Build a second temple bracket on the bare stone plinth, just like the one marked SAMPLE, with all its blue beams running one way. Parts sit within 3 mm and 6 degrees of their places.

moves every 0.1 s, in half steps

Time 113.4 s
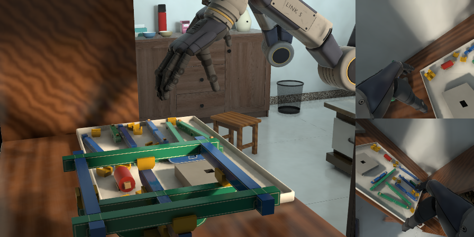C516 R523541584500600500408500461096t515488623i521606624m504606625r487607622l472604602e581552625 L506549467500600500592500539096t515512623i521394624m504394625r487393622l472396602e591544489

R502500500 L502498500
B500505497
B500518490
B500534482
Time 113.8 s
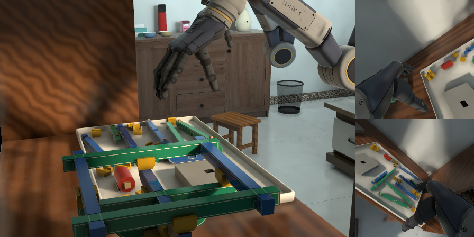C516 R524542583501600499407500462096t515488623i521606624m504606625r487607622l472604602e583552622 L505548467500600499592500538096t515512623i521394624m504394625r487393622l472396602e591544487

B501544477
B501545477
B500537481
B500521489
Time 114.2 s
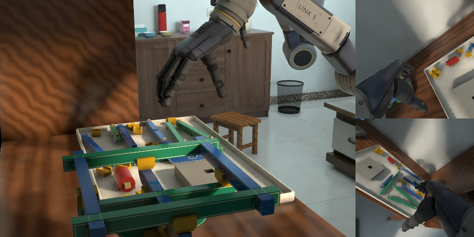C516 R535541569500600501405500468096t515488623i521606624m504606625r487607622l472604602e594552608 L507549454500600501595500532096t515512623i521394624m504394625r487393622l472396602e593544472

R497502516
hold
hold
hold
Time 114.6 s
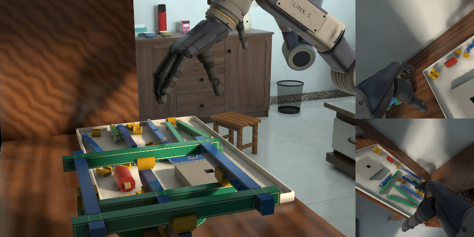C516 R533542572500600499405500469096t515488623i521606624m504606625r487607622l472604602e595552607 L506548458500600499595500531096t515512623i521394624m504394625r487393622l472396602e593544472

hold
hold
hold
hold
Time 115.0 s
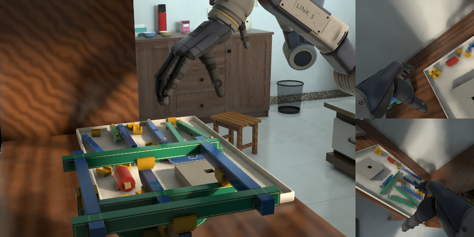C516 R534541570500600500405500469096t515488623i521606624m504606625r487607622l472604602e595552607 L507549456500600500595500532096t515512623i521394624m504394625r487393622l472396602e593544471

hold
hold
R502502498 L502502498
R502510498e498510502 L502510498e500510500
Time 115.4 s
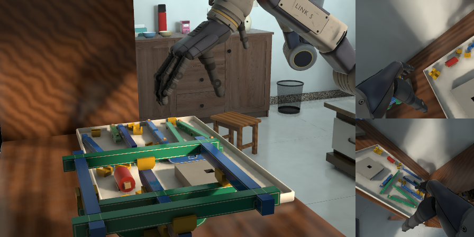C516 R534541571500600500405500469096t515488623i521606624m504606625r487607622l472604602e595552607 L506549456500600500595500531096t515512623i521394624m504394625r487393622l472396602e593544472

R504520499e495522503 L504522499e498522500
R504532501e495534505 L502532500e498534500
R502542500e503542496 L502540500e500540500
R502552500e515548482 L502550500e504544501
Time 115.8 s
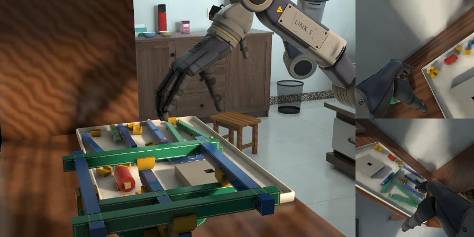C516 R534550571500600500405500469096t515488623i521606624m504606625r487607622l472604602e595559606 L506558456500600500595500531096t515512623i521394624m504394625r487393622l472396602e593551472

R502550500e515548482 L502548498e504544501
R504542501e503542496 L502542498e500540500
R504538499e497540504 L502538500e498540500
R502540500e498540502 L502538500e498540500
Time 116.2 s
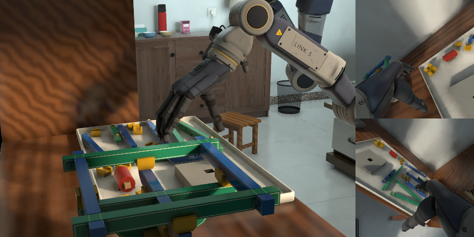C516 R534560571500600500405500469096t515488623i521606624m504606625r487607622l472604602e597569604 L506567456500600500595500531096t515512623i521394624m504394625r487393622l472396602e594560472

R502542500e500542500 L502540500e500540500
R502542500e500542498 L502540500e500540500
R502540500e500542498 L502540500e500540500
R502536500e495538505 L502538500e498540500
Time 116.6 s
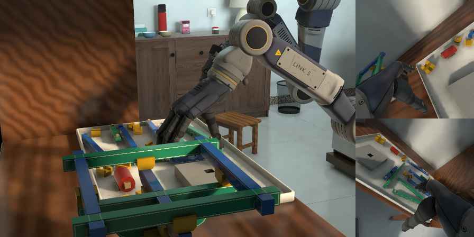C516 R534569571500600500405500469096t515488623i521606624m504606625r487607622l472604602e598578604 L506577456500600500595500531096t515512623i521394624m504394625r487393622l472396602e594569472

R502536500e495538507 L502536500e498540500
R502540500e500540500 L502538500e500540500
R502540498e500540500 L502538498e500540500
R504538499e497538504 L502538498e498540500
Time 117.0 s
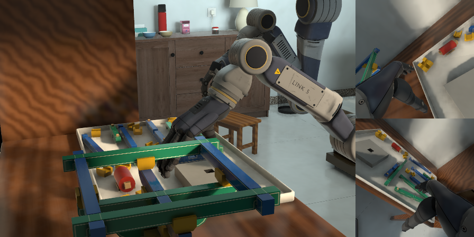C516 R534578571500600500405500469096t515488623i521606624m504606625r487607622l472604602e597587604 L506585456500600500595500531096t515512623i521394624m504394625r487393622l472396602e594578472

R504540501e500540502 L502538500e498540500
R502540500e498540502 L502540500e500540500
R502534500e488536512 L502534500e496538497
R502524500e477528527 L502524500e492532497
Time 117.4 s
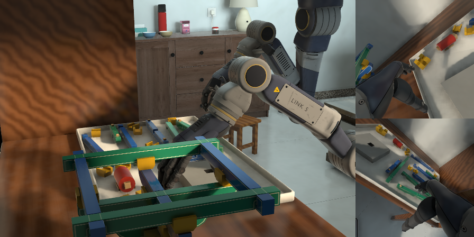C516 R534586571500600500405500469096t515488623i521606624m504606625r487607622l472604602e597595605 L506593456500600500595500531096t515512623i521394624m504394625r487393622l472396602e593587472

R502512500e483514517 L502510500e494518499
hold
hold
hold
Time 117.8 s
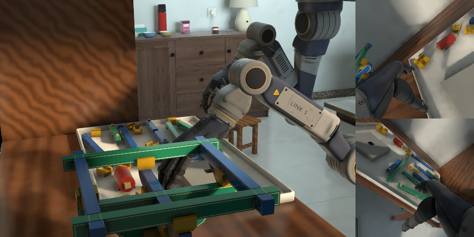C516 R534587571500600500405500469096t515488623i521606624m504606625r487607622l472604602e595597607 L506594456500600500595500531096t515512623i521394624m504394625r487393622l472396602e593589471

hold
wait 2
Ri501500500r500489501l500498501
Ri502500500m501500500r500458494l502476507
Rm502500500r502436467l506446496
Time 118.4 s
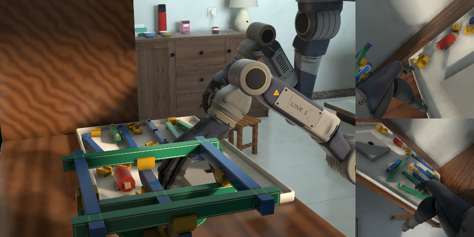C516 R534587571500600500405500469096t515488623i522605624m504606625r487592623l472599605e595597607 L506594456500600500595500531096t515512623i521394624m504394625r487393622l472396602e593589471

Ri502500500m502500500r503448447l507438468
Rr502475453l504461454
Rl502488462
Rr500500493
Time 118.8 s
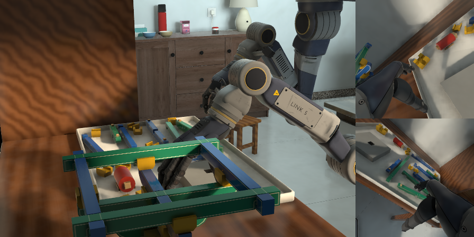C516 R534587571500600500405500469096t515488623i524605624m506606625r490540569l478539565e595597607 L506594456500600500595500531096t515512623i521394624m504394625r487393622l472396602e593589471

Rr500501497l501500495
R498498498r500500498l500500498
R489498494499498504500r500500499
R472496487497496508500l500500499e486490520
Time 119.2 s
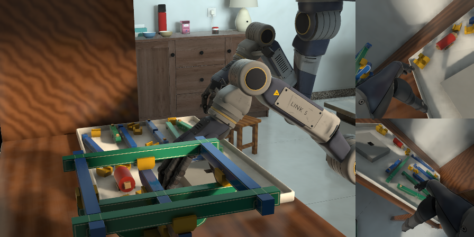C516 R533586570499600500405499468096t515488623i524605624m506606625r490540566l478539560e594597608 L506594456500600500595500531096t515512623i521394624m504394625r487393622l472396602e593589471

R453490478494494511500e471480538
R436486469493492515500e458472548
R424480457489490518500e449466550
R418474446484490522500e441458551
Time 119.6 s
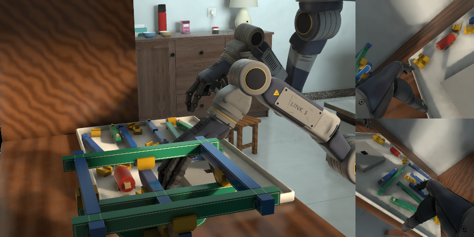C516 R519584563489599494408488463096t515488623i524605624m506606625r490540566l478539560e585591617 L506594456500600500595500531096t515512623i521394624m504394625r487393622l472396602e593589472

R415466439480488523500e437450546
R418458431478488523500e431444539
R423450428476488520500e428438530
R433446430477488518500e432438521
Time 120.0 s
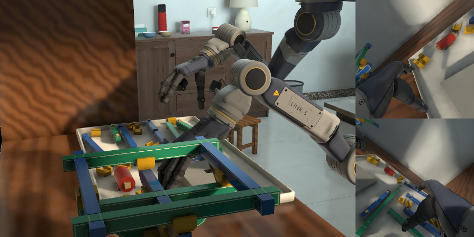C516 R500575549476595478415469458096t515488623i524605624m506606625r490540566l478539560e569578627 L506594456500600500595500531096t515512623i521394624m504394625r487393622l472396602e593589471

R444446436477488516500e441444514
R457450444479490515500e452452508
R469458456482494511500e465464502
R483470471488496508500e478478498
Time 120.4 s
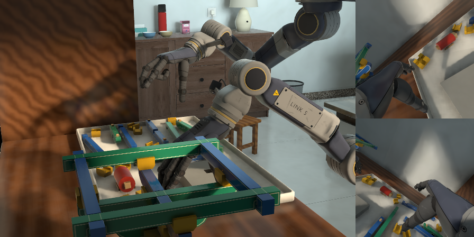C516 R489564536469588463421455458096t515488623i524605624m506606625r490540566l478539560e558567629 L506594456500600500595500531096t515512623i521394624m504394625r487393622l472396602e593589472

R492486487495498505500e490490498
hold
R502498500
hold
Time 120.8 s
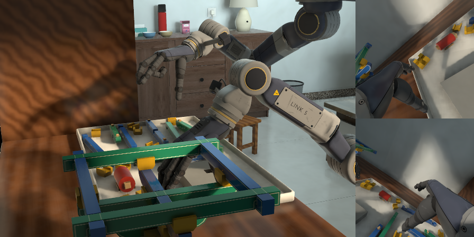C516 R488563534468586461423452458096t515488623i524605624m506606625r490540566l478539560e557566629 L506594456500600500595500531096t515512623i521394624m504394625r487393622l472396602e593589472

hold
hold
R504498499
hold
R504498499
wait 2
R496504477508504501500t500505501i500492501m500495500 L513478494499504504500
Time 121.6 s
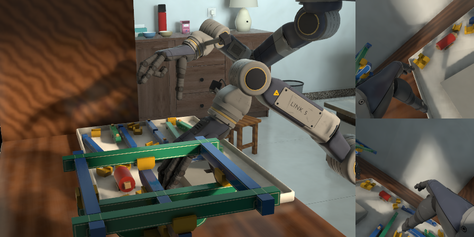C516 R488562534468586461423452458096t515488623i524605624m506606625r490540566l478539560e557566629 L506594456500600500595500531096t515512623i521394624m504394625r487393622l472396602e593589472

R487512455518510501500t500512501i500485501m500488500 L525458486499508506500
R482522440526514502500i500486501m500488500 L543448473498514510500
R479528434528514503500t500513500i500489500m500488500 L559442465495520515500
R479534432530516501500t500512500i500489500m500488500e431468415 L572444459497524520500
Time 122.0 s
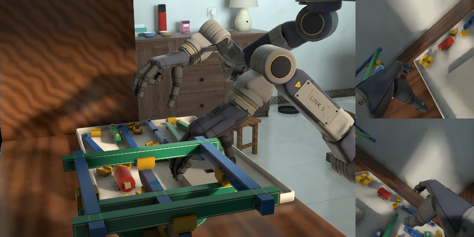C516 R484568523465591479420459457076t515500624i524590626m506593625r490540566l478539560e543562616 L514584451492600498597508522096t515512623i521394624m504394625r487393622l472396602e596590469

R479536434530516501500t500514500i500489500m500488500e437462406 L576448458497526520500
R479536434530516501500t500513500i500490500m500488500 L576452456499526520500
R479538434530516501500t500505500i500495500m500495500 L576458456501526520500
R477540431528516501500t500503500i500497500m500495500 L577464454501526520500
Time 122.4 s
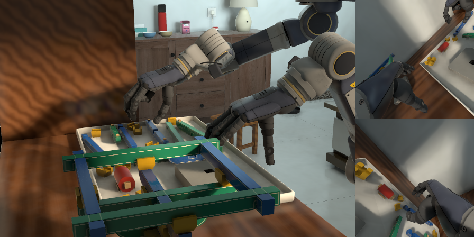C516 R479575511464593501415467459050t515514624i524578626m506580625r490540566l478539560e532555594 L528574443478597499597522505096t515512623i521394624m504394625r487393622l472396602e602593465

R477542431529516499500t500498500m500499500 L576470456501526520500
R477544433529514497500t500507499i500495499m500496499r500501499l501500499 L570478459501526518500
R476544435529514497500t500502500i500499500m500498500r500501500l501500500 L561488464503522517500
R478544439527514496500t500508499i500496499m500496499r500500499l500500499 L543504475504514511500
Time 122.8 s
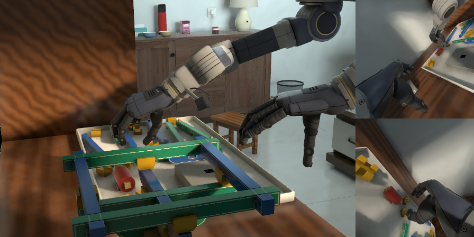C516 R473586495468590529409479464042t515518624i524574625m506577625r490540566l479539559e530550568 L544568433462592506591538485096t515512623i521394624m504394625r487393622l472396602e606594460

R481542446525512498500t500499500i500502500m500499500r500500501l500500501 L525514486503508507500
R485538459519510497500 L511512496
R489530472512506498500t500497501 L504504501500502500500
R494518487506504499500
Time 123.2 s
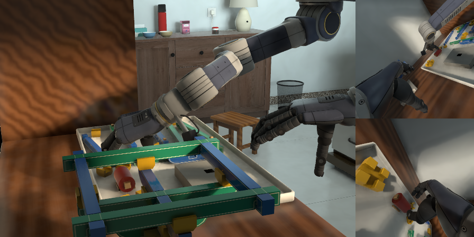C516 R470594486473585545406487469043t515518624i524576625m506575625r490540566l479539560e538546545 L547571431460591508589541482096t515512623i521394624m504394625r487393622l472396602e609595461

Rl500500499
hold
hold
hold
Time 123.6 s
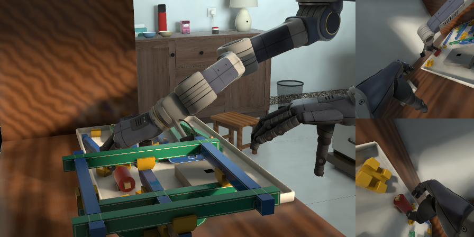C516 R469595485474585546406487469043t515517625i524576625m506575625r490540567l478539559e539546543 L547570431460591508589541482096t515512623i521394624m504394625r487393622l472396602e609595461

hold
R501500504 L502498502
L504496503
hold
R501498504
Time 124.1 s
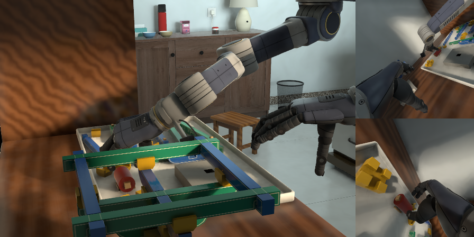C516 R469595486473585546406487469043t515517625i524576625m506575625r490540567l478539559e539546543 L548570431460591508590541482096t515512623i521394624m504394625r487393622l472396602e609594461

hold
hold
R499518504
R499538504
R501544504
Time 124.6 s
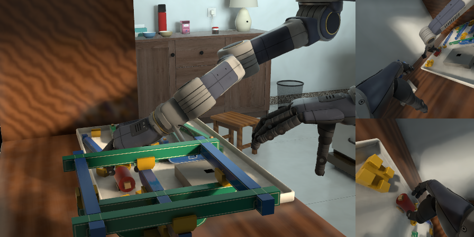C516 R469598486474585546406487469043t515517625i524576625m506575625r490540567l478539559e540548542 L548570431460591508589541482096t515512623i521394624m504394625r487393622l472396602e609594461

R502536502
R501520504
R502506502
L501498504
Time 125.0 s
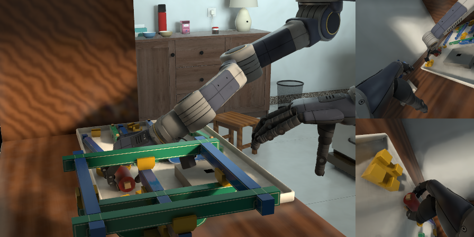C516 R469604486474585546406487469043t515517625i524576625m506575625r490540567l478539559e541550541 L548570431460591508589541482096t515512623i521394624m504394625r487393622l472396602e609594461

Rt500505499i500496500m500497500
Rt500506499m500496500
Rt500505500i500496500
Rt500503500i500496500m500496500
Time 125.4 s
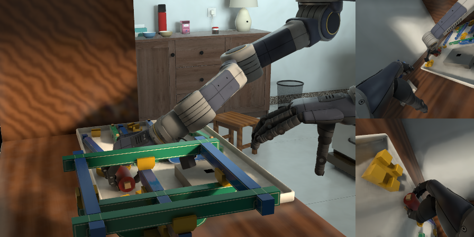C516 R469604486474585546406487469036t515522624i524572625m506572625r490540567l478539559e541550541 L548570431460591508589541482096t515512623i521394624m504394625r487393622l472396602e609595461

Rt500498500i500496500m500501500
Rt500502500i500499500m500499500
Rt501509498i499498499m500497499r500500498l501500499
Rt501517497i499495499m500493498r500500497l501500497
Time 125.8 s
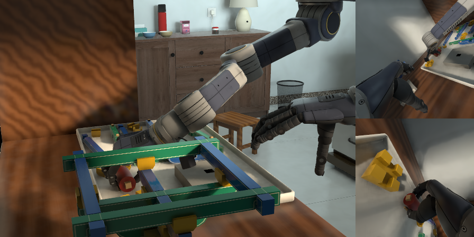C516 R469604486474585546406487469035t515522624i524571625m506572625r490540566l479539559e541550541 L548570431460591508589541482096t515512623i521394624m504394625r487393622l472396602e609595461

R501494504t501518496i499493499m500493498
R501476504i499492499m500492498r500500497
R502456502i499490498m500491498r500500497l501500498e488478510
R504450503l501501498
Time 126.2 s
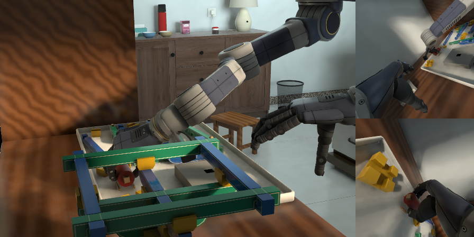C516 R469600486473585546406487469032t515524624i524571625m506571625r490540562l479539556e540548543 L548570431460591509590541482096t515512623i521394624m504394625r487393622l472396602e609595461

R501454504i499491498r500500497l500501498
R502472502r500500497l500500498
hold
Rr500501497l500501498
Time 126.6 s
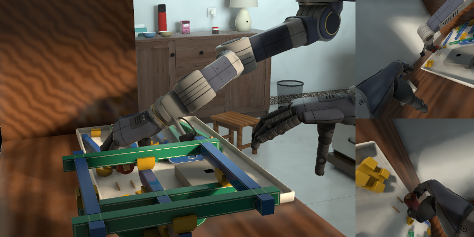C516 R469594486474585546406487469032t515524624i524571625m506571625r490540559l479540553e538545544 L548570431460591508589541482096t515512623i521394624m504394625r487393622l472396602e609595461

hold
R504496503498498500500
R515488507488500496500r500501499l500501499
R527482511477502492500
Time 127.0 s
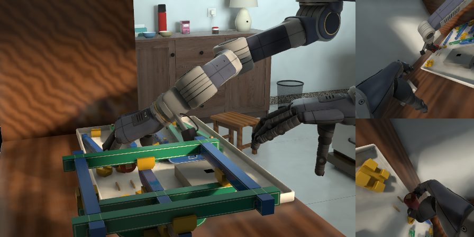C516 R471592486475588541406487470032t515524624i524571625m506571625r490541557l478541552e537546546 L548570431460591509589541482096t515512623i521394624m504394625r487393622l472396602e609595461

R536480514469502489500
R540482515465502488500r499501499l500500499
R542486513464502488500
R542488513464504486500e492526561
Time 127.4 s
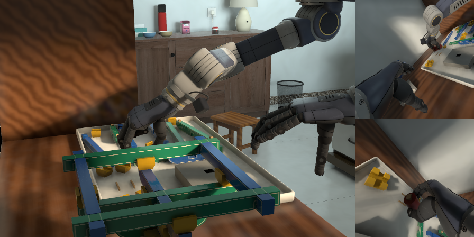C516 R478590488482596520404488474032t515524624i524571625m506571625r490542556l478542551e532551561 L548570431460591509589541482096t515512623i521394624m504394625r487393622l472396602e609595461

R542488513464504486500e496526560
R540488513464502488500
R540490513464502488500
R542492513464502488500
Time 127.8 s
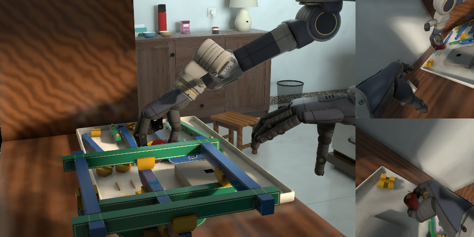C516 R489587489492599489403490479032t515524624i524571625m506571625r490542556l478542551e532558574 L548570431460591509589541482096t515512623i521394624m504394625r487393622l472396602e609594461

R542492513464502488500
R540492513463502490500
R540494513463502490500e531548548
R542496513463502490500
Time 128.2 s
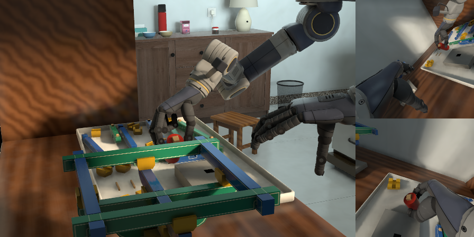C516 R498586491500592462402493483032t515524624i524571625m506571625r490542556l478542551e538569585 L548570431460591509589541482096t515512623i521394624m504394625r487393622l472396602e609595461

R542496513463502490500
R542496513463502490500
R543498511463502490500
R543500511463502490500
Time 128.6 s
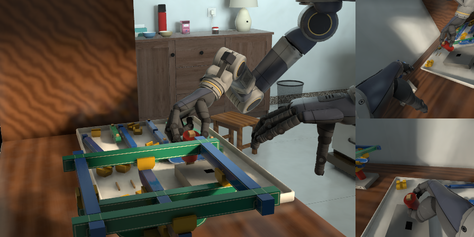C516 R507585492505578438401496487032t515524624i524571625m506571625r490542556l478542551e551582593 L548570431460591508590541482096t515512623i521394624m504394625r487393622l472396602e609595461

R543502511465502490500e577552527
R541502511465502492500e583548522
R535504508469502493500
R529506507477500494500
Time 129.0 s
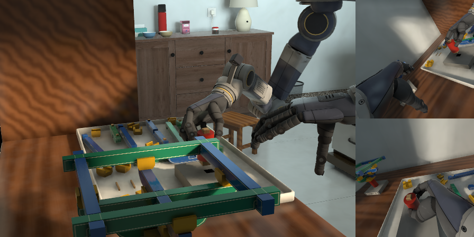C516 R515585493508560421401499489032t515524624i524571625m506571625r490542556l478542551e569593598 L548570432460591508589541482096t515512623i521394624m504394625r487393622l472396602e609594461

R517512505486500498500
R508516501494500499500
R502514500
hold
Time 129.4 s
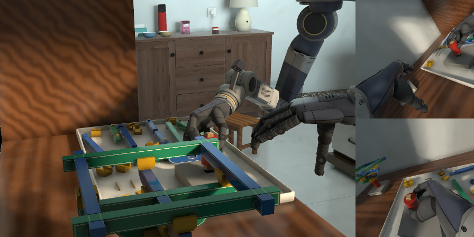C516 R517588493509557418401499489032t515524624i524571625m506571625r490542556l478542551e577596597 L547570431460591508590541482096t515512623i521394624m504394625r487393622l472396602e609594461

R502500502
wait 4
R502500502498502500500
R502504502
R502508502
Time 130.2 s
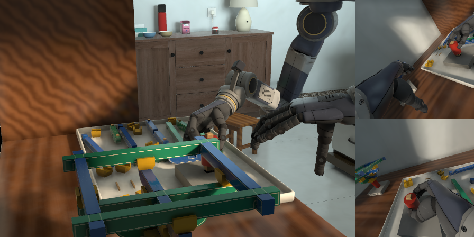C516 R517588494508556418401500490032t515524624i524571625m506571625r490542556l478542551e578597597 L547570431460591508590541482096t515512623i521394624m504394625r487393622l472396602e609594461

R502510502
R502510500
R502510500
R502510502
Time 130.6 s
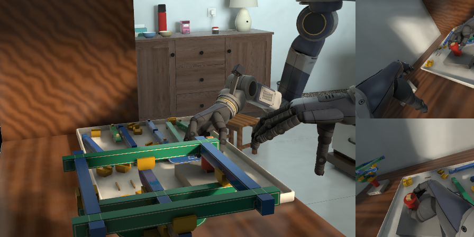C516 R517591493508556417401499490032t515524624i524571625m506571625r490542556l478542551e580597597 L548570431460591508590541482096t515512623i521394624m504394625r487393622l472396602e609594461

R502510502
R502510502
R502508500
hold
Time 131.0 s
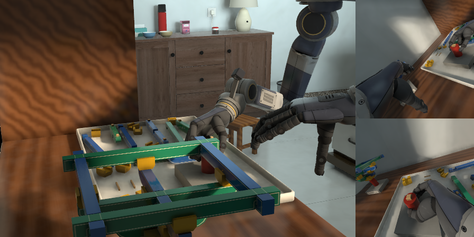C516 R517593494508556417401499490032t515524624i524571625m506571625r490542556l478542551e582598596 L548570431460591508590541482096t515512623i521394624m504394625r487393622l472396602e609594461

hold
Rt500511498i500494499m500494498r500501500
Rt500503500i500498500m500498500r500501500
Rt500499500i500501500m500501500r500499500
Rt500498500i499502500m500502500r500499500
Rt500497500i499504500m500504500
Rt500497500
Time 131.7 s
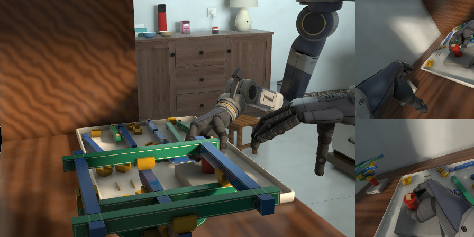C516 R517593493508556418401500490039t515521624i523574626m506574625r490542556l478542551e582598596 L548570431460591508590541482096t515512623i521394624m504394625r487393622l472396602e609594461

Rt500497500l500500501
Rr500498503l500499501
R500492502r500499506l501498505
R500474502r500499505l501499503
R500454502l501499506
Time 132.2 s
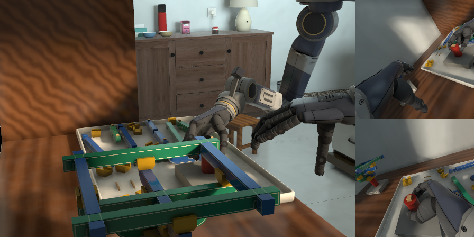C516 R517591494508556417401499490042t515518624i523575626m506575626r490540561l478540554e580598597 L548570431460591508590541482096t515512623i521394624m504394625r487393622l472396602e609594461

R498444498502498500500r500500502e438478508
R493446493506496501500t500495500i501505500m500505500r500500502l500499504e417466508
R479462480516490501500t500490500i501510500m500509500r500500502l500500502e397450499
R467480468526486502500r500500502e387434485
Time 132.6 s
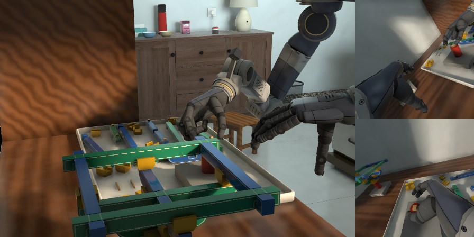C516 R514581492511561422401500486051t515514624i524580626m506580626r490540564l478539559e563590598 L548570432460591508589541482096t515512623i521394624m504394625r487393622l472396602e609595461

R460490461530484505500r500500502e395428474
R458496459529484507500m500502500r500500502e410428467
R460500459529484509500e426430459
R460504459529484509500e439432453
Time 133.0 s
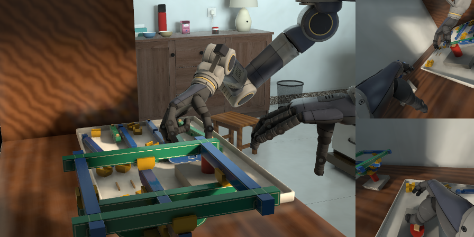C516 R505581483517578439403500474061t515508624i524585626m506585626r490540566l478539559e543574590 L547570431460591508590541482096t515512623i521394624m504394625r487393622l472396602e609595461

R460506459529484509500
R460508459529484511500
R462512459528484513500
R462514461528484513500
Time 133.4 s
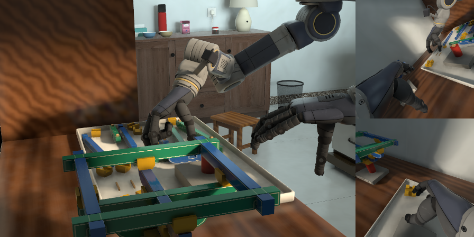C516 R496583474517590460408500462062t515508624i524585626m506585626r490540566l478539559e534561578 L547570431460591508590541482096t515512623i521394624m504394625r487393622l472396602e609594461

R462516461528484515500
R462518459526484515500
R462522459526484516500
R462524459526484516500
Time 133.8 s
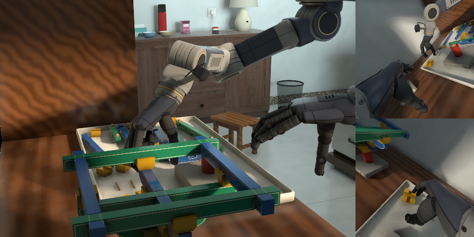C516 R488587467512597479412501452062t515508624i524585626m506585626r490540566l478539559e532551562 L548570431460591508590541482096t515512623i521394624m504394625r487393622l472396602e609594461

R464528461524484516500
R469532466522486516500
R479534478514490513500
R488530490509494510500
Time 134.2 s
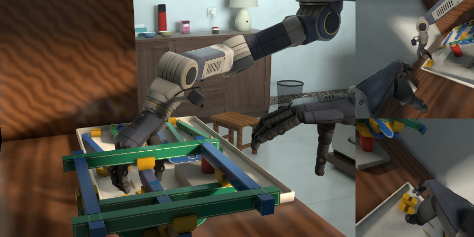C516 R480595459503600498419501441062t515508624i524585626m506585626r490540566l478539559e537545546 L548570431460591508590541482096t515512623i521394624m504394625r487393622l472396602e609594461

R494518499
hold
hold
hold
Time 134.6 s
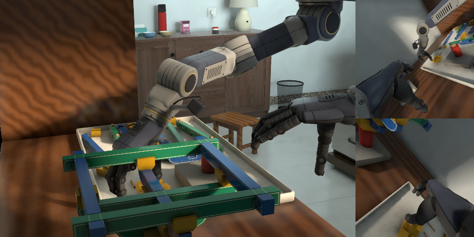C516 R479597458500600500420500441062t515508624i524585626m506585626r490540566l478539559e538545543 L548570431460591508589541482096t515512623i521394624m504394625r487393622l472396602e609594461

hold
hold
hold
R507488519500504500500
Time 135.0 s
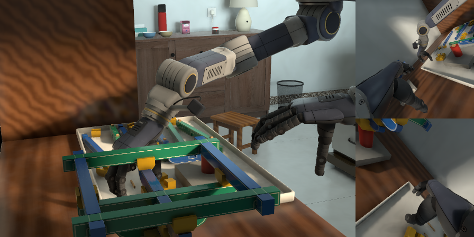C516 R479597458500600500419500441062t515508624i524585626m506585626r490540566l478539559e538545544 L548570431460591508589541482096t515512623i521394624m504394625r487393622l472396602e609594461

R516480537500508500500e474504548
R523486559500512500500
R529498570500516500500
R524508561500514500500
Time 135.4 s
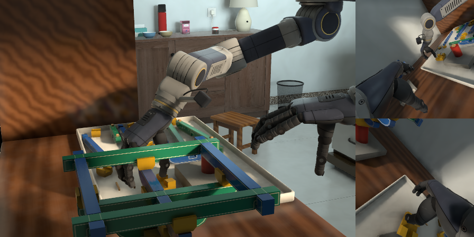C516 R483595469499600500415499448062t515508624i524585626m506585626r490540566l478539559e532548558 L548570431460591509589541482096t515512623i521394624m504394625r487393622l472396602e609595461

R517514541500508498500
R509512520500504498500
hold
hold
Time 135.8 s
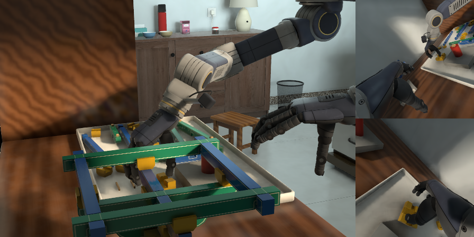C516 R485597474500600500412500452062t515508624i524585626m506585626r490540566l478539559e532551563 L548570431460591508590541482096t515512623i521394624m504394625r487393622l472396602e609594461

hold
R507490517500498500500
R513486531
R513496533500498500500
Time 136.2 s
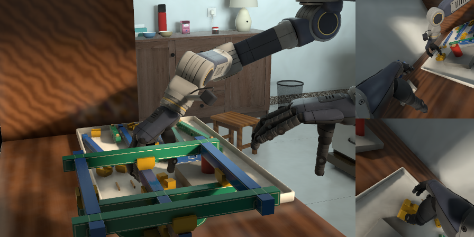C516 R487596477500600500413500451062t515508624i524585626m506585626r490540566l478539559e531552567 L548570431460591509589541482096t515512623i521394624m504394625r487393622l472396602e609594461

R512508526
R508506515500498500500
hold
R502500502
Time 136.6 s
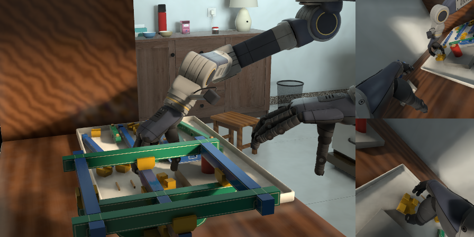C516 R488597481500600500414500450062t515508624i524585626m506585626r490540566l478539559e531554571 L548570431460591508590541482096t515512623i521394624m504394625r487393622l472396602e609594461

hold
R502502502
R502514502
R502530502
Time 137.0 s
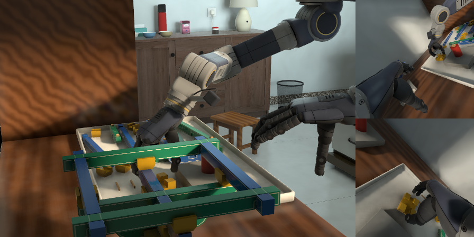C516 R488598481500600500414500450062t515508624i524585626m506585626r490540566l478539559e531554571 L548570431460591508589541482096t515512623i521394624m504394625r487393622l472396602e609594461

R502536502
R502532502e504510499
R502518500e500502498
hold
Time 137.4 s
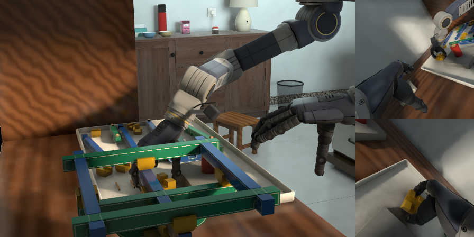C516 R488605481500600500414500450062t515508624i524585626m506585626r490540566l478539559e532557571 L548570431460591508590541482096t515512623i521394624m504394625r487393622l472396602e609595461

hold
R502498502t500505500i499496500m500496500
Rt500506500m500495500
Ri500496500m500495500
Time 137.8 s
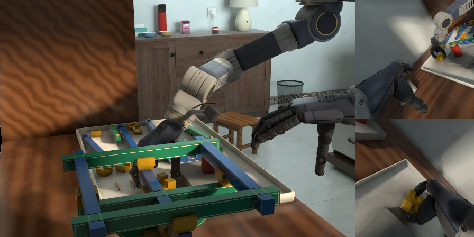C516 R488605481500600500414500450054t515512624i523582626m506581626r490540566l478539559e532557571 L548570431460591508590541482096t515512623i521394624m504394625r487393622l472396602e609595461

Rt500504500i500495500m500495500
Rt500499500i500495500m500500499
Rt500502500i500499500m500498500
Rt500510499i500498499m500496499r500500498l501500499
Rt501518498i499495499m500492498r500500497l501500497
R502494502t501519498i499493499m500491498
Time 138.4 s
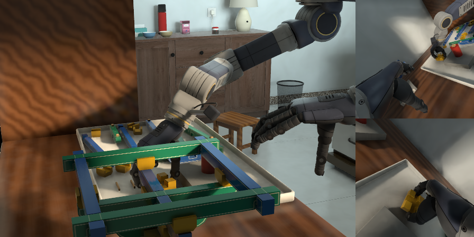C516 R488605481500600500414500450052t515514624i523580625m506580625r490540564l479539557e532557571 L548570431460591508589541482096t515512623i521394624m504394625r487393622l472396602e609595461

R502476502t501519497i499491499m500490498r500500497
R502456502r500500497l501500498
R502450500l501501498
R502456500r500500497l500501498
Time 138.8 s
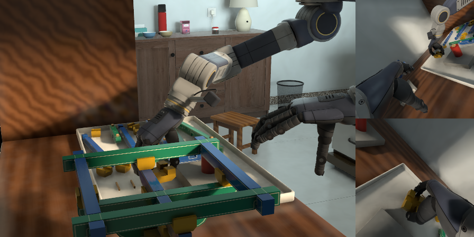C516 R488597481500600500413500450051t516514624i523580625m507580625r490540561l479540555e531554571 L548570431460591508589541482096t515512623i521394624m504394625r487393622l472396602e609595461

R502472500l500500498
R502490502r500501497l500500498
hold
hold
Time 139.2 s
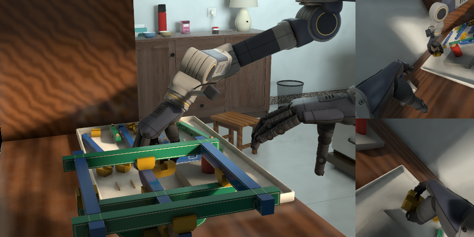C516 R488595481500600500414500450051t516514624i523580625m507580625r490541558l479540553e531553571 L548570431460591508590541482096t515512623i521394624m504394625r487393622l472396602e609595461

R509484506500490500500r500501498l500501498
R517468509500478500500
R522462512500470500500e491484527
R526464513500466500500r499502499l500501500
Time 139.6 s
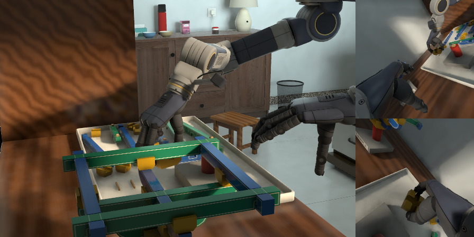C516 R492588482500600500424500436051t516514624i523580625m507580625r490542556l478541551e529551575 L548570431460591508589541482096t515512623i521394624m504394625r487393622l472396602e609595461

R526466513500464500500
R527466511500464500500
R529466511500464500500
R528470513500464500500
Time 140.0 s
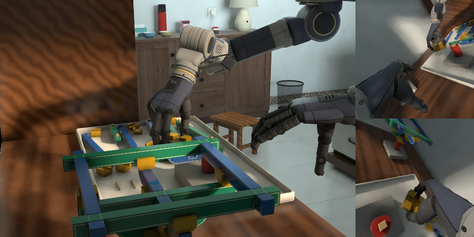C516 R498581485499600500444500417051t516514624i523580625m507580625r490543556l478542551e529550580 L548570431460591508589541482096t515512623i521394624m504394625r487393622l472396602e609595461

R526472513500464500500
R526472513500466498500
R528474513500466498500e498492512
R528476513500464500500e498490514
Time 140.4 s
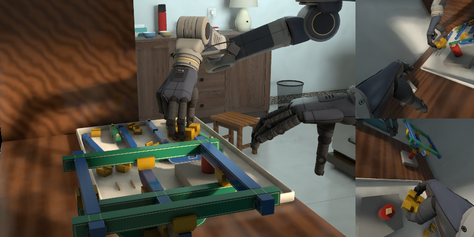C516 R503576487500600500468500405051t516514624i523580625m507580625r490543556l478542551e528549584 L547570431460591508589541482096t515512623i521394624m504394625r487393622l472396602e609594461

R527478511500464500500
R527478511500464500500
R528480513500464500500
R528484513500464500500
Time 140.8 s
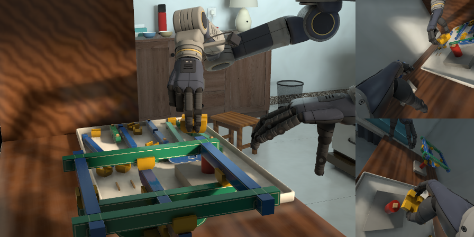C516 R509572489499600500495500400051t516514624i523580625m507580625r490543556l478542551e528548585 L548570431460591508590541482096t515512623i521394624m504394625r487393622l472396602e609594461

R527488511500466498500
R527492511500466498500
R526500513500466500500
R527508511500468500500
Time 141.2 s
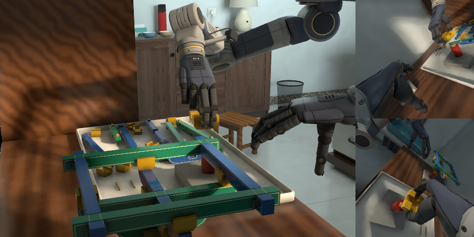C516 R515571491499600500521500402051t516514624i523580625m507580625r490543556l478542551e528548584 L548570431460591508590541482096t515512623i521394624m504394625r487393622l472396602e609594461

R521522508500476500500e502508498
R513532506500484500500
R507532505500492498500
R504524503500496498500
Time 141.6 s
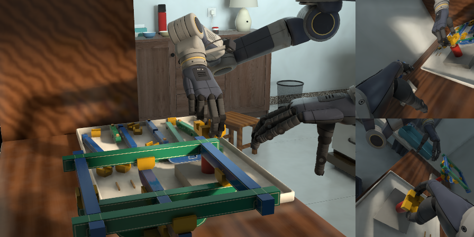C516 R517577492500600500532500405051t516514624i523580625m507580625r490543556l478542551e529551584 L547570431460591508590541482096t515512623i521394624m504394625r487393622l472396602e609594461

R502514502
hold
hold
hold
R502500502500500502500
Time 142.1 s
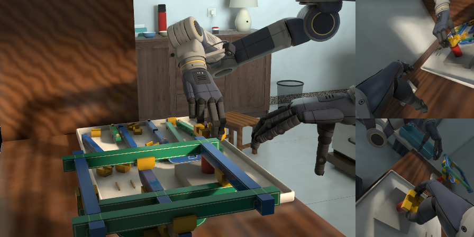C516 R517579492500600500532500405051t516514624i523580625m507580625r490543556l478542551e530553585 L548570431460591508590541482096t515512623i521394624m504394625r487393622l472396602e609594461

R502502502
R502506502500500502500
R500508502
R500510500
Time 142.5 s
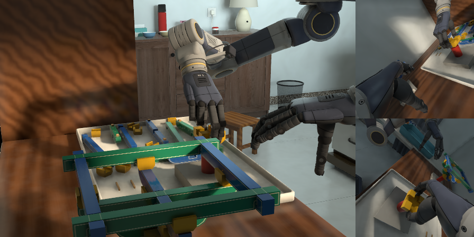C516 R517580493499600500532500405051t516514624i523580625m507580625r490543556l478542551e530553585 L548570431460591508590541482096t515512623i521394624m504394625r487393622l472396602e609594461

R502510500
R502510500
R502506502
R502502502
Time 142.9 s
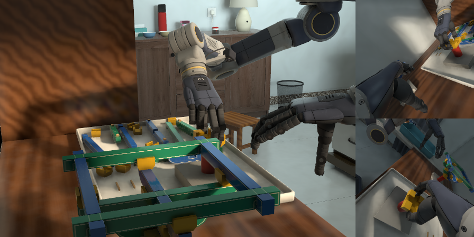C516 R517582492499600500532500405051t516514624i523580625m507580625r490543556l478542551e531555585 L548570431460591508589541482096t515512623i521394624m504394625r487393622l472396602e609594461

Rt500517497i500491499m499489497
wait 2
Rt500509499i500496500m500495499
Rt500501500i500501500m501500500
Rt500499500i500502500m500502500
Rt500498500i500503500m500503500
Rt500497500i500504500m500504500
Rt500497500
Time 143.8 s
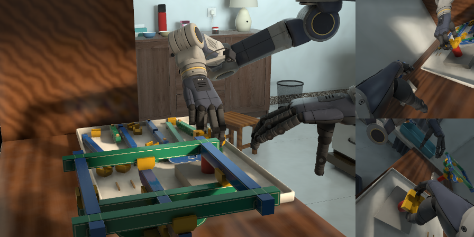C516 R517583492499600500532500405058t515511624i524584625m507584625r490543556l478542551e531555585 L547570431460591508590541482096t515512623i521394624m504394625r487393622l472396602e609594461

Rt500497500i500502500r500499502l500499501
Rr501497503l501498505
R502490500r500499505l500499503
R502474500r500499503l501499506
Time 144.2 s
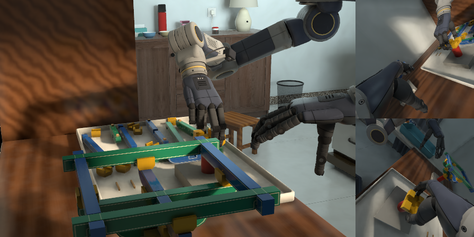C516 R517581492499600500532500405061t515509624i524585625m507585625r490541560l478540555e530554585 L547570431460591508590541482096t515512623i521394624m504394625r487393622l472396602e609594461

R503464509r500500502l501499504
R502462523502500502500r500501504
R502466537504500503500r500501504l500500502e494480523
R504472549504500501500l500500501e497484532
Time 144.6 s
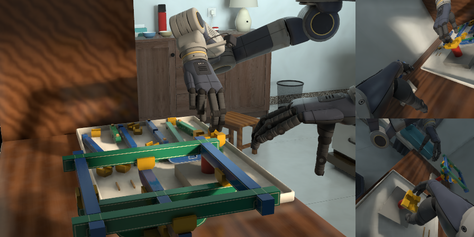C516 R517574498498600502532502405062t515508624i524585625m507585625r490542564l479539559e529551588 L548570431460591508589541482096t515512623i521394624m504394625r487393622l472396602e609595461

R504480560506500501500r500500502e503492543
R503488567506500501500r500499501
R504500572508500501500t500509500i500491500m500492500r500498501
R504510572508500501500t500513500i500487500m500488500r500499501
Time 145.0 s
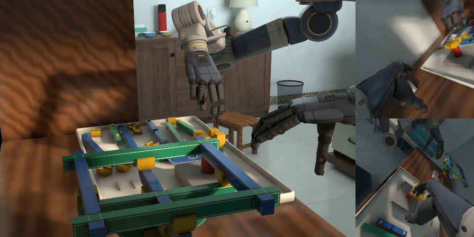C516 R518572513496600506532507405054t515512624i524581625m507581625r490540566l478539559e531550598 L548570431460591508589541482096t515512623i521394624m504394625r487393622l472396602e609594461

R503524567508500501500t500512500i500488500m500488500
R504538560506502501500t500510500i500488500m500488500
R504550549506502501500t500509500i500495500m500494500e524524539
R504556539i500495500m500495500
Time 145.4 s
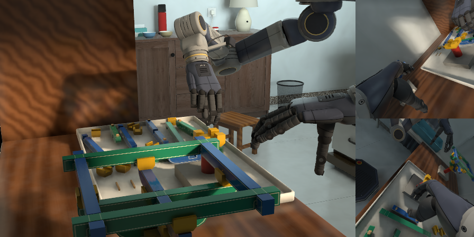C516 R518580524496599510531511405030t515524624i524568625m507569625r490540566l478539559e536556608 L548570432460591508590541482096t515512623i521394624m504394625r487393622l472396602e609594461

R503556529504500501500t500503500i500497500m500496500
R501556520t500499500i500499500m500499500
R500550512t500505499i499497499m500497499r500500499
R503542507t500502500i500499500m500499500r500499500
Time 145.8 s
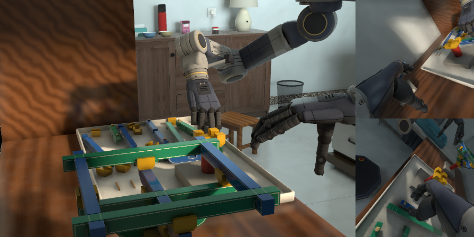C516 R518593529496599512531513406022t515529624i524565625m507565625r490540566l479539559e541562611 L547570432460591508590541482096t515512623i521394624m504394625r487393622l472396602e609594461

R501528504t500505499i499497500m500497500r500500499
Rt501510498i499495499m499495499r500500497l500500498
Rt500499500i500500501m500501500r500500501l500500501
Ri501502501r500500501
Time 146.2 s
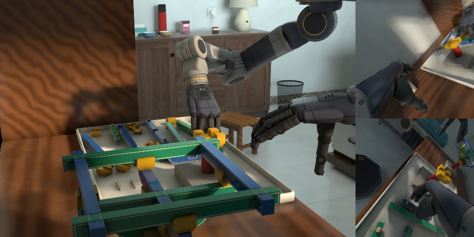C516 R518596529496599512531513406012t516535623i523562625m506562624r490540564l478539558e543564612 L547570432460591508590541482096t515512623i521394624m504394625r487393622l472396602e609594461

Ri501503501m500503501l501500501
hold
hold
R502498498
hold
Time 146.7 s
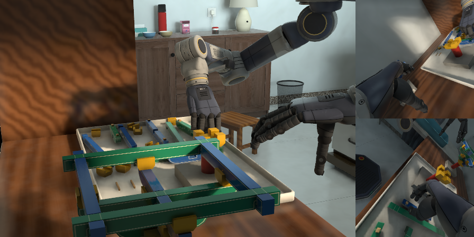C516 R518596529496599512531513406021t515529624i524565626m506565625r490540566l479539559e543564611 L547570432460591508590541482096t515512623i521394624m504394625r487393622l472396602e609594461

hold
hold
R502516500t500502500i500498500m500499500
R502534500502500498500t500507499i499495499m500496499r500500499l500500499e506508501
R502538502t500502500i500497500m500499500r500501500l500499500
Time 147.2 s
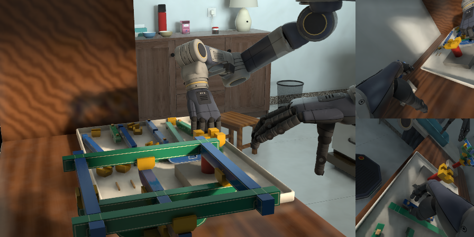C516 R518599529496599513531513406017t515531624i524563626m506564625r490540566l479539559e543565611 L548570432460591508590541482096t515512623i521394624m504394625r487393622l472396602e609594461

R502532502500500500500t500508498i499495498m500496498r500500498l500500499
R502518500t500498501i500502500m500501501r500500501l500500501
Rt500498501i500502500
Rt500497501
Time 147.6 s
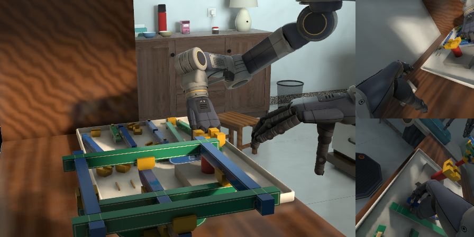C516 R518604529496599513531513406016t515532624i523562625m506563625r490540566l479539559e545567611 L548570432460591508589541482096t515512623i521394624m504394625r487393622l472396602e609594461

Ri500497500m500496500
Rt500499500i500496500m500494500
Ri500496500
Ri500496500m500499500
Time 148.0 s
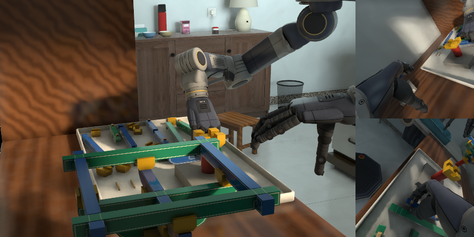C516 R518604529496599513531513406015t515530625i523559625m506559626r490540566l479539560e545567611 L547570432460591508590541482096t515512623i521394624m504394625r487393622l472396602e609594461

Rt500501500i500495500
Ri500495500m500501499
Rt500506498i500499499m500496498
Rt501513496i499497498m500493497r500500497l500500498
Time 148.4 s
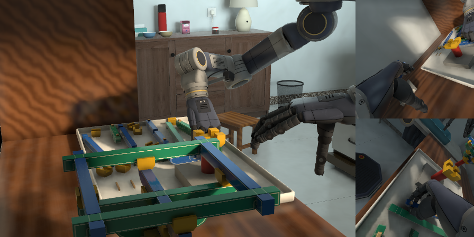C516 R518604529496599513531513406014t515529625i524557626m506559625r490540566l479539560e545567611 L548570432460591508590541482096t515512623i521394624m504394625r487393622l472396602e609594461

Rt502519494i498494497m500491497l501500497
Ri498492497m499491497r500500497
R502496500r500500497l501501497
R502478500m499491496r500500497
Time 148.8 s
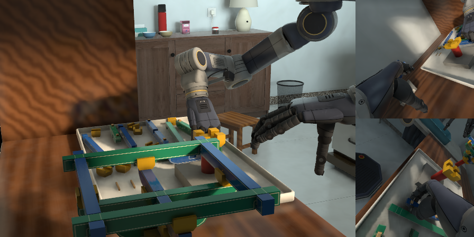C516 R518604529496599513531513406011t515532624i523558625m506558625r490540563l479539557e544567611 L547570432460591508590541482096t515512623i521394624m504394625r487393622l472396602e609594461

R502458500r500500497l500500498
R502452500r500500497l500500498
R502456500
R502472500r500501497l500501498
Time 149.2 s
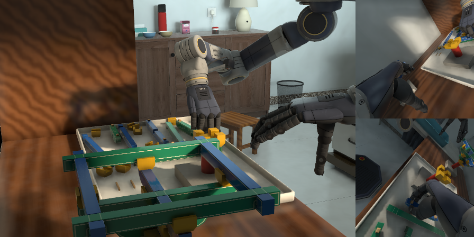C516 R518595529496599513531513406011t515532624i523558625m506558625r490540559l479540554e542564611 L547570432460591508590541482096t515512623i521394624m504394625r487393622l472396602e609594461

hold
hold
Rr499501499l500501498
hold
hold
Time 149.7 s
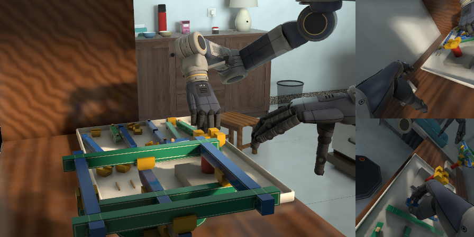C516 R518593529496599513531513406011t515532624i523558625m506558625r490542557l478541551e541563611 L547570432460591508590541482096t515512623i521394624m504394625r487393622l472396602e609594461

R501478492500510500500r500501499
R501458480498520500500e485478495
R503452470498528502500
R504454464498534502500
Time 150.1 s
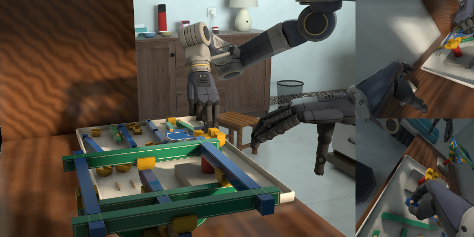C516 R518587525498599512518512402011t515532624i523557625m506558625r490542556l478542551e539559610 L547570432460591508590541482096t515512623i521394624m504394625r487393622l472396602e609594461

R502458462498538502500
R502462462496538501500
R502466462496538501500
R504468462498538502500
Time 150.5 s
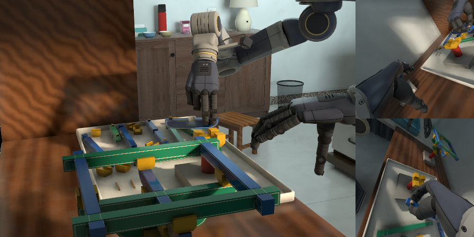C516 R518577515501599510486510402011t515532624i523557625m506558625r490542556l478542551e535556605 L547570432460591508590541482096t515512623i521394624m504394625r487393622l472396602e609594461

R504470462498538502500
R502470462498538502500e481474470
R502472462498538502500e481474470
R504474464498538502500e482474462
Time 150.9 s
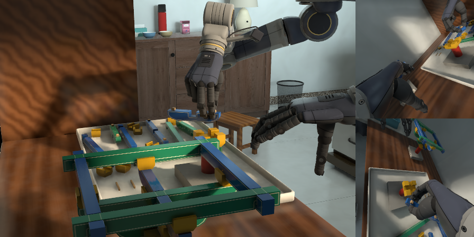C516 R519572508502600508461509408011t515532624i523558625m506558625r490542556l478542551e531551598 L547570431460591508590541482096t515512623i521394624m504394625r487393622l472396602e609594461

R504476464497538504500
R504476462497536504500
R504478462498536502500
R502480462500538502500
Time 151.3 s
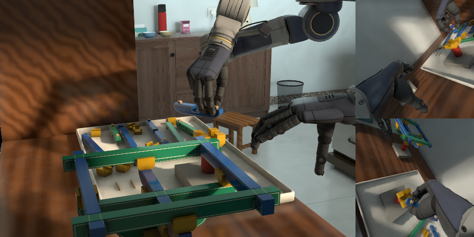C516 R519567498503600506434506425011t515532624i523558625m506558625r490542556l478542551e528546588 L548570431460591508590541482096t515512623i521394624m504394625r487393622l472396602e609594461

R502484462499538504500
R504486462499538504500t501516495m500490495r500501499
R504488464499538504500e498474441
R504492464499538504500e502476440
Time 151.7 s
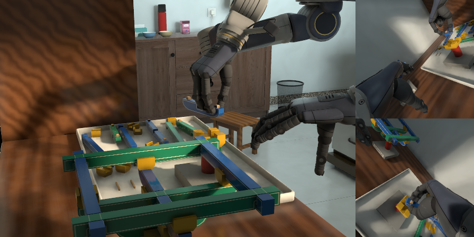C516 R519564490502600505415504447011t515531624i523557625m507558625r490543556l478542551e527540575 L548570431460591508590541482096t515512623i521394624m504394625r487393622l472396602e609594461

R504500464498536502500e506484440
R504508466500534502500e507488444
R502522474500528502500
R503530480500520502500
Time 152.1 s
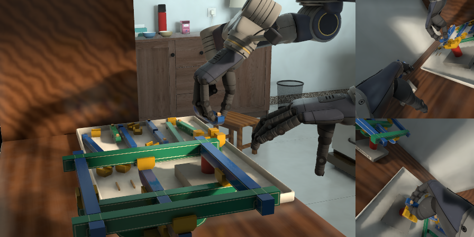C516 R520567482502600504405503468011t515531624i523557625m507558625r490543556l478542551e528538563 L548570431460591509590541482096t515512623i521394624m504394625r487393622l472396602e608595461

R501532492500510502500
R502526498500504502500
R502514502
R502506502
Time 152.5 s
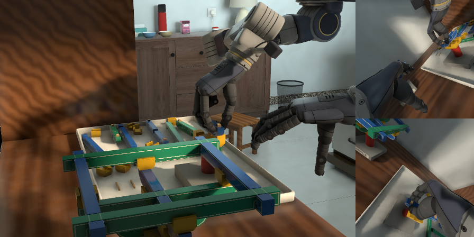C516 R520572481501600504404502471011t515531624i523557625m507558625r490543556l478542551e529541561 L548570431460591508589541482096t515512623i521394624m504394625r487393622l472396602e608595461

hold
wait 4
R501498504
hold
hold
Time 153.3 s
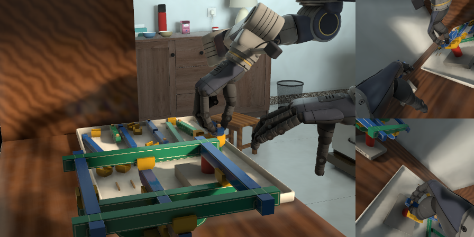C516 R520572482501600504404502471011t515531624i523557625m507558625r490543556l478542551e529541562 L548570431460591508590541482096t515512623i521394624m504394625r487393622l472396602e608595461

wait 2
R500500502500502498500t502515496m498490495
R500504502
R502508502502502500500
R502510502
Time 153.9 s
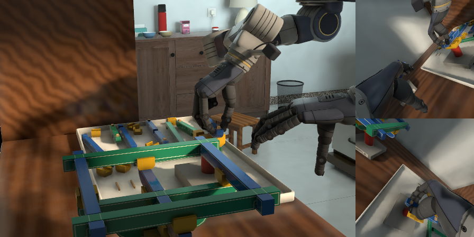C516 R520573482502600504404503472011t516531624i523557625m506557625r490543556l478542551e529541561 L548570431460591508589541482096t515512623i521394624m504394625r487393622l472396602e608595461

R502508502
R502510502
R502510502t500517495i499493497m500492496
R502508502
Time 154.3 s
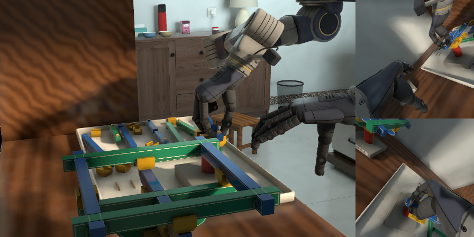C516 R520576482502600505404503472011t516531624i523557625m506557624r490543556l478542551e530543562 L548570431460591508589541482096t515512623i521394624m504394625r487393622l472396602e608595461

R502504502
hold
hold
R502496502498500500500
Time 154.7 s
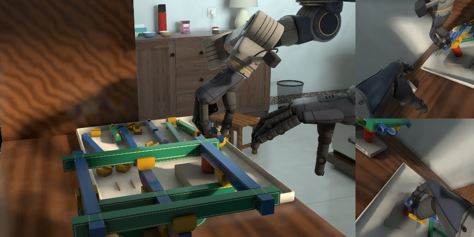C516 R520576482502600505404503472011t515531624i523557625m506557625r490543556l478542551e530543562 L548570431460591508590541482096t515512623i521394624m504394625r487393622l472396602e608595461

R501490504494500499500
R499484504490498496500
R499482504485494493500
R499486506481494493500
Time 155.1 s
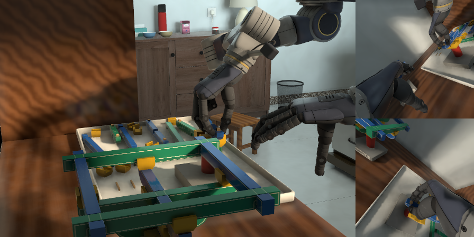C516 R520574482504600498405504470011t515531624i523557625m506557625r490543556l478542551e529544565 L548570431460591509589541482096t515512623i521394624m504394625r487393622l472396602e608595461

R499488506483496493500e496512534
R499492504487496496500e498506524
hold
R502498502496498499500
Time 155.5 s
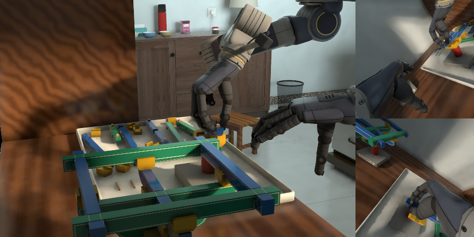C516 R519572482508599489406504467011t515531624i523557625m506557625r490543556l478542551e529546570 L548570431460591508589541482096t515512623i521394624m504394625r487393622l472396602e609595461

hold
R502498502
hold
hold
R502498500504500501500
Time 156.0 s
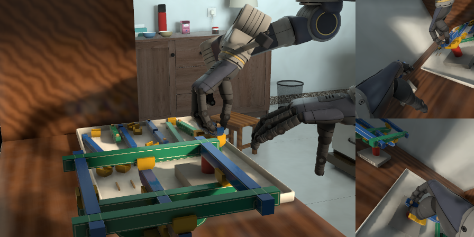C516 R519572482508599488406504467011t515531624i523557625m506557625r490543556l478542551e529547571 L548570431460591508590541482096t515512623i521394624m504394625r487393622l472396602e609595461

R502500500508502501500
R502500500510502504500
R504500499508500503500
R502502500
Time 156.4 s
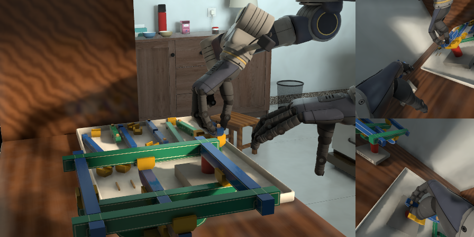C516 R520572482507600494406504468011t515531624i523557625m506557625r490543556l478542551e529545568 L548570431460591508590541482096t515512623i521394624m504394625r487393622l472396602e609595461

R502508502502500500500
R502510502
R502510502
R502510502
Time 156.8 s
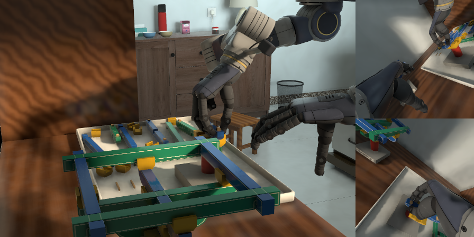C516 R520575482507600495406505468011t515531624i523557625m506557625r490543556l478542551e529545568 L548570431460591508590541482096t515512623i521394624m504394625r487393622l472396602e609595461

R502510502
R502506502
hold
hold
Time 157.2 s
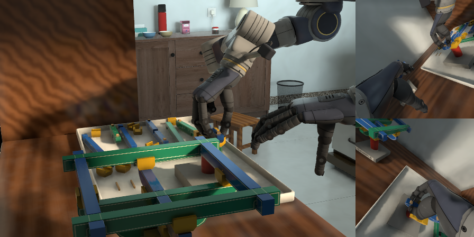C516 R520576482506600495405504468011t515531624i523557625m506557625r490543556l478542551e529546568 L548570431460591508589541482096t515512623i521394624m504394625r487393622l472396602e609595461

Rt499517494i499494498
hold
R502500500t499513496i500496498m500494497
Rt500504499i500498499m500498499
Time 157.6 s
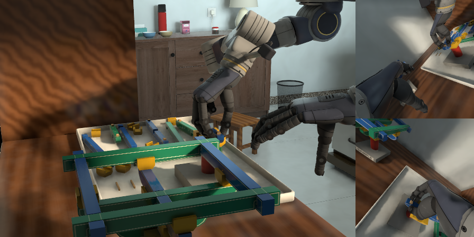C516 R520576482506600495405504468011t515531624i524557625m506557625r490543556l478542551e529547568 L548570431460591508589541482096t515512623i521394624m504394625r487393622l472396602e609595461

Rt500499500i500501500m500501500
Rt500498500i499502500m500502500
Rt500497500i500503500m500503500
Rt500497500i500503500m500503500
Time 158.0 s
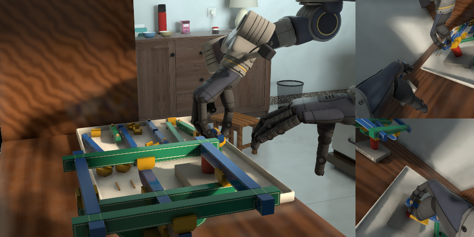C516 R520576482506600495405504468017t515528624i523560625m506560625r490543556l478542551e529547568 L548570431460591508589541482096t515512623i521394624m504394625r487393622l472396602e609595461

hold
Rt500501500i500503500m500504500r500499502l500499501
R502494502i500503500r500498506l500498505
R499474504r500498505l500499504
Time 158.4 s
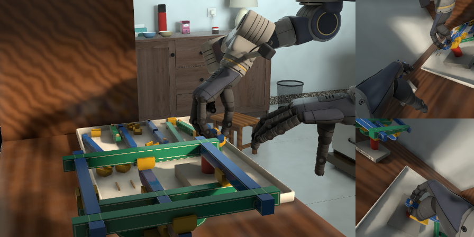C516 R520575482507600495406505468021t515528624i524563625m506564625r490541559l478540553e529546568 L548570431460591508590541482096t515512623i521394624m504394625r487393622l472396602e609595461

R494454509i500502501r500497505l501499506
R474460534r500498504e491482527
R453478563502500502500l501499504e490492559
R437496583502502502500r500500502l500500502e493504578
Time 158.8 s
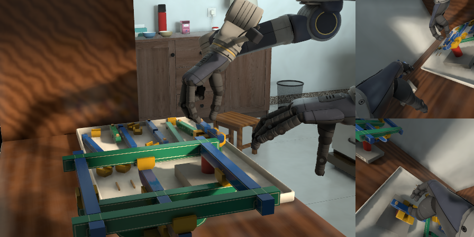C516 R512569491505600495405504468021t515528624i524565626m506564625r490539564l479539559e527543574 L548570431460591508589541482096t515512623i521394624m504394625r487393622l472396602e609594461

R433506586502502502500r500501501e499510581
R433514586r500501501l500500501e505514578
R435516584502500502500r500501501e511518577
R435518584e516520574
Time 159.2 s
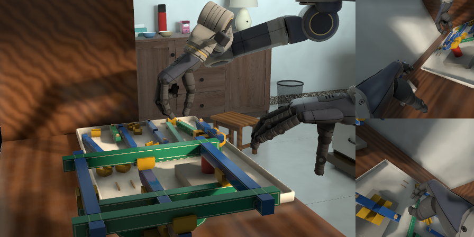C516 R497572509504600497405503469021t515528624i524565626m506564625r490540565l479539560e528546592 L547570431460591508589541482096t515512623i521394624m504394625r487393622l472396602e609594461

R435520582502502502500r500500501e517516566
R435522582e520516560
R435522582502502502500e523516557
R435524582e522514550
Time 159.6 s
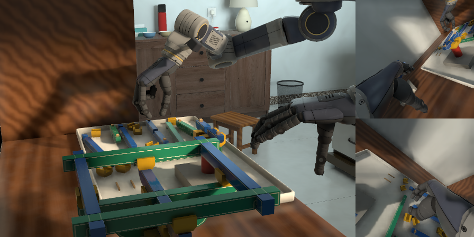C516 R482577527503600497405502470021t515528624i524565626m506564625r490540566l479539560e533550605 L547570432460591508589541482096t515512623i521394624m504394625r487393622l472396602e609594461

R437526583502502502500e523514544
R435526582e522512538
R436528580501502504500e519510532
R438532581
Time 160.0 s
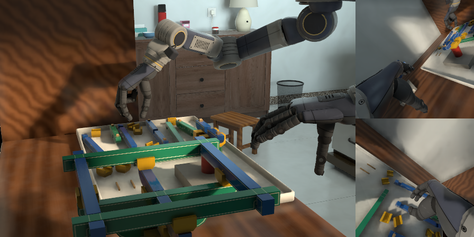C516 R468584545502600499404501471021t515528624i524565626m506564625r490540566l479539560e538552614 L547570432460591508590541482096t515512623i521394624m504394625r487393622l472396602e609595461

R438532579502500502500
R440534577502500502500
R445538572502502502500e509506510
R458540554502502502500e507506505
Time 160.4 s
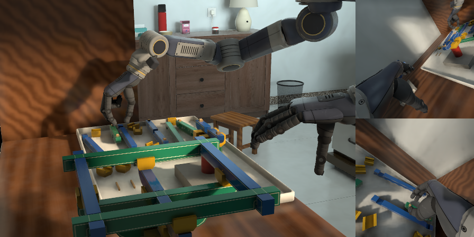C516 R455592562501600500404501471021t515528624i524565626m506564625r490540566l479539560e540555618 L547570432460591508590541482096t515512623i521394624m504394625r487393622l472396602e609595461

R474534534
R489520516
hold
hold
hold
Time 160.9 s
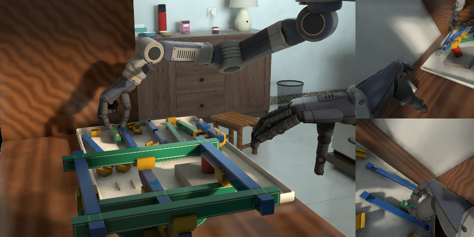C516 R453596565500600500404500471021t515528624i524565626m506564625r490540566l479539560e541556618 L547570432460591508590541482096t515512623i521394624m504394625r487393622l472396602e609595461

hold
hold
R502498498
R503498496
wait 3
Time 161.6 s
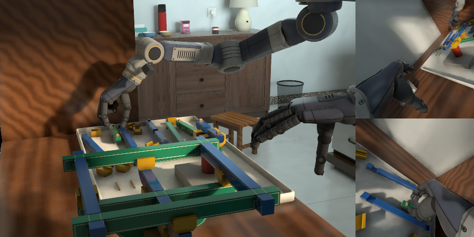C516 R453596564500600500404500471021t515528624i524565626m506564625r490540566l479539560e541556617 L547570432460591508590541482096t515512623i521394624m504394625r487393622l472396602e609595461

R500514500t500503499i500498499
R500532500500500502500t501508498i500495499m500497499r500500499l500500498
R502538500t500503500i500498500m500499500r500501500l501500500
R502530502t501507498i500497499m500497499r500501498l500500498
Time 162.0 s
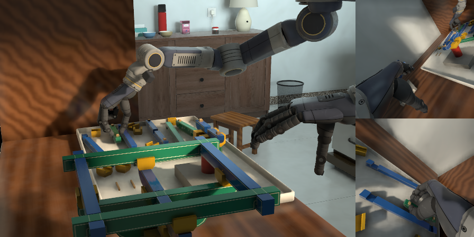C516 R452600564500600500404500471015t515533623i524562625m506563624r490540566l479539559e542559617 L547570432460591508590541482096t515512623i521394624m504394625r487393622l472396602e609595461

R502518500t501511496i499494498m500495498r500500497l501500497
Rt500498501i500501500m500500501r500500501l500500501
Rt500498501i500500501m500501501l500500502
Rt500504500i500498500m500499500r499500500l500500501
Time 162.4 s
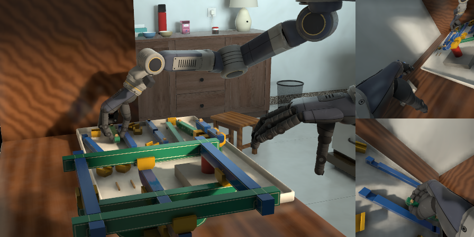C516 R452604564500600500404500471015t515532624i524562625m506563625r490540565l479539559e542560616 L548570432460591508589541482096t515512623i521394624m504394625r487393622l472396602e609595461

Rt501512496i499494498m500495498r500500497l500500497
R502494500t501516495i499492497m499493497l501500497
R504476501i499491497m499493497r500500497l501501497
R502456500r500500497l501501498
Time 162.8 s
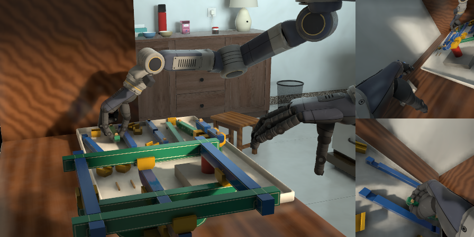C516 R453602564500600500404500471011t515535623i524561625m506562624r490540562l479539556e542559617 L547570432460591508590541482096t515512623i521394624m504394625r487393622l472396602e609595461

R502448500l500500498e487472504
R502454498r500500497l500500498
R502472500
Ri498493498r500501497l500501498
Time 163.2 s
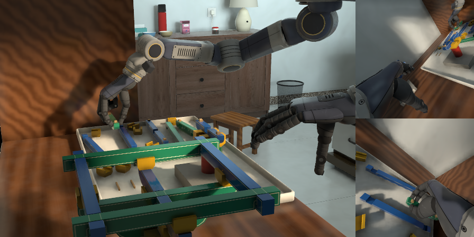C516 R452593564499600500404499471011t515535623i524561625m506561624r490540559l479540554e541555618 L548570432460591508589541482096t515512623i521394624m504394625r487393622l472396602e609594461

hold
hold
Rt502514496i499492498r499501499l500501499
R506496499500498500500
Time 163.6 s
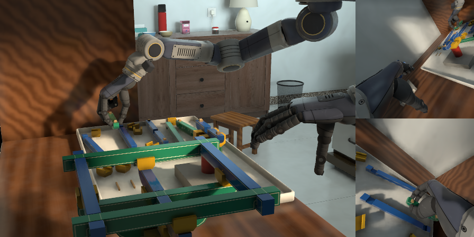C516 R452593564500600500404499471011t515535623i523561625m506561624r490541557l478541552e541555618 L547570432460591508590541482096t515512623i521394624m504394625r487393622l472396602e609594461

R519484485500490500500
R536470469500480500500i499492497r500501499l500501499
R550460456502470500500
R559460449502464500500e501490508
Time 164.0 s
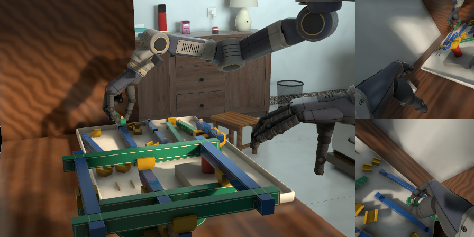C516 R459588558500600500409500458011t515535624i523561625m506561624r490542556l478542551e541554619 L547570432460591508590541482096t515512623i521394624m504394625r487393622l472396602e609594461

R564460444500462500500e499490506
R564462444500462500500e498492502
R564464444500462500500e495494495
R562466444500462500500e491490492
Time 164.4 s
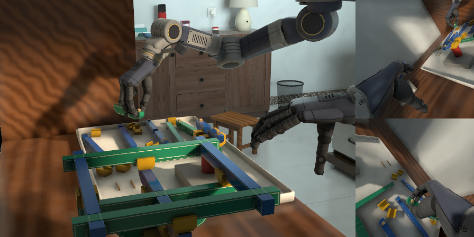C516 R473580546499600500425499434011t515535624i523561625m506561624r490542556l478542551e541553620 L547570432460591508590541482096t515512623i521394624m504394625r487393622l472396602e609594461

R564466444500462500500
R564468444500462500500
R564470444500462500500
R562470446500462500500
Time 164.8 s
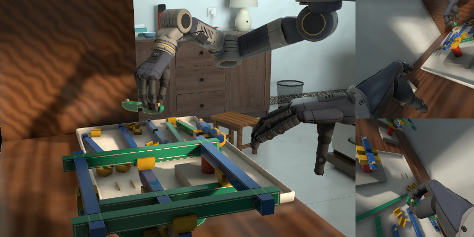C516 R486573534498600500447499415011t515535624i523561625m506561624r490542556l478542551e539551617 L547570432460591508590541482096t515512623i521394624m504394625r487393622l472396602e609594461

R562470446500464500500e482484477
R564472446500464500500e480480474
R564474446500462500500
R564474444500462500500
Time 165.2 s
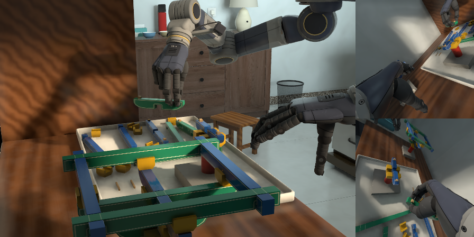C516 R500567522498600500473500404011t515535624i523561625m506561624r490542556l478542551e535548611 L547570432460591508590541482096t515512623i521394624m504394625r487393622l472396602e609595461

R564476444500462500500
R564480446500462500500
R562484446500462500500
R562486446500464500500e483486455
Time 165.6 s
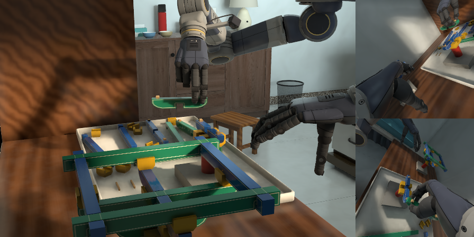C516 R513563509497600500502500400011t515535624i523561625m506561624r490542556l478542551e530546602 L547570432460591508590541482096t515512623i521394624m504394625r487393622l472396602e609595461

R562492446500464500500
R559502449500466500500
R547516459498472500500
R535528473498480500500
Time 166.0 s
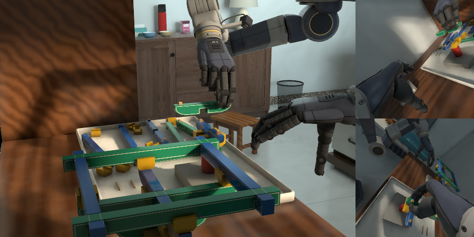C516 R525564498497600499526500404011t515535624i523561625m506561624r490542556l478542551e528545592 L548570431460591508590541482096t515512623i521394624m504394625r487393622l472396602e609595461

R518530487500490500500
R507526497500496500500
R502514500
R502506502
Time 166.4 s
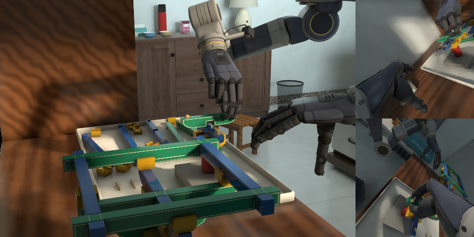C516 R527569496498600499531500405011t515535624i523561625m506561624r490542556l478542551e529548590 L548570431460591508590541482096t515512623i521394624m504394625r487393622l472396602e609595461

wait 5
R502498502
hold
hold
hold
R502500502
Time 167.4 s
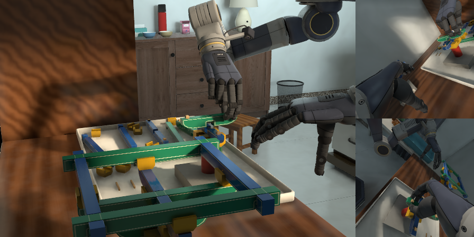C516 R527569496498600499531500405011t515535624i523561625m506561624r490542556l478542551e529549590 L548570431460591508590541482096t515512623i521394624m504394625r487393622l472396602e609595461

R501502504
R501506504
R502510502
R502510500e501502504
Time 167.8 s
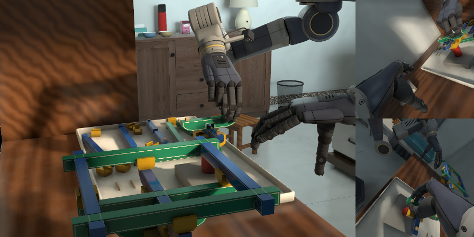C516 R527571497498600499531500405011t515535624i523561625m506561624r490542556l478542551e529550591 L548570431460591508590541482096t515512623i521394624m504394625r487393622l472396602e609595461

R502510500e501502504
R502508502t503514495m500493498r500501500e501504504
hold
hold
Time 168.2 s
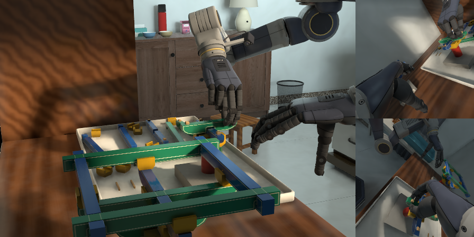C516 R527573497498600499531500405011t515535624i524561625m506561625r490543556l478542551e529550592 L548570431460591508590541482096t515512623i521394624m504394625r487393622l472396602e609595461

R502498500
hold
hold
R502498500498500502500
R502502500496500501500
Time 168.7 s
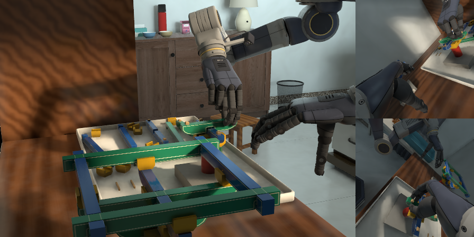C516 R528573496497600498531499405011t515535624i524561625m506561625r490543556l478542551e529550591 L548570431460591508590541482096t515512623i521394624m504394625r487393622l472396602e609595461

R502506500
R502508502
R502510500500502500500
R502512500
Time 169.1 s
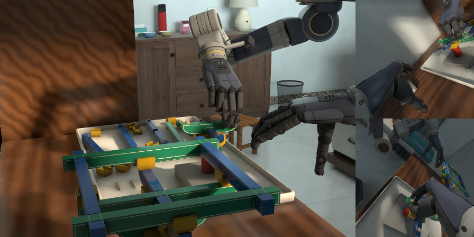C516 R528574496497600497531498405011t516535624i524561625m506561625r490543556l478542551e530552592 L548570431460591508589541482096t515512623i521394624m504394625r487393622l472396602e609595461

R502512500500502500500
R500508500500502500500
hold
Rt500514495
hold
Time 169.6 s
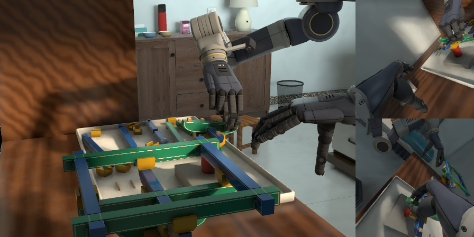C516 R528576496497600497530498405011t516535624i524561625m506561625r490543556l478542551e530553592 L548570432460591508589541482096t515512623i521394624m504394625r487393622l472396602e609595461

hold
R498498502502500498500
R498490502503500494500
R496484501504498488500
R496480501505496483500
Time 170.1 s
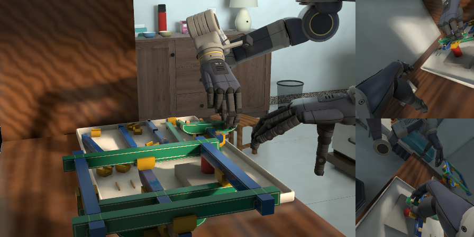C516 R527574496502600499530499405011t515535624i524561625m506561625r490543556l478542551e530551591 L547570431460591508590541482096t515512623i521394624m504394625r487393622l472396602e609595461

R496480501505494483500
R498484500504496487500
R500490500
R502494502500500498500
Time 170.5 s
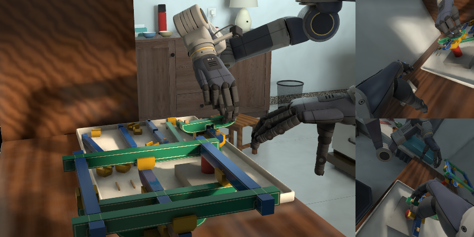C516 R527571496512599502532498405011t515535624i524561625m506561625r490543556l478542551e529549587 L547570431460591508590541482096t515512623i521394624m504394625r487393622l472396602e609595461

hold
hold
hold
hold
R504498501499502504500
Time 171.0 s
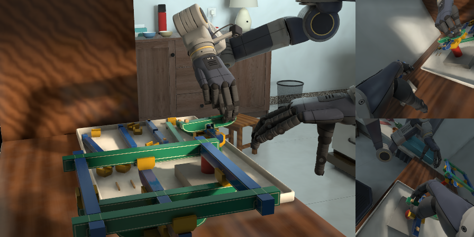C516 R527571496512599502532498405011t515535624i524561625m506561625r490543556l478542551e529549587 L548570431460591508590541482096t515512623i521394624m504394625r487393622l472396602e609595461

R506498499499506508500
R506498501497506508500
R504498501497504506500
R502504500
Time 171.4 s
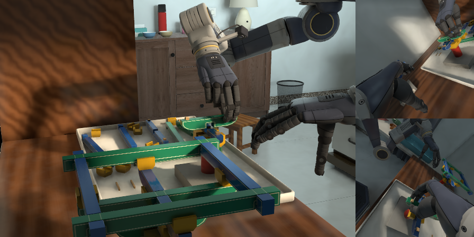C516 R527570496507600500529498404011t515535624i524561625m506561625r490543556l478542551e529549589 L548570431460591508589541482096t515512623i521394624m504394625r487393622l472396602e609595461

R502510502
R502510502e501500504
R502510500
hold
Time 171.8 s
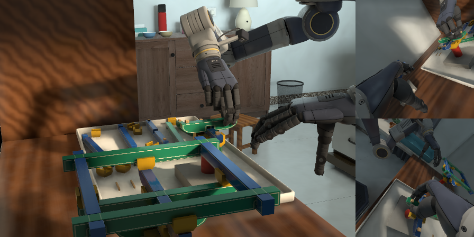C516 R527573496507600500529498404011t515535624i524561625m506561625r490543556l478542551e529550590 L547570431460591508589541482096t515512623i521394624m504394625r487393622l472396602e609594461

R502504502
hold
Ri499493498m500492496
hold
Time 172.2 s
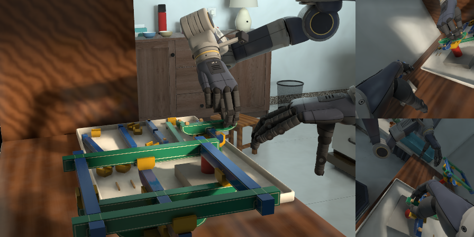C516 R527573496507600500529498404011t515535624i524561625m506561625r490543556l478542551e529550590 L547570431460591508590541482096t515512623i521394624m504394625r487393622l472396602e609594461

hold
R502496502500502500500
R502500502
R502506502
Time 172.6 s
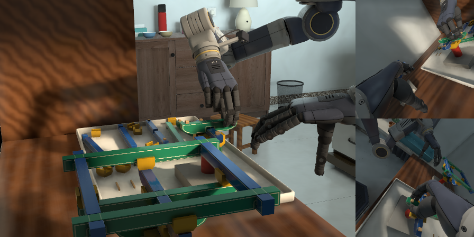C516 R527573496507600500528498404011t515535624i524561625m507561625r490543556l478542551e530550590 L548570431460591508590541482096t515512623i521394624m504394625r487393622l472396602e609594461

R502510500
R502510500
R502510502
R502510502
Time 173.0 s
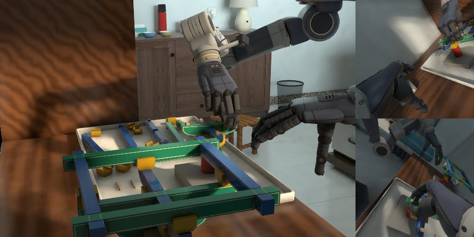C516 R527576496507600500528498404011t515535624i524561625m507561625r490543556l478542551e530552590 L548570431460591508589541482096t515512623i521394624m504394625r487393622l472396602e609594461

R502506500
R502502500500498502500
hold
hold
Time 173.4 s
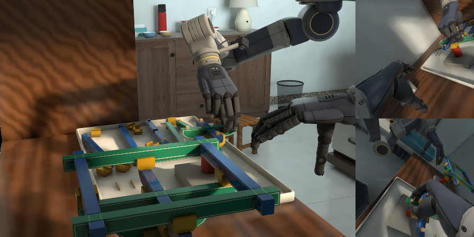C516 R527577496507600500529498404011t515535624i524561625m507561625r490543556l478542551e530552590 L548570431460591508590541482096t515512623i521394624m504394625r487393622l472396602e609594461

R502488502500500498500
R502478502
R500476500500500498500
R500478500501500496500
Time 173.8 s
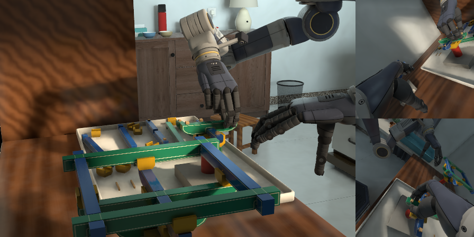C516 R527573496508600501529498404011t515535624i524561625m507561625r490543556l478542551e530551589 L548570431460591508589541482096t515512623i521394624m504394625r487393622l472396602e609594461

R500478502501500496500
R502480502
R502488502500500498500
hold
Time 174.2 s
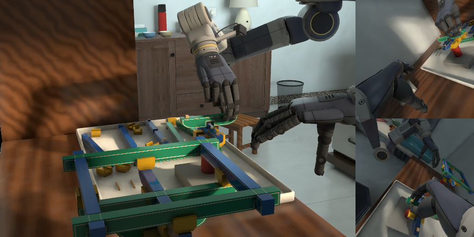C516 R527570496510599501529498404011t515535624i524561625m507561625r490543556l478542551e529549588 L548570431460591508589541482096t515512623i521394624m504394625r487393622l472396602e609594461

R502498500
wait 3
R502500502
R502502502502500500500
R502506502
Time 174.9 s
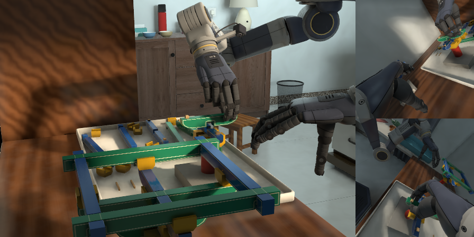C516 R527570496511599502529499404011t515535624i524561625m507561625r490543556l478542551e529549588 L548570431460591508590541482096t515512623i521394624m504394625r487393622l472396602e609594461

R502508500
R502510500
R502510500
R502510502e499500504
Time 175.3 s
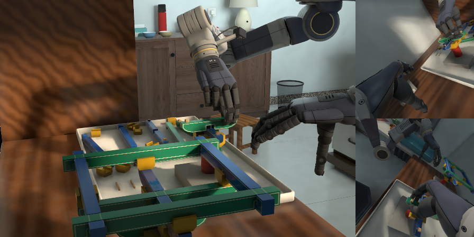C516 R527572496511599502529499404011t515535624i524561625m507561625r490543556l478542551e529550588 L548570431460591508590541482096t515512623i521394624m504394625r487393622l472396602e609594461

hold
R502500502
hold
hold
R502500500500502502500
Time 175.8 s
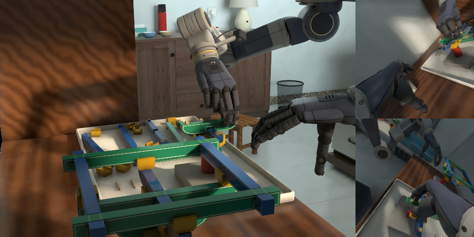C516 R527573496511599502529499404011t515535624i524561625m507561625r490543556l478542551e529550589 L548570431460591508590541482096t515512623i521394624m504394625r487393622l472396602e609595461

R502500500498502502500
hold
R500504502
R502510502
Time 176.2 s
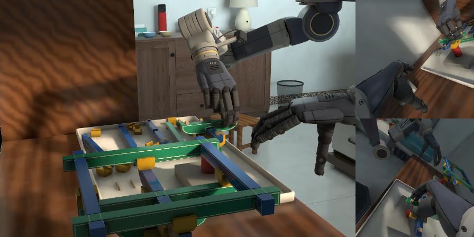C516 R527574496510600501528498404011t515535624i524561625m507561625r490543556l478542551e529550589 L548570431460591508589541482096t515512623i521394624m504394625r487393622l472396602e609595461

R502512500
R502510500
R502508502
R502506502
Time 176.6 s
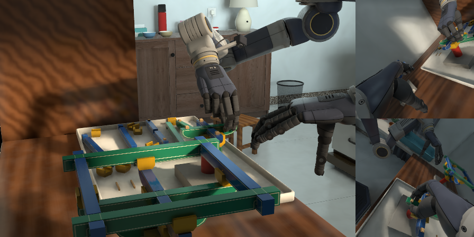C516 R527576496510599501528498404011t515535624i524561625m507561625r490543556l478542551e530552590 L547570431460591508590541482096t515512623i521394624m504394625r487393622l472396602e609595461

hold
hold
hold
R502498502500498500500
Rt500511497i499495499m500494498
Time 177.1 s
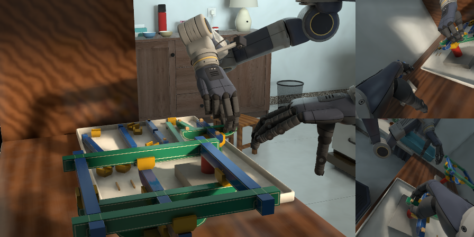C516 R527577496510599501529498404011t515535624i524561625m507561625r490543556l478542551e530552589 L548570431460591508590541482096t515512623i521394624m504394625r487393622l472396602e609595461

R502498502500498500500t500504499i500498499m500498499
Rt500499500i500501500m500501500
Rt500498500i500502500m500502500
Rt500498500i500503500m500502500
Ri500502500
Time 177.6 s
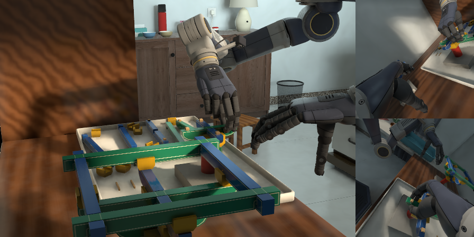C516 R527577496510599501529498404016t515532624i524563625m507563625r490543556l478542551e530552589 L548570431460591508590541482096t515512623i521394624m504394625r487393622l472396602e609595461

hold
Rt500498500r500500503l500500502
R502496500m500501500r500498506l501498505
R500476500t500498500i500501500r500499504l501497506
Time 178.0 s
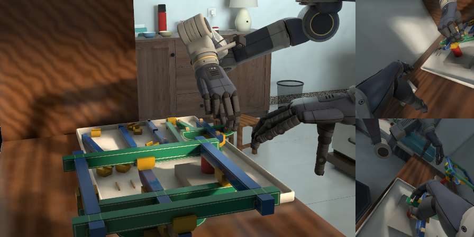C516 R527576496510599501529498404019t515530624i524564625m507564625r490542560l478541554e530552589 L548570431460591508590541482096t515512623i521394624m504394625r487393622l472396602e609595461

R495452503500502500500t500495500i500504500m499504500r500498506l500498503
R473446506500512502500t500493500i500507500m499507500l500500502
R446454509500522502500r500498503l500500502e491466505
R421478511499530504500r500500502e494474509
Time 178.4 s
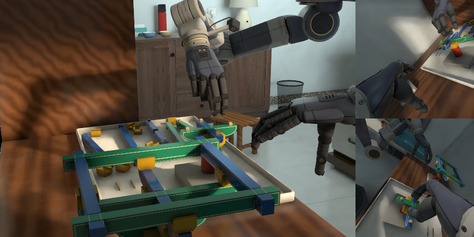C516 R518566497509600500518498402032t515524624i524570625m506571625r490540565l478540558e528546589 L548570431460591508589541482096t515512623i521394624m504394625r487393622l472396602e609595461

R407502513499534504500e498488510
R402520514499536504500r500500501l501500501e500496510
R403528512501538504500
R403534512501538504500
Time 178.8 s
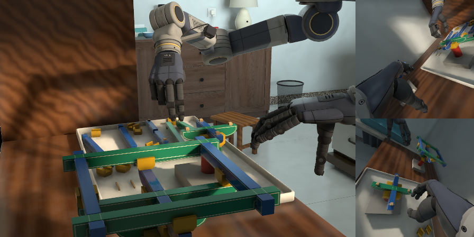C516 R496570500507600499490499400033t515523624i524571625m506571625r490540566l479540559e528544591 L547570432460591508590541482096t515512623i521394624m504394625r487393622l472396602e609594461

R403538512501536506500l500499501
R405542512501536506500
R405546510501538504500e497500479
R407550511501536504500e498498475
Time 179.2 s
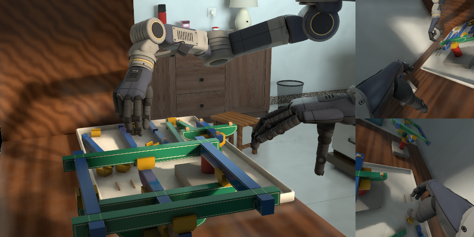C516 R475580502504600498463500407033t515523624i524571625m506571625r490540566l479539560e528545588 L548570432460591508590541482096t515512623i521394624m504394625r487393622l472396602e609595461

R409552509501534506500e498502465
R415558510503534505500e499502457
R423560509503532505500e500504449
R442552506501522504500e503502456
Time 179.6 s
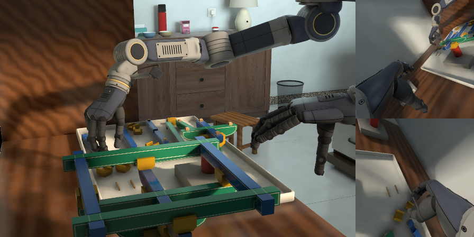C516 R456593504501600500442501418033t515523624i524571625m506571625r490540566l479539560e527545579 L547570431460591508590541482096t515512623i521394624m504394625r487393622l472396602e609595461

R467544503499514504500
R486524502
hold
hold
hold
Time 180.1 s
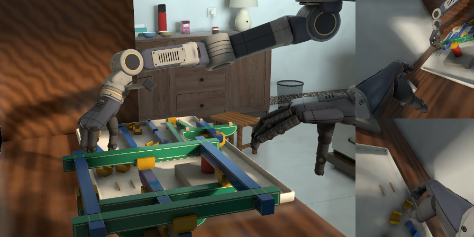C516 R453597504500600499439500421033t515523624i524571625m506571625r490540566l479539560e528546575 L548570431460591508589541482096t515512623i521394624m504394625r487393622l472396602e609595461

R504520501502502500500
R504536503
R505530505500502500500
R507516505
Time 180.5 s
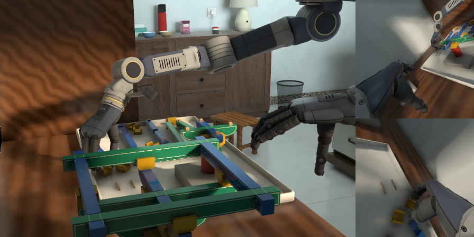C516 R453603505500600500438500422033t515523624i524571625m506571625r490540566l479539560e529548575 L547570431460591508590541482096t515512623i521394624m504394625r487393622l472396602e609595461

R509508508
R509506510
R507508509
R507506507
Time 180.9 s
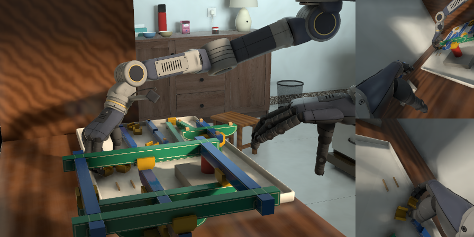C516 R455605506500600500438500422033t515523624i524571625m506571625r490540566l479539560e529550578 L548570431460591508589541482096t515512623i521394624m504394625r487393622l472396602e609595461

R509504510
R509502510
R507500507
hold
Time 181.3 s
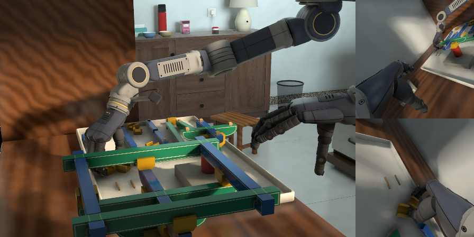C516 R456606508500600500438500422033t515523624i524571625m506571625r490540566l479539560e529551580 L547570432460591508590541482096t515512623i521394624m504394625r487393622l472396602e609595461

hold
R502498500
hold
R498496498
R494496497500502500500t500503500i500496500m500497500
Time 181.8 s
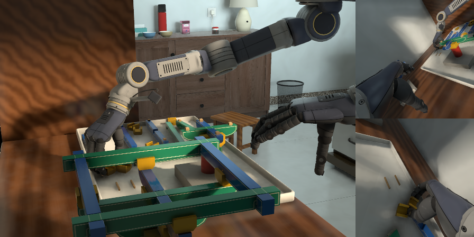C516 R456605508500600500438500422033t515523624i524571625m506571625r490540566l479539560e529551580 L548570432460591508589541482096t515512623i521394624m504394625r487393622l472396602e609594461

Rt500504500m500496500
Ri500495500
Rt500503500i500495500m500496500
Rt500498500i500495500m500496500
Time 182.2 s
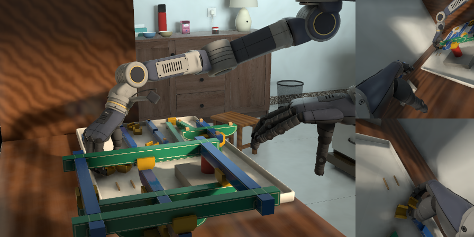C516 R455605507500600500437500422026t515526624i524567625m506567625r490540566l479539560e529551579 L547570431460591508590541482096t515512623i521394624m504394625r487393622l472396602e609595461

Ri500501500m500499500
Rt501506499i499498499m500499499
Rt501515497i499496499m500497499r500500497l501501498
R502494500t502518496i499491498m500493498
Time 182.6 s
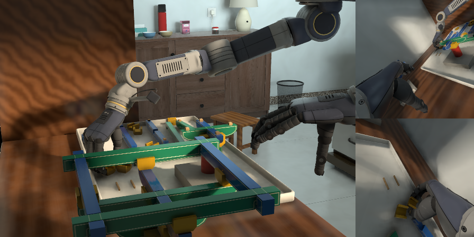C516 R455605507500600500437500422024t515527624i524566626m506566625r490540565l479539559e529551579 L547570431460591508590541482096t515512623i521394624m504394625r487393622l472396602e609595461

R502476500t501516496m500493497r500500497l501500497
R502456500i499489497m500491497r500500497l501500497
R502450502t501516496r500500497
R504456501r500500497l500500498
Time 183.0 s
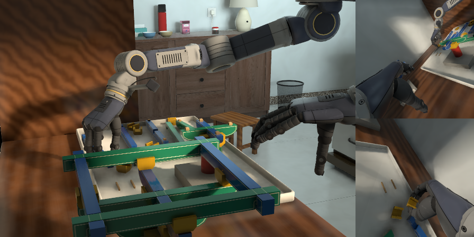C516 R455597507500600500437500422023t515527624i524565625m506565625r490540561l479539555e528548580 L548570431460591508589541482096t515512623i521394624m504394625r487393622l472396602e609594461

R502472500i498491497r500500497l500500498
hold
Rr500501497l500501498
hold
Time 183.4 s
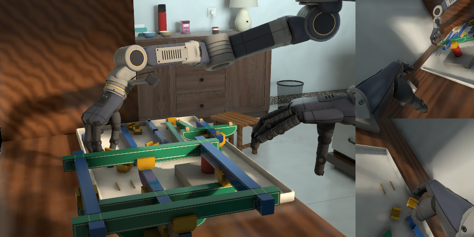C516 R455595507500600500437500422023t515527624i524564625m506565625r491540558l479540553e528547580 L547570431460591508590541482096t515512623i521394624m504394625r487393622l472396602e609595461

R504494501
R510476500500502500500t502517495r499501499l500501499
R521452495500506500500e495480515
R543438487500510500500e494474525
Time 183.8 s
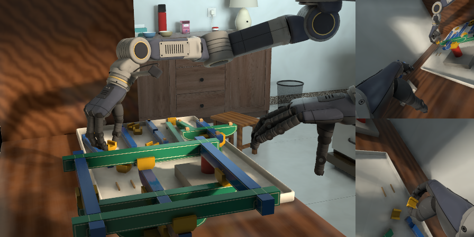C516 R458588506500600500435500424023t515527624i524565625m506565625r490541557l478541552e527545582 L547570431460591508590541482096t515512623i521394624m504394625r487393622l472396602e609594461

R563434476500516498500r500502499l500501499
R576438470500520498500
R583444467500522500500
R587452466500522500500
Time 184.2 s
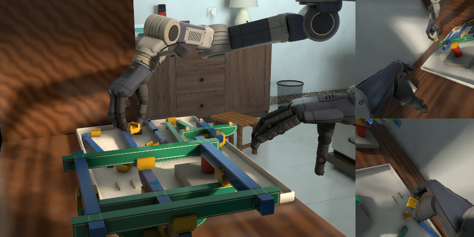C516 R474575499500600500424500435023t515527624i524565625m506565625r490543556l478542551e526540587 L548570431460591508590541482096t515512623i521394624m504394625r487393622l472396602e609594461

R591458465500524498500e494470485
R593462463500524498500
R593466463500524498500
R593472463500524498500
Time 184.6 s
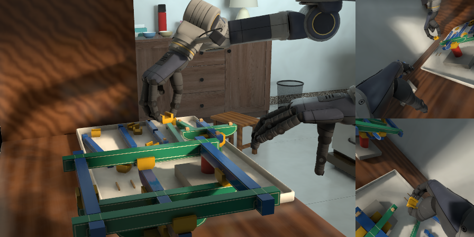C516 R494568491501600500414500450023t515527624i524565625m506565625r490543556l478542551e526534583 L548570431460591508589541482096t515512623i521394624m504394625r487393622l472396602e609594461

R593476463500526498500e499474443
R596480461500526498500 Le498500500
R593488463500524498500
R582500469500520498500
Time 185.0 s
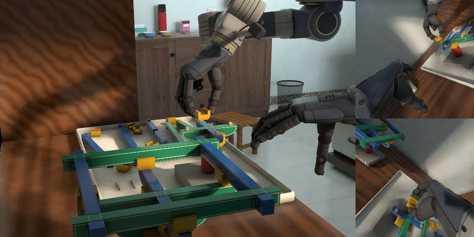C516 R514564483501600500406501467023t515527624i524565625m506565625r490543556l478542551e526529570 L548570431460591508589541482096t515512623i521394624m504394625r487393622l472396602e609594461

R563514478500516498500
R535520488500510500500
R513522496
R504514503500500498500
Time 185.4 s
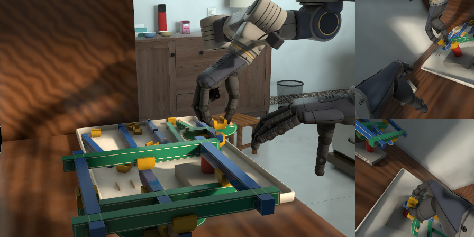C516 R521569480501600500404501473023t515527624i524565625m506565625r490543556l478542551e528531563 L548570431460591508590541482096t515512623i521394624m504394625r487393622l472396602e609594461

R502504502
R500500502
hold
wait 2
R502500502500500502500
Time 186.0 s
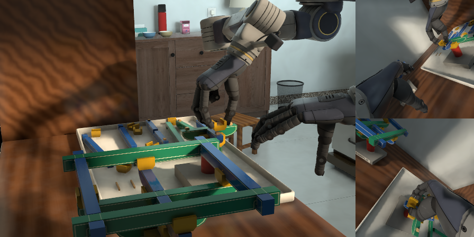C516 R521569480502600500404502473023t515527624i524565625m506565625r490543556l478542551e528532563 L548570431460591508589541482096t515512623i521394624m504394625r487393622l472396602e609594461

R500502500502500502500
R500506500502500502500
R502508502
R502510502
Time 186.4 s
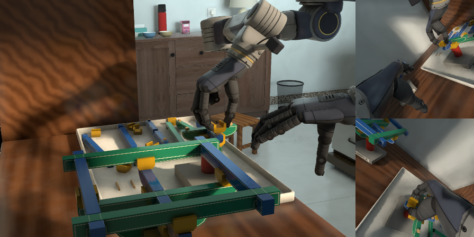C516 R520570480501600501404501473023t515527624i524565625m506565625r490543556l478542551e528532563 L548570431460591508589541482096t515512623i521394624m504394625r487393622l472396602e609594461

R502508502
R502504502
hold
R502500502
hold
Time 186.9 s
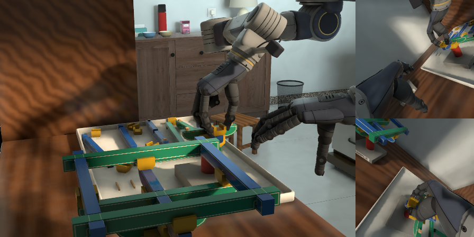C516 R520572480501600501404501473023t515527624i524565625m506565625r490543556l478542551e528533563 L548570431460591508589541482096t515512623i521394624m504394625r487393622l472396602e609594461

hold
Rt502514497i499493499m499494498
Rt501505499i500497499m500498499
Rt500499500i500501500m500501500
Rt500498500i500502500m500502500
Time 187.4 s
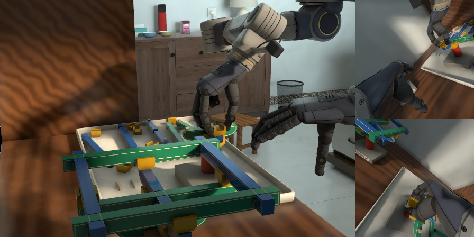C516 R520572480501600501404501473025t515526624i524565625m506566625r490543556l478542551e528533563 L548570431460591508589541482096t515512623i521394624m504394625r487393622l472396602e609594461

Rt500497500i500503500m500503500
Rt500497500i500503500m500503500
hold
Rt500499500i500503500m500502500r500498504l501498502
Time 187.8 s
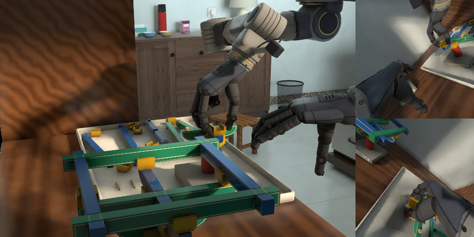C516 R520572480501600501404501473032t515523624i524569625m506569625r490543556l478542551e528533563 L548570431460591508589541482096t515512623i521394624m504394625r487393622l472396602e609594461

R502496502i500502500r500499504l500499503
R502478502r500498507l501498506
R497460504l500499504
R477468514500490500500r500500504
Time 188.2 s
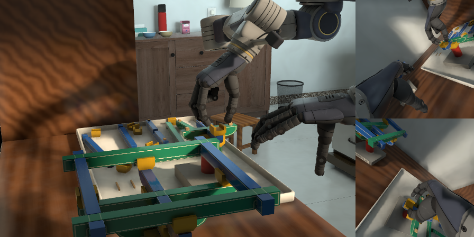C516 R520567480501600501404501472033t515522624i524571625m506570625r490541563l478540556e528531562 L548570431460591508589541482096t515512623i521394624m504394625r487393622l472396602e609594461

R453490529500478500500r500500502l500500502e489498551
R435506540500472500500r500500502e487508575 Le500500500
R425514546500468500500e491514578
R423520546498466500500r500500502l500500501
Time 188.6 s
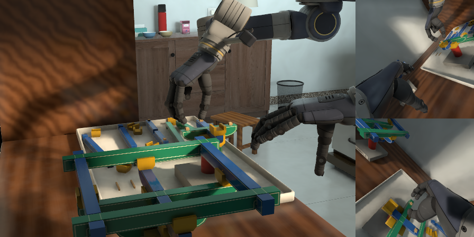C516 R505569488501600501413501451033t515522624i524571625m506570625r490541565l478540558e526532576 L547570432460591508590541482096t515512623i521394624m504394625r487393622l472396602e609595461

R424522544498466502500
R425528546498466502500
R423530546500466500500l501500501
R424534544500466500500
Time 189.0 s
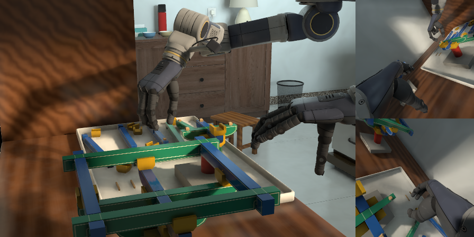C516 R488575498501600501428501430033t515522624i524571625m506570625r490541566l479539559e526539589 L548570432460591508589541482096t515512623i521394624m504394625r487393622l472396602e609595461

R424538544498466502500e508524528
R426542544498466502500
R428548543500466502500
R437556536500470502500
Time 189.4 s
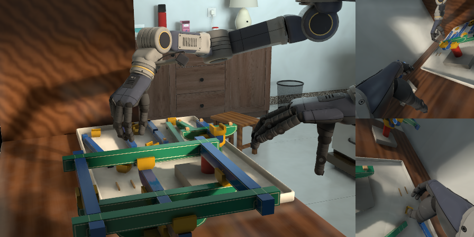C516 R471585507500600500448500415033t515522624i524571625m506570625r490541566l479540559e528544593 L548570432460591508590541482096t515512623i521394624m504394625r487393622l472396602e609595461

R448560530500476502500
R468556521500484502500
R484546511500492502500
R495526505
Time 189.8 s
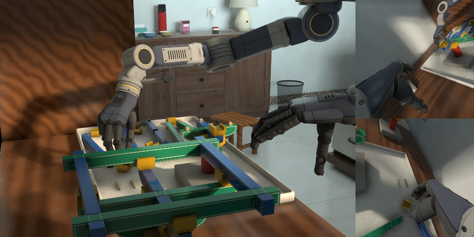C516 R465597511500600500457500410033t515522624i524571625m506570625r490541566l479540559e529550589 L547570432460591508590541482096t515512623i521394624m504394625r487393622l472396602e609595461

R502508502500498500500
hold
hold
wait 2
R502516500
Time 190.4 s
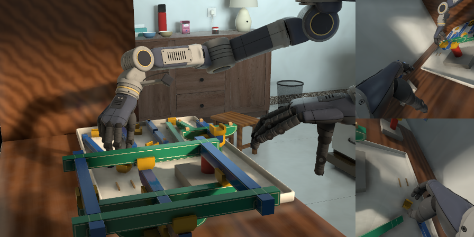C516 R465597511500600500457500410033t515522624i524571625m506570625r490541566l479540559e529550589 L547570432460591508590541482096t515512623i521394624m504394625r487393622l472396602e609595461

R500532498500498500500
R502538498e502510488
R502532498
R502518502
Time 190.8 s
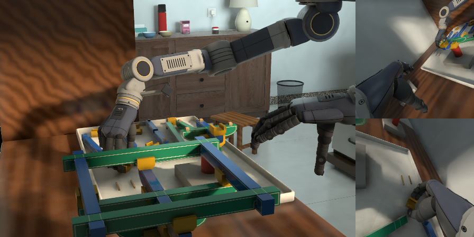C516 R465605510500600500458500409033t515522624i524571625m506570625r490541566l479540559e530553587 L547570431460591508590541482096t515512623i521394624m504394625r487393622l472396602e609595461

hold
hold
R502498500t500505500i500495500m500496500
hold
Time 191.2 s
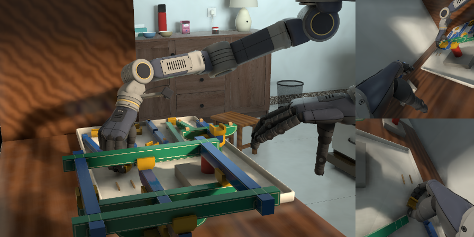C516 R465605510500600500458500409029t515525624i524569626m506569625r490541566l479540559e530553587 L548570432460591508590541482096t515512623i521394624m504394625r487393622l472396602e609595461

Rt500505500i500494500m500496500
Rt500502500i500494500m500495500
Rt500503500i500498500m500499500
Rt501510498i499496499m500497499r500500498l500500499
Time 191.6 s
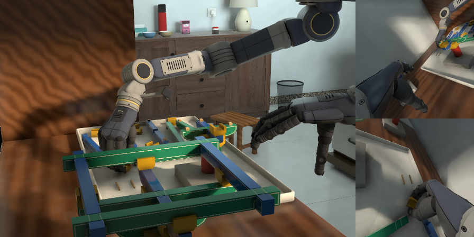C516 R465605510500600500458500409025t515525625i524565626m506566626r490541566l479540559e530553587 L548570431460591508590541482096t515512623i521394624m504394625r487393622l472396602e609595461

Rt502517495i499494497m500495497r500500497l500500497
Rt502519494i499492497m500493497
R502496502t502519495i499490497m500491497r500500497
R502476500t501517495r500500497l501501498
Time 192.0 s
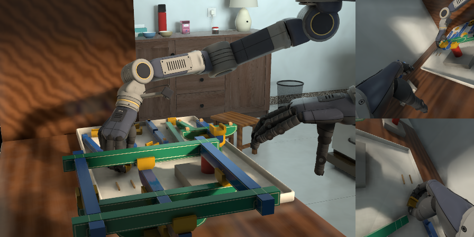C516 R465605510500600500458500409023t515528624i524566625m507566625r490541563l479540557e530553587 L547570431460591508590541482096t515512623i521394624m504394625r487393622l472396602e609595461

R502456500m499491497l501501498
R504450501r500500497l501501498
R504456503t502518495r500500497l500500498
R502472502
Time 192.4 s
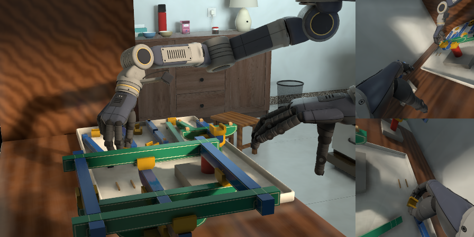C516 R465595510500600500458500409023t515528624i524565625m506566625r490541560l479541554e529549589 L548570432460591508589541482096t515512623i521394624m504394625r487393622l472396602e609595461

Rr500501497l500500498
hold
hold
R521482497500508500500r499501498l500501499
R541464495500518500500e500486535
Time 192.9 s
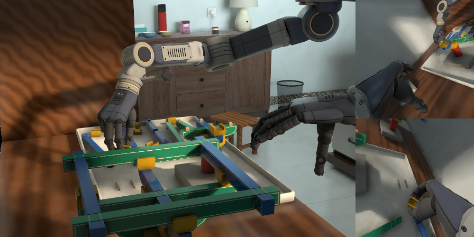C516 R465595510500600500457500410023t515528624i524565625m506566625r490541557l479541552e529549590 L547570431460591508590541482096t515512623i521394624m504394625r487393622l472396602e609595461

R558454495500528502500e501480545
R568452495500534500500e502480539
R574454494500536498500e502482527
R572454492500538498500
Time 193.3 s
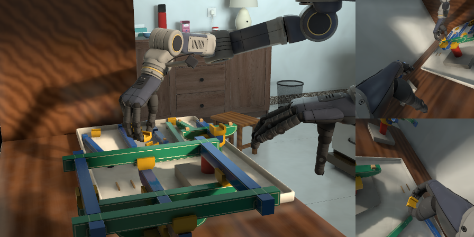C516 R480584509500600500436500423023t515528624i524565625m506566625r490542556l478542551e529545599 L548570432460591508589541482096t515512623i521394624m504394625r487393622l472396602e609594461

R572458492500538500500
R574460492500536500500
R572458492500536498500
R572460492500536498500e488470474
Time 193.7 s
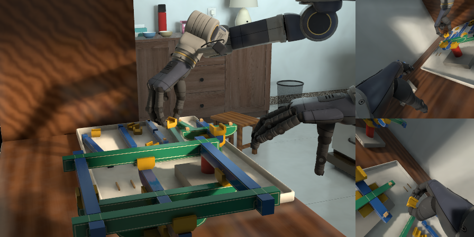C516 R493576507499600500419499441023t515528624i524565625m506566625r490542556l478542551e528540599 L548570432460591508590541482096t515512623i521394624m504394625r487393622l472396602e609594461

R572464492500536498500e488468465
R570468492500534498500e489472460
R558474494500530498500
R543486495500522498500
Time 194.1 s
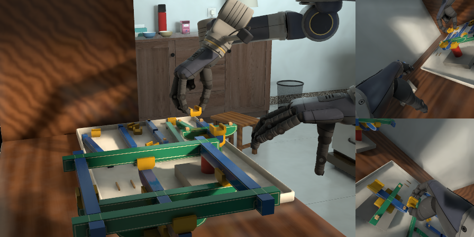C516 R510568505499600499406499466023t515528624i524565625m506566625r490542556l478542551e526535591 L548570431460591508590541482096t515512623i521394624m504394625r487393622l472396602e609594461

R525502496500512498500
R510514500
R504512503
R502504502
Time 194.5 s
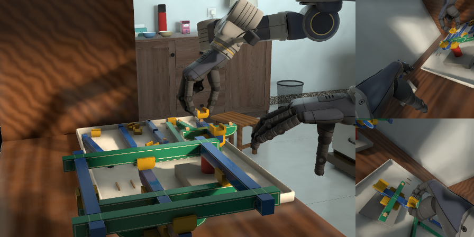C516 R513569505500600500404500471023t515528624i524565625m506566625r490542556l478542551e526535589 L547570431460591508590541482096t515512623i521394624m504394625r487393622l472396602e609594461

R502500500
R502500500
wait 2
R502500502502502500500
R502500502504504501500
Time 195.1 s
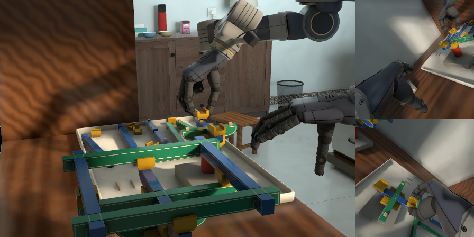C516 R513570505500600500404500472023t515528624i524565625m506566625r490542556l478542551e526535589 L548570431460591508590541482096t515512623i521394624m504394625r487393622l472396602e609594461

R500504500t503518495i498490497r500501500
R500508500
R502510502
R502508502
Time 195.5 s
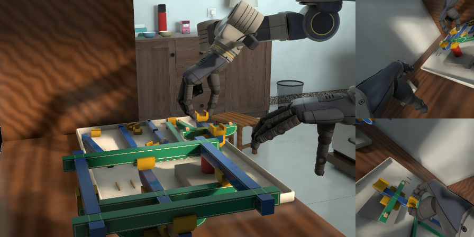C516 R513571505500600502404501473023t515528624i524565625m506566625r490543556l478542551e526536588 L548570431460591508590541482096t515512623i521394624m504394625r487393622l472396602e609594461

hold
hold
Rt502514496i499492498m500493498
Rt501506499i500497499m500497499
Rt500499500i500501500m500501500
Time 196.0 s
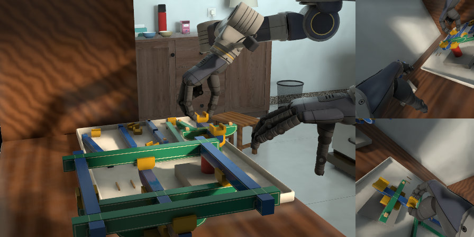C516 R513572505500600501404501473023t516527624i524566625m506566625r490543556l478542551e526536588 L548570431460591508589541482096t515512623i521394624m504394625r487393622l472396602e609594461

Rt500498500i500502500m500502500
Rt500497500i500503500m500503500
Rt500497500i500504500m500504500
Rm500503500
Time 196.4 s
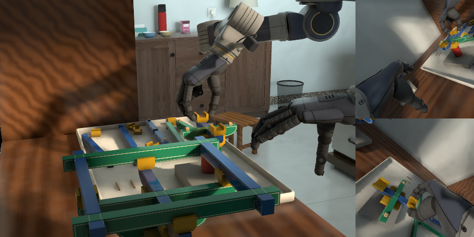C516 R513572505500600501404501473031t515524625i524570625m506570625r490543556l478542551e526536588 L548570431460591508590541482096t515512623i521394624m504394625r487393622l472396602e609594461

Rr500499502l500499502
R502496502r500498506l501498505
R502480502r500499504l500499504
R499462504r500499503l500499502
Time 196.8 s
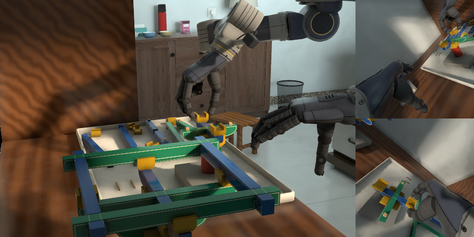C516 R513569505500600501404501473033t515523625i524571625m506571625r490541561l478540556e526536588 L547570431460591508590541482096t515512623i521394624m504394625r487393622l472396602e609594461

R484472522500498500500r500500502l500500502e500484522
R464496545500496500500e507502556
R453524561498494500500r500500502l500500503e514520571
R451544565498492500500r500500502e522534577
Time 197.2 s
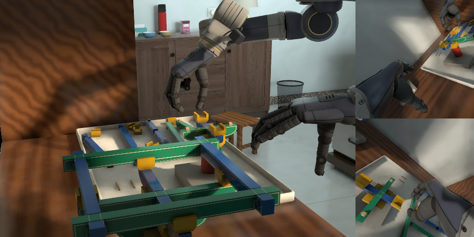C516 R505571515501600501405501470033t515523625i524571625m506571625r490541563l478540558e527535597 L548570432460591509589541482096t515512623i521394624m504394625r487393622l472396602e609594461

R451556563500492500500r500500502e526540573
R451558561500494502500r500500502l501500501e530538564
R454560559498494502500e533538558
R454562559498494500500e534536552
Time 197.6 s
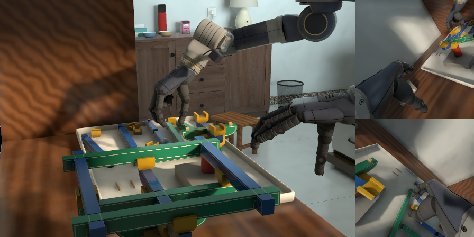C516 R494584528500600500407500464033t515523625i524571625m506571625r490541565l479540559e534544612 L548570432460591508589541482096t515512623i521394624m504394625r487393622l472396602e609594461

R456564557500494500500r500499501l500499500e533534544
R459560552500494502500e531532536
R469550539e524526524
R482540525498498500500e516520513
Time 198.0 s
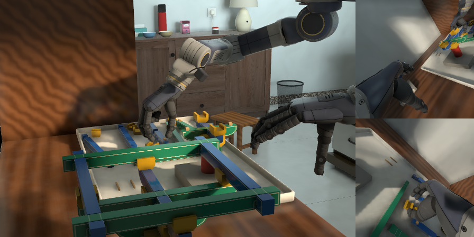C516 R485596538500600500408500461033t515523625i524571625m506571625r490540566l478539559e540551620 L547570432460591508590541482096t515512623i521394624m504394625r487393622l472396602e609595461

R492522513
hold
hold
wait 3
R502498498
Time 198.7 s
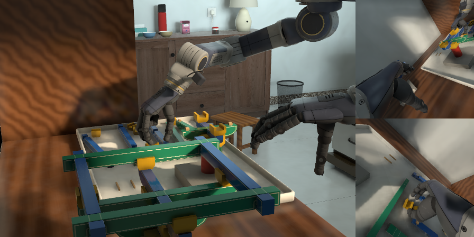C516 R485598539500600500408500461033t515523625i524571625m506571625r490540566l478539559e542552621 L547570432460591508590541482096t515512623i521394624m504394625r487393622l472396602e609595461

hold
hold
R500498500
hold
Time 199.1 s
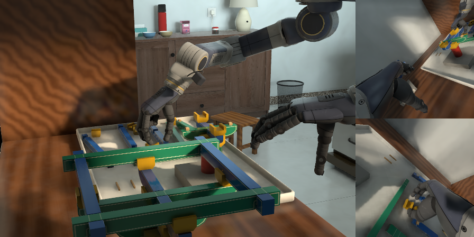C516 R484598538500600500408500461033t515523625i524571625m506571625r490540566l478539559e542552621 L547570432460591508590541482096t515512623i521394624m504394625r487393622l472396602e609595461

R502500500
R502514500502498502500
R502530500
R500538502
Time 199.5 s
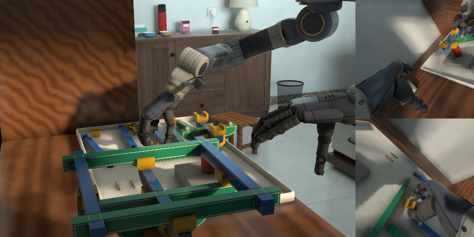C516 R484603538500600500408500460033t515523625i524571625m506571625r490540566l478539559e542554621 L548570432460591508590541482096t515512623i521394624m504394625r487393622l472396602e609595461

R500534502
R502520500
hold
R502500500
Rt500504500i500496500m500497500
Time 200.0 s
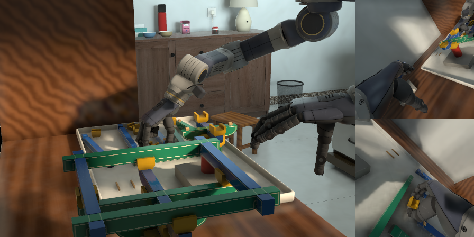C516 R484606539500600500408500460033t515523625i524571625m506571625r490540566l478539559e543556620 L547570432460591508590541482096t515512623i521394624m504394625r487393622l472396602e609595461

Rt500506500i500495500m500495500
Ri500495500
Rt500505500i500494500m500495500
Rt500504499i500498499m500499499
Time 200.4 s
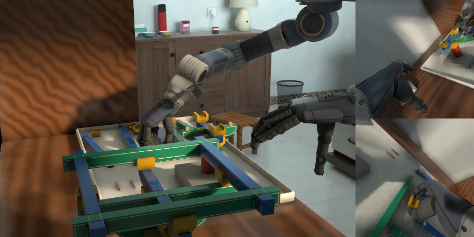C516 R484606539500600500408500460025t515526625i524567626m506567626r490540566l478539559e543556620 L547570432460591508590541482096t515512623i521394624m504394625r487393622l472396602e609595461

Rt500510497i499496498m500496498r500501498l501501499
Rt501517495i499493498m500494497r500500497l501501497
Rt501518495i499492498m500492498
R502496500i499491498m499492497r500500497
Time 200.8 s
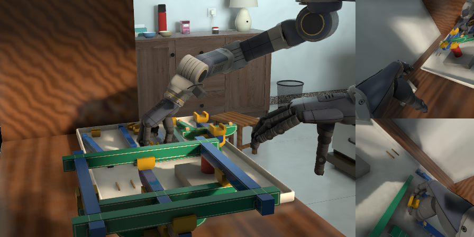C516 R484607539500600500408500460023t515528624i524566625m507567625r490540564l479540557e543556620 L547570432460591508590541482096t515512623i521394624m504394625r487393622l472396602e609595461

R502478500r500500497l500500498
R502458500t502516495l500500498e489474502
R502450500t502517495r500500497l500500498
R502454500l500501498
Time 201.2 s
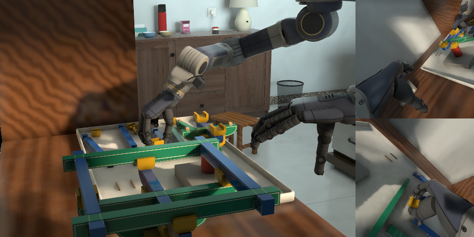C516 R484599539499600500408500460023t515528624i524566625m506566625r490540561l479540555e542552621 L547570432460591508589541482096t515512623i521394624m504394625r487393622l472396602e609594461

R502472498
Rr500501497l500501498
R502498500
hold
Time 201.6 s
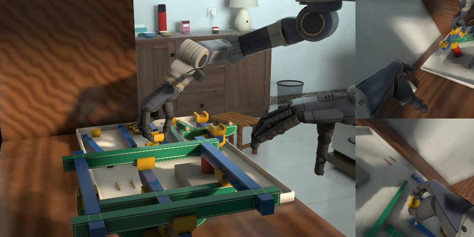C516 R484596538500600500408500460023t515528624i524566625m506566625r490541558l478541552e541551621 L547570432460591508590541482096t515512623i521394624m504394625r487393622l472396602e609594461

Rr500501499l500501499
hold
R503488494
R509468483r499501499
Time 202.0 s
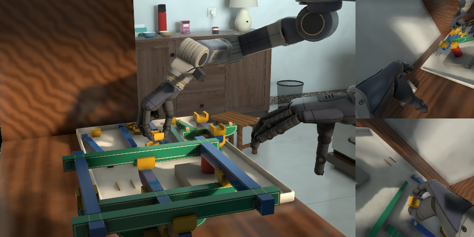C516 R485594538500600500408500460023t515528624i524566625m506566625r490542557l478542551e541551621 L547570432460591508590541482096t515512623i521394624m504394625r487393622l472396602e609594461

R516448462500502500500e474470475
R526436440500504500500e461462453
R533434422500504500500e456462434
R537438415500504500500e458464424
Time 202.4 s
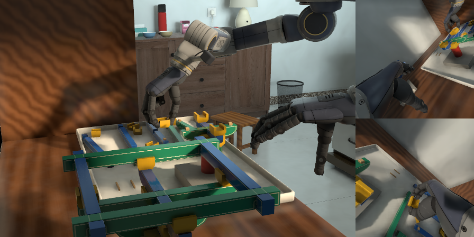C516 R490581524500600500407500463023t515528624i524566625m506566625r490542556l478542551e534543612 L547570432460591508590541482096t515512623i521394624m504394625r487393622l472396602e609594461

R537444413500506500500e463466419
R537448411500506500500e468464412
R540452409500506500500e475464409
R540456407500506500500e482468400
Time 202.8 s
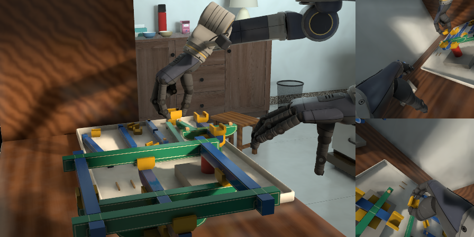C516 R498570504500600500406500467023t515528624i524566625m506566625r490542556l478542551e527535593 L547570432460591508590541482096t515512623i521394624m504394625r487393622l472396602e609594461

R537468411500506500500e491478407
R534486420e498482415
R526502443500504502500
R515516474
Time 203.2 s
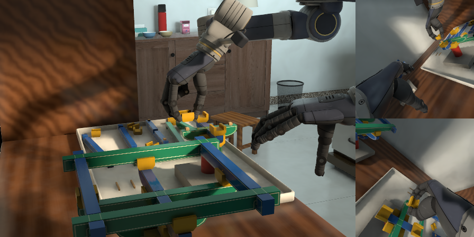C516 R504568489499600501405500470023t515528624i524566625m506566625r490542556l478542551e526531575 L548570431460591509590541482096t515512623i521394624m504394625r487393622l472396602e608595461

R505518495498500500500
R502512502
hold
hold
hold
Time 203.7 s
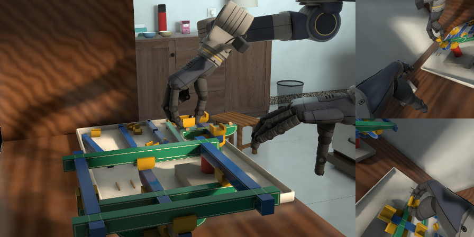C516 R505571488500600500405500470023t515528624i524566625m506566625r490542556l478542551e526533574 L548570431460591508589541482096t515512623i521394624m504394625r487393622l472396602e608595461

hold
hold
R501500504
hold
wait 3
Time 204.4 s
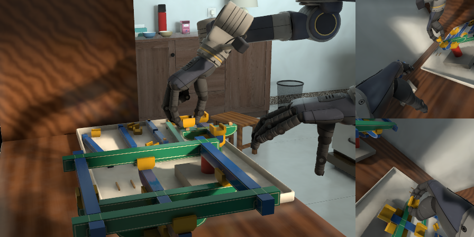C516 R505571488500600500405500470023t515528624i524566625m506566625r490542556l478542551e526533575 L548570431460591508590541482096t515512623i521394624m504394625r487393622l472396602e608595461

R500502502500502498500
R500504502
R500506500
R502508500
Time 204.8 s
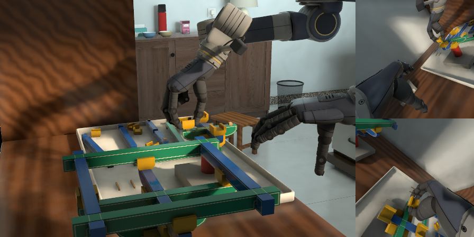C516 R504572488501600500404501471023t515528624i524566625m506566625r490542556l478542551e526534574 L548570431460591508590541482096t515512623i521394624m504394625r487393622l472396602e608595461

R502508502
R502504502
hold
Rt502517495i498490497r500501500
hold
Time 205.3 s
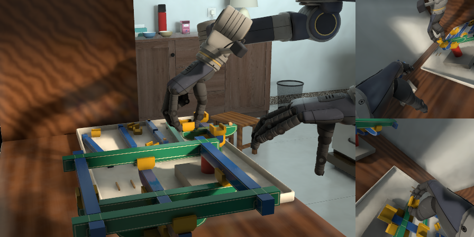C516 R504573488501600500404501471023t515528624i524566625m506566625r490542556l478542551e526535574 L548570431460591508589541482096t515512623i521394624m504394625r487393622l472396602e608595461

Rt501510498i499494499m500495499
Rt500502500i500499500m500499500r500499500
Rt500499500i501501500m500501500
Rt500498500i501503500m500503500
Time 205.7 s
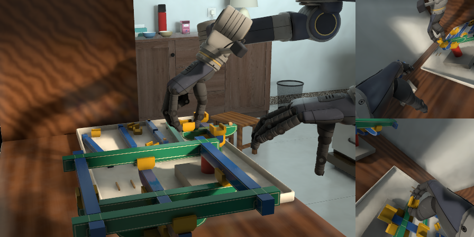C516 R504573488501600500404501471025t515527625i524567626m506567625r490542556l478542551e526535574 L548570431460591508589541482096t515512623i521394624m504394625r487393622l472396602e608595461

R502500502t500497500i500504500m500504500
hold
Rt500497500m500501500
hold
Rt500497500
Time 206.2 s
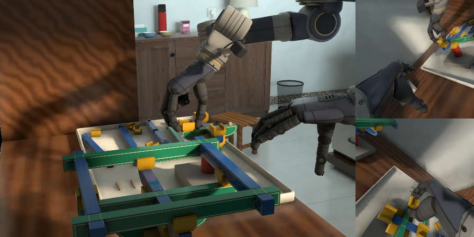C516 R504573488501600500404501471032t515523624i524571626m506570625r490542556l478542551e526535574 L548570431460591508589541482096t515512623i521394624m504394625r487393622l472396602e608595461

hold
R502490502
R502470502
R501456516r500500503l501498502
R497462552500502500500t500501500r500499504l500499503e496486546
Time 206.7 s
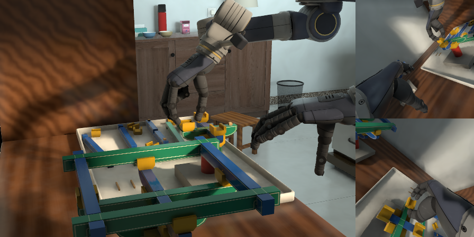C516 R504568489501600500404501471034t515522625i524571626m506570625r490542557l478541552e526532575 L548570431460591509590541482096t515512623i521394624m504394625r487393622l472396602e608595461

R492478584r500497505l501498505e498494575
R491492600500502500500m500501500r500499506l500500504e503504592
R491504604500502500500l500499502e510514595
R491508604500504500500r500501503l500500502e518518596
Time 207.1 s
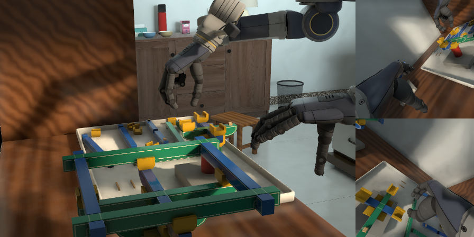C516 R502566509500600500404500472033t515523625i524571626m506571625r490540564l478540557e526533594 L547570432460591508589541482096t515512623i521394624m504394625r487393622l472396602e609595461

R493512602r500500502e526520598
R493512602500502500500
R491514602r500500501l501500501
R491516602502502500500e548522587
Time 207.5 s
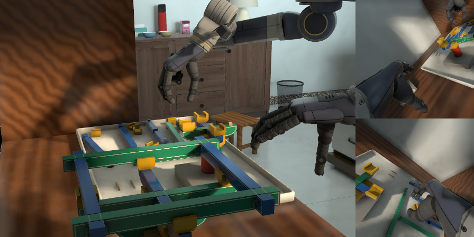C516 R500569532500600499403500474033t515523625i524571626m506571625r490540566l478540558e534538615 L548570432460591509589541482096t515512623i521394624m504394625r487393622l472396602e609595461

R491518602502504500500l500500501e555518584
R491520602e564522580
R491522600500502500500l500499501e569526572
R493522600500502500500e574526565
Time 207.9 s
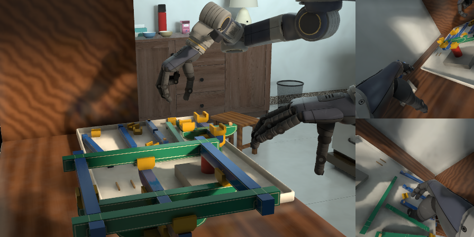C516 R498573554500600500403500476033t515523625i524571626m506571625r490540566l478540559e548543633 L547570432460591508589541482096t515512623i521394624m504394625r487393622l472396602e609594461

R493524600500504500500e576528555
R491526600e577526547
R492528598e576522541
R492530598500502500500e574518533
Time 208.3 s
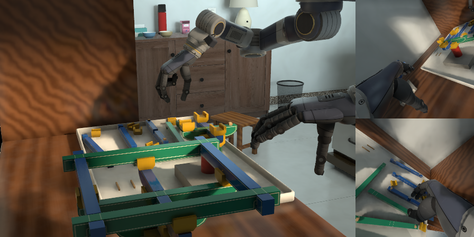C516 R496579576500600500403500478033t515523625i524571626m506571625r490540566l478539559e566549644 L547570432460591508589541482096t515512623i521394624m504394625r487393622l472396602e609595461

R492532596500504500500e571520526
R492536596e568520520
R493542592500502500500
R494548586
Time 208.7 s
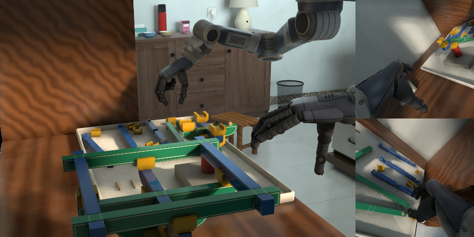C516 R494587597500600499402500480033t515523625i524571626m506571625r490540566l478539559e581554649 L547570432460591508589541482096t515512623i521394624m504394625r487393622l472396602e609594461

R496552570502502500500
R498548546
R500536522
R501518508
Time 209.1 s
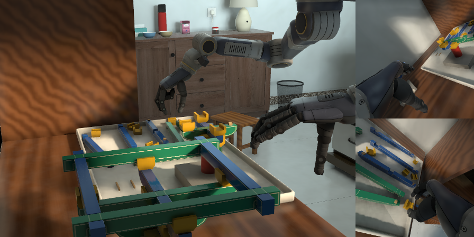C516 R493598608500600500402500480033t515523625i524571626m506571625r490540566l478539559e588559648 L547570432460591508590541482096t515512623i521394624m504394625r487393622l472396602e609594461

hold
hold
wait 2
R500496498
R501496496
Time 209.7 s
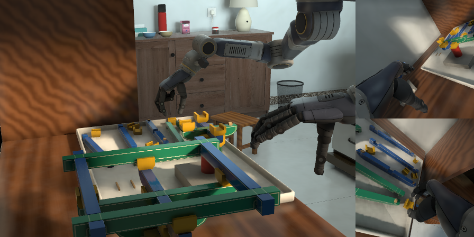C516 R493598608500600500402500480033t515523625i524571626m506571625r490540566l478539559e588559648 L547570432460591508590541482096t515512623i521394624m504394625r487393622l472396602e609594461

hold
hold
hold
R502516500500502500500e504502501
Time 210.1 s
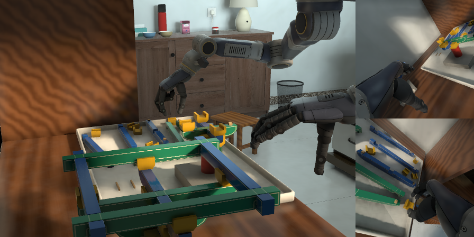C516 R493599608500600500402500481033t515523625i524571626m506571625r490540566l478539559e588559648 L547570432460591508590541482096t515512623i521394624m504394625r487393622l472396602e609594461

R502532498
R502536498
R502532500
R502518500
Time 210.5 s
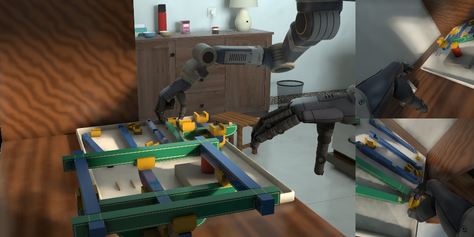C516 R493606608500600500402500481033t515523625i524571626m506571625r490540566l478539559e589562647 L547570432460591508590541482096t515512623i521394624m504394625r487393622l472396602e609594461

hold
hold
Rt500505500i500495500m500496500
Rt500506500i500494500m500495500
Ri500494500m500495500
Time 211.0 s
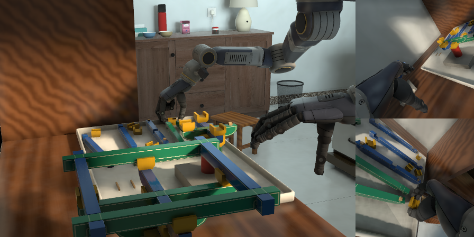C516 R493606608500600500402500481027t515526625i524567626m506569625r490540566l478539559e589563647 L547570432460591508590541482096t515512623i521394624m504394625r487393622l472396602e609594461

Rt500501500m500495500
Rt500504499m500499499
R502500500t501511497i499494498m500496498r500500498l501501499
Rt502518495i499492497m500494497r500500497l501500497
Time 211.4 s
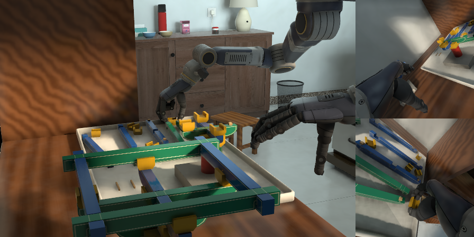C516 R493606608500600500402500481025t515527625i524566626m506567625r490540566l479539559e589563647 L547570432460591508590541482096t515512623i521394624m504394625r487393622l472396602e609594461

Rt502519494i499491497m500493497
R502494500t502518495r500500497l501500497
R502476500r500500497
R502456498t501512497i499493498m499495498l501501498
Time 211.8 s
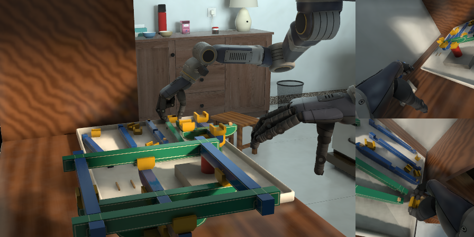C516 R493603608500600500402500481023t515528624i524565625m507567625r490540561l479539555e589562647 L547570432460591508590541482096t515512623i521394624m504394625r487393622l472396602e609594461

R502450498m499495499r500500497l500500498
R502456500l500500498e490476511
R500474500r500501497l500500498e493482507
R502490498
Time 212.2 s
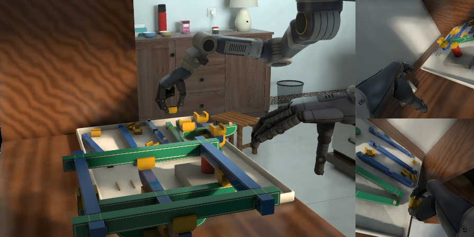C516 R493596608500600500402500481023t515528624i524566625m506567625r490540558l479540553e587558649 L547570432460591508590541482096t515512623i521394624m504394625r487393622l472396602e609594461

hold
Rr500501498l500501499
hold
hold
R502500500r499501499l500501499
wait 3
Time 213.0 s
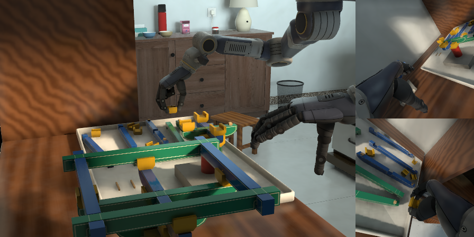C516 R493596608500600500402500481023t515528624i524566625m506567625r490542556l478542551e587558649 L547570432460591508590541482096t515512623i521394624m504394625r487393622l472396602e609594461

R506476487
R511452469
R519440444
R527442421e463474502
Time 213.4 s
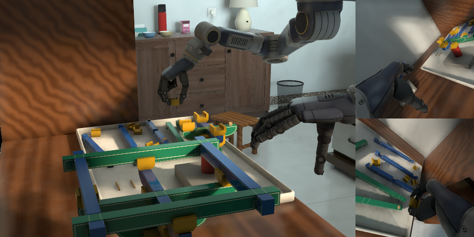C516 R496586599500600500402500481023t515528624i524566625m506567625r490542556l478542551e584555649 L547570432460591508590541482096t515512623i521394624m504394625r487393622l472396602e609594461

R532450406498498500500t502513497i498492498m500494498r500501500e454474498
R533456402t502515496i498491498m500493497e441474490
R533462400500498500500t502516495m500492497e432478482
R535466398t502517495i499490497e423480473
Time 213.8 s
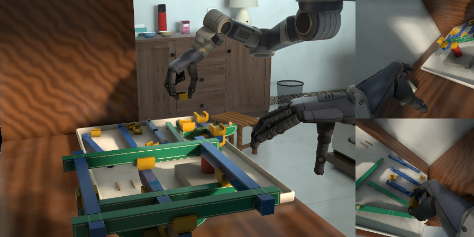C516 R503577578500600500402500480023t515528624i524566626m506566625r490543556l478542551e572549647 L547570432460591508590541482096t515512623i521394624m504394625r487393622l472396602e609594461

R535470398500498500500e417478464
R535472398500496500500e412474455
R535474398e410474444
R536474396e407476428
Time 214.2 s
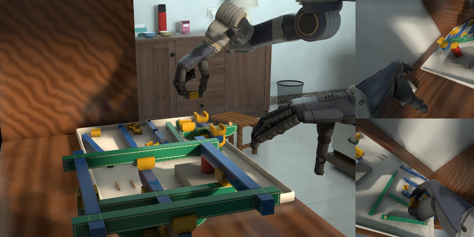C516 R509572558499600500402499479023t515528624i524565625m506566625r490543556l478542551e553544638 L547570432460591508590541482096t515512623i521394624m504394625r487393622l472396602e609595461

R536478396498498500500e413472416
R536480396e420472409
R536480396500498500500e426472396
R536482396500496502500e438474388
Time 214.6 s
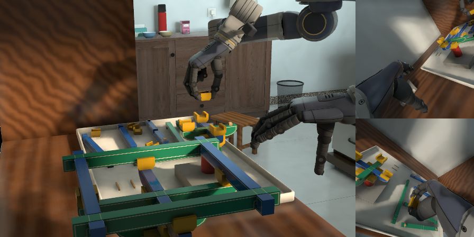C516 R517567532499600500403499477023t515528624i524565625m506566625r490543556l478542551e535537617 L547570432460591508590541482096t515512623i521394624m504394625r487393622l472396602e609594461

R536486396e450478388
R536488396e461480380
R536492396500498500500t502515496i499492498m500494498e474476380
R535498398t502513497i499493498m500495498e484456390
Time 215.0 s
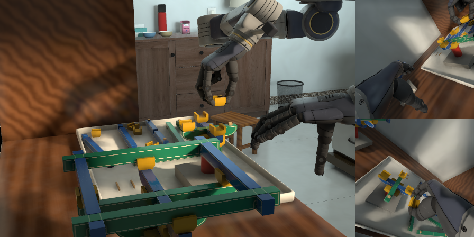C516 R525565509499600500403499476023t515528624i524565625m506566625r490543556l478542551e526532591 L547570431460591508590541482096t515512623i521394624m504394625r487393622l472396602e609594461

R532504408498498500500t502515496i498492498m500494498e493462408
R527512425498498502500t502517496i498491498m500493498
R517520456t501515496i499492498m500494498
R509522485t501512497i499493498m500495498
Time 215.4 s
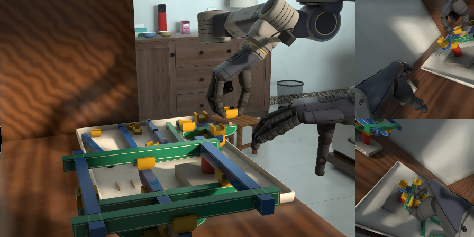C516 R529569495498600499403498475023t515528624i524566626m507566625r490543556l478542551e525528575 L548570431460591508590541482096t515512623i521394624m504394625r487393622l472396602e609594461

R502514500i499492498
hold
hold
R502500502
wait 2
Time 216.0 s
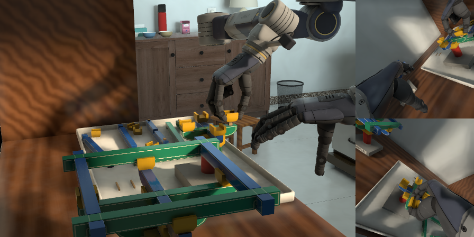C516 R529570496498600499403498475023t515528624i524566626m507566625r490543556l478542551e526530575 L548570431460591508590541482096t515512623i521394624m504394625r487393622l472396602e609594461

hold
hold
hold
R501498504
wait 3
R502502500500498500500
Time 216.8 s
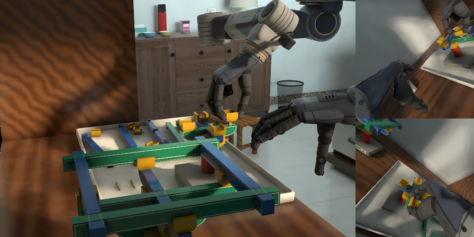C516 R529570496498600499403498475023t515528624i524566626m507566625r490543556l478542551e525530575 L548570431460591508590541482096t515512623i521394624m504394625r487393622l472396602e609594461

R502504500500496498500
R502506502
R502508502
R502510502
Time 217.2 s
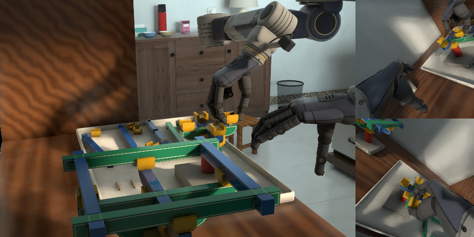C516 R529572496499600499404499473023t515528624i524566626m507566625r490543556l478542551e525531575 L548570431460591508590541482096t515512623i521394624m504394625r487393622l472396602e609594461

R502508502
R502504502
hold
hold
Rt500510497i500494498m499496499
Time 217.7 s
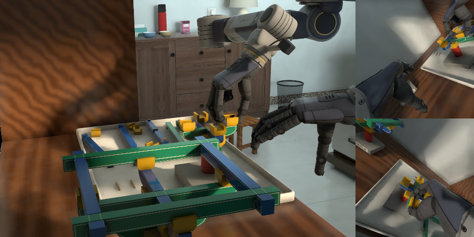C516 R529573496499600499404499473023t515528624i524566626m507566625r490543556l478542551e526531576 L548570431460591508589541482096t515512623i521394624m504394625r487393622l472396602e609594461

Rt500504499i500498499m500499499
Rt500499500i500501500m500501500
Rt501498500i499502500m500502500
Rt501497500i499503500m500503500
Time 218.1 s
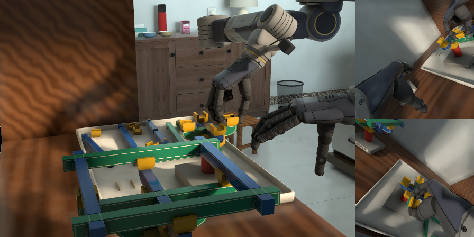C516 R529573496499600499404499473027t515526624i524567626m507568625r490543556l478542551e526531576 L548570431460591508589541482096t515512623i521394624m504394625r487393622l472396602e609594461

Rt500497500i500504500m500504500
Rt500497500i500504500m500502500
Rr500498504l501498503
R502496500t500499500i500501500r500499504l501498506
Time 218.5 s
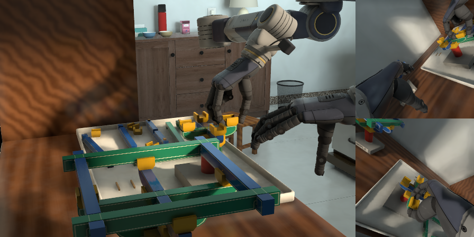C516 R529573496499600499404499473033t515523624i523571626m507571625r490542557l478541551e526531576 L548570431460591508590541482096t515512623i521394624m504394625r487393622l472396602e609594461

R502478502r500498507l500499504
R499456506l500500502e499474504 Le500500498
R485450528r500499505l500500502e495470532
R470458556500498500500i500499500r500500502
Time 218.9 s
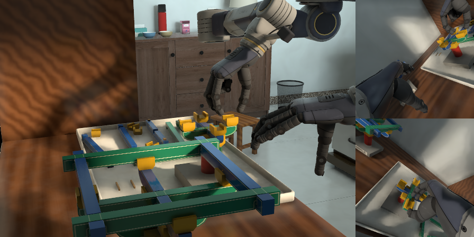C516 R528566498499600499404499473034t515522624i523571626m507571625r490540564l478540556e525527578 L548570431460591509589541482096t515512623i521394624m504394625r487393622l472396602e609595461

R458480578r500500502
R450500591t500504500i500496500m500498501l501500503
R448516593t500505500i500495500m500496501r500500501e520520611
R448524591t500505500i500495500m500495500e529522606
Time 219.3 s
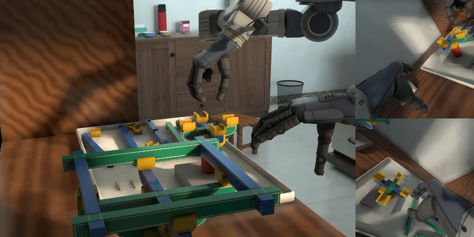C516 R517565516499600499404499472029t515525624i523568626m507569626r490540566l479539559e527530600 L547570432460591508589541482096t515512623i521394624m504394625r487393622l472396602e609595461

R451528589t500502500i500498500m500498500e537526604
R451530587t500507498i500496499m500496498r500500499l500500499e545530597
R451532587500498500500t500502500i500498500m500498500r501500500e552530590
R451534587t500507498i500496499m500496499r500500499l500500498e554528576
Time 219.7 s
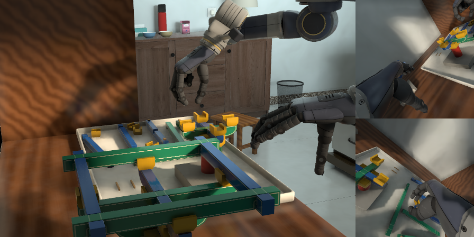C516 R506571536500600499404499471018t515531623i523564625m507564624r490540566l479539559e537536621 L548570432460591508589541482096t515512623i521394624m504394625r487393622l472396602e609594461

R451536587502500500500t501510497i499494498m499495498r500500497l500500497
R451538585t500498500i500502500m500501500r499500501l500500501
R451538585t499494502
R453540585r500500502l500500502e554524543
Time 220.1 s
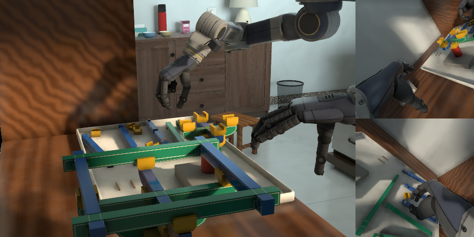C516 R495580554500600500404500471017t515532623i523563625m506564624r490540566l478539559e550543635 L547570432460591508590541482096t515512623i521394624m504394625r487393622l472396602e609595461

R454540583500498500500e549516537
R454542583e544516530
R454544581e537520520
R456544578e530522513
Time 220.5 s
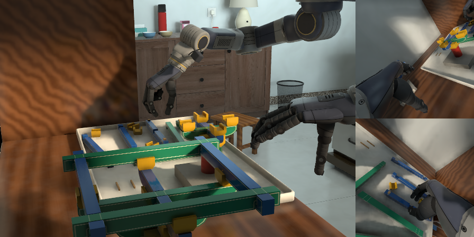C516 R484590573500600500405500470022t515528625i523565625m507565625r490540566l478539559e560546642 L547570432460591508590541482096t515512623i521394624m504394625r487393622l472396602e609595461

R465538561e521518508
R477530543e512512504
R490516521
R499502508
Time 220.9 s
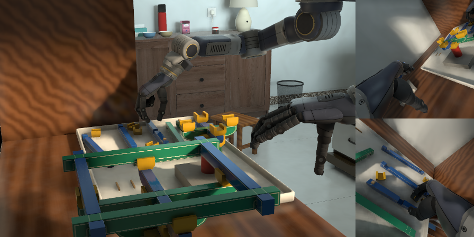C516 R479596583500600499405500470022t515528625i523565625m507565625r490540566l478539559e563549643 L547570432460591508590541482096t515512623i521394624m504394625r487393622l472396602e609595461

hold
hold
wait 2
R500498498
R501498496
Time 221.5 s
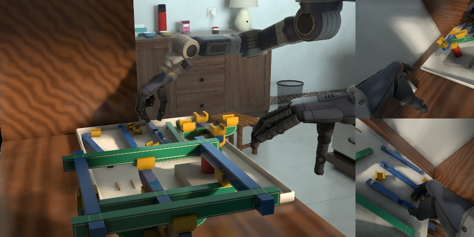C516 R478596583500600500405500470022t515528625i523565625m507565625r490540566l478539559e563549643 L547570432460591508590541482096t515512623i521394624m504394625r487393622l472396602e609595461

hold
hold
hold
R504516501t501503499
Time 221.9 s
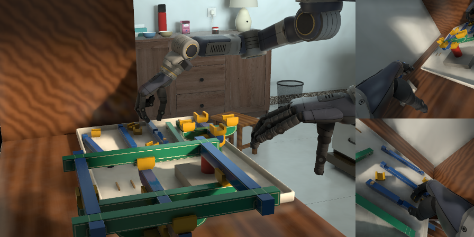C516 R478597583500600500405500470022t515528625i523565625m507565625r490540566l478539559e563549643 L547570432460591508590541482096t515512623i521394624m504394625r487393622l472396602e609595461

R504532501t501509498i500497499m500498499r500500499l501500499
R504536501t501504499i500499500m499500500r499500500l501500500
R504532501t501507498i500497499m500497499r500500498l501500499
R502518498t501508498i499496499m500496499r500500497l500500497
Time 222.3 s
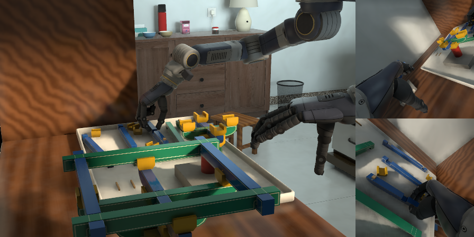C516 R479604583500600499405500470014t516535623i524563625m506564624r490540565l479539559e564553642 L547570432460591508590541482096t515512623i521394624m504394625r487393622l472396602e609595461

R502506498t500507498i499497499
Rt500507498i499497499r500500497
R502500500t501509498i500496500m499496499r500500497l501501498
Rt501510497i500495499m499495498l501501498
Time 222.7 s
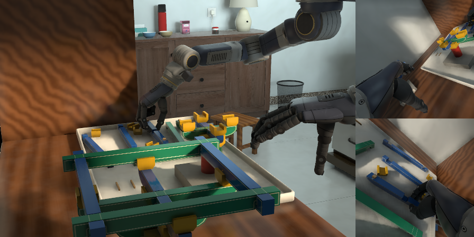C516 R479604583500600500405500470012t515536623i523563625m506563624r490540561l479540555e564554642 L547570432460591508590541482096t515512623i521394624m504394625r487393622l472396602e609595461

R502496500t501511497m500494498r500500497l501501498
R502478500t501513496i499493498m500493498r500501497l500500498
R500458500l500500498e489472504
R502448500r500501498l500500498
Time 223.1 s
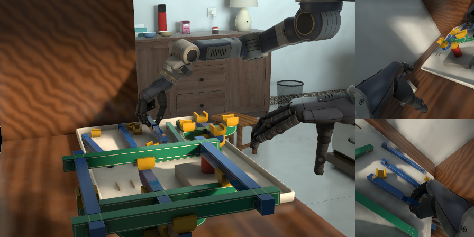C516 R479599583500600500405500470011t516536623i523562625m506563625r490541558l479541553e564551642 L547570432460591508590541482096t515512623i521394624m504394625r487393622l472396602e609595461

R502452498m500492497r500501498l500501498
R502472498
hold
Rm499493497r499501499
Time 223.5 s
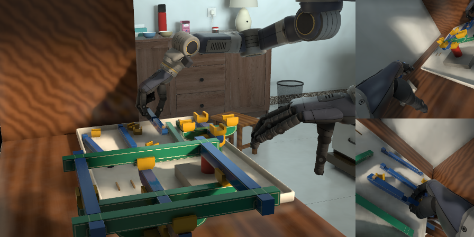C516 R479594583500600500405500470011t516536623i523562625m507562625r490541556l478541551e563548643 L547570432460591508590541482096t515512623i521394624m504394625r487393622l472396602e609595461

hold
hold
hold
R505474497
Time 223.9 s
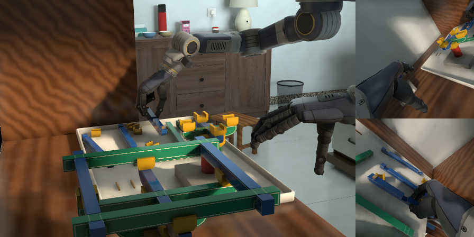C516 R479593583500600500404500470011t516536623i523562625m506562625r490542556l478542551e563548643 L547570432460591508590541482096t515512623i521394624m504394625r487393622l472396602e609595461

R508446489
R515426472e480460499
R522418453e471452493
R529424436e462456484
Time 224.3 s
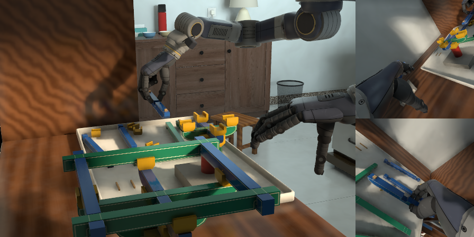C516 R482578575500600500404499470011t516536623i523562625m506562625r490542556l478542551e559541643 L547570432460591508590541482096t515512623i521394624m504394625r487393622l472396602e609594461

R533434426e461464479
R538444419498498500500e456466470
R541452414e455466468
R541460412498500500500e449468455
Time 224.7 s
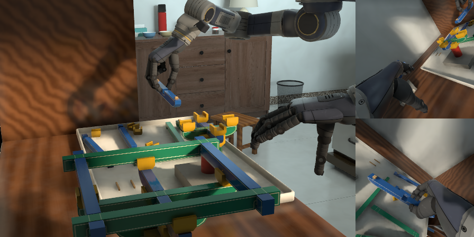C516 R490566557500600499405499470011t516536623i523562625m506562625r490542556l478542551e550533637 L547570432460591508590541482096t515512623i521394624m504394625r487393622l472396602e609595461

R542464410e446470446
R542470408498500500500e447472440
R542476408e450474437
R542478408498498500500e451476427
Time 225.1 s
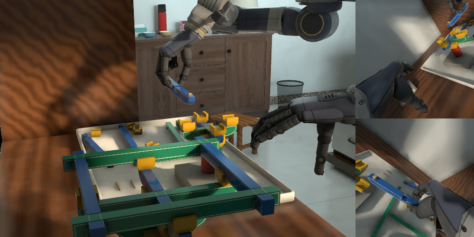C516 R499560537500600498405499470011t516536623i523562625m506562625r490542556l478542551e539526625 L547570432460591508590541482096t515512623i521394624m504394625r487393622l472396602e609595461

R544482406e454474421
R544488406498500500500e459476418
R544492406498500500500
R542496406
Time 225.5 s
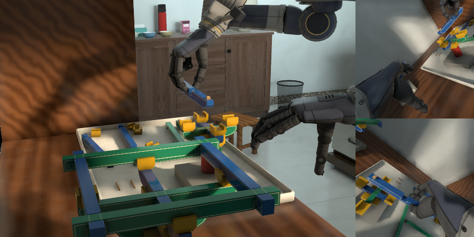C516 R508558516500600497405499469011t516536623i523562625m506562625r490542556l478542551e530521606 L547570432460591508590541482096t515512623i521394624m504394625r487393622l472396602e609594461

R542502408498498500500
R538514421e485496420
R530522440498500502500
R518524466
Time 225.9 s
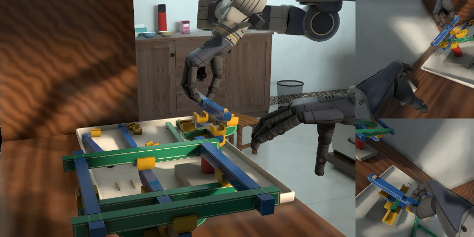C516 R515562500500600496405498469011t516536623i523562625m506562624r490542556l478542551e526520589 L548570431460591508590541482096t515512623i521394624m504394625r487393622l472396602e609594461

R508522491
R502514502
hold
hold
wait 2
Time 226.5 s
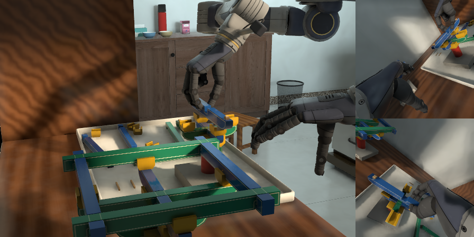C516 R515564499500600496405498469011t516536623i523562625m506562624r490542556l478542551e525522587 L548570431460591508590541482096t515512623i521394624m504394625r487393622l472396602e609594461

hold
R502500502
R501500504
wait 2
R502498500
hold
R502498500500498498500
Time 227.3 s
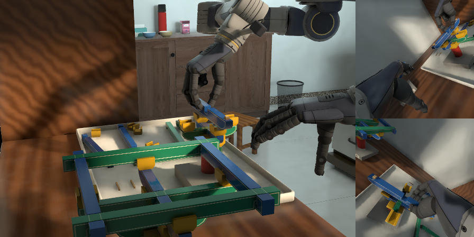C516 R515565500500600496405498469011t516536623i523562625m506562624r490542556l478542551e525523587 L548570431460591508590541482096t515512623i521394624m504394625r487393622l472396602e609594461

R500500500498498498500
R500504502
R500508502
R502510502
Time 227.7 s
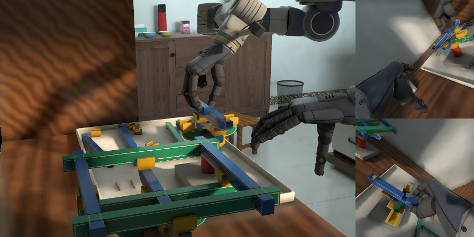C516 R515566499501600495405499468011t516536623i523562625m506562624r490542556l478542551e525524588 L548570431460591508590541482096t515512623i521394624m504394625r487393622l472396602e609594461

R504510501
R502506500
hold
R502500502
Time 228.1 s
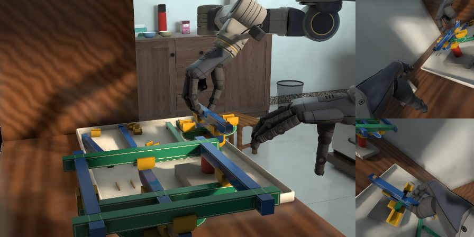C516 R515567499501600495405499468011t516536623i523562625m506562624r490542556l478542551e525525588 L548570431460591508590541482096t515512623i521394624m504394625r487393622l472396602e609594461

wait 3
Rt500512496m500494498r500501500
R502498502t500505498i500497499m500497499
Rt500499500i500501500m500501500r500499500
Rt500498500i500502500m500502500r500499500
Ri500502500
hold
hold
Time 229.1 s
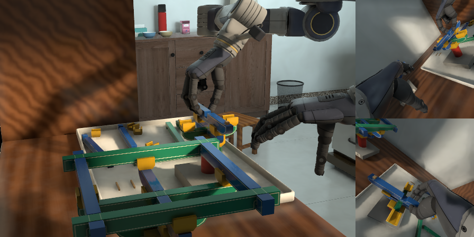C516 R515567500501600495405499468016t515534623i523565625m506564625r490542556l478542551e525525588 L548570431460591508589541482096t515512623i521394624m504394625r487393622l472396602e609594461

R502482502i500499500
R501458504m500499500e502472502
R498446526500498500500t500499500
R495448556t500497500m500500501r500498503l501498503
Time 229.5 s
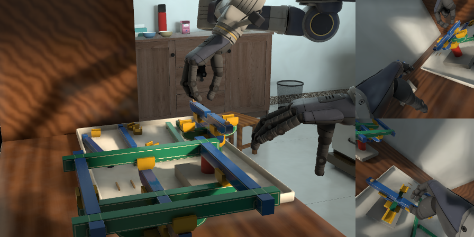C516 R514559503501600495406499467015t515533623i523564625m506564625r490542556l478541551e526520590 L548570431460591509590541482096t515512623i521394624m504394625r487393622l472396602e609595461

R494468584502496498500t500496501i500501500m500501500r500499506l501498505
R491494602502494500500m500501500r500499505l500499504e525510602
R490514608502494500500t500498501l500499502e535524607
R490524606502494500500t500499500r500500502l500500502e545532607
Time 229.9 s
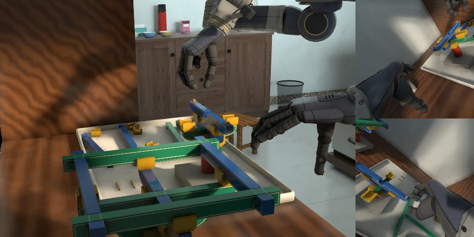C516 R512558525501600496407499464020t515530624i523564625m506564625r490540562l478539556e531522611 L547570432460591508589541482096t515512623i521394624m504394625r487393622l472396602e609595461

R491532602502496500500r500500502e554534602
R493536600502496500500t500499500r500500502e565542598
R493538600502494498500r500500502l500500502e574542590
R492542598502494500500r500500502e582542581
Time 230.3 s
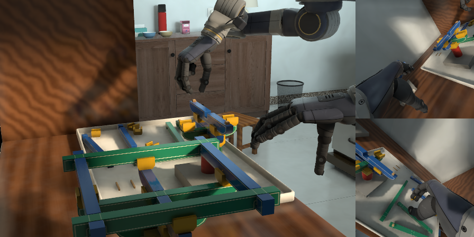C516 R510567547501600498408500460021t515529624i523565625m506565625r490540564l478539558e546531633 L547570432460591508589541482096t515512623i521394624m504394625r487393622l472396602e609594461

R492546596502496500500r500500502e586544569
R492550594502496500500l501500501e591546560
R493554592502496500500r500500501e593542550
R493560588502496500500e591540540
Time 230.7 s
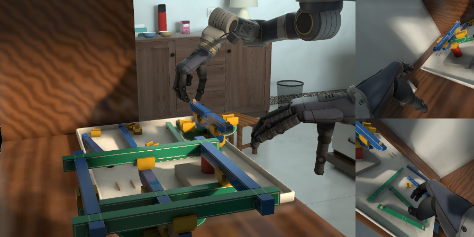C516 R508578568501600499410500457021t515529624i523565625m506565625r490540566l479539559e566541647 L548570432460591508589541482096t515512623i521394624m504394625r487393622l472396602e609594461

R494564582502496500500e583540526
R494570574502496500500e574538517
R497566554e556532507
R499556530502498502500
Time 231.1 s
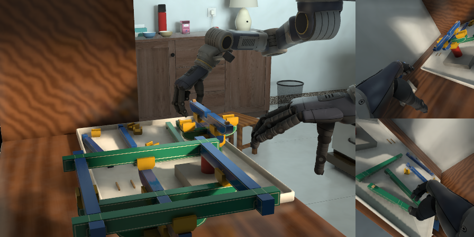C516 R507593582501600499411500455021t515529624i523565625m506565625r490540566l479539559e582549651 L547570432460591508589541482096t515512623i521394624m504394625r487393622l472396602e609594461

R500534512
R501512504
hold
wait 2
R502498498
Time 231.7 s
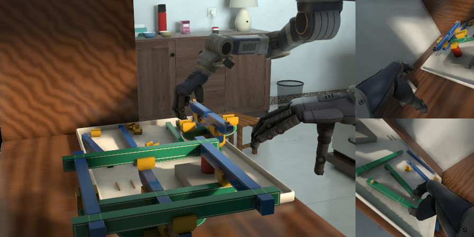C516 R507596583500600500411500454021t515529624i523565625m506565625r490540566l479539559e585551651 L547570432460591508590541482096t515512623i521394624m504394625r487393622l472396602e609594461

hold
R501498496
hold
hold
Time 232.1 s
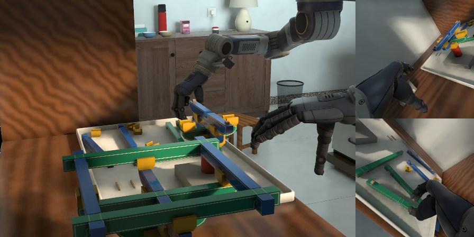C516 R507596582500600500411500454021t515529624i523565625m506565625r490540566l479539559e584551651 L547570432460591508590541482096t515512623i521394624m504394625r487393622l472396602e609594461

hold
R504516501
R502532500
R502536500
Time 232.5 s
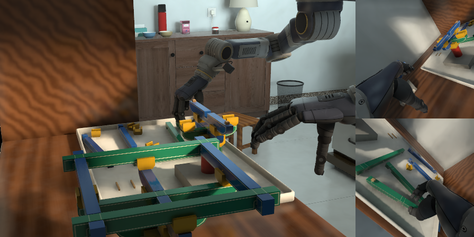C516 R507601582500600500411500454021t515529624i523565625m506565625r490540566l479539559e585554650 L547570432460591508590541482096t515512623i521394624m504394625r487393622l472396602e609594461

R502532500
R502518500500500500500
R502506500
hold
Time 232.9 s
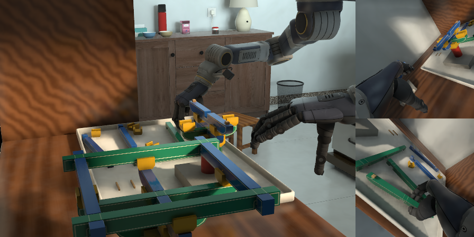C516 R507604582500600500411500454021t515529624i523565625m506565625r490540566l479539559e586556649 L547570432460591508590541482096t515512623i521394624m504394625r487393622l472396602e609594461

Rt500504500i500497500m500497500
Rt500505500i500496500m500496500
Rm500496500
Rt500504500i500496500m500496500
Rt500499500i500498500m500501500
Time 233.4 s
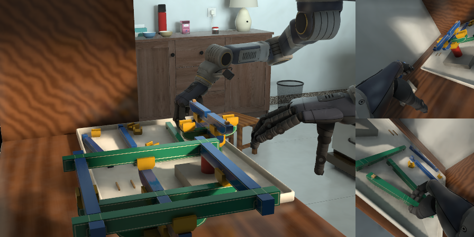C516 R507604582500600500411500454014t515532625i524561625m506561625r490540566l479539559e586556649 L547570432460591508590541482096t515512623i521394624m504394625r487393622l472396602e609594461

Rt500506498i500498499m500498499r500500499
Rt501513495i499496498m500495497r500500497l500500498
Rt502518494i499493498m500492497
R502494498i499493498r500500497l501500497
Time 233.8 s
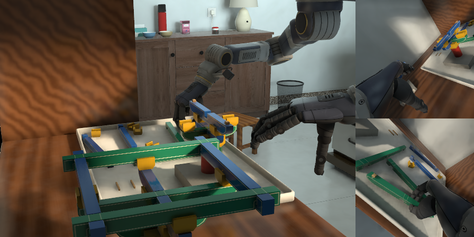C516 R507604582500600500411500454011t515535624i524561625m506561625r490540563l479539557e586556649 L547570432460591508590541482096t515512623i521394624m504394625r487393622l472396602e609594461

R502476498t501514495i499492497r500500497
R502458500l501501498e488474508
R502450500r500500497l500500498
R502454500t501515495l500500498
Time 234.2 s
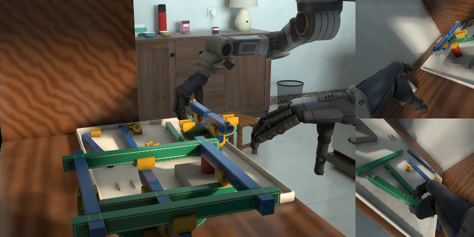C516 R507596582500600500411500454011t515534624i524560625m507561625r490540560l479540555e585552651 L547570432460591508590541482096t515512623i521394624m504394625r487393622l472396602e609595461

R502472498r500501497l500500498
hold
Rr500501498l500501498
hold
Rr500501498
hold
Rl500501499
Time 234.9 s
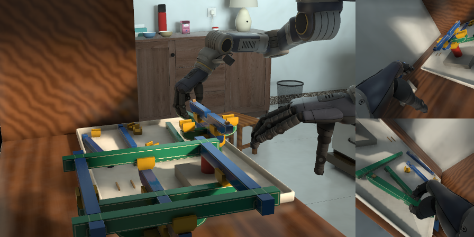C516 R507594582500600500411500454011t515534624i524560625m507561625r490542557l478541552e584550651 L547570432460591508590541482096t515512623i521394624m504394625r487393622l472396602e609595461

R500500502r499501499
hold
R502498500
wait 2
R502476490500496500500
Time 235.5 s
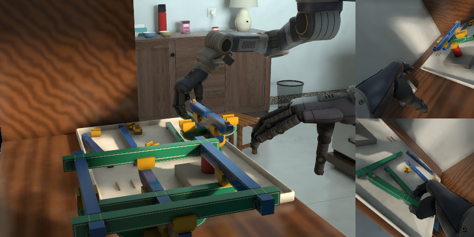C516 R507594582500600500411500454011t515534624i524560625m507561625r490542556l478542551e584550651 L547570432460591508590541482096t515512623i521394624m504394625r487393622l472396602e609595461

R504450478500490500500
R503436456500482500500
R503432436500472500500e439458492
R505436424500466500500e430456484
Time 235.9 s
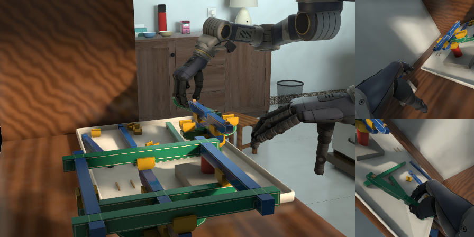C516 R507582573500600500418500443011t515534624i524560625m507561625r490542556l478542551e575543650 L547570432460591508590541482096t515512623i521394624m504394625r487393622l472396602e609595461

R505442422498466500500
R505448420498466500500
R505452420498464502500
R505458420498464502500e432476456
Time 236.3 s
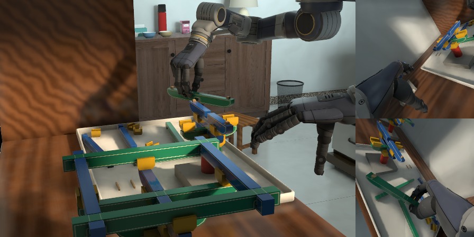C516 R508570556500600499436500423011t515534624i524560625m507561625r490542556l478542551e559537644 L547570432460591508590541482096t515512623i521394624m504394625r487393622l472396602e609595461

R505462422498464500500e433476450
R505462422500464500500e436480449
R505466422498464502500t502514495i499493498m499492496r500501500e439484441
R503468419498466502500
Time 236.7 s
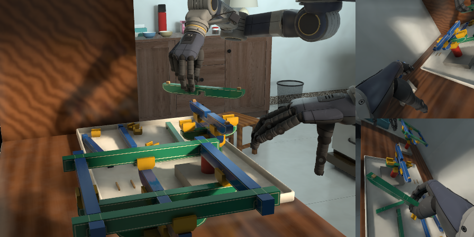C516 R508563541500600499457499410011t515534624i524560625m507561625r490542556l478542551e545532633 L547570432460591508590541482096t515512623i521394624m504394625r487393622l472396602e609595461

R503468419498466500500
R505472422498464500500
R505474422498464500500e455488428
R505478422498466500500
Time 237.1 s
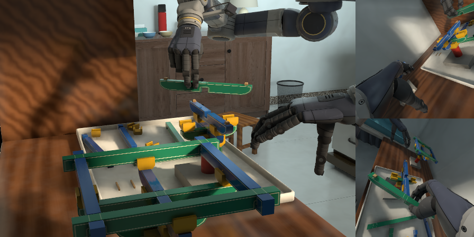C516 R509556521501600498486498401011t516534624i524561625m506560624r490543556l478542551e534530617 L547570432460591508590541482096t515512623i521394624m504394625r487393622l472396602e609594461

R505480422500466502500
R505484422500464502500
R505488422498464500500e473490408
R505498424498466500500
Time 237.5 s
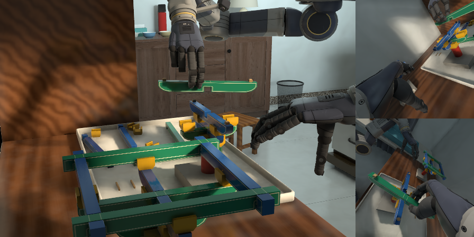C516 R509553503501600498513498401011t516534624i524561625m506560624r490543556l478542551e527528598 L547570432460591508590541482096t515512623i521394624m504394625r487393622l472396602e609595461

R504508430498470502500
R505520446498476500500
R504530466500484500500
R503530484
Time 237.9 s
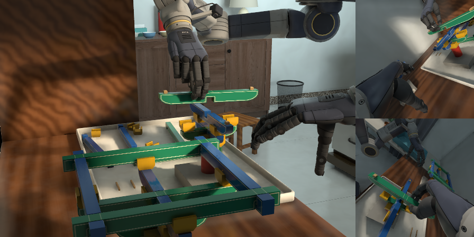C516 R510557491502600498531498405011t516534624i524561625m506560624r490543556l478542551e525530583 L548570431460591508590541482096t515512623i521394624m504394625r487393622l472396602e609595461

R501524496498498502500
R502512502
R502504502500500500500
hold
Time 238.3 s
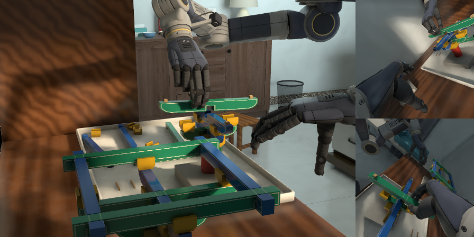C516 R510561490502600497532497405011t516534624i524561625m506560624r490543556l478542551e525532583 L548570432460591508590541482096t515512623i521394624m504394625r487393622l472396602e609595461

hold
hold
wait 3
R502498502t500514495i498492497m500494497
hold
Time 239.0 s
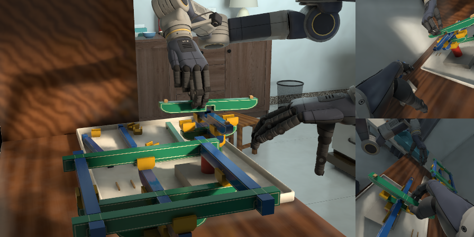C516 R510561490502600498532497405011t516534624i524561625m506560624r490543556l478542551e525532583 L548570431460591508590541482096t515512623i521394624m504394625r487393622l472396602e609595461

hold
R502500502500498498500
R502502502501496496500
R502502502501494494500
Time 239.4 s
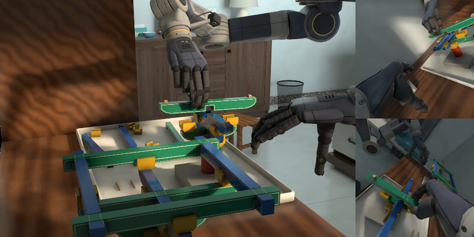C516 R510561490503600498534497406011t515534624i523560625m506560624r490543556l478542551e525532582 L548570431460591508590541482096t515512623i521394624m504394625r487393622l472396602e609595461

R502502502503494494500
R502504502503496496500
R502506500e501498496
R502508502e500498500
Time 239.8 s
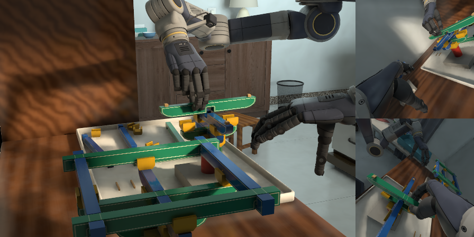C516 R510562490506600500536497407011t515534624i523560625m506560624r490543556l478542551e525532581 L547570431460591508590541482096t515512623i521394624m504394625r487393622l472396602e609595461

R502508502
R502510502
R502512500
R502510500
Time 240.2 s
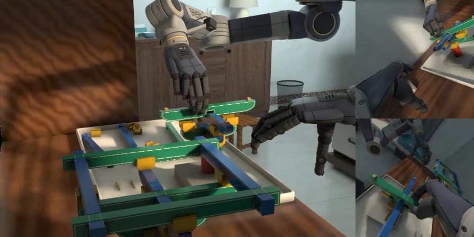C516 R510565490506600500536497407011t515534624i523560625m506560624r490543556l478542551e525533581 L547570431460591508589541482096t515512623i521394624m504394625r487393622l472396602e609594461

hold
R502500502
hold
hold
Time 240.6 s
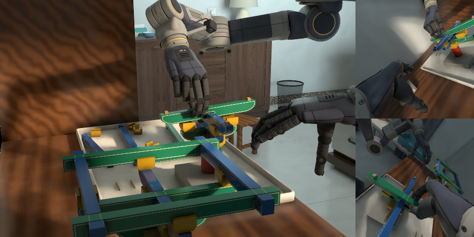C516 R510565490506600500536497407011t515534624i523560625m506560624r490543556l478542551e525534581 L548570431460591508589541482096t515512623i521394624m504394625r487393622l472396602e609594461

R502490502
R504482503497502504500
R504480501497504506500
R504482501497504504500
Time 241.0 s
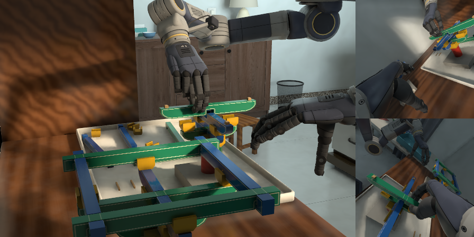C516 R510563490504600498535497406011t515534624i523560625m506560624r490543556l478542551e525533582 L547570431460591508590541482096t515512623i521394624m504394625r487393622l472396602e609594461

hold
R502494502500502502500
hold
hold
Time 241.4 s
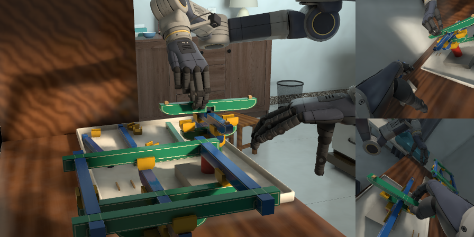C516 R510561490503600498534497406011t515534624i523560625m506560624r490543556l478542551e525532583 L547570431460591508590541482096t515512623i521394624m504394625r487393622l472396602e609594461

hold
R502498500500500498500
R500498500503500494500
R500502500503500494500
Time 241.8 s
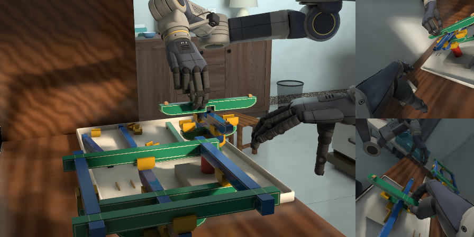C516 R510561490505600499533498406011t515534624i523560625m506560624r490543556l478542551e525532582 L548570431460591508590541482096t515512623i521394624m504394625r487393622l472396602e609594461

R502506502
R502510502
R502510502
R502510500
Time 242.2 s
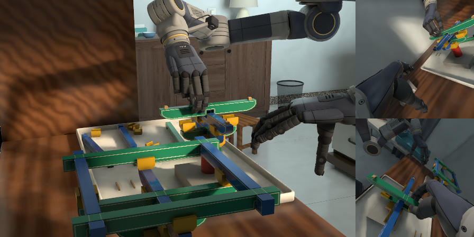C516 R510563490506600499533498406011t515534624i523560625m506560624r490543556l478542551e525533581 L548570431460591508590541482096t515512623i521394624m504394625r487393622l472396602e609594461

R502510500
R502510502
hold
hold
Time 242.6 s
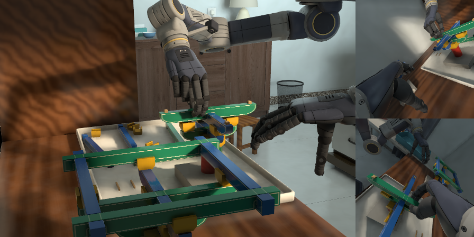C516 R510566490506600499533498406011t515534624i523560625m506560624r490543556l478542551e526534582 L547570431460591508590541482096t515512623i521394624m504394625r487393622l472396602e609594461

hold
hold
R504500503498500500500
R504504503
R502508502e500500502
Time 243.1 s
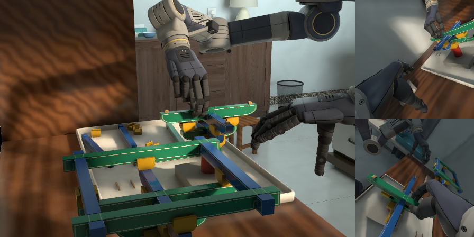C516 R510566490506600499533497406011t515534624i523560625m506560624r490543556l478542551e526535582 L548570431460591508590541482096t515512623i521394624m504394625r487393622l472396602e609594461

R502510502
R502510502500502498500
hold
hold
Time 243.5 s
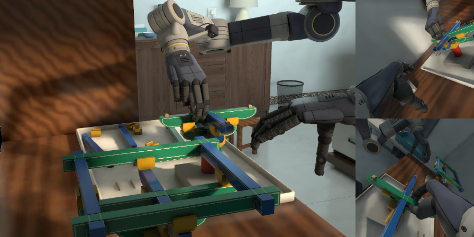C516 R510568490507600499533497406011t515534624i523560625m506560624r490543556l478542551e526535583 L548570431460591508590541482096t515512623i521394624m504394625r487393622l472396602e609595461

R502500500t501513497m500494499
Rt500506498i500497499m500497499
Rt500499500i500501500m500501500
Rt500498499i500502500m500502499
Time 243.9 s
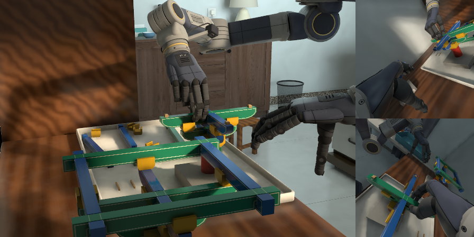C516 R510568490507600499533497406013t515533624i523561625m506561625r490543556l478542551e526535582 L548570431460591508589541482096t515512623i521394624m504394625r487393622l472396602e609595461

Rt500498500i500502500
R502500502m500501500
R502498502
R502480502t500499500r500499502l500499501
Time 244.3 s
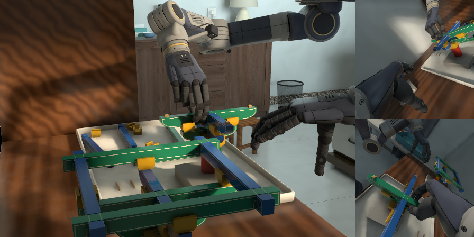C516 R510568490507600499533497406017t515531624i523563625m506563624r490543556l478542551e526535582 L548570431460591508590541482096t515512623i521394624m504394625r487393622l472396602e609595461

R499458504500502502500t500497500i500502500m500503500r500497503l501498503
R489450518500510502500t500492501i500508501m500508501r500498506l501498506
R471458540500520500500r500500504l500500504
R456476557500530500500r500500503l500500502e503486553
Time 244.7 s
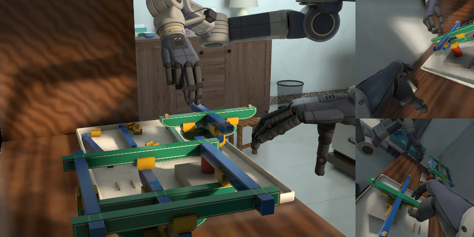C516 R506559494506600498525497403029t515525624i523569626m506569625r490541561l478540556e525532586 L548570431460591509589541482096t515512623i521394624m504394625r487393622l472396602e609595461

R448496566500534502500r500500502l500500502e506494562
R446510570500536502500r500500502e510506562
R446516568500538500500r500500502e512508559
R446520568502538500500r500500502l501500502e515508555
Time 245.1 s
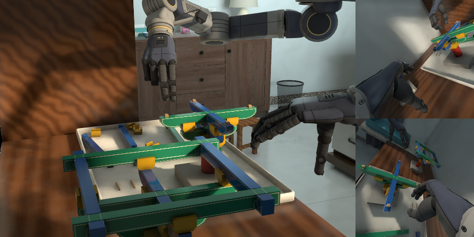C516 R493561510505600497494497400033t514523625i523570626m506570625r490541564l478540558e528531600 L547570432460591508589541482096t515512623i521394624m504394625r487393622l472396602e609595461

R446522570502538502500r500500502e516508551
R446524568502538502500e516506547
R446526568502536502500r500499501
R446526568500536502500
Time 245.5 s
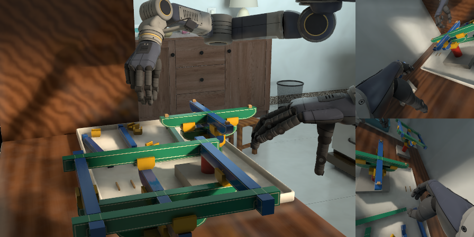C516 R480567525502600497467498406033t514523625i523570626m506570625r490540566l479539559e531533611 L548570432460591508590541482096t515512623i521394624m504394625r487393622l472396602e609595461

R446528570500538502500
R446530570502538500500e515506529
R446532568502538500500e512504522
R446532566502536502500e513506520
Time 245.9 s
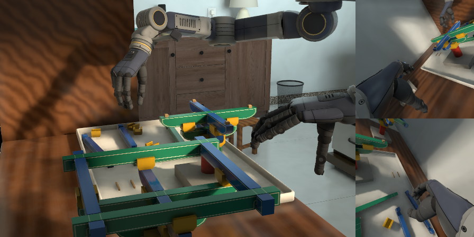C516 R468574541502600497441498419033t514523625i523570626m506570625r490540566l479539559e535535618 L547570432460591508589541482096t515512623i521394624m504394625r487393622l472396602e609594461

R446534568502536502500e510506516
R446532568502538500500e508506512
R446534568502538500500e503506505
R444534568502538502500e500506500
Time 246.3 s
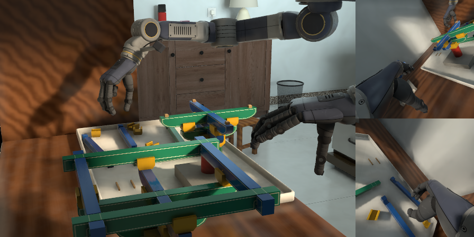C516 R455582556501600498421499439033t514523625i523570626m506570625r490540566l479539559e537537621 L547570432460591508590541482096t515512623i521394624m504394625r487393622l472396602e609595461

R446536568502538502500e497508495
R446538568502538500500e497508491
R446538568502536500500e492508485
R446538566502536500500e490508478
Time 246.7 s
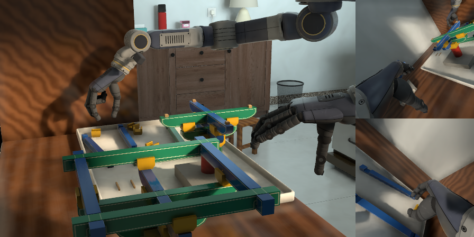C516 R443590571500600498407500464033t514523625i523571626m506570625r490540566l479539559e536539619 L547570432460591508590541482096t515512623i521394624m504394625r487393622l472396602e609595461

R449538562502536500500e485506471
R457534552504530501500
R469528537502522502500
R485518520502512502500
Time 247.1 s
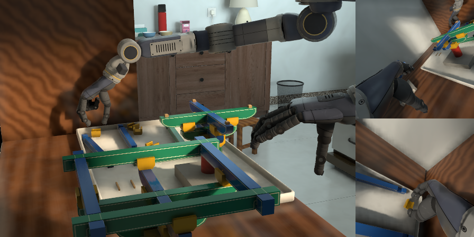C516 R434598581500600499401500483033t514523625i523571626m506570625r490540566l479539559e534540614 L547570432460591508590541482096t515512623i521394624m504394625r487393622l472396602e609595461

hold
R502498498
hold
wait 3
R503498496
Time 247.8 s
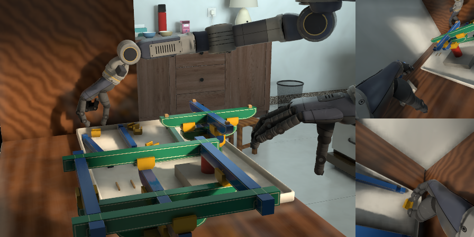C516 R434598581500600500401500484033t514523625i523571626m506570625r490540566l479539559e533541613 L547570432460591508590541482096t515512623i521394624m504394625r487393622l472396602e609595461

hold
hold
hold
hold
Re499512494
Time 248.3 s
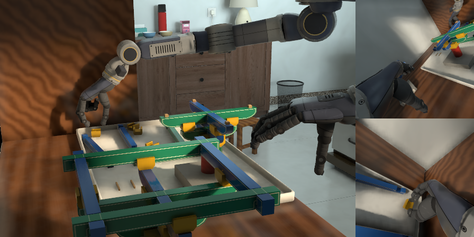C516 R434598581500600500401500484033t514523625i523571626m506570625r490540566l479539559e533541613 L547570432460591508590541482096t515512623i521394624m504394625r487393622l472396602e609595461

Re503522492
R502498498e502526488
Re500520488
hold
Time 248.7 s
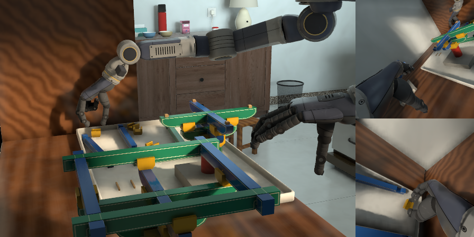C516 R434598581500600500401500484033t514523625i523571626m506570625r490540566l479539559e534545612 L547570432460591508590541482096t515512623i521394624m504394625r487393622l472396602e609595461

hold
hold
R504514503
R504532503
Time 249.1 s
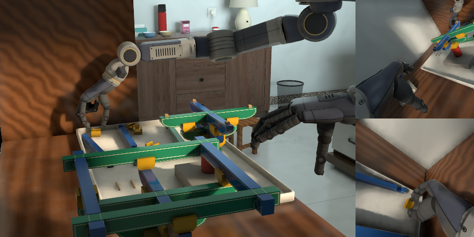C516 R434601581500600500401500484033t514523625i523571626m506570625r490540566l479539559e534546611 L548570432460591508590541482096t515512623i521394624m504394625r487393622l472396602e609595461

R502538502
R502532500
R502516498
hold
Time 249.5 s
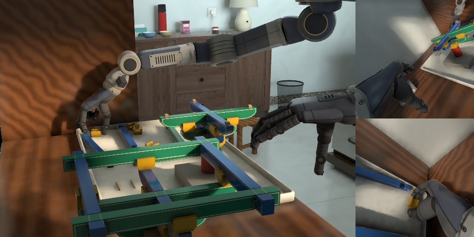C516 R434606581500600500401500484033t514523625i523571626m506570625r490540566l479539559e534549610 L547570432460591508590541482096t515512623i521394624m504394625r487393622l472396602e609595461

hold
Rt501506500i501495500m500496500
Ri501494500m500495500
Rt500506500i500494500m500495500
Rt500501500i500498500m500498500
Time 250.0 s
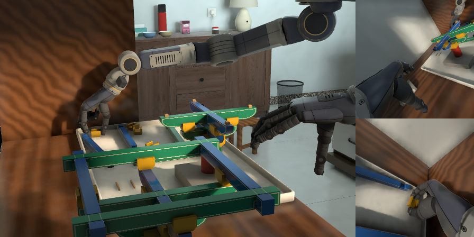C516 R434606581500600500401500484025t515526625i524566626m507567626r490540566l479539559e534549610 L547570432460591508590541482096t515512623i521394624m504394625r487393622l472396602e609595461

Rt501508498i499496499m500498499
Rt501515496i499493498m500495498r500500497l500500497
R502496500t502520494i499491497m499492497
R502478500t502518494r500500497
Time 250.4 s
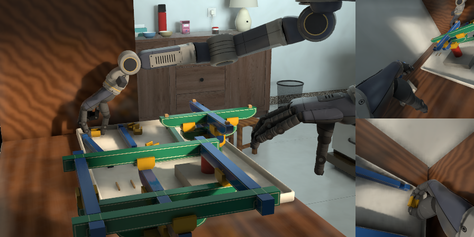C516 R434606581500600500401500484023t515528624i524566626m506567625r490540563l479540557e534549610 L547570432460591508590541482096t515512623i521394624m504394625r487393622l472396602e609595461

R504456501t502518495i499489497m499491497r500500497l501501498
R504448501i498489497l501501498
R502454500r500500497l501501498
R502472500r500500497l500500498
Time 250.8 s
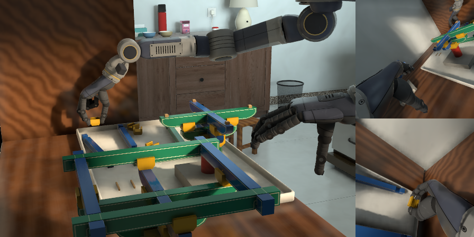C516 R434596581500600500401500484023t515528625i524566626m506566625r490540560l479541555e534546612 L548570432460591508589541482096t515512623i521394624m504394625r487393622l472396602e609595461

hold
Rr500501497l500500498
hold
R505496497
R510478489r500501499l500501499
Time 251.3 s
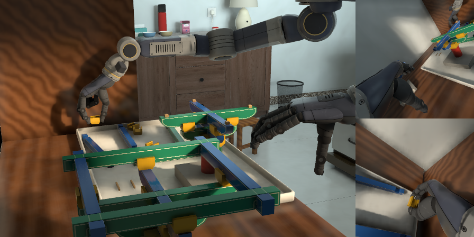C516 R434596581500600500401500484023t515528625i524566626m506566625r490541557l479541552e534545612 L547570432460591508590541482096t515512623i521394624m504394625r487393622l472396602e609595461

R520456477
R538444458e503478519
R553444440500498500500r499501499l500501499e503478519
R561450429e502482512
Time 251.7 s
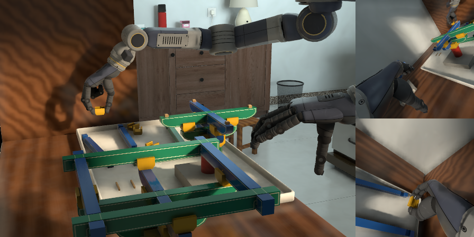C516 R441585572499600500401499483023t515528625i524566626m506566625r490541557l478542551e535541616 L547570432460591508590541482096t515512623i521394624m504394625r487393622l472396602e609595461

R561456425498496498500e501484506
R564460423
R564464423
R564466422500496500500
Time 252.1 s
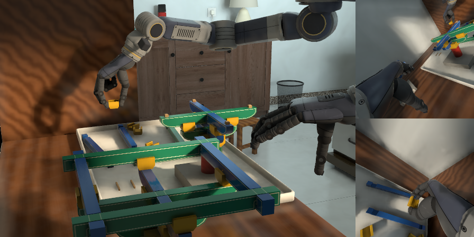C516 R453578558500600500402500482023t515528625i524566626m506566625r490542556l478542551e535538617 L547570432460591508590541482096t515512623i521394624m504394625r487393622l472396602e609595461

R564468420e487484480
R566470420e486476477
R566472422500496500500
R566472422
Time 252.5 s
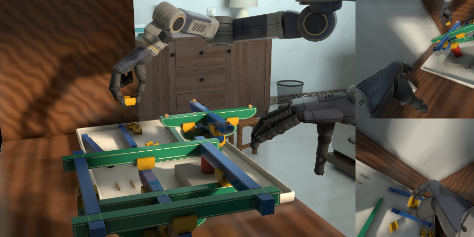C516 R468570538499600500402499479023t515528625i524566626m506566625r490542556l478542551e532535613 L547570432460591508590541482096t515512623i521394624m504394625r487393622l472396602e609594461

R566474420498496498500
R566474420e480480450
R566476422500496500500e481474446
R566478422
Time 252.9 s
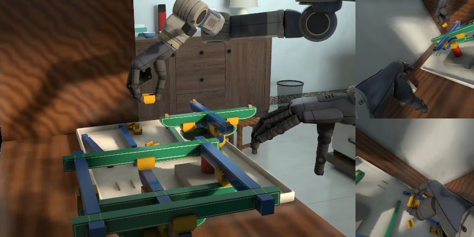C516 R483565521499600499403499477023t515528625i524566626m506566625r490542556l478542551e528531603 L547570432460591508590541482096t515512623i521394624m504394625r487393622l472396602e609595461

R566478420
R566478420500496500500
R566480422e490480427
R566482422500496498500e495480422
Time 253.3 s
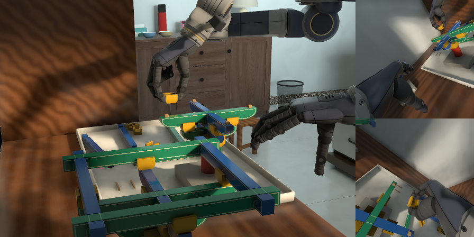C516 R497561503499600499403499475023t515528625i524566626m506566625r490542556l478542551e525527587 L547570431460591508590541482096t515512623i521394624m504394625r487393622l472396602e609595461

R566484420e499484419
R566486420498498500500e504486416
R566488420498496502500e510484418 Le496502499
R568490422e516484416
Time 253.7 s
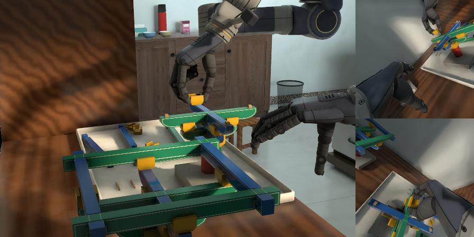C516 R511558485499600499404499472023t515528625i524566626m506566625r490542556l478542551e526523570 L548570431460591508589541482096t515512623i521394624m504394625r487393622l472396602e609594461

R566492424500498500500e520492418
R558498433500498500500e522496427 Le500496500
R548510445498496500500e519502444
R527518470
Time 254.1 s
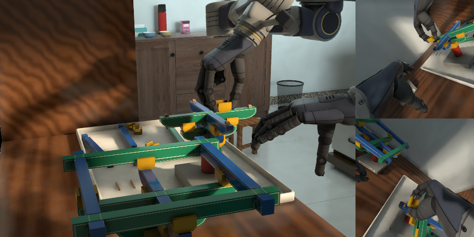C516 R523558470500600499404499470023t515528625i524566626m506566625r490542556l478542551e531522554 L548570431460591509590541482096t515512623i521394624m504394625r487393622l472396602e609595461

R510518491
R502514500
R502506502
hold
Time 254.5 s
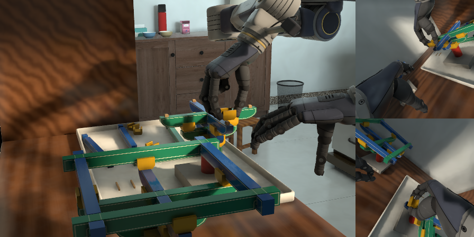C516 R525561468500600498405499470023t515528625i524566626m506566625r490542556l478542551e531524552 L547570431460591508590541482096t515512623i521394624m504394625r487393622l472396602e609594461

hold
hold
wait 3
R501498506
hold
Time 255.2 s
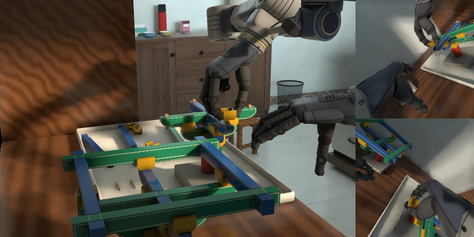C516 R525561468500600498405499470023t515528625i524566626m506566625r490542556l478542551e531524553 L548570431460591509589541482096t515512623i521394624m504394625r487393622l472396602e609594461

hold
Rt501518495r500501500
hold
hold
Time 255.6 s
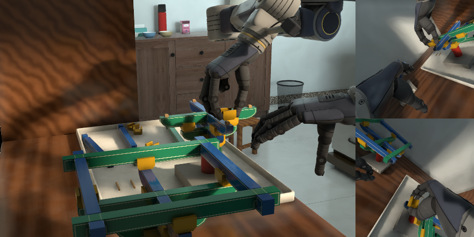C516 R525561468500600498405499470023t514528625i524565626m506566625r490543556l478542551e531524553 L548570431460591508589541482096t515512623i521394624m504394625r487393622l472396602e609594461

R501502504502502500500
R503506505
R504508503
R502510502
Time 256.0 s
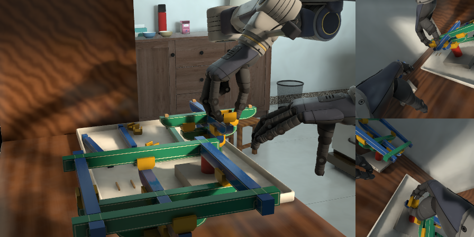C516 R525563469500600499404499471023t514528625i524565626m506566625r490543556l478542551e531524552 L548570431460591508589541482096t515512623i521394624m504394625r487393622l472396602e609594461

R502508502
R502506502
hold
hold
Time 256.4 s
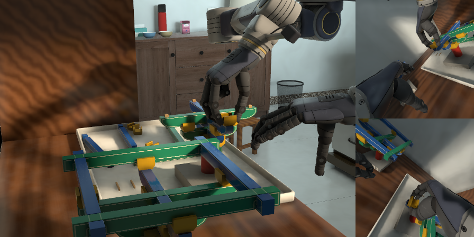C516 R525564469500600499404499471023t514528625i524565626m506566625r490543556l478542551e531525552 L548570431460591508589541482096t515512623i521394624m504394625r487393622l472396602e609594461

Rt502517495i499491498m500492497
Rt501508498i500496499m500496499
Rt500499500i500501500m500501500
Rt500498500i500502500m500502500
Rt500497500i500503500m500503500
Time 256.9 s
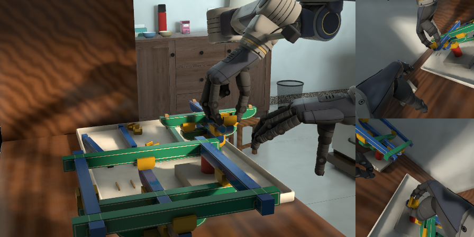C516 R525564469500600499404499471027t514526625i524567626m506568625r490543556l478542551e531525552 L548570431460591508589541482096t515512623i521394624m504394625r487393622l472396602e609594461

Rt500497500i500504500m500504500
Rt500497500
Rm500501500r500498503l500500502
Rt501499500r500498506l501498505
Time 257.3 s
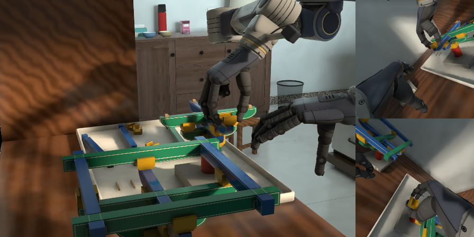C516 R525564469500600499404499471033t514523625i524571626m506571625r490542557l478542552e531525552 L548570431460591508589541482096t515512623i521394624m504394625r487393622l472396602e609594461

Rr500499504l501497506
Rr500500503l500498503
R499482504r500500502l500500502
R499460506l500500502
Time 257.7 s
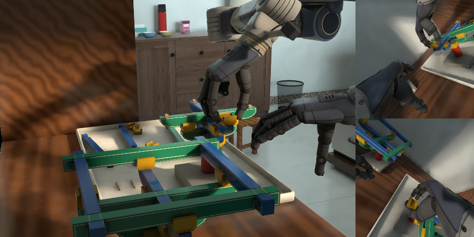C516 R525561469500600499404499471033t515523625i524571626m506570625r490541562l478540557e531525552 L548570431460591508590541482096t515512623i521394624m504394625r487393622l472396602e609594461

R490450525502496500500r500500502e495472517
R477452553502492500500r500500502e483474550 Le498500500
R465468577502490500500r500500502l501500501e474492581
R456486592502490502500r500500502e477500591
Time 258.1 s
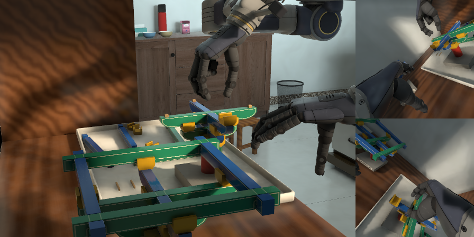C516 R519553481499600501406499465033t515523625i524571626m506570625r490541564l478540558e528520562 L548570431460591508589541482096t515512623i521394624m504394625r487393622l472396602e609594461

R455502596504488503500e481516600
R456508594504486501500l500499501e489520604
R456512594504488501500e497518605
R454516594504488501500e505522604
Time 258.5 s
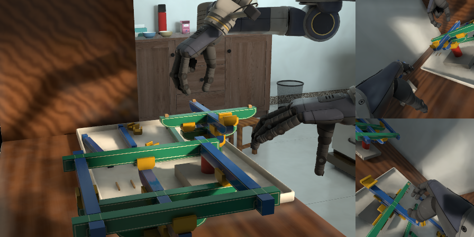C516 R508555502497600503410499457033t515523625i524571626m506570625r490541565l478539560e525524585 L547570431460591509589541482096t515512623i521394624m504394625r487393622l472396602e609594461

R456518594502488500500r500500501e511526601
R456520594502488500500
R456520592504488503500
R456524592504488503500
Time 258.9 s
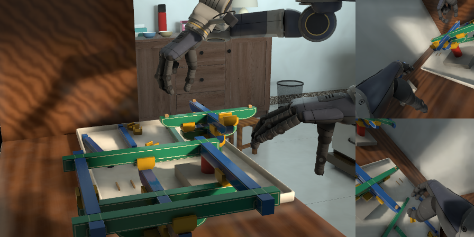C516 R498560522496600505414499448033t515523625i524571626m506570625r490541566l478539560e530530607 L548570432460591508589541482096t515512623i521394624m504394625r487393622l472396602e608595461

R456526590504488501500e537528581
R456528590504488501500e540526574
R456528592502488502500e544530566
R456530590502488502500e546530563
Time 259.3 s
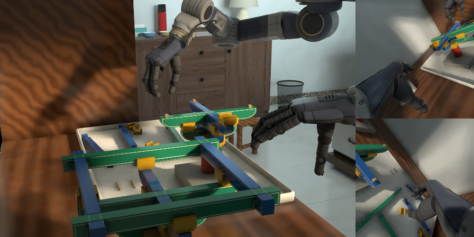C516 R488567542495600506420499441033t515523625i524571626m506570625r490541566l478539560e539537623 L547570432460591508589541482096t515512623i521394624m504394625r487393622l472396602e609595461

R458530590504488503500
R459532588504488503500
R459534588502490502500
R457534588502490502500e536526528
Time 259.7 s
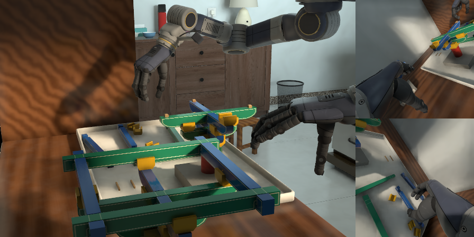C516 R479574562493599507425499434033t515523625i524571626m506570625r490541566l478539560e548544633 L547570432460591508589541482096t515512623i521394624m504394625r487393622l472396602e608595461

R459536586504488503500e529518521
R459540586504488503500e524520514
R459544584504488503500e521522510
R462546583502488502500e513520504
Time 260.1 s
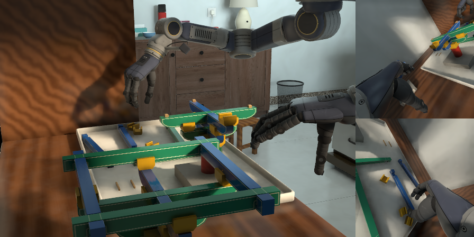C516 R469584581491599509431500427033t515523625i524571626m506570625r490541566l478539560e554548637 L547570432460591508589541482096t515512623i521394624m504394625r487393622l472396602e609594461

R462550579502490502500
R465554573504490503500
R475554555504492503500
R486548532502496502500
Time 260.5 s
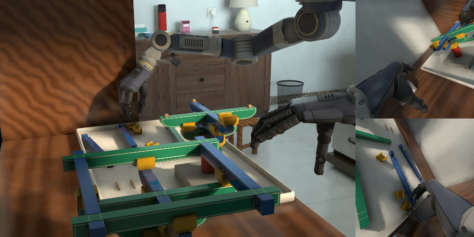C516 R462596595489599509436500423033t515523625i524571626m506570625r490541566l478539560e555553636 L547570432460591508590541482096t515512623i521394624m504394625r487393622l472396602e609594461

R495528515
R499510504
hold
hold
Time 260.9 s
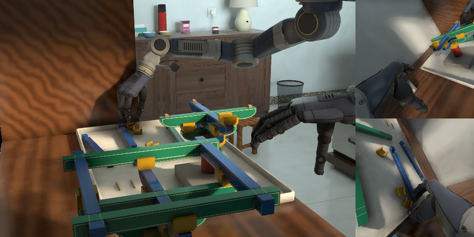C516 R462598596489599510436500423033t515523625i524571626m506570625r490541566l478539560e555555635 L547570432460591508590541482096t515512623i521394624m504394625r487393622l472396602e609594461

hold
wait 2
R503496496
hold
hold
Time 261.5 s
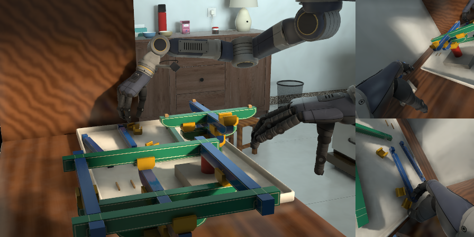C516 R462598596488599510436500423033t515523625i524571626m506570625r490541566l478539560e555555635 L547570432460591508590541482096t515512623i521394624m504394625r487393622l472396602e609594461

hold
R502514500500498500500t500503500i500498500m500499500
R504532501500496500500t501507499i500495499m500497499r500500499l501501499
R504538499t500502500i500498500m500499500r500499500l501500500e503514494
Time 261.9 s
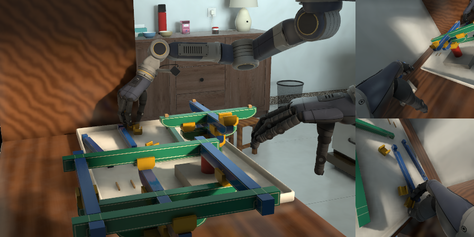C516 R462603596489599509437500422027t515527624i524568625m506569625r490541566l479539559e556557634 L547570432460591508590541482096t515512623i521394624m504394625r487393622l472396602e609594461

R502532498e503508496
R502518500
hold
Rt500499500
Rt500504500i500494500m500496500
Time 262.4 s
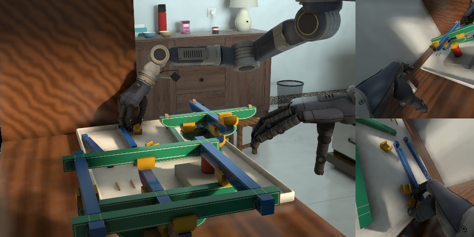C516 R462606596488599509437500422029t515525625i524568626m506569625r490540566l479539560e556558634 L547570432460591508590541482096t515512623i521394624m504394625r487393622l472396602e609594461

Rt500505500m500495500
Rt500505500i500493500m500495500
Rt500505499i500497499m500499499
Rt501512497i499494498m500497498r500501498l500501498
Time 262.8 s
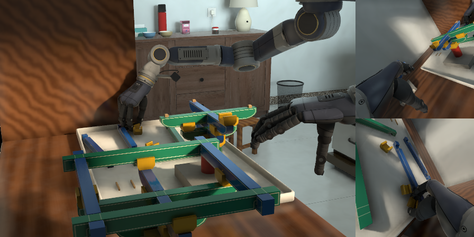C516 R462606595488599509438500422025t515526625i524565626m506567626r490540566l479539560e556558634 L547570432460591508590541482096t515512623i521394624m504394625r487393622l472396602e609594461

Rt502518494i498492497m500494497r500500497l500500497
R502496500t502519494i498491497m500492497r500500497
R502478500i498489497m500491497r500500497l501500497
R502456500r500500497
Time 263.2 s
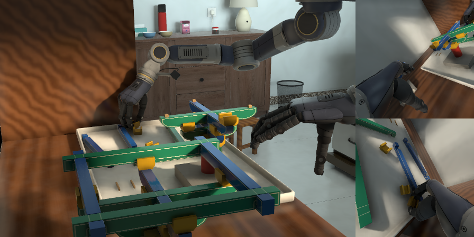C516 R462603596489599509438500422023t515528624i523566626m507566625r490540562l479539556e556557634 L547570432460591508590541482096t515512623i521394624m504394625r487393622l472396602e609594461

R502450500r500500497l501501498
R502454498i499489497r500500497l500500498
R502472498
Rr500501497l500500498
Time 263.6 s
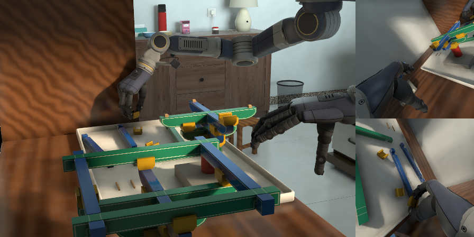C516 R462596596488599510438500422023t515528624i524565626m507566625r490540559l479539554e555554635 L547570432460591508590541482096t515512623i521394624m504394625r487393622l472396602e609594461

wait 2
Rr500501498l500501499
R503494496
R511478484500504500500
R522460467500508500500r499502499l500501499
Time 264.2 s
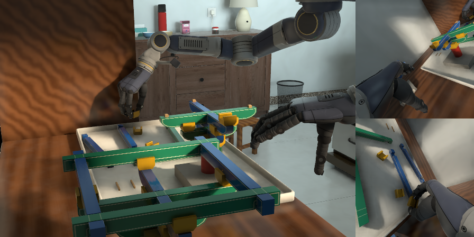C516 R463594594489599509437500423023t515528624i524565626m507566625r490541556l478541552e555553635 L547570432460591508590541482096t515512623i521394624m504394625r487393622l472396602e609594461

R536450445500512500500e504480513
R545446424500516500500e502476512
R551450415498518500500e495476505
R553454416498518500500
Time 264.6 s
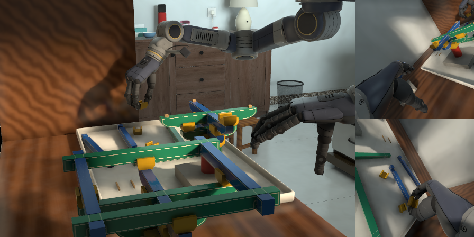C516 R471583579489599510428500430023t515528624i524565626m507566625r490543556l478541551e556549638 L548570432460591508590541482096t515512623i521394624m504394625r487393622l472396602e608594461

R555456414500518500500
R553456412500520500500
R553458412498520500500e460472473
R553460412498520500500e452466461
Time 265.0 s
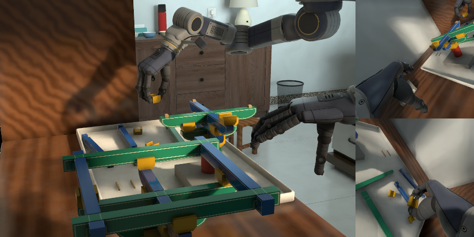C516 R481575563490599511420499440023t515528624i524565626m507566625r490543556l478541551e549544634 L547570432460591508590541482096t515512623i521394624m504394625r487393622l472396602e609594461

R555462412498520498500e447464453
R556462410498520500500e443464440
R554464410500520500500e441464427
R554466410500520500500e443462417
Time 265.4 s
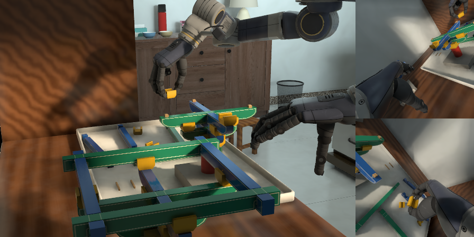C516 R494566541493599512411499454023t515528624i524565626m507566625r490543556l478541551e537536622 L547570432460591508590541482096t515512623i521394624m504394625r487393622l472396602e608595461

R555466412500520500500e449460408
R555468412498520498500e455468395
R550474419498518500500e466472401
R542484432500516500500t503518495e474478412
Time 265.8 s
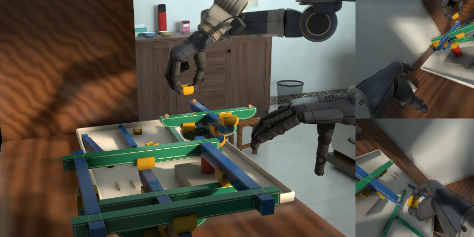C516 R506560522495599512405499468023t515528624i524565626m507566625r490543556l478541551e528528601 L548570431460591508590541482096t515512623i521394624m504394625r487393622l472396602e609594461

R527498460e489490445
R513514486e497506479
R502512498e499504496
R502504500498500500500e501504496
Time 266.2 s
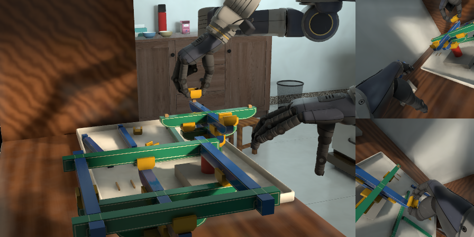C516 R509561516495599513404499471023t516528624i524565626m507566625r490543556l478541551e526527593 L547570431460591508590541482096t515512623i521394624m504394625r487393622l472396602e608595461

Re500504498
hold
R502500502500500500500
R502500502
hold
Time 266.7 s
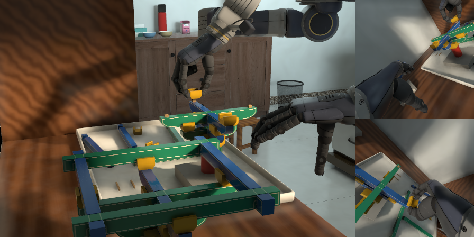C516 R509561516495599513404499472023t516528624i524565626m507566625r490543556l478541551e526528593 L548570431460591508590541482096t515512623i521394624m504394625r487393622l472396602e608595461

hold
R502500502
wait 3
R502500502
R502502502
R500506502500498498500
R500508502
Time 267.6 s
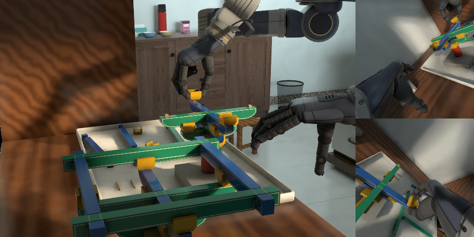C516 R509562516496599513404500471023t516528624i524565626m507566625r490543556l478541551e526528594 L548570431460591508590541482096t515512623i521394624m504394625r487393622l472396602e608595461

R502510502500500500500
R504508503
hold
hold
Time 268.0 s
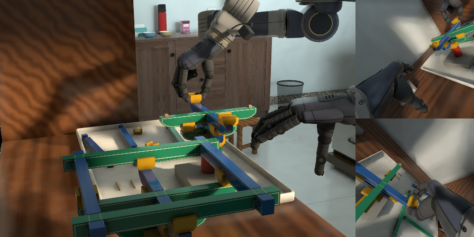C516 R509564516496599513404500471023t516528624i524565626m507566625r490543556l478541551e526529594 L547570431460591508590541482096t515512623i521394624m504394625r487393622l472396602e608595461

Rt501515496i499491497m499494498
Rt500506499i500497499m500498499
Rt500499500i500501500m500501500
Rt500498500i500502500m500502500
Rt500497500i500503500m500503500
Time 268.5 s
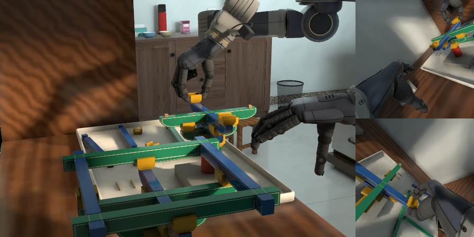C516 R509564517496599513404500471027t516526625i524567626m507567625r490543556l478541551e526529594 L548570431460591508590541482096t515512623i521394624m504394625r487393622l472396602e608595461

Rt500496500i500504500m500504500
hold
Rt500498500i499503500m500501500r500498504l500500503
R502496502r500499504l500499503
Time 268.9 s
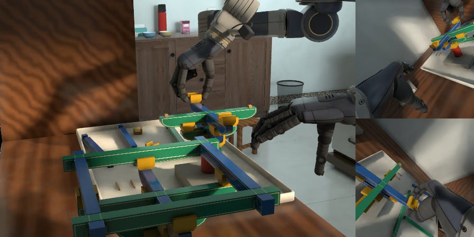C516 R509564517496599513404500471034t516522625i524571626m507571625r490542556l478541551e526529594 L548570431460591508590541482096t515512623i521394624m504394625r487393622l472396602e608595461

R502478502t499500500r500498507l501498506
R500456502500502500500l501499503
R492454513496510499500i500499500r500500504l500500503e501474506
R482466525490518498500r500500502l500500502e503488517
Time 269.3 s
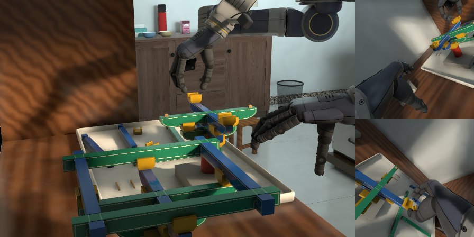C516 R508557518496599512403499474034t515522625i523572626m507571625r490541563l478540557e526526594 L548570431460591508590541482096t515512623i521394624m504394625r487393622l472396602e608595461

R471492538486526498500r500500502e507514534
R464520543484530497500e509526542
R464540547482532497500r500500502l501500501
R464548547482532499500
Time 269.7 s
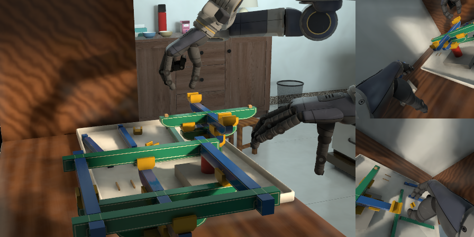C516 R501559526500600500400500496034t515522625i523571626m507571625r490541565l478540558e528530603 L547570431460591508589541482096t515512623i521394624m504394625r487393622l472396602e609594461

R464554545484532501500
R464556545483532503500l500499501
R466560545483532503500
R466562545483532503500e526548537
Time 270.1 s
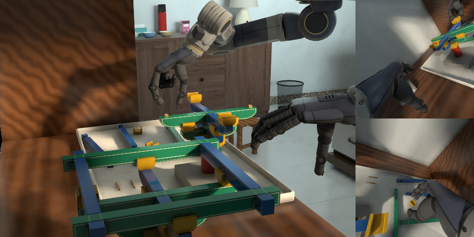C516 R492572535497599487402500520034t515522625i523571626m507571625r490541566l479539560e533542611 L547570432460591508590541482096t515512623i521394624m504394625r487393622l472396602e609594461

R466566545483532505500e529546535
R466568545485532506500
R466570543485532508500
R469568541487530508500
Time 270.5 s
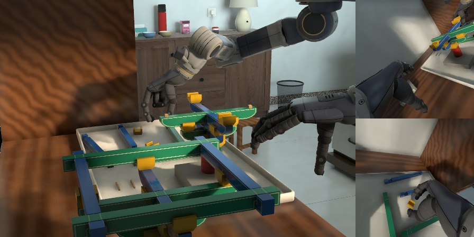C516 R484587544489597477410500543034t515522625i523571626m507571625r490541566l478539560e540553618 L547570432460591508590541482096t515512623i521394624m504394625r487393622l472396602e608594461

R478558533489522506500e526538513
R486544522493516505500e517524507
R492524511
hold
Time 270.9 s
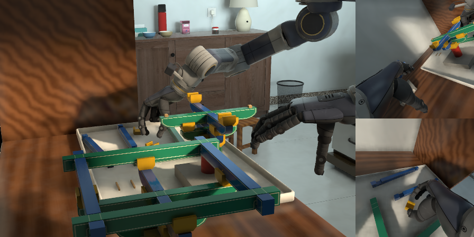C516 R480597549483595473416500554034t515522625i523571626m507571625r490541566l478539560e544560620 L547570432460591508590541482096t515512623i521394624m504394625r487393622l472396602e608595461

hold
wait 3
R502498498
hold
hold
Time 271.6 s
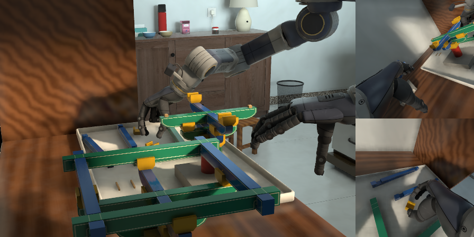C516 R480597549483595473416500554034t515522625i523571626m507571625r490541566l478539560e544560619 L547570432460591508590541482096t515512623i521394624m504394625r487393622l472396602e608595461

hold
R502516500
R502532500498500500500
R502538500
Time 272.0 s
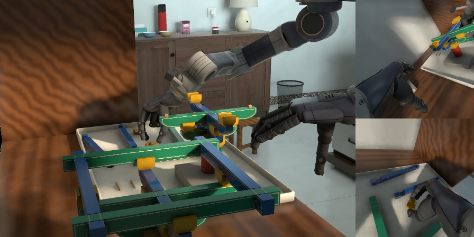C516 R480602549483595472416500554034t515522625i523571626m507571625r490541566l478539560e545562619 L547570432460591508590541482096t515512623i521394624m504394625r487393622l472396602e608595461

R502534500
R502520500
hold
hold
Rt500505500i500494500m500496500
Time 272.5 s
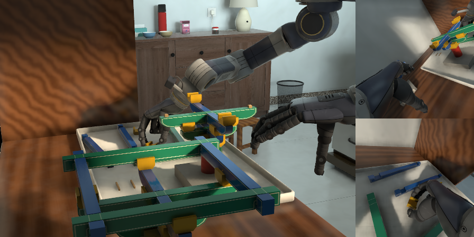C516 R480606549483595472416500554034t515522625i523571626m507571625r490541566l478539560e547564619 L547570432460591508590541482096t515512623i521394624m504394625r487393622l472396602e608595461

Rt500506500m500495500
Rt500506500i500493500
Rt500501499m500495500
Rt500505499i500496499m500499500
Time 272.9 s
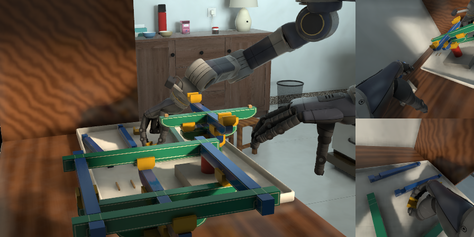C516 R480606549483595472416500554026t515525625i524565626m507566625r490541566l478539560e547564619 L547570432460591508590541482096t515512623i521394624m504394625r487393622l472396602e608595461

Rt501512497i499494498m499496498r500500497l501501498
Rt502519495i499492497m499494497
Rt502519495i499491497r500500497l501500497
R500494500i499490497m500493497r500500497l501500497
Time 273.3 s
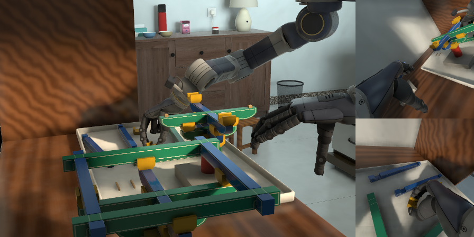C516 R480606549483595472416500554023t515527624i524565626m506566625r490541564l479539558e547564619 L547570432460591508590541482096t515512623i521394624m504394625r487393622l472396602e608595461

R500476500r500500497e491484503
R502458500r500500497l500500498e488476502
R502452500r500500497l500500498e488478502
R502456500e488482500
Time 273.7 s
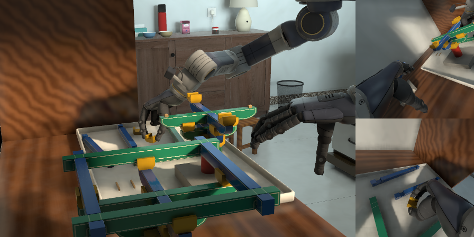C516 R480600549483595472416500554023t515527624i524564626m506566625r490540561l479539555e545560620 L547570432460591508589541482096t515512623i521394624m504394625r487393622l472396602e609594461

R502472500r500501497l500501498
hold
hold
Rr500501498l500501498
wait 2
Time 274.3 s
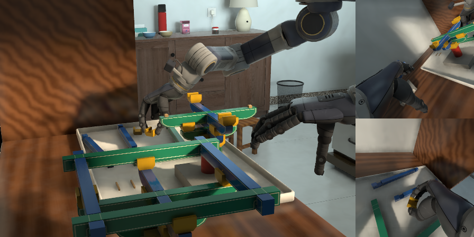C516 R480595549483595472416500554023t515527624i524564626m506566625r490542556l478541551e544559620 L547570432460591508590541482096t515512623i521394624m504394625r487393622l472396602e608595461

Rt503518495r500501499l500501500
R502500502
hold
hold
hold
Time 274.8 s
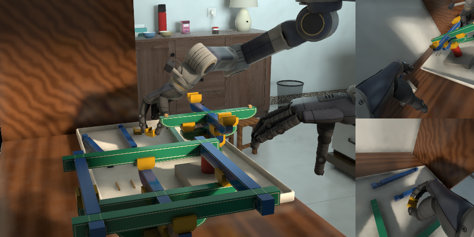C516 R480595549483595472416500554023t515527624i524564626m506565625r490543556l478542551e544559620 L547570432460591508590541482096t515512623i521394624m504394625r487393622l472396602e608595461

R506480479500492502500
R510462455500484502500
R515448434500476500500e468470472
R518442418500468500500e462462461
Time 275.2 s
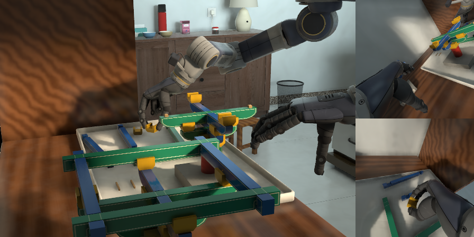C516 R482588541485594471410500544023t515527624i524564626m506565625r490543556l478542551e540556616 L547570432460591508590541482096t515512623i521394624m504394625r487393622l472396602e608594461

R519440410500464500500e463464455
R520442408500464500500e466466452
R518442406500464500500e466464448
R520444406500464500500e469464444
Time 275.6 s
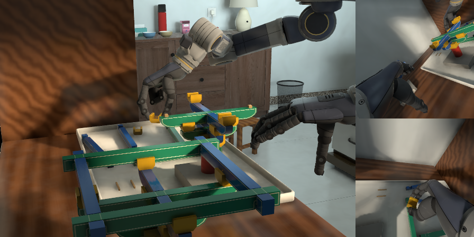C516 R485577523493595468402500522023t515527624i524564626m506565625r490543556l478542551e532547606 L547570432460591508590541482096t515512623i521394624m504394625r487393622l472396602e609594461

R520446406500464500500e473466441
R520446406500462502500e478466439
R520448406498462502500e482466438
R520450408498464500500
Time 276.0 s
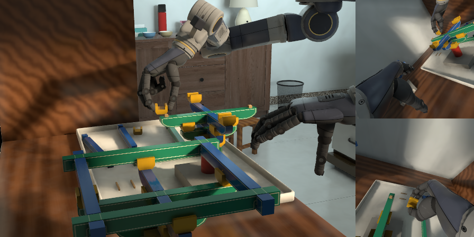C516 R490564499503595468400500490023t515527624i524564626m506565625r490543556l478542551e527540593 L547570431460591508590541482096t515512623i521394624m504394625r487393622l472396602e609594461

R515460421500470500500
R512476439500476500500
R508496465498486500500
R504510488
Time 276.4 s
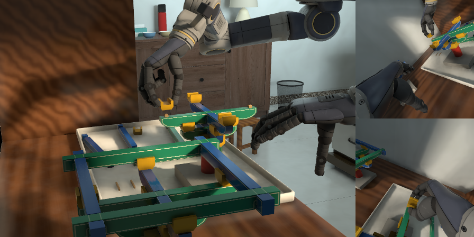C516 R492559485509595470404500473023t515527624i524564626m506565625r490543556l478542551e526536582 L548570431460591508590541482096t515512623i521394624m504394625r487393622l472396602e609594461

R502510500
R502504502
R502502502500500502500
R502500502
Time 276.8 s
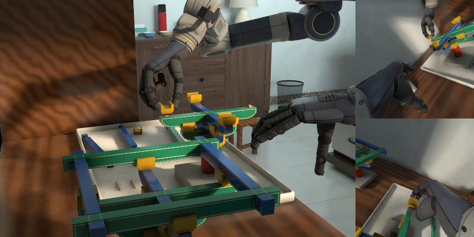C516 R493561485509595469404500472023t515527624i524564626m506565625r490543556l478542551e526537582 L548570431460591508590541482096t515512623i521394624m504394625r487393622l472396602e609594461

hold
hold
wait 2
R502500502501500496500
R501502504501498494500
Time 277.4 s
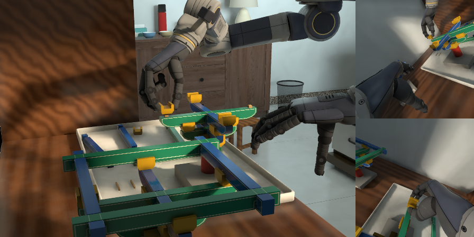C516 R493561485510595469404501472023t515527624i524564626m506565625r490543556l478542551e526538582 L548570431460591508589541482096t515512623i521394624m504394625r487393622l472396602e609594461

R501506504
R500510502
R502508502
R502504502
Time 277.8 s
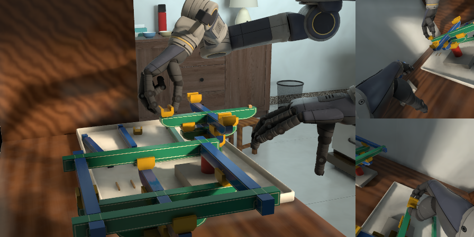C516 R493563485511595470404502471023t515527624i524564626m506565625r490543556l478542551e526539583 L548570431460591508590541482096t515512623i521394624m504394625r487393622l472396602e609594461

R502502502500502500500
hold
hold
hold
Rt501510497i499494498m500497499
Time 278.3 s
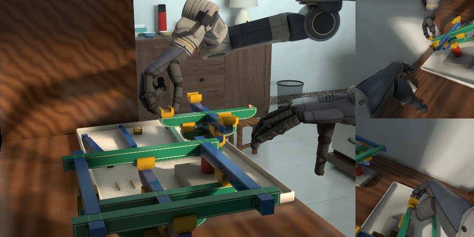C516 R493563485511595470404503472023t515527624i524565626m506565625r490543556l478542551e526539583 L548570431460591508590541482096t515512623i521394624m504394625r487393622l472396602e609594461

Rt500501500i500499500m500499500
Rt500499500i500501500m500501500
Rt500498500i500503500m500503500
Rt500497500i500504500m500504500
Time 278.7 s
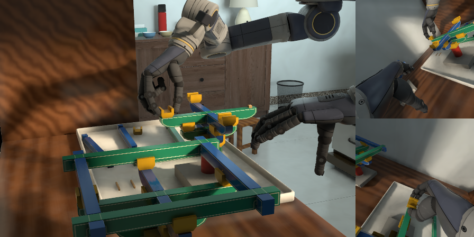C516 R493563485511595470404502472028t515524624i524567626m507568625r490543556l478542551e526539583 L548570431460591508590541482096t515512623i521394624m504394625r487393622l472396602e609594461

Rt500497500i500504500
Rt500498500i500504500r500499502l500499501
Rr500499504l501498503
R501488504m500501500l501498506e498488502
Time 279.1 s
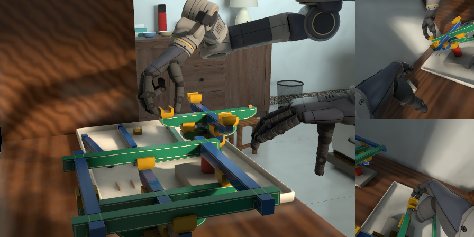C516 R493563485511595470404503472033t515522624i524571626m507570625r490542559l478540553e526539583 L548570431460591508590541482096t515512623i521394624m504394625r487393622l472396602e609594461

R501468506r500499506l500499504e496476499
R496464524502500500500l500500502
R486488559506502503500r500500503l500500502
R479512588508506503500r500500502
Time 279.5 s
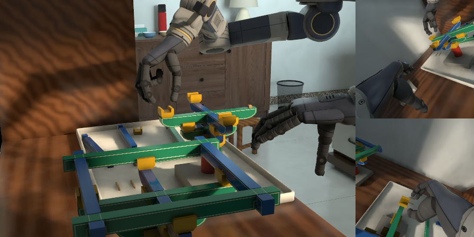C516 R490559494510596472404502474034t515522624i524571626m507571625r490541563l478540557e526536587 L548570431460591509589541482096t515512623i521394624m504394625r487393622l472396602e609594461

R475524599508506503500r500500502e512518573
R475528601510506504500l500500502e516514574
R475530599510506502500r500500502e519514568
R476530597510504502500e523516567
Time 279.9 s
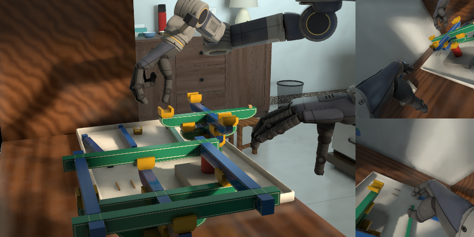C516 R484565516506597478402502478034t515522624i524571626m507571625r490541566l478540559e529539603 L548570432460591508589541482096t515512623i521394624m504394625r487393622l472396602e609594461

R476530597510504502500l501499501e528518565
R477532600510506502500e530518562
R475532599510506504500e533518558
R476534597510506504500e534520552
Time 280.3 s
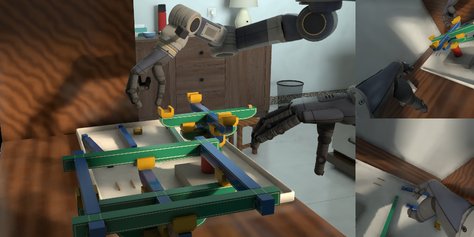C516 R479573538504599485402501482034t515522624i524571626m507571625r490541566l479539560e536543617 L547570432460591508589541482096t515512623i521394624m504394625r487393622l472396602e609594461

R476534595510506502500e534516548
R476536595510506502500e535516544
R476538595510506502500e537512545
R478538596508506501500
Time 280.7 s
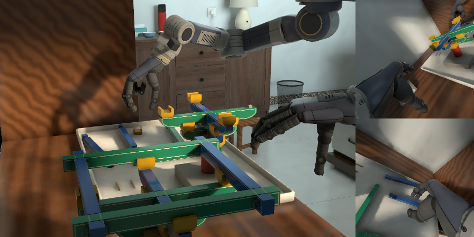C516 R473581559502600491401501487034t515522624i524571626m507571625r490541566l479539560e544547627 L547570432460591508590541482096t515512623i521394624m504394625r487393622l472396602e609595461

R478540596508506501500
R477542591510506504500
R477544587510504504500e531514523
R481544576508504501500e525510518
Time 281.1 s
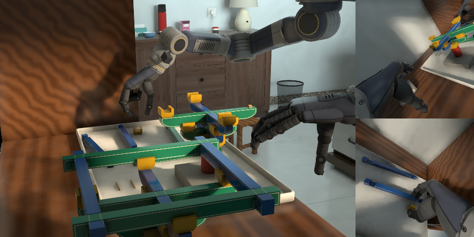C516 R468591579500600498400500490034t515522624i524571626m507571625r490541566l479539560e552551634 L547570432460591508590541482096t515512623i521394624m504394625r487393622l472396602e609594461

R487542555506504501500e517512509
R495532532
hold
R502500502
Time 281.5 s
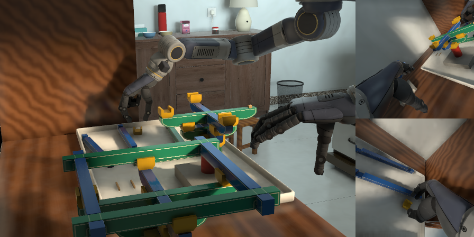C516 R466597585500600500400500492034t515522624i524571626m507571625r490541566l479539560e555553635 L547570432460591508590541482096t515512623i521394624m504394625r487393622l472396602e609594461

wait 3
R502498498
hold
R503498496
R502498498
hold
hold
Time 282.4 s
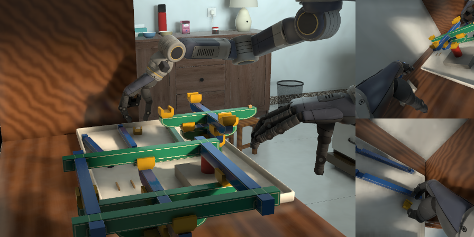C516 R466596585500600500400500492034t515522624i524571626m507571625r490541566l479539560e555553635 L547570432460591508590541482096t515512623i521394624m504394625r487393622l472396602e609594461

Re495486503
Re492466509
Re490448512
Re492444513
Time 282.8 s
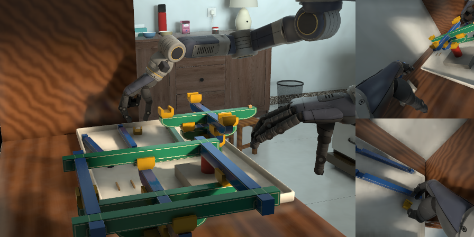C516 R466597585500600500400500492034t515522624i524571626m507571625r490541566l479539560e554546637 L547570432460591508590541482096t515512623i521394624m504394625r487393622l472396602e609594461

Re489448506
hold
hold
hold
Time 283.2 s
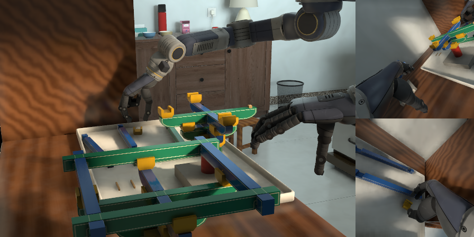C516 R466596585500600500400500492034t515522624i524571626m507571625r490541566l479539560e553540638 L547570432460591508590541482096t515512623i521394624m504394625r487393622l472396602e608595461

hold
R502514498t500503500i499498500m500499500
R502532498502502502500t501508498i499495499m500497499r500500498l500501498
R502538498t500503500i500497500m500499500r500499500l500500499e497516493
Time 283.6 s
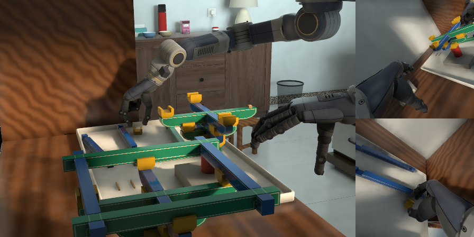C516 R466601585499600500400499493027t515527624i523568625m507569624r490541565l479539559e553542638 L547570432460591508590541482096t515512623i521394624m504394625r487393622l472396602e608595461

R502532500500502500500t501508498i500495499m500496499r500500498l500500498
R504518501t500499500i500499500m500500501r500500501l500500501
Rt500497501i500501500l500500501
Rt499496501i500502500
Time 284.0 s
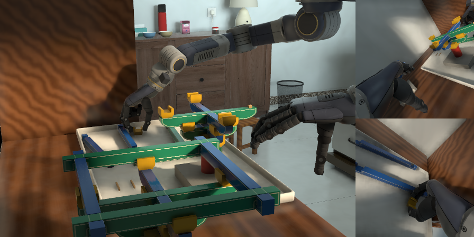C516 R466605585500600500400500493028t515525624i524568625m507569625r491540566l479539559e553544638 L547570432460591508590541482096t515512623i521394624m504394625r487393622l472396602e608595461

Ri500501500m500496500
Rt500499500m500495500
Rm500495500
Rm500495500
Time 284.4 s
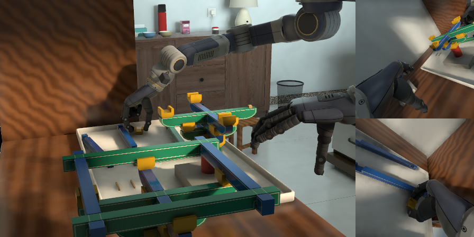C516 R466605585500600500400500493028t515523624i524569625m507565626r490540566l479539560e553544638 L547570432460591508590541482096t515512623i521394624m504394625r487393622l472396602e608595461

Rt500501500m500499500
Rt500508499i500497500m499497499r500500499l500500499
Rt501515497i499494499m499495498r500500497l500500497
Rt501519495i499492498m499492496l501500497
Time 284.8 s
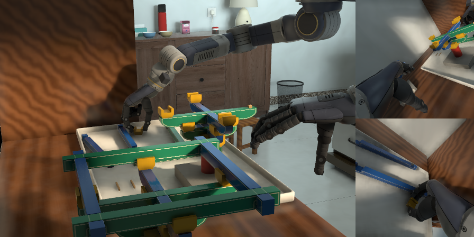C516 R466605585500600500400500493024t516526624i523567625m506564626r491540564l479539558e553544638 L547570432460591508590541482096t515512623i521394624m504394625r487393622l472396602e608595461

R500494500t501516496m500491496r500500497
R502476500t500516496i499492498m500489496r499500497l501501497
R502458500
R502450500r500500497
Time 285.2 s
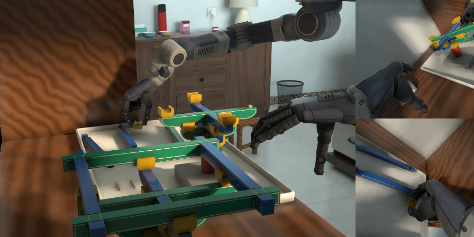C516 R466599585500600500400500493023t515526624i523565625m506564626r490540561l479540555e553542638 L547570432460591508590541482096t515512623i521394624m504394625r487393622l472396602e608595461

R502454498t501517495i500494498r500501497l500500498e497474504
R502472498e498482502
Rr500501497l500500498e498494500
hold
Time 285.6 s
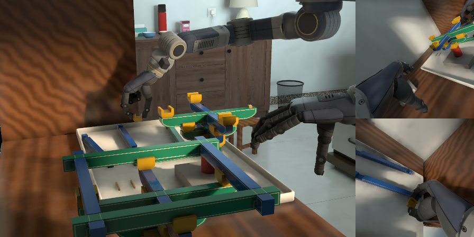C516 R466594585500600500400500493023t515527624i524566625m506564626r490541558l479540553e553538639 L547570432460591508589541482096t515512623i521394624m504394625r487393622l472396602e609594461

hold
R508476491i499494499r499501499l500501499
R517452481500498500500
R534438465500496500500
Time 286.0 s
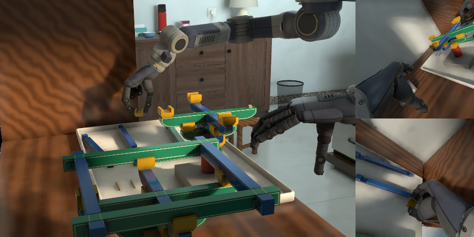C516 R469588582500600500400500492023t515527624i524566625m506564626r490542557l478541551e553536639 L547570432460591508590541482096t515512623i521394624m504394625r487393622l472396602e608595461

R547436449500494500500e496462501
R555440438500492500500e489462494
R560446433500492500500e488468490 Le500500500
R562450431500492500500e482472487
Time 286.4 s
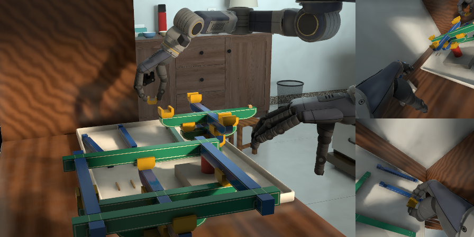C516 R481575568499600500401499487023t515527624i524566625m506564626r490542557l478541551e551529639 L547570432460591508590541482096t515512623i521394624m504394625r487393622l472396602e608595461

R562452431500492500500e481472483
R563458429500492500500e474472473
R563460429500492500500e472472471
R565462428500492498500e469472466
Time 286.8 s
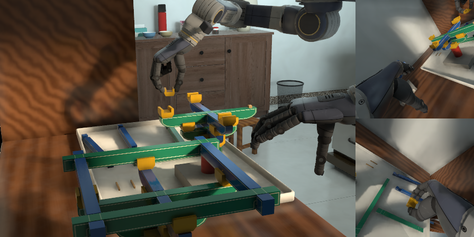C516 R492567555499600500402499482023t515527624i524566625m506564626r490542557l478541551e547522634 L547570432460591508590541482096t515512623i521394624m504394625r487393622l472396602e608595461

R565462428500492498500e465470456
R565464428500492500500e465470454
R567468428500492500500e465470445
R567470426500490500500e464472437
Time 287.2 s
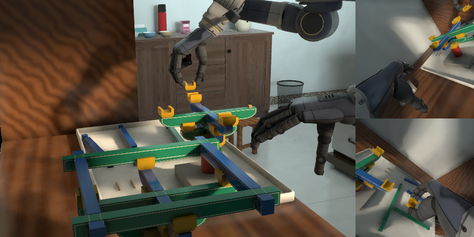C516 R508559537499600500403499475023t515527624i524566625m506564626r490542557l478541551e539515624 L547570432460591508590541482096t515512623i521394624m504394625r487393622l472396602e609594461

R568472424500490500500e465470431
R567476426500492500500t500517495r500501499l500501499
R567478426500492500500
R568480424500490500500
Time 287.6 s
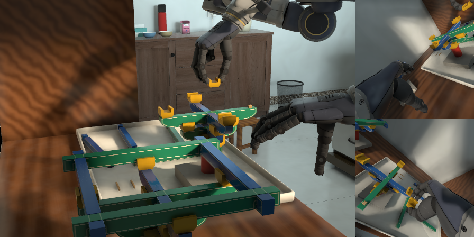C516 R523554520498600500405498468023t515527624i524566625m506564626r490543556l478542551e532510608 L547570432460591508590541482096t515512623i521394624m504394625r487393622l472396602e609594461

R568484424500492500500e479476407
R569494424500492500500e488472405
R567502428500492500500
R554518442500492500500
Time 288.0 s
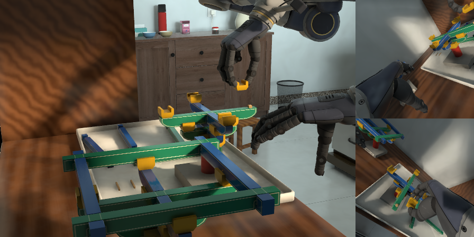C516 R537553504498600501407498463023t515527624i524566625m506564626r490543556l478542551e529504587 L548570431460591508590541482096t515512623i521394624m504394625r487393622l472396602e609595461

R540532458
R522534479
R507524495498498500500
R502514502
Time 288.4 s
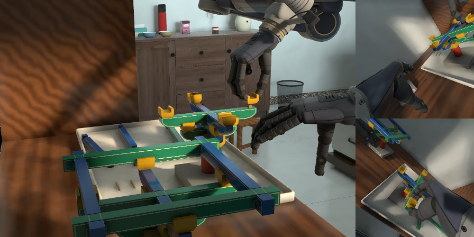C516 R541560499498600500408499461023t515527624i524566625m506564626r490543556l478542551e528507578 L548570431460591508590541482096t515512623i521394624m504394625r487393622l472396602e609594461

hold
R502500502500500500500
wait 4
R501500504
hold
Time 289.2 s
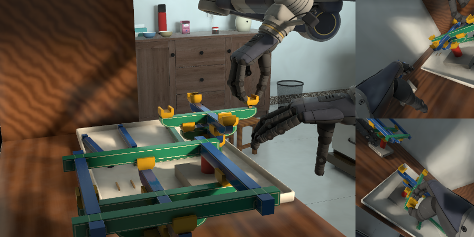C516 R540560500498600500408499461023t515527624i524566625m506564626r490543556l478542551e528508579 L548570431460591508590541482096t515512623i521394624m504394625r487393622l472396602e609594461

hold
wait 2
R502500502502500500500
R502504502
R502508502
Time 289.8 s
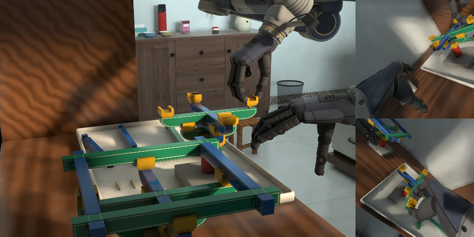C516 R540561500498600501408499461023t515527624i524566625m506564626r490543556l478542551e528508578 L548570431460591508589541482096t515512623i521394624m504394625r487393622l472396602e609594461

R502510502
R502508502
hold
hold
hold
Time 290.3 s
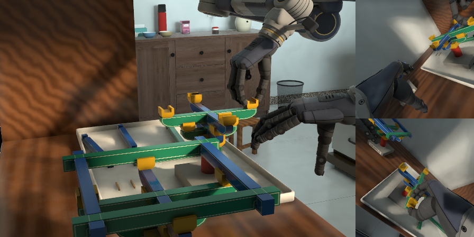C516 R540562500498600501408499461023t515527624i524566625m506564626r490543556l478542551e527509578 L548570431460591508589541482096t515512623i521394624m504394625r487393622l472396602e609594461

Rt500509498i499496499m500494497
Rt500501500i500499500m500499500
Rt500499500i500501500m500501500
Rt500498500i500503500m500503500
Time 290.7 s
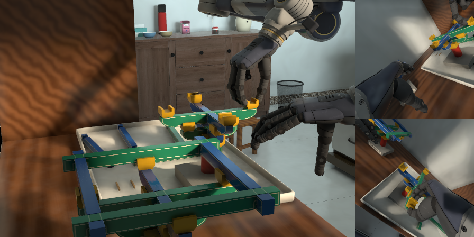C516 R540562500498600501408499461026t515525625i524567625m507565626r490543556l478542551e527509578 L548570431460591508590541482096t515512623i521394624m504394625r487393622l472396602e609594461

Rt500497500i500504500m500504500
Rt500497500i500504500
Rt500498500i500502500m500505500r500499502l500499501
Rt500500499r500498504l500499503
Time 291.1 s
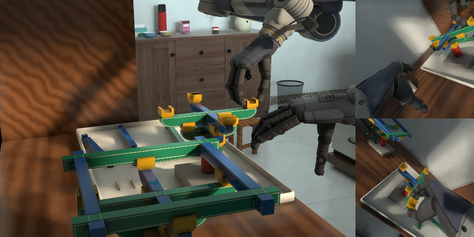C516 R540562500498600501408499461033t515522624i524571625m507569626r490543556l478542551e527509578 L548570431460591508590541482096t515512623i521394624m504394625r487393622l472396602e609594461

R500488502t500501500m500502499r500499503l501498506e504488501
R500466502r500499506l501499504e505480505
R487448508e507476517
R459444517r500500504l500500502
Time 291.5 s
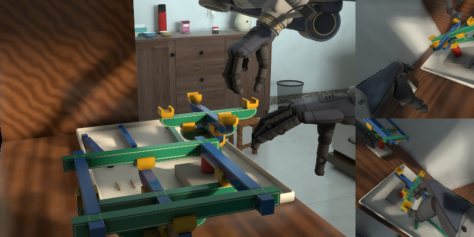C516 R538554501498600501408499461033t515523624i524570625m507571625r490541563l478540556e528505580 L548570431460591509589541482096t515512623i521394624m504394625r487393622l472396602e609594461

R430454529500498498500r500500502
R412476538r500500502
R402496540t500505500i500496500m500495500r500499502l501499503
R402506540498498500500e505524564
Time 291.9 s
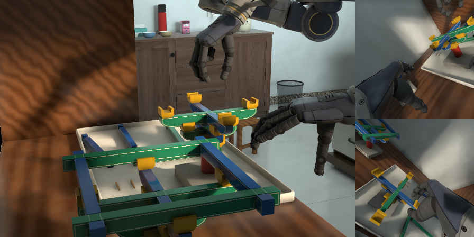C516 R518550509500600502408500460029t515525624i524569625m507569625r490540565l478539559e529508594 L547570432460591508590541482096t515512623i521394624m504394625r487393622l472396602e609594461

R402512540t500505500i500496500e506526558
R404518541500498502500i500499500m500499500e506528548
R404524541500498502500t501508498i499496499m500497499r500500498l500500498e506532539
R404528539t500502500i500499500m500499500r500501500l501500500e505534533
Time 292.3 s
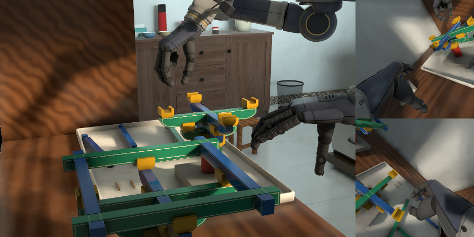C516 R496555517500600501409500458019t516531624i523565625m507565625r490540565l479539559e530513605 L548570432460591508589541482096t515512623i521394624m504394625r487393622l472396602e609595461

R406532539500498500500t500507498i500497499m500496499r500500499l500500499e502534523
R409534537t499498500i500501500m500500501r500500501l500500501e501534516
R409538537498498502500t500497501i500500501e500532510
R411542536498498502500i500501501r500500501
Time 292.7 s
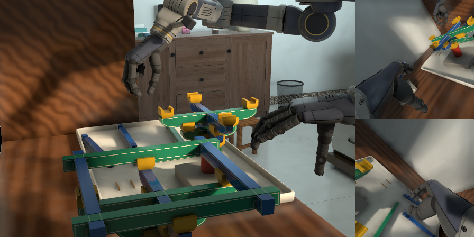C516 R475563526500600501410500457019t515531624i523565625m507564625r490540566l478539559e531520609 L547570432460591508590541482096t515512623i521394624m504394625r487393622l472396602e609595461

R413546534t500497501
R415552532500498500500
R419558533
R424566530500498502500
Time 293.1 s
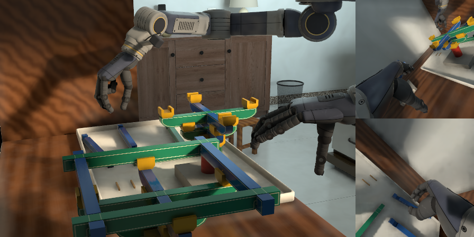C516 R457575533501600501411501455021t515529625i523565625m507564625r490540566l478539560e529529607 L547570432460591508590541482096t515512623i521394624m504394625r487393622l472396602e609594461

R433572525e494540473
R444580521e495540469
R461578516e497540471
R478566509e500534478
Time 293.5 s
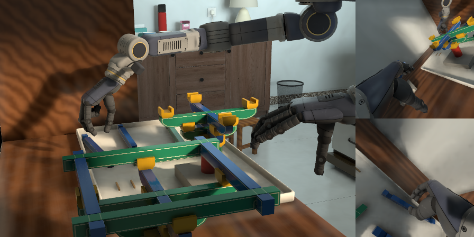C516 R445593538500600501411501455021t515529625i523565625m507564625r490540566l478539560e528538601 L547570432460591508590541482096t515512623i521394624m504394625r487393622l472396602e609594461

R493544503e500524486
R500518498500498500500e502512490
R502502498e499500494
Re499500496
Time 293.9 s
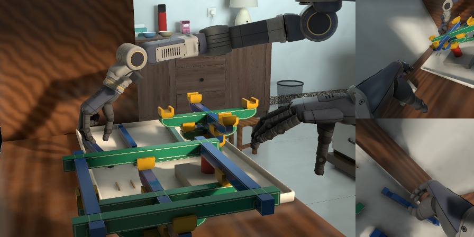C516 R445597538500600501411501454021t515529625i523565625m507564625r490540566l478539560e529541599 L548570432460591508589541482096t515512623i521394624m504394625r487393622l472396602e609594461

hold
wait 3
R502496498
hold
R502498498
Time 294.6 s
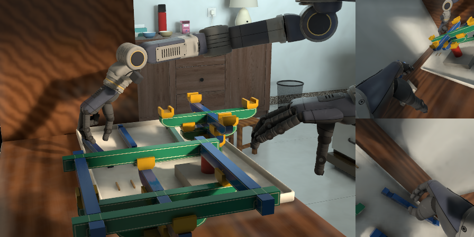C516 R445597537500600501411501454021t515529625i523565625m507564625r490540566l478539560e528541599 L547570432460591508590541482096t515512623i521394624m504394625r487393622l472396602e608595461

hold
hold
R502516500498500500500
R502532498
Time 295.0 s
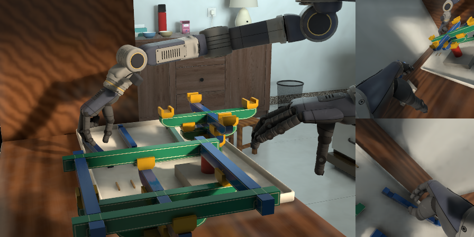C516 R445599537501600500411501454021t515529625i523565625m507564625r490540566l478539560e529541599 L548570432460591508589541482096t515512623i521394624m504394625r487393622l472396602e608595461

R502536498
R502530500
R504518501
hold
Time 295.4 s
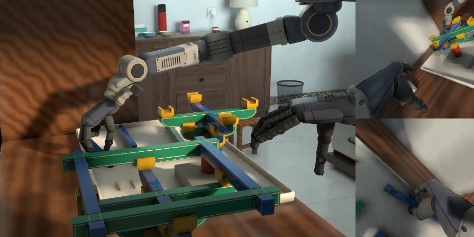C516 R445605537501600500411501454021t515529625i523565625m507564625r490540566l478539560e529545598 L547570432460591508590541482096t515512623i521394624m504394625r487393622l472396602e608595461

R502498500
Rt500505500i500496500m500495500
Rt500506500i500495500
Ri500495500m500494500
Rt500501500i500494500m500499500
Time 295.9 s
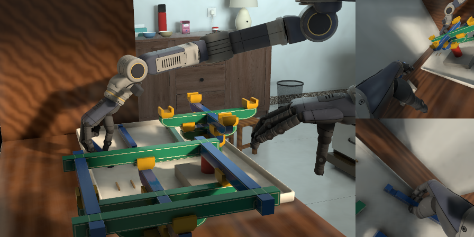C516 R445605537501600500411501454014t515532625i524561626m507561626r490540566l478539560e529545598 L547570432460591508590541482096t515512623i521394624m504394625r487393622l472396602e608595461

Rt500504498i500498499m499497498
Rt501511496i499496498m499495497r500500498l501500498
Rt502519494i499494497m499492496r500500497
Rt502519494i499492497l501501497
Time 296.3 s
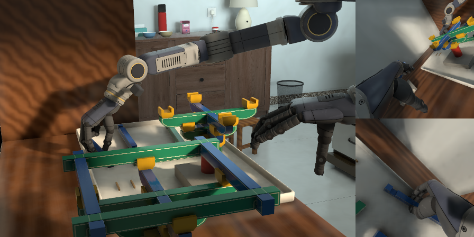C516 R445605537501600500411501454012t515533624i524560625m506560625r490540564l479539558e529545598 L547570432460591508590541482096t515512623i521394624m504394625r487393622l472396602e608595461

R502494500m500492497r500500497
R502476500t501517494r500500497l501500497
R502456500l500500498
R502450500r500500497l500500498e495472503
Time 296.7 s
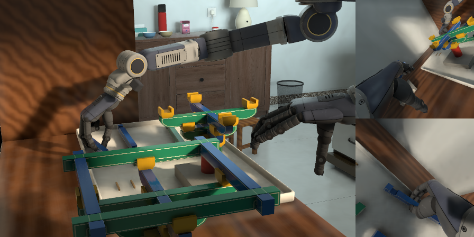C516 R445600537501600500411500454011t515534624i524560625m507560625r490540561l479540555e529543598 L547570432460591508590541482096t515512623i521394624m504394625r487393622l472396602e608595461

R504456501m499491496l500500498
R504472503
Rr500501497l500501498
hold
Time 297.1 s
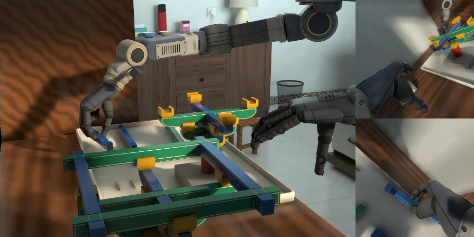C516 R445594537501600500411500454011t515534624i524560625m506560625r490540559l479540553e528540599 L548570432460591508589541482096t515512623i521394624m504394625r487393622l472396602e609595461

hold
Ri498492497r500501499l500501499
R504494499
R510476489500502502500
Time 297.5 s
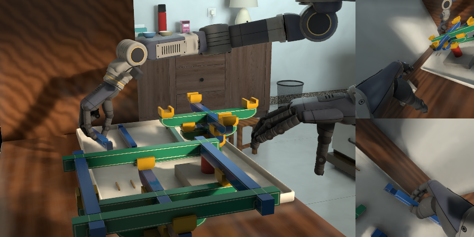C516 R445593537501600500411500454011t515534624i524560625m506560625r490541557l478541551e528540599 L547570432460591508590541482096t515512623i521394624m504394625r487393622l472396602e609595461

R520456479r499501499
R537440462502504500500
R547432447502504500500
R555432438502504500500e492454485
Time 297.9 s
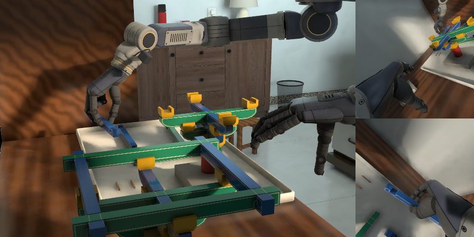C516 R453581527500600500410500457011t515534624i523560625m506560625r490542556l478542551e528534600 L548570432460591508590541482096t515512623i521394624m504394625r487393622l472396602e609595461

R555436436502506500500 Le500500500
R558438435502506500500
R558438433500504500500
R560442435500506500500
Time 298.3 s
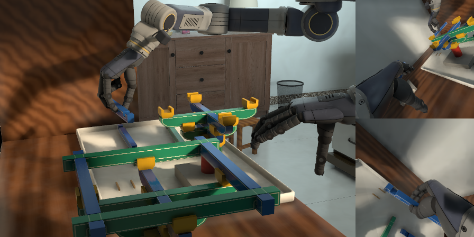C516 R465567513499600501408500461011t515534624i523560625m506560625r490542556l478542551e526524594 L548570432460591508589541482096t515512623i521394624m504394625r487393622l472396602e609594461

R560444433502506500500
R560448431502506502500
R563450429502506500500e502464441
R563452429502506500500e505462434
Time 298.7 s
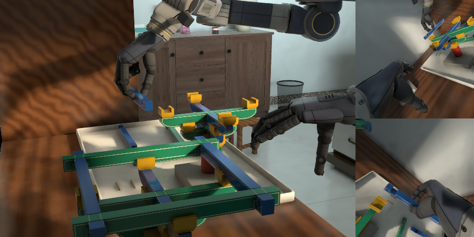C516 R478556497498600502406499465011t515534624i523560625m506560625r490542556l478542551e526516583 L547570431460591508590541482096t515512623i521394624m504394625r487393622l472396602e609594461

R563456429502506500500e508468428
R565464426502506500500e512476427
R565474428e515482425
R555500440502504502500e513498435
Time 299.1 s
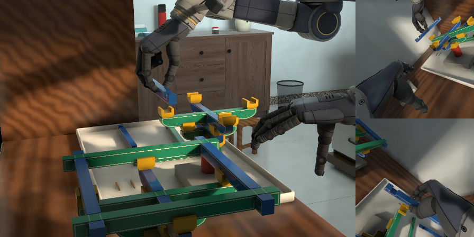C516 R492550481498600504405499469011t515534624i523560625m506560625r490542556l478542551e528510568 L548570431460591508590541482096t515512623i521394624m504394625r487393622l472396602e609595461

R540522458e508508451
R522528477500502500500e504512476
R507524495e500514490
R502514502e498510498
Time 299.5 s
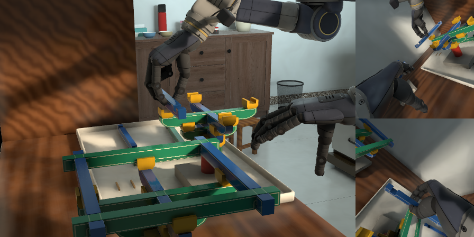C516 R495556477498600504404499471011t515534624i523560625m506560625r490542556l478542551e529512561 L547570431460591508590541482096t515512623i521394624m504394625r487393622l472396602e609595461

R502504502e500502500
R502500502
hold
hold
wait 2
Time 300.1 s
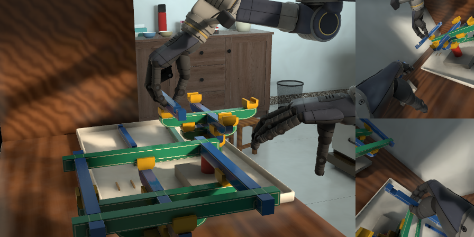C516 R495556477498600504404499470011t515534624i523560625m506560625r490542556l478542551e529513561 L548570431460591508590541482096t515512623i521394624m504394625r487393622l472396602e609595461

R501498506
hold
hold
hold
R502500502
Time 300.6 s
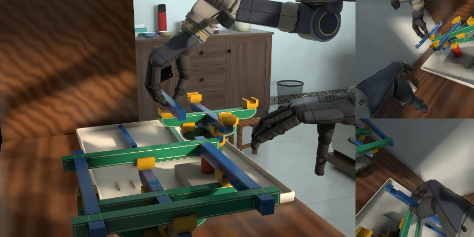C516 R495556477498600504404499470011t515534624i523560625m506560625r490542556l478542551e529513562 L548570431460591508589541482096t515512623i521394624m504394625r487393622l472396602e609595461

R502502502500498500500
R504506503
R503508505
R501510504
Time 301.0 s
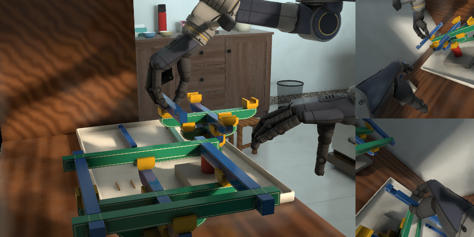C516 R496558477498600504405499470011t515534624i523560625m506560625r490542556l478542551e529513562 L548570431460591508589541482096t515512623i521394624m504394625r487393622l472396602e609595461

R500510502
R502508502
R502504502
R502500502
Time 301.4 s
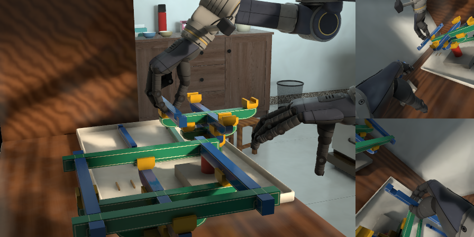C516 R495559477498600504405499470011t515534624i523560625m506560625r490542556l478542551e529514563 L548570431460591508590541482096t515512623i521394624m504394625r487393622l472396602e609595461

hold
hold
R502498500
Rt501512496i499493498m500493497r500501500
Rt500504499i500498499m500498499
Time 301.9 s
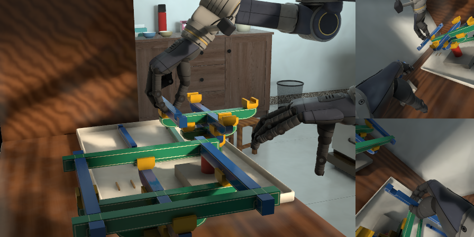C516 R496559477498600504405499470011t515534624i524560625m506560625r490542556l478542551e529514562 L548570431460591508590541482096t515512623i521394624m504394625r487393622l472396602e609595461

Rt500499500i500501500m500501500r500499500
Rt500498500i500502500m500502500r500499500
Rt500497500i500504500m500503500
Rm500503500
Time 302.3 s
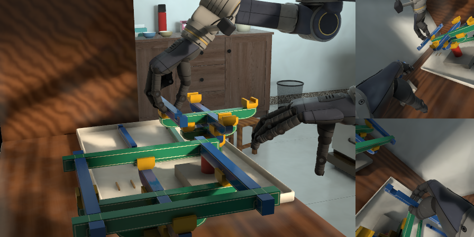C516 R496559477498600504405499470017t515531624i524563625m506563625r490542556l478542551e529514562 L548570431460591508589541482096t515512623i521394624m504394625r487393622l472396602e609595461

Ri500502500
Rt500499500r500498503l500499504
R502494502r500499506l500499503
R502474502t500499500r500499505l501497504
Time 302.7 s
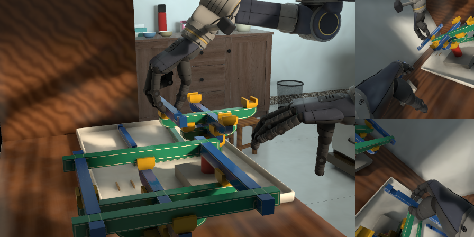C516 R495559477498600504405499470020t515530624i524564625m506565626r490540560l478540554e529514562 L548570431460591508590541482096t515512623i521394624m504394625r487393622l472396602e609595461

R499452508l501499504
R490444537500498500500r500500502l501499504
R477452567i500501500r500500502e492476560
R467472590498500500500r500500502e490484583
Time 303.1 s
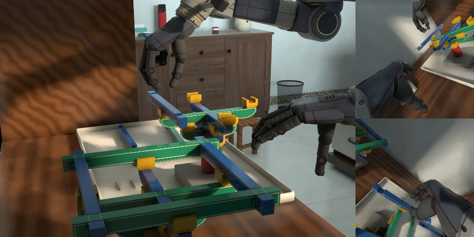C516 R492548487497600504405499469020t514529624i524565625m506565626r490540563l479539558e528510569 L548570431460591509589541482096t515512623i521394624m504394625r487393622l472396602e609595461

R463492601r500500502l500500501e491500592
R462506603498500498500r500500502l500500501e494512594
R463514601r500500502e501518593
R463520601e505522588
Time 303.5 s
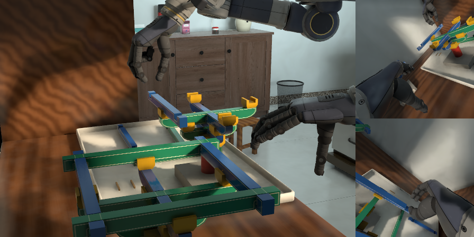C516 R483550509498600503405499469021t514529624i524565625m506565626r490540566l478539559e527511590 L547570431460591509589541482096t515512623i521394624m504394625r487393622l472396602e609594461

R463526599498500500500e510528585
R463530597e515526580
R463534597498500498500e520530576
R463536597e523532571
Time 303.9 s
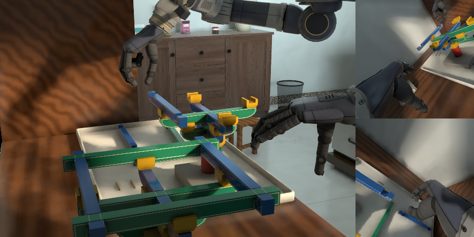C516 R475557530499600501405500469021t514529624i524565625m506565626r490540566l478539559e531517608 L548570432460591508589541482096t515512623i521394624m504394625r487393622l472396602e609595461

R464540595e524532563
R466544594500500500500e527538559
R466548592e528542553
R467554588498500500500e527538545
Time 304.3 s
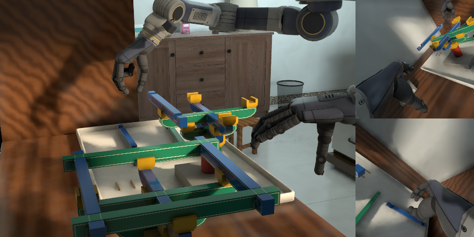C516 R467567551500600501405500469021t514529624i524565625m506565626r490540566l478539559e537525621 L547570432460591508589541482096t515512623i521394624m504394625r487393622l472396602e609594461

R468560584e524538537
R470564580e525542531 Le498500500
R473570575e522546524
R477578563e521546518
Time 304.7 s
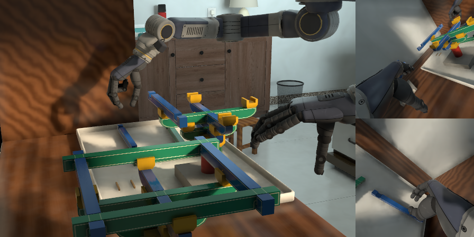C516 R460583567500600500405500469021t514529624i524565625m506565626r490540566l478539559e542534629 L547570432460591508589541482096t515512623i521394624m504394625r487393622l472396602e608594461

R483584552500500500500e517550509
R489572531e512542502
R495554515e505528497
R499528504e501514496
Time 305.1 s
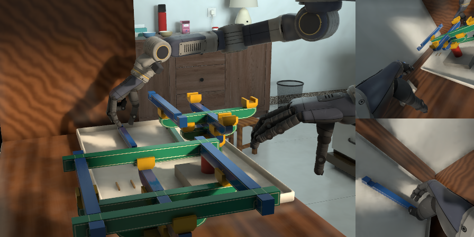C516 R458597574501600500405501468021t514529624i524565625m506565626r490540566l478539559e545542630 L547570432460591508590541482096t515512623i521394624m504394625r487393622l472396602e609594461

R502506500e500506498
Re498502498
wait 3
R502498498
R503498496
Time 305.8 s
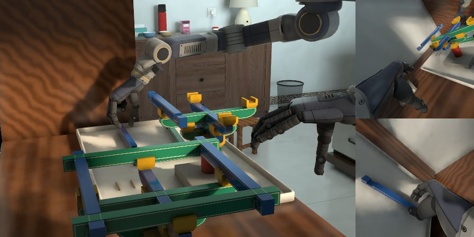C516 R458597573500600500405500469021t514529624i524565625m506565626r490540566l478539559e545543630 L547570432460591508590541482096t515512623i521394624m504394625r487393622l472396602e609594461

hold
hold
hold
R500514500
R500532502498498500500
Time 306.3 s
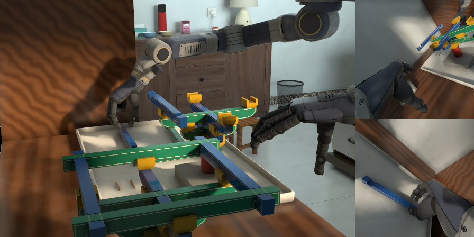C516 R458599573500600500405500469021t514529624i524565625m506565626r490540566l478539559e545544629 L547570432460591508590541482096t515512623i521394624m504394625r487393622l472396602e609594461

R502538500
R502530500500500502500
R502518500
hold
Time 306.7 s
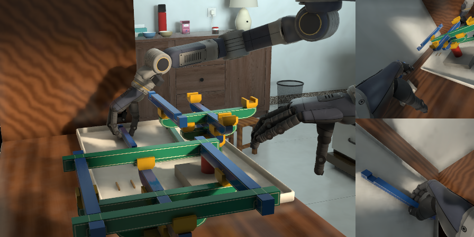C516 R458605573500600500405500468021t514529624i524565625m506565626r490540566l478539559e546548629 L547570432460591508590541482096t515512623i521394624m504394625r487393622l472396602e609594461

hold
Rt501504500i500497500m500495499
Ri500496500
Rt500504500m500495500
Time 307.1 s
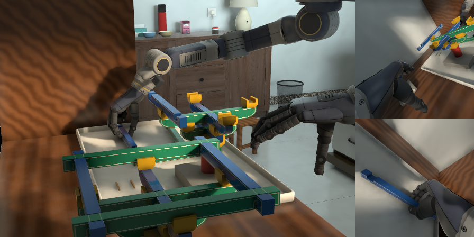C516 R458606573500600500405500468016t515531624i524563625m506561625r490540566l478539559e546548629 L547570432460591508590541482096t515512623i521394624m504394625r487393622l472396602e609594461

Rt500502500i500496500m500501500
Rt500499500i500496500m500501500
Ri500496500
Rt501505498i499499499m500497499
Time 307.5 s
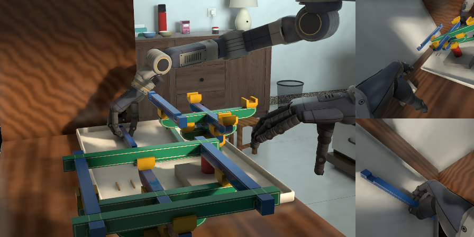C516 R458605573500600500405500468015t515530625i524559626m506562625r490540566l478539559e546548629 L547570432460591508590541482096t515512623i521394624m504394625r487393622l472396602e609594461

Rt501513496i499497498m500494498r500500498l501500498
Rt502519494i499495498m500491497r500500497
Ri499493498l501500497
R502494498r500500497e496490499
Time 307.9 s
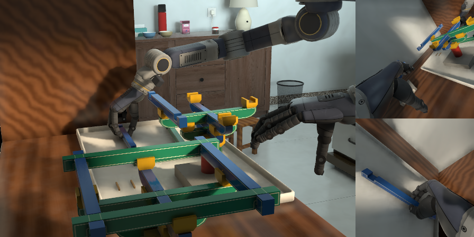C516 R458605573500600500405500468011t515534624i524560625m507560625r490540563l479539557e546548629 L547570432460591508590541482096t515512623i521394624m504394625r487393622l472396602e609594461

R502476498t501515495i499492497m499492496r500500497l501500497
R502456500
R502450502r500500497l500500498
R502454500l500500498
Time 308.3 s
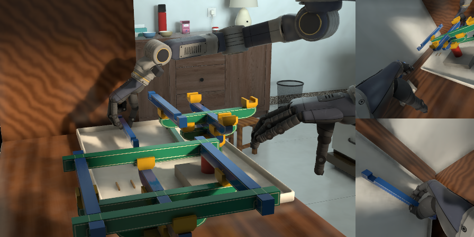C516 R458597573500600500405500468011t515534624i524560625m506560625r490540560l479539554e545544630 L547570432460591508590541482096t515512623i521394624m504394625r487393622l472396602e609594461

R502472498
R502490498r500501498l500501498
hold
hold
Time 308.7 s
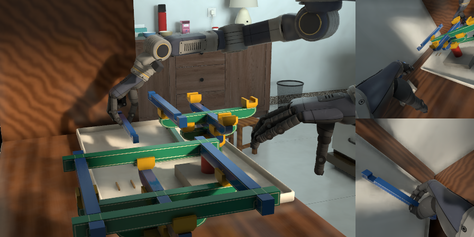C516 R458595573500600500405500468011t515534624i524560625m506560625r490541558l479540552e545542630 L547570432460591508590541482096t515512623i521394624m504394625r487393622l472396602e609594461

R504470499r500501499l500501499
R509440497e495464505
R518416489
R528404478r499501499l500501499
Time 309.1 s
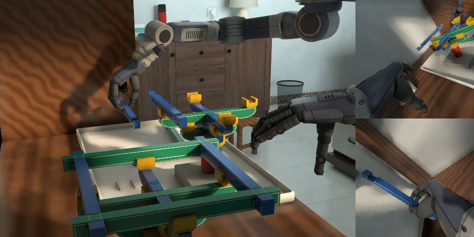C516 R460581571500600500405499468011t515534624i524560625m506560625r490541557l478541551e545536631 L547570432460591508590541482096t515512623i521394624m504394625r487393622l472396602e608595461

R542404467
R554412458e498450502
R563424450498500498500r500501499e496450497
R572436443e497458495
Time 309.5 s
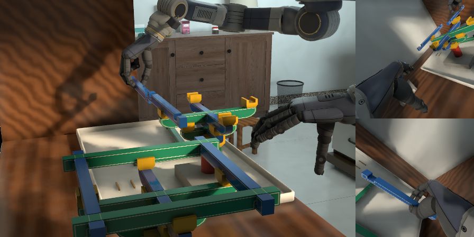C516 R472563562500600499405500468011t515534624i524560625m506560625r490542556l478542551e545526632 L547570432460591508589541482096t515512623i521394624m504394625r487393622l472396602e609594461

R577448438e495466493
R580458436e492468488
R582464435e487464480
R584470433498500498500e484468475
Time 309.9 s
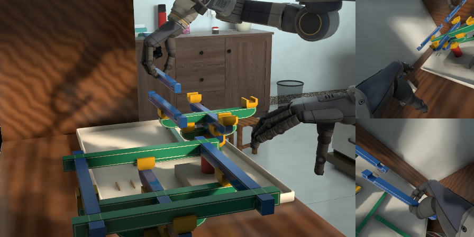C516 R489555548500600499405500468011t515534624i524560625m506560625r490543556l478542551e544518630 L547570432460591508590541482096t515512623i521394624m504394625r487393622l472396602e609594461

R585476431e479478470
R587480431e467500456
R587486431e464500449
R585490431
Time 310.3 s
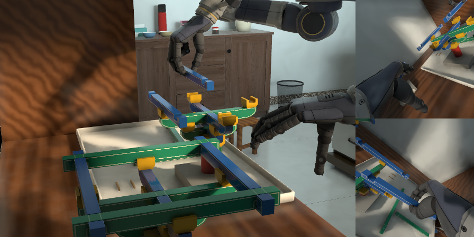C516 R508551532500600498405500468011t515534624i524560625m506560625r490543556l478542551e538515621 L547570432460591508590541482096t515512623i521394624m504394625r487393622l472396602e609594461

R587494431
R589498432498500500500
R587502431e473474418
R584506433e479470409
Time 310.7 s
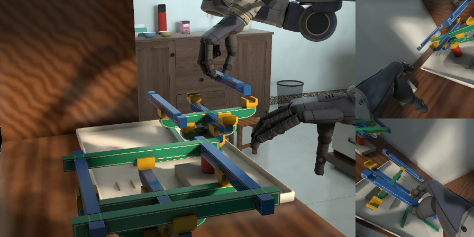C516 R526551517500600497405499468011t515534624i524560625m506560625r490543556l478542551e531510605 L547570432460591508590541482096t515512623i521394624m504394625r487393622l472396602e609594461

R577510440
R565514452498500498500
R540518470
R516520489
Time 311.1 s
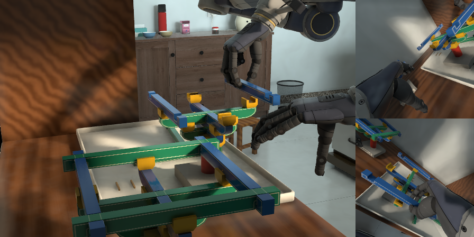C516 R538555508501600497405500469011t515534624i524560625m506560625r490543556l478542551e528508589 L548570431460591508590541482096t515512623i521394624m504394625r487393622l472396602e608595461

R504512499
R502504502
R502500502
hold
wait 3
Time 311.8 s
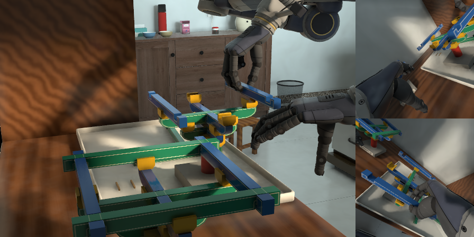C516 R538556508501600497405500468011t515534624i524560625m506560625r490543556l478542551e528509588 L548570431460591508590541482096t515512623i521394624m504394625r487393622l472396602e608595461

R501500504
hold
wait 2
R502500500
R502502500500500502500
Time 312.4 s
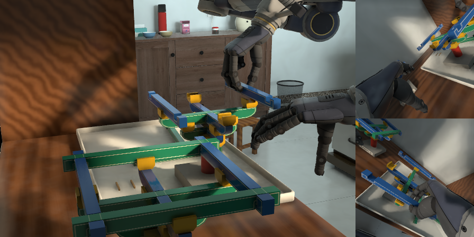C516 R538556508501600497405500468011t515534624i524560625m506560625r490543556l478542551e528509589 L548570431460591508590541482096t515512623i521394624m504394625r487393622l472396602e608595461

R502506500
R504508503
R504510503
R502510502
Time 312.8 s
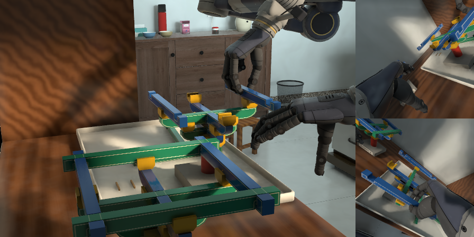C516 R538558508501600497405499468011t515534624i524560625m506560625r490543556l478542551e527510588 L548570431460591508590541482096t515512623i521394624m504394625r487393622l472396602e608595461

R502510500
R502506502
hold
Rt500515496
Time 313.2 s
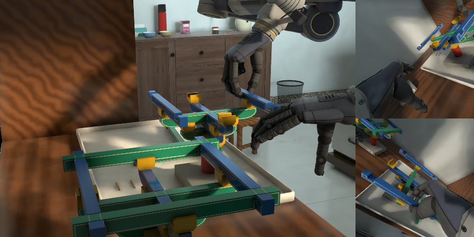C516 R538560508501600497405499468011t515534624i524560625m506560625r490543556l478542551e527510588 L548570431460591508590541482096t515512623i521394624m504394625r487393622l472396602e608595461

hold
hold
hold
R502500500
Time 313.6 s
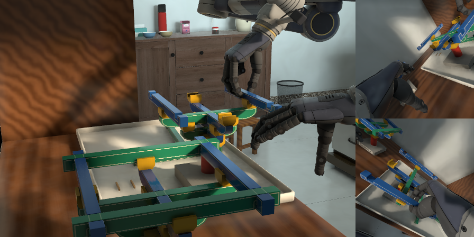C516 R538560508501600497405499468011t515534624i524560625m506560625r490543556l478542551e527510588 L548570431460591508590541482096t515512623i521394624m504394625r487393622l472396602e608595461

Rt501512496i499495498m500494497
Rt500504499i500498499m500498499
R502498500t500499500i500501500m500501500
Rt500498500i500502500m500502500
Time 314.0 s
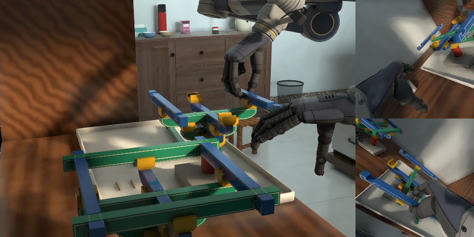C516 R538560508501600497405499468013t514532625i524560625m506561625r490543556l478542551e527510588 L548570431460591508590541482096t515512623i521394624m504394625r487393622l472396602e608595461

Rt500497500i500503500m500503500
Ri500503500m500503500
Rt500497500m500502500r500500501
Rr500497503l500499501
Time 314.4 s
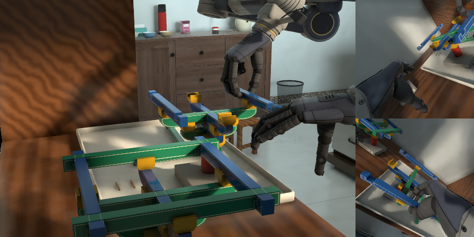C516 R538560508501600497405499468019t514530625i524564625m506564625r490543556l478542551e527510588 L548570431460591508590541482096t515512623i521394624m504394625r487393622l472396602e608595461

R502496502r500498506l501498505
R502476502t501500500i500501501r500499504l500499504e506482499
R499454506m500501501r500500503l501499506
R487446526r500500502
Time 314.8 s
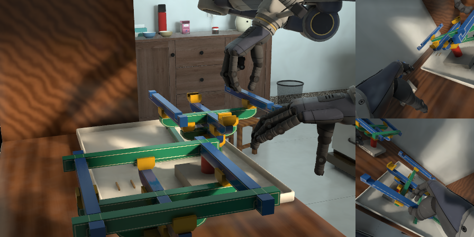C516 R538555508500600497405499468021t515528625i524565626m506564625r490541561l478540555e528507589 L547570431460591508589541482096t515512623i521394624m504394625r487393622l472396602e609594461

R471450550502502500500l501499504
R457470572r500500502l500500502
R450492583500504500500r500500502e524518601
R447510586500504500500r500500502l500500501e531528605
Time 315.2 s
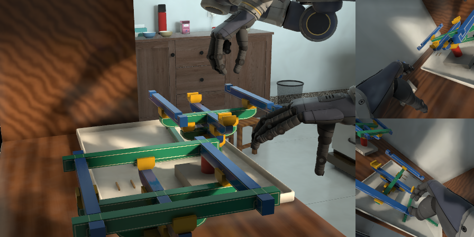C516 R529548522500600497405500470021t515529625i524565626m506565626r490540564l478539559e532508606 L548570431460591509589541482096t515512623i521394624m504394625r487393622l472396602e609594461

R447520586502502500500r500500502e536540599
R449528585502502500500r500500502e542546590
R450534583502504500500e547544583
R452540581502504500500e552544578
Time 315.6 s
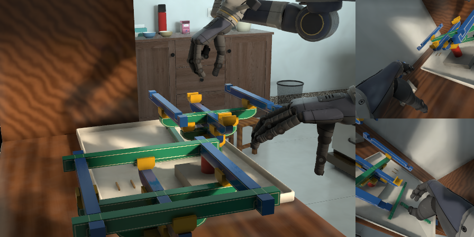C516 R517554541501600498404500472021t515529625i524565626m506565626r490540566l478539560e541517627 L547570432460591508589541482096t515512623i521394624m504394625r487393622l472396602e609595461

R452544581e556544566
R455548578502504502500
R455552576
R457556572
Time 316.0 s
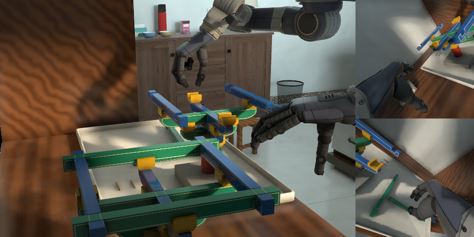C516 R507565558500600499403500474021t515529625i524565626m506565626r490540566l478539560e553528640 L548570432460591508589541482096t515512623i521394624m504394625r487393622l472396602e609594461

R458562568500502500500e551542535
R463570563502504500500
R466574557
R472580548
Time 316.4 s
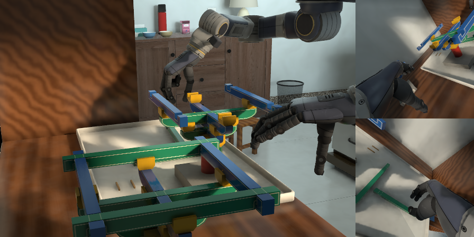C516 R498580572500600500403500476021t515529625i524565626m506565626r490540566l478539560e564538646 L547570432460591508590541482096t515512623i521394624m504394625r487393622l472396602e608595460

R480582537500502502500e530546505
R488570520e518532501
R496552510
R502528502
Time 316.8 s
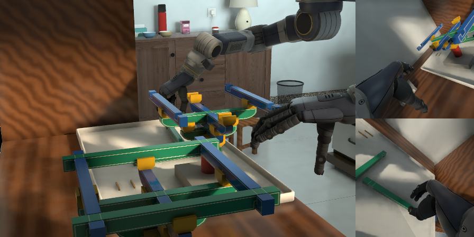C516 R495596578500600500403500477021t515529625i524565626m506565626r490540566l478539560e568546647 L547570432460591508589541482096t515512623i521394624m504394625r487393622l472396602e608595461

R502506500
hold
hold
hold
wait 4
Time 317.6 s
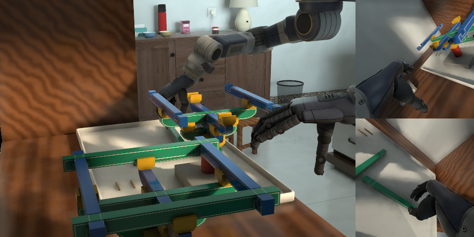C516 R495597578500600500403500477021t515529625i524565626m506565626r490540566l478539560e569547647 L547570432460591508590541482096t515512623i521394624m504394625r487393622l472396602e608595461

R500516498
R500532498
R502538498
R502532500
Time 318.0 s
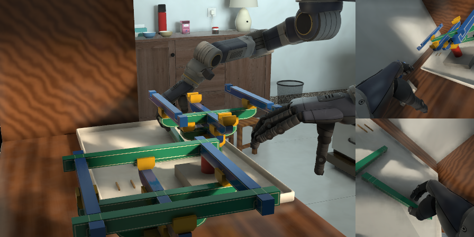C516 R494603577500600500403500477021t515529625i524565626m506565626r490540566l478539560e569550646 L547570432460591508590541482096t515512623i521394624m504394625r487393622l472396602e608595461

R502518500
hold
R502500500
Rt500505500i500495500m500495500
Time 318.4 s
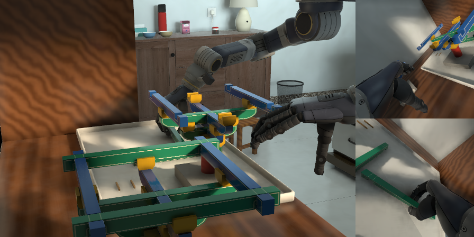C516 R494605577500600500403500477021t515529625i524565626m506565626r490540566l478539560e570552646 L547570432460591508590541482096t515512623i521394624m504394625r487393622l472396602e608595461

Rt500506500i500494500m500494500
Ri500494500m500494500
Ri499493500
Rt500507498i499496498m500497498r500500499
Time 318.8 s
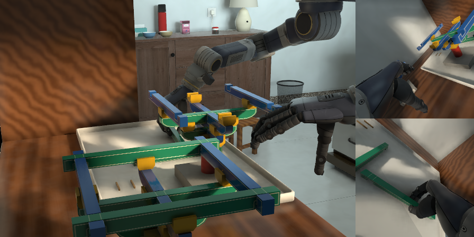C516 R494605577500600500403500477013t515532625i524559627m507560626r490540566l478539560e570552646 L547570432460591508590541482096t515512623i521394624m504394625r487393622l472396602e608595461

Rt501514495i498494497m499494497r500500497l501500497
R502496498t502520493i498492496m499492496
R502476498t502518493r500500497
R502456500t502517494i499491497r500500497l501500497e489470504
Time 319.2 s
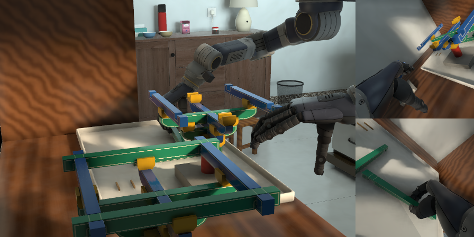C516 R494602577500600500403500477011t515534624i524560625m506560625r490540563l479539557e569551646 L547570432460591508590541482096t515512623i521394624m504394625r487393622l472396602e608595461

R502450500
R502454498500500498500r500500497
R502472498r500500497l500500498
hold
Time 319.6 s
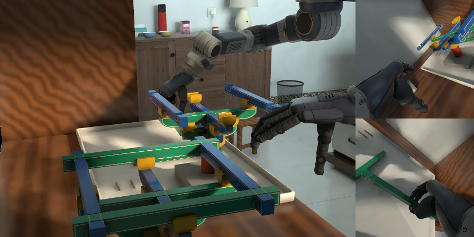C516 R495595577501600500403501477011t515534624i524560625m506560625r490540559l479539554e568545647 L547570432460591508590541482096t515512623i521394624m504394625r487393622l472396602e608595461

Rr500501497l500500498
hold
R502494500
R502472498r499501499l500501499
R503444492500498502500
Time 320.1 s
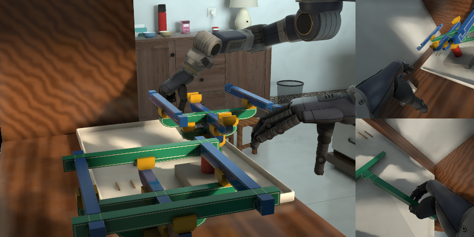C516 R494592577501600500403501477011t515534624i524560625m506560625r490541557l479540552e567544647 L547570432460591508590541482096t515512623i521394624m504394625r487393622l472396602e608595461

R505420481500492500500e478452498
R510406467500486500500r500502499l500501499e472446495
R512404451500480500500e465450488
R514410440500474500500e457454479
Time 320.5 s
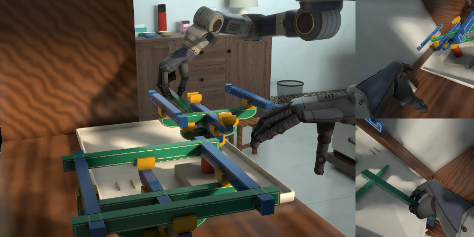C516 R496573570500600500405500467011t515534624i524560625m506560625r490543556l478541551e562534646 L547570432460591508589541482096t515512623i521394624m504394625r487393622l472396602e609594461

R516420430500470500500e454458474
R518430420500466500500e449464467
R520436416498464500500e450466457
R521444414498462500500e449470453
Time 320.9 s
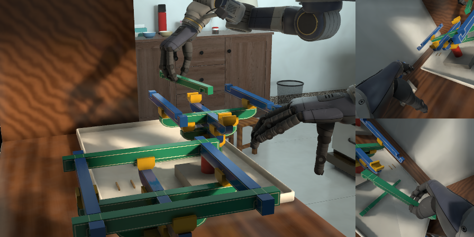C516 R499558553500600500417500445011t515534624i524560625m506560625r490543556l478541551e551525638 L547570432460591508590541482096t515512623i521394624m504394625r487393622l472396602e609594461

R521454414500462500500
R519460412500464500500
R519466412498464500500
R521470414498462500500e456492438
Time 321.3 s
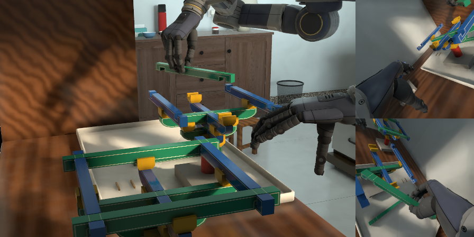C516 R503549534500600500435500424011t515534624i524560625m506560625r490543556l478541551e540521626 L547570432460591508590541482096t515512623i521394624m504394625r487393622l472396602e609594461

R521474414498462500500e460488436
R521476414498464500500
R521480414500464500500
R521484414500462500500
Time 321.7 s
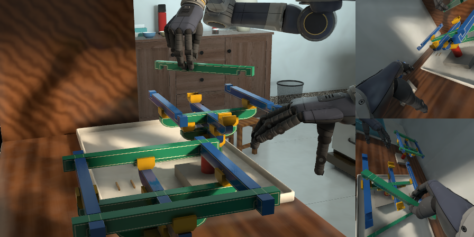C516 R507544515501600500460501409011t515534624i524560625m506560625r490543556l478541551e531519611 L547570432460591508590541482096t515512623i521394624m504394625r487393622l472396602e609594461

R521488414498462500500e473502420
R521490414498464500500e479498419
R521494414498464500500e484498416
R521498414498464500500
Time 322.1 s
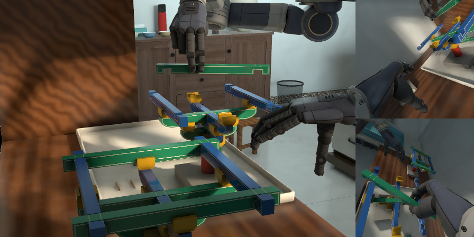C516 R511542496502600500487500401011t515534624i524560625m506560625r490543556l478541551e526519592 L548570432460591508590541482096t515512623i521394624m504394625r487393622l472396602e609595461

R521502414498464502500
R520508416500462502500
R518516416500464500500
R519524422498466500500e512506407
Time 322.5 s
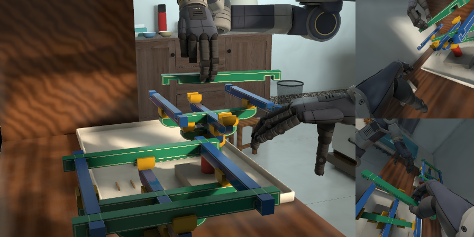C516 R515544477502600501515500401011t515534624i524560625m506560625r490543556l478541551e526521571 L548570431460591508590541482096t515512623i521394624m504394625r487393622l472396602e609594461

R517532438498472500500
R511538459498482500500
R505536481500492500500
R501526496500498502500
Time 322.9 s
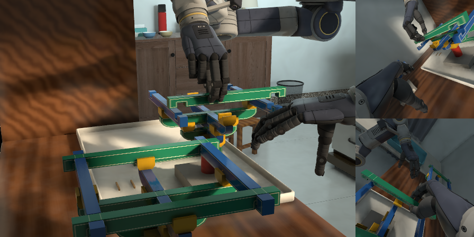C516 R517552466502600501530500405011t515534624i524560625m506560625r490543556l478541551e529524559 L548570431460591508590541482096t515512623i521394624m504394625r487393622l472396602e609594461

R502514502
R501504504
hold
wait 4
R503498505
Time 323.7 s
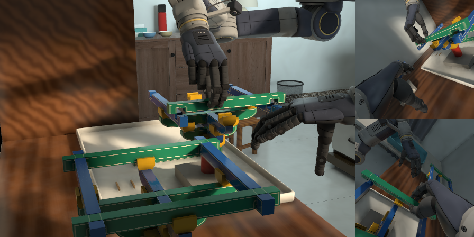C516 R517554466501600500530500405011t515534624i524560625m506560625r490543556l478541551e528525560 L548570431460591508590541482096t515512623i521394624m504394625r487393622l472396602e609594461

hold
hold
hold
R502500502498498500500
R506502501496494497500
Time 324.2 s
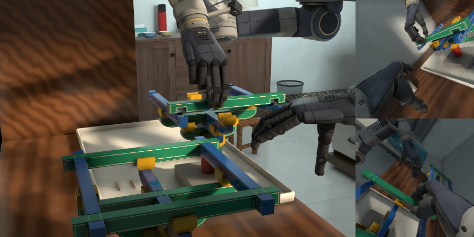C516 R517554466501600500531500405011t515534624i524560625m506560625r490543556l478541551e528525560 L548570431460591508589541482096t515512623i521394624m504394625r487393622l472396602e609594461

R506504499496494499500
R506506501495496503500
R506508503497498508500
R504506503497500508500
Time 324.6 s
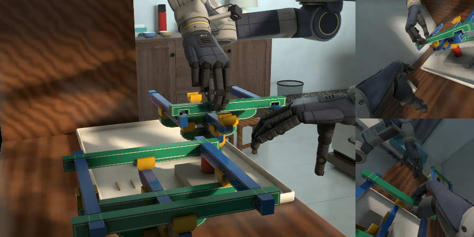C516 R518556466499600497534498406011t515534624i524560625m506560625r490543556l478541551e528527561 L548570431460591508589541482096t515512623i521394624m504394625r487393622l472396602e609594461

hold
R501500504500500502500
hold
R501498504
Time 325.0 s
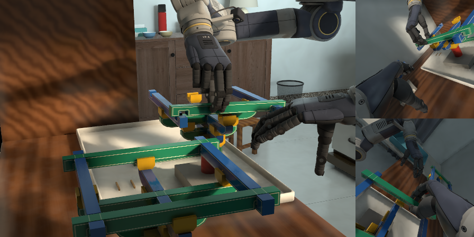C516 R518556466497600497534498406011t515534624i524560625m506560625r490543556l478541551e528528562 L548570431460591508589541482096t515512623i521394624m504394625r487393622l472396602e609594461

Rt501516495i498490497l500501500
hold
hold
hold
R502500502500500502500
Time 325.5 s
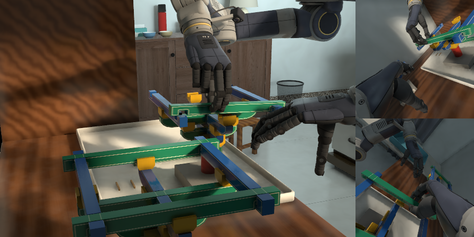C516 R518556466497600497534498406011t515533624i524559626m506559625r490543556l478542551e528528562 L548570431460591508589541482096t515512623i521394624m504394625r487393622l472396602e609594461

hold
hold
hold
R501498504498502500500
R497498506496506497500
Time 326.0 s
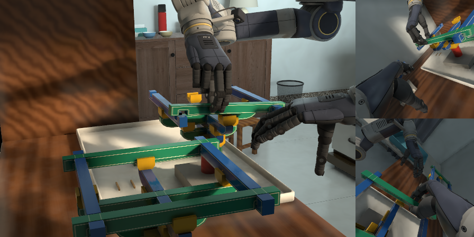C516 R518557466496600496533497406011t515533624i524559626m506559625r490543556l478542551e527528563 L548570431460591508589541482096t515512623i521394624m504394625r487393622l472396602e609594461

R495498505497506495500
R497502504499502494500
R500506500501500494500
R502504500501500496500
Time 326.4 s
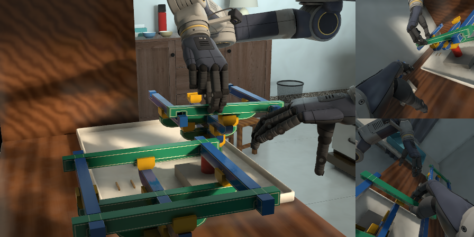C516 R517557466500600495531495405011t515533624i524559626m506559625r490543556l478542551e527529563 L548570431460591508590541482096t515512623i521394624m504394625r487393622l472396602e609594461

hold
hold
R502498502
R502498502500502498500
R502498500
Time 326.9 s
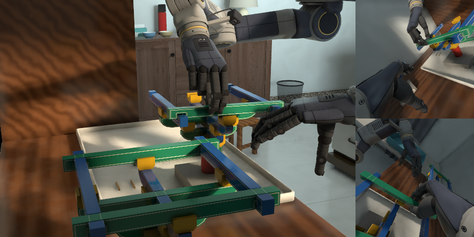C516 R517557466502600495530495405011t514533624i524559626m506559625r490543556l478542551e527529563 L548570431460591508589541482096t515512623i521394624m504394625r487393622l472396602e609594461

R502502500501502496500
R500502502501502496500
hold
R501498504
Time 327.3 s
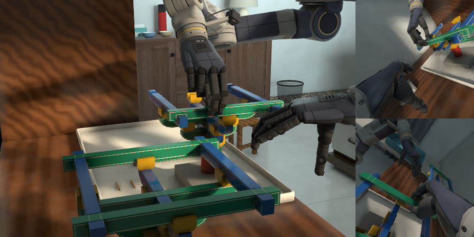C516 R517558466504600496529495404011t514533624i524559626m506560625r490543556l478542551e528530563 L548570431460591508590541482096t515512623i521394624m504394625r487393622l472396602e609594461

hold
hold
hold
R502500502
R502502502500500498500
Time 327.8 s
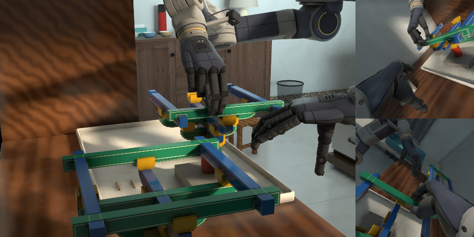C516 R517558466504600496529495404011t514533624i524559626m506559625r490543556l478542551e528530563 L548570431460591508589541482096t515512623i521394624m504394625r487393622l472396602e609594461

R500504502
R502502502500500498500
hold
hold
R502498502t503518494
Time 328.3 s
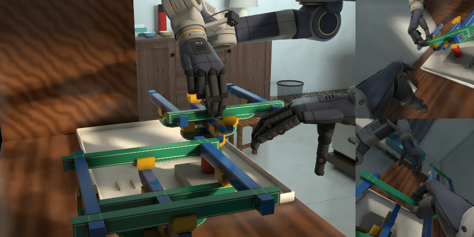C516 R517559466505600496529495404011t514533624i524559626m506559625r490543556l478542551e528530563 L548570431460591508589541482096t515512623i521394624m504394625r487393622l472396602e609594461

R502500502
R502504502e499496496
R502504500e500498498
Re500498498
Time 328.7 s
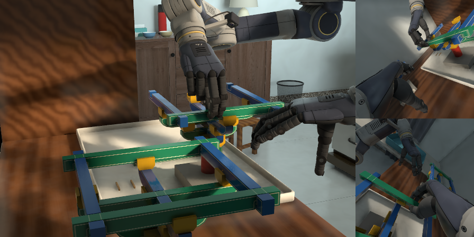C516 R517560466505600496529495404011t515533624i524559626m506559625r490543556l478542551e528530563 L548570431460591508590541482096t515512623i521394624m504394625r487393622l472396602e609595461

R502500500500498500500
hold
R504498503500500500500
hold
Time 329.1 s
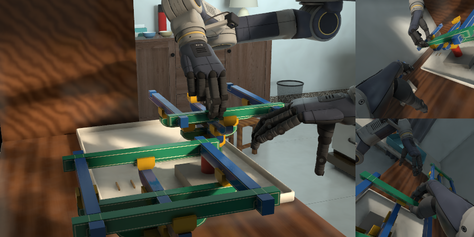C516 R517560466505600497529495404011t515533624i524559626m506559625r490543556l478542551e528530562 L548570431460591508589541482096t515512623i521394624m504394625r487393622l472396602e609594461

hold
Rt502515495i498492497m500493497
Rt501506498i499497499m500497499
Rt500499500i500501500m500501500
Rt500498500i500502500m500502500
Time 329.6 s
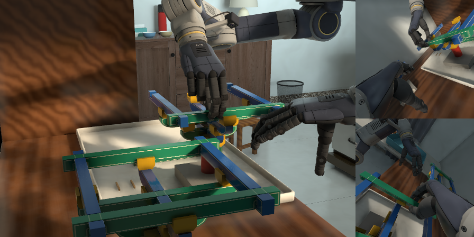C516 R517560466505600497529495404013t514532624i523560626m506560625r490543556l478542551e528530562 L548570431460591508590541482096t515512623i521394624m504394625r487393622l472396602e609594461

Rt500497500i500503500m500503500
Rt500497500i500504500m500504500
Rt500497500
Rt500499500i500503500r500498504l501498502
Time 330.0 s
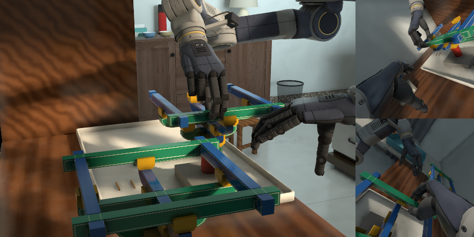C516 R517560466505600497529495404021t514528624i524564626m506564625r490543556l478542551e528530562 L548570431460591508589541482096t515512623i521394624m504394625r487393622l472396602e609594461

R502498502t501500500r500499503l500499503
R502480502r500498507l500499504
R499456506r500500504l500499503
R490442525r500500504l501498504
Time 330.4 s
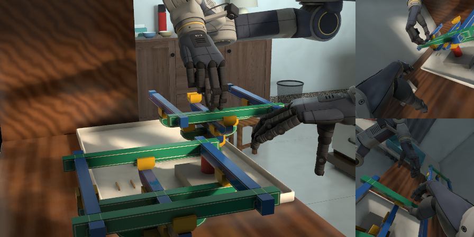C516 R517554467505600497529495405021t515529624i523565626m506565626r490541562l478540555e528528562 L548570431460591508589541482096t515512623i521394624m504394625r487393622l472396602e609594461

R478440549r500500502l501498503
R463452573502498502500r500500502l501499504e491474541
R457468588r500500502l501500502e491486555
R454484594r500500502e492498561
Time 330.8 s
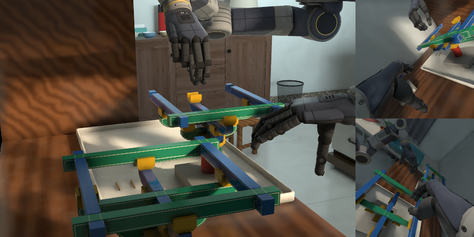C516 R509545483504600497530496405021t515529624i523565626m506565626r490541565l479539559e526523571 L548570431460591509589541482096t515512623i521394624m504394625r487393622l472396602e609595461

R453492596500498500500r500499501e494504560
R453502596502498502500r500499501e496504558
R453508596502498502500
R456516594502498500500
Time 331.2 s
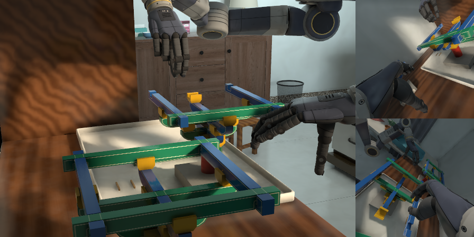C516 R498546504503600497531497405021t515529624i523565626m506565626r490540566l479539559e525524585 L548570431460591508589541482096t515512623i521394624m504394625r487393622l472396602e609594461

R456524594502498500500
R458530592502498502500e504514547
R461538589502498502500e507514546
R464550583502498502500e506522537
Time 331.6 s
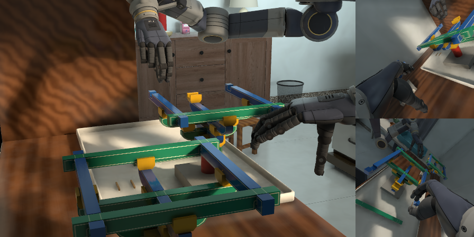C516 R488553523502600498533498406021t515529624i523565626m506565626r490540566l479539559e527529596 L547570432460591508590541482096t515512623i521394624m504394625r487393622l472396602e609594461

R469562576502498502500e508532534
R479576563e511538532
R488588547502498502500e512542526
R500596524
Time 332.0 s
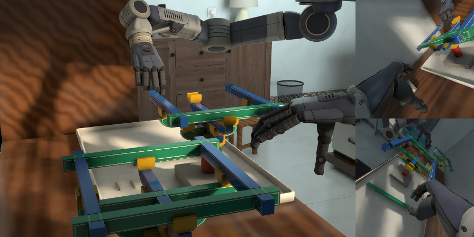C516 R484571536500600499534499406021t515529624i523565626m506565626r490540566l479539559e529537604 L547570432460591508590541482096t515512623i521394624m504394625r487393622l472396602e609594461

R514600502502498500500
R523596482
R530588468e513546496
R530570468
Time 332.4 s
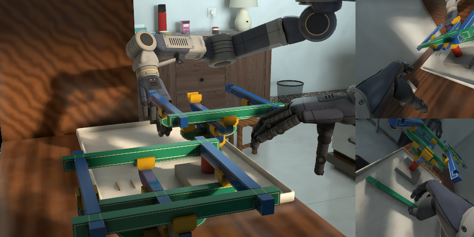C516 R489592531501600500535500406021t515529624i523565626m506565626r490540566l479539559e532549605 L547570432460591508590541482096t515512623i521394624m504394625r487393622l472396602e609594461

R523550473500500502500
R515526484
R507508495
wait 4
R502498498
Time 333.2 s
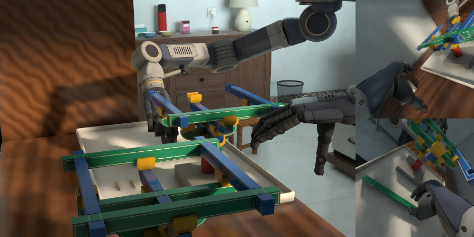C516 R491597528500600500535500406021t515529624i523565626m506565626r490540566l479539559e534553604 L547570432460591508590541482096t515512623i521394624m504394625r487393622l472396602e609594461

hold
hold
hold
R500516500
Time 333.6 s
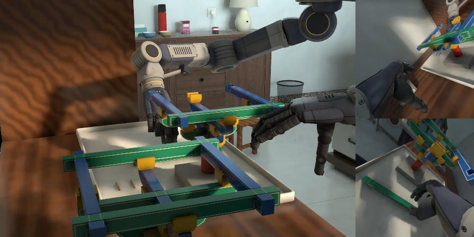C516 R491597528500600500535500406021t515529624i523565626m506565626r490540566l479539559e534553604 L547570432460591508590541482096t515512623i521394624m504394625r487393622l472396602e609594461

R500534500
R502538500
R502532500
R502520500
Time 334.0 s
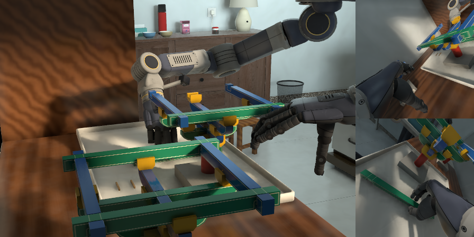C516 R491605528500600500535500406021t515529624i523565626m506565626r490540566l479539559e535556603 L547570432460591508590541482096t515512623i521394624m504394625r487393622l472396602e609594461

hold
hold
Rt500504500i500495500m500495500
Rt500505500i500494500
Rt500505500i500494500m500494500
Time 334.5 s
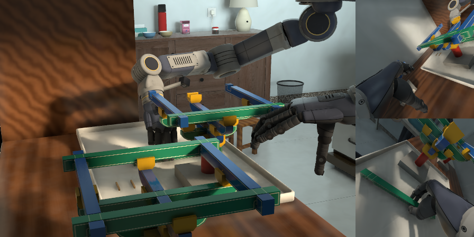C516 R491605528500600500535500406015t515531624i523562626m506561626r490540566l479539559e535557603 L547570432460591508590541482096t515512623i521394624m504394625r487393622l472396602e609594461

Rt500505500i500494500m500494500
Rt500504499i500497499m500498499
Rt501510496i499495497m500496497r500500498l500501499
Rt502517494i499493497m499493496r500500497l500500497
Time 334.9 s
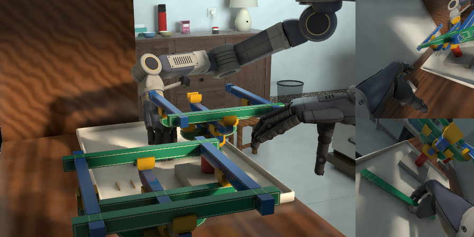C516 R491605528500600500535500406013t515532625i524559626m506560626r490540566l479539559e535557603 L548570432460591508590541482096t515512623i521394624m504394625r487393622l472396602e609594461

Rt502518494i498492497m499492496
R504494501r500500497l501500497
R504476501i498491497r500500497
R502456500i499491497l501501498e489476502
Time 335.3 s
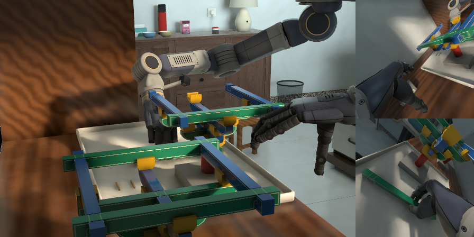C516 R491604528500600500535500406011t515533624i523560625m506559625r490540562l479539555e535556603 L547570432460591508590541482096t515512623i521394624m504394625r487393622l472396602e609594461

R502450500r500500497l500500498e488470502
R502456500
R502474500t501516495r500501497l500500498
hold
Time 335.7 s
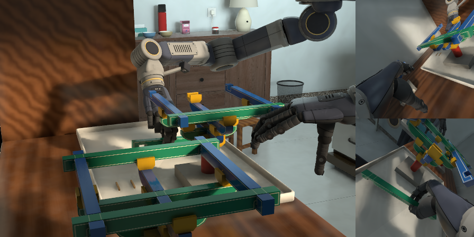C516 R491595528500600500535500406011t515533624i524560625m506559625r490540559l479539554e533552604 L548570432460591508589541482096t515512623i521394624m504394625r487393622l472396602e609594461

hold
R502498500r499501498l500501499
R502494502
R494474509
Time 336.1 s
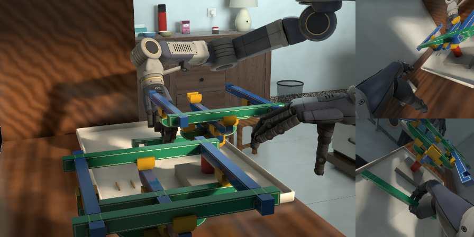C516 R491594528500600500535500406011t515533624i524559625m506559625r490542557l479541552e533552604 L547570432460591508590541482096t515512623i521394624m504394625r487393622l472396602e609594461

R489450518
R486426522500500498500m500493497r500502499l500501499
R489408518e484448499
R497398508e484440497
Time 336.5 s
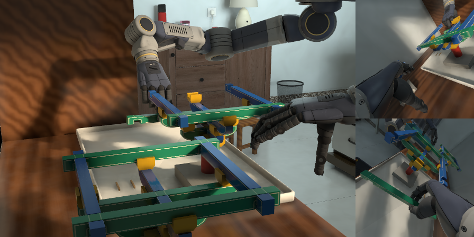C516 R488577532501600500535500406011t515533624i524559625m506559625r490543556l478542551e531544605 L547570432460591508590541482096t515512623i521394624m504394625r487393622l472396602e609595461

R507396495500500498500
R518400477
R529408460501502496500
R542422446499502496500
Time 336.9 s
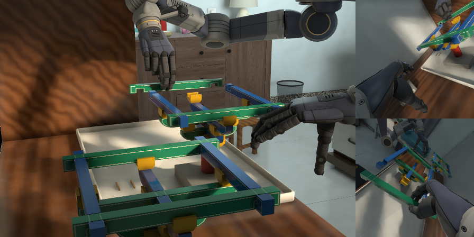C516 R492556526503600500534499406011t515533624i524559625m506559625r490543556l478542551e528533602 L547570432460591508590541482096t515512623i521394624m504394625r487393622l472396602e609594461

R547438439499500496500e492468472
R544468441
R539496450500502498500
R525516470
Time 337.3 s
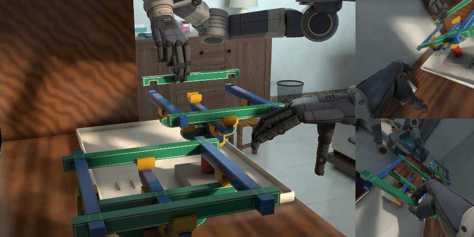C516 R500551515504600500534498406011t515533624i524559625m506559625r490543556l478542551e527530596 L548570431460591508590541482096t515512623i521394624m504394625r487393622l472396602e609595461

R510520491
R502514500
R502506502
hold
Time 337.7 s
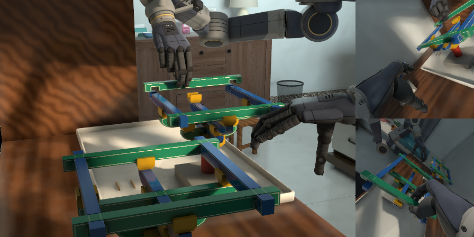C516 R501554513505600499533498406011t515533624i524559625m506559625r490543556l478542551e527532596 L547570432460591508590541482096t515512623i521394624m504394625r487393622l472396602e609595461

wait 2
R502500502
R501502504500502498500
R501506504500504498500
R502508502
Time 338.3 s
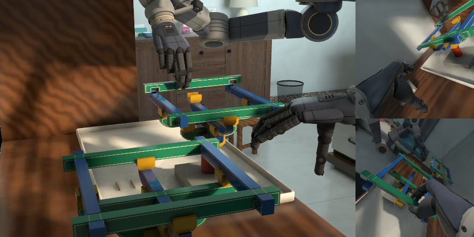C516 R501555514505600500532498405011t515533624i524559625m506559625r490543556l478542551e527533596 L547570431460591508590541482096t515512623i521394624m504394625r487393622l472396602e609595461

R502510500
R502510500
R502506500
hold
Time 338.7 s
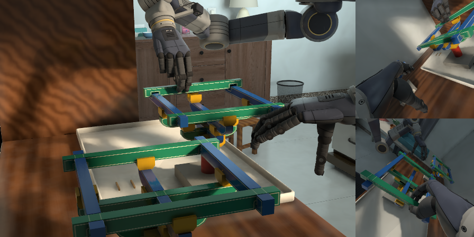C516 R501557514506600500532498405011t515533624i524559625m506559625r490543556l478542551e527534597 L547570431460591508590541482096t515512623i521394624m504394625r487393622l472396602e609595461

hold
hold
R502498502502500502500
R502498502502502502500
R502502500
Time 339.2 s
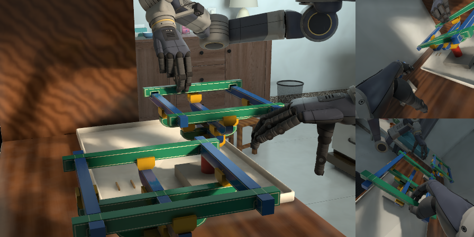C516 R501557514505600500531499405011t515533624i524559625m506559625r490543556l478542551e527534597 L547570431460591508590541482096t515512623i521394624m504394625r487393622l472396602e609595461

R504506501
R504506501
hold
R502498498
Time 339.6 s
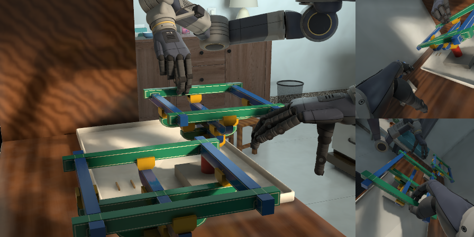C516 R501558514505600500531499405011t515533624i524559625m506559625r490543556l478542551e527534597 L547570432460591508590541482096t515512623i521394624m504394625r487393622l472396602e609595461

R503498496500502500500
R502498498
R502498502500498500500
R501500504
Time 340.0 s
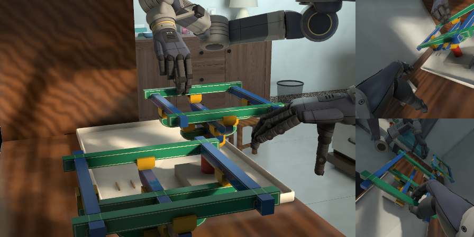C516 R501558513505600500531499405011t515533624i524559625m506559625r490543556l478542551e527534597 L547570432460591508590541482096t515512623i521394624m504394625r487393622l472396602e609595461

R502504502
hold
hold
R504500501
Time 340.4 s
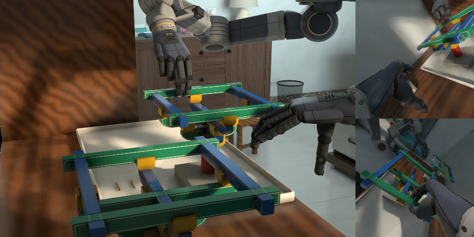C516 R501559514505600500531499405011t515533624i524559625m506559625r490543556l478542551e527535597 L547570432460591508590541482096t515512623i521394624m504394625r487393622l472396602e609595461

hold
hold
R502502502e501496504
R502504502498500500500
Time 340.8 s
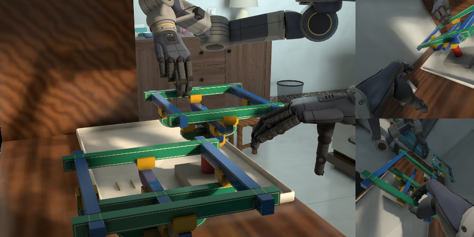C516 R501560514505600500531499405011t515533624i524559625m506559625r490543556l478542551e527535597 L547570431460591508590541482096t515512623i521394624m504394625r487393622l472396602e609594461

R502504500
R500502500
hold
R502498500500502500500
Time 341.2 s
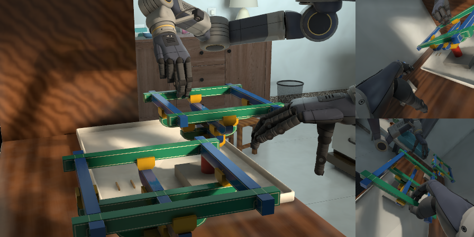C516 R501560513505600499531498405011t515533624i524559625m506559625r490543556l478542551e527535598 L547570432460591508590541482096t515512623i521394624m504394625r487393622l472396602e609594461

Rt502517494i498491497m500494498
hold
Rt502515495i499492497
Rt501507498i500496499m500497499
Rt500499500i501500500m500500499
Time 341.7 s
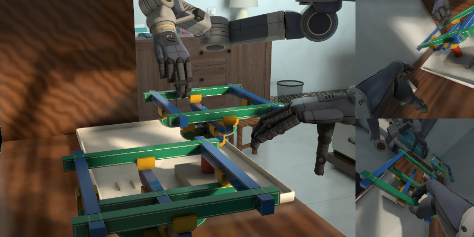C516 R501560513505600499530498405011t515534624i524559625m506560625r490543556l478542551e527535598 L547570432460591508590541482096t515512623i521394624m504394625r487393622l472396602e609594461

Rt500498500i500502500m500502500
Rt500497500i500503500m500503500
Rt500497500i499504500m500503500
hold
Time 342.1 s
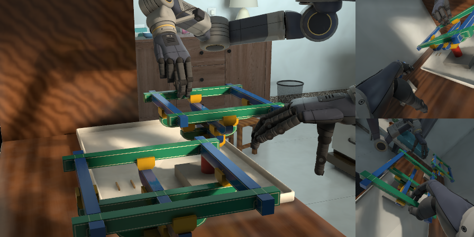C516 R501560513505600499530498405019t515529624i524563626m506563625r490543556l478542551e527535598 L547570432460591508590541482096t515512623i521394624m504394625r487393622l472396602e609594461

Rm500502500r500499502l500499501
Rr500498506l501498505
R502482502r500499504l500499504
R501458504r500498506l500500505
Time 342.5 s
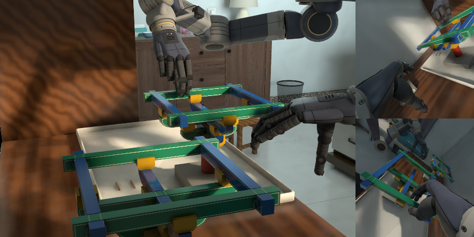C516 R501557514505600499530498405021t515529624i523564626m506565625r490542560l478540555e527535598 L547570432460591508590541482096t515512623i521394624m504394625r487393622l472396602e609594461

R498440524r500499505l500499504
R495434554t500499500i500502500m500501500l501499504
R491432578t500490500i500510500m500510500e508466538
R489434589t500482500i500518500m500518500r500500501e513460545
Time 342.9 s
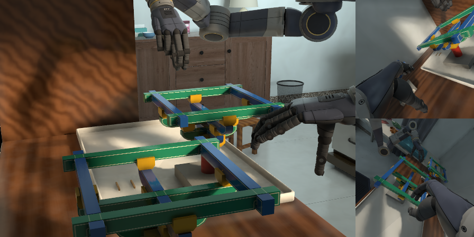C516 R499543526505600499530498405031t515524624i523570626m507570625r490540565l479539559e528528602 L548570432460591508589541482096t515512623i521394624m504394625r487393622l472396602e609595461

R489440589t500477500i500523500m500523500r500500501
R490446585
R492460572
R493478554
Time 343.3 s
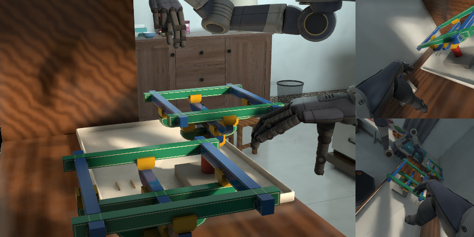C516 R497533543505600499530498405070t515504624i523590626m507589625r490540566l479539559e531522611 L548570432460591508589541482096t515512623i521394624m504394625r487393622l472396602e609594461

R497492530
R500496512
hold
hold
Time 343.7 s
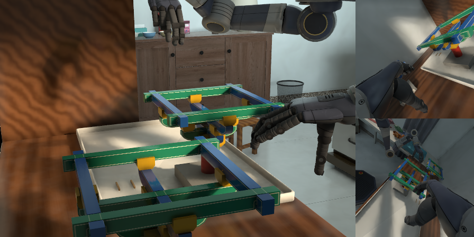C516 R496532546505600499530498405071t515504624i523590626m507590625r490540566l479539559e532522612 L547570432460591508590541482096t515512623i521394624m504394625r487393622l472396602e609594461

hold
hold
hold
hold
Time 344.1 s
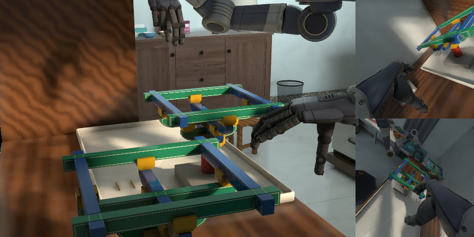C516 R496533546505600499530498405071t515504624i523590626m507590625r490540566l479539559e532522612 L547570432460591508590541482096t515512623i521394624m504394625r487393622l472396602e609594461

hold
hold
hold
hold
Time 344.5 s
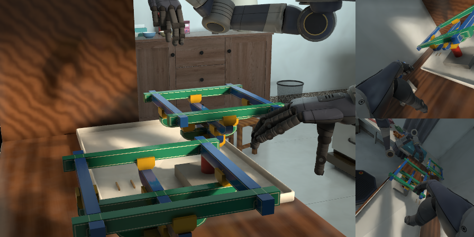C516 R496533546505600499530498405071t515504624i523590626m507590625r490540566l479539559e532522612 L547570432460591508590541482096t515512623i521394624m504394625r487393622l472396602e609594461

done
